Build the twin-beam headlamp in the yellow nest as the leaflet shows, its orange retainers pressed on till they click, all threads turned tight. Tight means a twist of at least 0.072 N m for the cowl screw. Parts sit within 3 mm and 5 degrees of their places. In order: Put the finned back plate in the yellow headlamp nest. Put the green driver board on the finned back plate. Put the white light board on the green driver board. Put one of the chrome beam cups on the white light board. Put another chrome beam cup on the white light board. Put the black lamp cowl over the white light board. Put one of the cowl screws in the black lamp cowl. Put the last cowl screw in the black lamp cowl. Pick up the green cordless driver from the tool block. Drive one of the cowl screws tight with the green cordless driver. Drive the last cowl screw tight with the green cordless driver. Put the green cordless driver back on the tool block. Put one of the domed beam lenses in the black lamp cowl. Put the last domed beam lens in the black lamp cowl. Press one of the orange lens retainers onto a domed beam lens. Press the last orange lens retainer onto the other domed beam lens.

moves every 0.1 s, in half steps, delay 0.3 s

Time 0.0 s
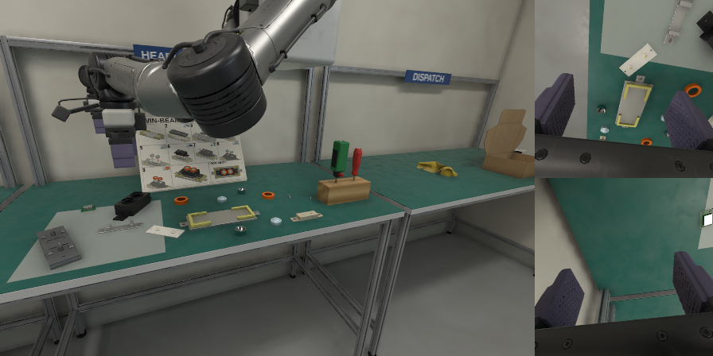C519 R353543487500600500540500408094e431514469 L422542391500600500461500592094e485500339

hold
B500500503
B499500511
B498500522
B497500533
B497500543
B496500553
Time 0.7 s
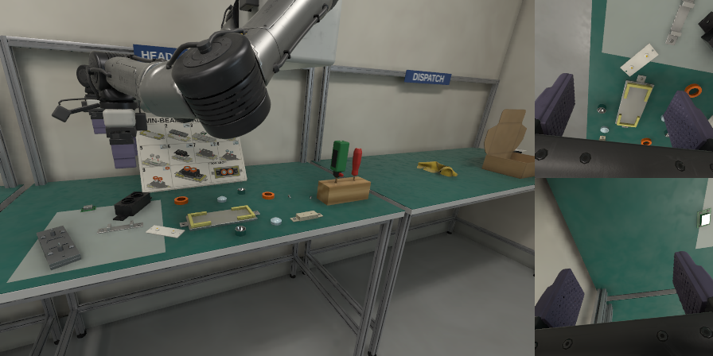C519 R352543483500600500542500409094e431514467 L425542389500600500458500591094e489500338

B495500561
B495501569
B494501574
B494501579
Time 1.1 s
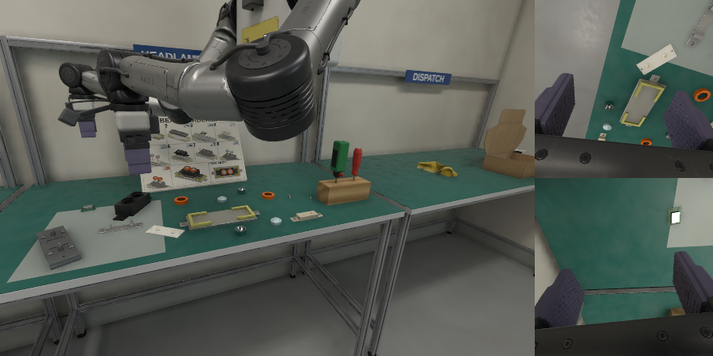C519 R352543460500600500555500416094e432514456 L438542378500600500445500584094e509500337

B494502582
B494503584
B493503583
B493503582
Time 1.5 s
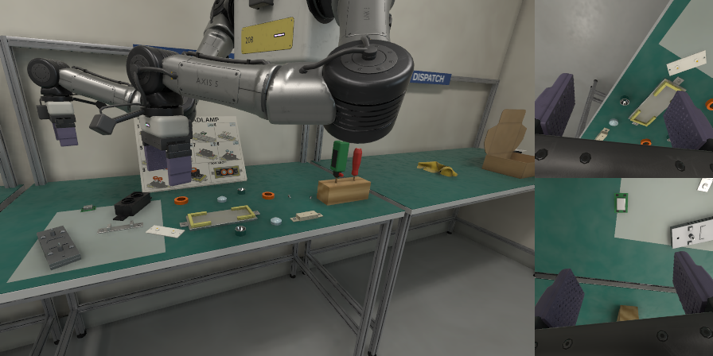C519 R359543426500600500572500431094e438514439 L461542365500600500428500569094e539500340

B494503579
B496503574
B496503567
B496503559
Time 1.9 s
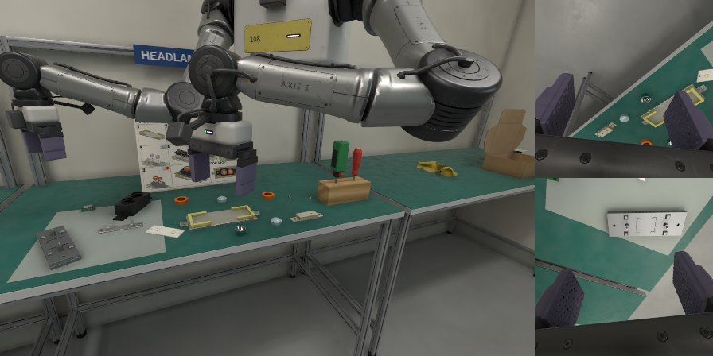C519 R375543392500600500586500450094e449514423 L488542356500600500414500550094e570500351

B497503551
B498502542
B499501532
B499501520
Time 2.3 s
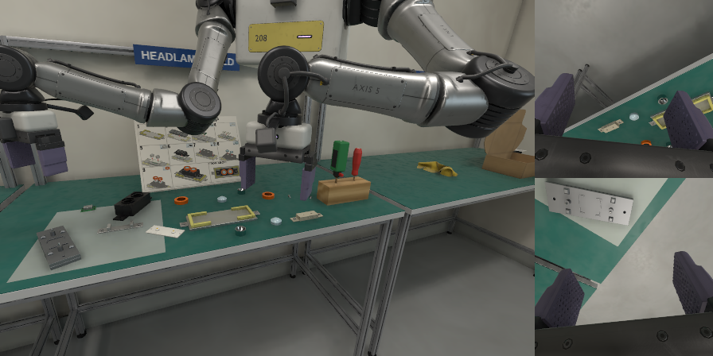C519 R392543369500600500594500466094e459514413 L510542354500600500406500534094e591500363

B499501509
hold
hold
hold
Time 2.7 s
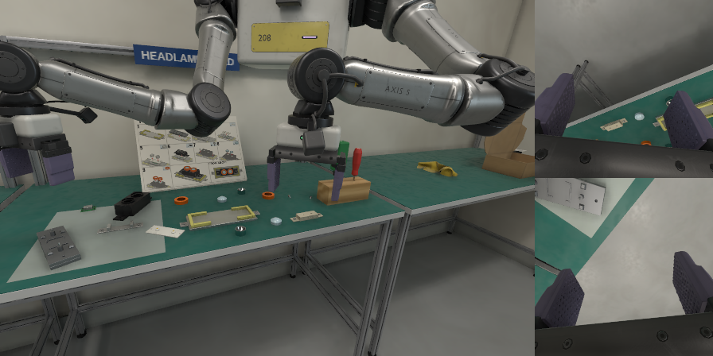C519 R400543361500600500596500472094e463514409 L518542354500600500404500528094e598500368

hold
hold
hold
R498498495497498501500
R496492488495498502500e491502501
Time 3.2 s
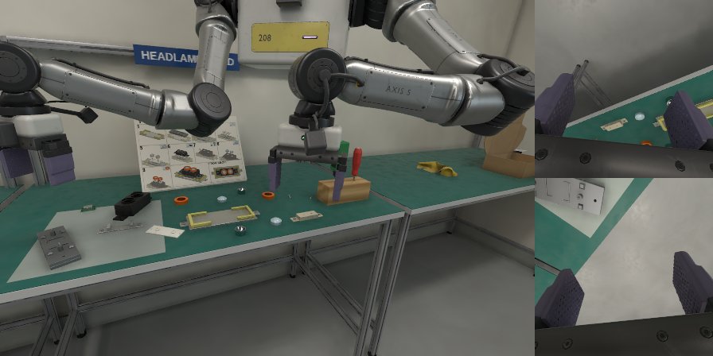C519 R399543361500600500596500472094e463514409 L518542354500600500404500528094e598500368

R493486478492496504500e483504505
R490482469489492507500e476506506
R489478460486488508500e472506507
R492474452482486508500e467508509
R494470447479484510500e462508512
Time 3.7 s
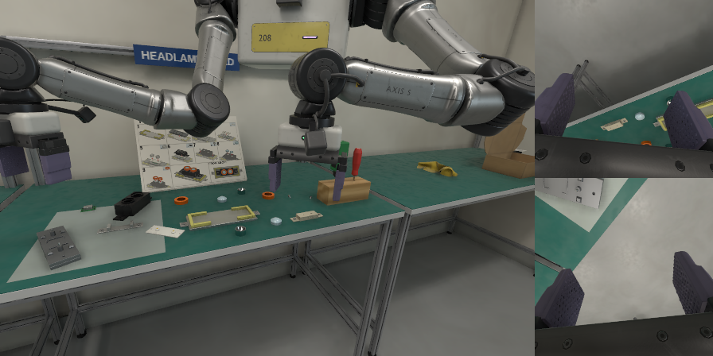C519 R398540357497600495597501475094e460515410 L518542353500600500404500528094e598500368

R498470442479482510500e455508513
R505468440479478510500e450506516
R509468440479472510500e443506517
R513470441479468510500e436504519
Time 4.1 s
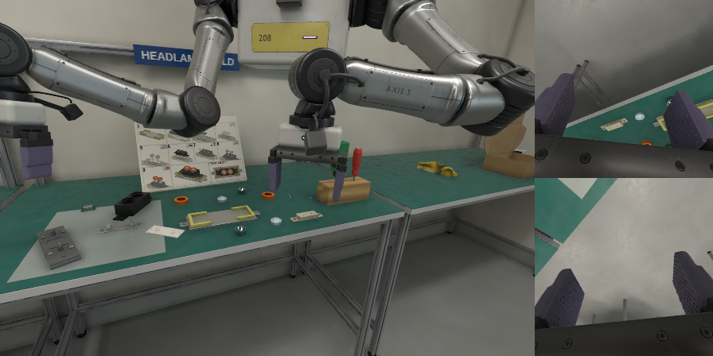C519 R397535348492598483599505484094e452516412 L518542354500600500404500528094e598500368

R516472444483466513500e429500521
R516474450484462513500e423494523
R513480458488458517500e419488524
R510488465491456518500e414484526
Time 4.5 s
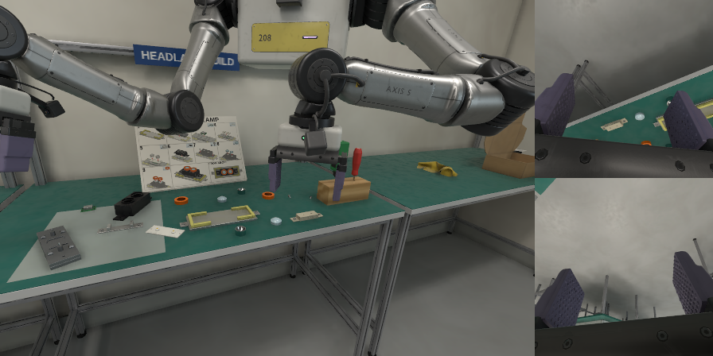C519 R399529335490594468599511503094e440517416 L518542354500600500404500528094e598501368

R508498477495456519500e409478528
R506512489498456518500e407474534
R501528504503458516500e410470537
R492544521509462512500e413464541
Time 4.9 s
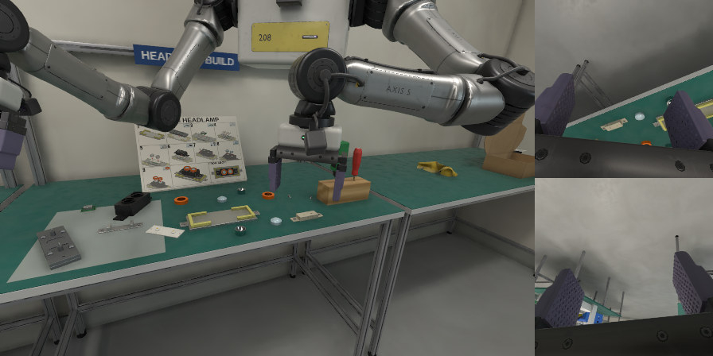C519 R402526327489590458590526534094e422514421 L518542353500600500404500528094e598501368

R484558537514466509500e416462544
R475568552517470506500e419458547
R467576567520474503500e425458549
R459576579521480501500e430456551
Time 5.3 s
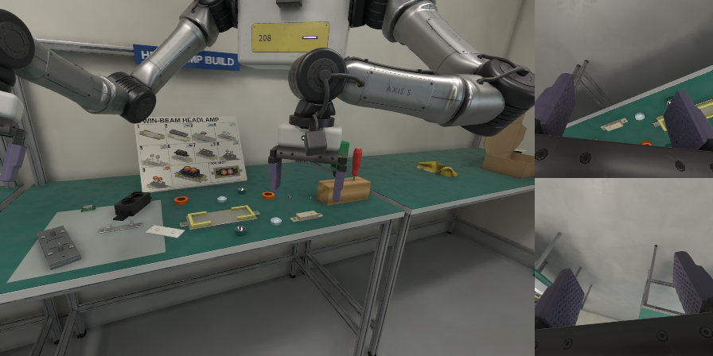C519 R401532329491591460577532555094e404507429 L518542353500600500404500528094e598500368

R451576588522486499500e436456553
R445572597522490497500e443456552
R441566602522496497500e450456550
R441558602520500497500e455458547
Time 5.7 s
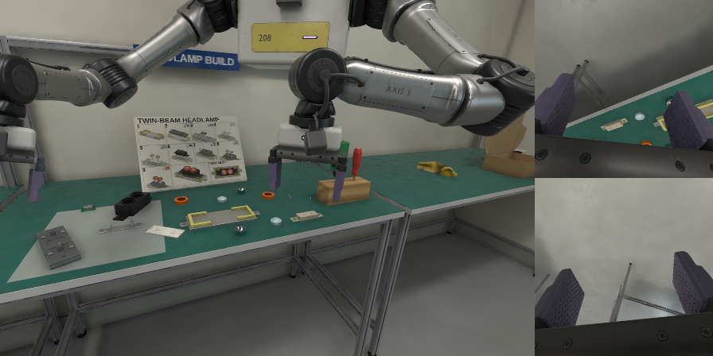C519 R394548343494596472566525571094e390498439 L518542353500600500404500528094e598500368

R444550601521502495500e463462544
R448542596518504496500e469466540
R453534587516504497500e476472538
R460526575512506496500e480474531
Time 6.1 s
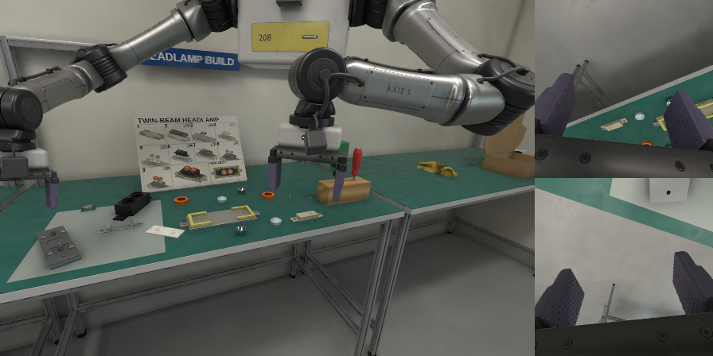C519 R382561364497599486564513576094e381489449 L518542353500600500404500528094e598501368

R469520563510506497500e484478526
R474514548507504498500e487482519
R484510532507502498500e493490512
R491504518e496494505
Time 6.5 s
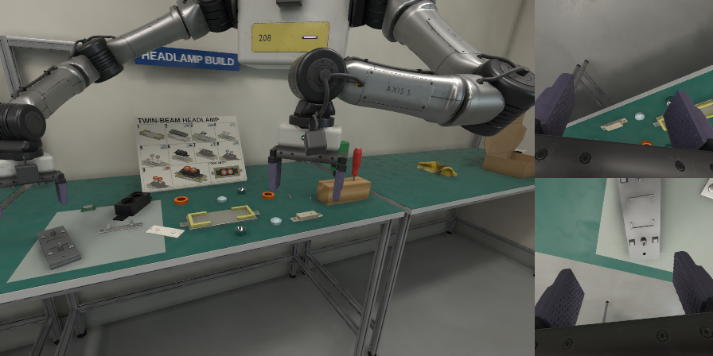C519 R373568381499600497567503574094e376484456 L518542354500600500404500528094e598500368

hold
hold
hold
R499494497500502500484
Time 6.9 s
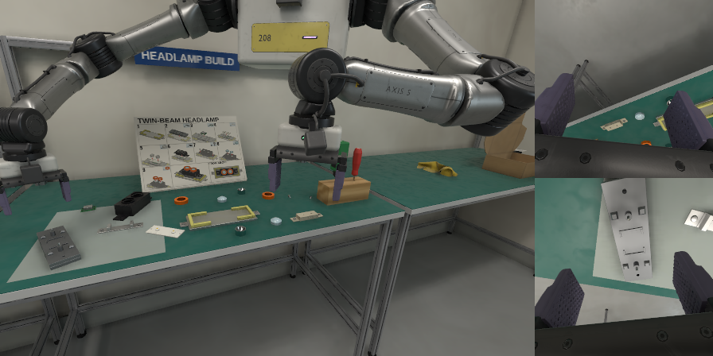C519 R370570388500600500568500573094e375482458 L518542353500600500404500528094e598500368

hold
R498518499
R500546500
R502562501
R502560501
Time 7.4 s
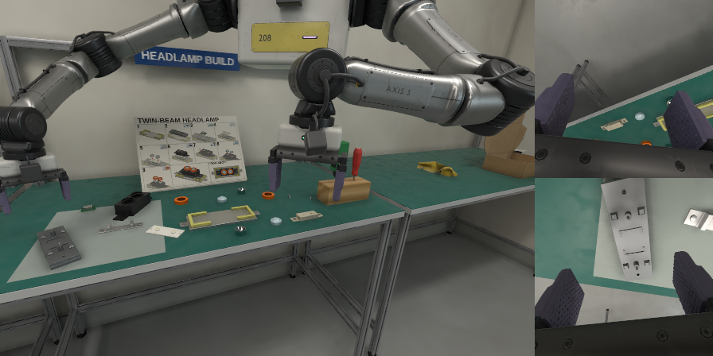C519 R370569387500600500569500572089e375483457 L518542353500600500404500528094e598500368

R500550500
R500536500
R500518500
R500506500
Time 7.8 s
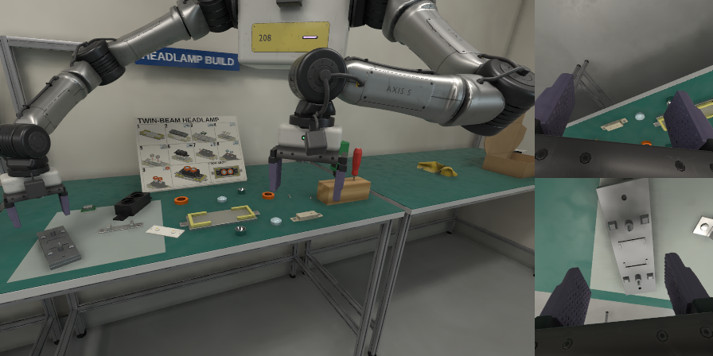C519 R370581387500600501569499572078e380490454 L518542353500600500404500528094e598500368

hold
hold
R512506496
R524512494498498499500
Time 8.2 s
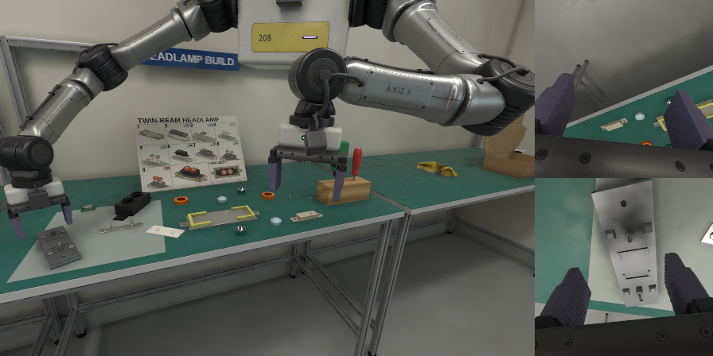C519 R370585387500600500569500572078e381491453 L518542354500600500404500528094e598500368

R530524494
R522534497
R513542498
R505544498
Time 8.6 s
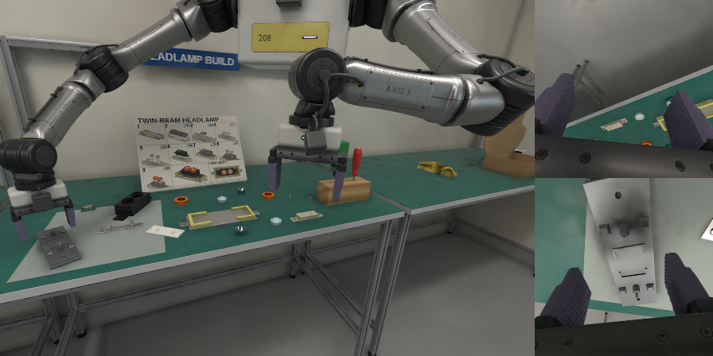C519 R374587386500600499568500573078e382493452 L518542353500600500404500528094e598500368

R501538498
R499528502
R499514502
hold
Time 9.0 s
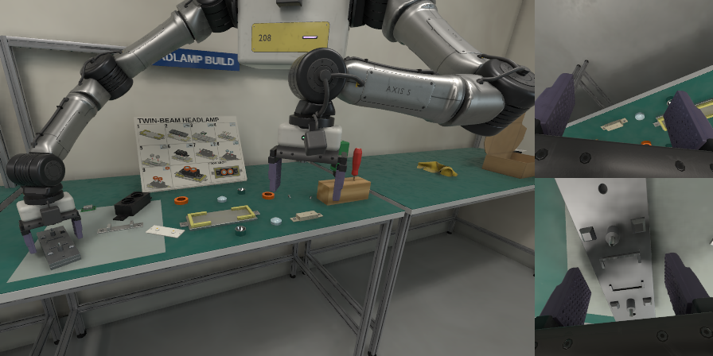C519 R376596386501600500568500573078e386498449 L518542353500600500404500528094e598500368

hold
R501500498500500500468
hold
hold
hold
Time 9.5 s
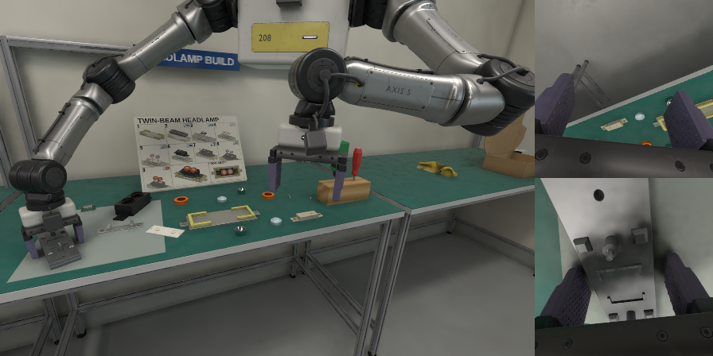C519 R376598386500600499568500573078e387499448 L518542353500600500404500528094e598500368

hold
hold
hold
hold
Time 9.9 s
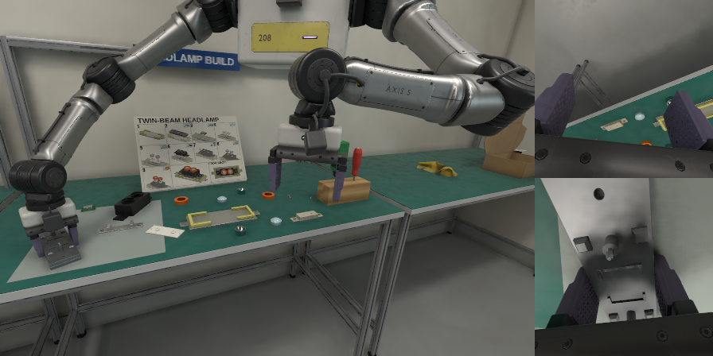C519 R376598386500600500568500573056e387499448 L518542354500600500404500528094e598500368

R502482501
R507464505500496500500
R529452515500488500500
R556454527500480500500
R584472539500470500500e474472537
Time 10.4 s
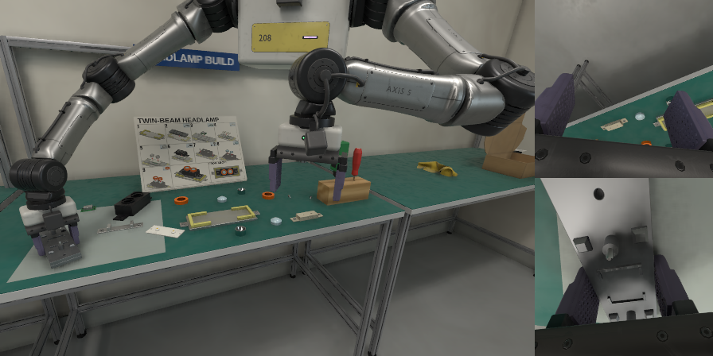C519 R377594386500600499568500574056e385497450 L518542354500600500404500528094e598500368

R598490546500466500500
R604498548501464498500
R604498548501462498500
R604498548500462500500
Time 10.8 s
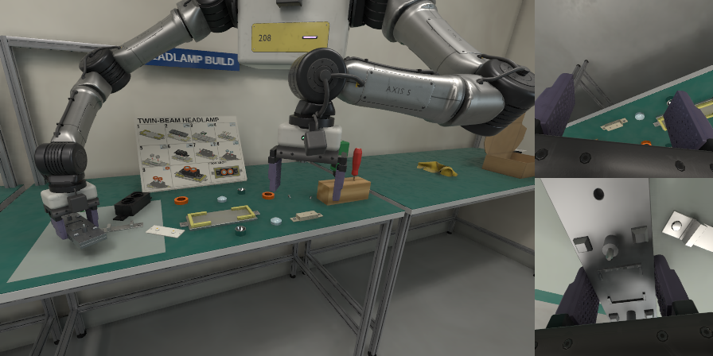C519 R392588394500600499552501585056e380492457 L518542354500600500404500528094e598501368

R604500548500464500500
R604500548500464500500
R604500548501462498500
R604498548501462498500
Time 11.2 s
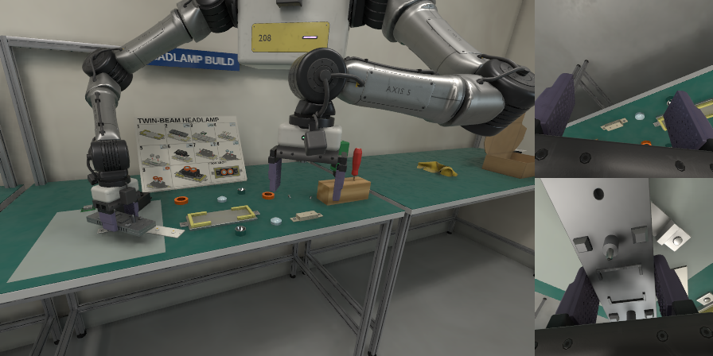C519 R413588404500600499528501596056e380494461 L518542354500600500404500528094e598501368

R601498550500464500500
R602498548500464500500
R604500548500464500500
R604500548500464500500
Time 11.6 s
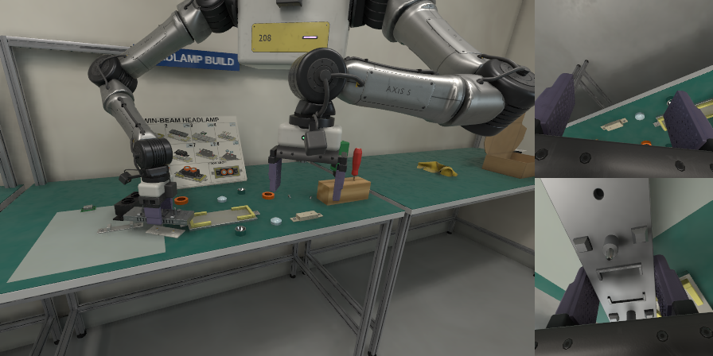C519 R434588414500600499501501600056e384499461 L518542353500600500404500528094e598501368

R602500548501464498500e537538480
R592500544501466498500
R579502535500470500500
R552514525500482500500
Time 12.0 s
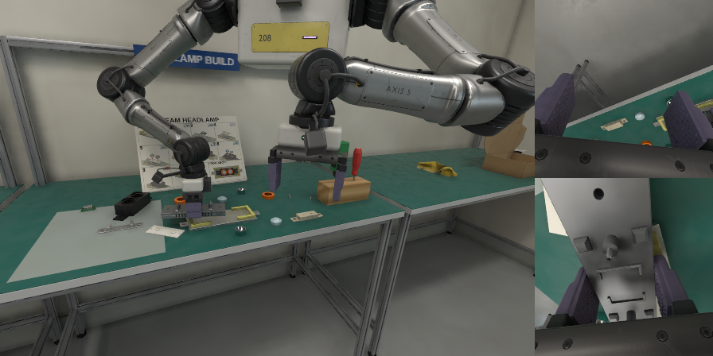C519 R456588424501600500475501597056e391507459 L518542354500600500404500528094e598500368

R527522514500490500500
R507516505
hold
hold
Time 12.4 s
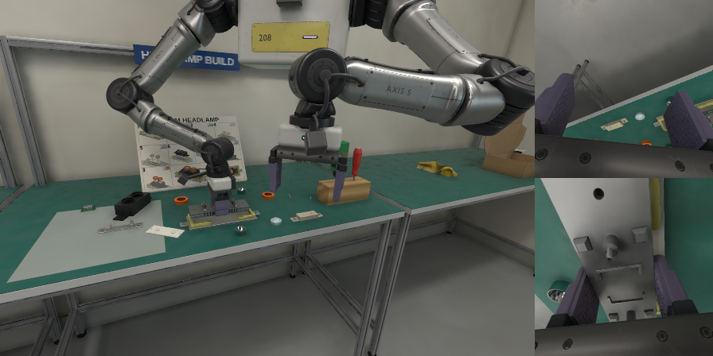C519 R468591429501600499461501592056e397513456 L518542354500600500404500528094e598500368

R500498500
R500500500
R503504503
R506510506502500501500
R506512506
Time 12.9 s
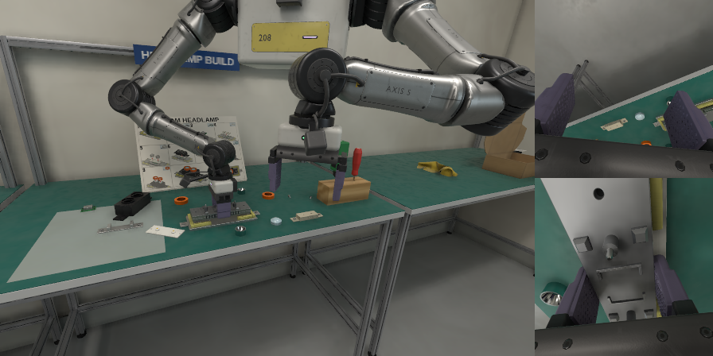C519 R468592430501600499461501592056e398513456 L518542354500600500404500528094e598500368

R501512503
R500512500
R502512501
R502506501
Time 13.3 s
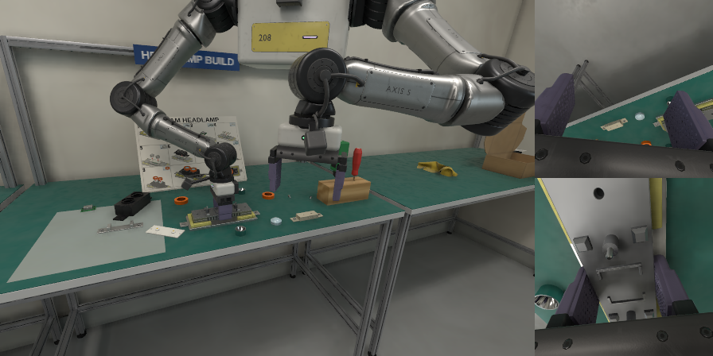C519 R469594430501600500460500592056e399514457 L517542353500600500404500528094e598500368

hold
hold
hold
R502506501501500498510
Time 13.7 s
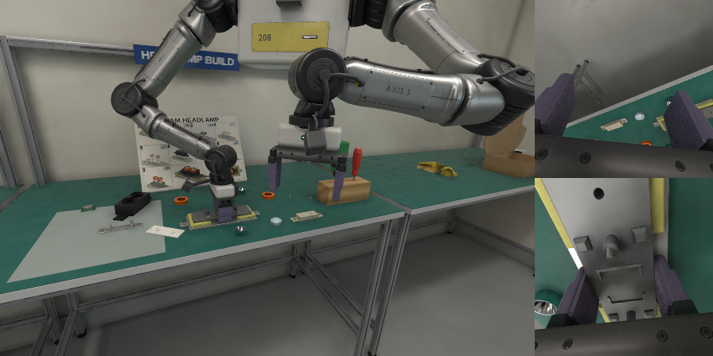C519 R469596430500600500461500592056e400515456 L518542353500600500404500528094e598500368

R502506501501500498508
hold
hold
hold
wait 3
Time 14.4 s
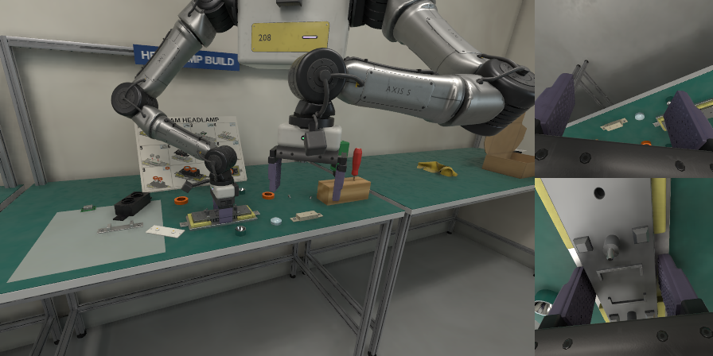C519 R469596430500600500461500592065e400515456 L518542353500600500404500528094e598500368

R499484502
R499464502
R489440500
R477430500500500500472
R444444503500498500500
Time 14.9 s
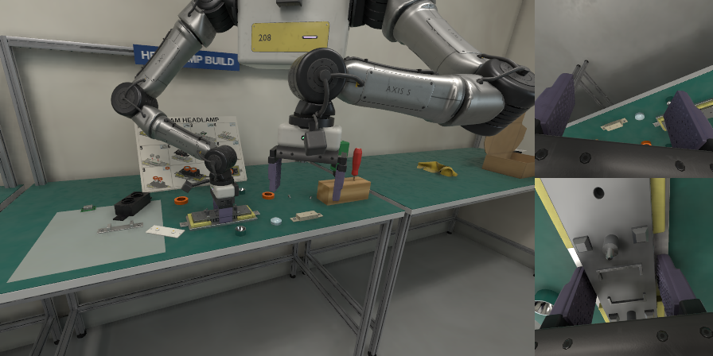C519 R469594431501600500461500592064e398514457 L518542354500600500404500528094e598500368

R410472508500496500500
R388492510500496500500
R384502509500496500500
R384506509500496500500
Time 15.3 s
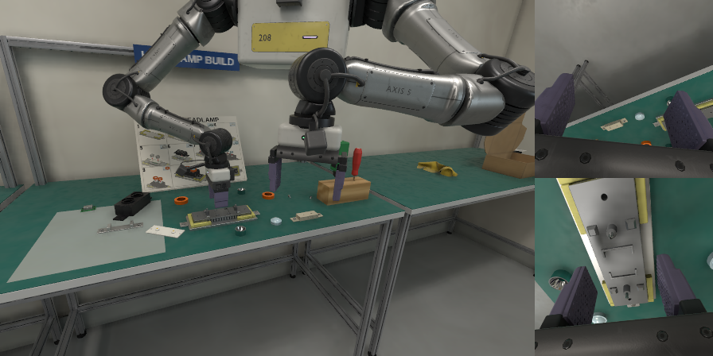C519 R461582431501600500460500592057e388504460 L518542353500600500404500528094e598500368

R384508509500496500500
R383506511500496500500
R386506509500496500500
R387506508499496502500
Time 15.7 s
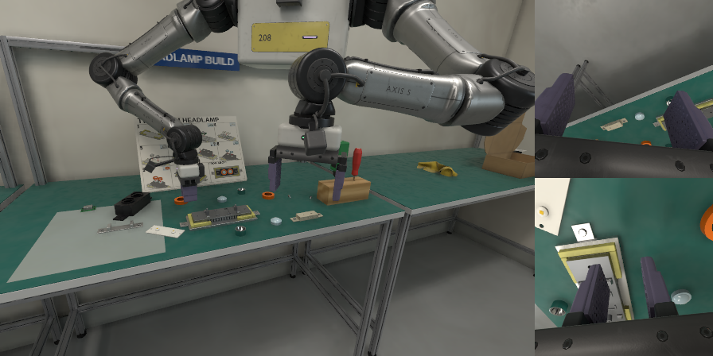C519 R437582433501600500457500590036e378490470 L518542353500600500404500528094e598500368

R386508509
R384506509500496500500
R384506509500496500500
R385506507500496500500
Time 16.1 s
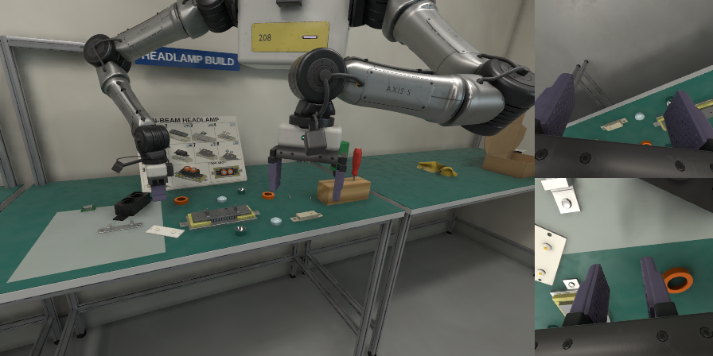C519 R414584435500600500454500589036e372478476 L518542353500600500404500528094e598500368

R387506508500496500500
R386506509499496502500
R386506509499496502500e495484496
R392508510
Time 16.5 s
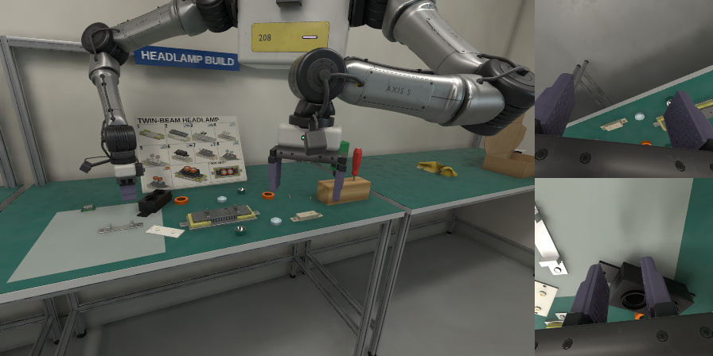C519 R390585437501600500452500588036e370471480 L518542354500600500404500528094e598500368

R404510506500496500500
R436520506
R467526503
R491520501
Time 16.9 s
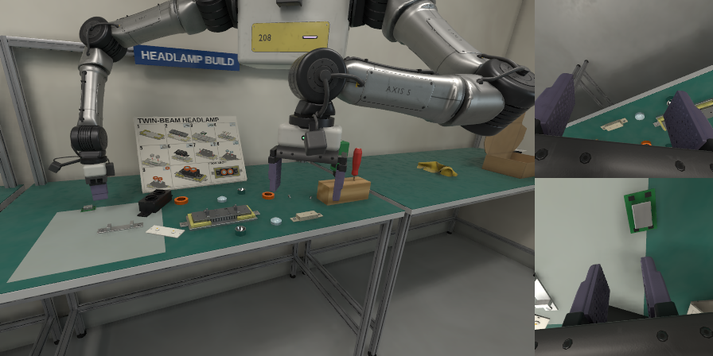C519 R366587439500600500450500587036e370470479 L518542353500600500404500528094e598500368

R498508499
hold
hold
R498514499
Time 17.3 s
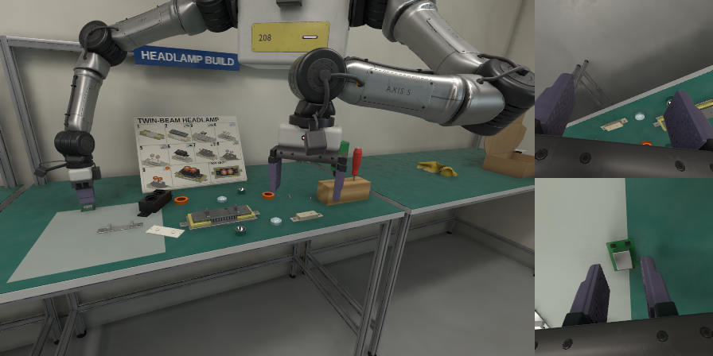C519 R360591439501600500449500586036e370473477 L518542353500600500404500528094e598500368

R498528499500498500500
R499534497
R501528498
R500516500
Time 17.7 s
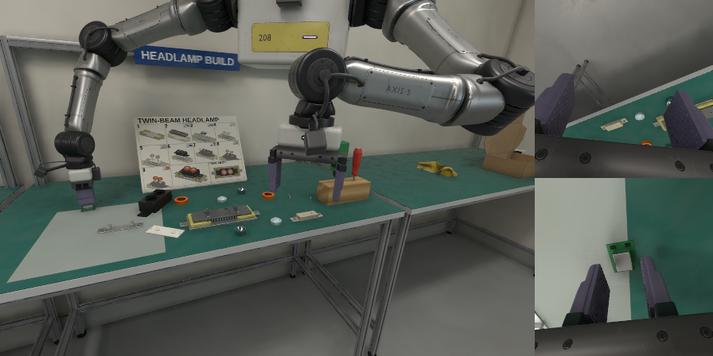C519 R359592439500600500449500586036e371475476 L518542354500600500404500528094e598500368

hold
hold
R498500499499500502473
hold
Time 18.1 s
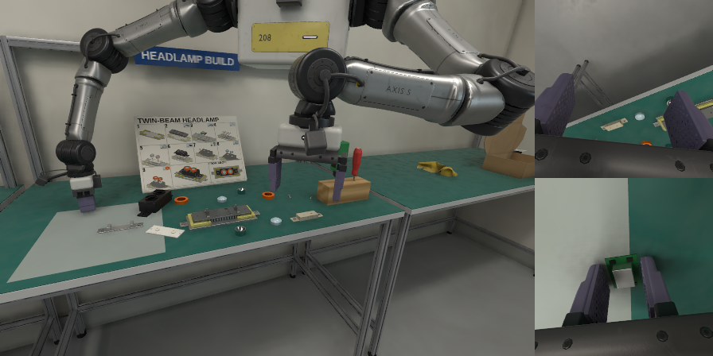C519 R360597439501600500448500586036e372478474 L518542353500600500404500528094e598500368

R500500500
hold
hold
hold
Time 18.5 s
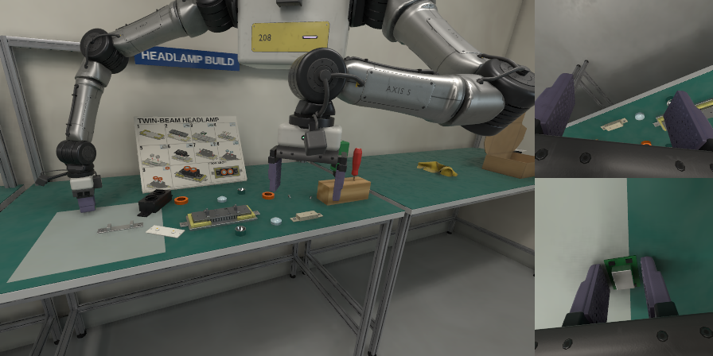C519 R359597439500600500448500586028e372478474 L518542353500600500404500528094e598500368

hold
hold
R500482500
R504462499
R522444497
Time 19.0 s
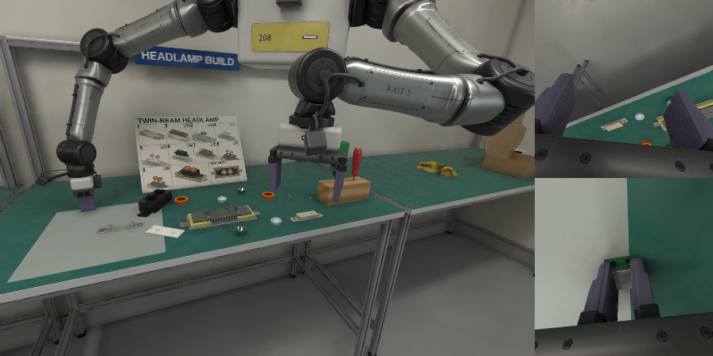C519 R360597439500600500448500586017e372478474 L518542353500600500404500528094e598500368

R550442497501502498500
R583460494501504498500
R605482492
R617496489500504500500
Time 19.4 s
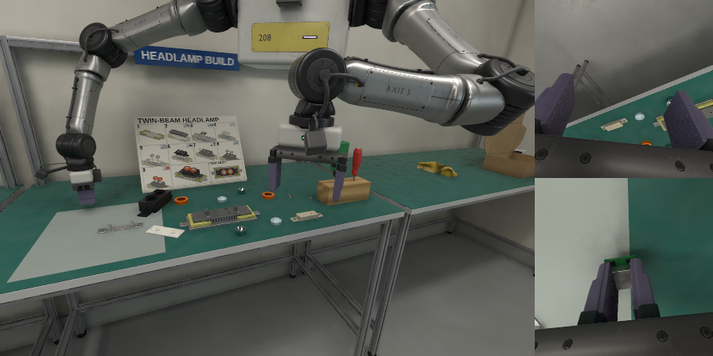C519 R363589439499600500448500586017e370470479 L517542354500600500404500528094e598500368

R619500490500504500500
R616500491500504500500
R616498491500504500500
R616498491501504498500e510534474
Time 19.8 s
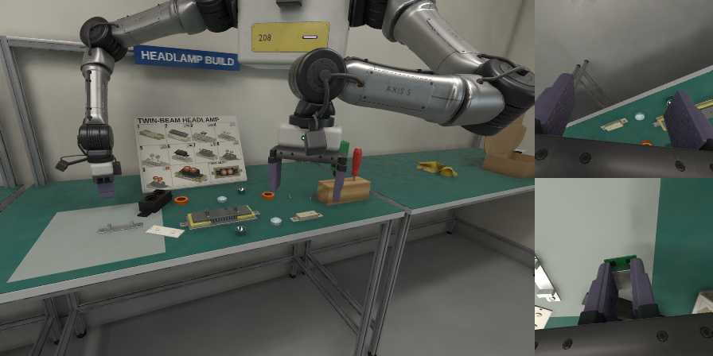C519 R384585437500600500451500587017e370471479 L518542353500600500404500528094e598500368

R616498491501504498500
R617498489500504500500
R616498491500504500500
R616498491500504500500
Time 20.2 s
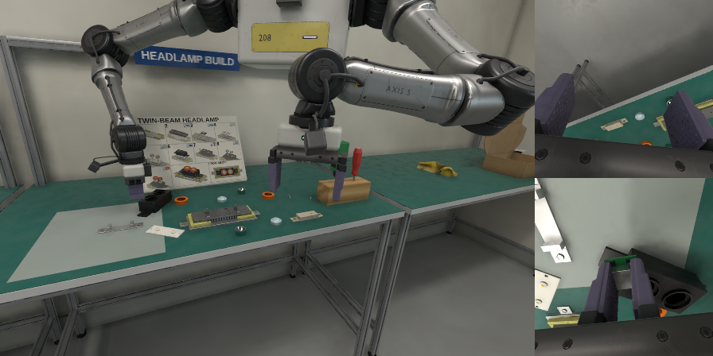C519 R408584435500600500453500588017e372478475 L518542354500600500404500528094e598501368

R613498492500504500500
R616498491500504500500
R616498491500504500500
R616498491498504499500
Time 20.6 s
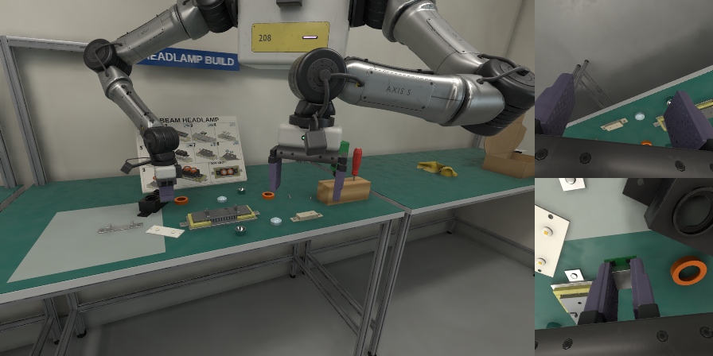C519 R432584433500600500456500590017e378490468 L518542354500600500404500528094e598500368

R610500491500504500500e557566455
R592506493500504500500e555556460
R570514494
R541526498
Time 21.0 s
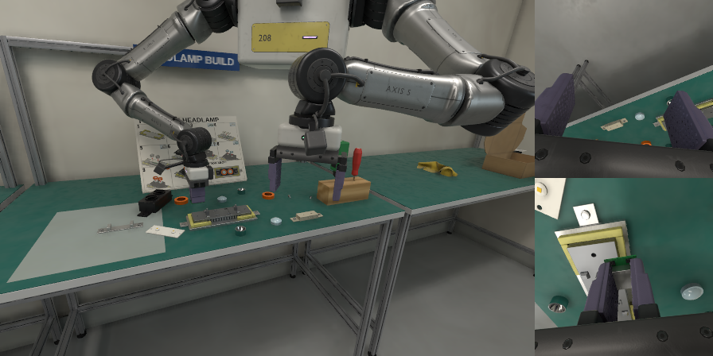C519 R456584431500600499459500591017e389505459 L518542353500600500404500528094e598501368

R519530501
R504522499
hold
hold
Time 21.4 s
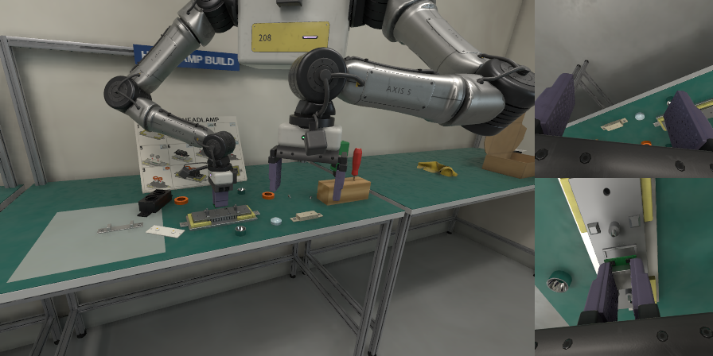C519 R468587430499600500460500592017e397512455 L518542354500600500404500528094e598500368

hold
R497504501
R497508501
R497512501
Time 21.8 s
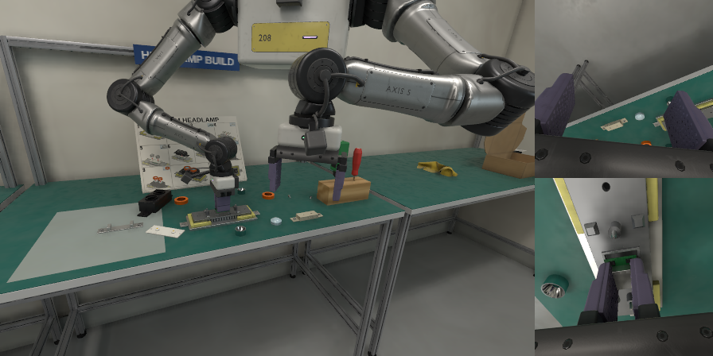C519 R469589430500600500460500592017e397513455 L518542354500600500404500528094e598500368

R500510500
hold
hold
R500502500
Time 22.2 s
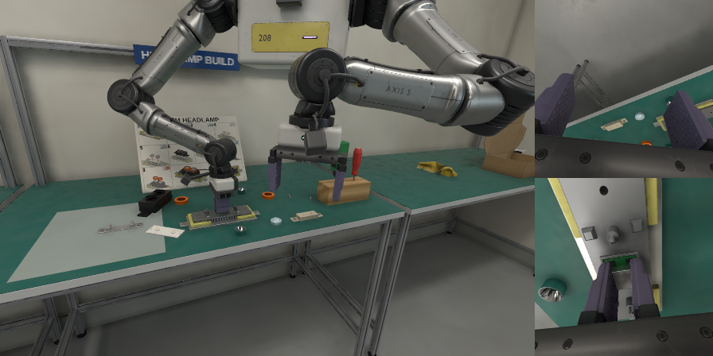C519 R468591430500600500460500592017e398513456 L518542353500600500404500528094e598500368

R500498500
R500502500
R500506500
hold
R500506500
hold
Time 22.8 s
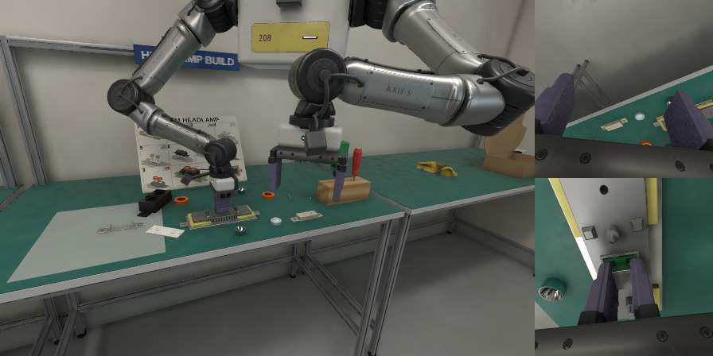C519 R468591430500600500460500592017e398513456 L518542354500600500404500528094e598500368

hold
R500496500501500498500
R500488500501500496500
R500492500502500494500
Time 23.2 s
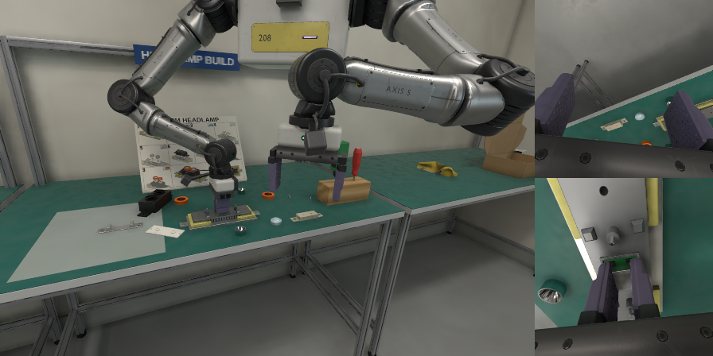C519 R468591430499600500460500592017e398513456 L518542353500600500404500528094e598501368

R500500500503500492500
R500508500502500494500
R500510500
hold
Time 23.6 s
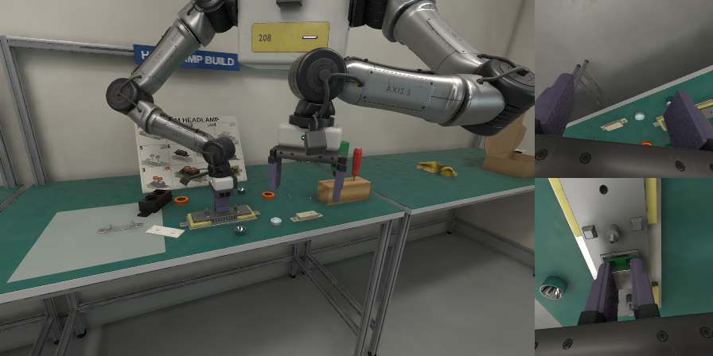C519 R468590430503600501460500592017e396512456 L518542354500600500404500528094e598500368

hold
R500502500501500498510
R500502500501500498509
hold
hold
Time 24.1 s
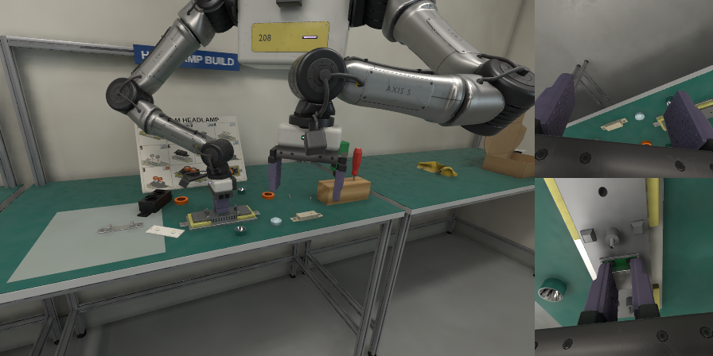C519 R468591430504600501460500592017e396512456 L518542353500600500404500528094e598500368

hold
hold
hold
hold
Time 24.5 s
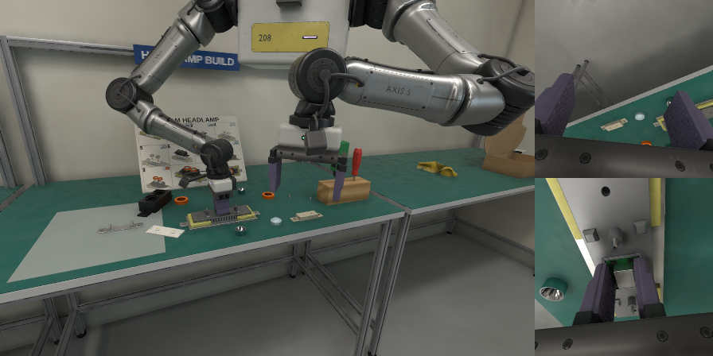C519 R468591430505600501460501592026e396512456 L518542353500600500404500528094e598500368

R499484504
R495464502502502501500
R475448487499512502500
R453448472499524502526
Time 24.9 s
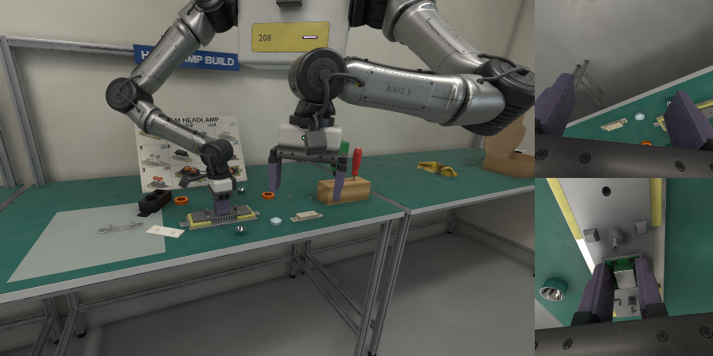C519 R468590430505600502460501592026e396512456 L518542353500600500404500528094e598500368

R426472458501536503500
R406502449501544503500
R397518443501548504500
R396520445499548504500
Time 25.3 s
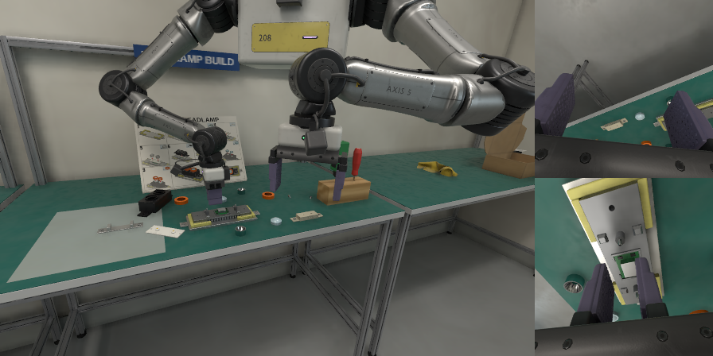C519 R460581426504600501474500597028e389505458 L518542353500600500404500528094e598500368

R402520447499546504500
R411522453501542504500
R441526468499530502500
R471530485499516502500
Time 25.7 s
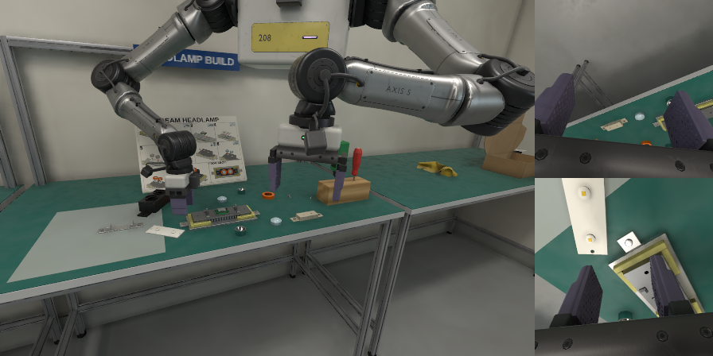C519 R438585414501600500508500600052e384499461 L518542354500600500404500528094e598500368

R492522497
R501508498500500500500
hold
R500500500
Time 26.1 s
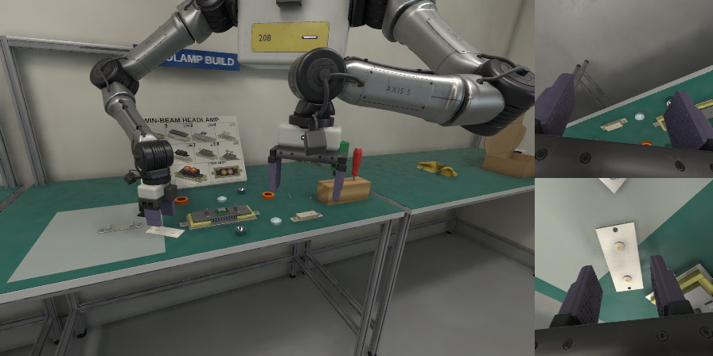C519 R430590410500600500523500597052e384499461 L518542354500600500404500528094e598500368

R502502501
R507512498
R512524496
R512528496
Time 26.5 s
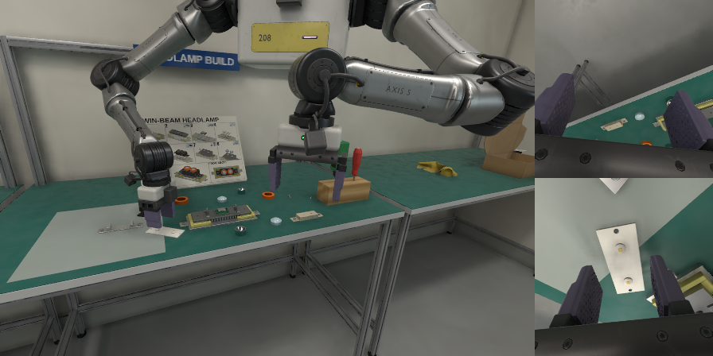C519 R430590410500600500522500597052e385500461 L518542354500600500404500528094e598500368

R507526498
R504524499
R502522501
R500514500
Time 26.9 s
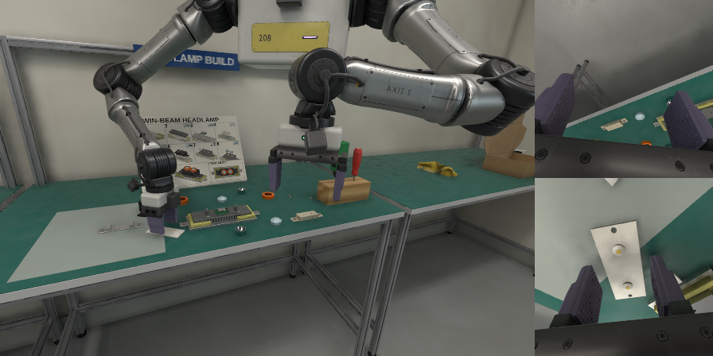C519 R432595409500600500522500597052e387503459 L518542354500600500404500528094e598500368

hold
hold
R500504500500500500478
hold
hold
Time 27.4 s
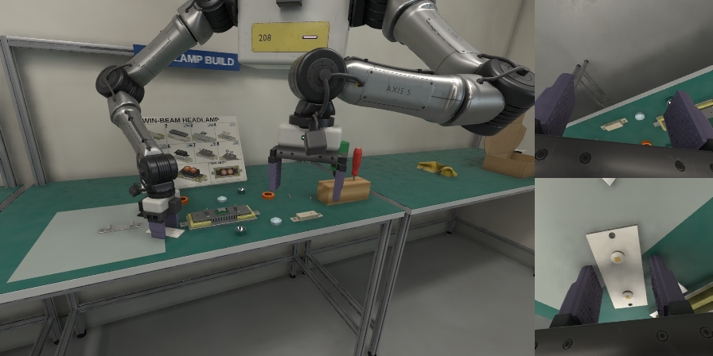C519 R433598409500600500522500597052e389504459 L518542354500600500404500528094e598500368

hold
hold
hold
hold
hold
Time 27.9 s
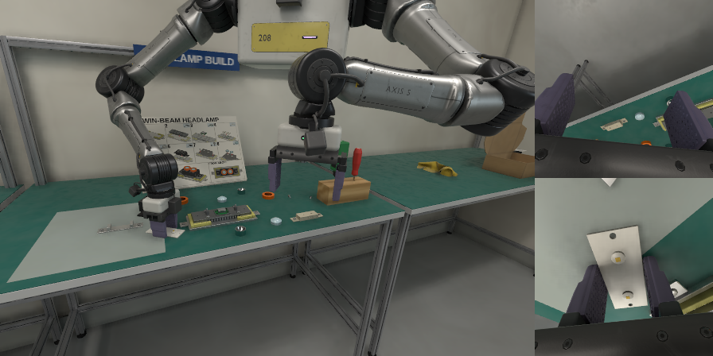C519 R432598409500600500522500597039e388504459 L518542354500600500404500528094e598500368

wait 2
R500484500e491488497
R504462501500498500500
R514438507500492500500
R533430521500482500500
R563448538500468500500
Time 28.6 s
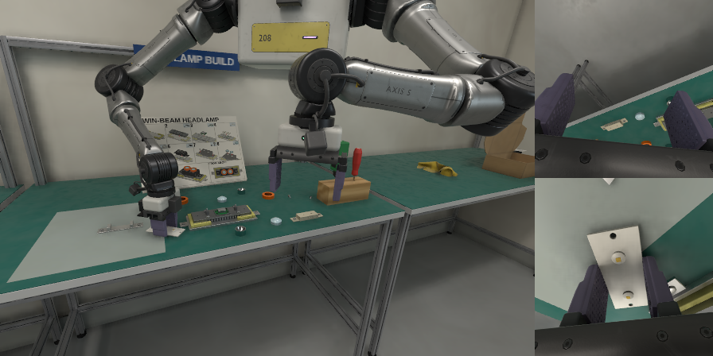C519 R433594409500600500522500598039e387502459 L518542354500600500404500528094e598501368

R589472554500456500500
R605486562500448500500
R605490562500448500500
R596492556500452500500
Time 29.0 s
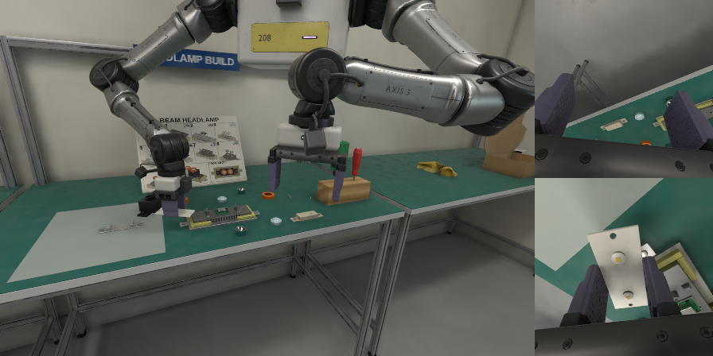C519 R444584416500600500501500600039e386501459 L517542353500600500404500528094e598500368

R586496550501456498500
R557510536501470498500
R529524519502484501500
R510520508
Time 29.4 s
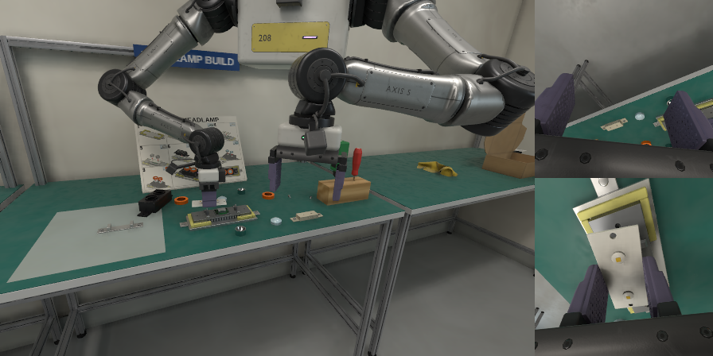C519 R464582428500600500467501594039e393508456 L518542353500600500404500528094e598500368

hold
hold
hold
hold
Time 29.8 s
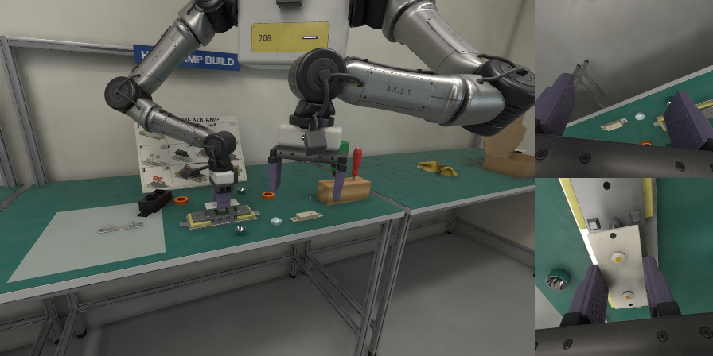C519 R468585431500600500460500592039e396511456 L518542354500600500404500528094e598500368

R499506497
R499512497
R500514500
R500512500498500499500
R500510500
R500510500
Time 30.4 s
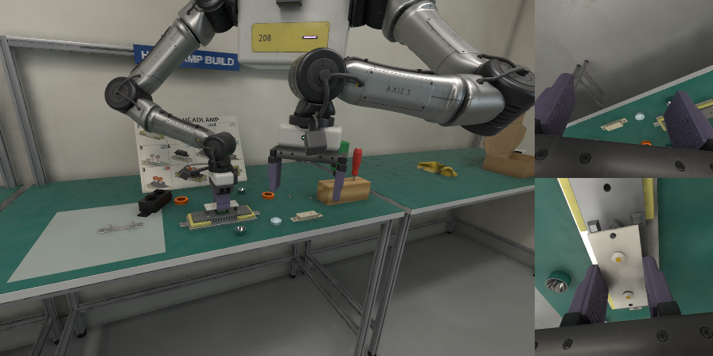C519 R468587430500600500460500592039e396512456 L518542353500600500404500528094e598500368

hold
hold
R500502500500500500510
R500502500500500500509
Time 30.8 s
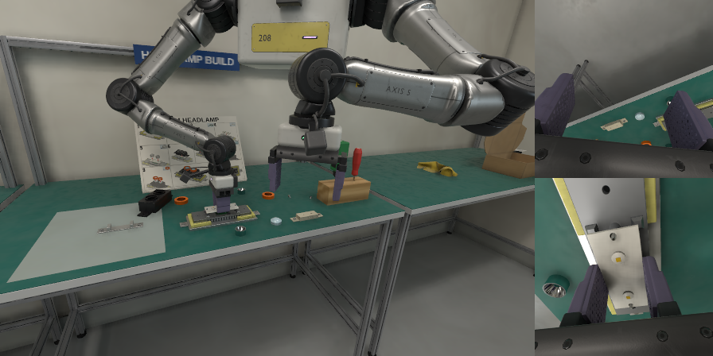C519 R468589430500600500460500592039e397512456 L518542353500600500404500528094e598500368

hold
hold
hold
hold
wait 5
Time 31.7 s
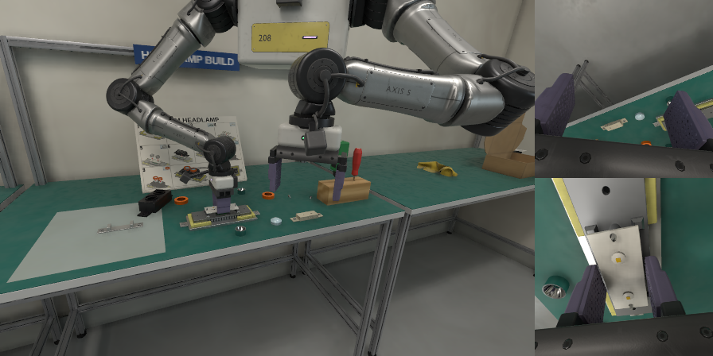C519 R468589430500600500460500592048e397512456 L518542353500600500404500528094e598501368

hold
R502484501
R504468495
R517460476
R535466455
R556486435e543518439
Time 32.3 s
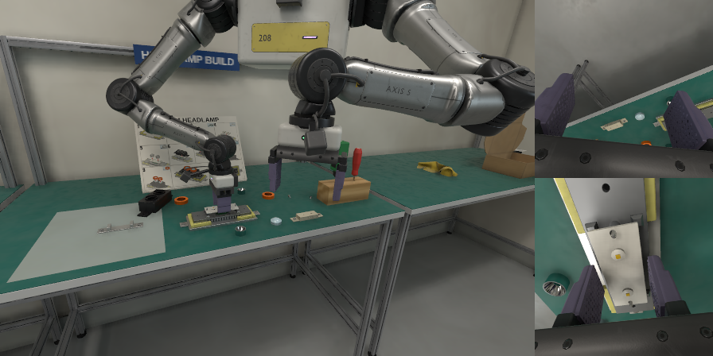C519 R469586430500600500460500592048e396512456 L518542354500600500404500528094e598500368

R563510427
R557524431
R547528442
R528530463
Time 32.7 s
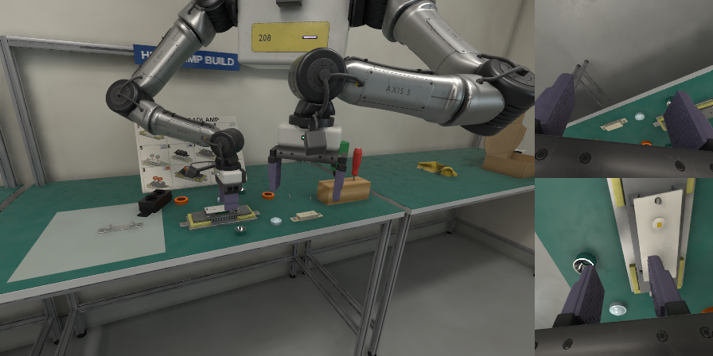C519 R480584416500600500460500592048e404515445 L518542353500600500404500528094e598500368

R512528483
R503520499
hold
hold
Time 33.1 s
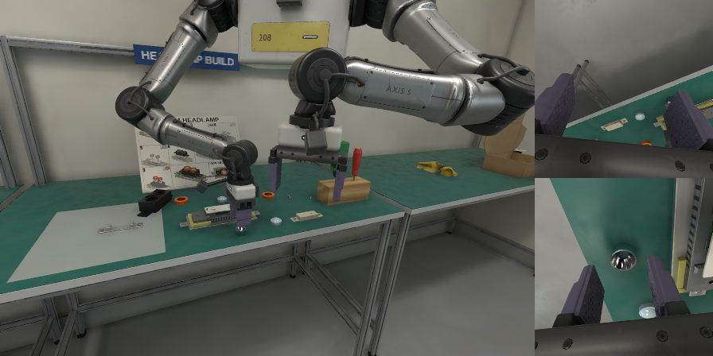C519 R485589410500600500460500592048e412519439 L518542353500600500404500528094e598500368

hold
R500514500
R498528499
R500534500
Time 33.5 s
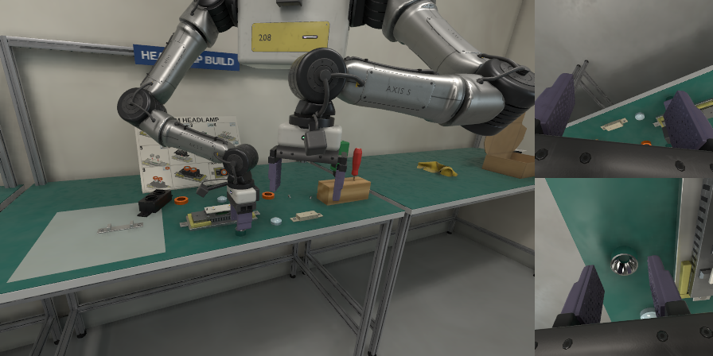C519 R485590410500600500460500592048e413519439 L518542353500600500404500528094e598500368

R500530500
R500518500
hold
hold
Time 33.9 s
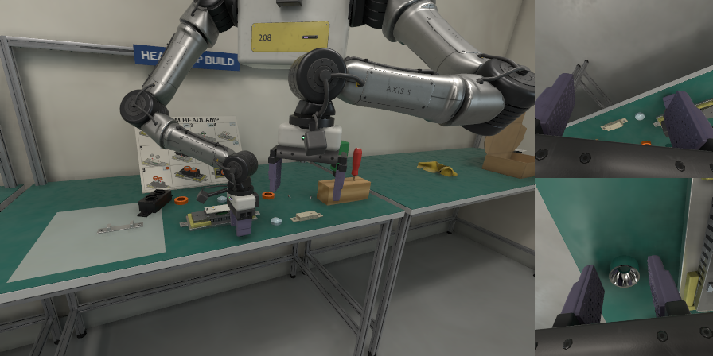C519 R485597410500600500460500592048e415520440 L518542353500600500404500528094e598500368

R500500500502502501472
hold
R500500500500500500500
hold
hold
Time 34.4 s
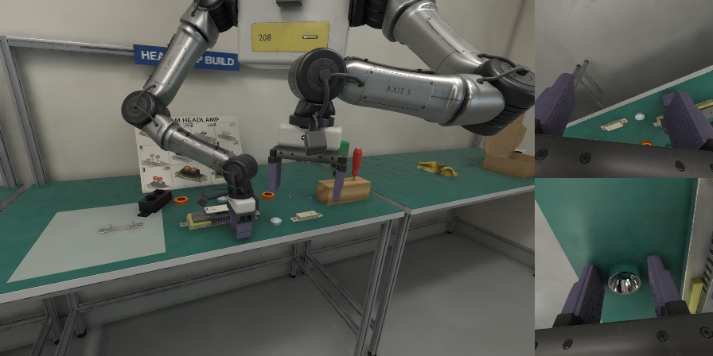C519 R485597410500600500461500592048e415521440 L518542354500600500404500528094e598500368

hold
hold
hold
hold
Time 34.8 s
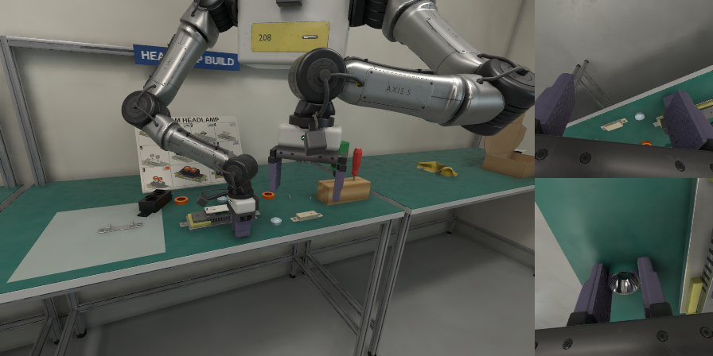C519 R485597410500600500461500592029e415521440 L518542354500600500404500528094e598500368

hold
R500482500
R499462502
R494442511
R486434527
R471446556
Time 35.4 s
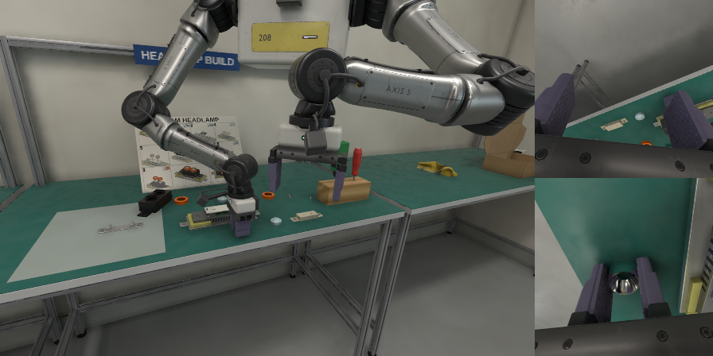C519 R485594410500600500461500592029e414520440 L518542354500600500404500528094e598500368

R460466581
R456486591
R462496582
R475510552
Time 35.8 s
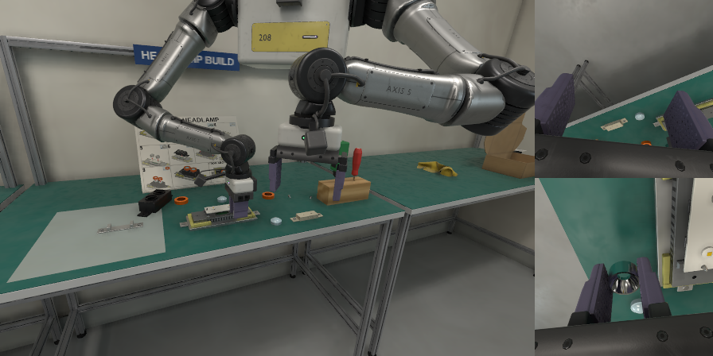C519 R481583418500600500461500592029e405516446 L518542353500600500404500528094e598500368

R488522528
R497520509
hold
hold
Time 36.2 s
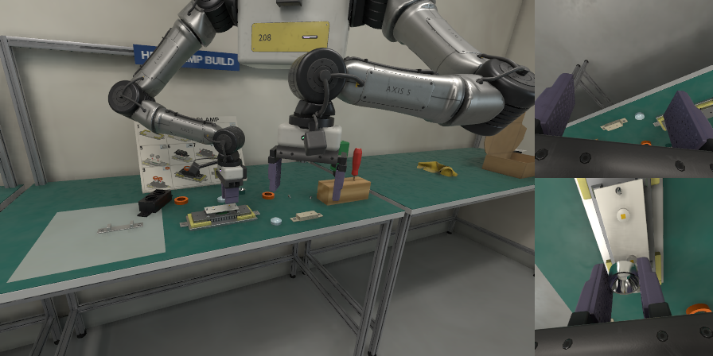C519 R474583432500600500461500592029e399514455 L518542354500600500404500528094e598500368

hold
R501504498
R501510498
R500512500
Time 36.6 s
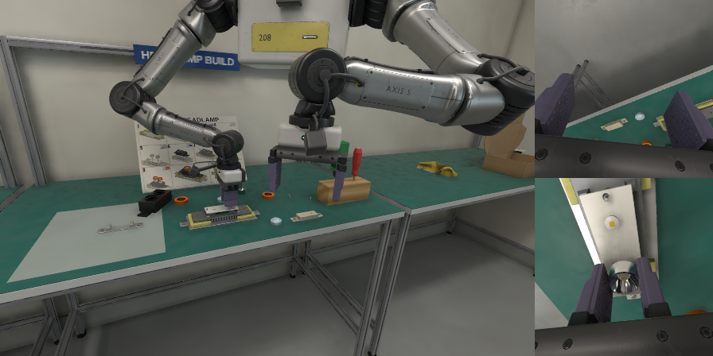C519 R474585433500600500461500592029e399514455 L518542353500600500404500528094e598500368

R500510500
R500506500
hold
hold
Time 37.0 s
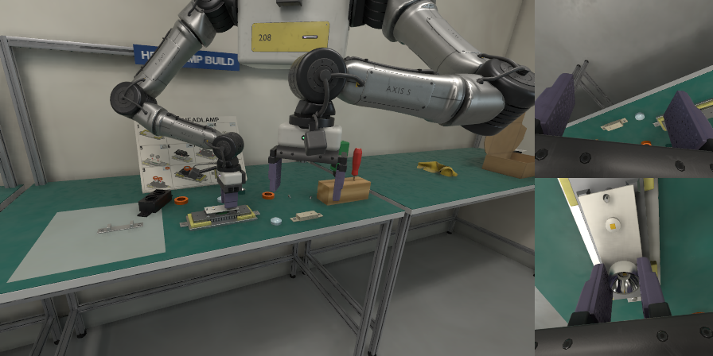C519 R474587433500600500461500592029e400515455 L518542354500600500404500528094e598500368

R500500500500500500510
R500500500500500500509
hold
hold
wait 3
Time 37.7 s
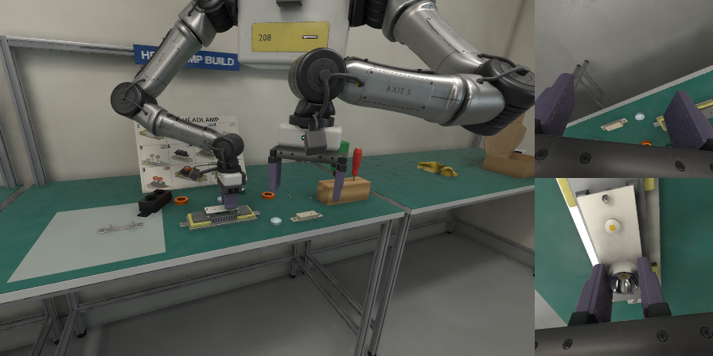C519 R474587433500600500461500592034e400515455 L518542353500600500404500528094e598500368

hold
R500482500
R499460504
R501444522
R502444548500500500510
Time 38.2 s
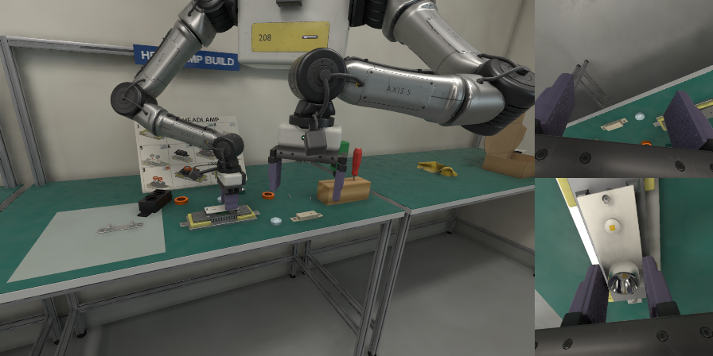C519 R474586433500600500461500592038e400515455 L518542354500600500404500528094e598500368

R507470581e487498536
R508500605
R509518616
R510522619
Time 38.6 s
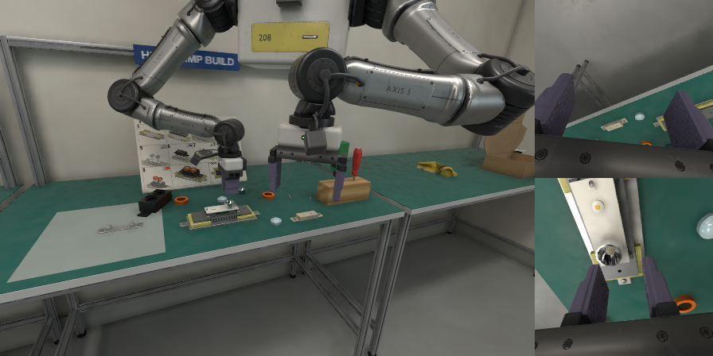C519 R474576441500600500461500592038e396513459 L518542353500600500404500528094e598500368

R508522618
R507522615
R506528600
R507534581
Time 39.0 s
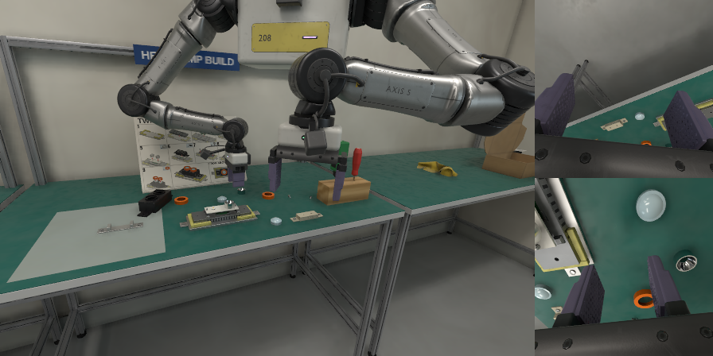C519 R476580465500600500461500592048e397515473 L518542353500600500404500528094e598500368

R504538548
R503536520
R501524503e507506492
hold
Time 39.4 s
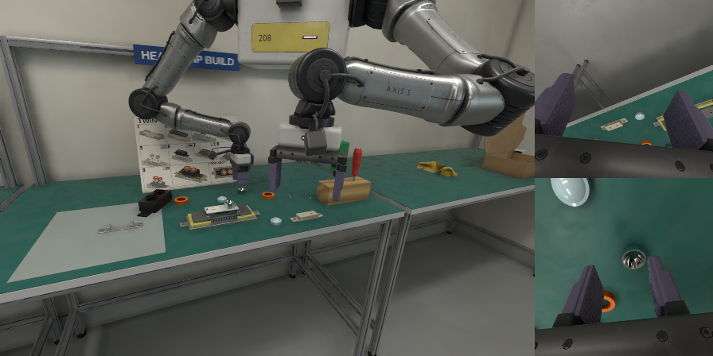C519 R478587483500600500461500592048e399516483 L518542354500600500404500528094e598500368

hold
hold
R501516503
R504530506
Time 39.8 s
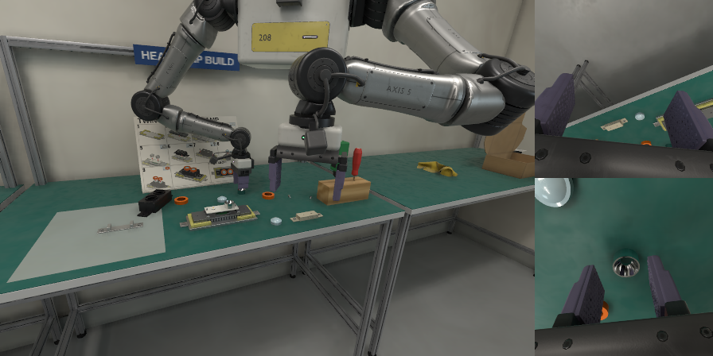C519 R478590483500600500461500592048e400517482 L518542353500600500404500528094e598500368

R504536506
R503530503
R500518500
hold
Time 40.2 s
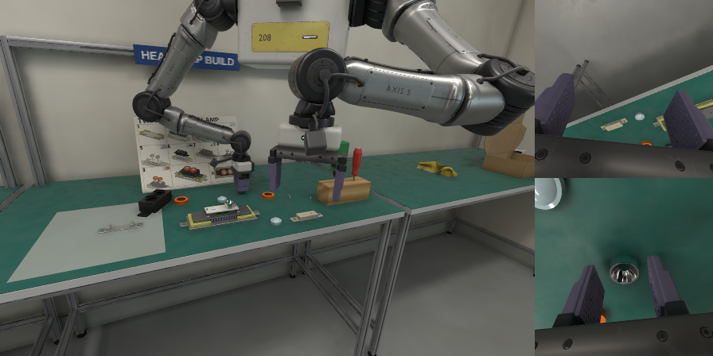C519 R478595484500600500461500592048e402518482 L518542354500600500404500528094e598500368

hold
R500500500500500500472
hold
hold
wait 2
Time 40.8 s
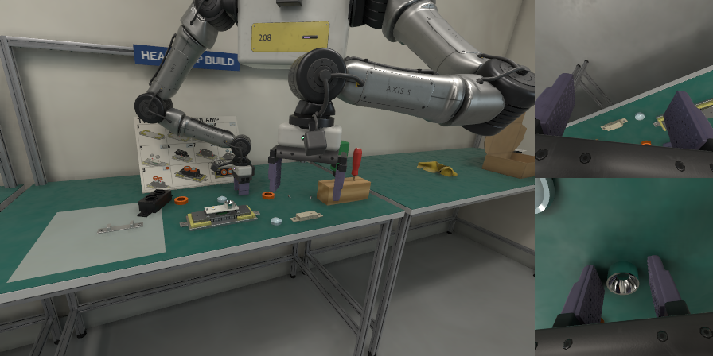C519 R478597484500600500461500592048e403519482 L518542353500600500404500528094e598500368

hold
hold
hold
hold
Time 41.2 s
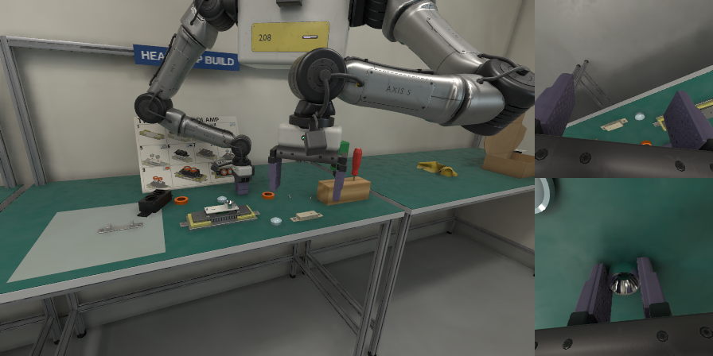C519 R478597484500600500461500592029e403519482 L518542353500600500404500528094e598500368

hold
R500482500
R499462497
R496442488
R491434471
R482448438
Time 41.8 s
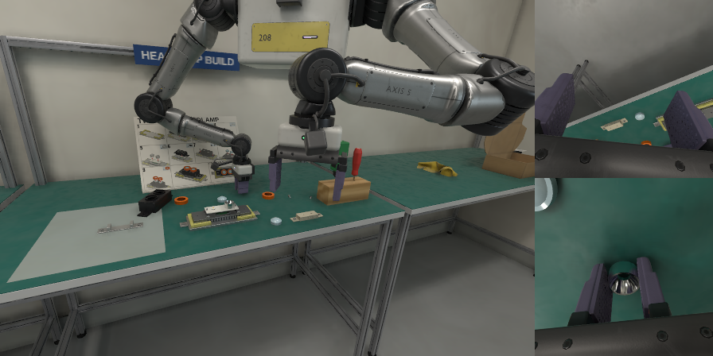C519 R478593484500600500461500592029e402518482 L518542353500600500404500528094e598500368

R475470410e474480450
R471486394e476480438
R470492389e477480441
R469494393e480480444
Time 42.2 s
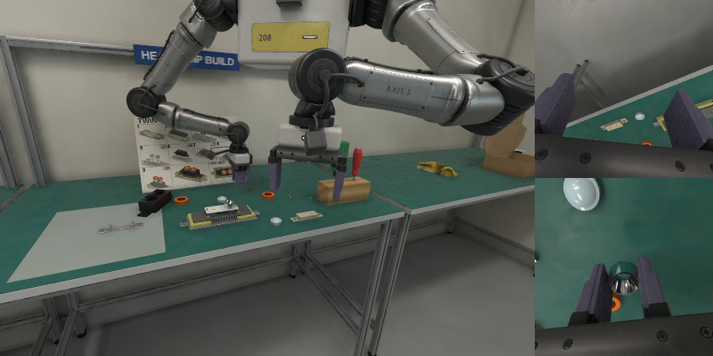C519 R474582470500600500461500592029e397514477 L518542354500600500404500528094e598500368

R469494393
R469494391
R471496394
R474500408
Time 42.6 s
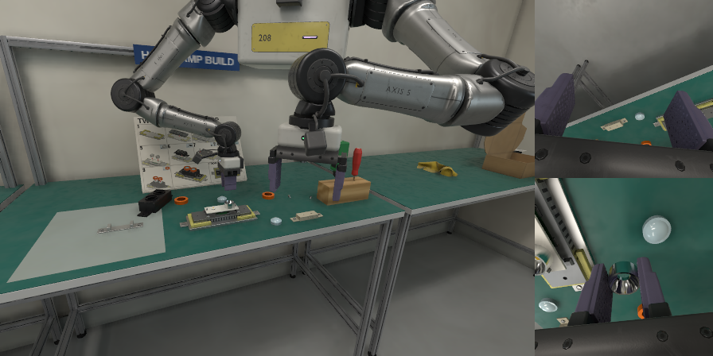C519 R469581450500600500461500592029e392510465 L518542354500600500404500528094e598500368

R479508424
R486518452
R493526478
R498520495
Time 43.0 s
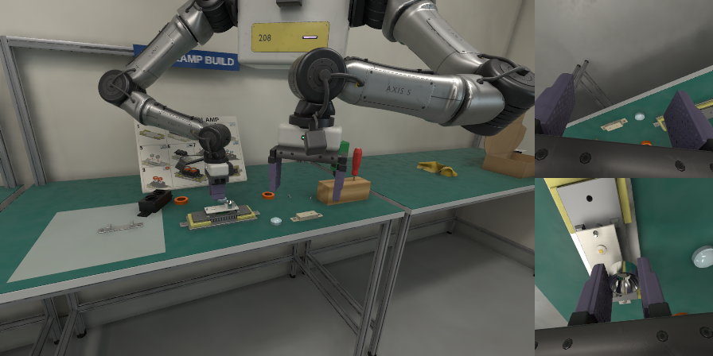C519 R463582429500600500461500592029e391506456 L518542353500600500404500528094e598500368

hold
hold
hold
R502504501
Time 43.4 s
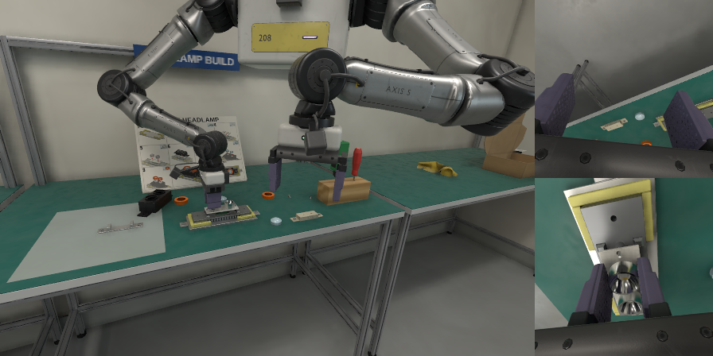C519 R462585428500600500461500592029e392507455 L518542353500600500404500528094e598500368

R503510499
R503512499
R500510500
hold
hold
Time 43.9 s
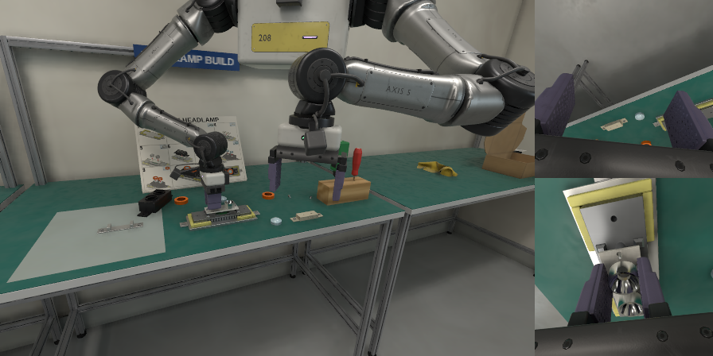C519 R462586428500600500461500592029e393508455 L518542354500600500404500528094e598500368

hold
R500502500500500500510
R500502500500500500509
hold
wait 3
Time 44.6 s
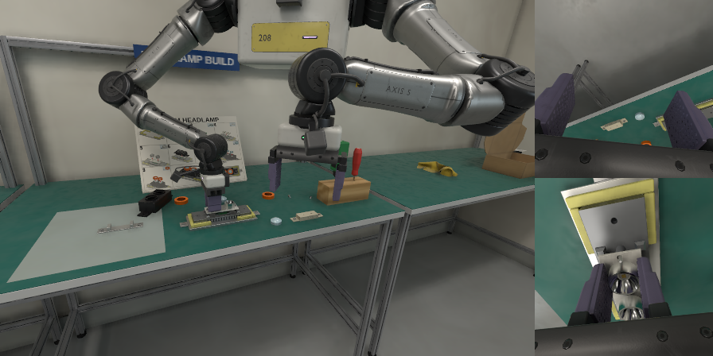C519 R462587428500600500461500592029e393508455 L518542353500600500404500528094e598500368

hold
hold
R500482500
R498462499
R489442500500496500500
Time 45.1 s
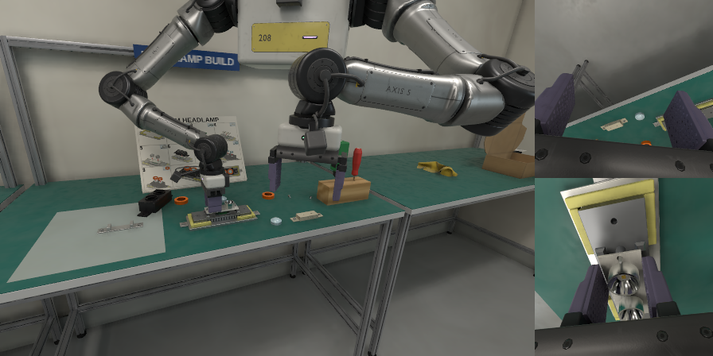C519 R462588428500600500461500592038e393508455 L518542353500600500404500528094e598500368

R478434503500490500540
R446450508500476500500
R414478513500462500500
R393498519500452500500
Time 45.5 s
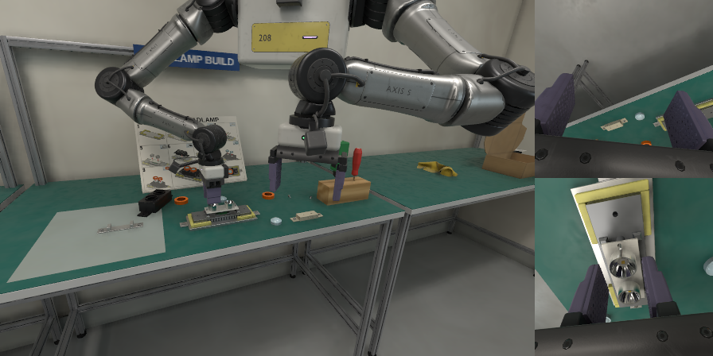C519 R459575428500600500456500590038e388503455 L518542353500600500404500528094e598500368

R391508518500450500500
R391512518500450500500
R391512518500452500500
R391512518500452500500
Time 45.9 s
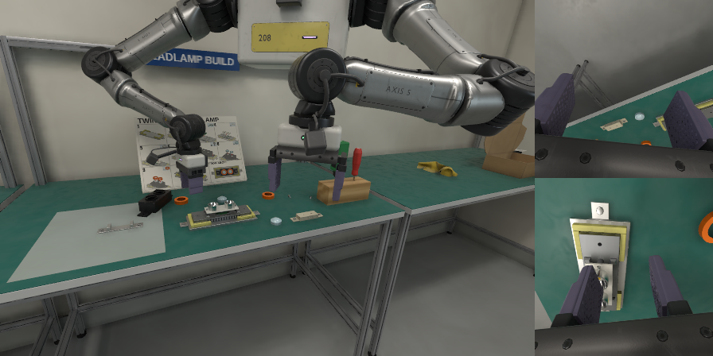C519 R441575431500600500432500573059e377488463 L518542354500600500404500528094e598500368

R391512518500450500500
R392512516500450500500
R394512517500452500500e485452524
R400512517500454500500
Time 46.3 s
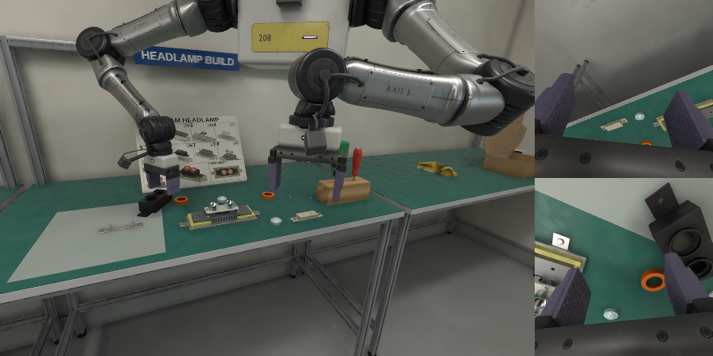C519 R418577435501600500411501545078e371475472 L518542354500600500404500528094e598500368

R412514515500458500500
R441522510500472500500
R471526504499486502500
R494520500
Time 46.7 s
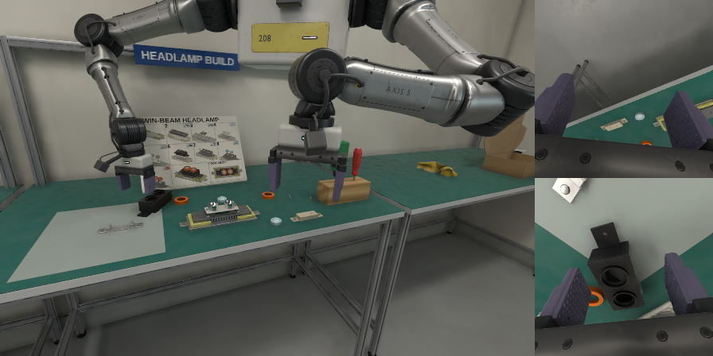C519 R398580438501600500401501514078e369467476 L518542353500600500404500528094e598501368

hold
hold
hold
R500500500 B500501500
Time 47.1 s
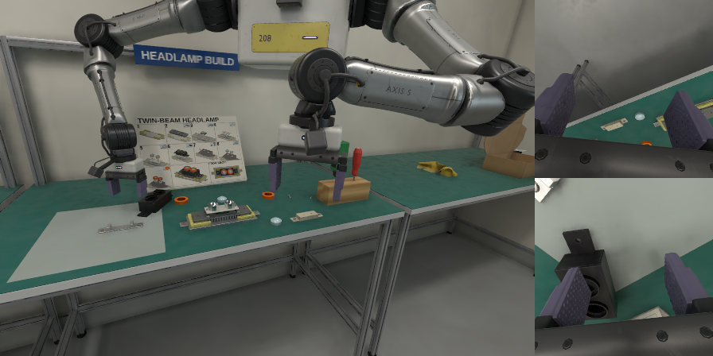C519 R394584439500600500400500508078e369469475 L518542353500600500404500528094e598501368

B494508500
B484519500
B475530500
B471534500
B474531500
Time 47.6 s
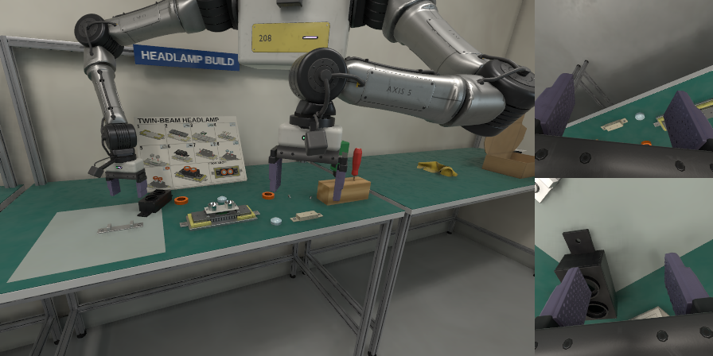C519 R395583439500600500400500508078e373469477 L519542354500600500404500528094e602501370

B484520500
hold
hold
hold
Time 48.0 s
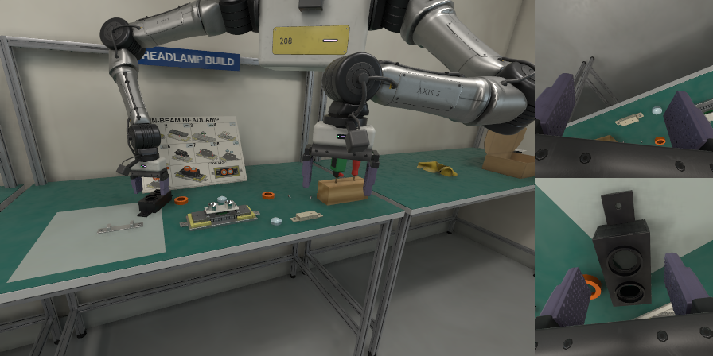C519 R412584447500600500400500508078e388469483 L536542362500600500404500528094e617501376

hold
hold
hold
hold
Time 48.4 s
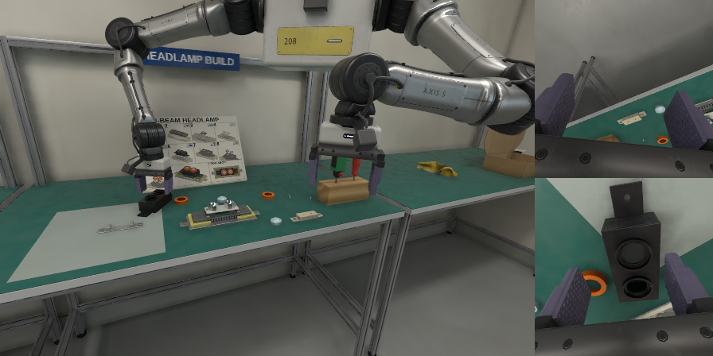C519 R412584447500600500400500508078e387469483 L535542361500600500404500528094e616501376

R500490500
R498482499
R486484497500504500500
R476496496500508500500
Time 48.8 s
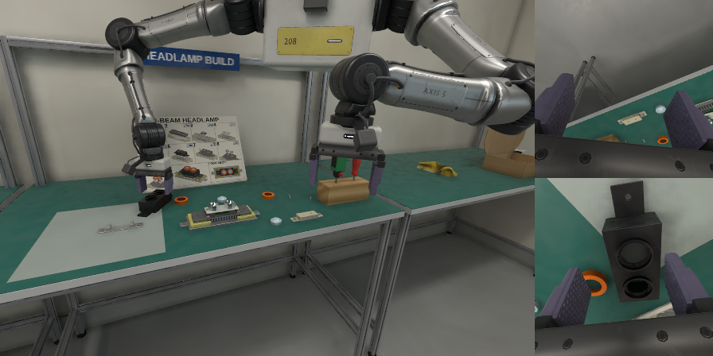C519 R412584447500600500400500508078e387468483 L536542361500600500404500528094e616501376

R481510495
R492516497500504500500
R500514500
hold
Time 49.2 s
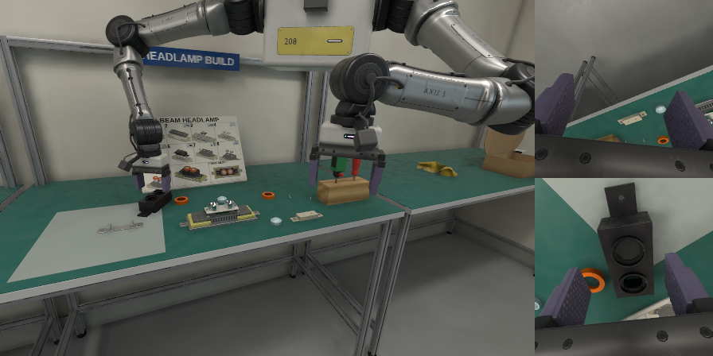C519 R409582446500600500401500512078e387467484 L536542361500600500404500528094e616501376

R500500500
hold
hold
hold
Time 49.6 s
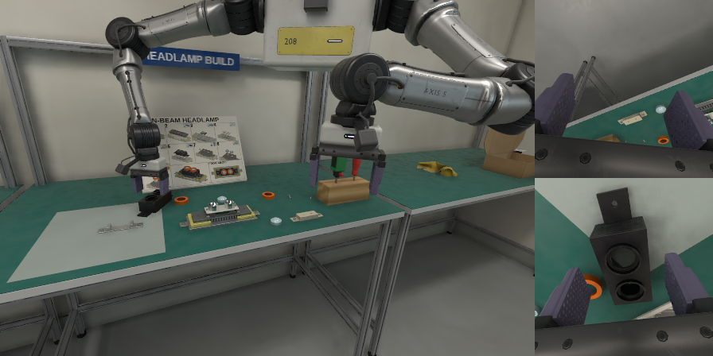C519 R409584446500600500401500513078e387468483 L536542361500600500404500528094e616501376

R501508515
R502518529
R504534529
R503544516
R503544503
R500536500
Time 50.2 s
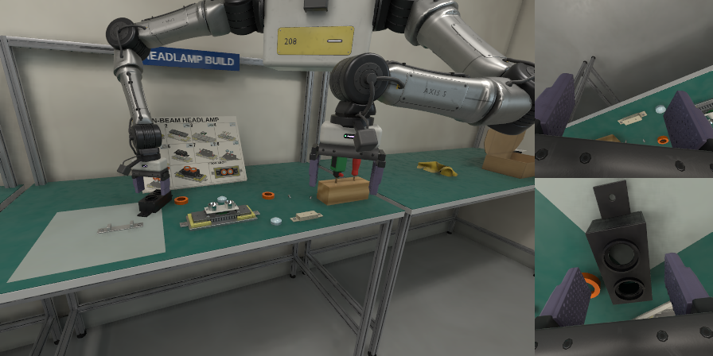C519 R409586450500600500401500513078e388470484 L536542361500600500404500528094e616501376

R499522502
hold
hold
R500498500500500500468
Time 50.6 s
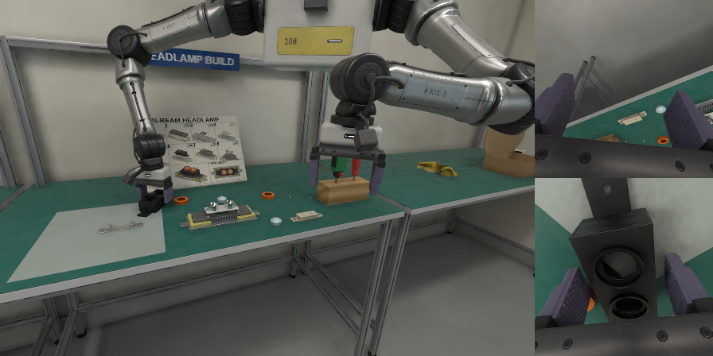C519 R409595451500600500401500513078e389475480 L536542361500600500404500528094e616501376

hold
hold
hold
hold
hold
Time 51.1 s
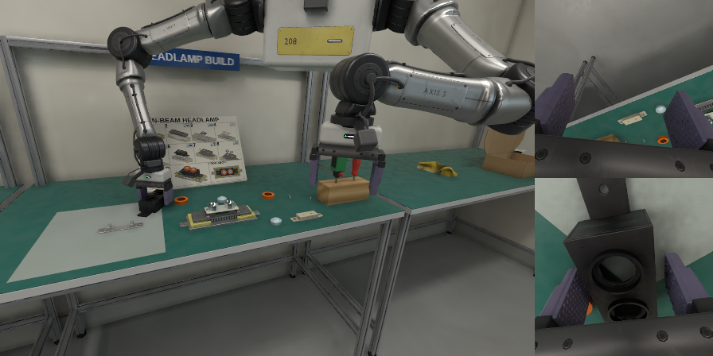C519 R409595451500600500401500513078e389475480 L536542361500600500404500528094e616501376

hold
hold
hold
hold
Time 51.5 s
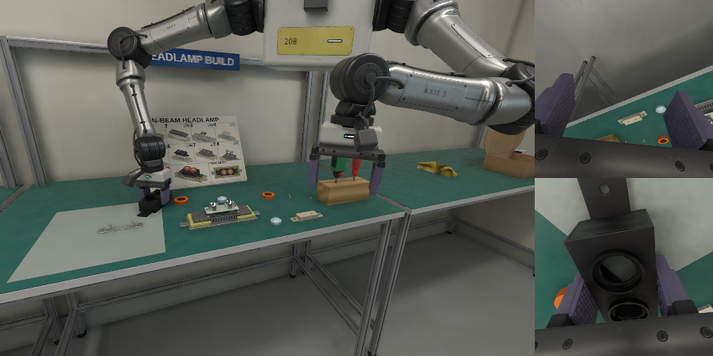C519 R409595451500600500401500513056e389475480 L536542361500600500404500528094e616501376

R500482500
R503462499
R511440493500506500500
R530432488500516500500
R563446478500532500500
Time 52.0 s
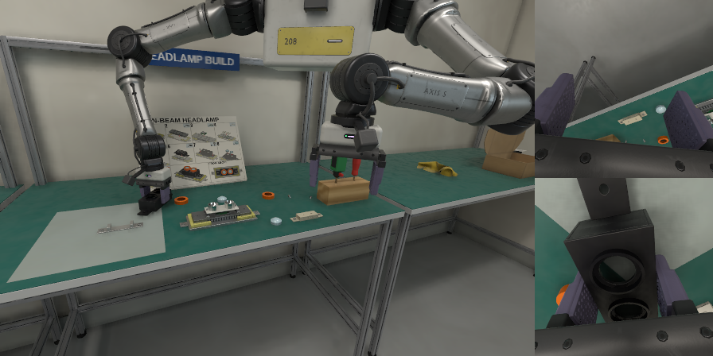C519 R410591451500600500401500513056e388472482 L536542361500600500404500528094e616501376

R592468470500546500500
R609484463501552498500
R612490462501554498500
R609490463500556500500e518552449
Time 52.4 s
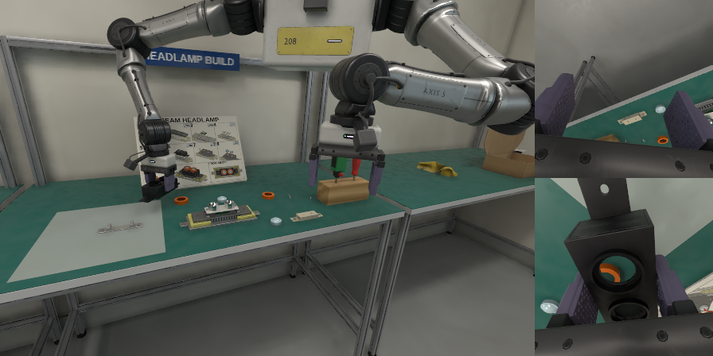C519 R421580447500600500406500533056e388470484 L536542361500600500404500528094e616501376

R609490463500556500500
R610490461500554500500
R609492465500554500500
R602492467500550500500
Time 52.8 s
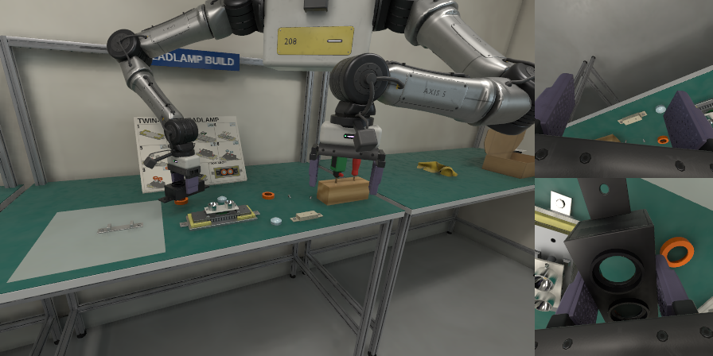C519 R444578439500600500425500567056e391480475 L536542361500600500404500528094e616501376

R588496470500544500500
R558510481500530500500
R529522489500516500500
R509520499
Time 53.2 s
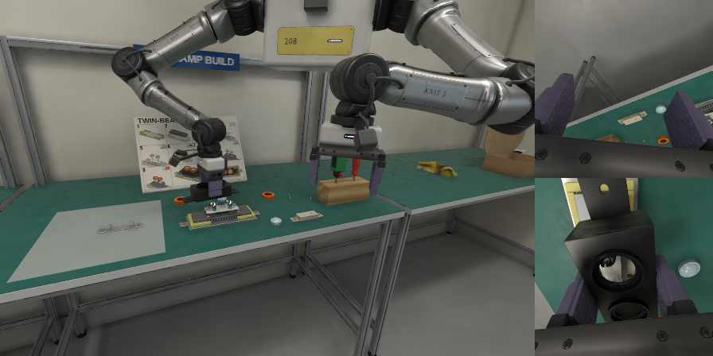C519 R466577431500600500456500590056e399494465 L536542361500600500404500528094e616501376

hold
hold
hold
hold
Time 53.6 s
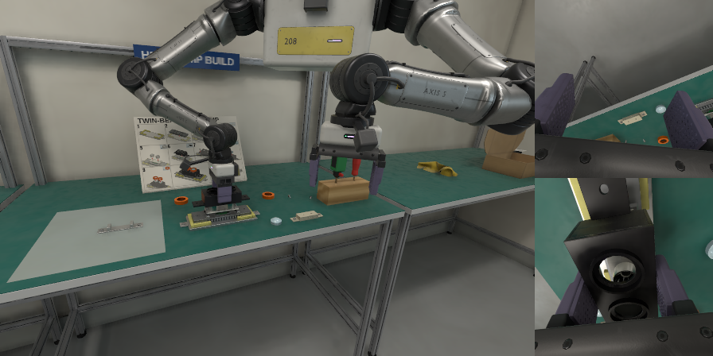C519 R468580431500600500460500591056e403498463 L536542361500600500404500528094e616501376

R501510498500502500500
R501520498
R500528500
R500528500
R500524500
R500520500
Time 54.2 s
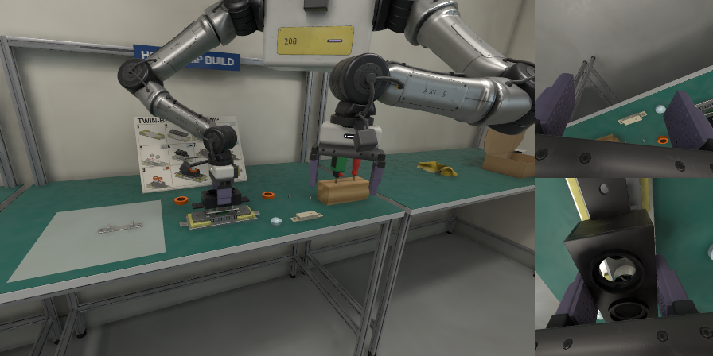C519 R468582430500600500460500592056e404499463 L536542361500600500404500528094e616501376

R500518500
R500514500
R500508500
R500502500
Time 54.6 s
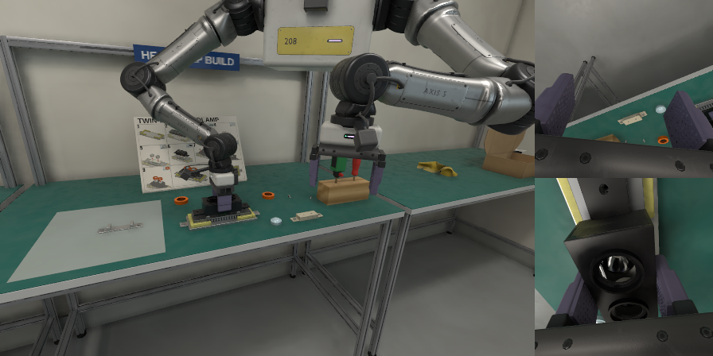C519 R468588430500600500460500592056e405501463 L536542361500600500404500528094e616501376

hold
hold
R500502500500500500510
R500502500500500500508
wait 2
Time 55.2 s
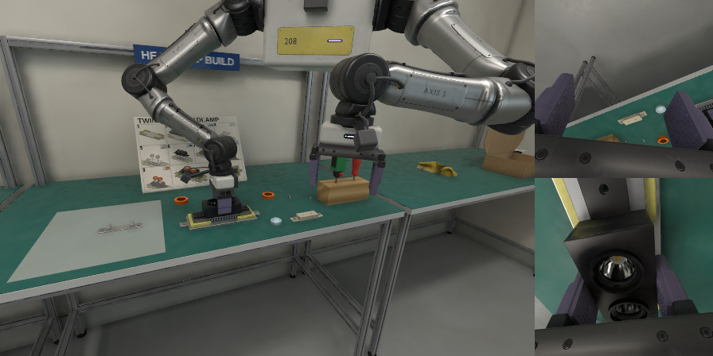C519 R468589430500600500460500592056e405502463 L536542361500600500404500528094e616501376

hold
hold
hold
hold
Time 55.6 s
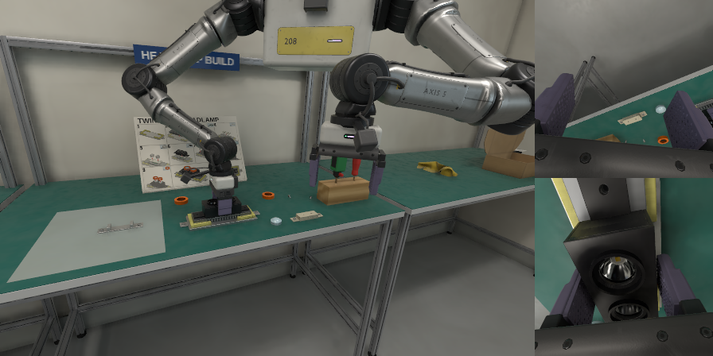C519 R468589430500600500460500592064e406502463 L536542361500600500404500528094e616501376

R500482500
R500464500
R500442500
R504430506500506500460
R525438524500524500460
R547458547500542500460e507516515
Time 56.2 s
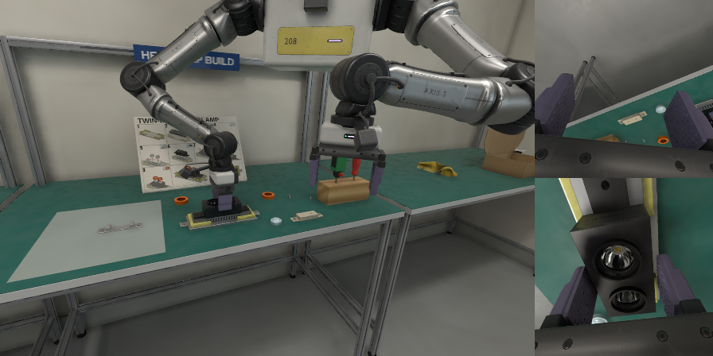C519 R469582431500600500460500592064e403499463 L536542361500600500404500528094e616501376

R568488563501558498500
R576510570501566498500
R580520574500568500464
R579520576502570501500
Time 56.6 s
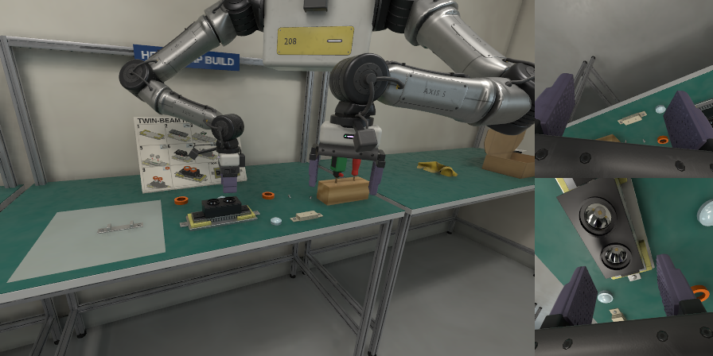C519 R479574440500600500492500600051e404502467 L536542361500600500404500528094e616501376

R577520575500570500500
R575522574500570500500
R577522575500568500500
R578520573500568500500
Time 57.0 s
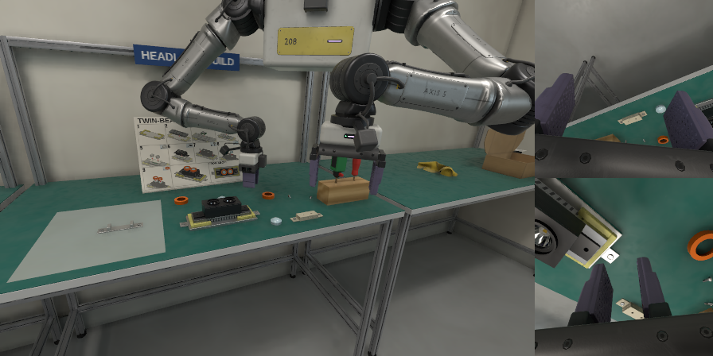C519 R493577454500600500535500594024e416516477 L536542361500600500404500528094e616501376

R578520573500570500500
R576520572500568500500e575530574
R570524566500562500500
R559526555500552500500
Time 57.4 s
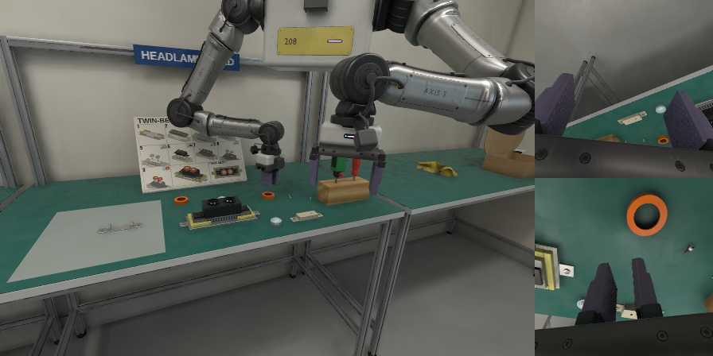C519 R509582469500600500576500565020e432526493 L536542361500600500404500528094e616501376

R536530535500534500500
R515530516500516500500
R503520503
R500508500
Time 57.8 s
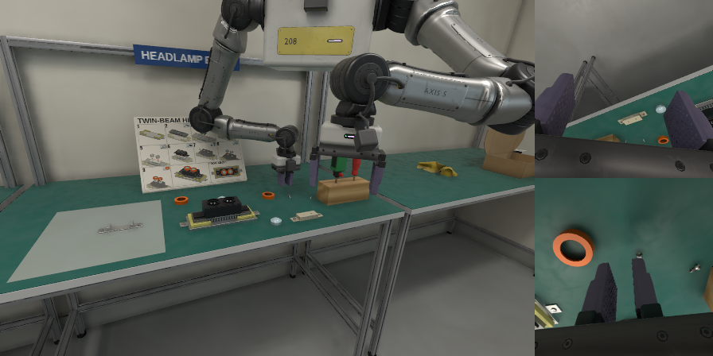C519 R521587480500600500594500533020e444529505 L536542361500600500404500528094e616501376

hold
hold
hold
hold
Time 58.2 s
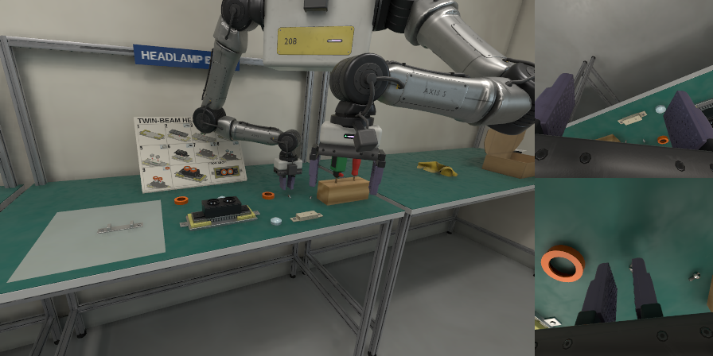C519 R522590481500600500595500532020e445529506 L536542361500600500404500528094e616501376

R500486500500488500500
R501472498500474500500
R499478496500450500500
R500492494500430500500e484508443
R501500492500420500500e485508431
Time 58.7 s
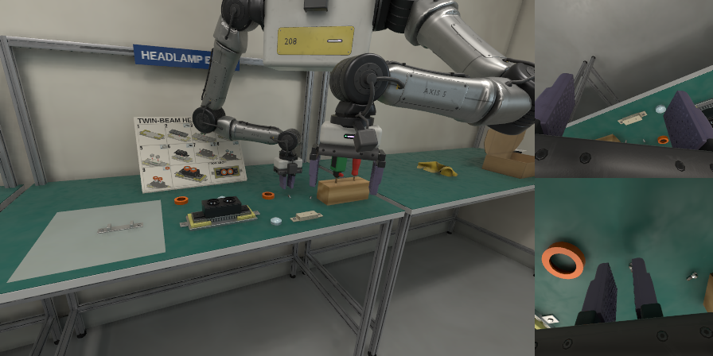C519 R522587481500600500592500540020e444529505 L536542361500600500404500528094e616501376

R501500492500418500500e487506431
R500500494500418500500e490504435
R502500494500418500500
R503500492500418500500
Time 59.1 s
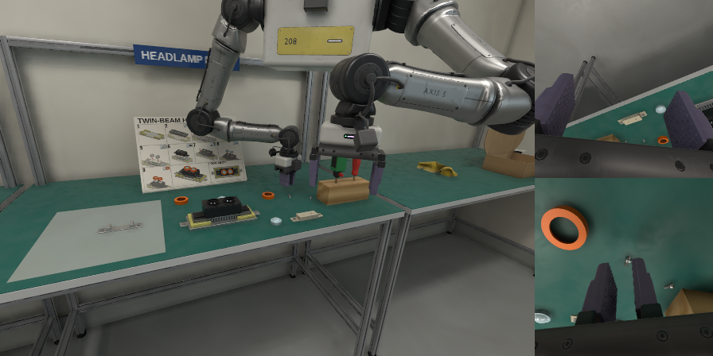C519 R522586479500600500558500581020e442531492 L536542361500600500404500528094e616501376

R501500492500418500500
R500500494500418500500e500498425
R500500494500418500500
R501500492502418501500
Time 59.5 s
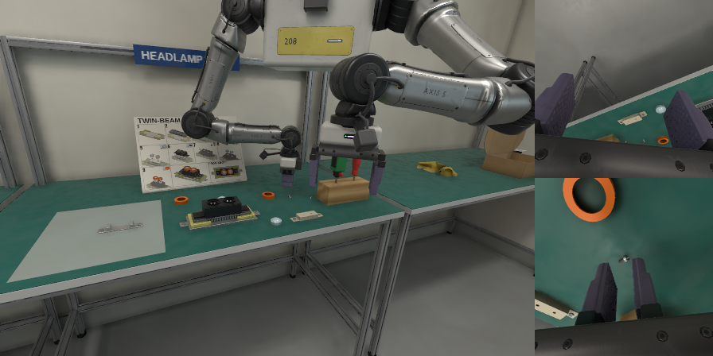C519 R522586478500600499503501600020e441531479 L536542361500600500404500528094e616501376

R503500492502418501500
R502500494500418500500
R502500494500418500500
R500502494500422500500e521486425
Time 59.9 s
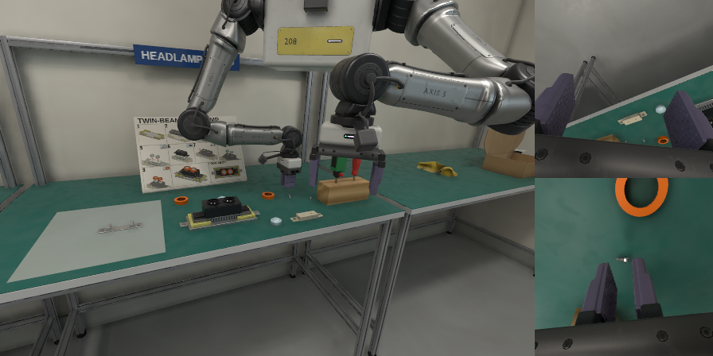C519 R522586477500600500447500585020e442530463 L536542361500600500404500528094e616501376

R500506494500430500500e516488444
R500516494500450500500e506496483
R500524500502472501500e503502503
R499518502
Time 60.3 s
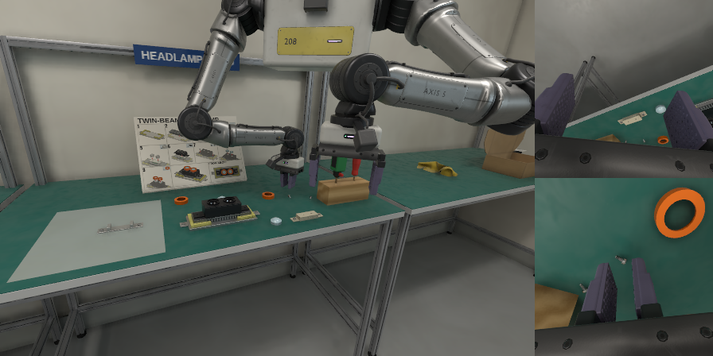C519 R522587475500600499410501543020e446528450 L536542361500600500404500528094e616501376

hold
hold
hold
hold
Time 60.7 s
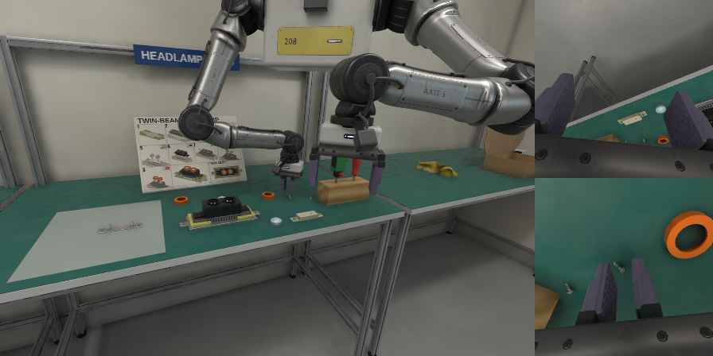C519 R522590475500600500405500532020e446528450 L536542361500600500404500528094e616501376

B495507500
B487516500
B481522500
B483520500
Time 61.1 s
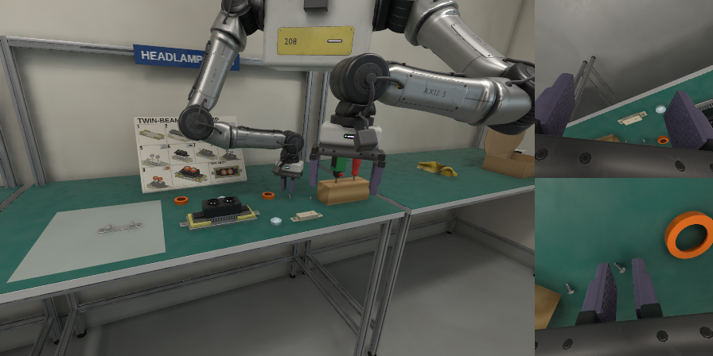C519 R522590475500600500405500532020e447528450 L536542361500600500404500528094e617501376

hold
hold
hold
hold
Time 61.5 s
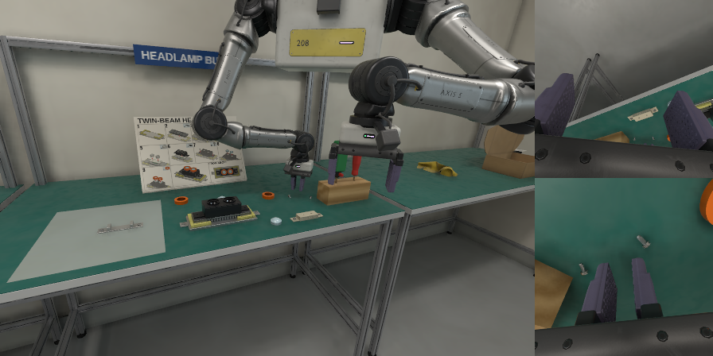C519 R533590480500600500405500532020e456528454 L547542366500600500404500528094e626501380

hold
hold
hold
hold
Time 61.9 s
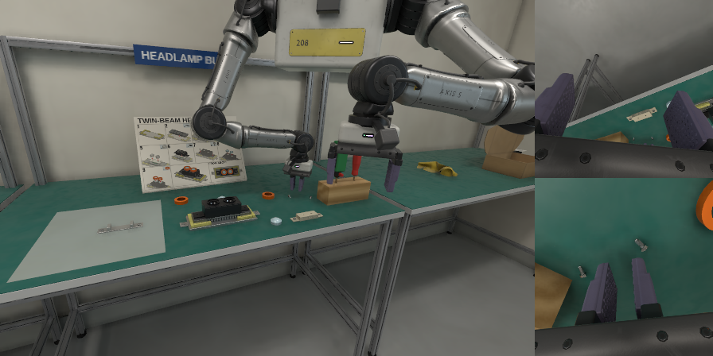C519 R532590479500600500405500532020e455528454 L545542365500600500404500528094e625501380

hold
R500486500500508500500
R497474501500520500500
R495478502500544500500
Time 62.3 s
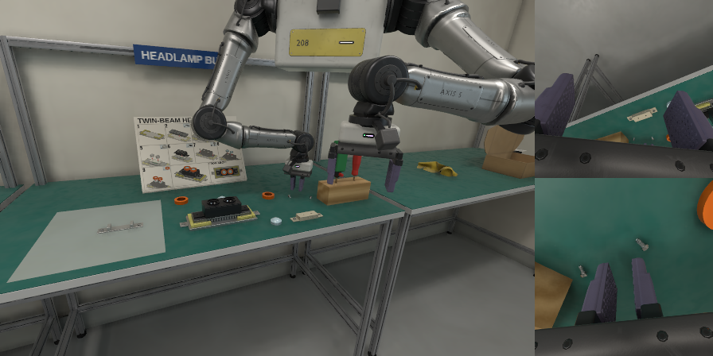C519 R532590479500600500405500532020e455528454 L545542365500600500404500528094e625501380

R493492502500564500500
R490500503500574500500
R490500503500574500500
R490500503500576500500
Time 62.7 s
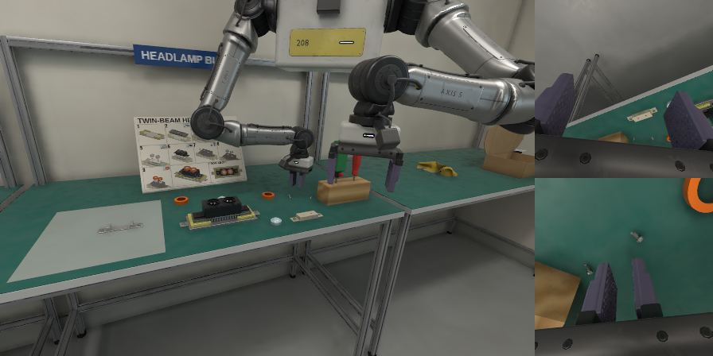C519 R531586479500600500418500557020e452529461 L545542365500600500404500528094e625501380

R493500502500576500500
R493500502500576500500e491502559
R492500504499574502500
R493500502499574502500
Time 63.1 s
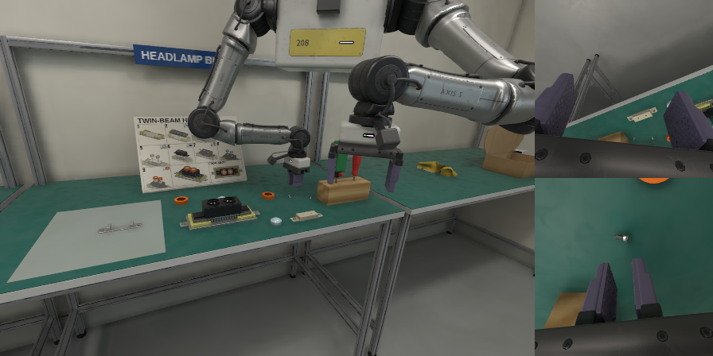C519 R529586480500600501460500592020e448530475 L545542365500600500404500528094e625501380

R492500504500576500500
R492500504498576499500
R490500503498574499500
R493500502500574500500e500494551
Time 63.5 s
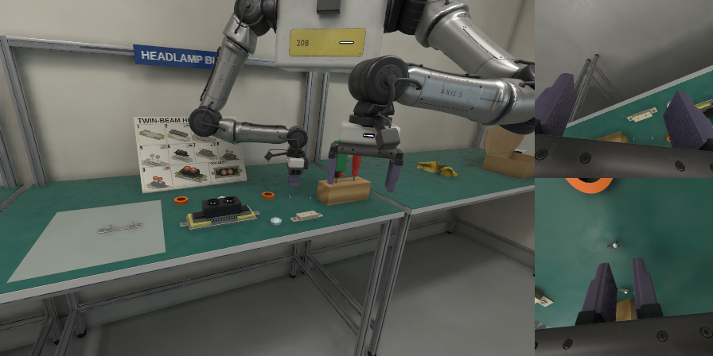C519 R528586480500600501513499599020e447530487 L545542365500600500404500528094e625501380

R491500501500576500500
R491500501500576500500
R492500504500574500500
R492502504500570500500
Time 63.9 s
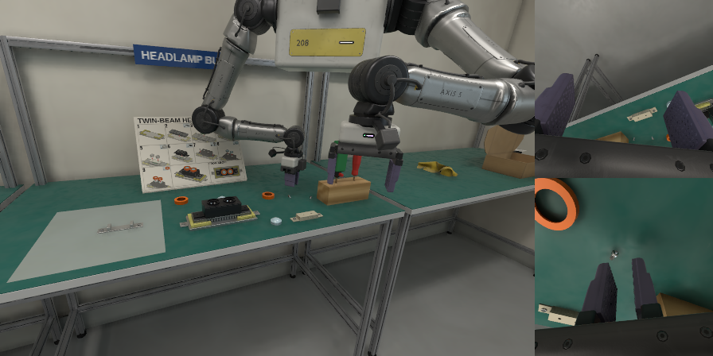C519 R526586480500600500562500578020e447529499 L545542365500600500404500528094e625501380

R493506502499562502500e509494539
R495516502499542502500
R498524499500522500500
R500518500
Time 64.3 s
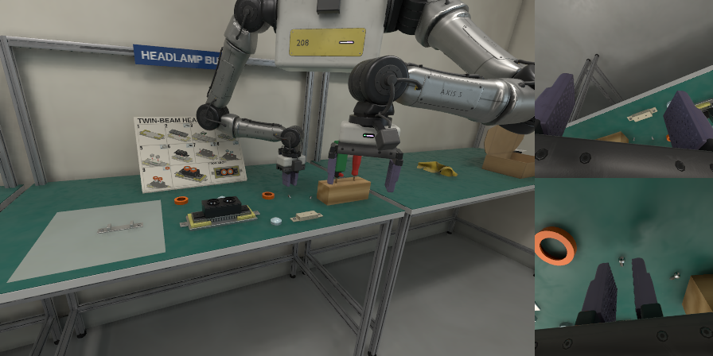C519 R524587481500600501592500538020e449527510 L545542365500600500404500528094e625501380

hold
R500500500500500500500
hold
R500502500
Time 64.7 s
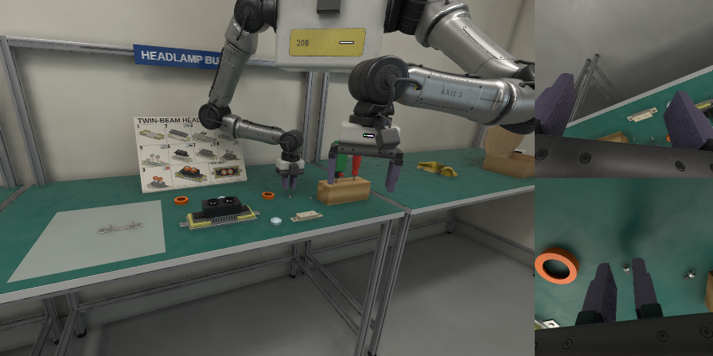C519 R524590481500600501596500529020e450527511 L545542365500600500404500528094e625501380

R499516502498496499500
R499532502498492499500
R499540502
R500534500
R500520500
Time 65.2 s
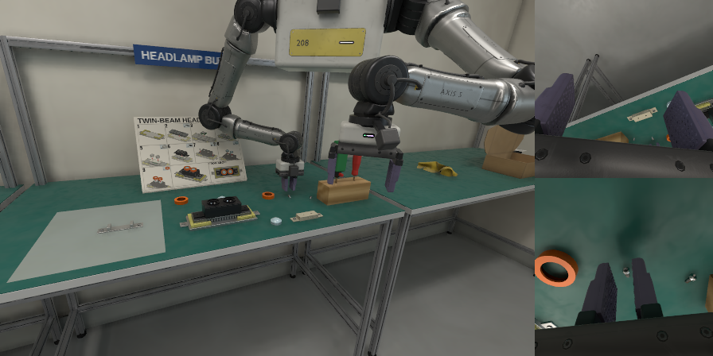C519 R524593481500600500595500531020e450527511 L545542365500600500404500528094e625501380

hold
hold
R500500500500500500497
R500500500500500500496
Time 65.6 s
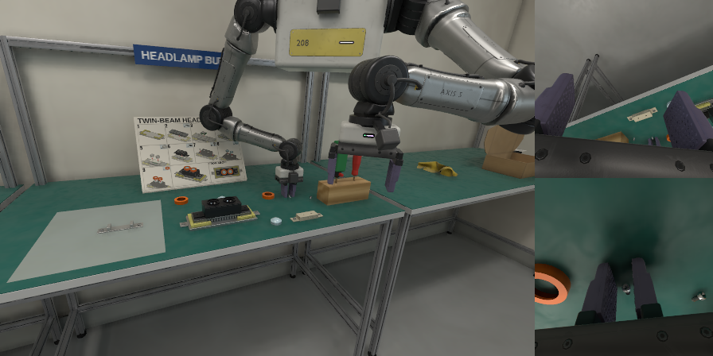C519 R524598481500600500595500532020e451528510 L545542365500600500404500528094e625501380

hold
R500500500500500500497
hold
R500500500500500500497
hold
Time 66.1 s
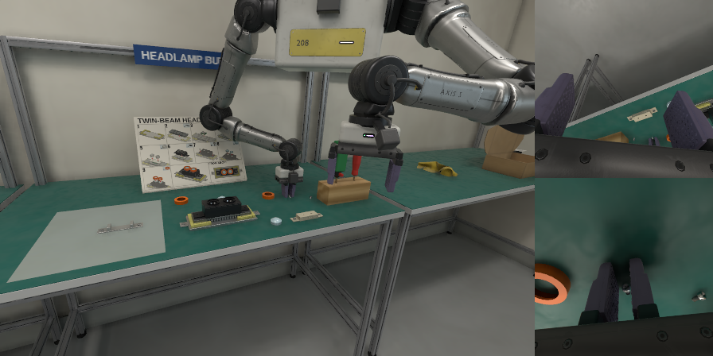C519 R524598481500600500595500532014e451528510 L545542365500600500404500528094e625501380

R500500500500500500497
hold
hold
hold
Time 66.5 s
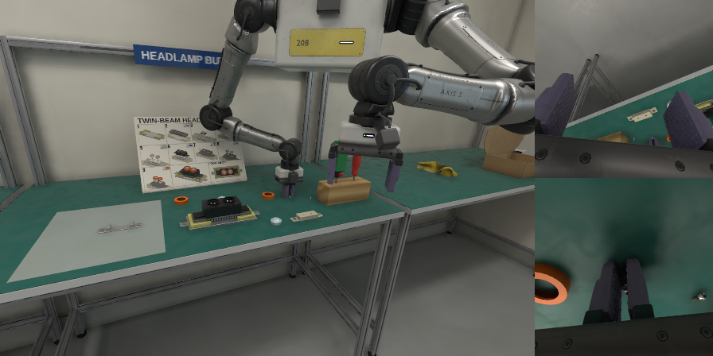C519 R524598481500600500595500532009e451528510 L545542365500600500404500528094e625501380

hold
R500482500500500500497
R500462500
R494438498504502501500e485492501
R484428490508510501500e480492497
R460438470521526501500
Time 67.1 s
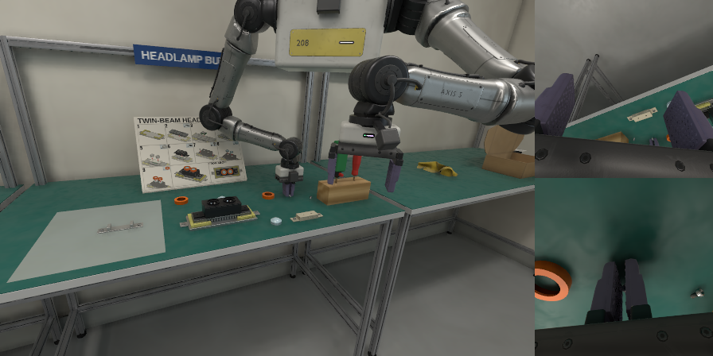C519 R524594481500600500595500532008e450527511 L545542365500600500404500528094e625501380

R434458454533542502500
R417474442544552503500
R410484437546556502500
R413490436548556498500
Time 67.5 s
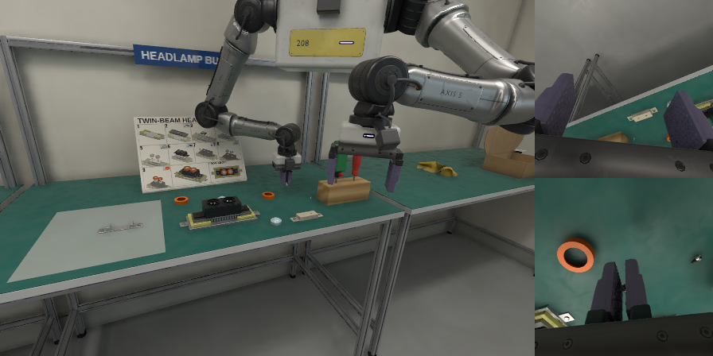C519 R516582476501599514599497515008e445525509 L545542365500600500404500528094e625501380

R414490437547556494500
R417488436545556487500
R420486434541556481500
R420484433541556476500
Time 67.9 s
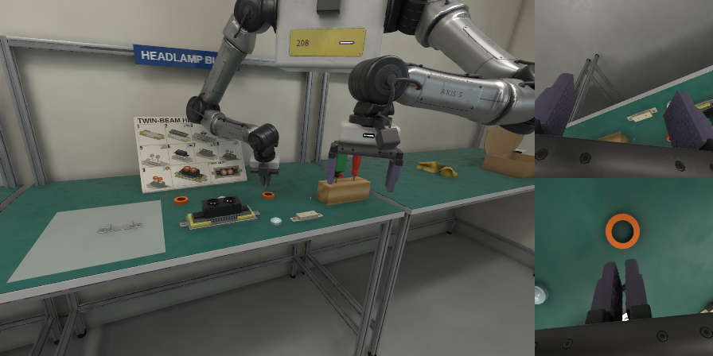C519 R498579464514589543597498474008e438523503 L545542365500600500404500528094e625501380

R420484433539556474500
R422484429536556471500e473486464
R422484429533556467500e470482459
R419484424528556463500
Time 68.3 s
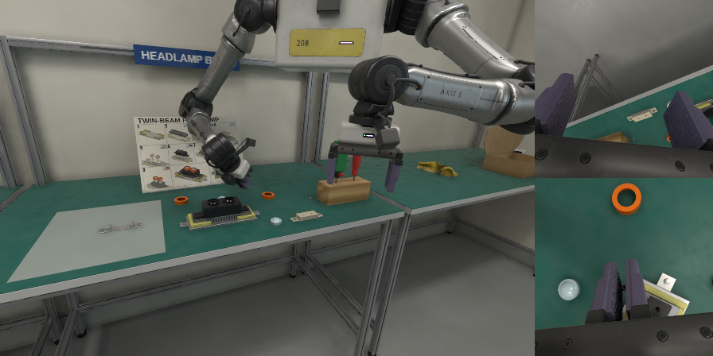C519 R481576449547569555578497437008e433521498 L545542365500600500404500528094e625501380

R421484424523556461500
R431490432518552462500e494498457
R438496441516544468500e494498453
R453510455513532477500
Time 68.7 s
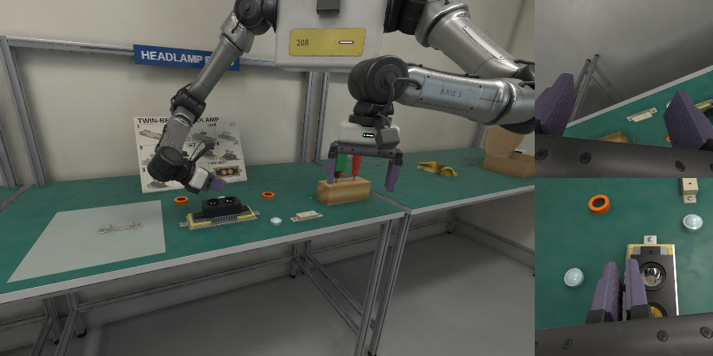C519 R464573434581542540546497411008e430519490 L545542365500600500404500528094e625501380

R472526471507520486500
R488538487505510493500
R496544494503504497500
R499542497500502500500
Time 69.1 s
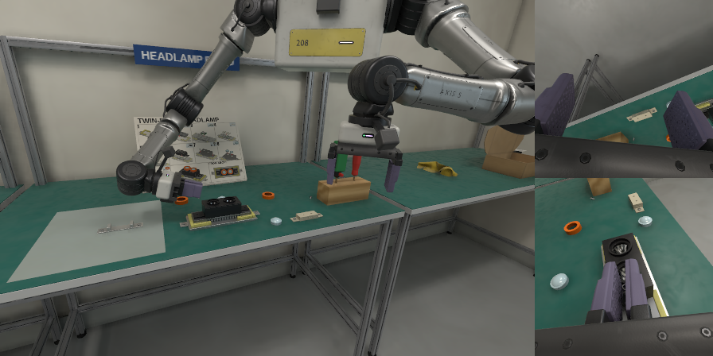C519 R454574424595523521522499402008e430520480 L545542365500600500404500528094e625501380

R503536499
R502520501
R499508502
hold
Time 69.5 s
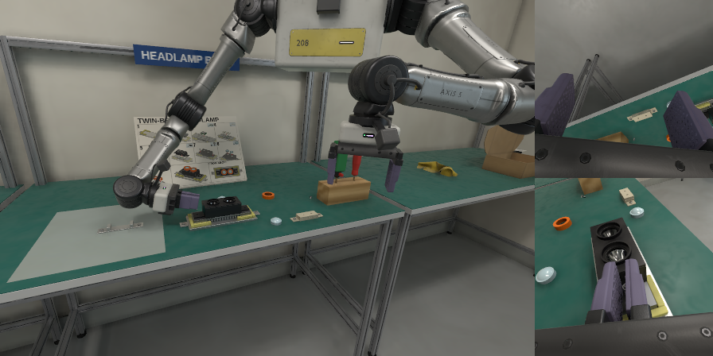C519 R453582423596521519519499402008e434522474 L545542365500600500404500528094e625501380

R500500500
hold
R501504498
R499508497
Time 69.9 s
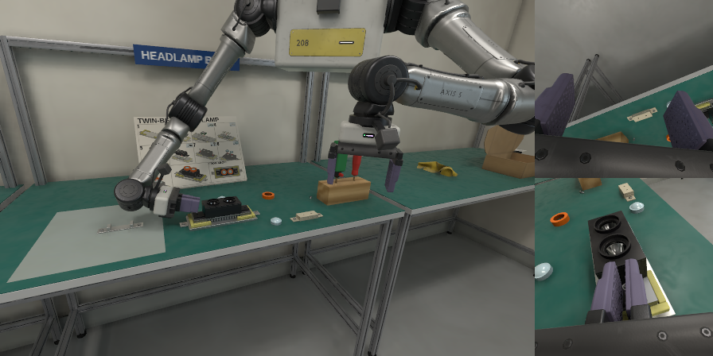C519 R453583424596522519520500402008e434522473 L545542365500600500404500528094e625501380

R501510498
R502508501
R502506501
R500502500
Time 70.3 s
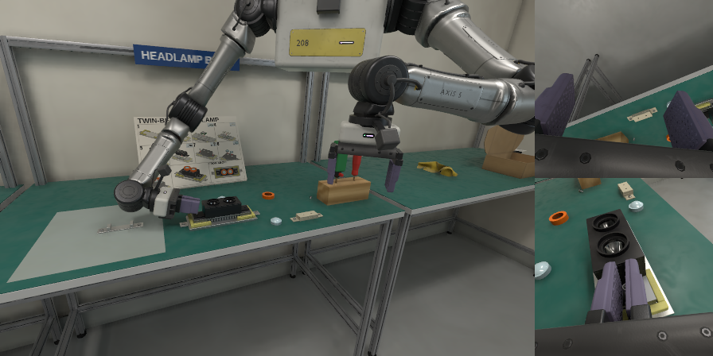C519 R453585423596522519520499402008e435522471 L545542365500600500404500528094e625501380

hold
hold
R499504502
R500506500
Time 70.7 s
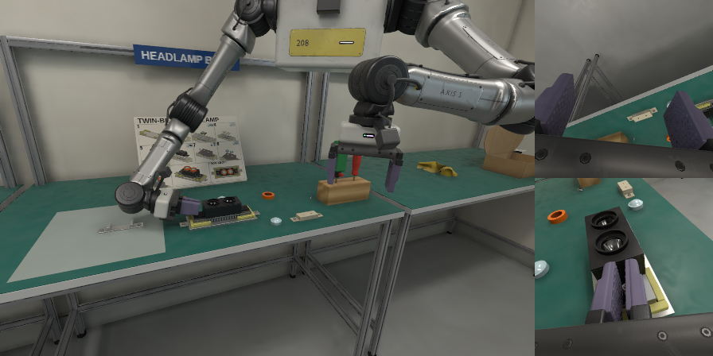C519 R453585423596522519520499402008e436522471 L545542365500600500404500528094e625501380

hold
R500502500
hold
hold
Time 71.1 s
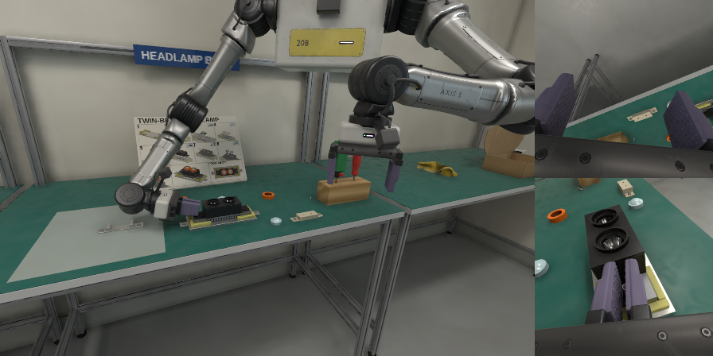C519 R453586423596522519520500402008e436523470 L545542365500600500404500528094e625501380

R500500500502500501508
hold
hold
hold
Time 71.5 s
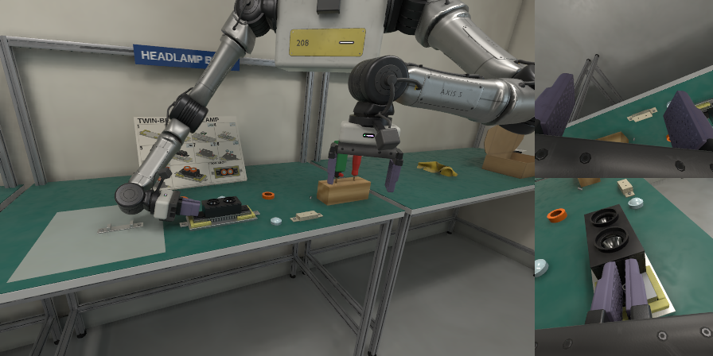C519 R453586423596522519520500402008e436523470 L545542365500600500404500528094e625501380

hold
hold
hold
hold
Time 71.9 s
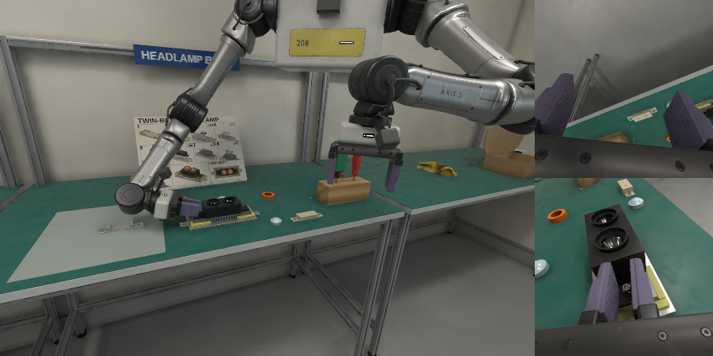C519 R453586423596522519520500402016e436522470 L545542365500600500404500528094e625501380

R500484500
R500466500
R497448501499500504500
R498440499498500512500
R498450499492500533500
R496470499488500555500
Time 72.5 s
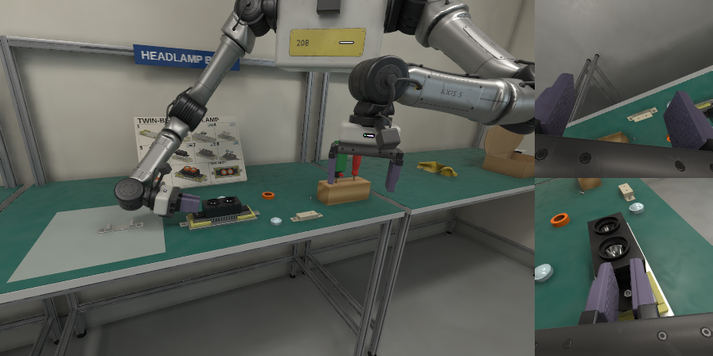C519 R453580423595523519520500402016e433521476 L545542365500600500404500528094e625501380

R494490500486500567500
R492504499485500571500
R490510498485500571500
R488510498485500571500
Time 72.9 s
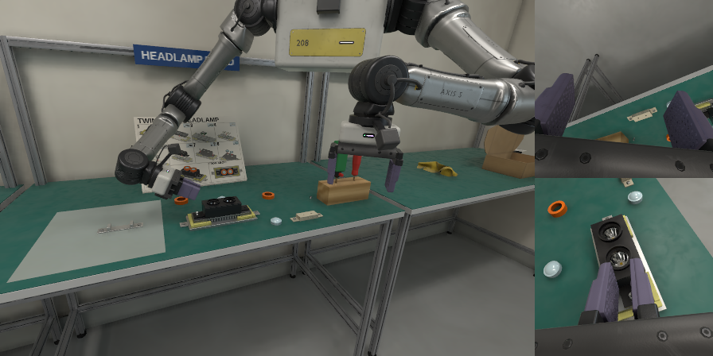C519 R452573423582555517520500402016e424514489 L545542365500600500404500528094e625501380

R486508497485500571500
R488508498485500571500
R488508498486500567500
R489508496487500559500
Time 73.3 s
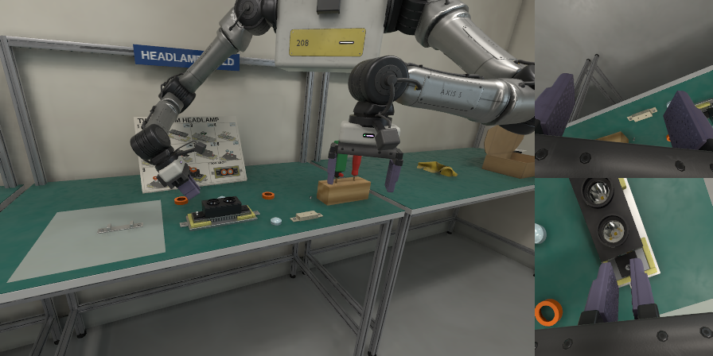C519 R450575423538592508520500402016e418508495 L545542365500600500404500528094e625501380

R491516497491500542500
R494524498494500521500
R498518499499500508500
hold
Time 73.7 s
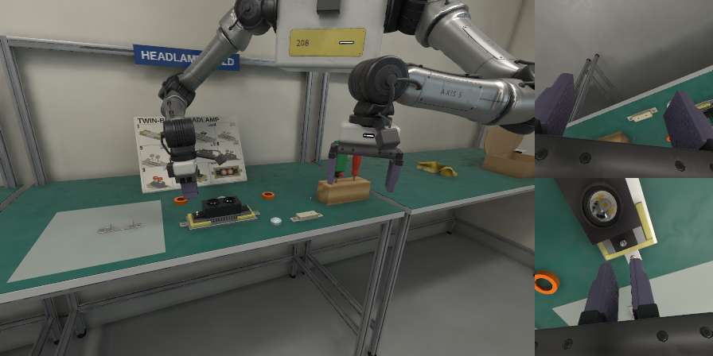C519 R448577422504600501520500402016e419509496 L545542365500600500404500528094e625501380

R500500500
hold
hold
hold
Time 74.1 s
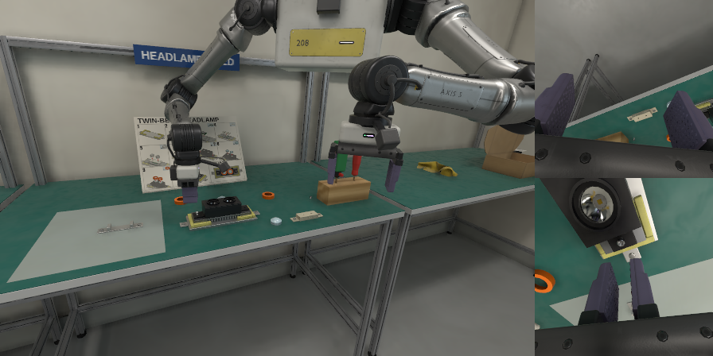C519 R448579422500600500520500402016e421510496 L545542365500600500404500528094e625501380

R498490499
R498480499
R500484500
hold
hold
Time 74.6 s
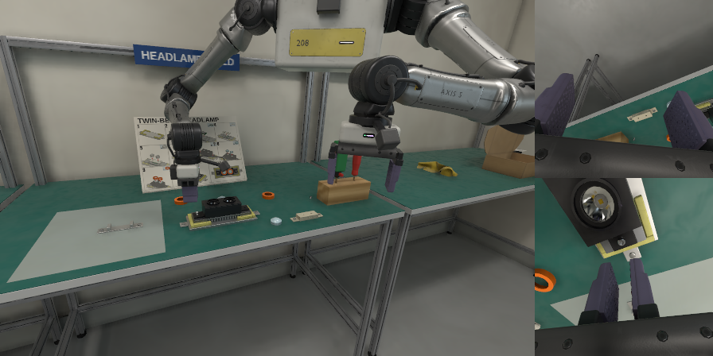C519 R447577422500600500520500402016e420509496 L545542365500600500404500528094e625501380

R500500500
hold
B495506500
B486517500
B475530500
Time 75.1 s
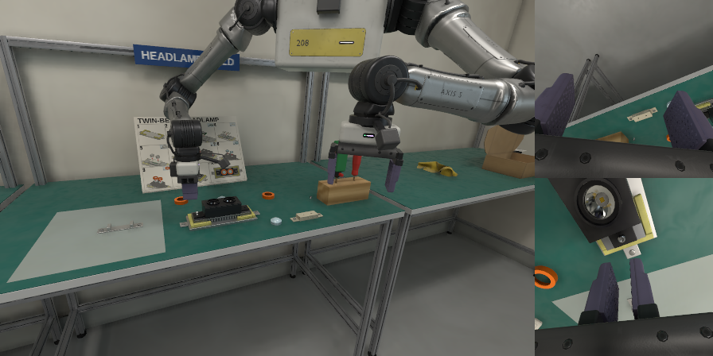C519 R448577422500600501520500402016e420509496 L545542365500600500404500528094e625501380

R511504504500500500500 B467539501
B463544501
B463545501
B466542500
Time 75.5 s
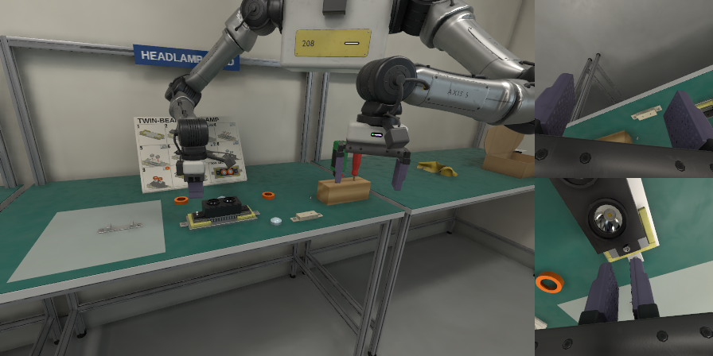C519 R457576426500600500520500402016e432509501 L554542369500600500404500528094e638501385

B471536500
B479525500
B489513500
hold
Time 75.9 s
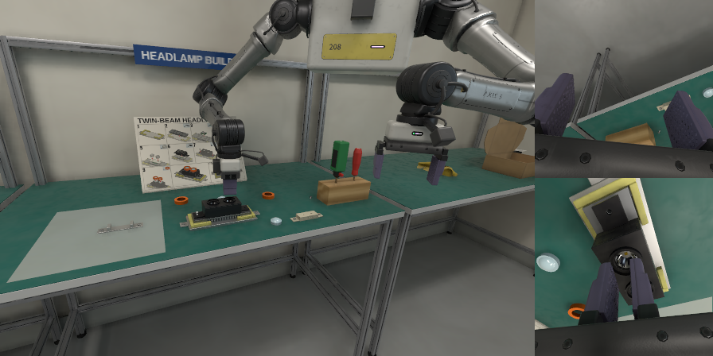C519 R479577435500600500520500402016e453509510 L577542379500600500404500528094e659501394

hold
hold
hold
hold
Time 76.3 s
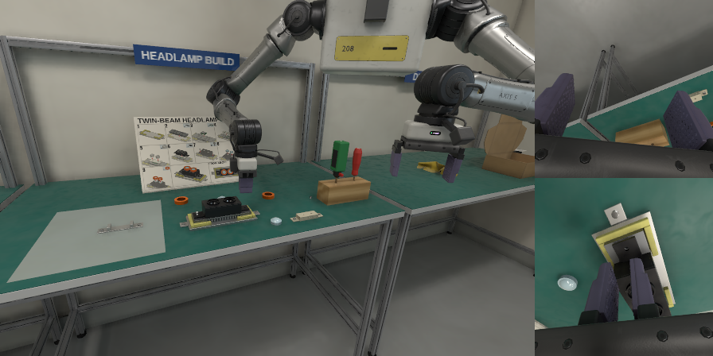C519 R485577438500600500520500402016e457509511 L583542381500600500404500528094e663501396

R500500500
hold
hold
hold
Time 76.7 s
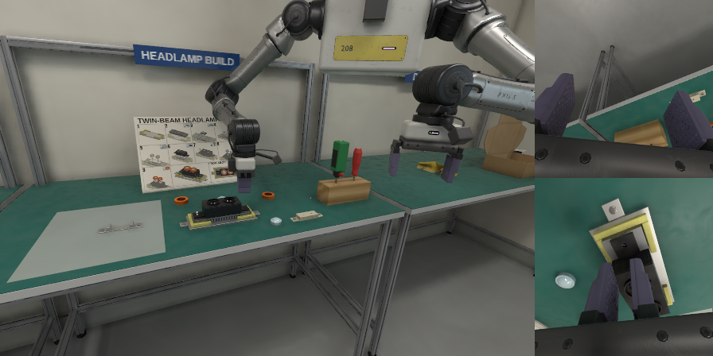C519 R485577438500600500520500402016e457509511 L582542381500600500404500528094e663501396

hold
R507486505500490500511
R517474512500476500500
R534480523500452500500
R549496535500432500500
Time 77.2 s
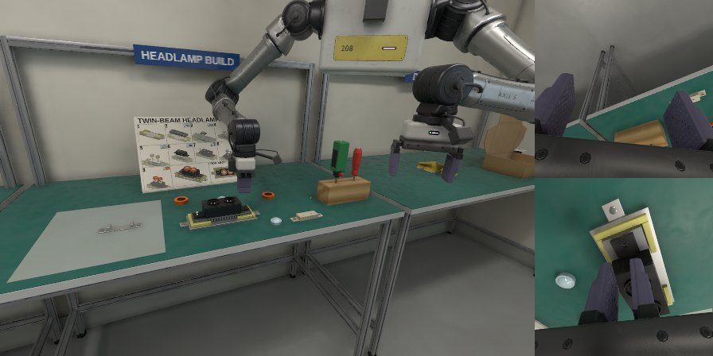C519 R485576438500600500521500402016e456509512 L582542381500600500404500528094e663501396

R558502540500422500500
R557504542500420500500
R556502540500420500500
R558504540501420498500
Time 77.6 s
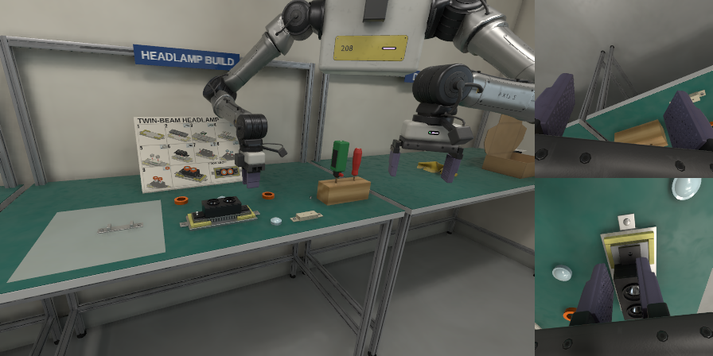C519 R493573443500600500556500417027e454506512 L582542381500600500404500528094e663501396

R558502540501420498500
R558504540500420500500
R557504542500420500500
R558504540500420500500
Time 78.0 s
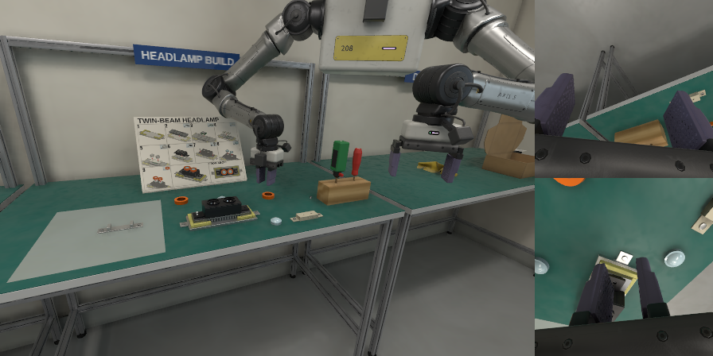C519 R505574452500600500592500461027e454506512 L582542381500600500404500528094e663501396

R558502540500420500500e505510481
R558502540500418500500
R556502540502420501500
R558504540503420499500
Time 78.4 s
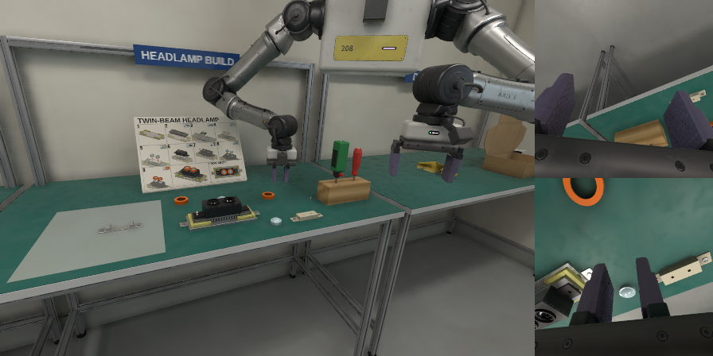C519 R518575461500600500597500525027e455508509 L582542381500600500404500528094e663501396

R560504541501420498500
R558506540500420500500
R552512538500428500500
R543524533500438500500
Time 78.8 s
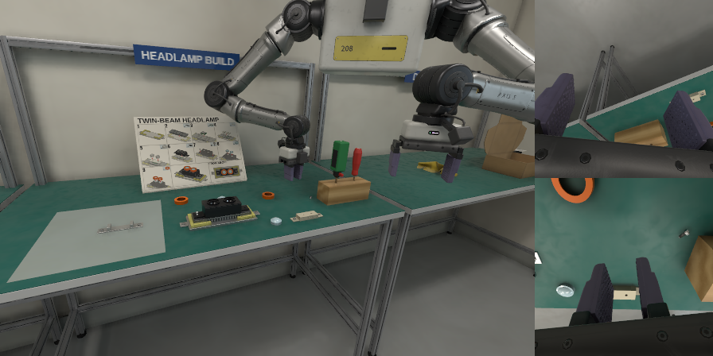C519 R529575469500600501572499569027e458512505 L582542381500600500404500528094e663501396

R529542521500456500500
R517556512500474500500
R509556505
R503544503
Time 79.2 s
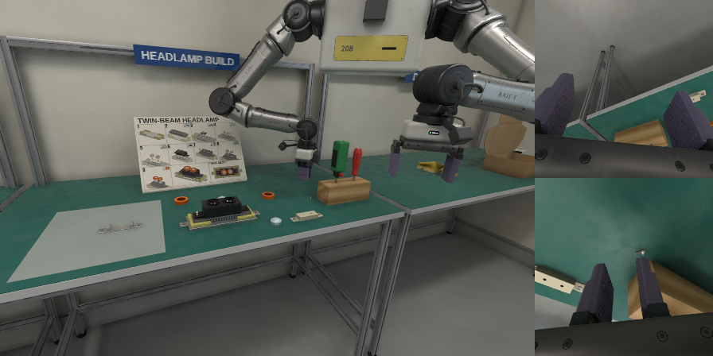C519 R539579476500600500531500595027e463517501 L582542381500600500404500528094e663501396

R499524502
hold
hold
hold
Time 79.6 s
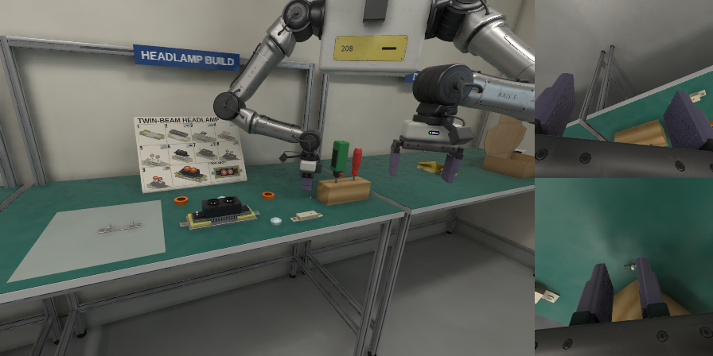C519 R540589477500600500524500597027e466519501 L582542381500600500404500528094e663501396

R500496500e499494491 L500496500
R500488500500498500500e499484491 L500486500e500486500
R501472498e499472496 L500472500e500472500
R500458500e500462500 L500460500e500460500
R500448500e497454501 L500448500e501454498
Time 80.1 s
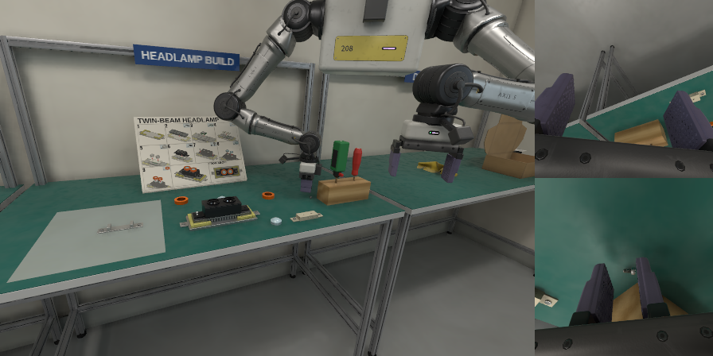C519 R540589477500600500524500597027e466517500 L582541381500600500404500528094e663500396

R500448500e497454501 L500446500e501452498
R500452500e498456499 L500450500e501454498
R500456500e500456500 L500456500e500458500
R500458500e500456500 L500458500e499458502
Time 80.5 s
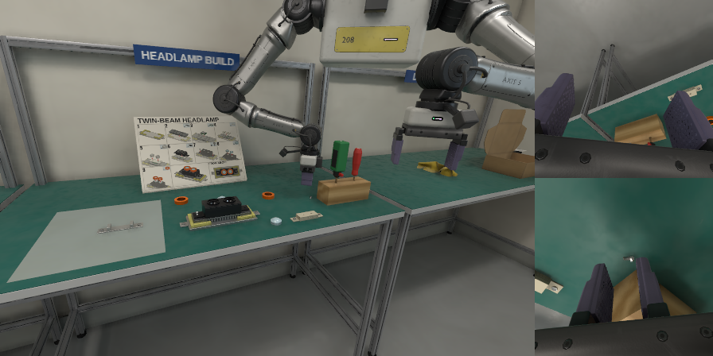C519 R540580477500600500523500597027e465509500 L582532381500600500404500528094e663491395

R500456500e500456500 L500458500e500456500
R500458500e500456500 L500458500e500456500
R500456500e500456500 L501456498e500456500
R500456500e500456500 L500456500e500456500
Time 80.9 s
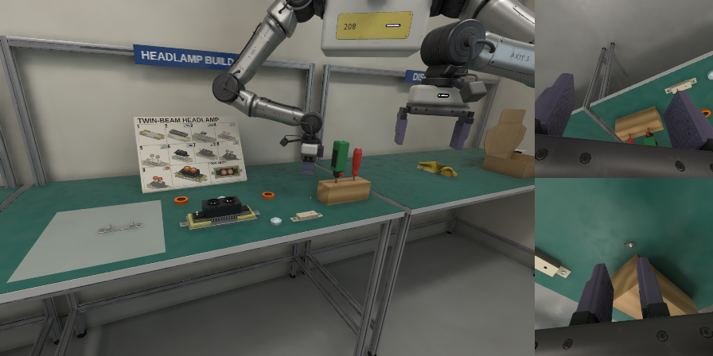C519 R540571477500600500523500597027e465500500 L582523381500600500404500528094e663482395

R500460500e500458500 L500460500e500458500
R500468500e502460501 L500468500e499462502
R500482500e502472501 L500482500e499474504
hold
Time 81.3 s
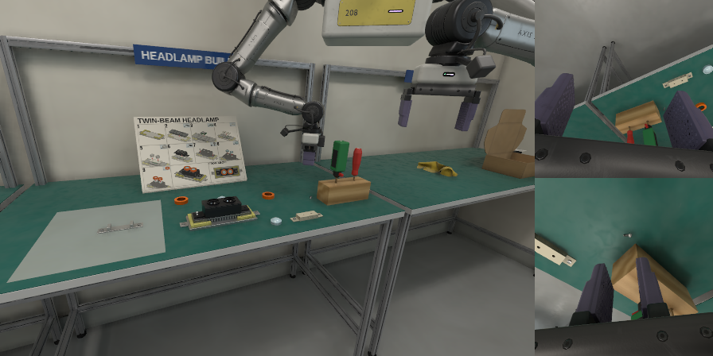C519 R540561477500600500523500597027e465491500 L582513381500600500404500528094e663472395

hold
L500500500
hold
hold
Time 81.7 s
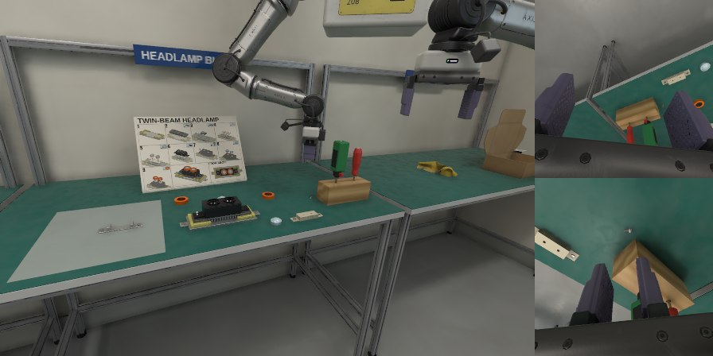C519 R540558477500600500523500597027e466487500 L582510381500600500404500528094e663469396

R500490500500506500500
R502474501500516500486
R505470504500536500500
R508480507500560500500
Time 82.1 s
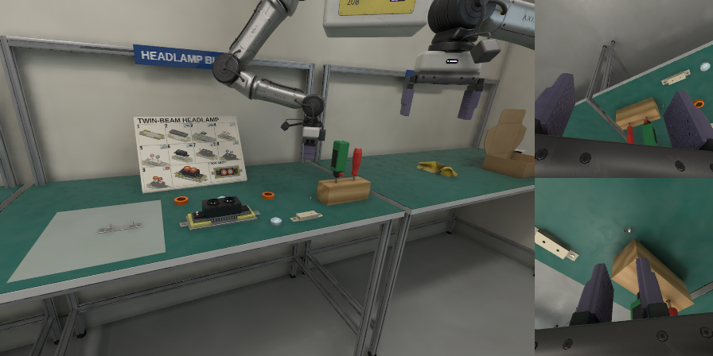C519 R540558477500600500525500597027e466487501 L582510381500600500404500528094e663469396

R510490508502576501500
R511494506500580500500
R511494506500580500500
R510496508500580500500e524510545
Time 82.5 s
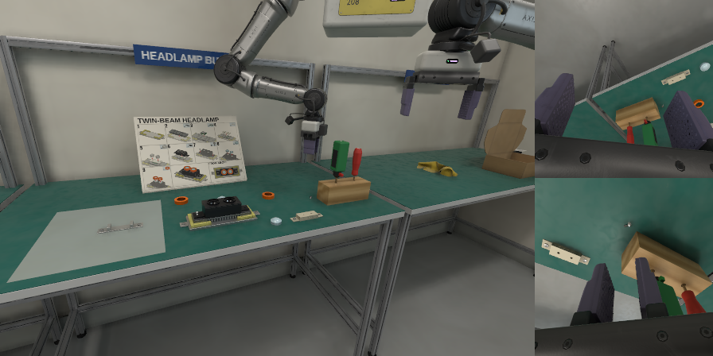C519 R542553478500600501559499581017e468488507 L582510381500600500404500528094e663469396

R510496508500580500500e527510544
R511494506500580500500e530508547
R512496509500578500500e533508548
R512500507500576500500e534508547
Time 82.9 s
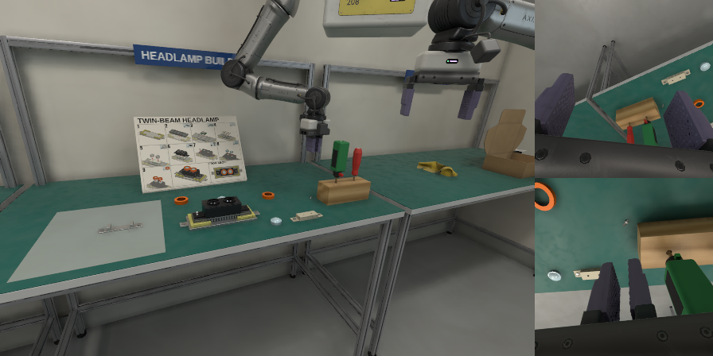C519 R544552479500600501594499535013e473490517 L582510381500600500404500528094e663469396

R509512505499564502500
R505528504499548502500
R503546503500530500500
R502560501500514500500
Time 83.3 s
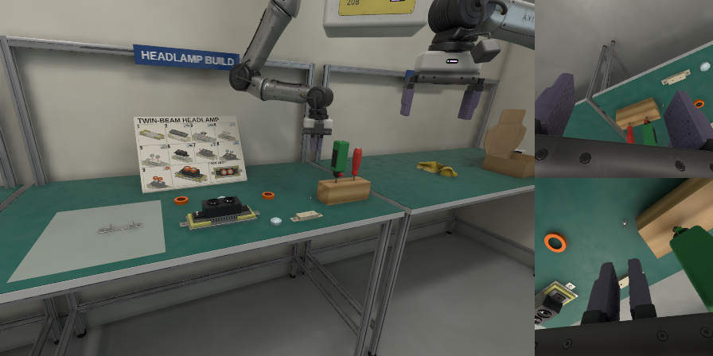C519 R546553481500600501599500483013e480492527 L582510381500600500404500528094e663469396

R502568501
R500570500
R500570500
R500570500e516512485
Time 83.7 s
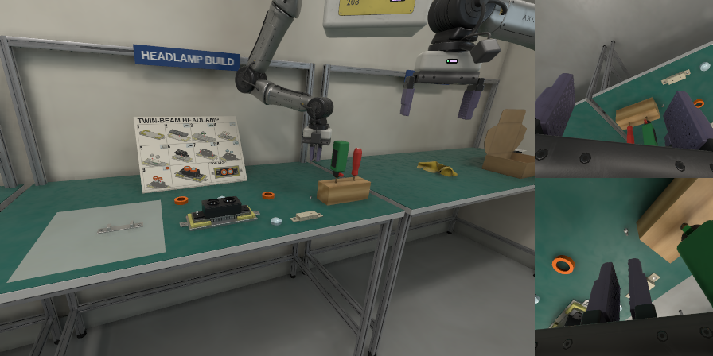C519 R546564481500600501595500469013e484494528 L582510381500600500404500528094e663469396

R500568500
R500568500
R499562502
R502550501
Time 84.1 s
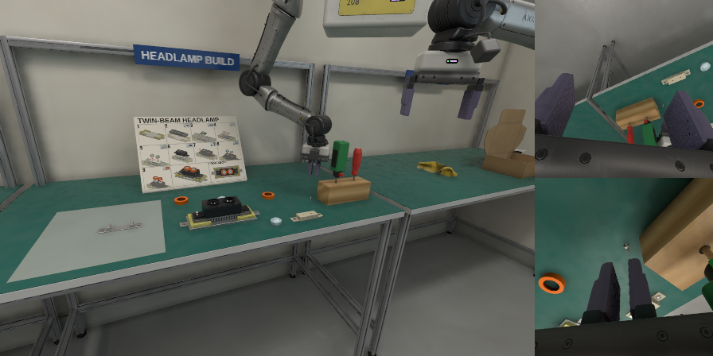C519 R546579481500600501595500469013e488497526 L582510381500600500404500528094e663469396

R500532500
hold
R498502499
hold
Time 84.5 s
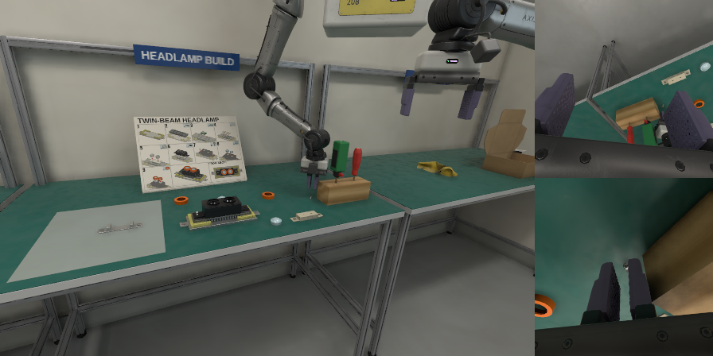C519 R547590481500600501595500469013e493499524 L582510381500600500404500528094e663469396

hold
R494498500500490500500
R485498499500474500500
R474498497498456499500
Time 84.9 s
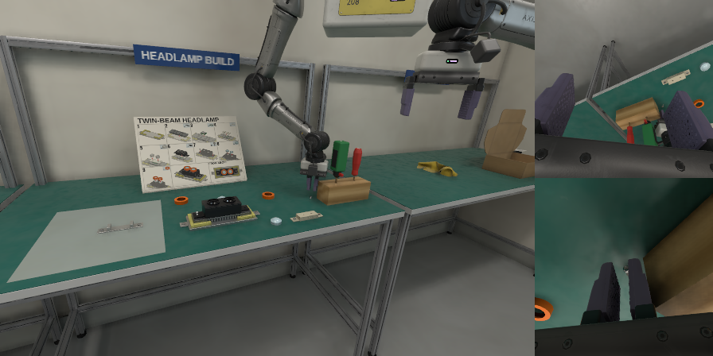C519 R546590481500600501595500470013e493499524 L582510381500600500404500528094e663469396

R467498497498440499514e452488463
R472498496500428500500
R483498494500426500500
R498500493500426500500
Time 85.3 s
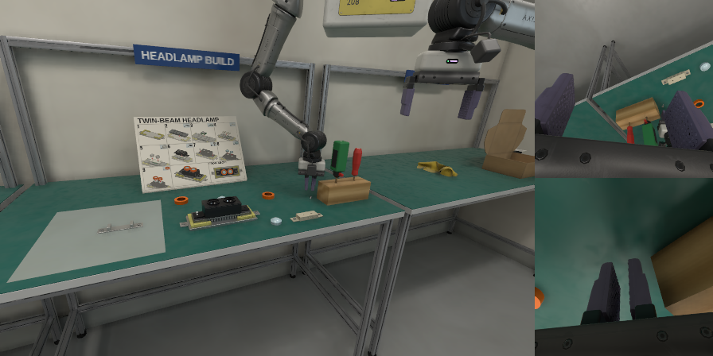C519 R542590481500600500600500498013e486497519 L582510381500600500404500528094e663469396

R504500495500426500500
R505502493500426500500
R505502493500426500500e487498448
R506502494500428500500e490498445
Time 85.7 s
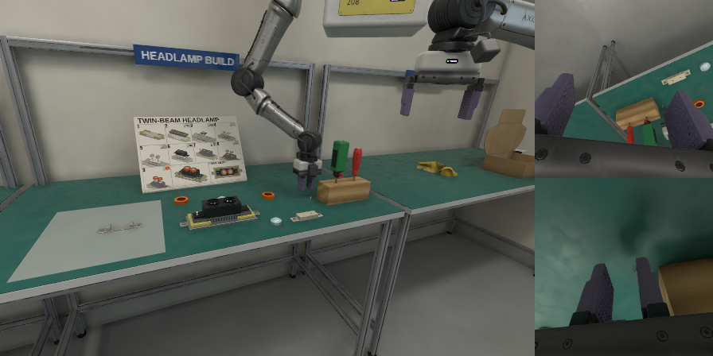C519 R540589480500600500587500550027e481496510 L582510381500600500404500528094e663469396

R507500492500428500500
R505500493500436500500
R504502495500450500500
R503502499502470501500
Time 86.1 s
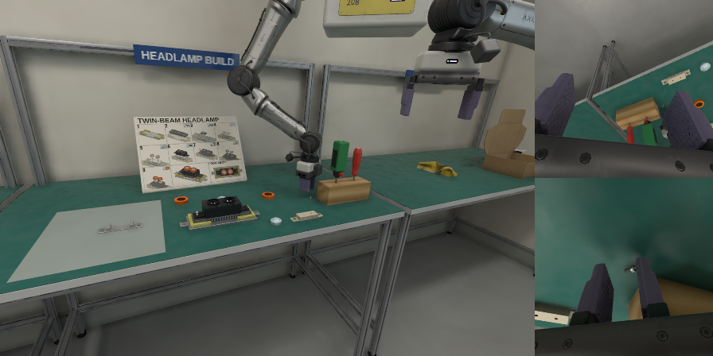C519 R541590478500600499550500587027e478496500 L582510381500600500404500528094e663469396

hold
R500498500500498500500
hold
R500500500
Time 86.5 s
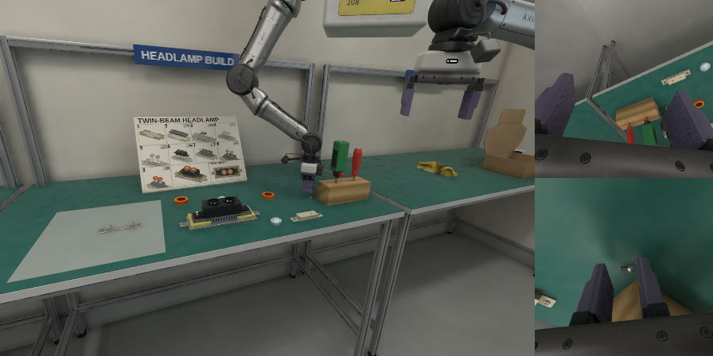C519 R542590478500600500527500596027e478495495 L582510381500600500404500528094e663469396

R502512501500498500500
R502528501
R500536500500498500500
R500536500
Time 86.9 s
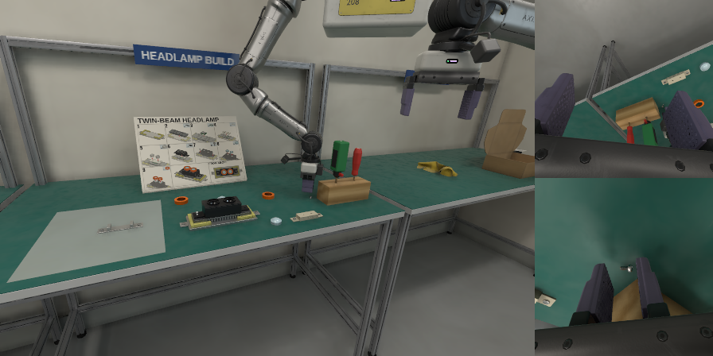C519 R542591478500600500527500596027e479496495 L582510381500600500404500528094e663469396

R500526500
hold
hold
R498500499500500500497
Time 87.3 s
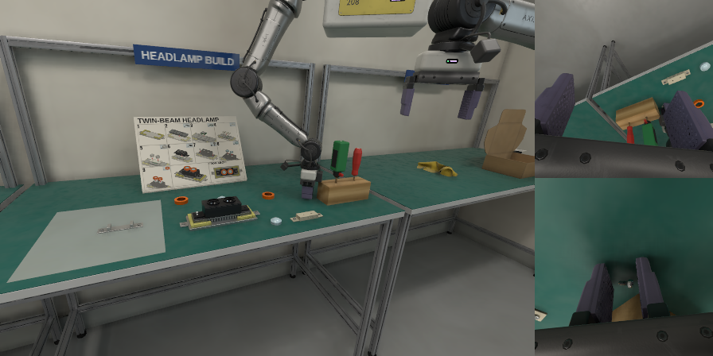C519 R542598478500600500526500597027e483498495 L582510381500600500404500528094e663469396

hold
hold
hold
R500500500500500500497
hold
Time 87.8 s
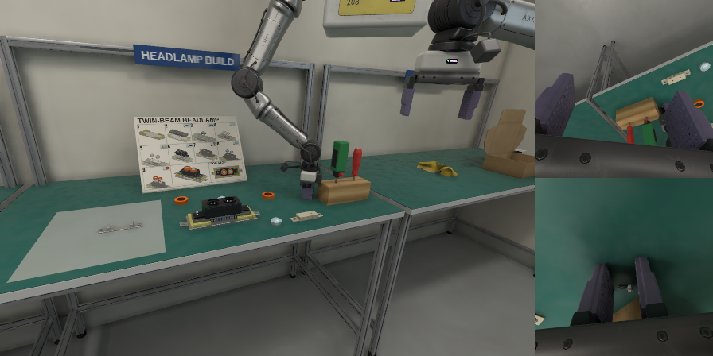C519 R542598478500600500526500597024e482498495 L582510381500600500404500528094e663469396

R500500500500500500497
hold
R500500500500500500497
hold
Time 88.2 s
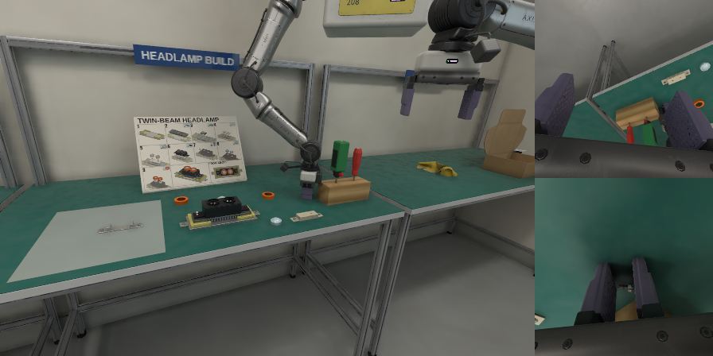C519 R542598478500600500526500597018e482498495 L582510381500600500404500528094e663469396

R500500500500500500497
hold
hold
R500500500500500500496
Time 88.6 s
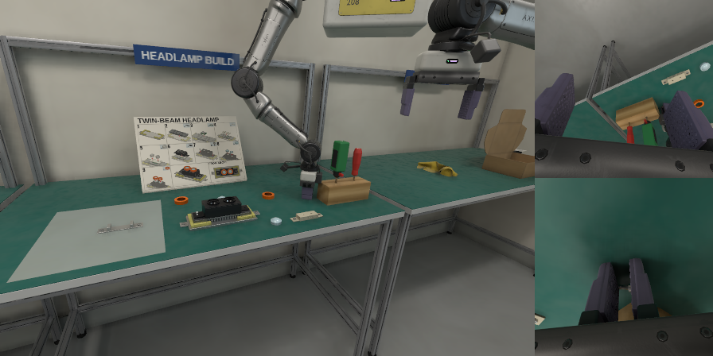C519 R542598478500600500526500597015e482498495 L582510381500600500404500528094e663469396

R500500500500500500509
hold
hold
hold
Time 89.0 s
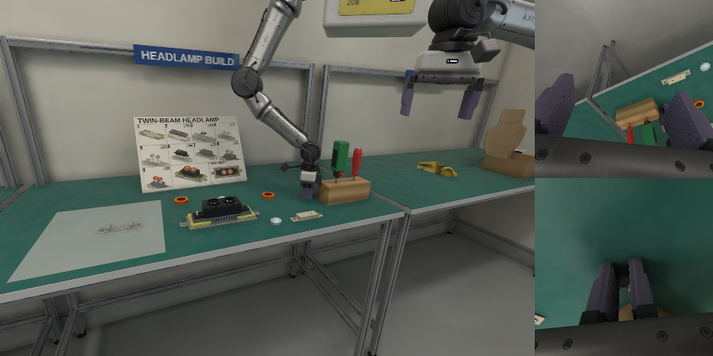C519 R542598478501600500526500597015e482498495 L582510381500600500404500528094e663469396

hold
hold
R498488499500500500492
R494476500
R474472501
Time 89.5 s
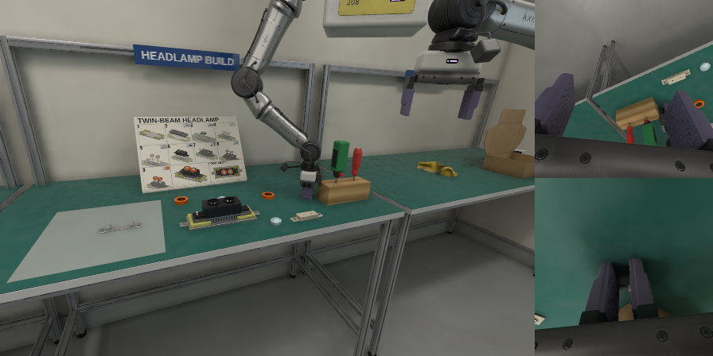C519 R542598478501600500526500597015e482498495 L582510381500600500404500528094e663469396

R456476505
R447490506500502500500
R454506504
R471520502
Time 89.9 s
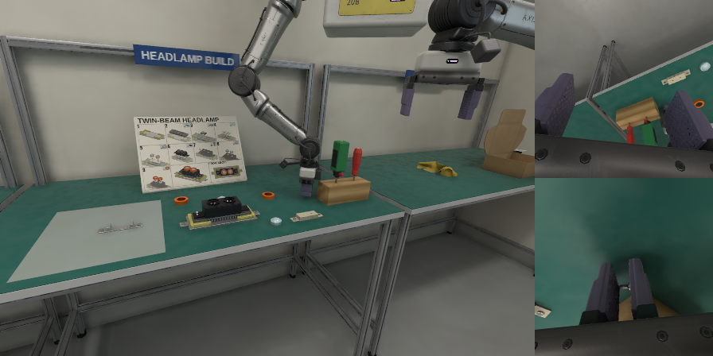C519 R538593478500600500526500597014e476494496 L583510381500600500404500528094e663469396

R487524502
R497522501
R500516500
R500508500
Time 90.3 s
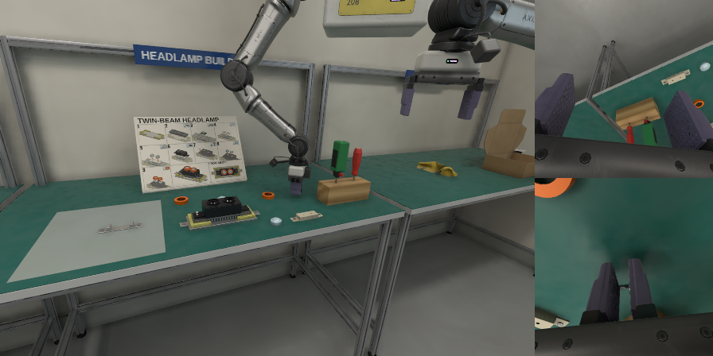C519 R530595479501600500527500596014e474493497 L582510381500600500404500528094e663469396

hold
hold
R500502500500500500510
R500502500500500500509
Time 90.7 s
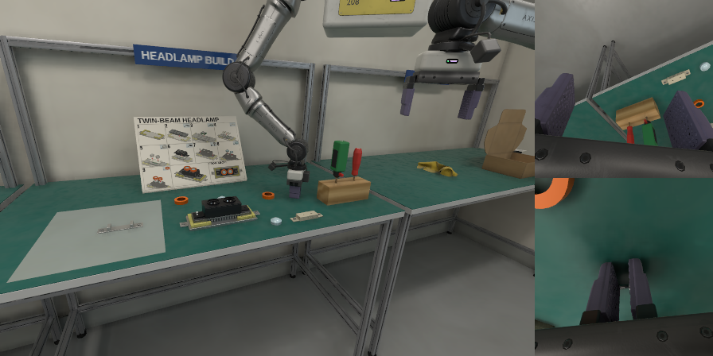C519 R530597479501600500527500596014e475494497 L582510381500600500404500528094e663469396

hold
hold
hold
hold
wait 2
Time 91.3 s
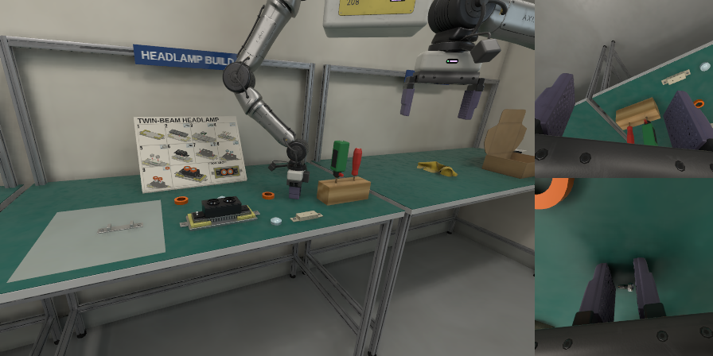C519 R530598479501600500527500596023e475494497 L582510381500600500404500528094e663469396

R500486500e491494495
R500472500e482488496
R498464499
R500468500
R502480501
hold
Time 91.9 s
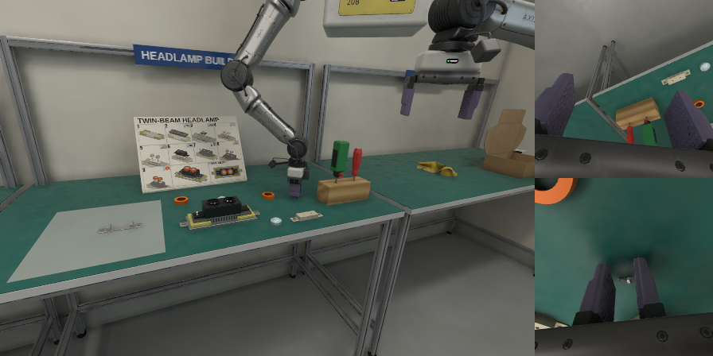C519 R530593479501600500527500596023e472492497 L582510381500600500404500528094e663469396

hold
hold
B497503500
B491511500
B484519500
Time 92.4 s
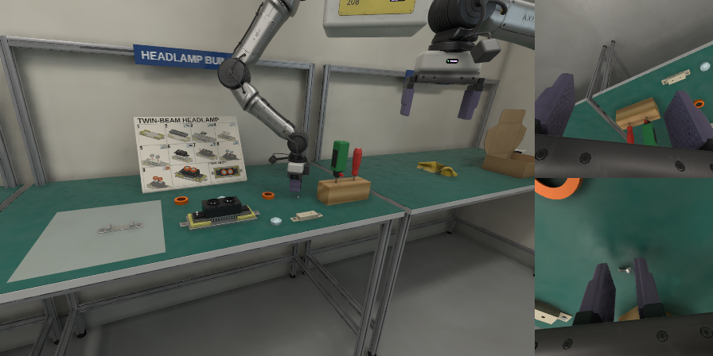C519 R530590479501600500527500596023e471491497 L582510381500600500404500528094e663469396

R506502500 B482521500
B488514500
hold
hold
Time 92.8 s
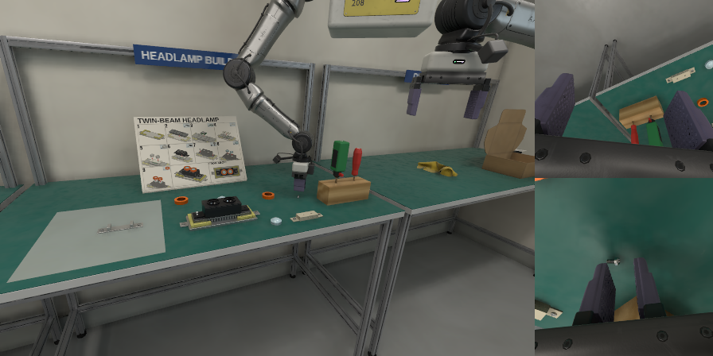C519 R539591483501600500527500596023e478491500 L591510385500600500404500528094e670469399

hold
hold
hold
hold
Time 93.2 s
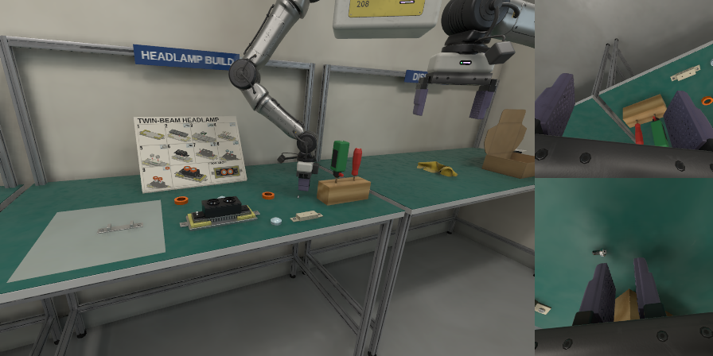C519 R539591483501600500527500596023e480491501 L591510385500600500404500528094e672469400

R498484499500510500500
R498470499500522500497
R494474500500546500500
R494490500500568500500
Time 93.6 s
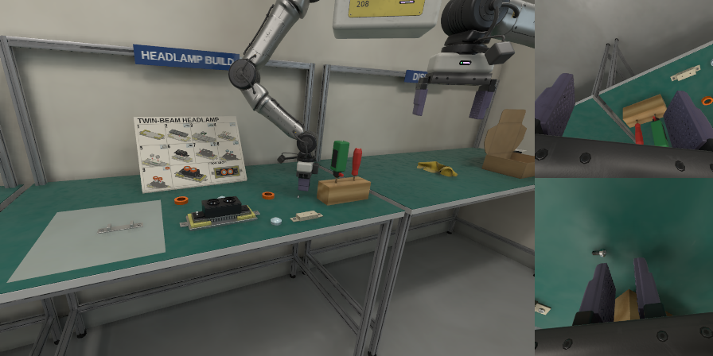C519 R539590483501600500529500596023e479490502 L591510385500600500404500528094e671469400

R493500502500580500500
R494500500500580500500
R492500499500580500500e510502538
R492500499500580500500e510502536
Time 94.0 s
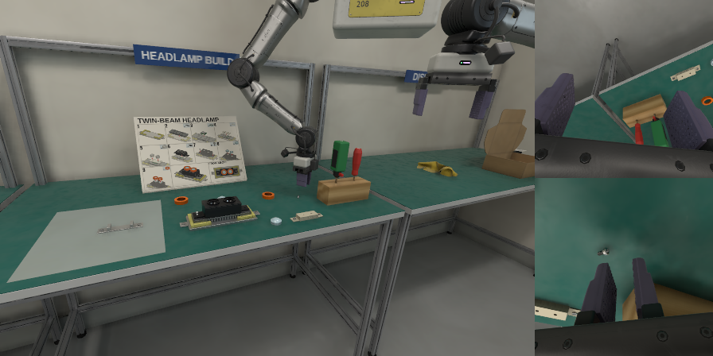C519 R538586483501600500566500575020e479490509 L591510385500600500404500528094e672469400

R492500499500580500500
R494500500500580500500
R494502500500578500500
R494506498500570500500
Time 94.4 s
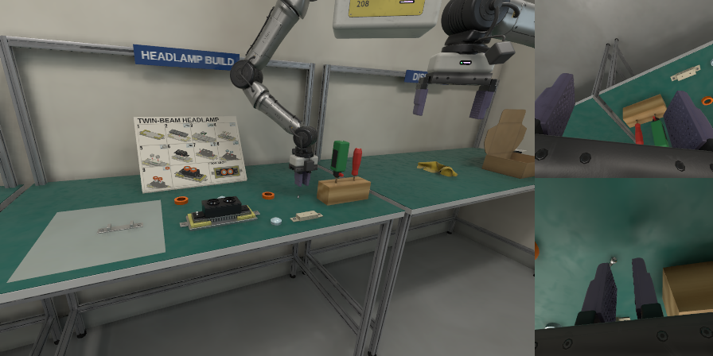C519 R536586482500600500597500526020e481490517 L591510385500600500404500528094e672469400

R494516498500550500500
R498524499500528500500
R500518500
hold
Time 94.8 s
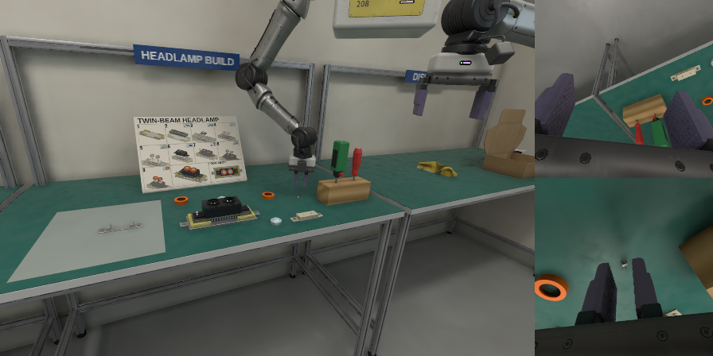C519 R535588482500600500598500478020e485492525 L591510385500600500404500528094e672469400

hold
hold
R500516500
R501534498
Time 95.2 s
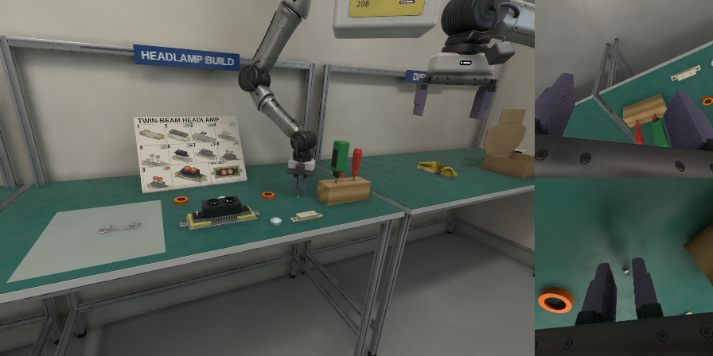C519 R535590482500600500596500474020e487493525 L591510385500600500404500528094e672469400

R503540499e516514485
R503532499
R498518499
hold
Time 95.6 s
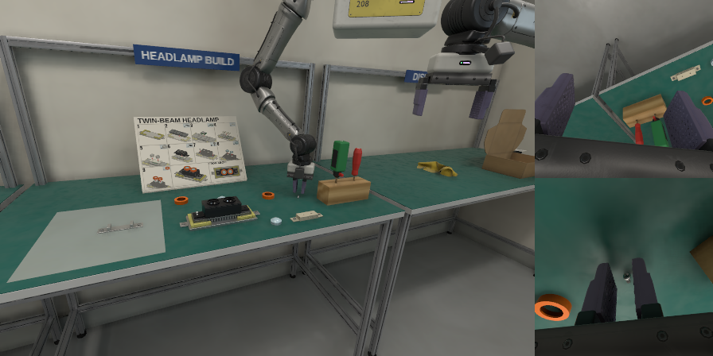C519 R535596482500600500597500474020e489495523 L591510385500600500404500528094e672469400

hold
R500500500500502500497
R500500500500502500496
hold
hold
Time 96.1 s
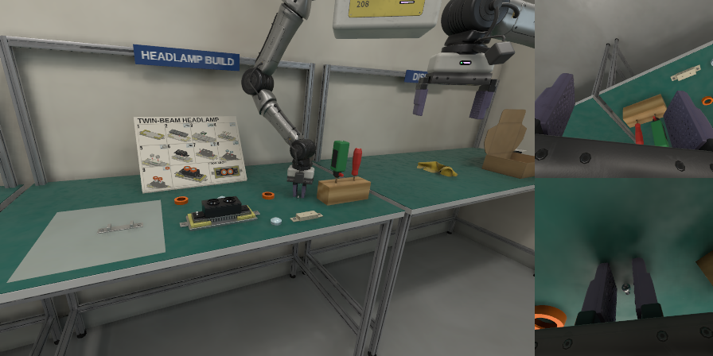C519 R535598482500600500596500473020e490496522 L591510385500600500404500528094e672469400

R500500500500500500497
hold
R500500500500500500497
hold
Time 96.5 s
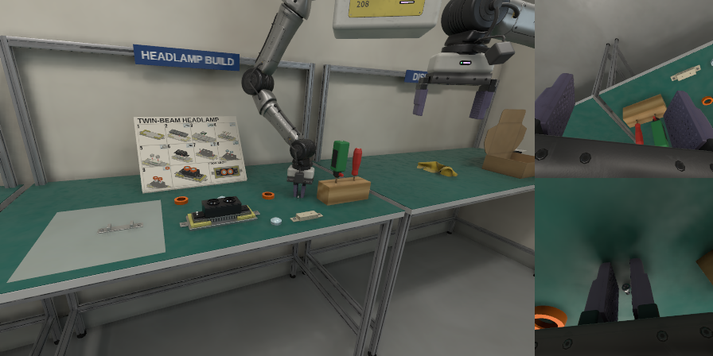C519 R535598482500600500596500473013e491496522 L591510385500600500404500528094e672469400

R500500500500500500497
hold
hold
hold
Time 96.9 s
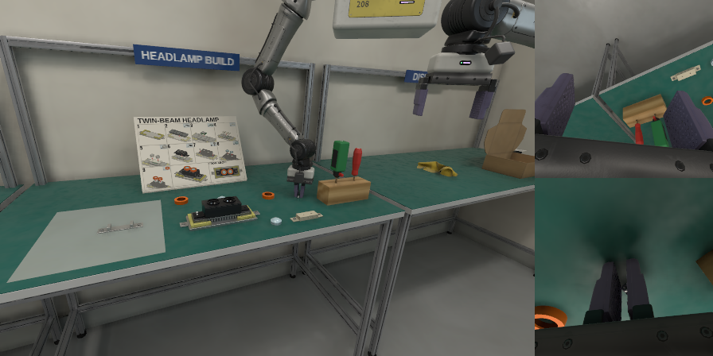C519 R535598482500600500596500473009e491496522 L591510385500600500404500528094e672469400

R500482500500500500497
R498460499500498500500
R491440495506486500500
R481432489515472501500
R468446476525452503500
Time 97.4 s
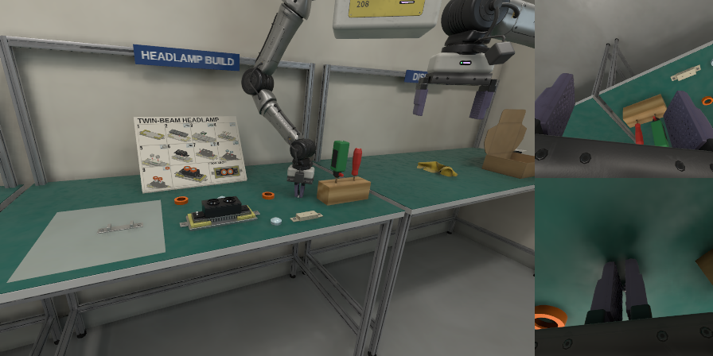C519 R535595482500600500596499473008e489494523 L591510385500600500404500528094e672469400

R458468470533436503500
R454482464537428505500
R451486465538428507500
R449488464538428512500e497498409
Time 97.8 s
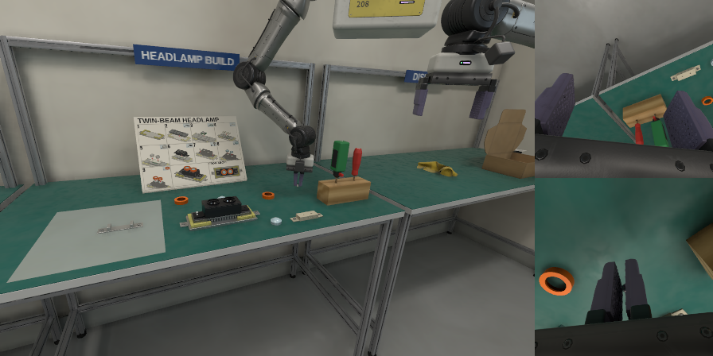C519 R530584479498599512600503498008e480490515 L591510385500600500404500528094e672469400

R448490462534426517500
R445488459532426522500
R444488460528428527500
R446488457525428530500
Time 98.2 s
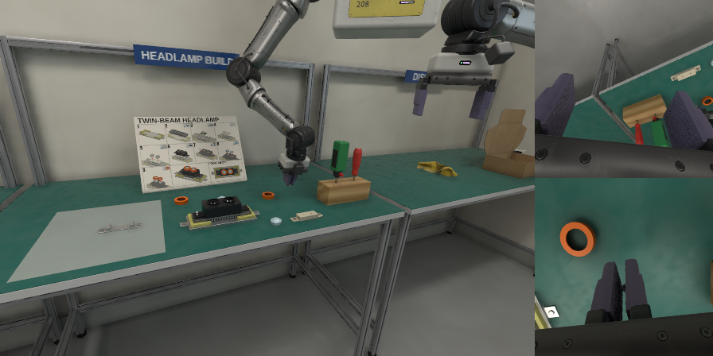C519 R520581472480593532587502548008e478490497 L591510385500600500404500528094e672469400

R446486455520426533500
R447486453515426535500
R447486453510428538500
R450486450505428538500
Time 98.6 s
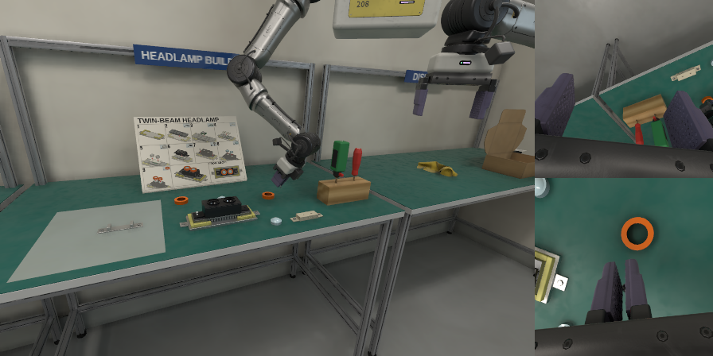C519 R508578463446579529551502586008e482490484 L591510385500600500404500528094e672469400

R451486448501428539500e505488462
R452484446495428537500
R454484445491428537500
R457486448487428536500
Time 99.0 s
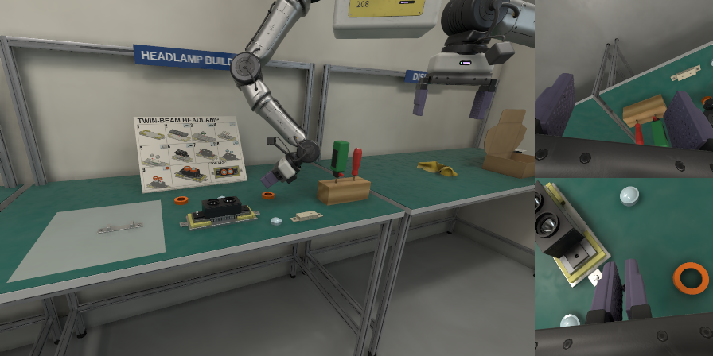C519 R497575453420559498499503600008e483488476 L591510385500600500404500528094e672469400

R463492450484432532500e493502514
R470504459484442526500e498512529
R477520475489456519500e512520532
R489534483493472512500e527526525
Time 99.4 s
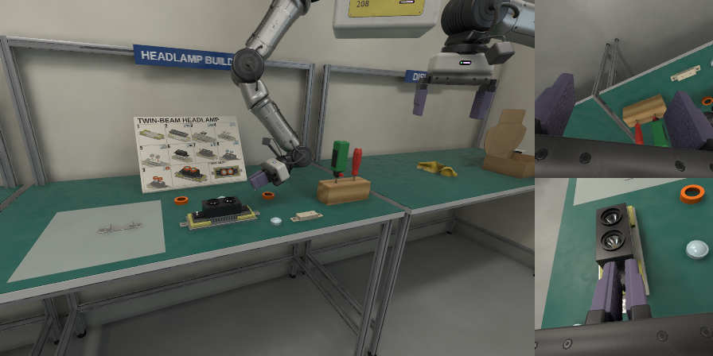C519 R488573442420536452449503586008e483487474 L591510385500600500404500528094e672469400

R495542490496486505500e538530518
R501542498
R499536502500500500500
R499522502
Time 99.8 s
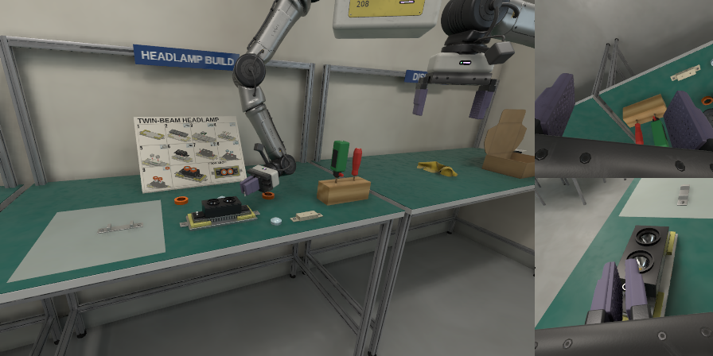C519 R484577436433522429427500568008e487492479 L591510385500600500404500528094e672469400

hold
hold
hold
R500504500
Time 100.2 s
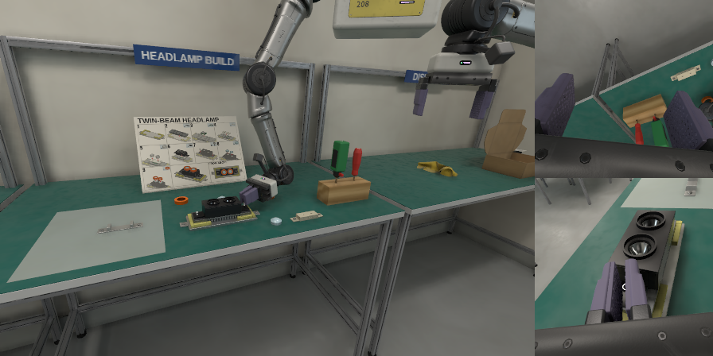C519 R484583436434521428426501568008e493495480 L591510385500600500404500528094e672469400

R500510500
R500512500
R502508501
R502506501
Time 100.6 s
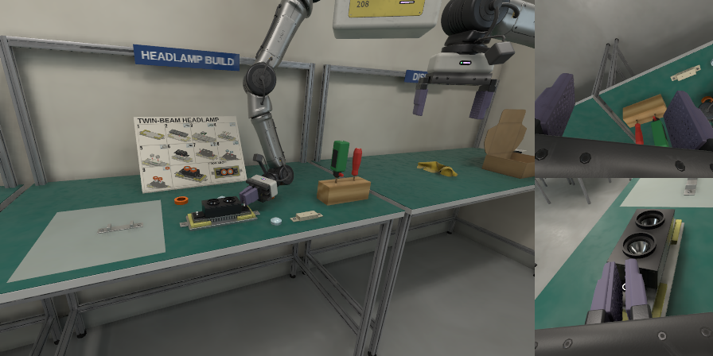C519 R484584436434522428427501568008e494496480 L591510385500600500404500528094e672469400

hold
hold
R502502501503500499500
R502500501
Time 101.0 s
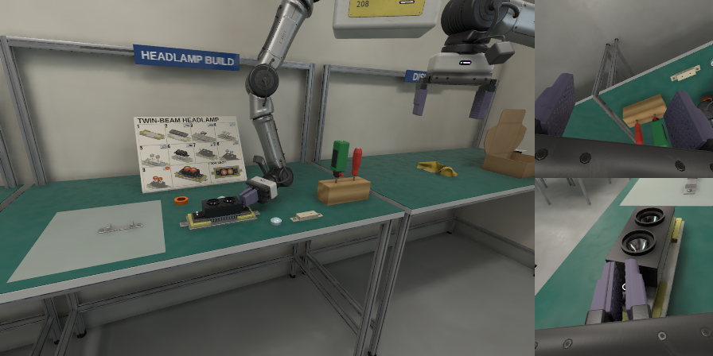C519 R484585436434521428427501568008e495496480 L591510385500600500404500528094e672469400

R502502501
R502506501
hold
hold
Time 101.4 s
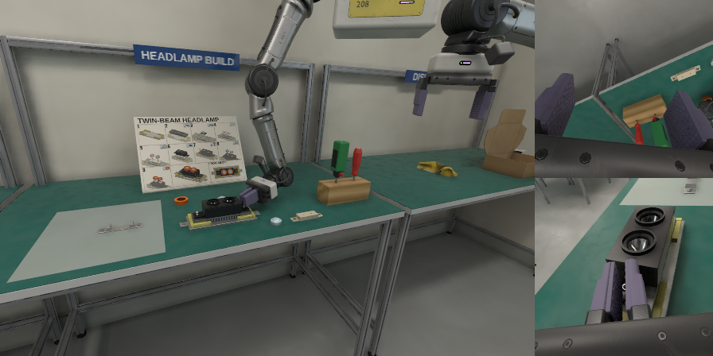C519 R484585436434522428427500568008e495496480 L591510385500600500404500528094e672469400

hold
hold
hold
R500504500
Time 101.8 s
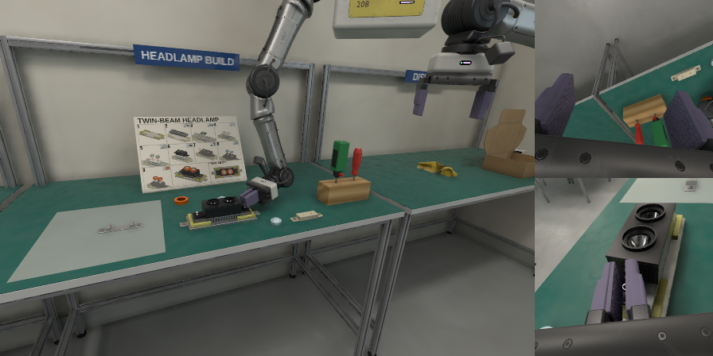C519 R484585436434522428427500568008e495497480 L591510385500600500404500528094e672469400

R500506500
R500506500
hold
hold
R500502500500500500508
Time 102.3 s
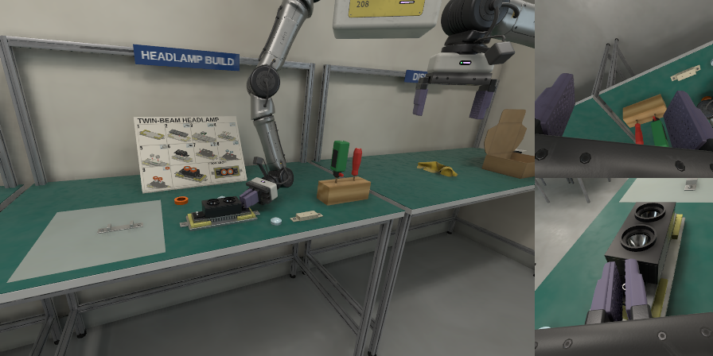C519 R484586436434522428427500568008e497497480 L591510385500600500404500528094e672469400

hold
hold
hold
hold
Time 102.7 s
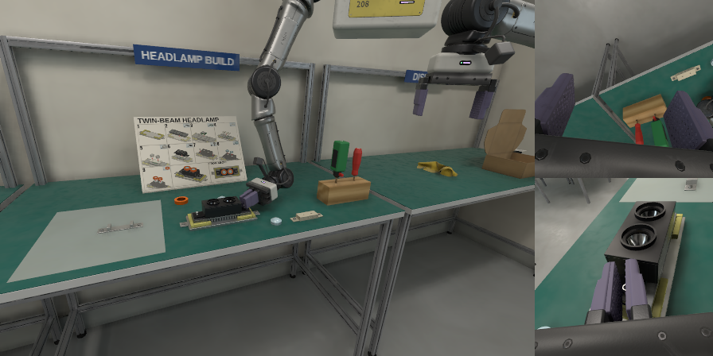C519 R484586436434521428427500568008e497497480 L591510385500600500404500528094e672469400

hold
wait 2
R502482501
R502460501
R500434500
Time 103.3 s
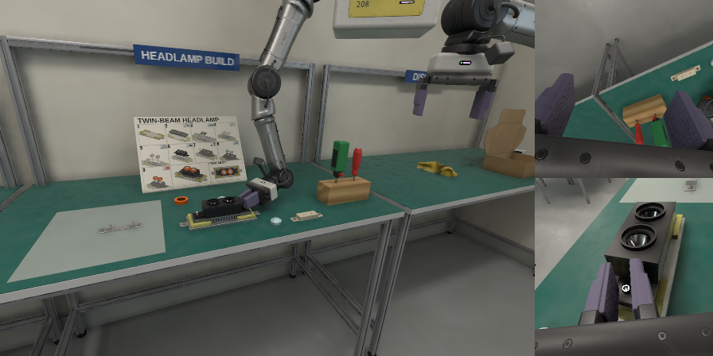C519 R484586436434521428427500568016e497497480 L591510385500600500404500528094e672469400

R508418503503496497540
R535418510513486494540
R563426519523476489540e424444509
R591438525531466486540e439452510
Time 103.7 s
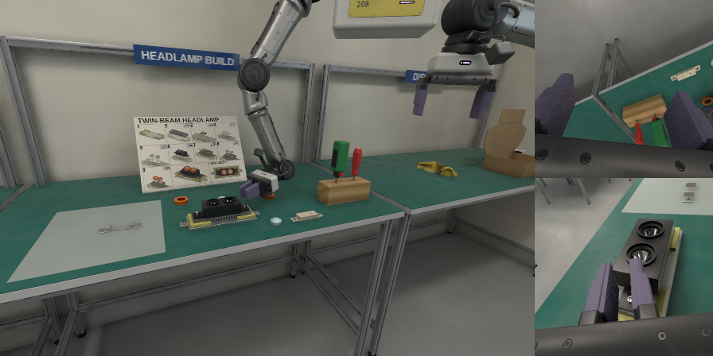C519 R485574437434523428426500567016e483489479 L591510385500600500404500528094e672469400

R604448529534460483540e451460518
R610454532537458481538e462466512
R613456535537458481500e474470497
R615454535538458482500e480476497
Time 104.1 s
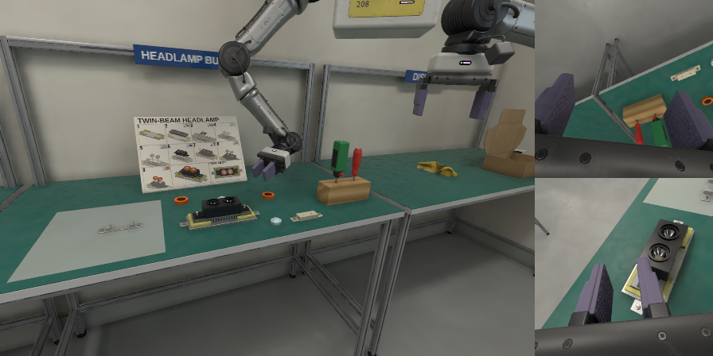C519 R501561441454544423413496550037e470479481 L591510385500600500404500528094e672469400

R613454535538458484500e485484499
R610454538540460489500
R612454539540460495500
R612452539542458501500
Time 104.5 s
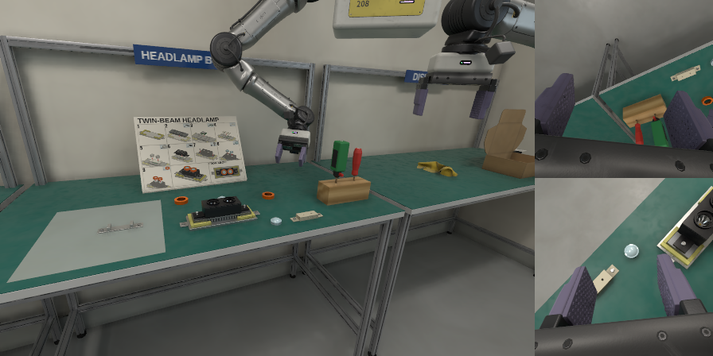C519 R524552449482568429403498522066e465474481 L591510385500600500404500528094e672469400

R611452540544458503500
R606452541543458505500e557512421
R606454541541458504500e571514415
R599462538539462504500
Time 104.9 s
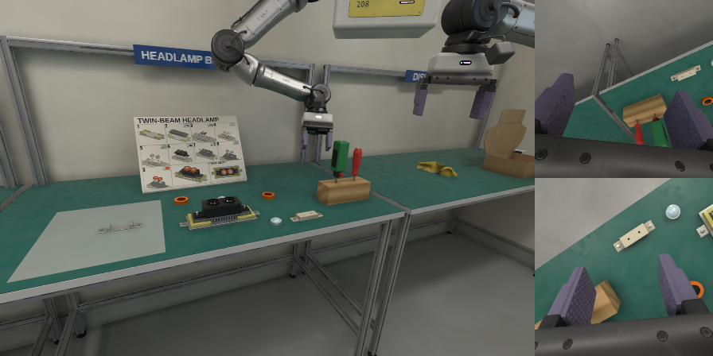C519 R546542457500587450400496493066e470475472 L591510385500600500404500528094e672469400

R588474534537466505500
R559500524525478503500
R530522511513488500500
R506522506
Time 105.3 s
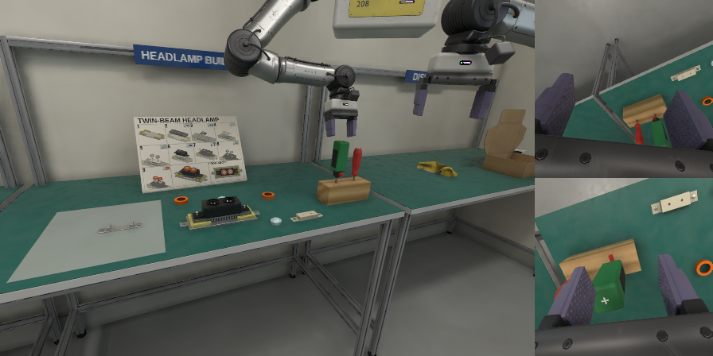C519 R567534465507597477406499465066e485478456 L591510385500600500404500528094e671469400

hold
hold
hold
R495504513500502500500
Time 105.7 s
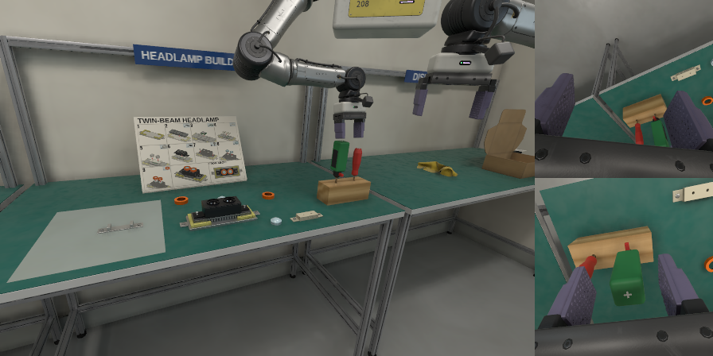C519 R570537466508598483408501460066e488479454 L591510385500600500404500528094e672469400

R490510528
R487518540501502503500
R487524540501502503500
R493536525
R494546511
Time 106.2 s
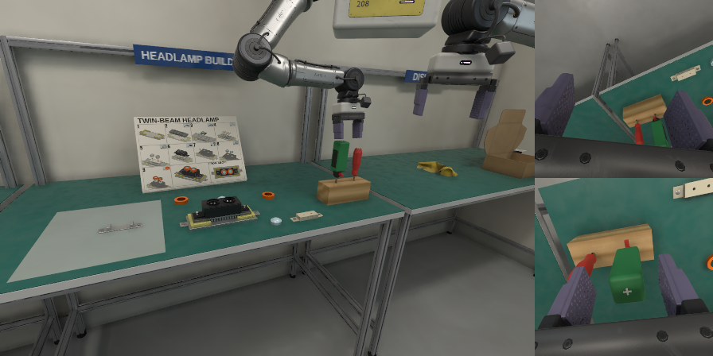C519 R569538470508598483408500461066e487481457 L591510385500600500404500528094e672469400

R498550499
R500548500
R502540501
R500530500
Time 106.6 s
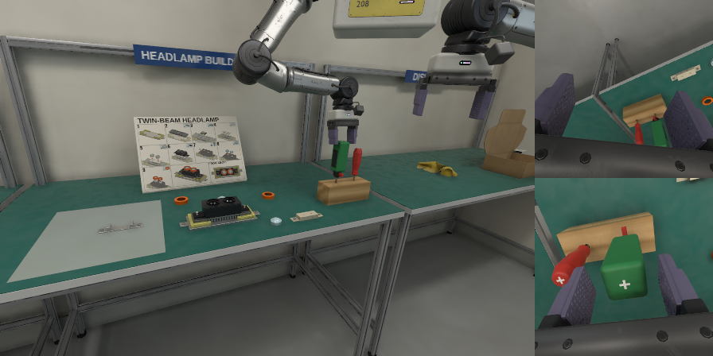C519 R567546474507598483407500462066e488484461 L591510385500600500404500528094e672469400

R500516500
R500506500
hold
R500500500500500500465
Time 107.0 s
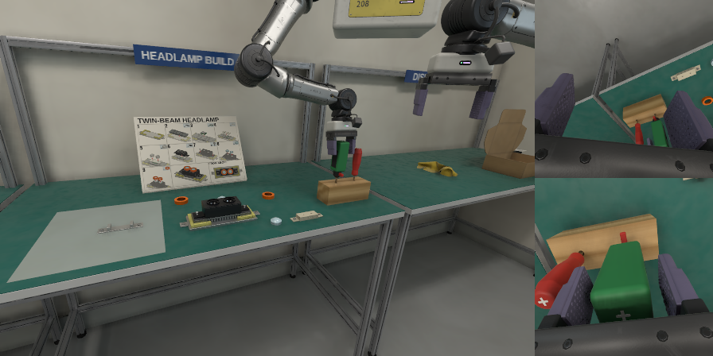C519 R568554474507598483407500462066e489485462 L591510385500600500404500528094e672469400

hold
hold
hold
hold
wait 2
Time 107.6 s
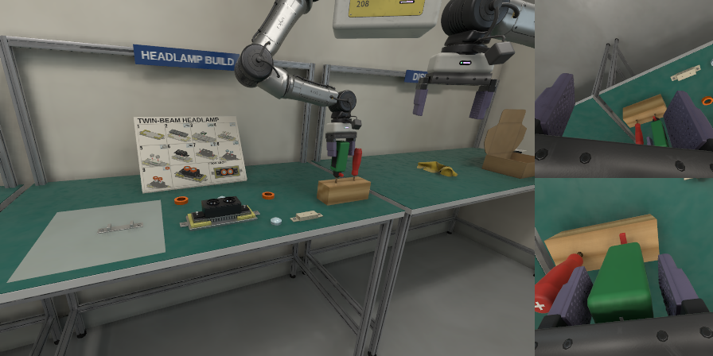C519 R568554474507598483407500462061e489485462 L591510385500600500404500528094e672469400

hold
hold
hold
R500482500
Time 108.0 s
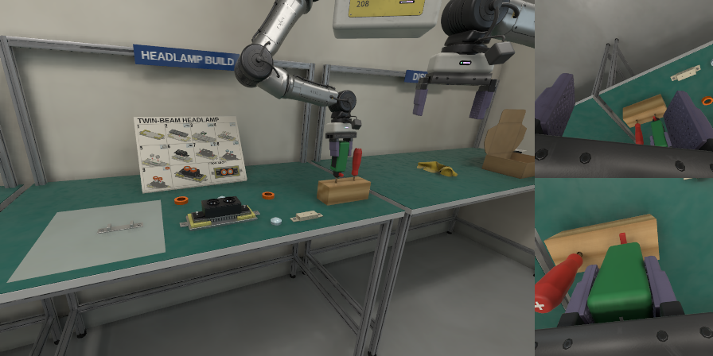C519 R567554474506598483407500462042e489485462 L591510385500600500404500528094e672469400

R500460500
R501434498
R501416498
R497406497500502500500
R487410495500504500500
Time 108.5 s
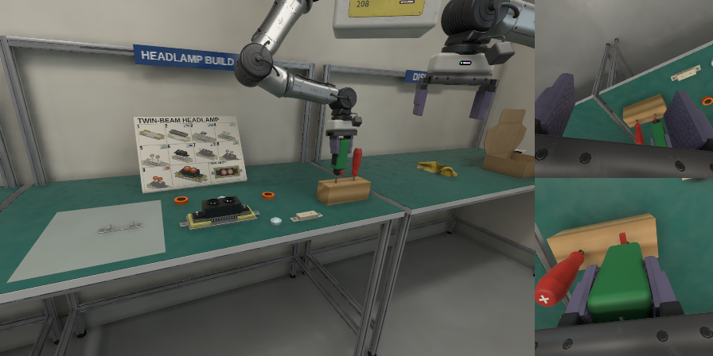C519 R567549474506598483407500462042e488484461 L591510385500600500404500528094e672469400

R457432482500510500500
R427458467500518500500
R403482456500524500500
R396498453500526500500
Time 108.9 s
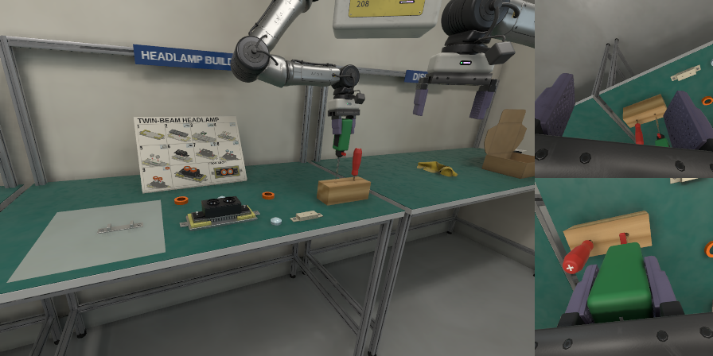C519 R566531474507598483407500464042e483478458 L591510385500600500404500528094e672469400

R394506451500528500500
R393506450497528501500
R392506452497528501500
R392506452500526500500
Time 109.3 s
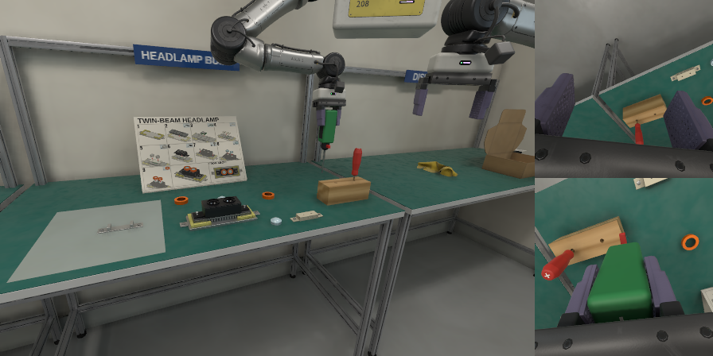C519 R546528465504598482402500480042e463463467 L591510385500600500404500528094e672469400

R393506450500526500500
R393506450499528502500
R392506452499528502500
R392506452500526500500
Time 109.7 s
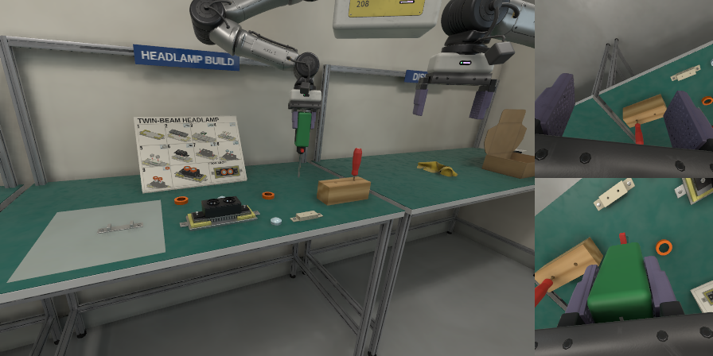C519 R524530455500598482400500500042e450448479 L591510385500600500404500528094e672469400

R392504452500526500500
R392506452500528500500
R393506450497528501500
R392506452497528501500
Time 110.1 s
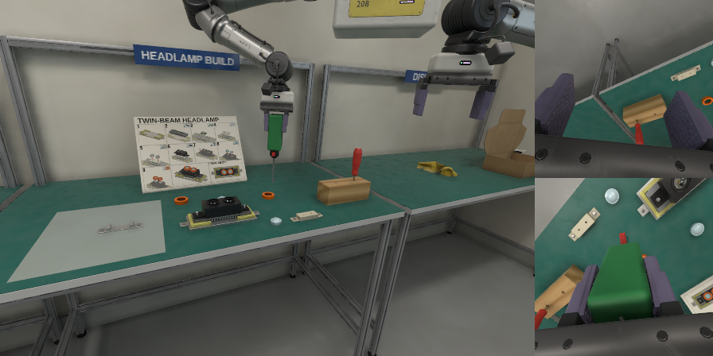C519 R502531445497598482402500519042e444439487 L591510385500600500404500528094e672469400

R394504453499526502500
R394504453500526500500
R394504451500526500500e498484487
R399506457500526500500
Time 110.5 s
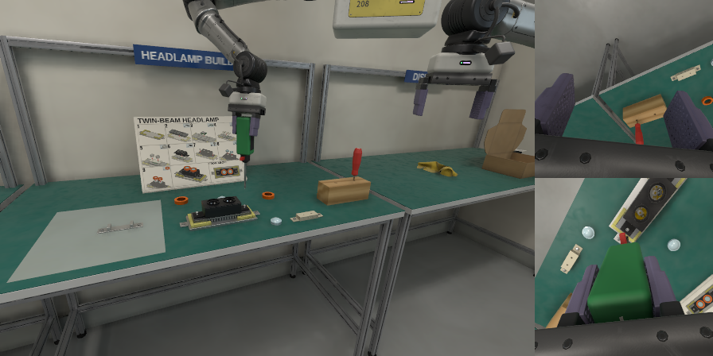C519 R479533435493598482408500538042e443434491 L591510385500600500404500528094e672469400

R420512462499520502500
R441522474499516502500
R465532485500510500500
R478536490500506500500
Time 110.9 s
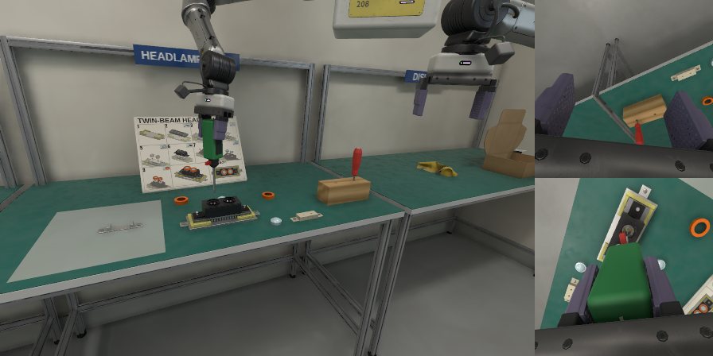C519 R456535424490598484417501556042e443433487 L591510385500600500404500528094e672469400

R489536496
R496532499
R500520500
hold
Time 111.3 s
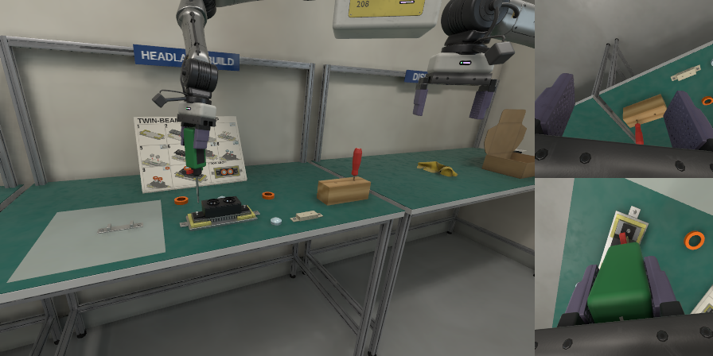C519 R451542422489598485420500560042e445437483 L591510385500600500404500528094e672469400

hold
hold
R497498501
R496500501
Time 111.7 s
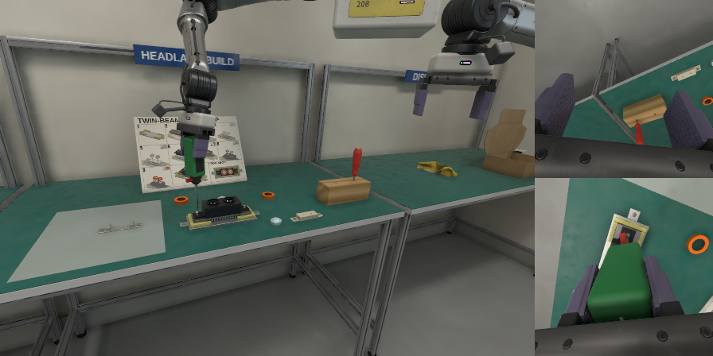C519 R451546422489598485420500560042e446439482 L591510385500600500404500528094e672469400

R496502501
R500504500
R500504500
R500504500
R500504500
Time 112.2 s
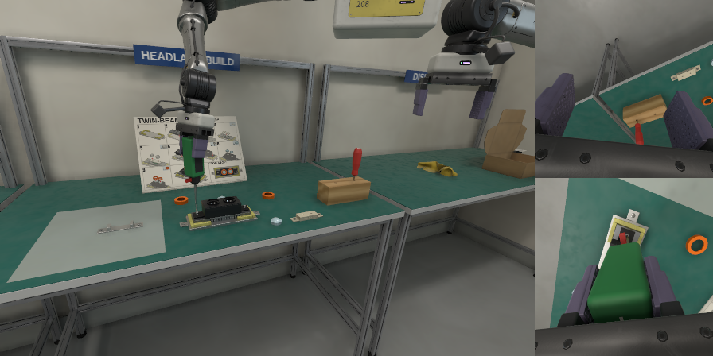C519 R450546422489598485420500560042e446439482 L591510385500600500404500528094e672469400

R500504500
hold
hold
hold
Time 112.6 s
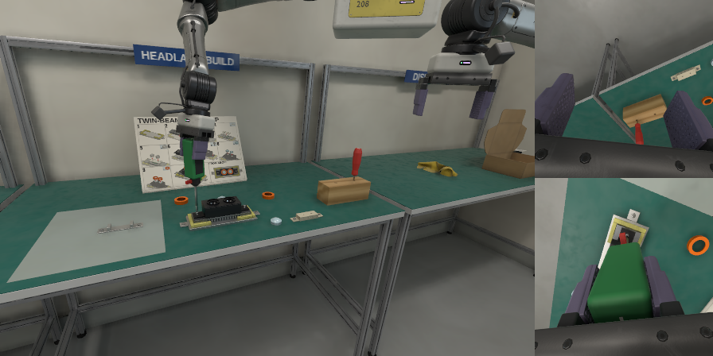C519 R450547422489598485420500560042e446440481 L591510385500600500404500528094e672469400

R500506500
R500508500
R500510500
R501512503
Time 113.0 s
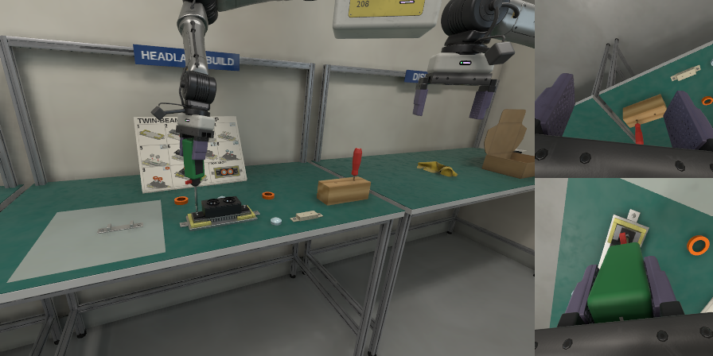C519 R450547422489598485420500560042e446440481 L591510385500600500404500528094e672469400

R501512503
hold
hold
hold
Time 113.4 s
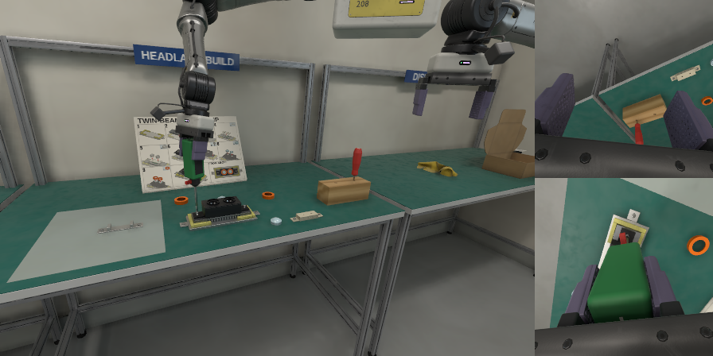C519 R450547422489598485420501560042e446440481 L591510385500600500404500528094e672469400

hold
R501512503
hold
hold
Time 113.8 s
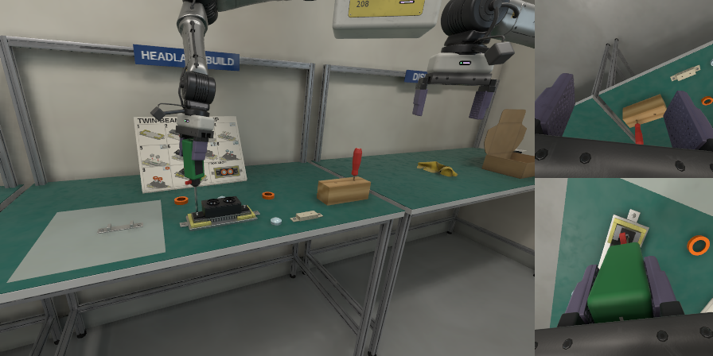C519 R450547422489598485420501560042e446440481 L591510385500600500404500528094e672469400

hold
hold
hold
hold
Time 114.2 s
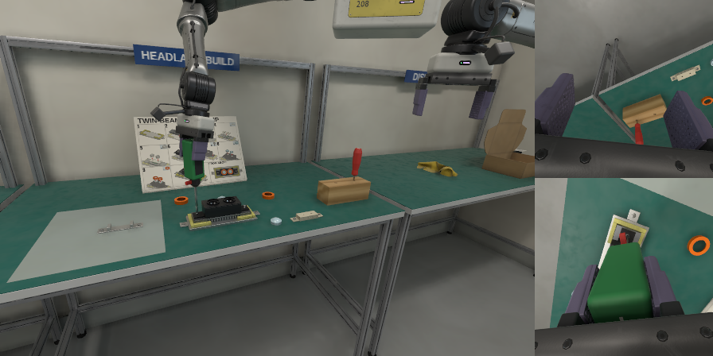C519 R450548422489598485420501560042e446440481 L591510385500600500404500528094e672469400

hold
hold
R502510501
hold
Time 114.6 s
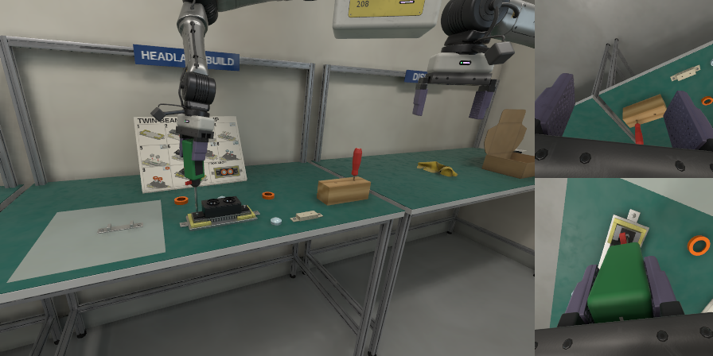C519 R450548422489598485420501560042e446440481 L591510385500600500404500528094e672469400

hold
R501510503
hold
hold
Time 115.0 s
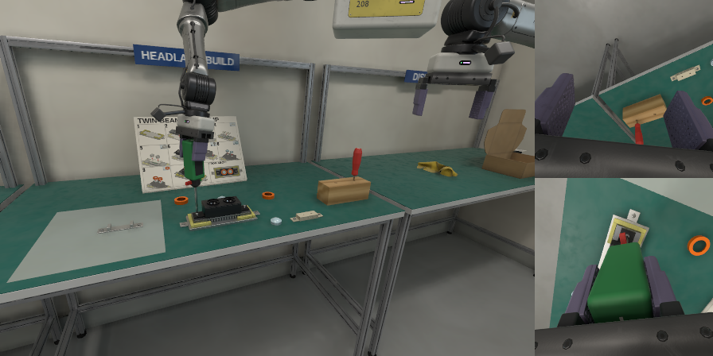C519 R450548422489598485420500560042e446440481 L591510385500600500404500528094e672469400

hold
hold
R500510500
hold
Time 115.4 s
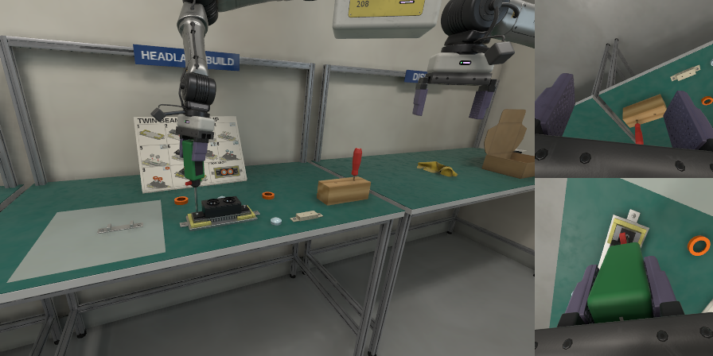C519 R450548422489598485420501560042e446440481 L591510385500600500404500528094e672469400

hold
hold
hold
R501508503
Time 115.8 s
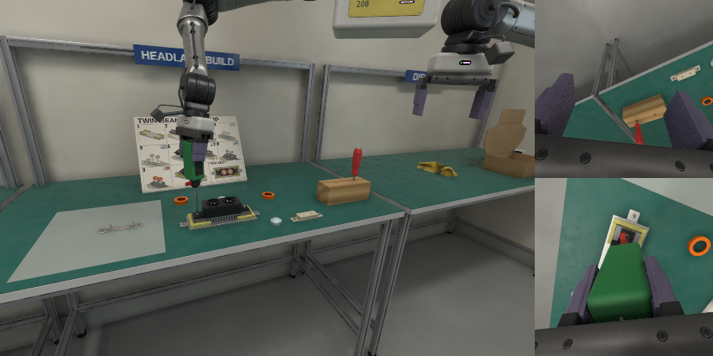C519 R450548422489598485420500560042e446440481 L591510385500600500404500528094e672469400

hold
hold
hold
hold
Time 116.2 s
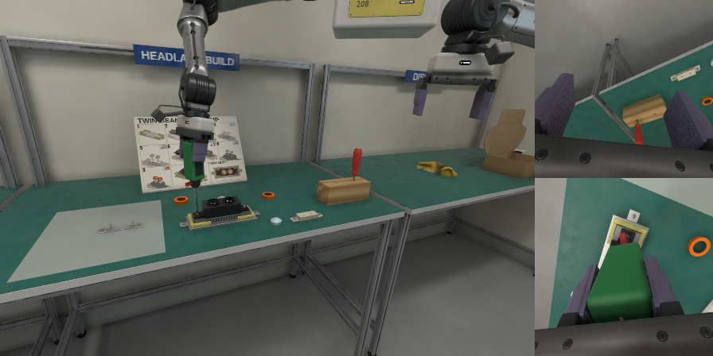C519 R450548422489598485420500560042e446440481 L591510385500600500404500528094e672469400

hold
hold
hold
R500510500
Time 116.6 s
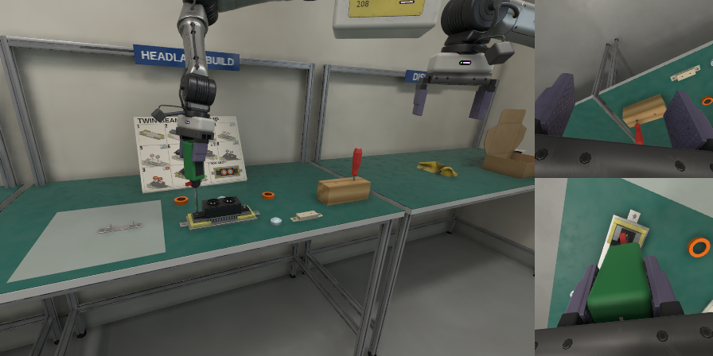C519 R450548422489598484419501559042e446440481 L591510385500600500404500528094e672469400

hold
hold
hold
hold
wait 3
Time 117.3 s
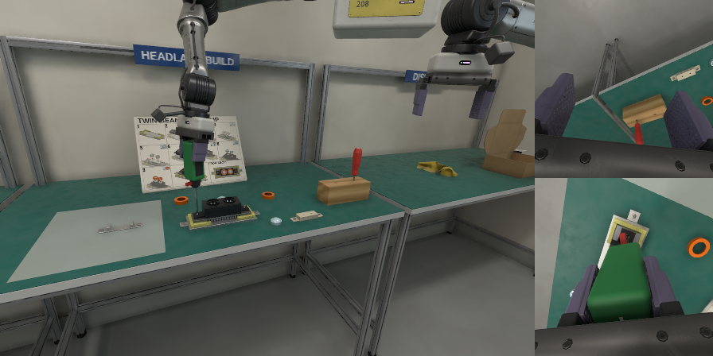C519 R450548422489598485419500559042e446440481 L591510385500600500404500528094e672469400

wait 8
R501504503
R501500503
R500498500500494500500
R500498500500488500500
R500498500500490500500
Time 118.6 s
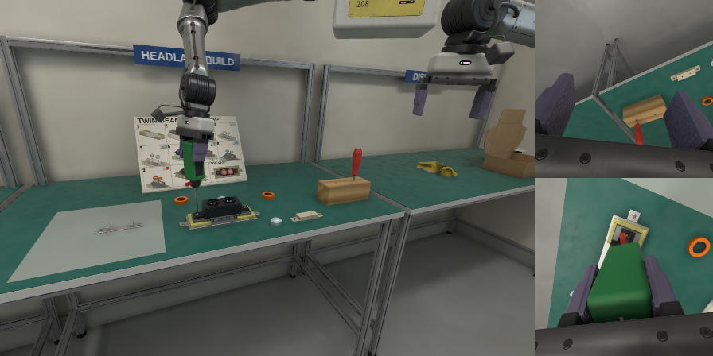C519 R450548422489598485420500559042e446440481 L591510385500600500404500528094e672469400

R500496500
R500494500
R500490500
R500488500
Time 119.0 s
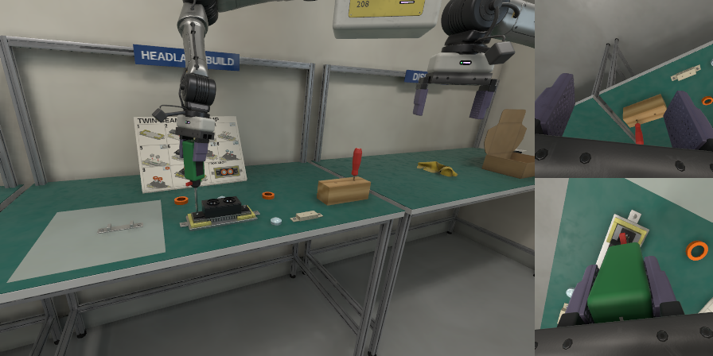C519 R450548422490598484416500554042e446440481 L591510385500600500404500528094e672469400

R498488499
hold
hold
hold
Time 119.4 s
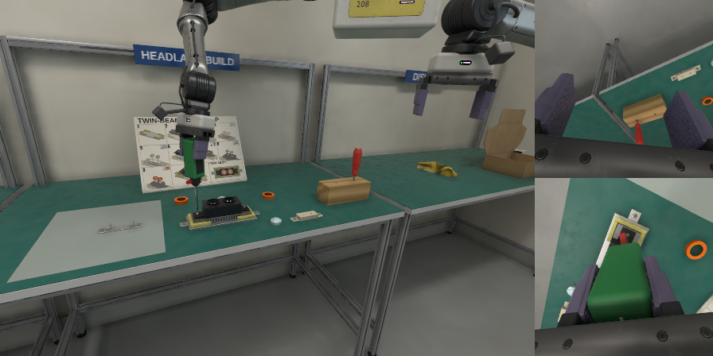C519 R451546422490598484416500554042e446439482 L591510385500600500404500528094e672469400

R500480500
R504458501
R517436506500492500500
R539432516500484500500
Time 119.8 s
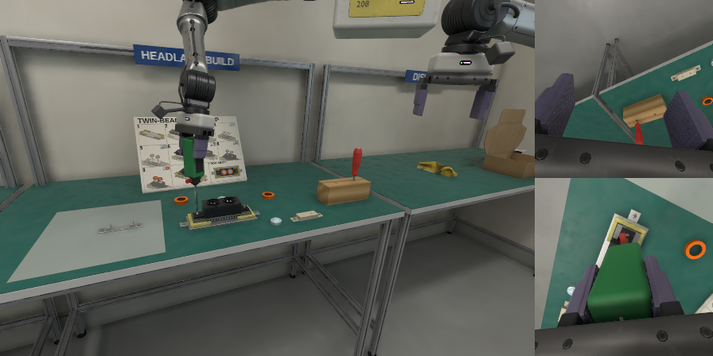C519 R451545422490598484416500554042e445438482 L591510385500600500404500528094e672469400

R573454529500472500500
R598482540500464500500e495488513
R611500547501460498500e501504503
R603504544501460498500
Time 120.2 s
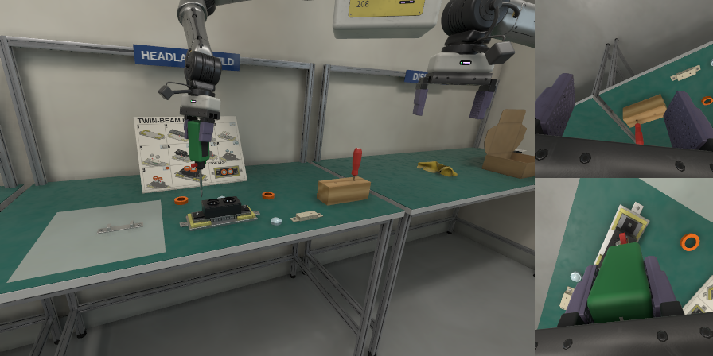C519 R458533425491598483411500545042e442432489 L591510385500600500404500528094e672469400

R583514536501468498500
R563524527501476498500
R539532516500486500500
R520538509500492500500
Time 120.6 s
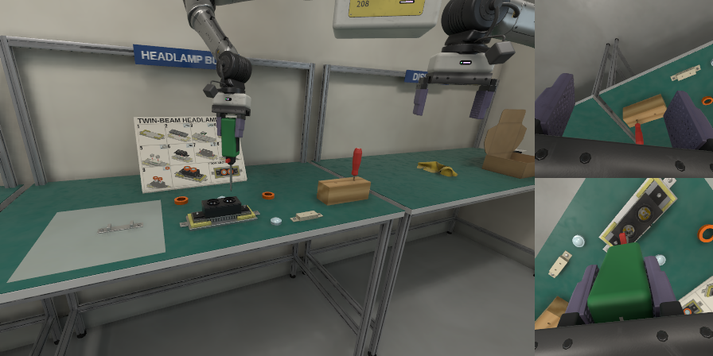C519 R479534434497598481402500520042e443434490 L591510385500600500404500528094e672469400

R509538503
R504534501
R500520500
hold
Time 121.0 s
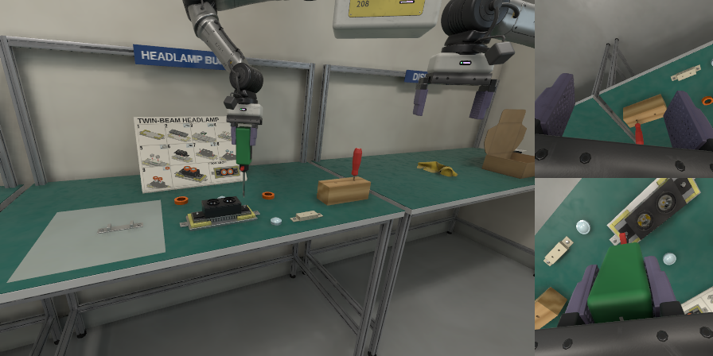C519 R485543436498598481401501512042e445439486 L591510385500600500404500528094e672469400

R498498499
hold
hold
hold
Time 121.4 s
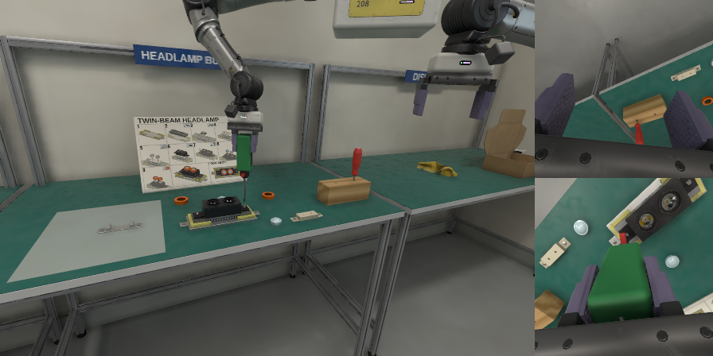C519 R485545437498598481401501512042e445441485 L591510385500600500404500528094e672469400

R499502497
R499504496
R501506496
R501504498
R500504500
R499504502
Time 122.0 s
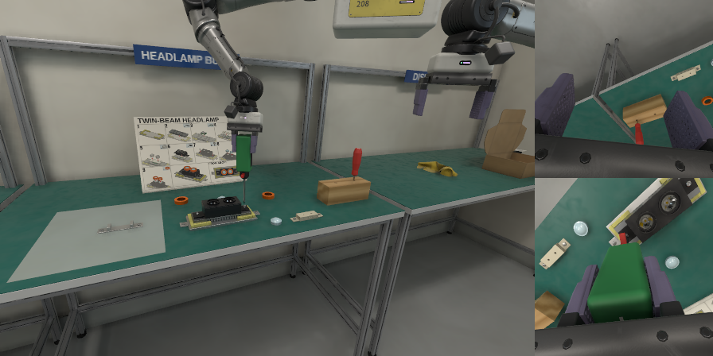C519 R485546436498598481401501512042e446441484 L591510385500600500404500528094e672469400

R499504502
R500504500
hold
hold
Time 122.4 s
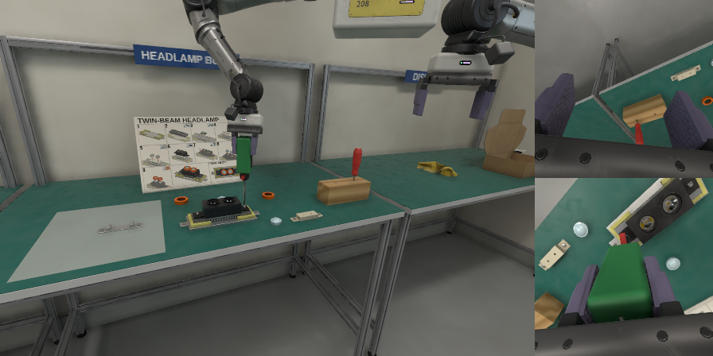C519 R485547436498598481401501512042e446442484 L591510385500600500404500528094e672469400

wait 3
R500504500
R500508500
R500510500
R499512502
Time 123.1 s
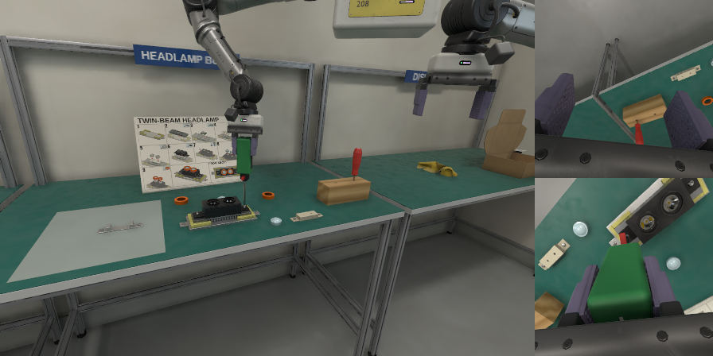C519 R485547436498598482401501512042e446442484 L591510385500600500404500528094e672469400

R499512502
hold
hold
hold
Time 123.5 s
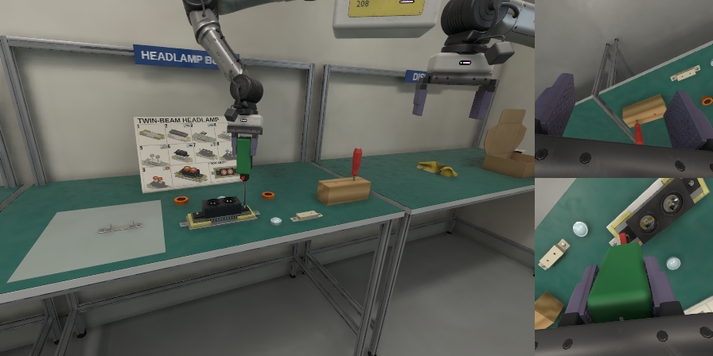C519 R485547436499598482401501512042e446442484 L591510385500600500404500528094e672469400

hold
hold
R500512500
hold
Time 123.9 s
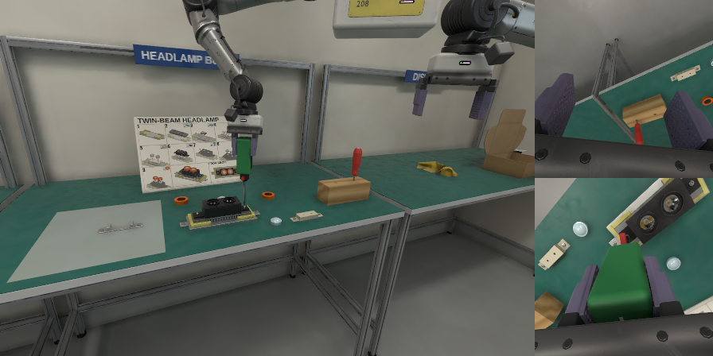C519 R485547436499598482401501512042e446442484 L591510385500600500404500528094e672469400

hold
hold
hold
hold
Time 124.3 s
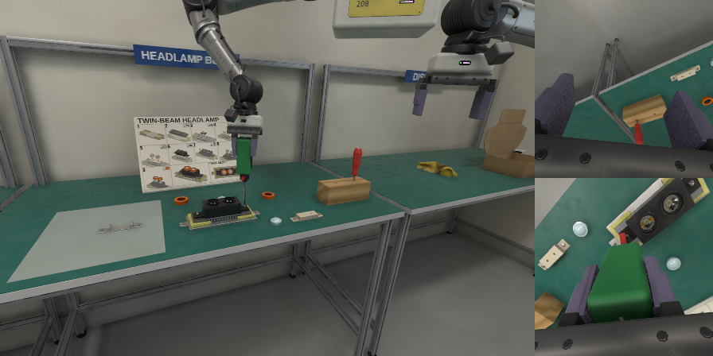C519 R485548436499598482401501512042e446442483 L591510385500600500404500528094e672469400

hold
hold
hold
hold
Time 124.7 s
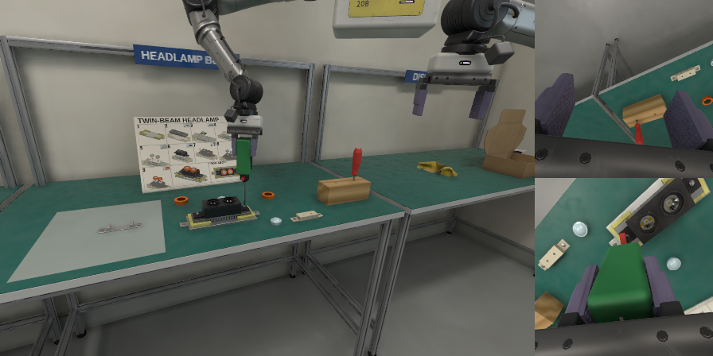C519 R485548436499598482401501512042e446442483 L591510385500600500404500528094e672469400

R499510502
hold
hold
R500510500
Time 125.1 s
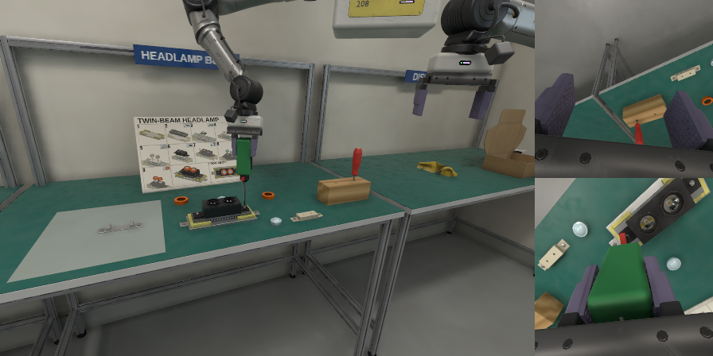C519 R485548436499598482401501512042e446442483 L591510385500600500404500528094e672469400

hold
hold
hold
hold
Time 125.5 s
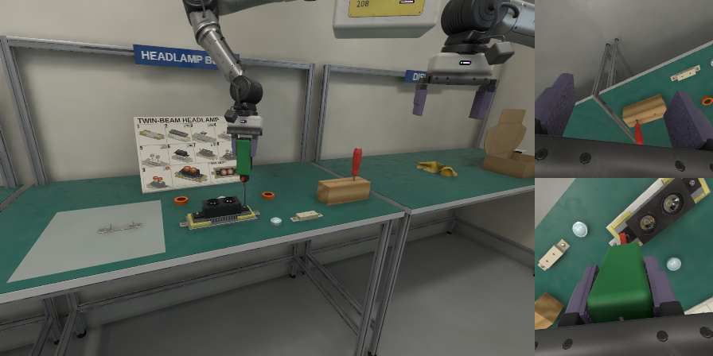C519 R485548436499598482401501512042e446443483 L591510385500600500404500528094e672469400

hold
hold
hold
hold
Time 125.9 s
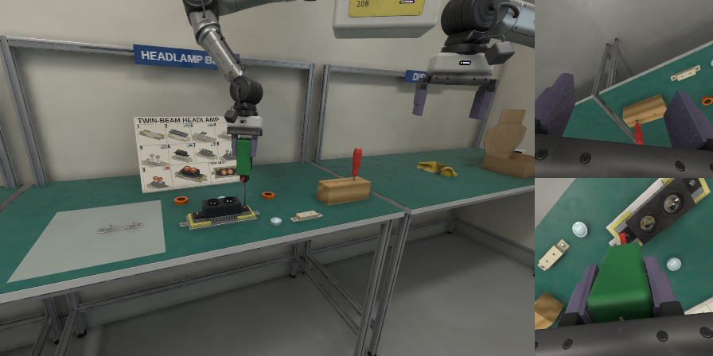C519 R485548436499598482401501512042e447443483 L591510385500600500404500528094e672469400

R499508502
hold
hold
hold
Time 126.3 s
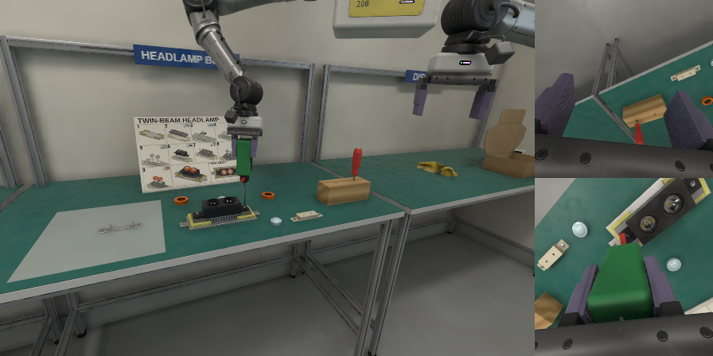C519 R485548436499598482401501512042e447443483 L591510385500600500404500528094e672469400

hold
hold
hold
hold
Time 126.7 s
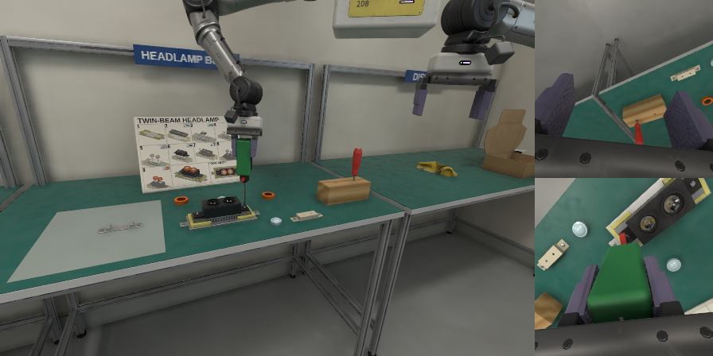C519 R485548436499598481401501511042e446443484 L591510385500600500404500528094e672469400

R501510498
hold
R500510500
hold
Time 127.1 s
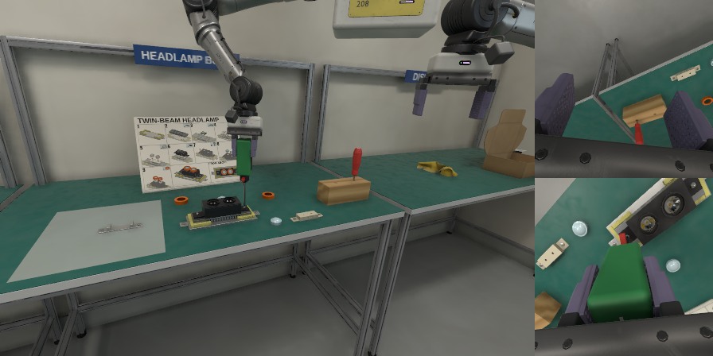C519 R485548436499598481401501510042e446443484 L591510385500600500404500528094e672469400

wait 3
R500504500
R500500500499502502500
R500500500499496502500
R500498500500488500500
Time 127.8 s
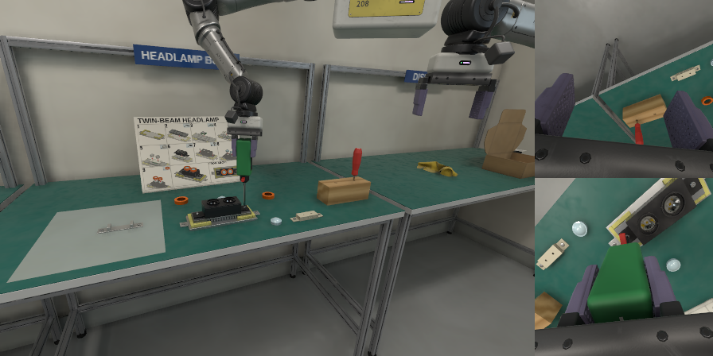C519 R485548436499598482401501511042e446443483 L591510385500600500404500528094e672469400

hold
hold
R500494500
R500490500
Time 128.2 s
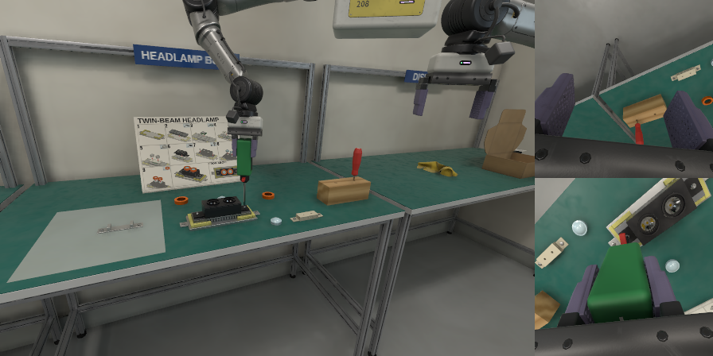C519 R485548436500598481400501506042e446442483 L591510385500600500404500528094e672469400

R500488500
R500488500
hold
hold
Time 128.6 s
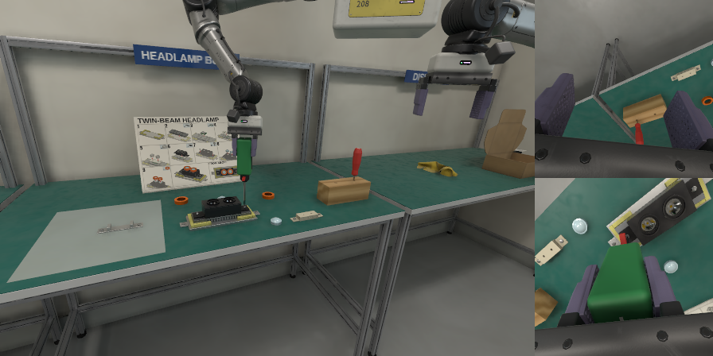C519 R485547436500598482400501505042e446441484 L591510385500600500404500528094e672469400

hold
R500480500
R502458501500498500500
R514436507500496500500
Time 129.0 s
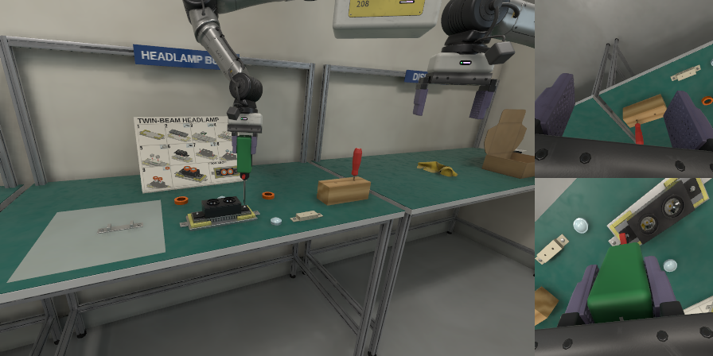C519 R485546436500598482400501506042e446441484 L591510385500600500404500528094e672469400

R534432517500494500500
R567450531500490500500
R593476542500486500500
R609494550500484500500e515534469
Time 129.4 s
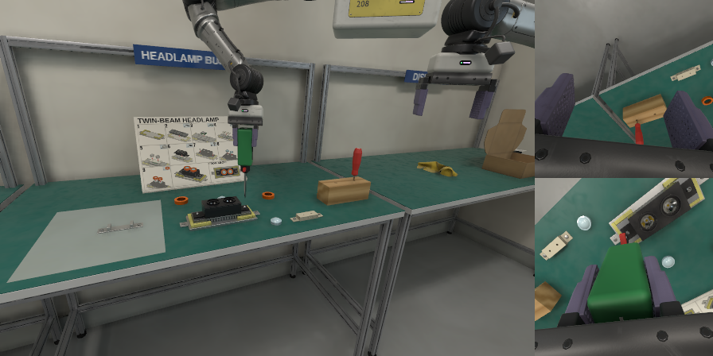C519 R487537437500598482400501504042e444436488 L591510385500600500404500528094e672469400

R609498550500484500500
R607498550500484500500
R609498550501484498500
R611498551501482498500
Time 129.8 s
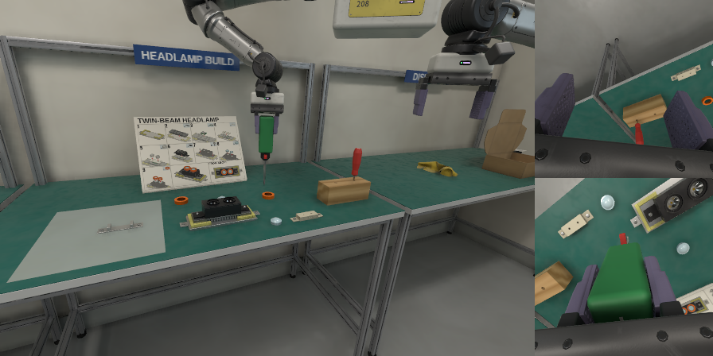C519 R506532446501598481400500494042e446441483 L591510385500600500404500528094e672469400

R609498550500482500500
R609498552500484500500
R609498552501484498500
R609498552501484498500
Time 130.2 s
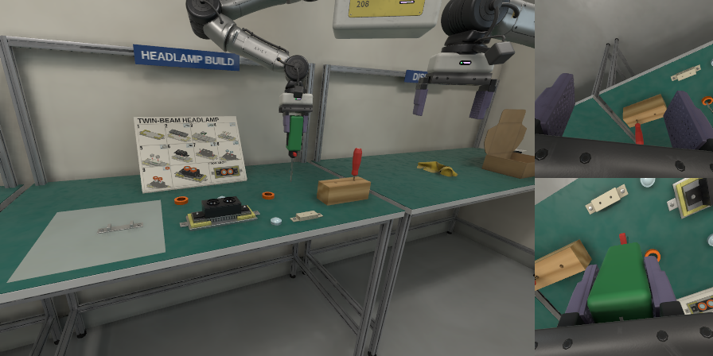C519 R529532456504598482402500482042e455455474 L591510385500600500404500528094e671469400

R607498550500482500500
R600498547500484500500
R587502540501486498500
R558514528501492498500
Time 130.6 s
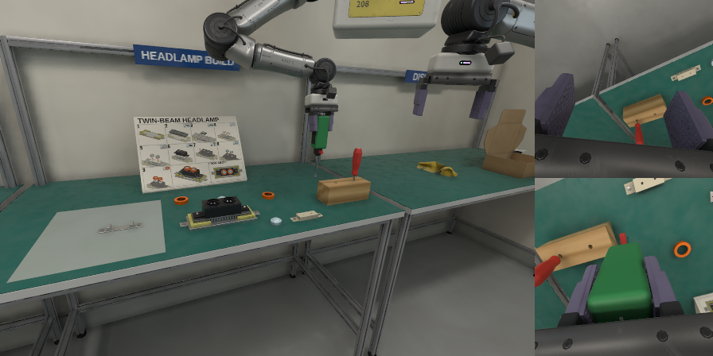C519 R551532467506598482404500471042e471472465 L591510385500600500404500528094e671469400

R529522515500496500500
R509516505
hold
hold
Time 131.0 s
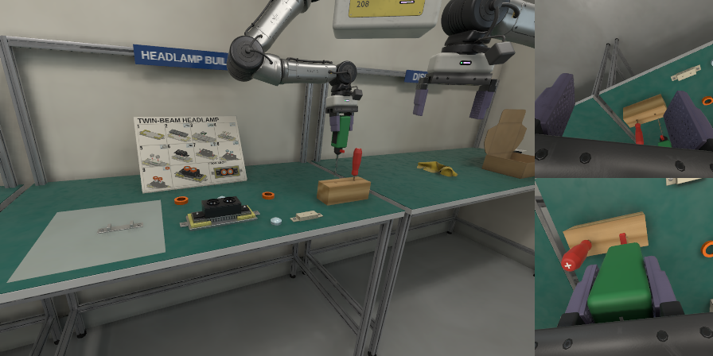C519 R567534474508598482407501463042e484482462 L591510385500600500404500528094e672469400

hold
hold
hold
R498506499
R498514499
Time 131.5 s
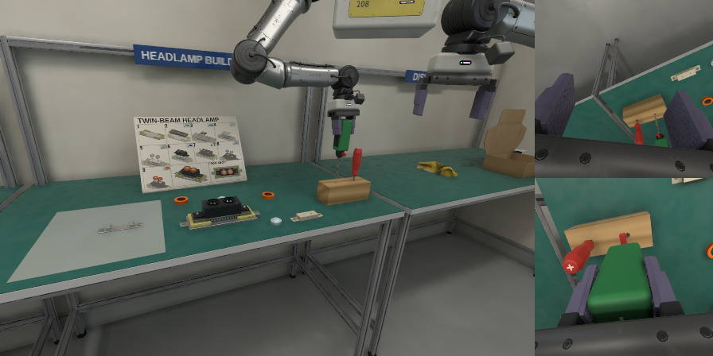C519 R567535474508598483407501462042e485483462 L591510385500600500404500528094e672469400

R498518499
R498518499
R500520500
R499524502
R499534502
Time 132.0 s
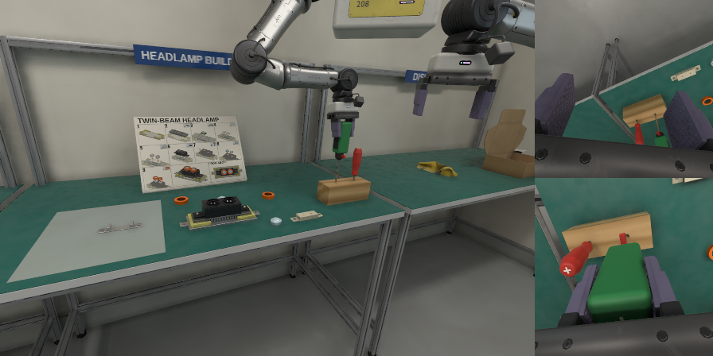C519 R567538474508598482407500462042e485483463 L591510385500600500404500528094e672469400

R499544502
R500546500
R500542500
R500532500
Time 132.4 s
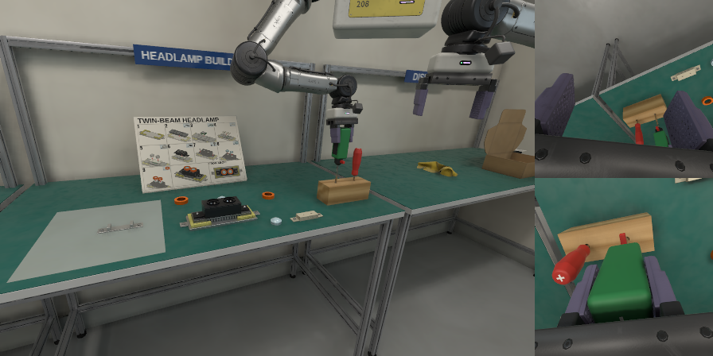C519 R567545474508598483407501462042e485484465 L591510385500600500404500528094e672469400

R500522500
R500510500
hold
hold
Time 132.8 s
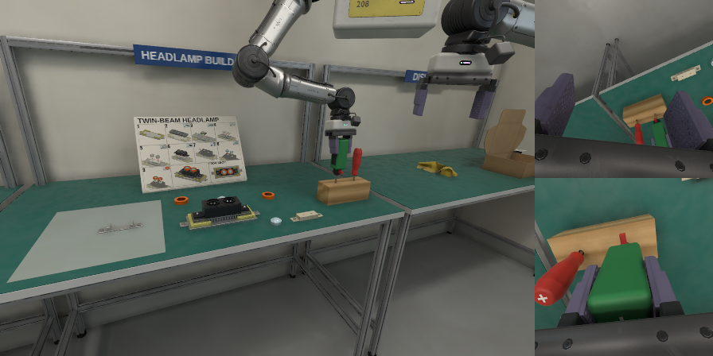C519 R567553474508598483407501462042e487486466 L591510385500600500404500528094e672469400

R500500500500500500512
hold
hold
hold
hold
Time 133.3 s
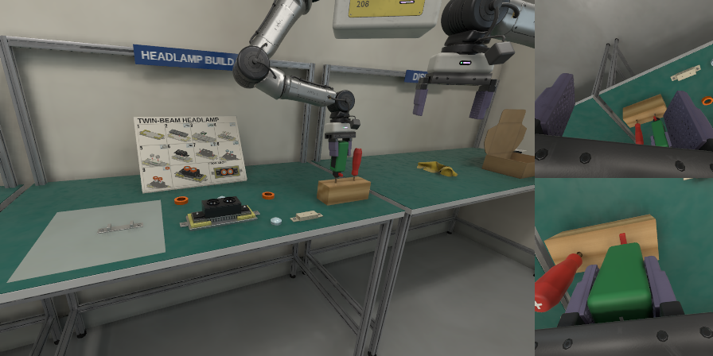C519 R567554474508598483407501462042e487486466 L591510385500600500404500528094e672469400

hold
hold
hold
R500482500
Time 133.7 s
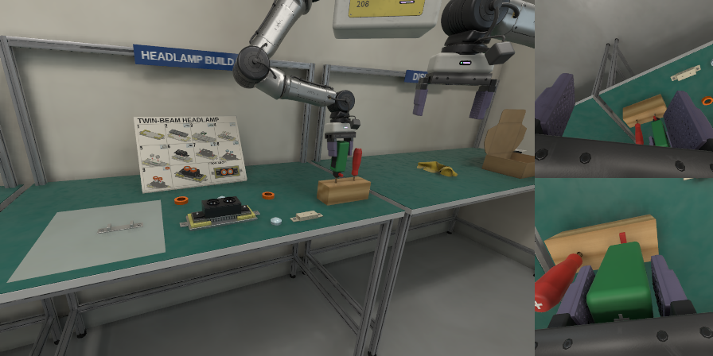C519 R567554474508598483407501462054e487486466 L591510385500600500404500528094e672469400

R500462500
R498438499
R498422499
R496414494500502500500
R488420487502506501497
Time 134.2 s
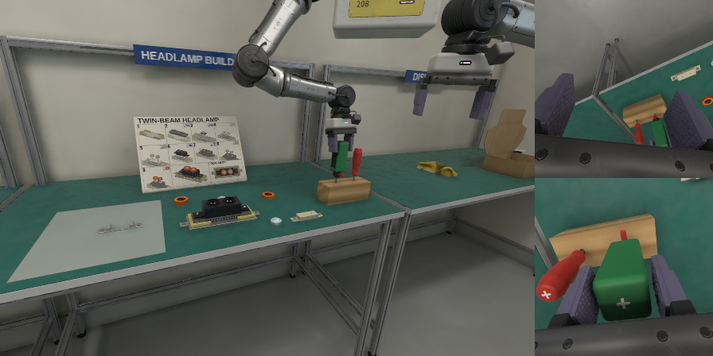C519 R567547474508598483407501462054e485484465 L591510385500600500404500528094e672469400

R460454469504520501500
R434494446506534502500
R418526434508542503500
R416538431508542501500
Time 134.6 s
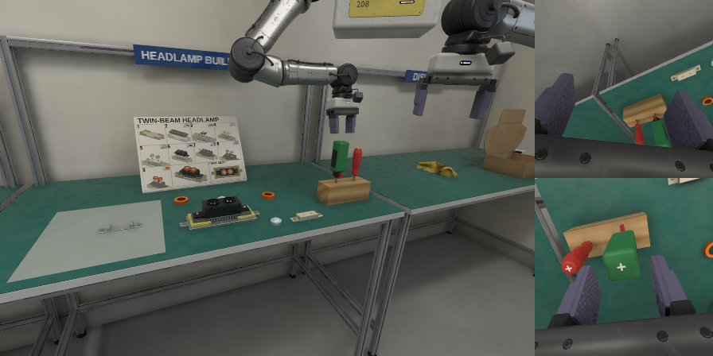C519 R564532471507598483405501468054e481479463 L591510385500600500404500528094e672469400

R418544432508542501500
R420544433508542501500
R420542433506542500500
R420542433507542498500
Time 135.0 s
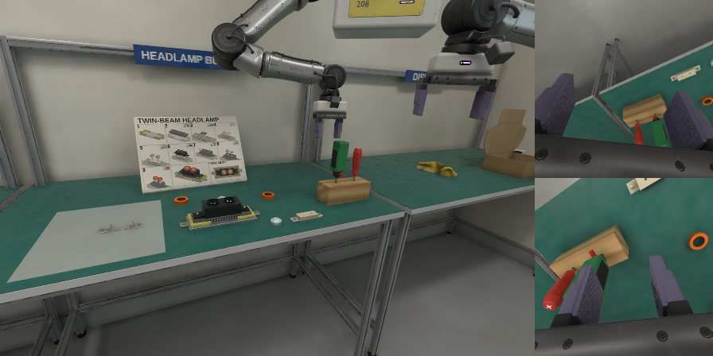C519 R547539457501599488400501498051e468470468 L591510385500600500404500528094e672469400

R418542434507542498500
R420542434507542498500
R420542433507542498500
R424544434507540498500
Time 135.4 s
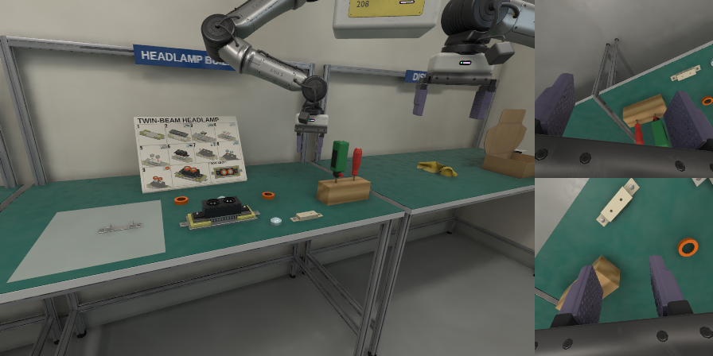C519 R530548444499600494404501528051e462465471 L591510385500600500404500528094e672469400

R437546445505534498500
R454552462503526497500
R473560480503516499500
R486562491
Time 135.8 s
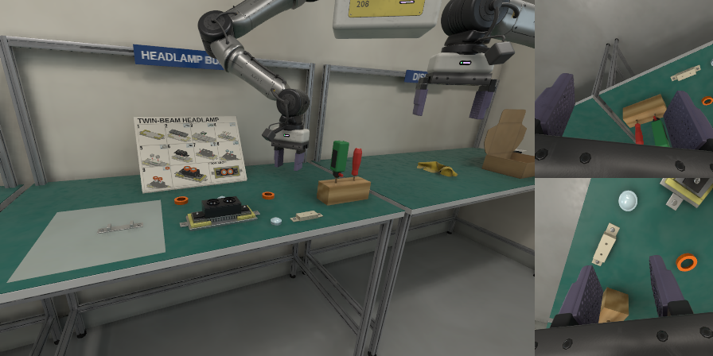C519 R515557430500600499416500554051e461464471 L591510385500600500404500528094e672469400

R498554495
R498542499
R500524500
hold
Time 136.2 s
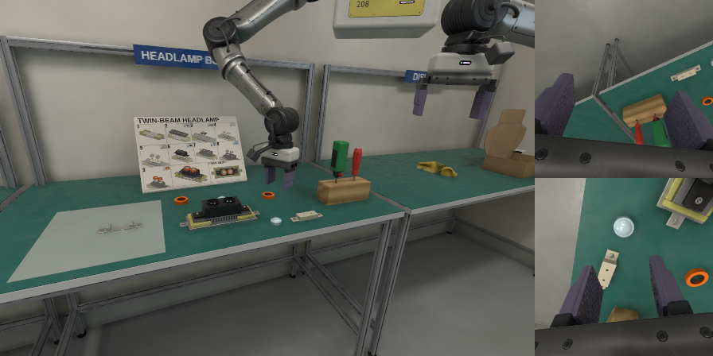C519 R511569427500600501420500560051e466469469 L591510385500600500404500528094e672469400

hold
hold
hold
R500510500e499506496 L500510500e500510500
R500526500e499522496 L500526500e500526500
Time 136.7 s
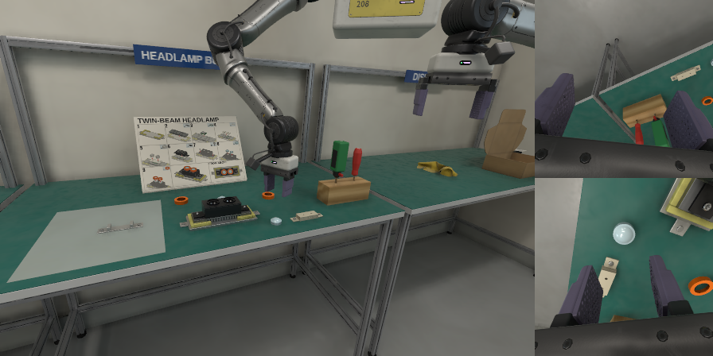C519 R511573427500600500420500559051e468471469 L591510385500600500404500528094e672469400

R500542500e501540498 L500542500e500540500
R500550500e502548501 L500552500e499546502
R500552500e504548499 L500554500e499548502
R500548500500502500500e503546499 L500548500e499546502
R499544502e500544500 L500542500e500544500
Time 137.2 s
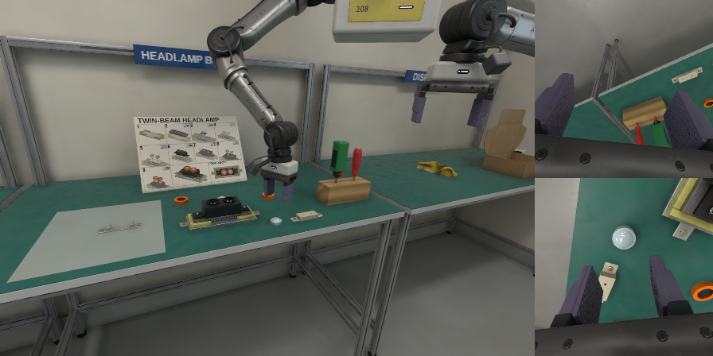C519 R511580427500600500420500559051e468478468 L591518385500600500404500528094e671476400

R500534500e495538502 L500534500e501540498
R500518500e493524502 L500518500e501526496
L500504500
hold
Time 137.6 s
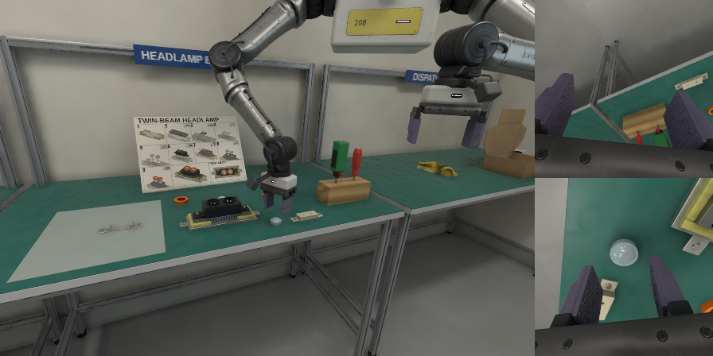C519 R511589427500600500420500560051e468487468 L591527385500600500404500528094e671486400

hold
hold
R500516500
R498530499
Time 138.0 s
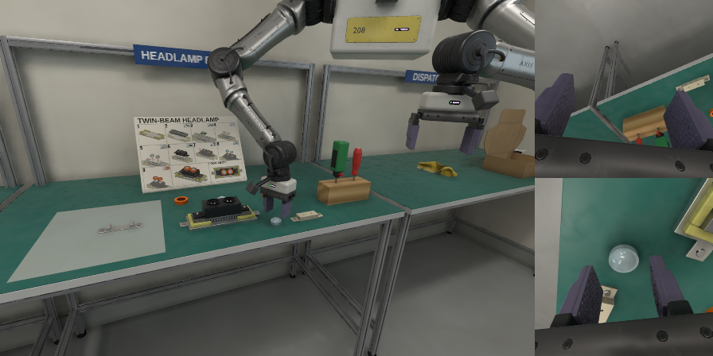C519 R511590427500600500420500560051e467488469 L591528385500600500404500528094e672487400

R499536502
R499530502
R500518500
hold
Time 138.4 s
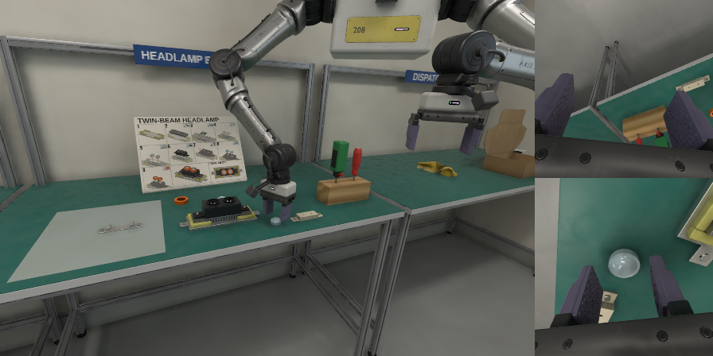C519 R510594427500600500420500560051e470491468 L591528385500600500404500528094e672487400

R500500500
R500500500500500500473
R500500500
hold
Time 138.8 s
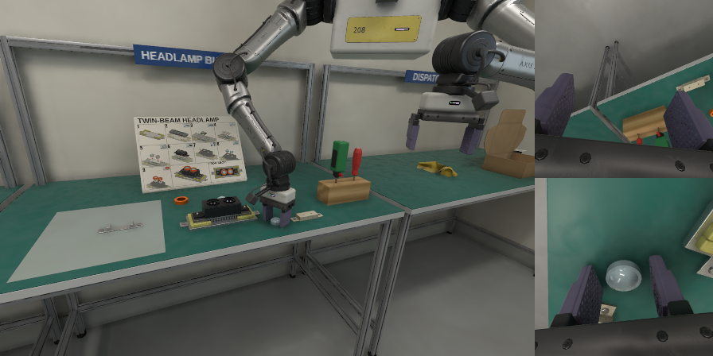C519 R511597427500600500420500560051e471492468 L591528385500600500404500528094e672487400

hold
hold
hold
hold
hold
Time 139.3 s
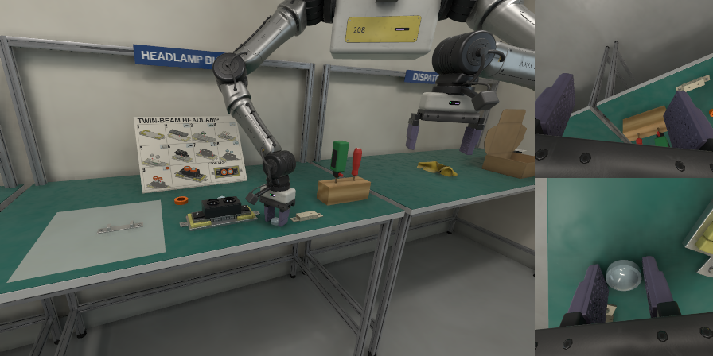C519 R511597427500600500420500560033e471492468 L591528385500600500404500528094e672487400

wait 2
R500482500
R497462501
R487440502500504500500
R471430502500512500500
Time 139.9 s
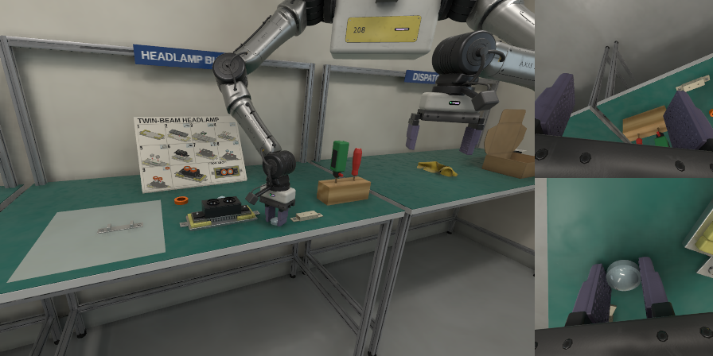C519 R511596427500600500420500560032e471491468 L591528385500600500404500528094e672487400

R440438508500524500500
R409456511500536500500
R392472516501544498500
R390478515500546500500
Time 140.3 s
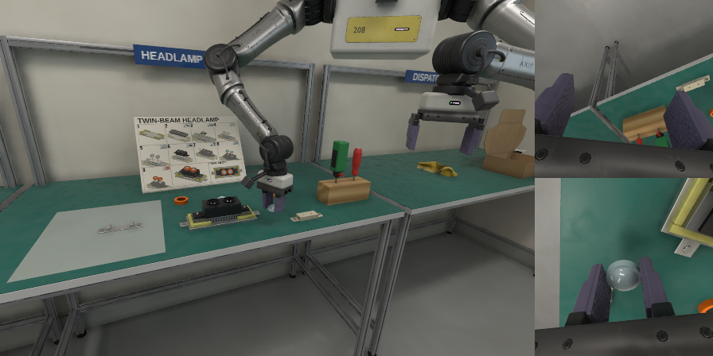C519 R502582428500600500428500569032e462483473 L591528385500600500404500528094e672487400

R399482514502542501500
R412486513502536501500
R440502508500524500500
R468518505500514500500
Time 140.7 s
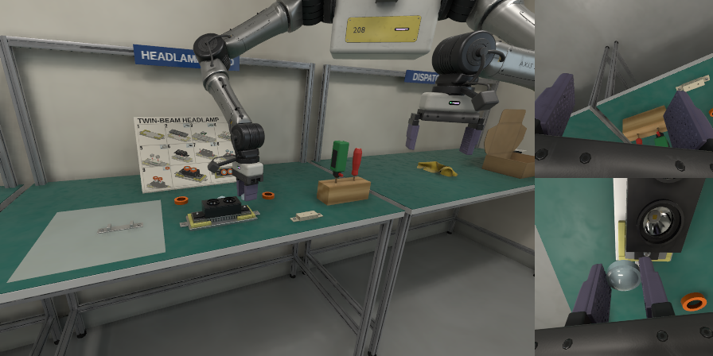C519 R480577431500600501452500588032e453475483 L591528385500600500404500528094e672487400

R490518503
R498508499
hold
hold
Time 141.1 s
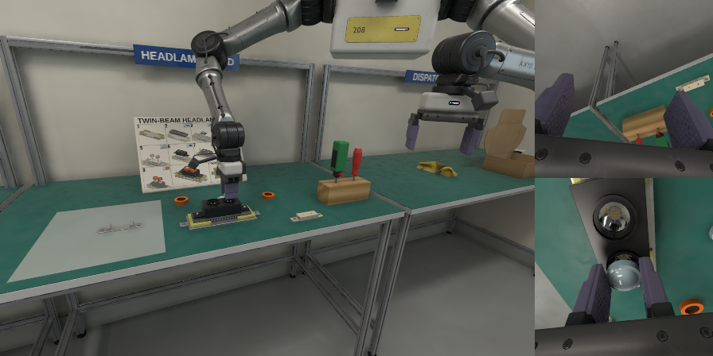C519 R474580433500600501461500592032e452475485 L591528385500600500404500528094e672487400

R502504501
R502510501
R501512503
R499510502
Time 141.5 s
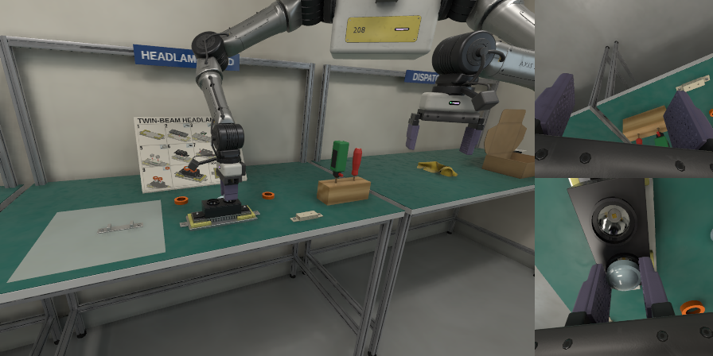C519 R474580432500600501460500592032e453475485 L591528385500600500404500528094e672487400

R499508502
hold
R500504500500500500500
hold
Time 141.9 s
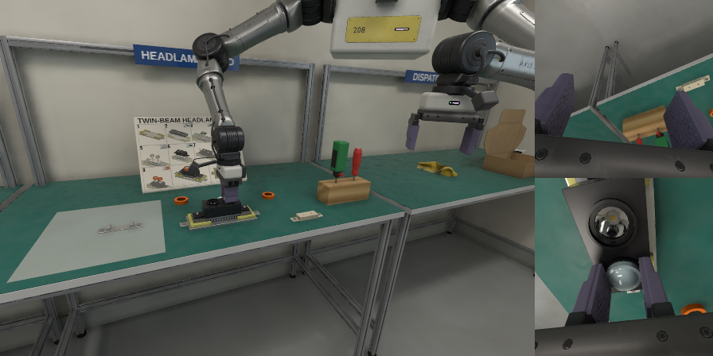C519 R474582433500600500460500592032e453476485 L591528385500600500404500528094e672487400

R500504500500500500510
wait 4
R503504499
hold
hold
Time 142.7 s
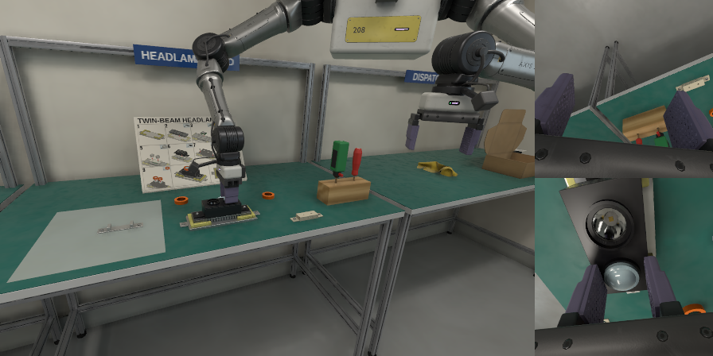C519 R474582433500600500460500592042e453476485 L591528385500600500404500528094e671487400

hold
hold
R500484500
R499466502
R494446511
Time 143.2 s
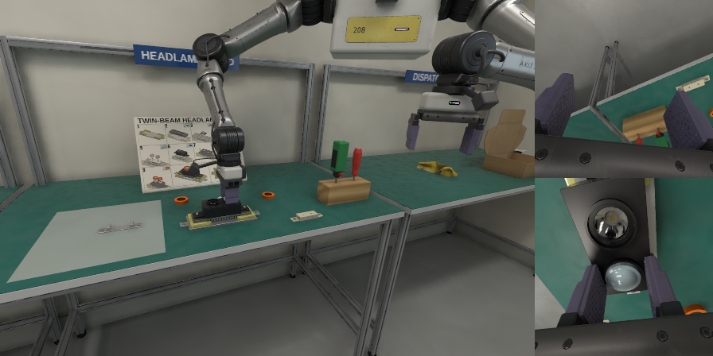C519 R474582433500600500460500592042e453476485 L591528385500600500404500528094e672487400

R489440526500500500510e471454532
R479464556e473458545
R472500583e480470554
R468524599
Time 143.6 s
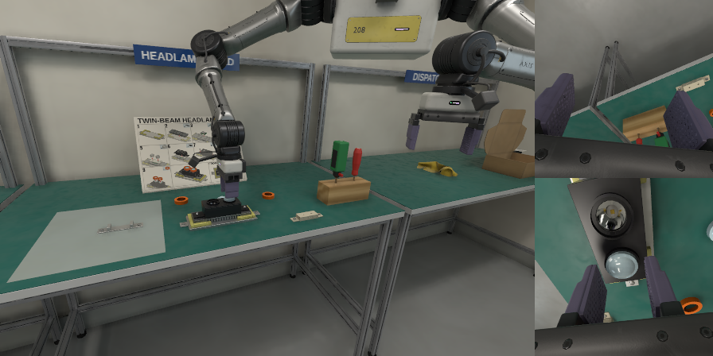C519 R474574434500600500460500592042e449470489 L591528385500600500404500528094e672487400

R466530598
R469534585
R475540570
R485550546
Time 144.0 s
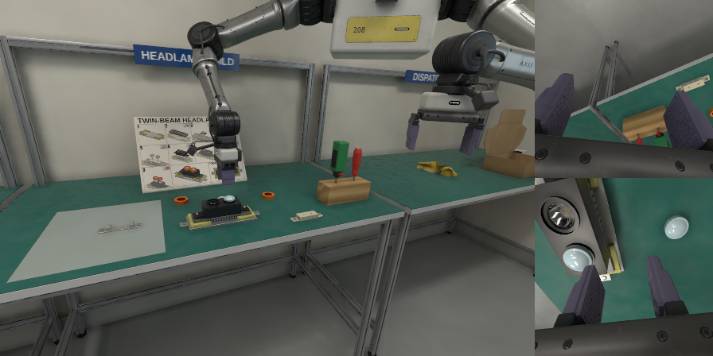C519 R467575453500600500460500592052e446465500 L591528385500600500404500528094e672487400

R492556527
R498550510
R499538502
R498520499
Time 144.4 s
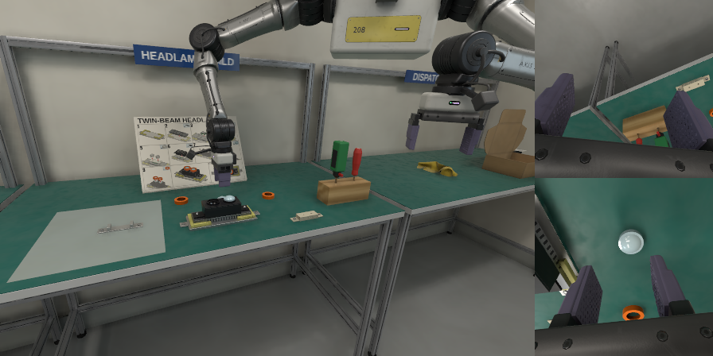C519 R463585464500600500460500592052e447468503 L591528385500600500404500528094e672487400

hold
hold
R499516502
R499530502
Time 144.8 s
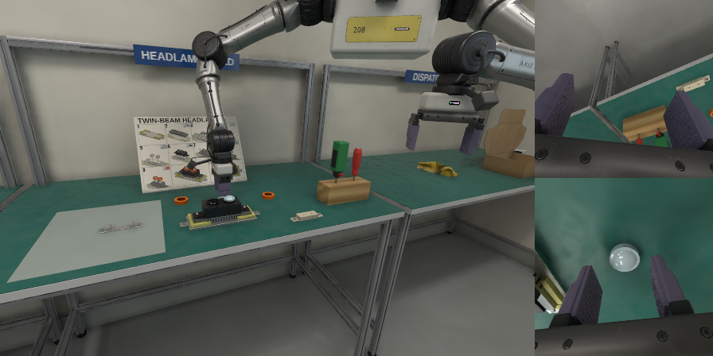C519 R463590464500600500460500592052e449472501 L591528385500600500404500528094e672487400

R499536502
R500530500
R500518500
hold
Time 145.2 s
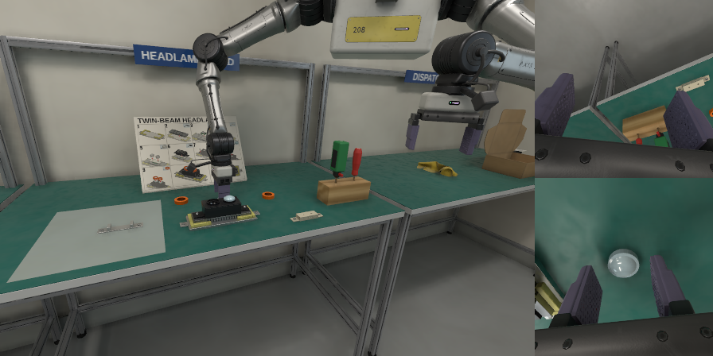C519 R463594465500600500460500592052e451475500 L591528385500600500404500528094e672487400

hold
R498500499500500500471
hold
hold
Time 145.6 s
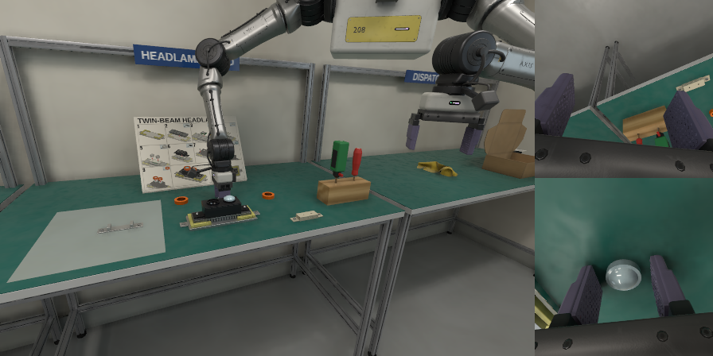C519 R463597465500600500460500592052e452477499 L591528385500600500404500528094e672487400

hold
hold
hold
hold
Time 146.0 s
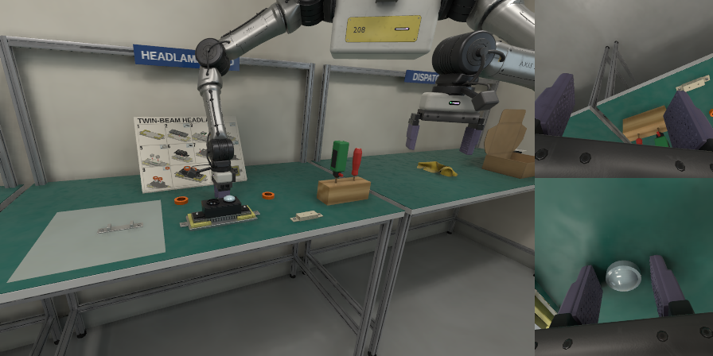C519 R463597465500600500460500592043e452477499 L591528385500600500404500528094e672487400

hold
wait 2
R500480500
R501458498
R498436487
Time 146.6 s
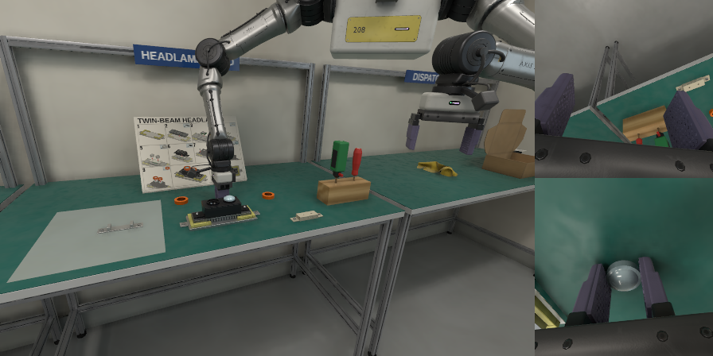C519 R463597465500600500460500592032e452477499 L591528385500600500404500528094e672487400

R498426470
R500434436
R501452404
R501468386
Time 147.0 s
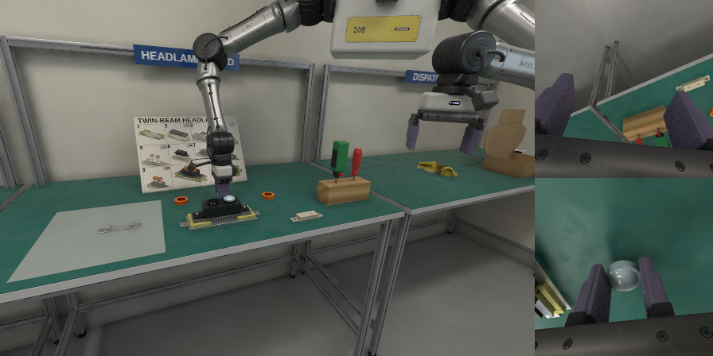C519 R463588463500600500460500592032e448469502 L591528385500600500404500528094e672487400

R499474385e511508434
R497482397e513510435
R499490415e516514444
R501510445e517518459
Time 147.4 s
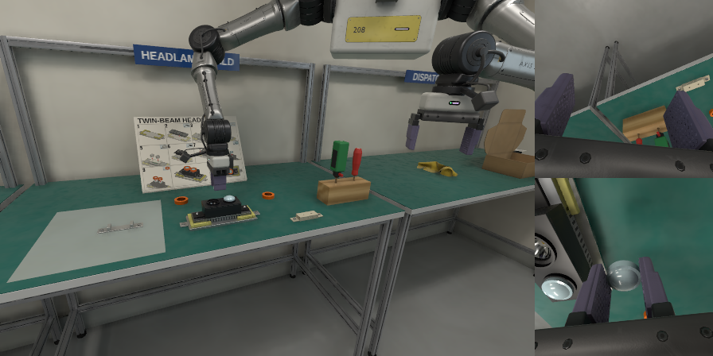C519 R463577441501600500460500592032e448469492 L591528385500600500404500528094e672487400

R501524473
R500522494
hold
R498500499
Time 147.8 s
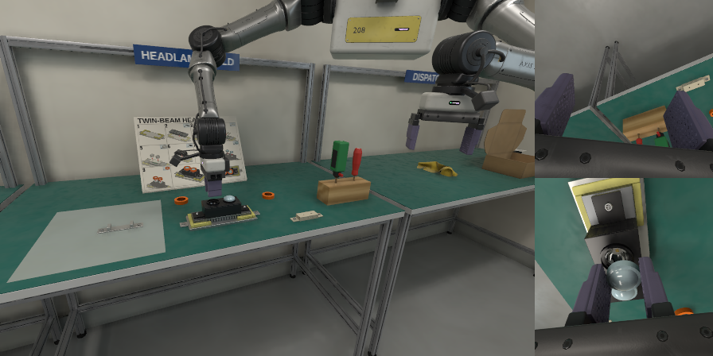C519 R462578428501600501460500592032e452473482 L591528385500600500404500528094e672487400

R498500499
hold
R500506500
R498510499
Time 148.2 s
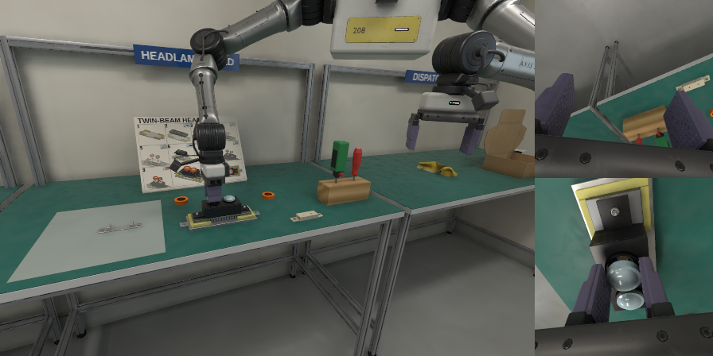C519 R463580428500600500460500592032e452473482 L591528385500600500404500528094e672487400

R500512500
R500510500
R500508500
hold
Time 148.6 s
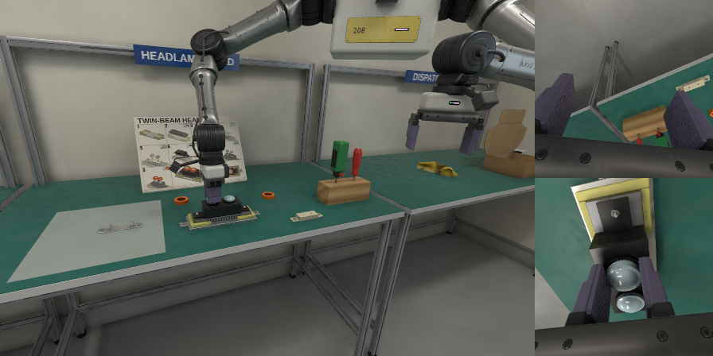C519 R462581428500600500460500592032e453474481 L591528385500600500404500528094e672487400

hold
R500502500500500500510
hold
hold
hold
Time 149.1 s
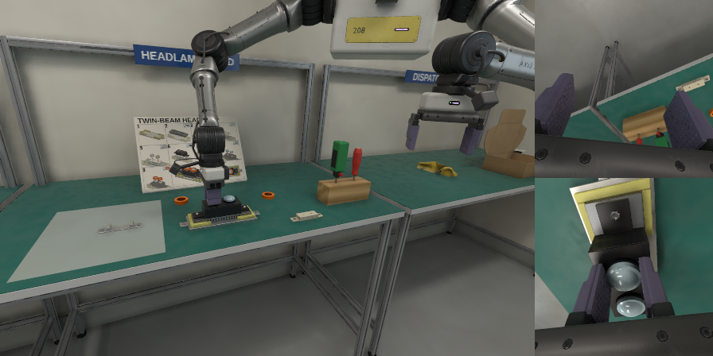C519 R462582428500600500460500592032e453475481 L591528385500600500404500528094e672487400

hold
hold
hold
hold
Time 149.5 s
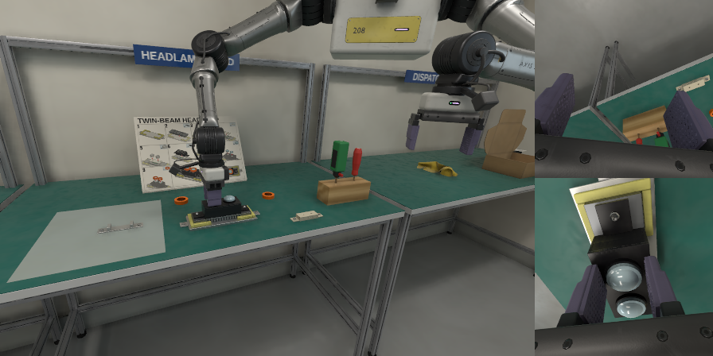C519 R462582428500600500460500592042e453475481 L591528385500600500404500528094e672487400

R500482500
R501462503
R510442512
R524438528500500500522
R546462555
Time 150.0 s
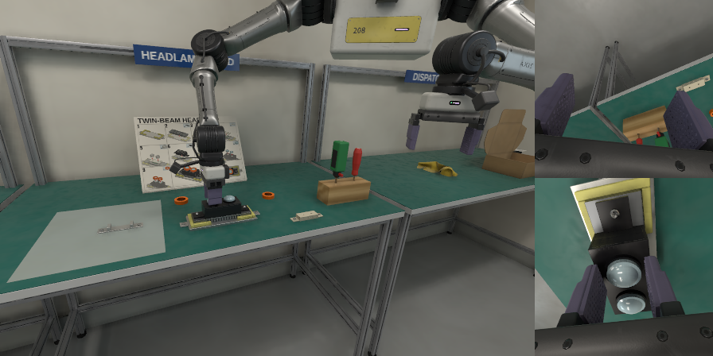C519 R463578428500600500460500592042e452473483 L591528385500600500404500528094e672487400

R564492576
R576514589
R578518590
R574518589
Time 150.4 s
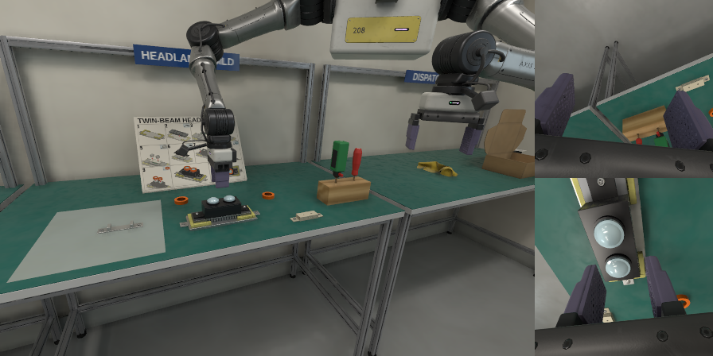C519 R471570438500600500460500592053e447467491 L591528385500600500404500528094e672487400

R575518587
R575518587
R575520587
R569524580e515528518
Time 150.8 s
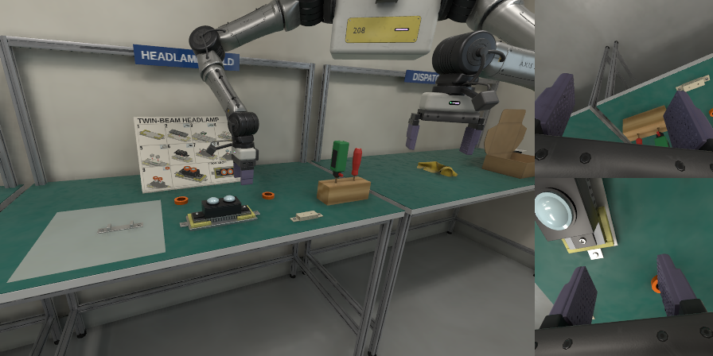C519 R488574458500600500461500592064e448470499 L591528385500600500404500528094e672487400

R561530571e517532512
R544542550
R527552531
R512552513
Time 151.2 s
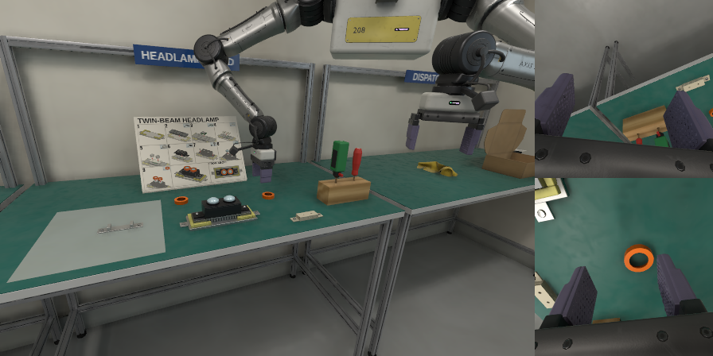C519 R501579472500600500461500592064e451476503 L591528385500600500404500528094e672487400

R503542503
R500524500
hold
hold
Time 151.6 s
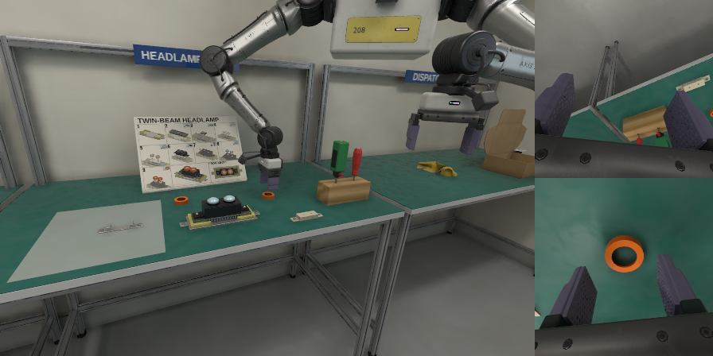C519 R505589477500600500461500592064e455483503 L591528385500600500404500528094e672487400

hold
R500516500
R500530500
R502536501
R501530503
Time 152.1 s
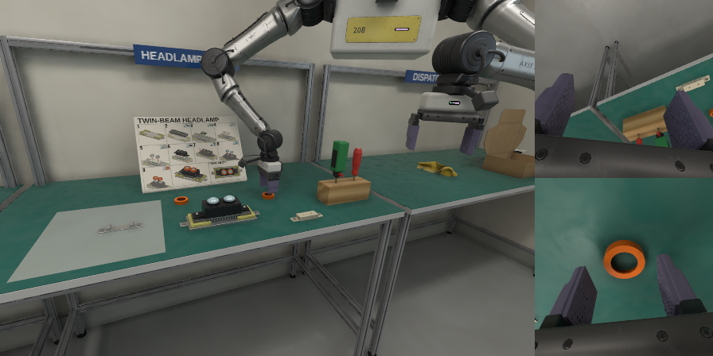C519 R504590477500600500460500592064e456484502 L591528385500600500404500528094e672487400

R499518502
hold
hold
R501500498500500500471
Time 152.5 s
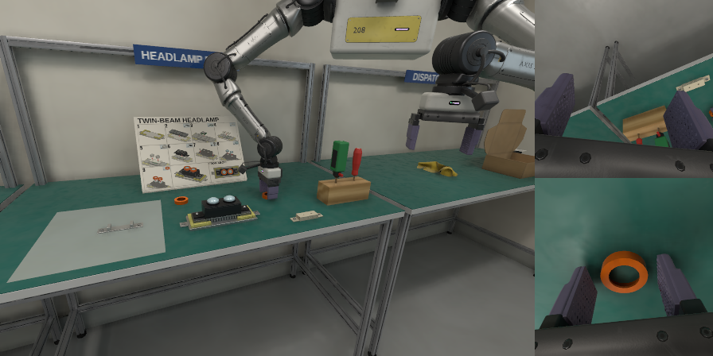C519 R505597477500600500460500592064e458488501 L591528385500600500404500528094e672487400

hold
R500500500
hold
hold
hold
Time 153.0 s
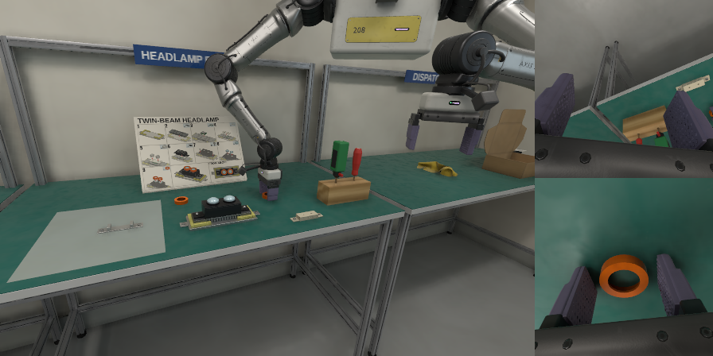C519 R505597477500600500460500592058e458488501 L591528385500600500404500528094e672487400

hold
hold
hold
hold
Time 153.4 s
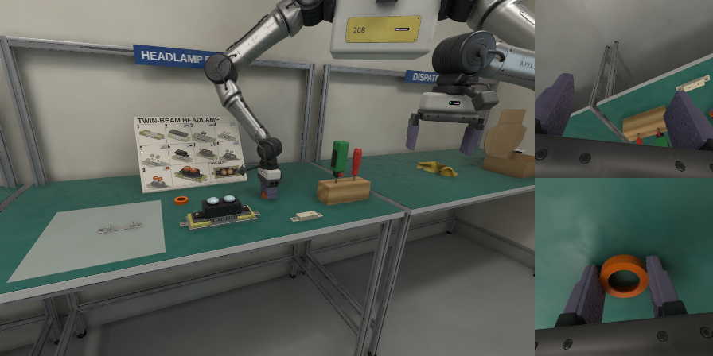C519 R504597477500600500460500592045e458488501 L591528385500600500404500528094e672487400

R500484500
R499466497
R495446492
R487434483
R472440460
R456454435
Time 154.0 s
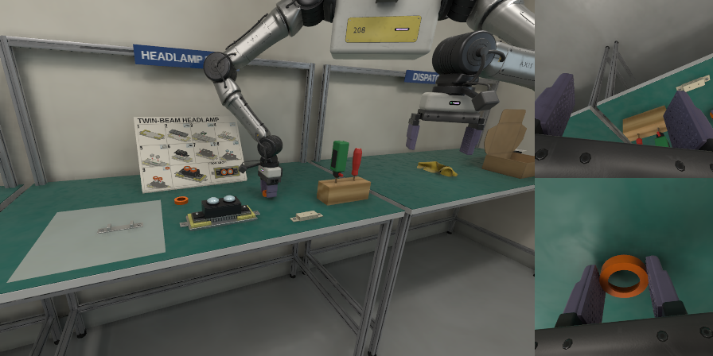C519 R504592476500600500460500592045e456484502 L591528385500600500404500528094e672487400

R445468418
R442476415
R442480415
R442480413
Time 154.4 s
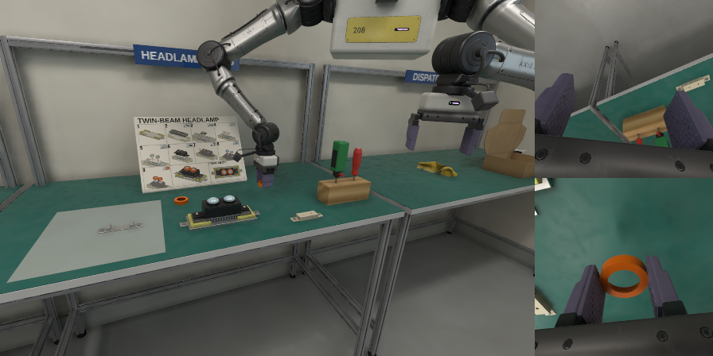C519 R498581467500600500460500592045e451476500 L591528385500600500404500528094e672487400

R440480412e495480460
R440480414e498482459
R445484423e501488462
R456490435
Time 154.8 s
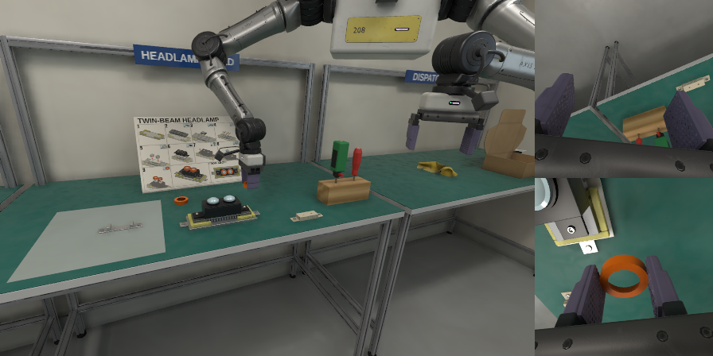C519 R485577449501600500460500592045e449472492 L591528385500600500404500528094e672487400

R473506458
R484518479
R496516494
hold
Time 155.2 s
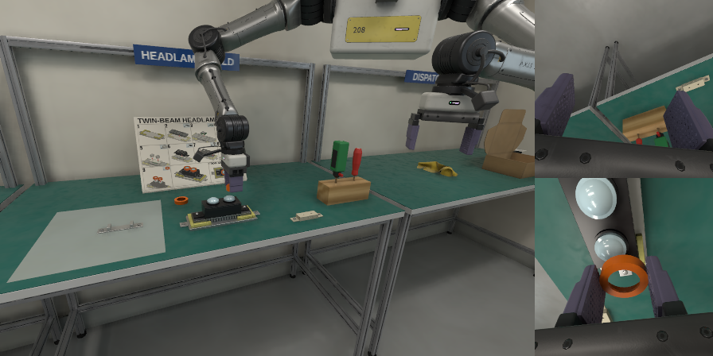C519 R475574434501600500460500592045e450470486 L591528385500600500404500528094e671487400

hold
hold
R500512500
R498522499
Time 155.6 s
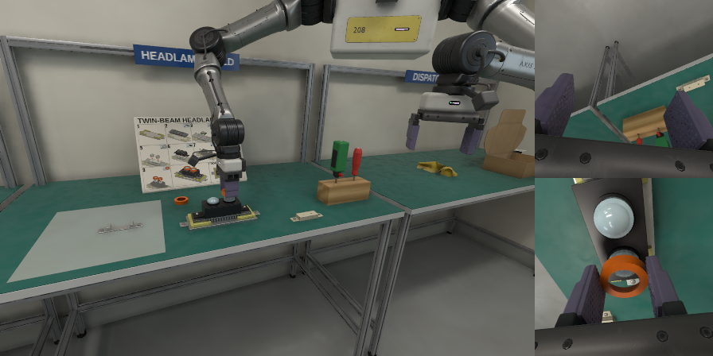C519 R474577432500600500460500592045e451472484 L591528385500600500404500528094e672487400

R500524500
R500520500
R500516500
R500512500
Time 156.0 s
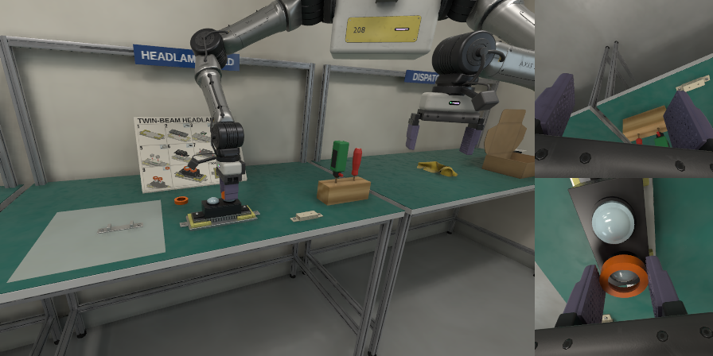C519 R474580432500600500461500592045e452474483 L591528385500600500404500528094e672487400

R500506500499500502500
hold
hold
R500510500
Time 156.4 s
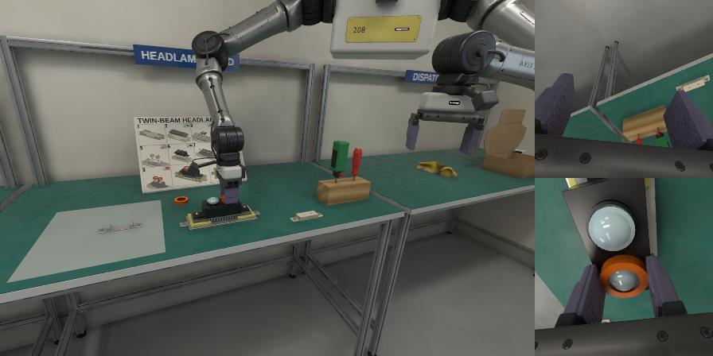C519 R474582432500600500461500592045e453475483 L591528385500600500404500528094e672487400

R500512500
R500514500
R500518500
hold
R500516500
hold
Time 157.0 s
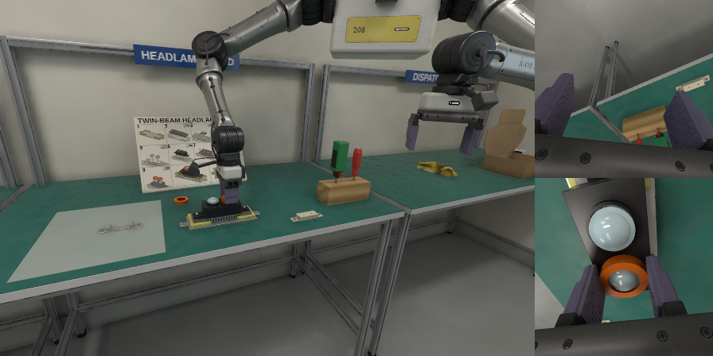C519 R474582432500600500461500592045e453475483 L591528385500600500404500528094e672487400

hold
R500508500
R500504500
R500498500
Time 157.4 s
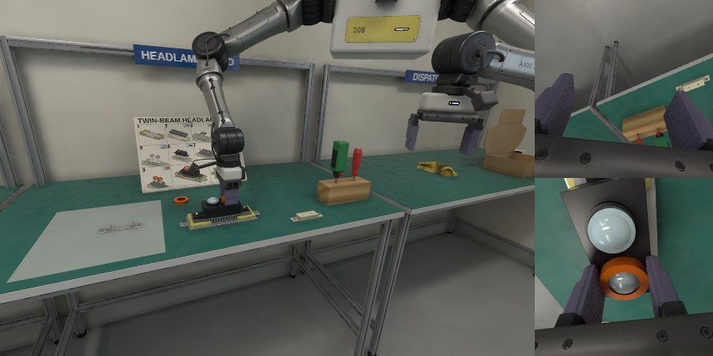C519 R474583432500600500461500592045e453476483 L591528385500600500404500528094e672487400

R500494500
R500492500
R498490499
hold
hold
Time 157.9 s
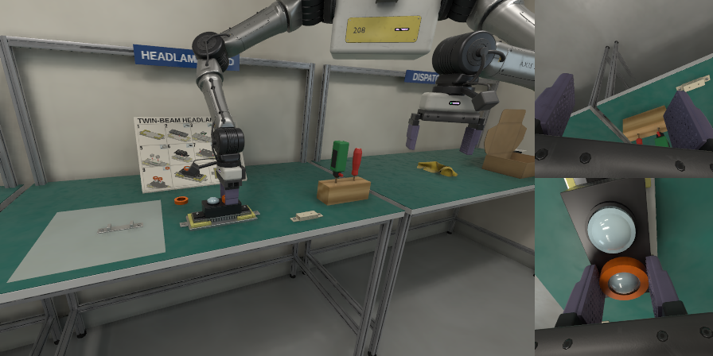C519 R474582433500600500461500592045e453475483 L591528385500600500404500528094e672487400

hold
R501500498
R501504498
R500506500
R500506500
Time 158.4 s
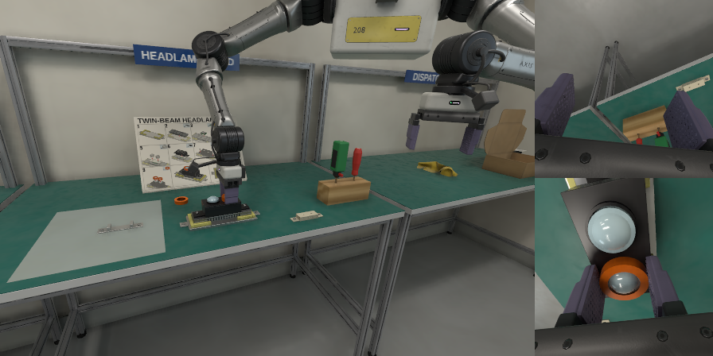C519 R474582432500600500461500592045e453475483 L591528385500600500404500528094e672487400

hold
hold
hold
R500502500500500500510
R500502500500500500509
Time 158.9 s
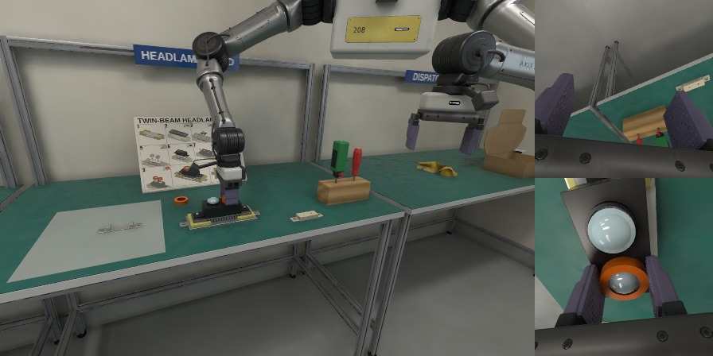C519 R474583432500600500460500592045e453476483 L591528385500600500404500528094e672487400

hold
hold
hold
hold
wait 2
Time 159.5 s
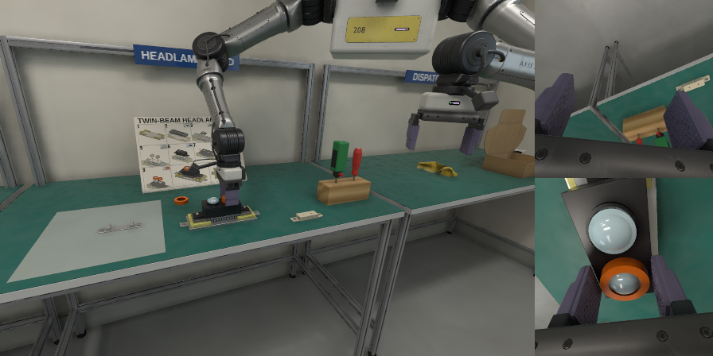C519 R474583432500600500460500592054e453476483 L591528385500600500404500528094e672487400

R499482502
R497462503
R485440505
R471436515500500500510
R442460532
R416494548
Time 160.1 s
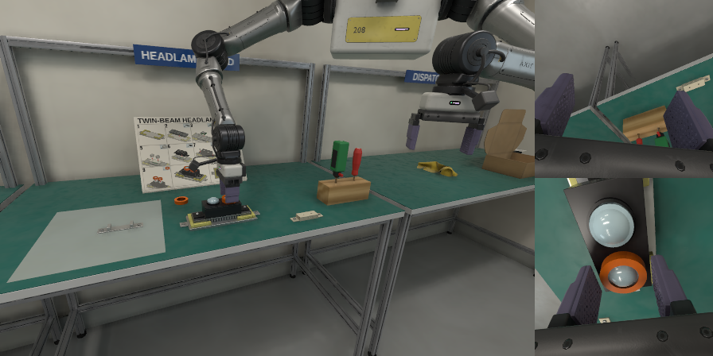C519 R473576433499600500460500592054e450471486 L591528385500600500404500528094e672487400

R403516556501500498500
R400522557
R401522555e494488523
R402522554
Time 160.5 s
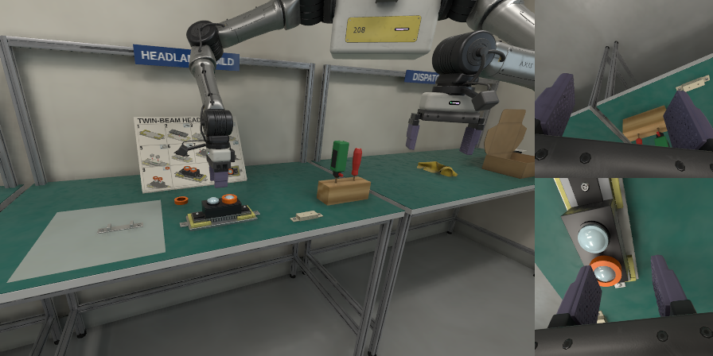C519 R460572440500600500460500592054e446465494 L591528385500600500404500528094e672487400

R407524551
R416532548
R440544536
R463552520
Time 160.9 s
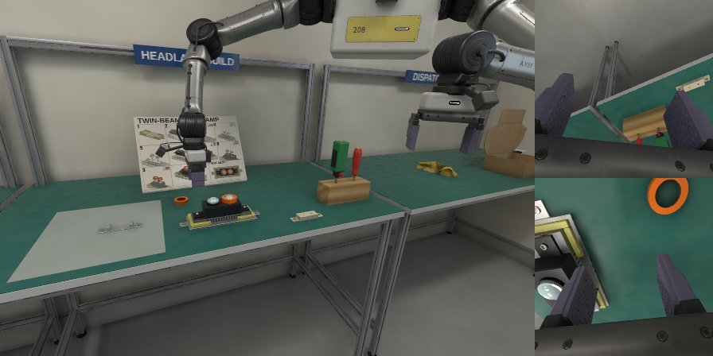C519 R440576452500600500460500592064e446464499 L591528385500600500404500528094e672487400

R484552509
R494542504
R499524502
R500508500
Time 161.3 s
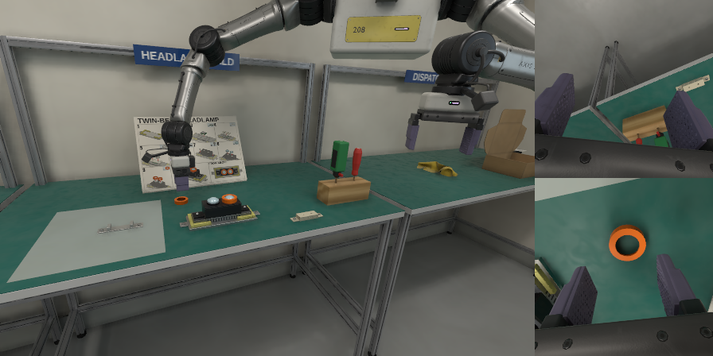C519 R428586458501600500460500592064e449472497 L591528385500600500404500528094e672487400

hold
hold
R500516500
R498530499
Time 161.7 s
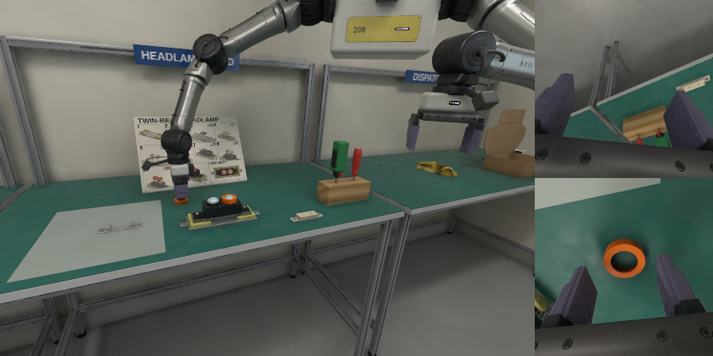C519 R428590458500600500460500592064e451475496 L591528385500600500404500528094e672487400

R502538501
R500532500
R499518502
hold
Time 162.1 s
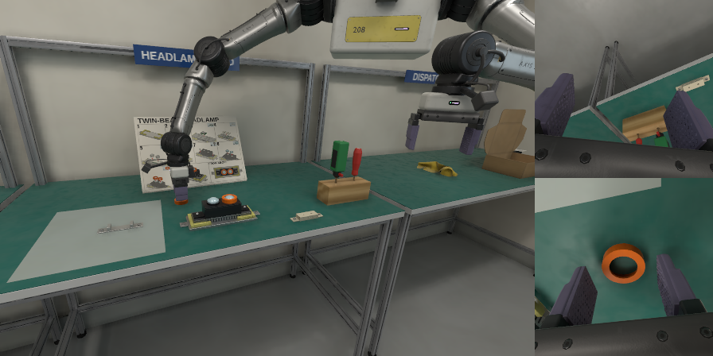C519 R428595458500600500460500592064e454480494 L591528385500600500404500528094e672487400

hold
R498500499500500500472
hold
hold
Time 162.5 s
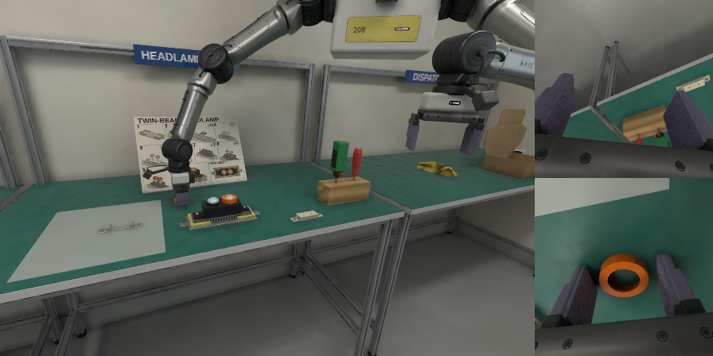C519 R428597459500600500460500592064e455482493 L591528385500600500404500528094e672487400

hold
hold
hold
hold
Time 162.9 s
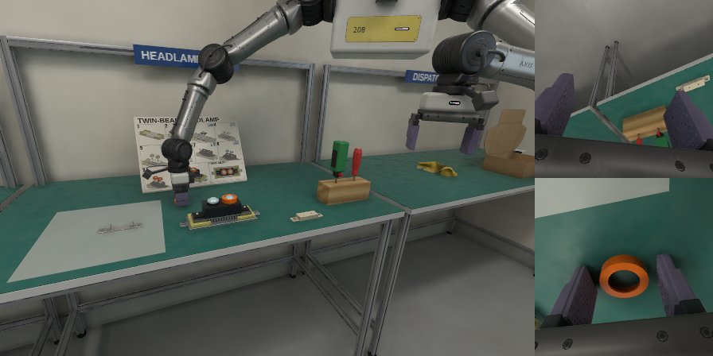C519 R428597458500600500460500592060e455482493 L591528385500600500404500528094e672487400

hold
hold
hold
R500484500
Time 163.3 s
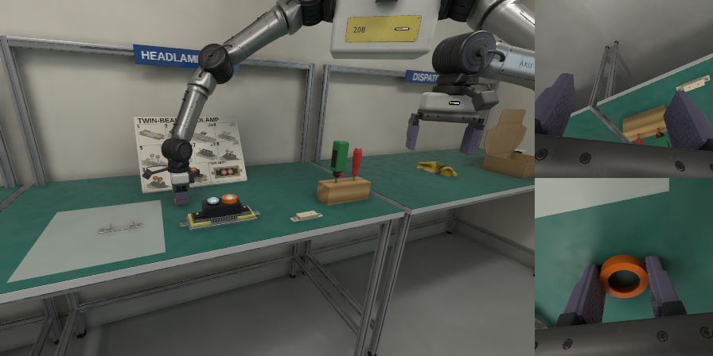C519 R428597458500600500460500592044e455482493 L591528385500600500404500528094e672487400

R503464499e471458509
R505440491
R518428481
R543436463
R565454443
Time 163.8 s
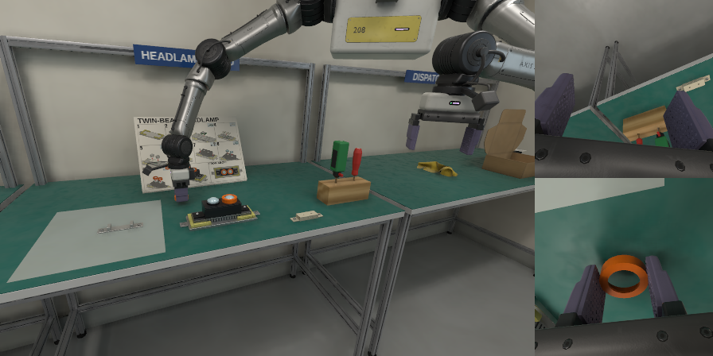C519 R428591458500600500460500592044e451475495 L591528385500600500404500528094e672487400

R579468429
R582474428
R582476428
R582478428e508502454
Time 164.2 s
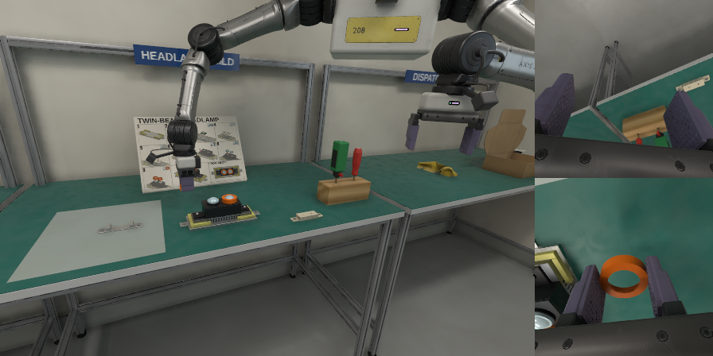C519 R440580447500600500460500592044e447467494 L591528385500600500404500528094e672487400

R574480431
R564486442
R543502463
R522518480
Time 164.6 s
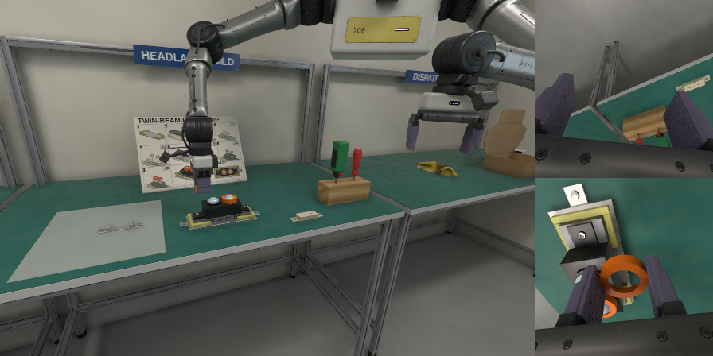C519 R456575433500600500460500592044e448467486 L591528385500600500404500528094e672487400

R506518494
R503506499
R500500500
hold
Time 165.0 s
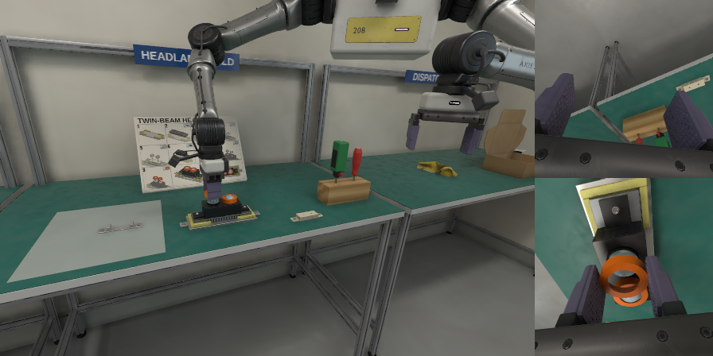C519 R462577427500600500460500592044e451470481 L591528385500600500404500528094e672487400

R500502500
R500510500
R500520500
R500522500
R500518500
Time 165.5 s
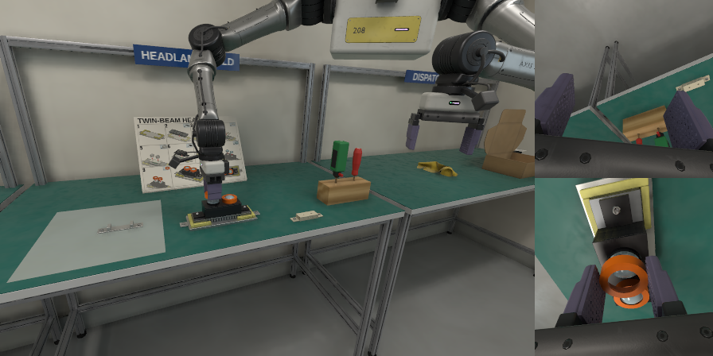C519 R462578427500600500460500592044e451471481 L591528385500600500404500528094e672487400

R500514500
R500512500
R502512501
hold
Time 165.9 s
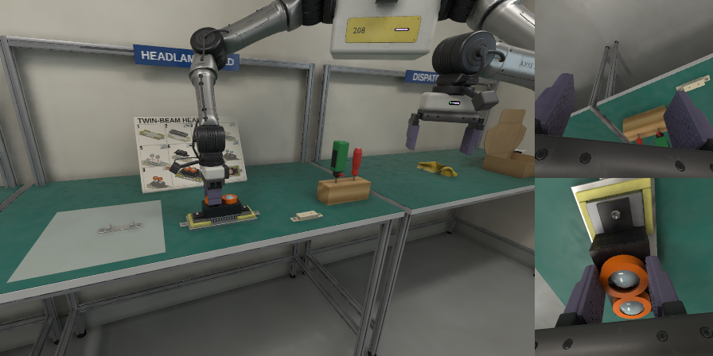C519 R462581427501600500460500592045e453473480 L591528385500600500404500528094e672487400

hold
R500506500500500500500
hold
hold
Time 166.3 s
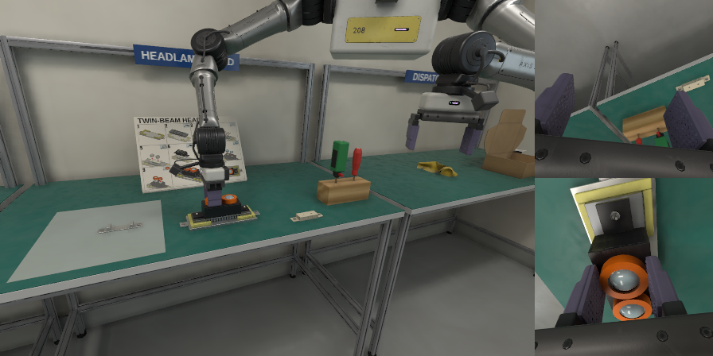C519 R462582427500600500461500592044e453474480 L591528385500600500404500528094e672487400

R501508503
R501510503
R501514503
R501516503
R502516501
R502516501
hold
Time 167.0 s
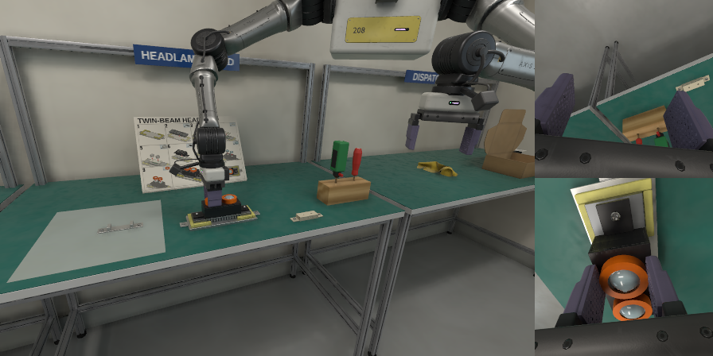C519 R462582427500600500461500592045e453474480 L591528385500600500404500528094e672487400

hold
R502512501
R502506501
R500502500
R500498500
R500496500
R500494500
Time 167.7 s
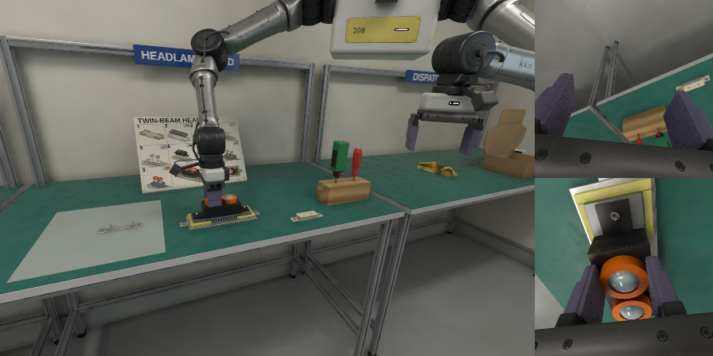C519 R462582427500600500461500592044e453474480 L591528385500600500404500528094e672487400

R500494500
hold
hold
R500500500
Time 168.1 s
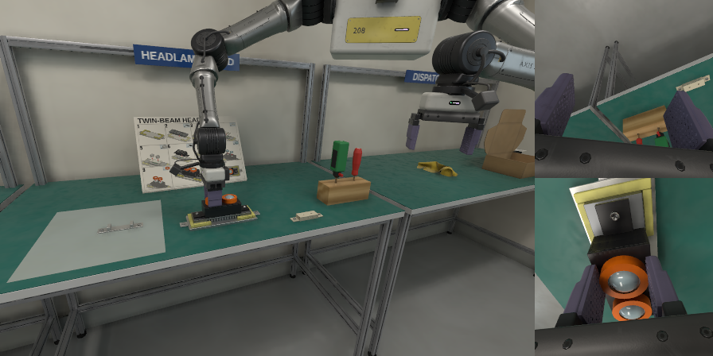C519 R462582428500600500460500592044e453474480 L591528385500600500404500528094e672487400

R500504500
hold
hold
R500502500500500500510
hold
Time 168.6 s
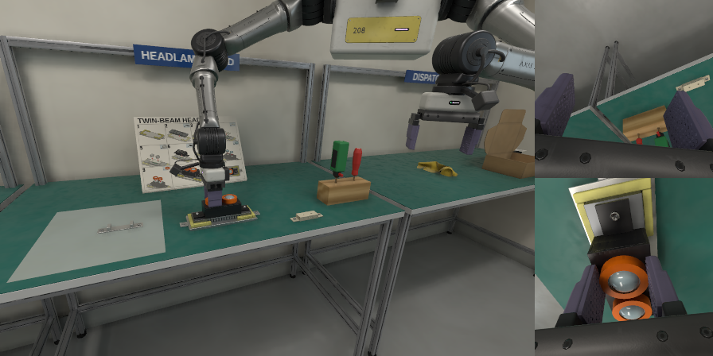C519 R462582428500600500461500592044e453474480 L591528385500600500404500528094e672487400

hold
hold
R500500500
hold
hold
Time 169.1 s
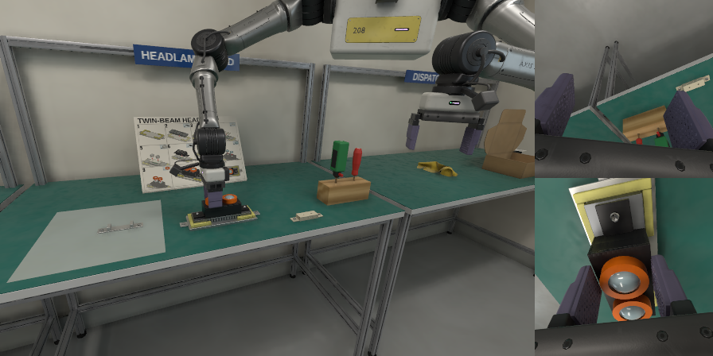C519 R462583428500600500461500592054e453474480 L591528385500600500404500528094e672487400

R500484500
R500466500
R498444499
R498430499
R498420499e473448522
R500418500500500500540
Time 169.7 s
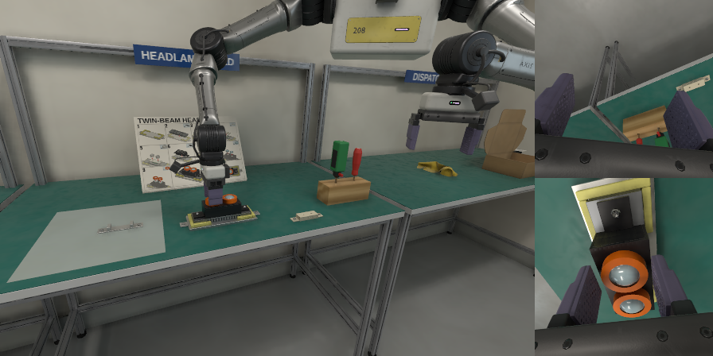C519 R462578428500600500461500592054e451470482 L591528385500600500404500528094e672487400

R501420498
R500426500
R500442500
R500460500
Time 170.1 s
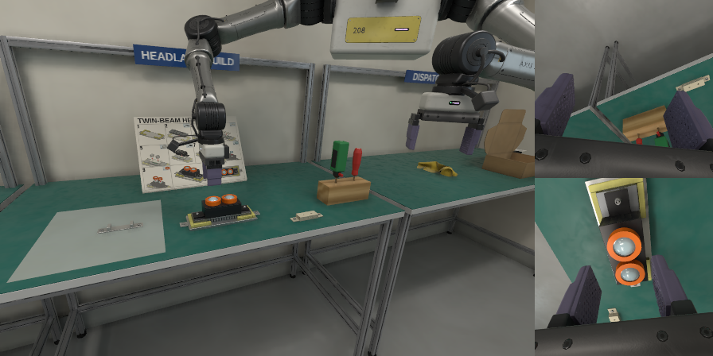C519 R462561427500600500460500592054e446460487 L591528385500600500404500528094e672487400

R503480499
hold
R500500500
hold
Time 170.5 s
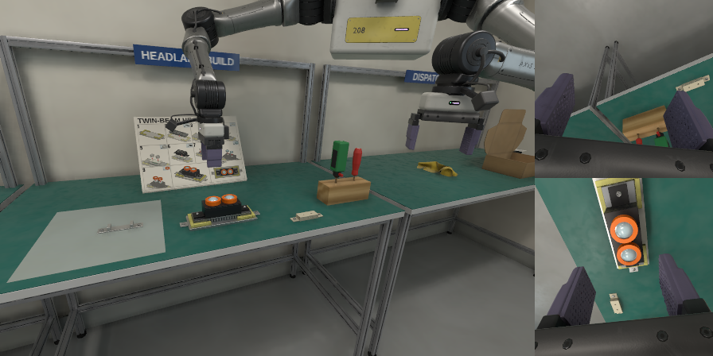C519 R462550427500600500461500592077e444456491 L591528385500600500404500528094e672487400

hold
hold
hold
hold
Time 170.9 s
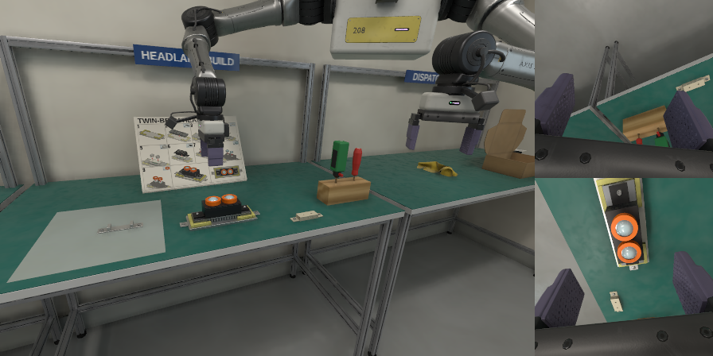C519 R462550427500600500461500592094e444456491 L591528385500600500404500528094e672487400

hold
hold
hold
hold
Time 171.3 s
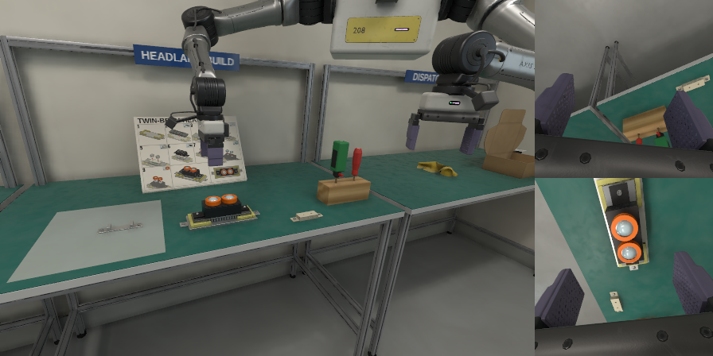C519 R462550427500600500461500592094e444456491 L591528385500600500404500528094e672487400

hold
hold
hold
hold
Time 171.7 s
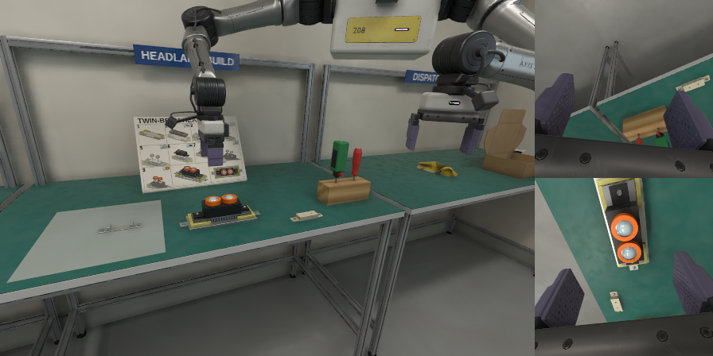C519 R462550427500600500461500592094e444456491 L591528385500600500404500528094e672487400

done
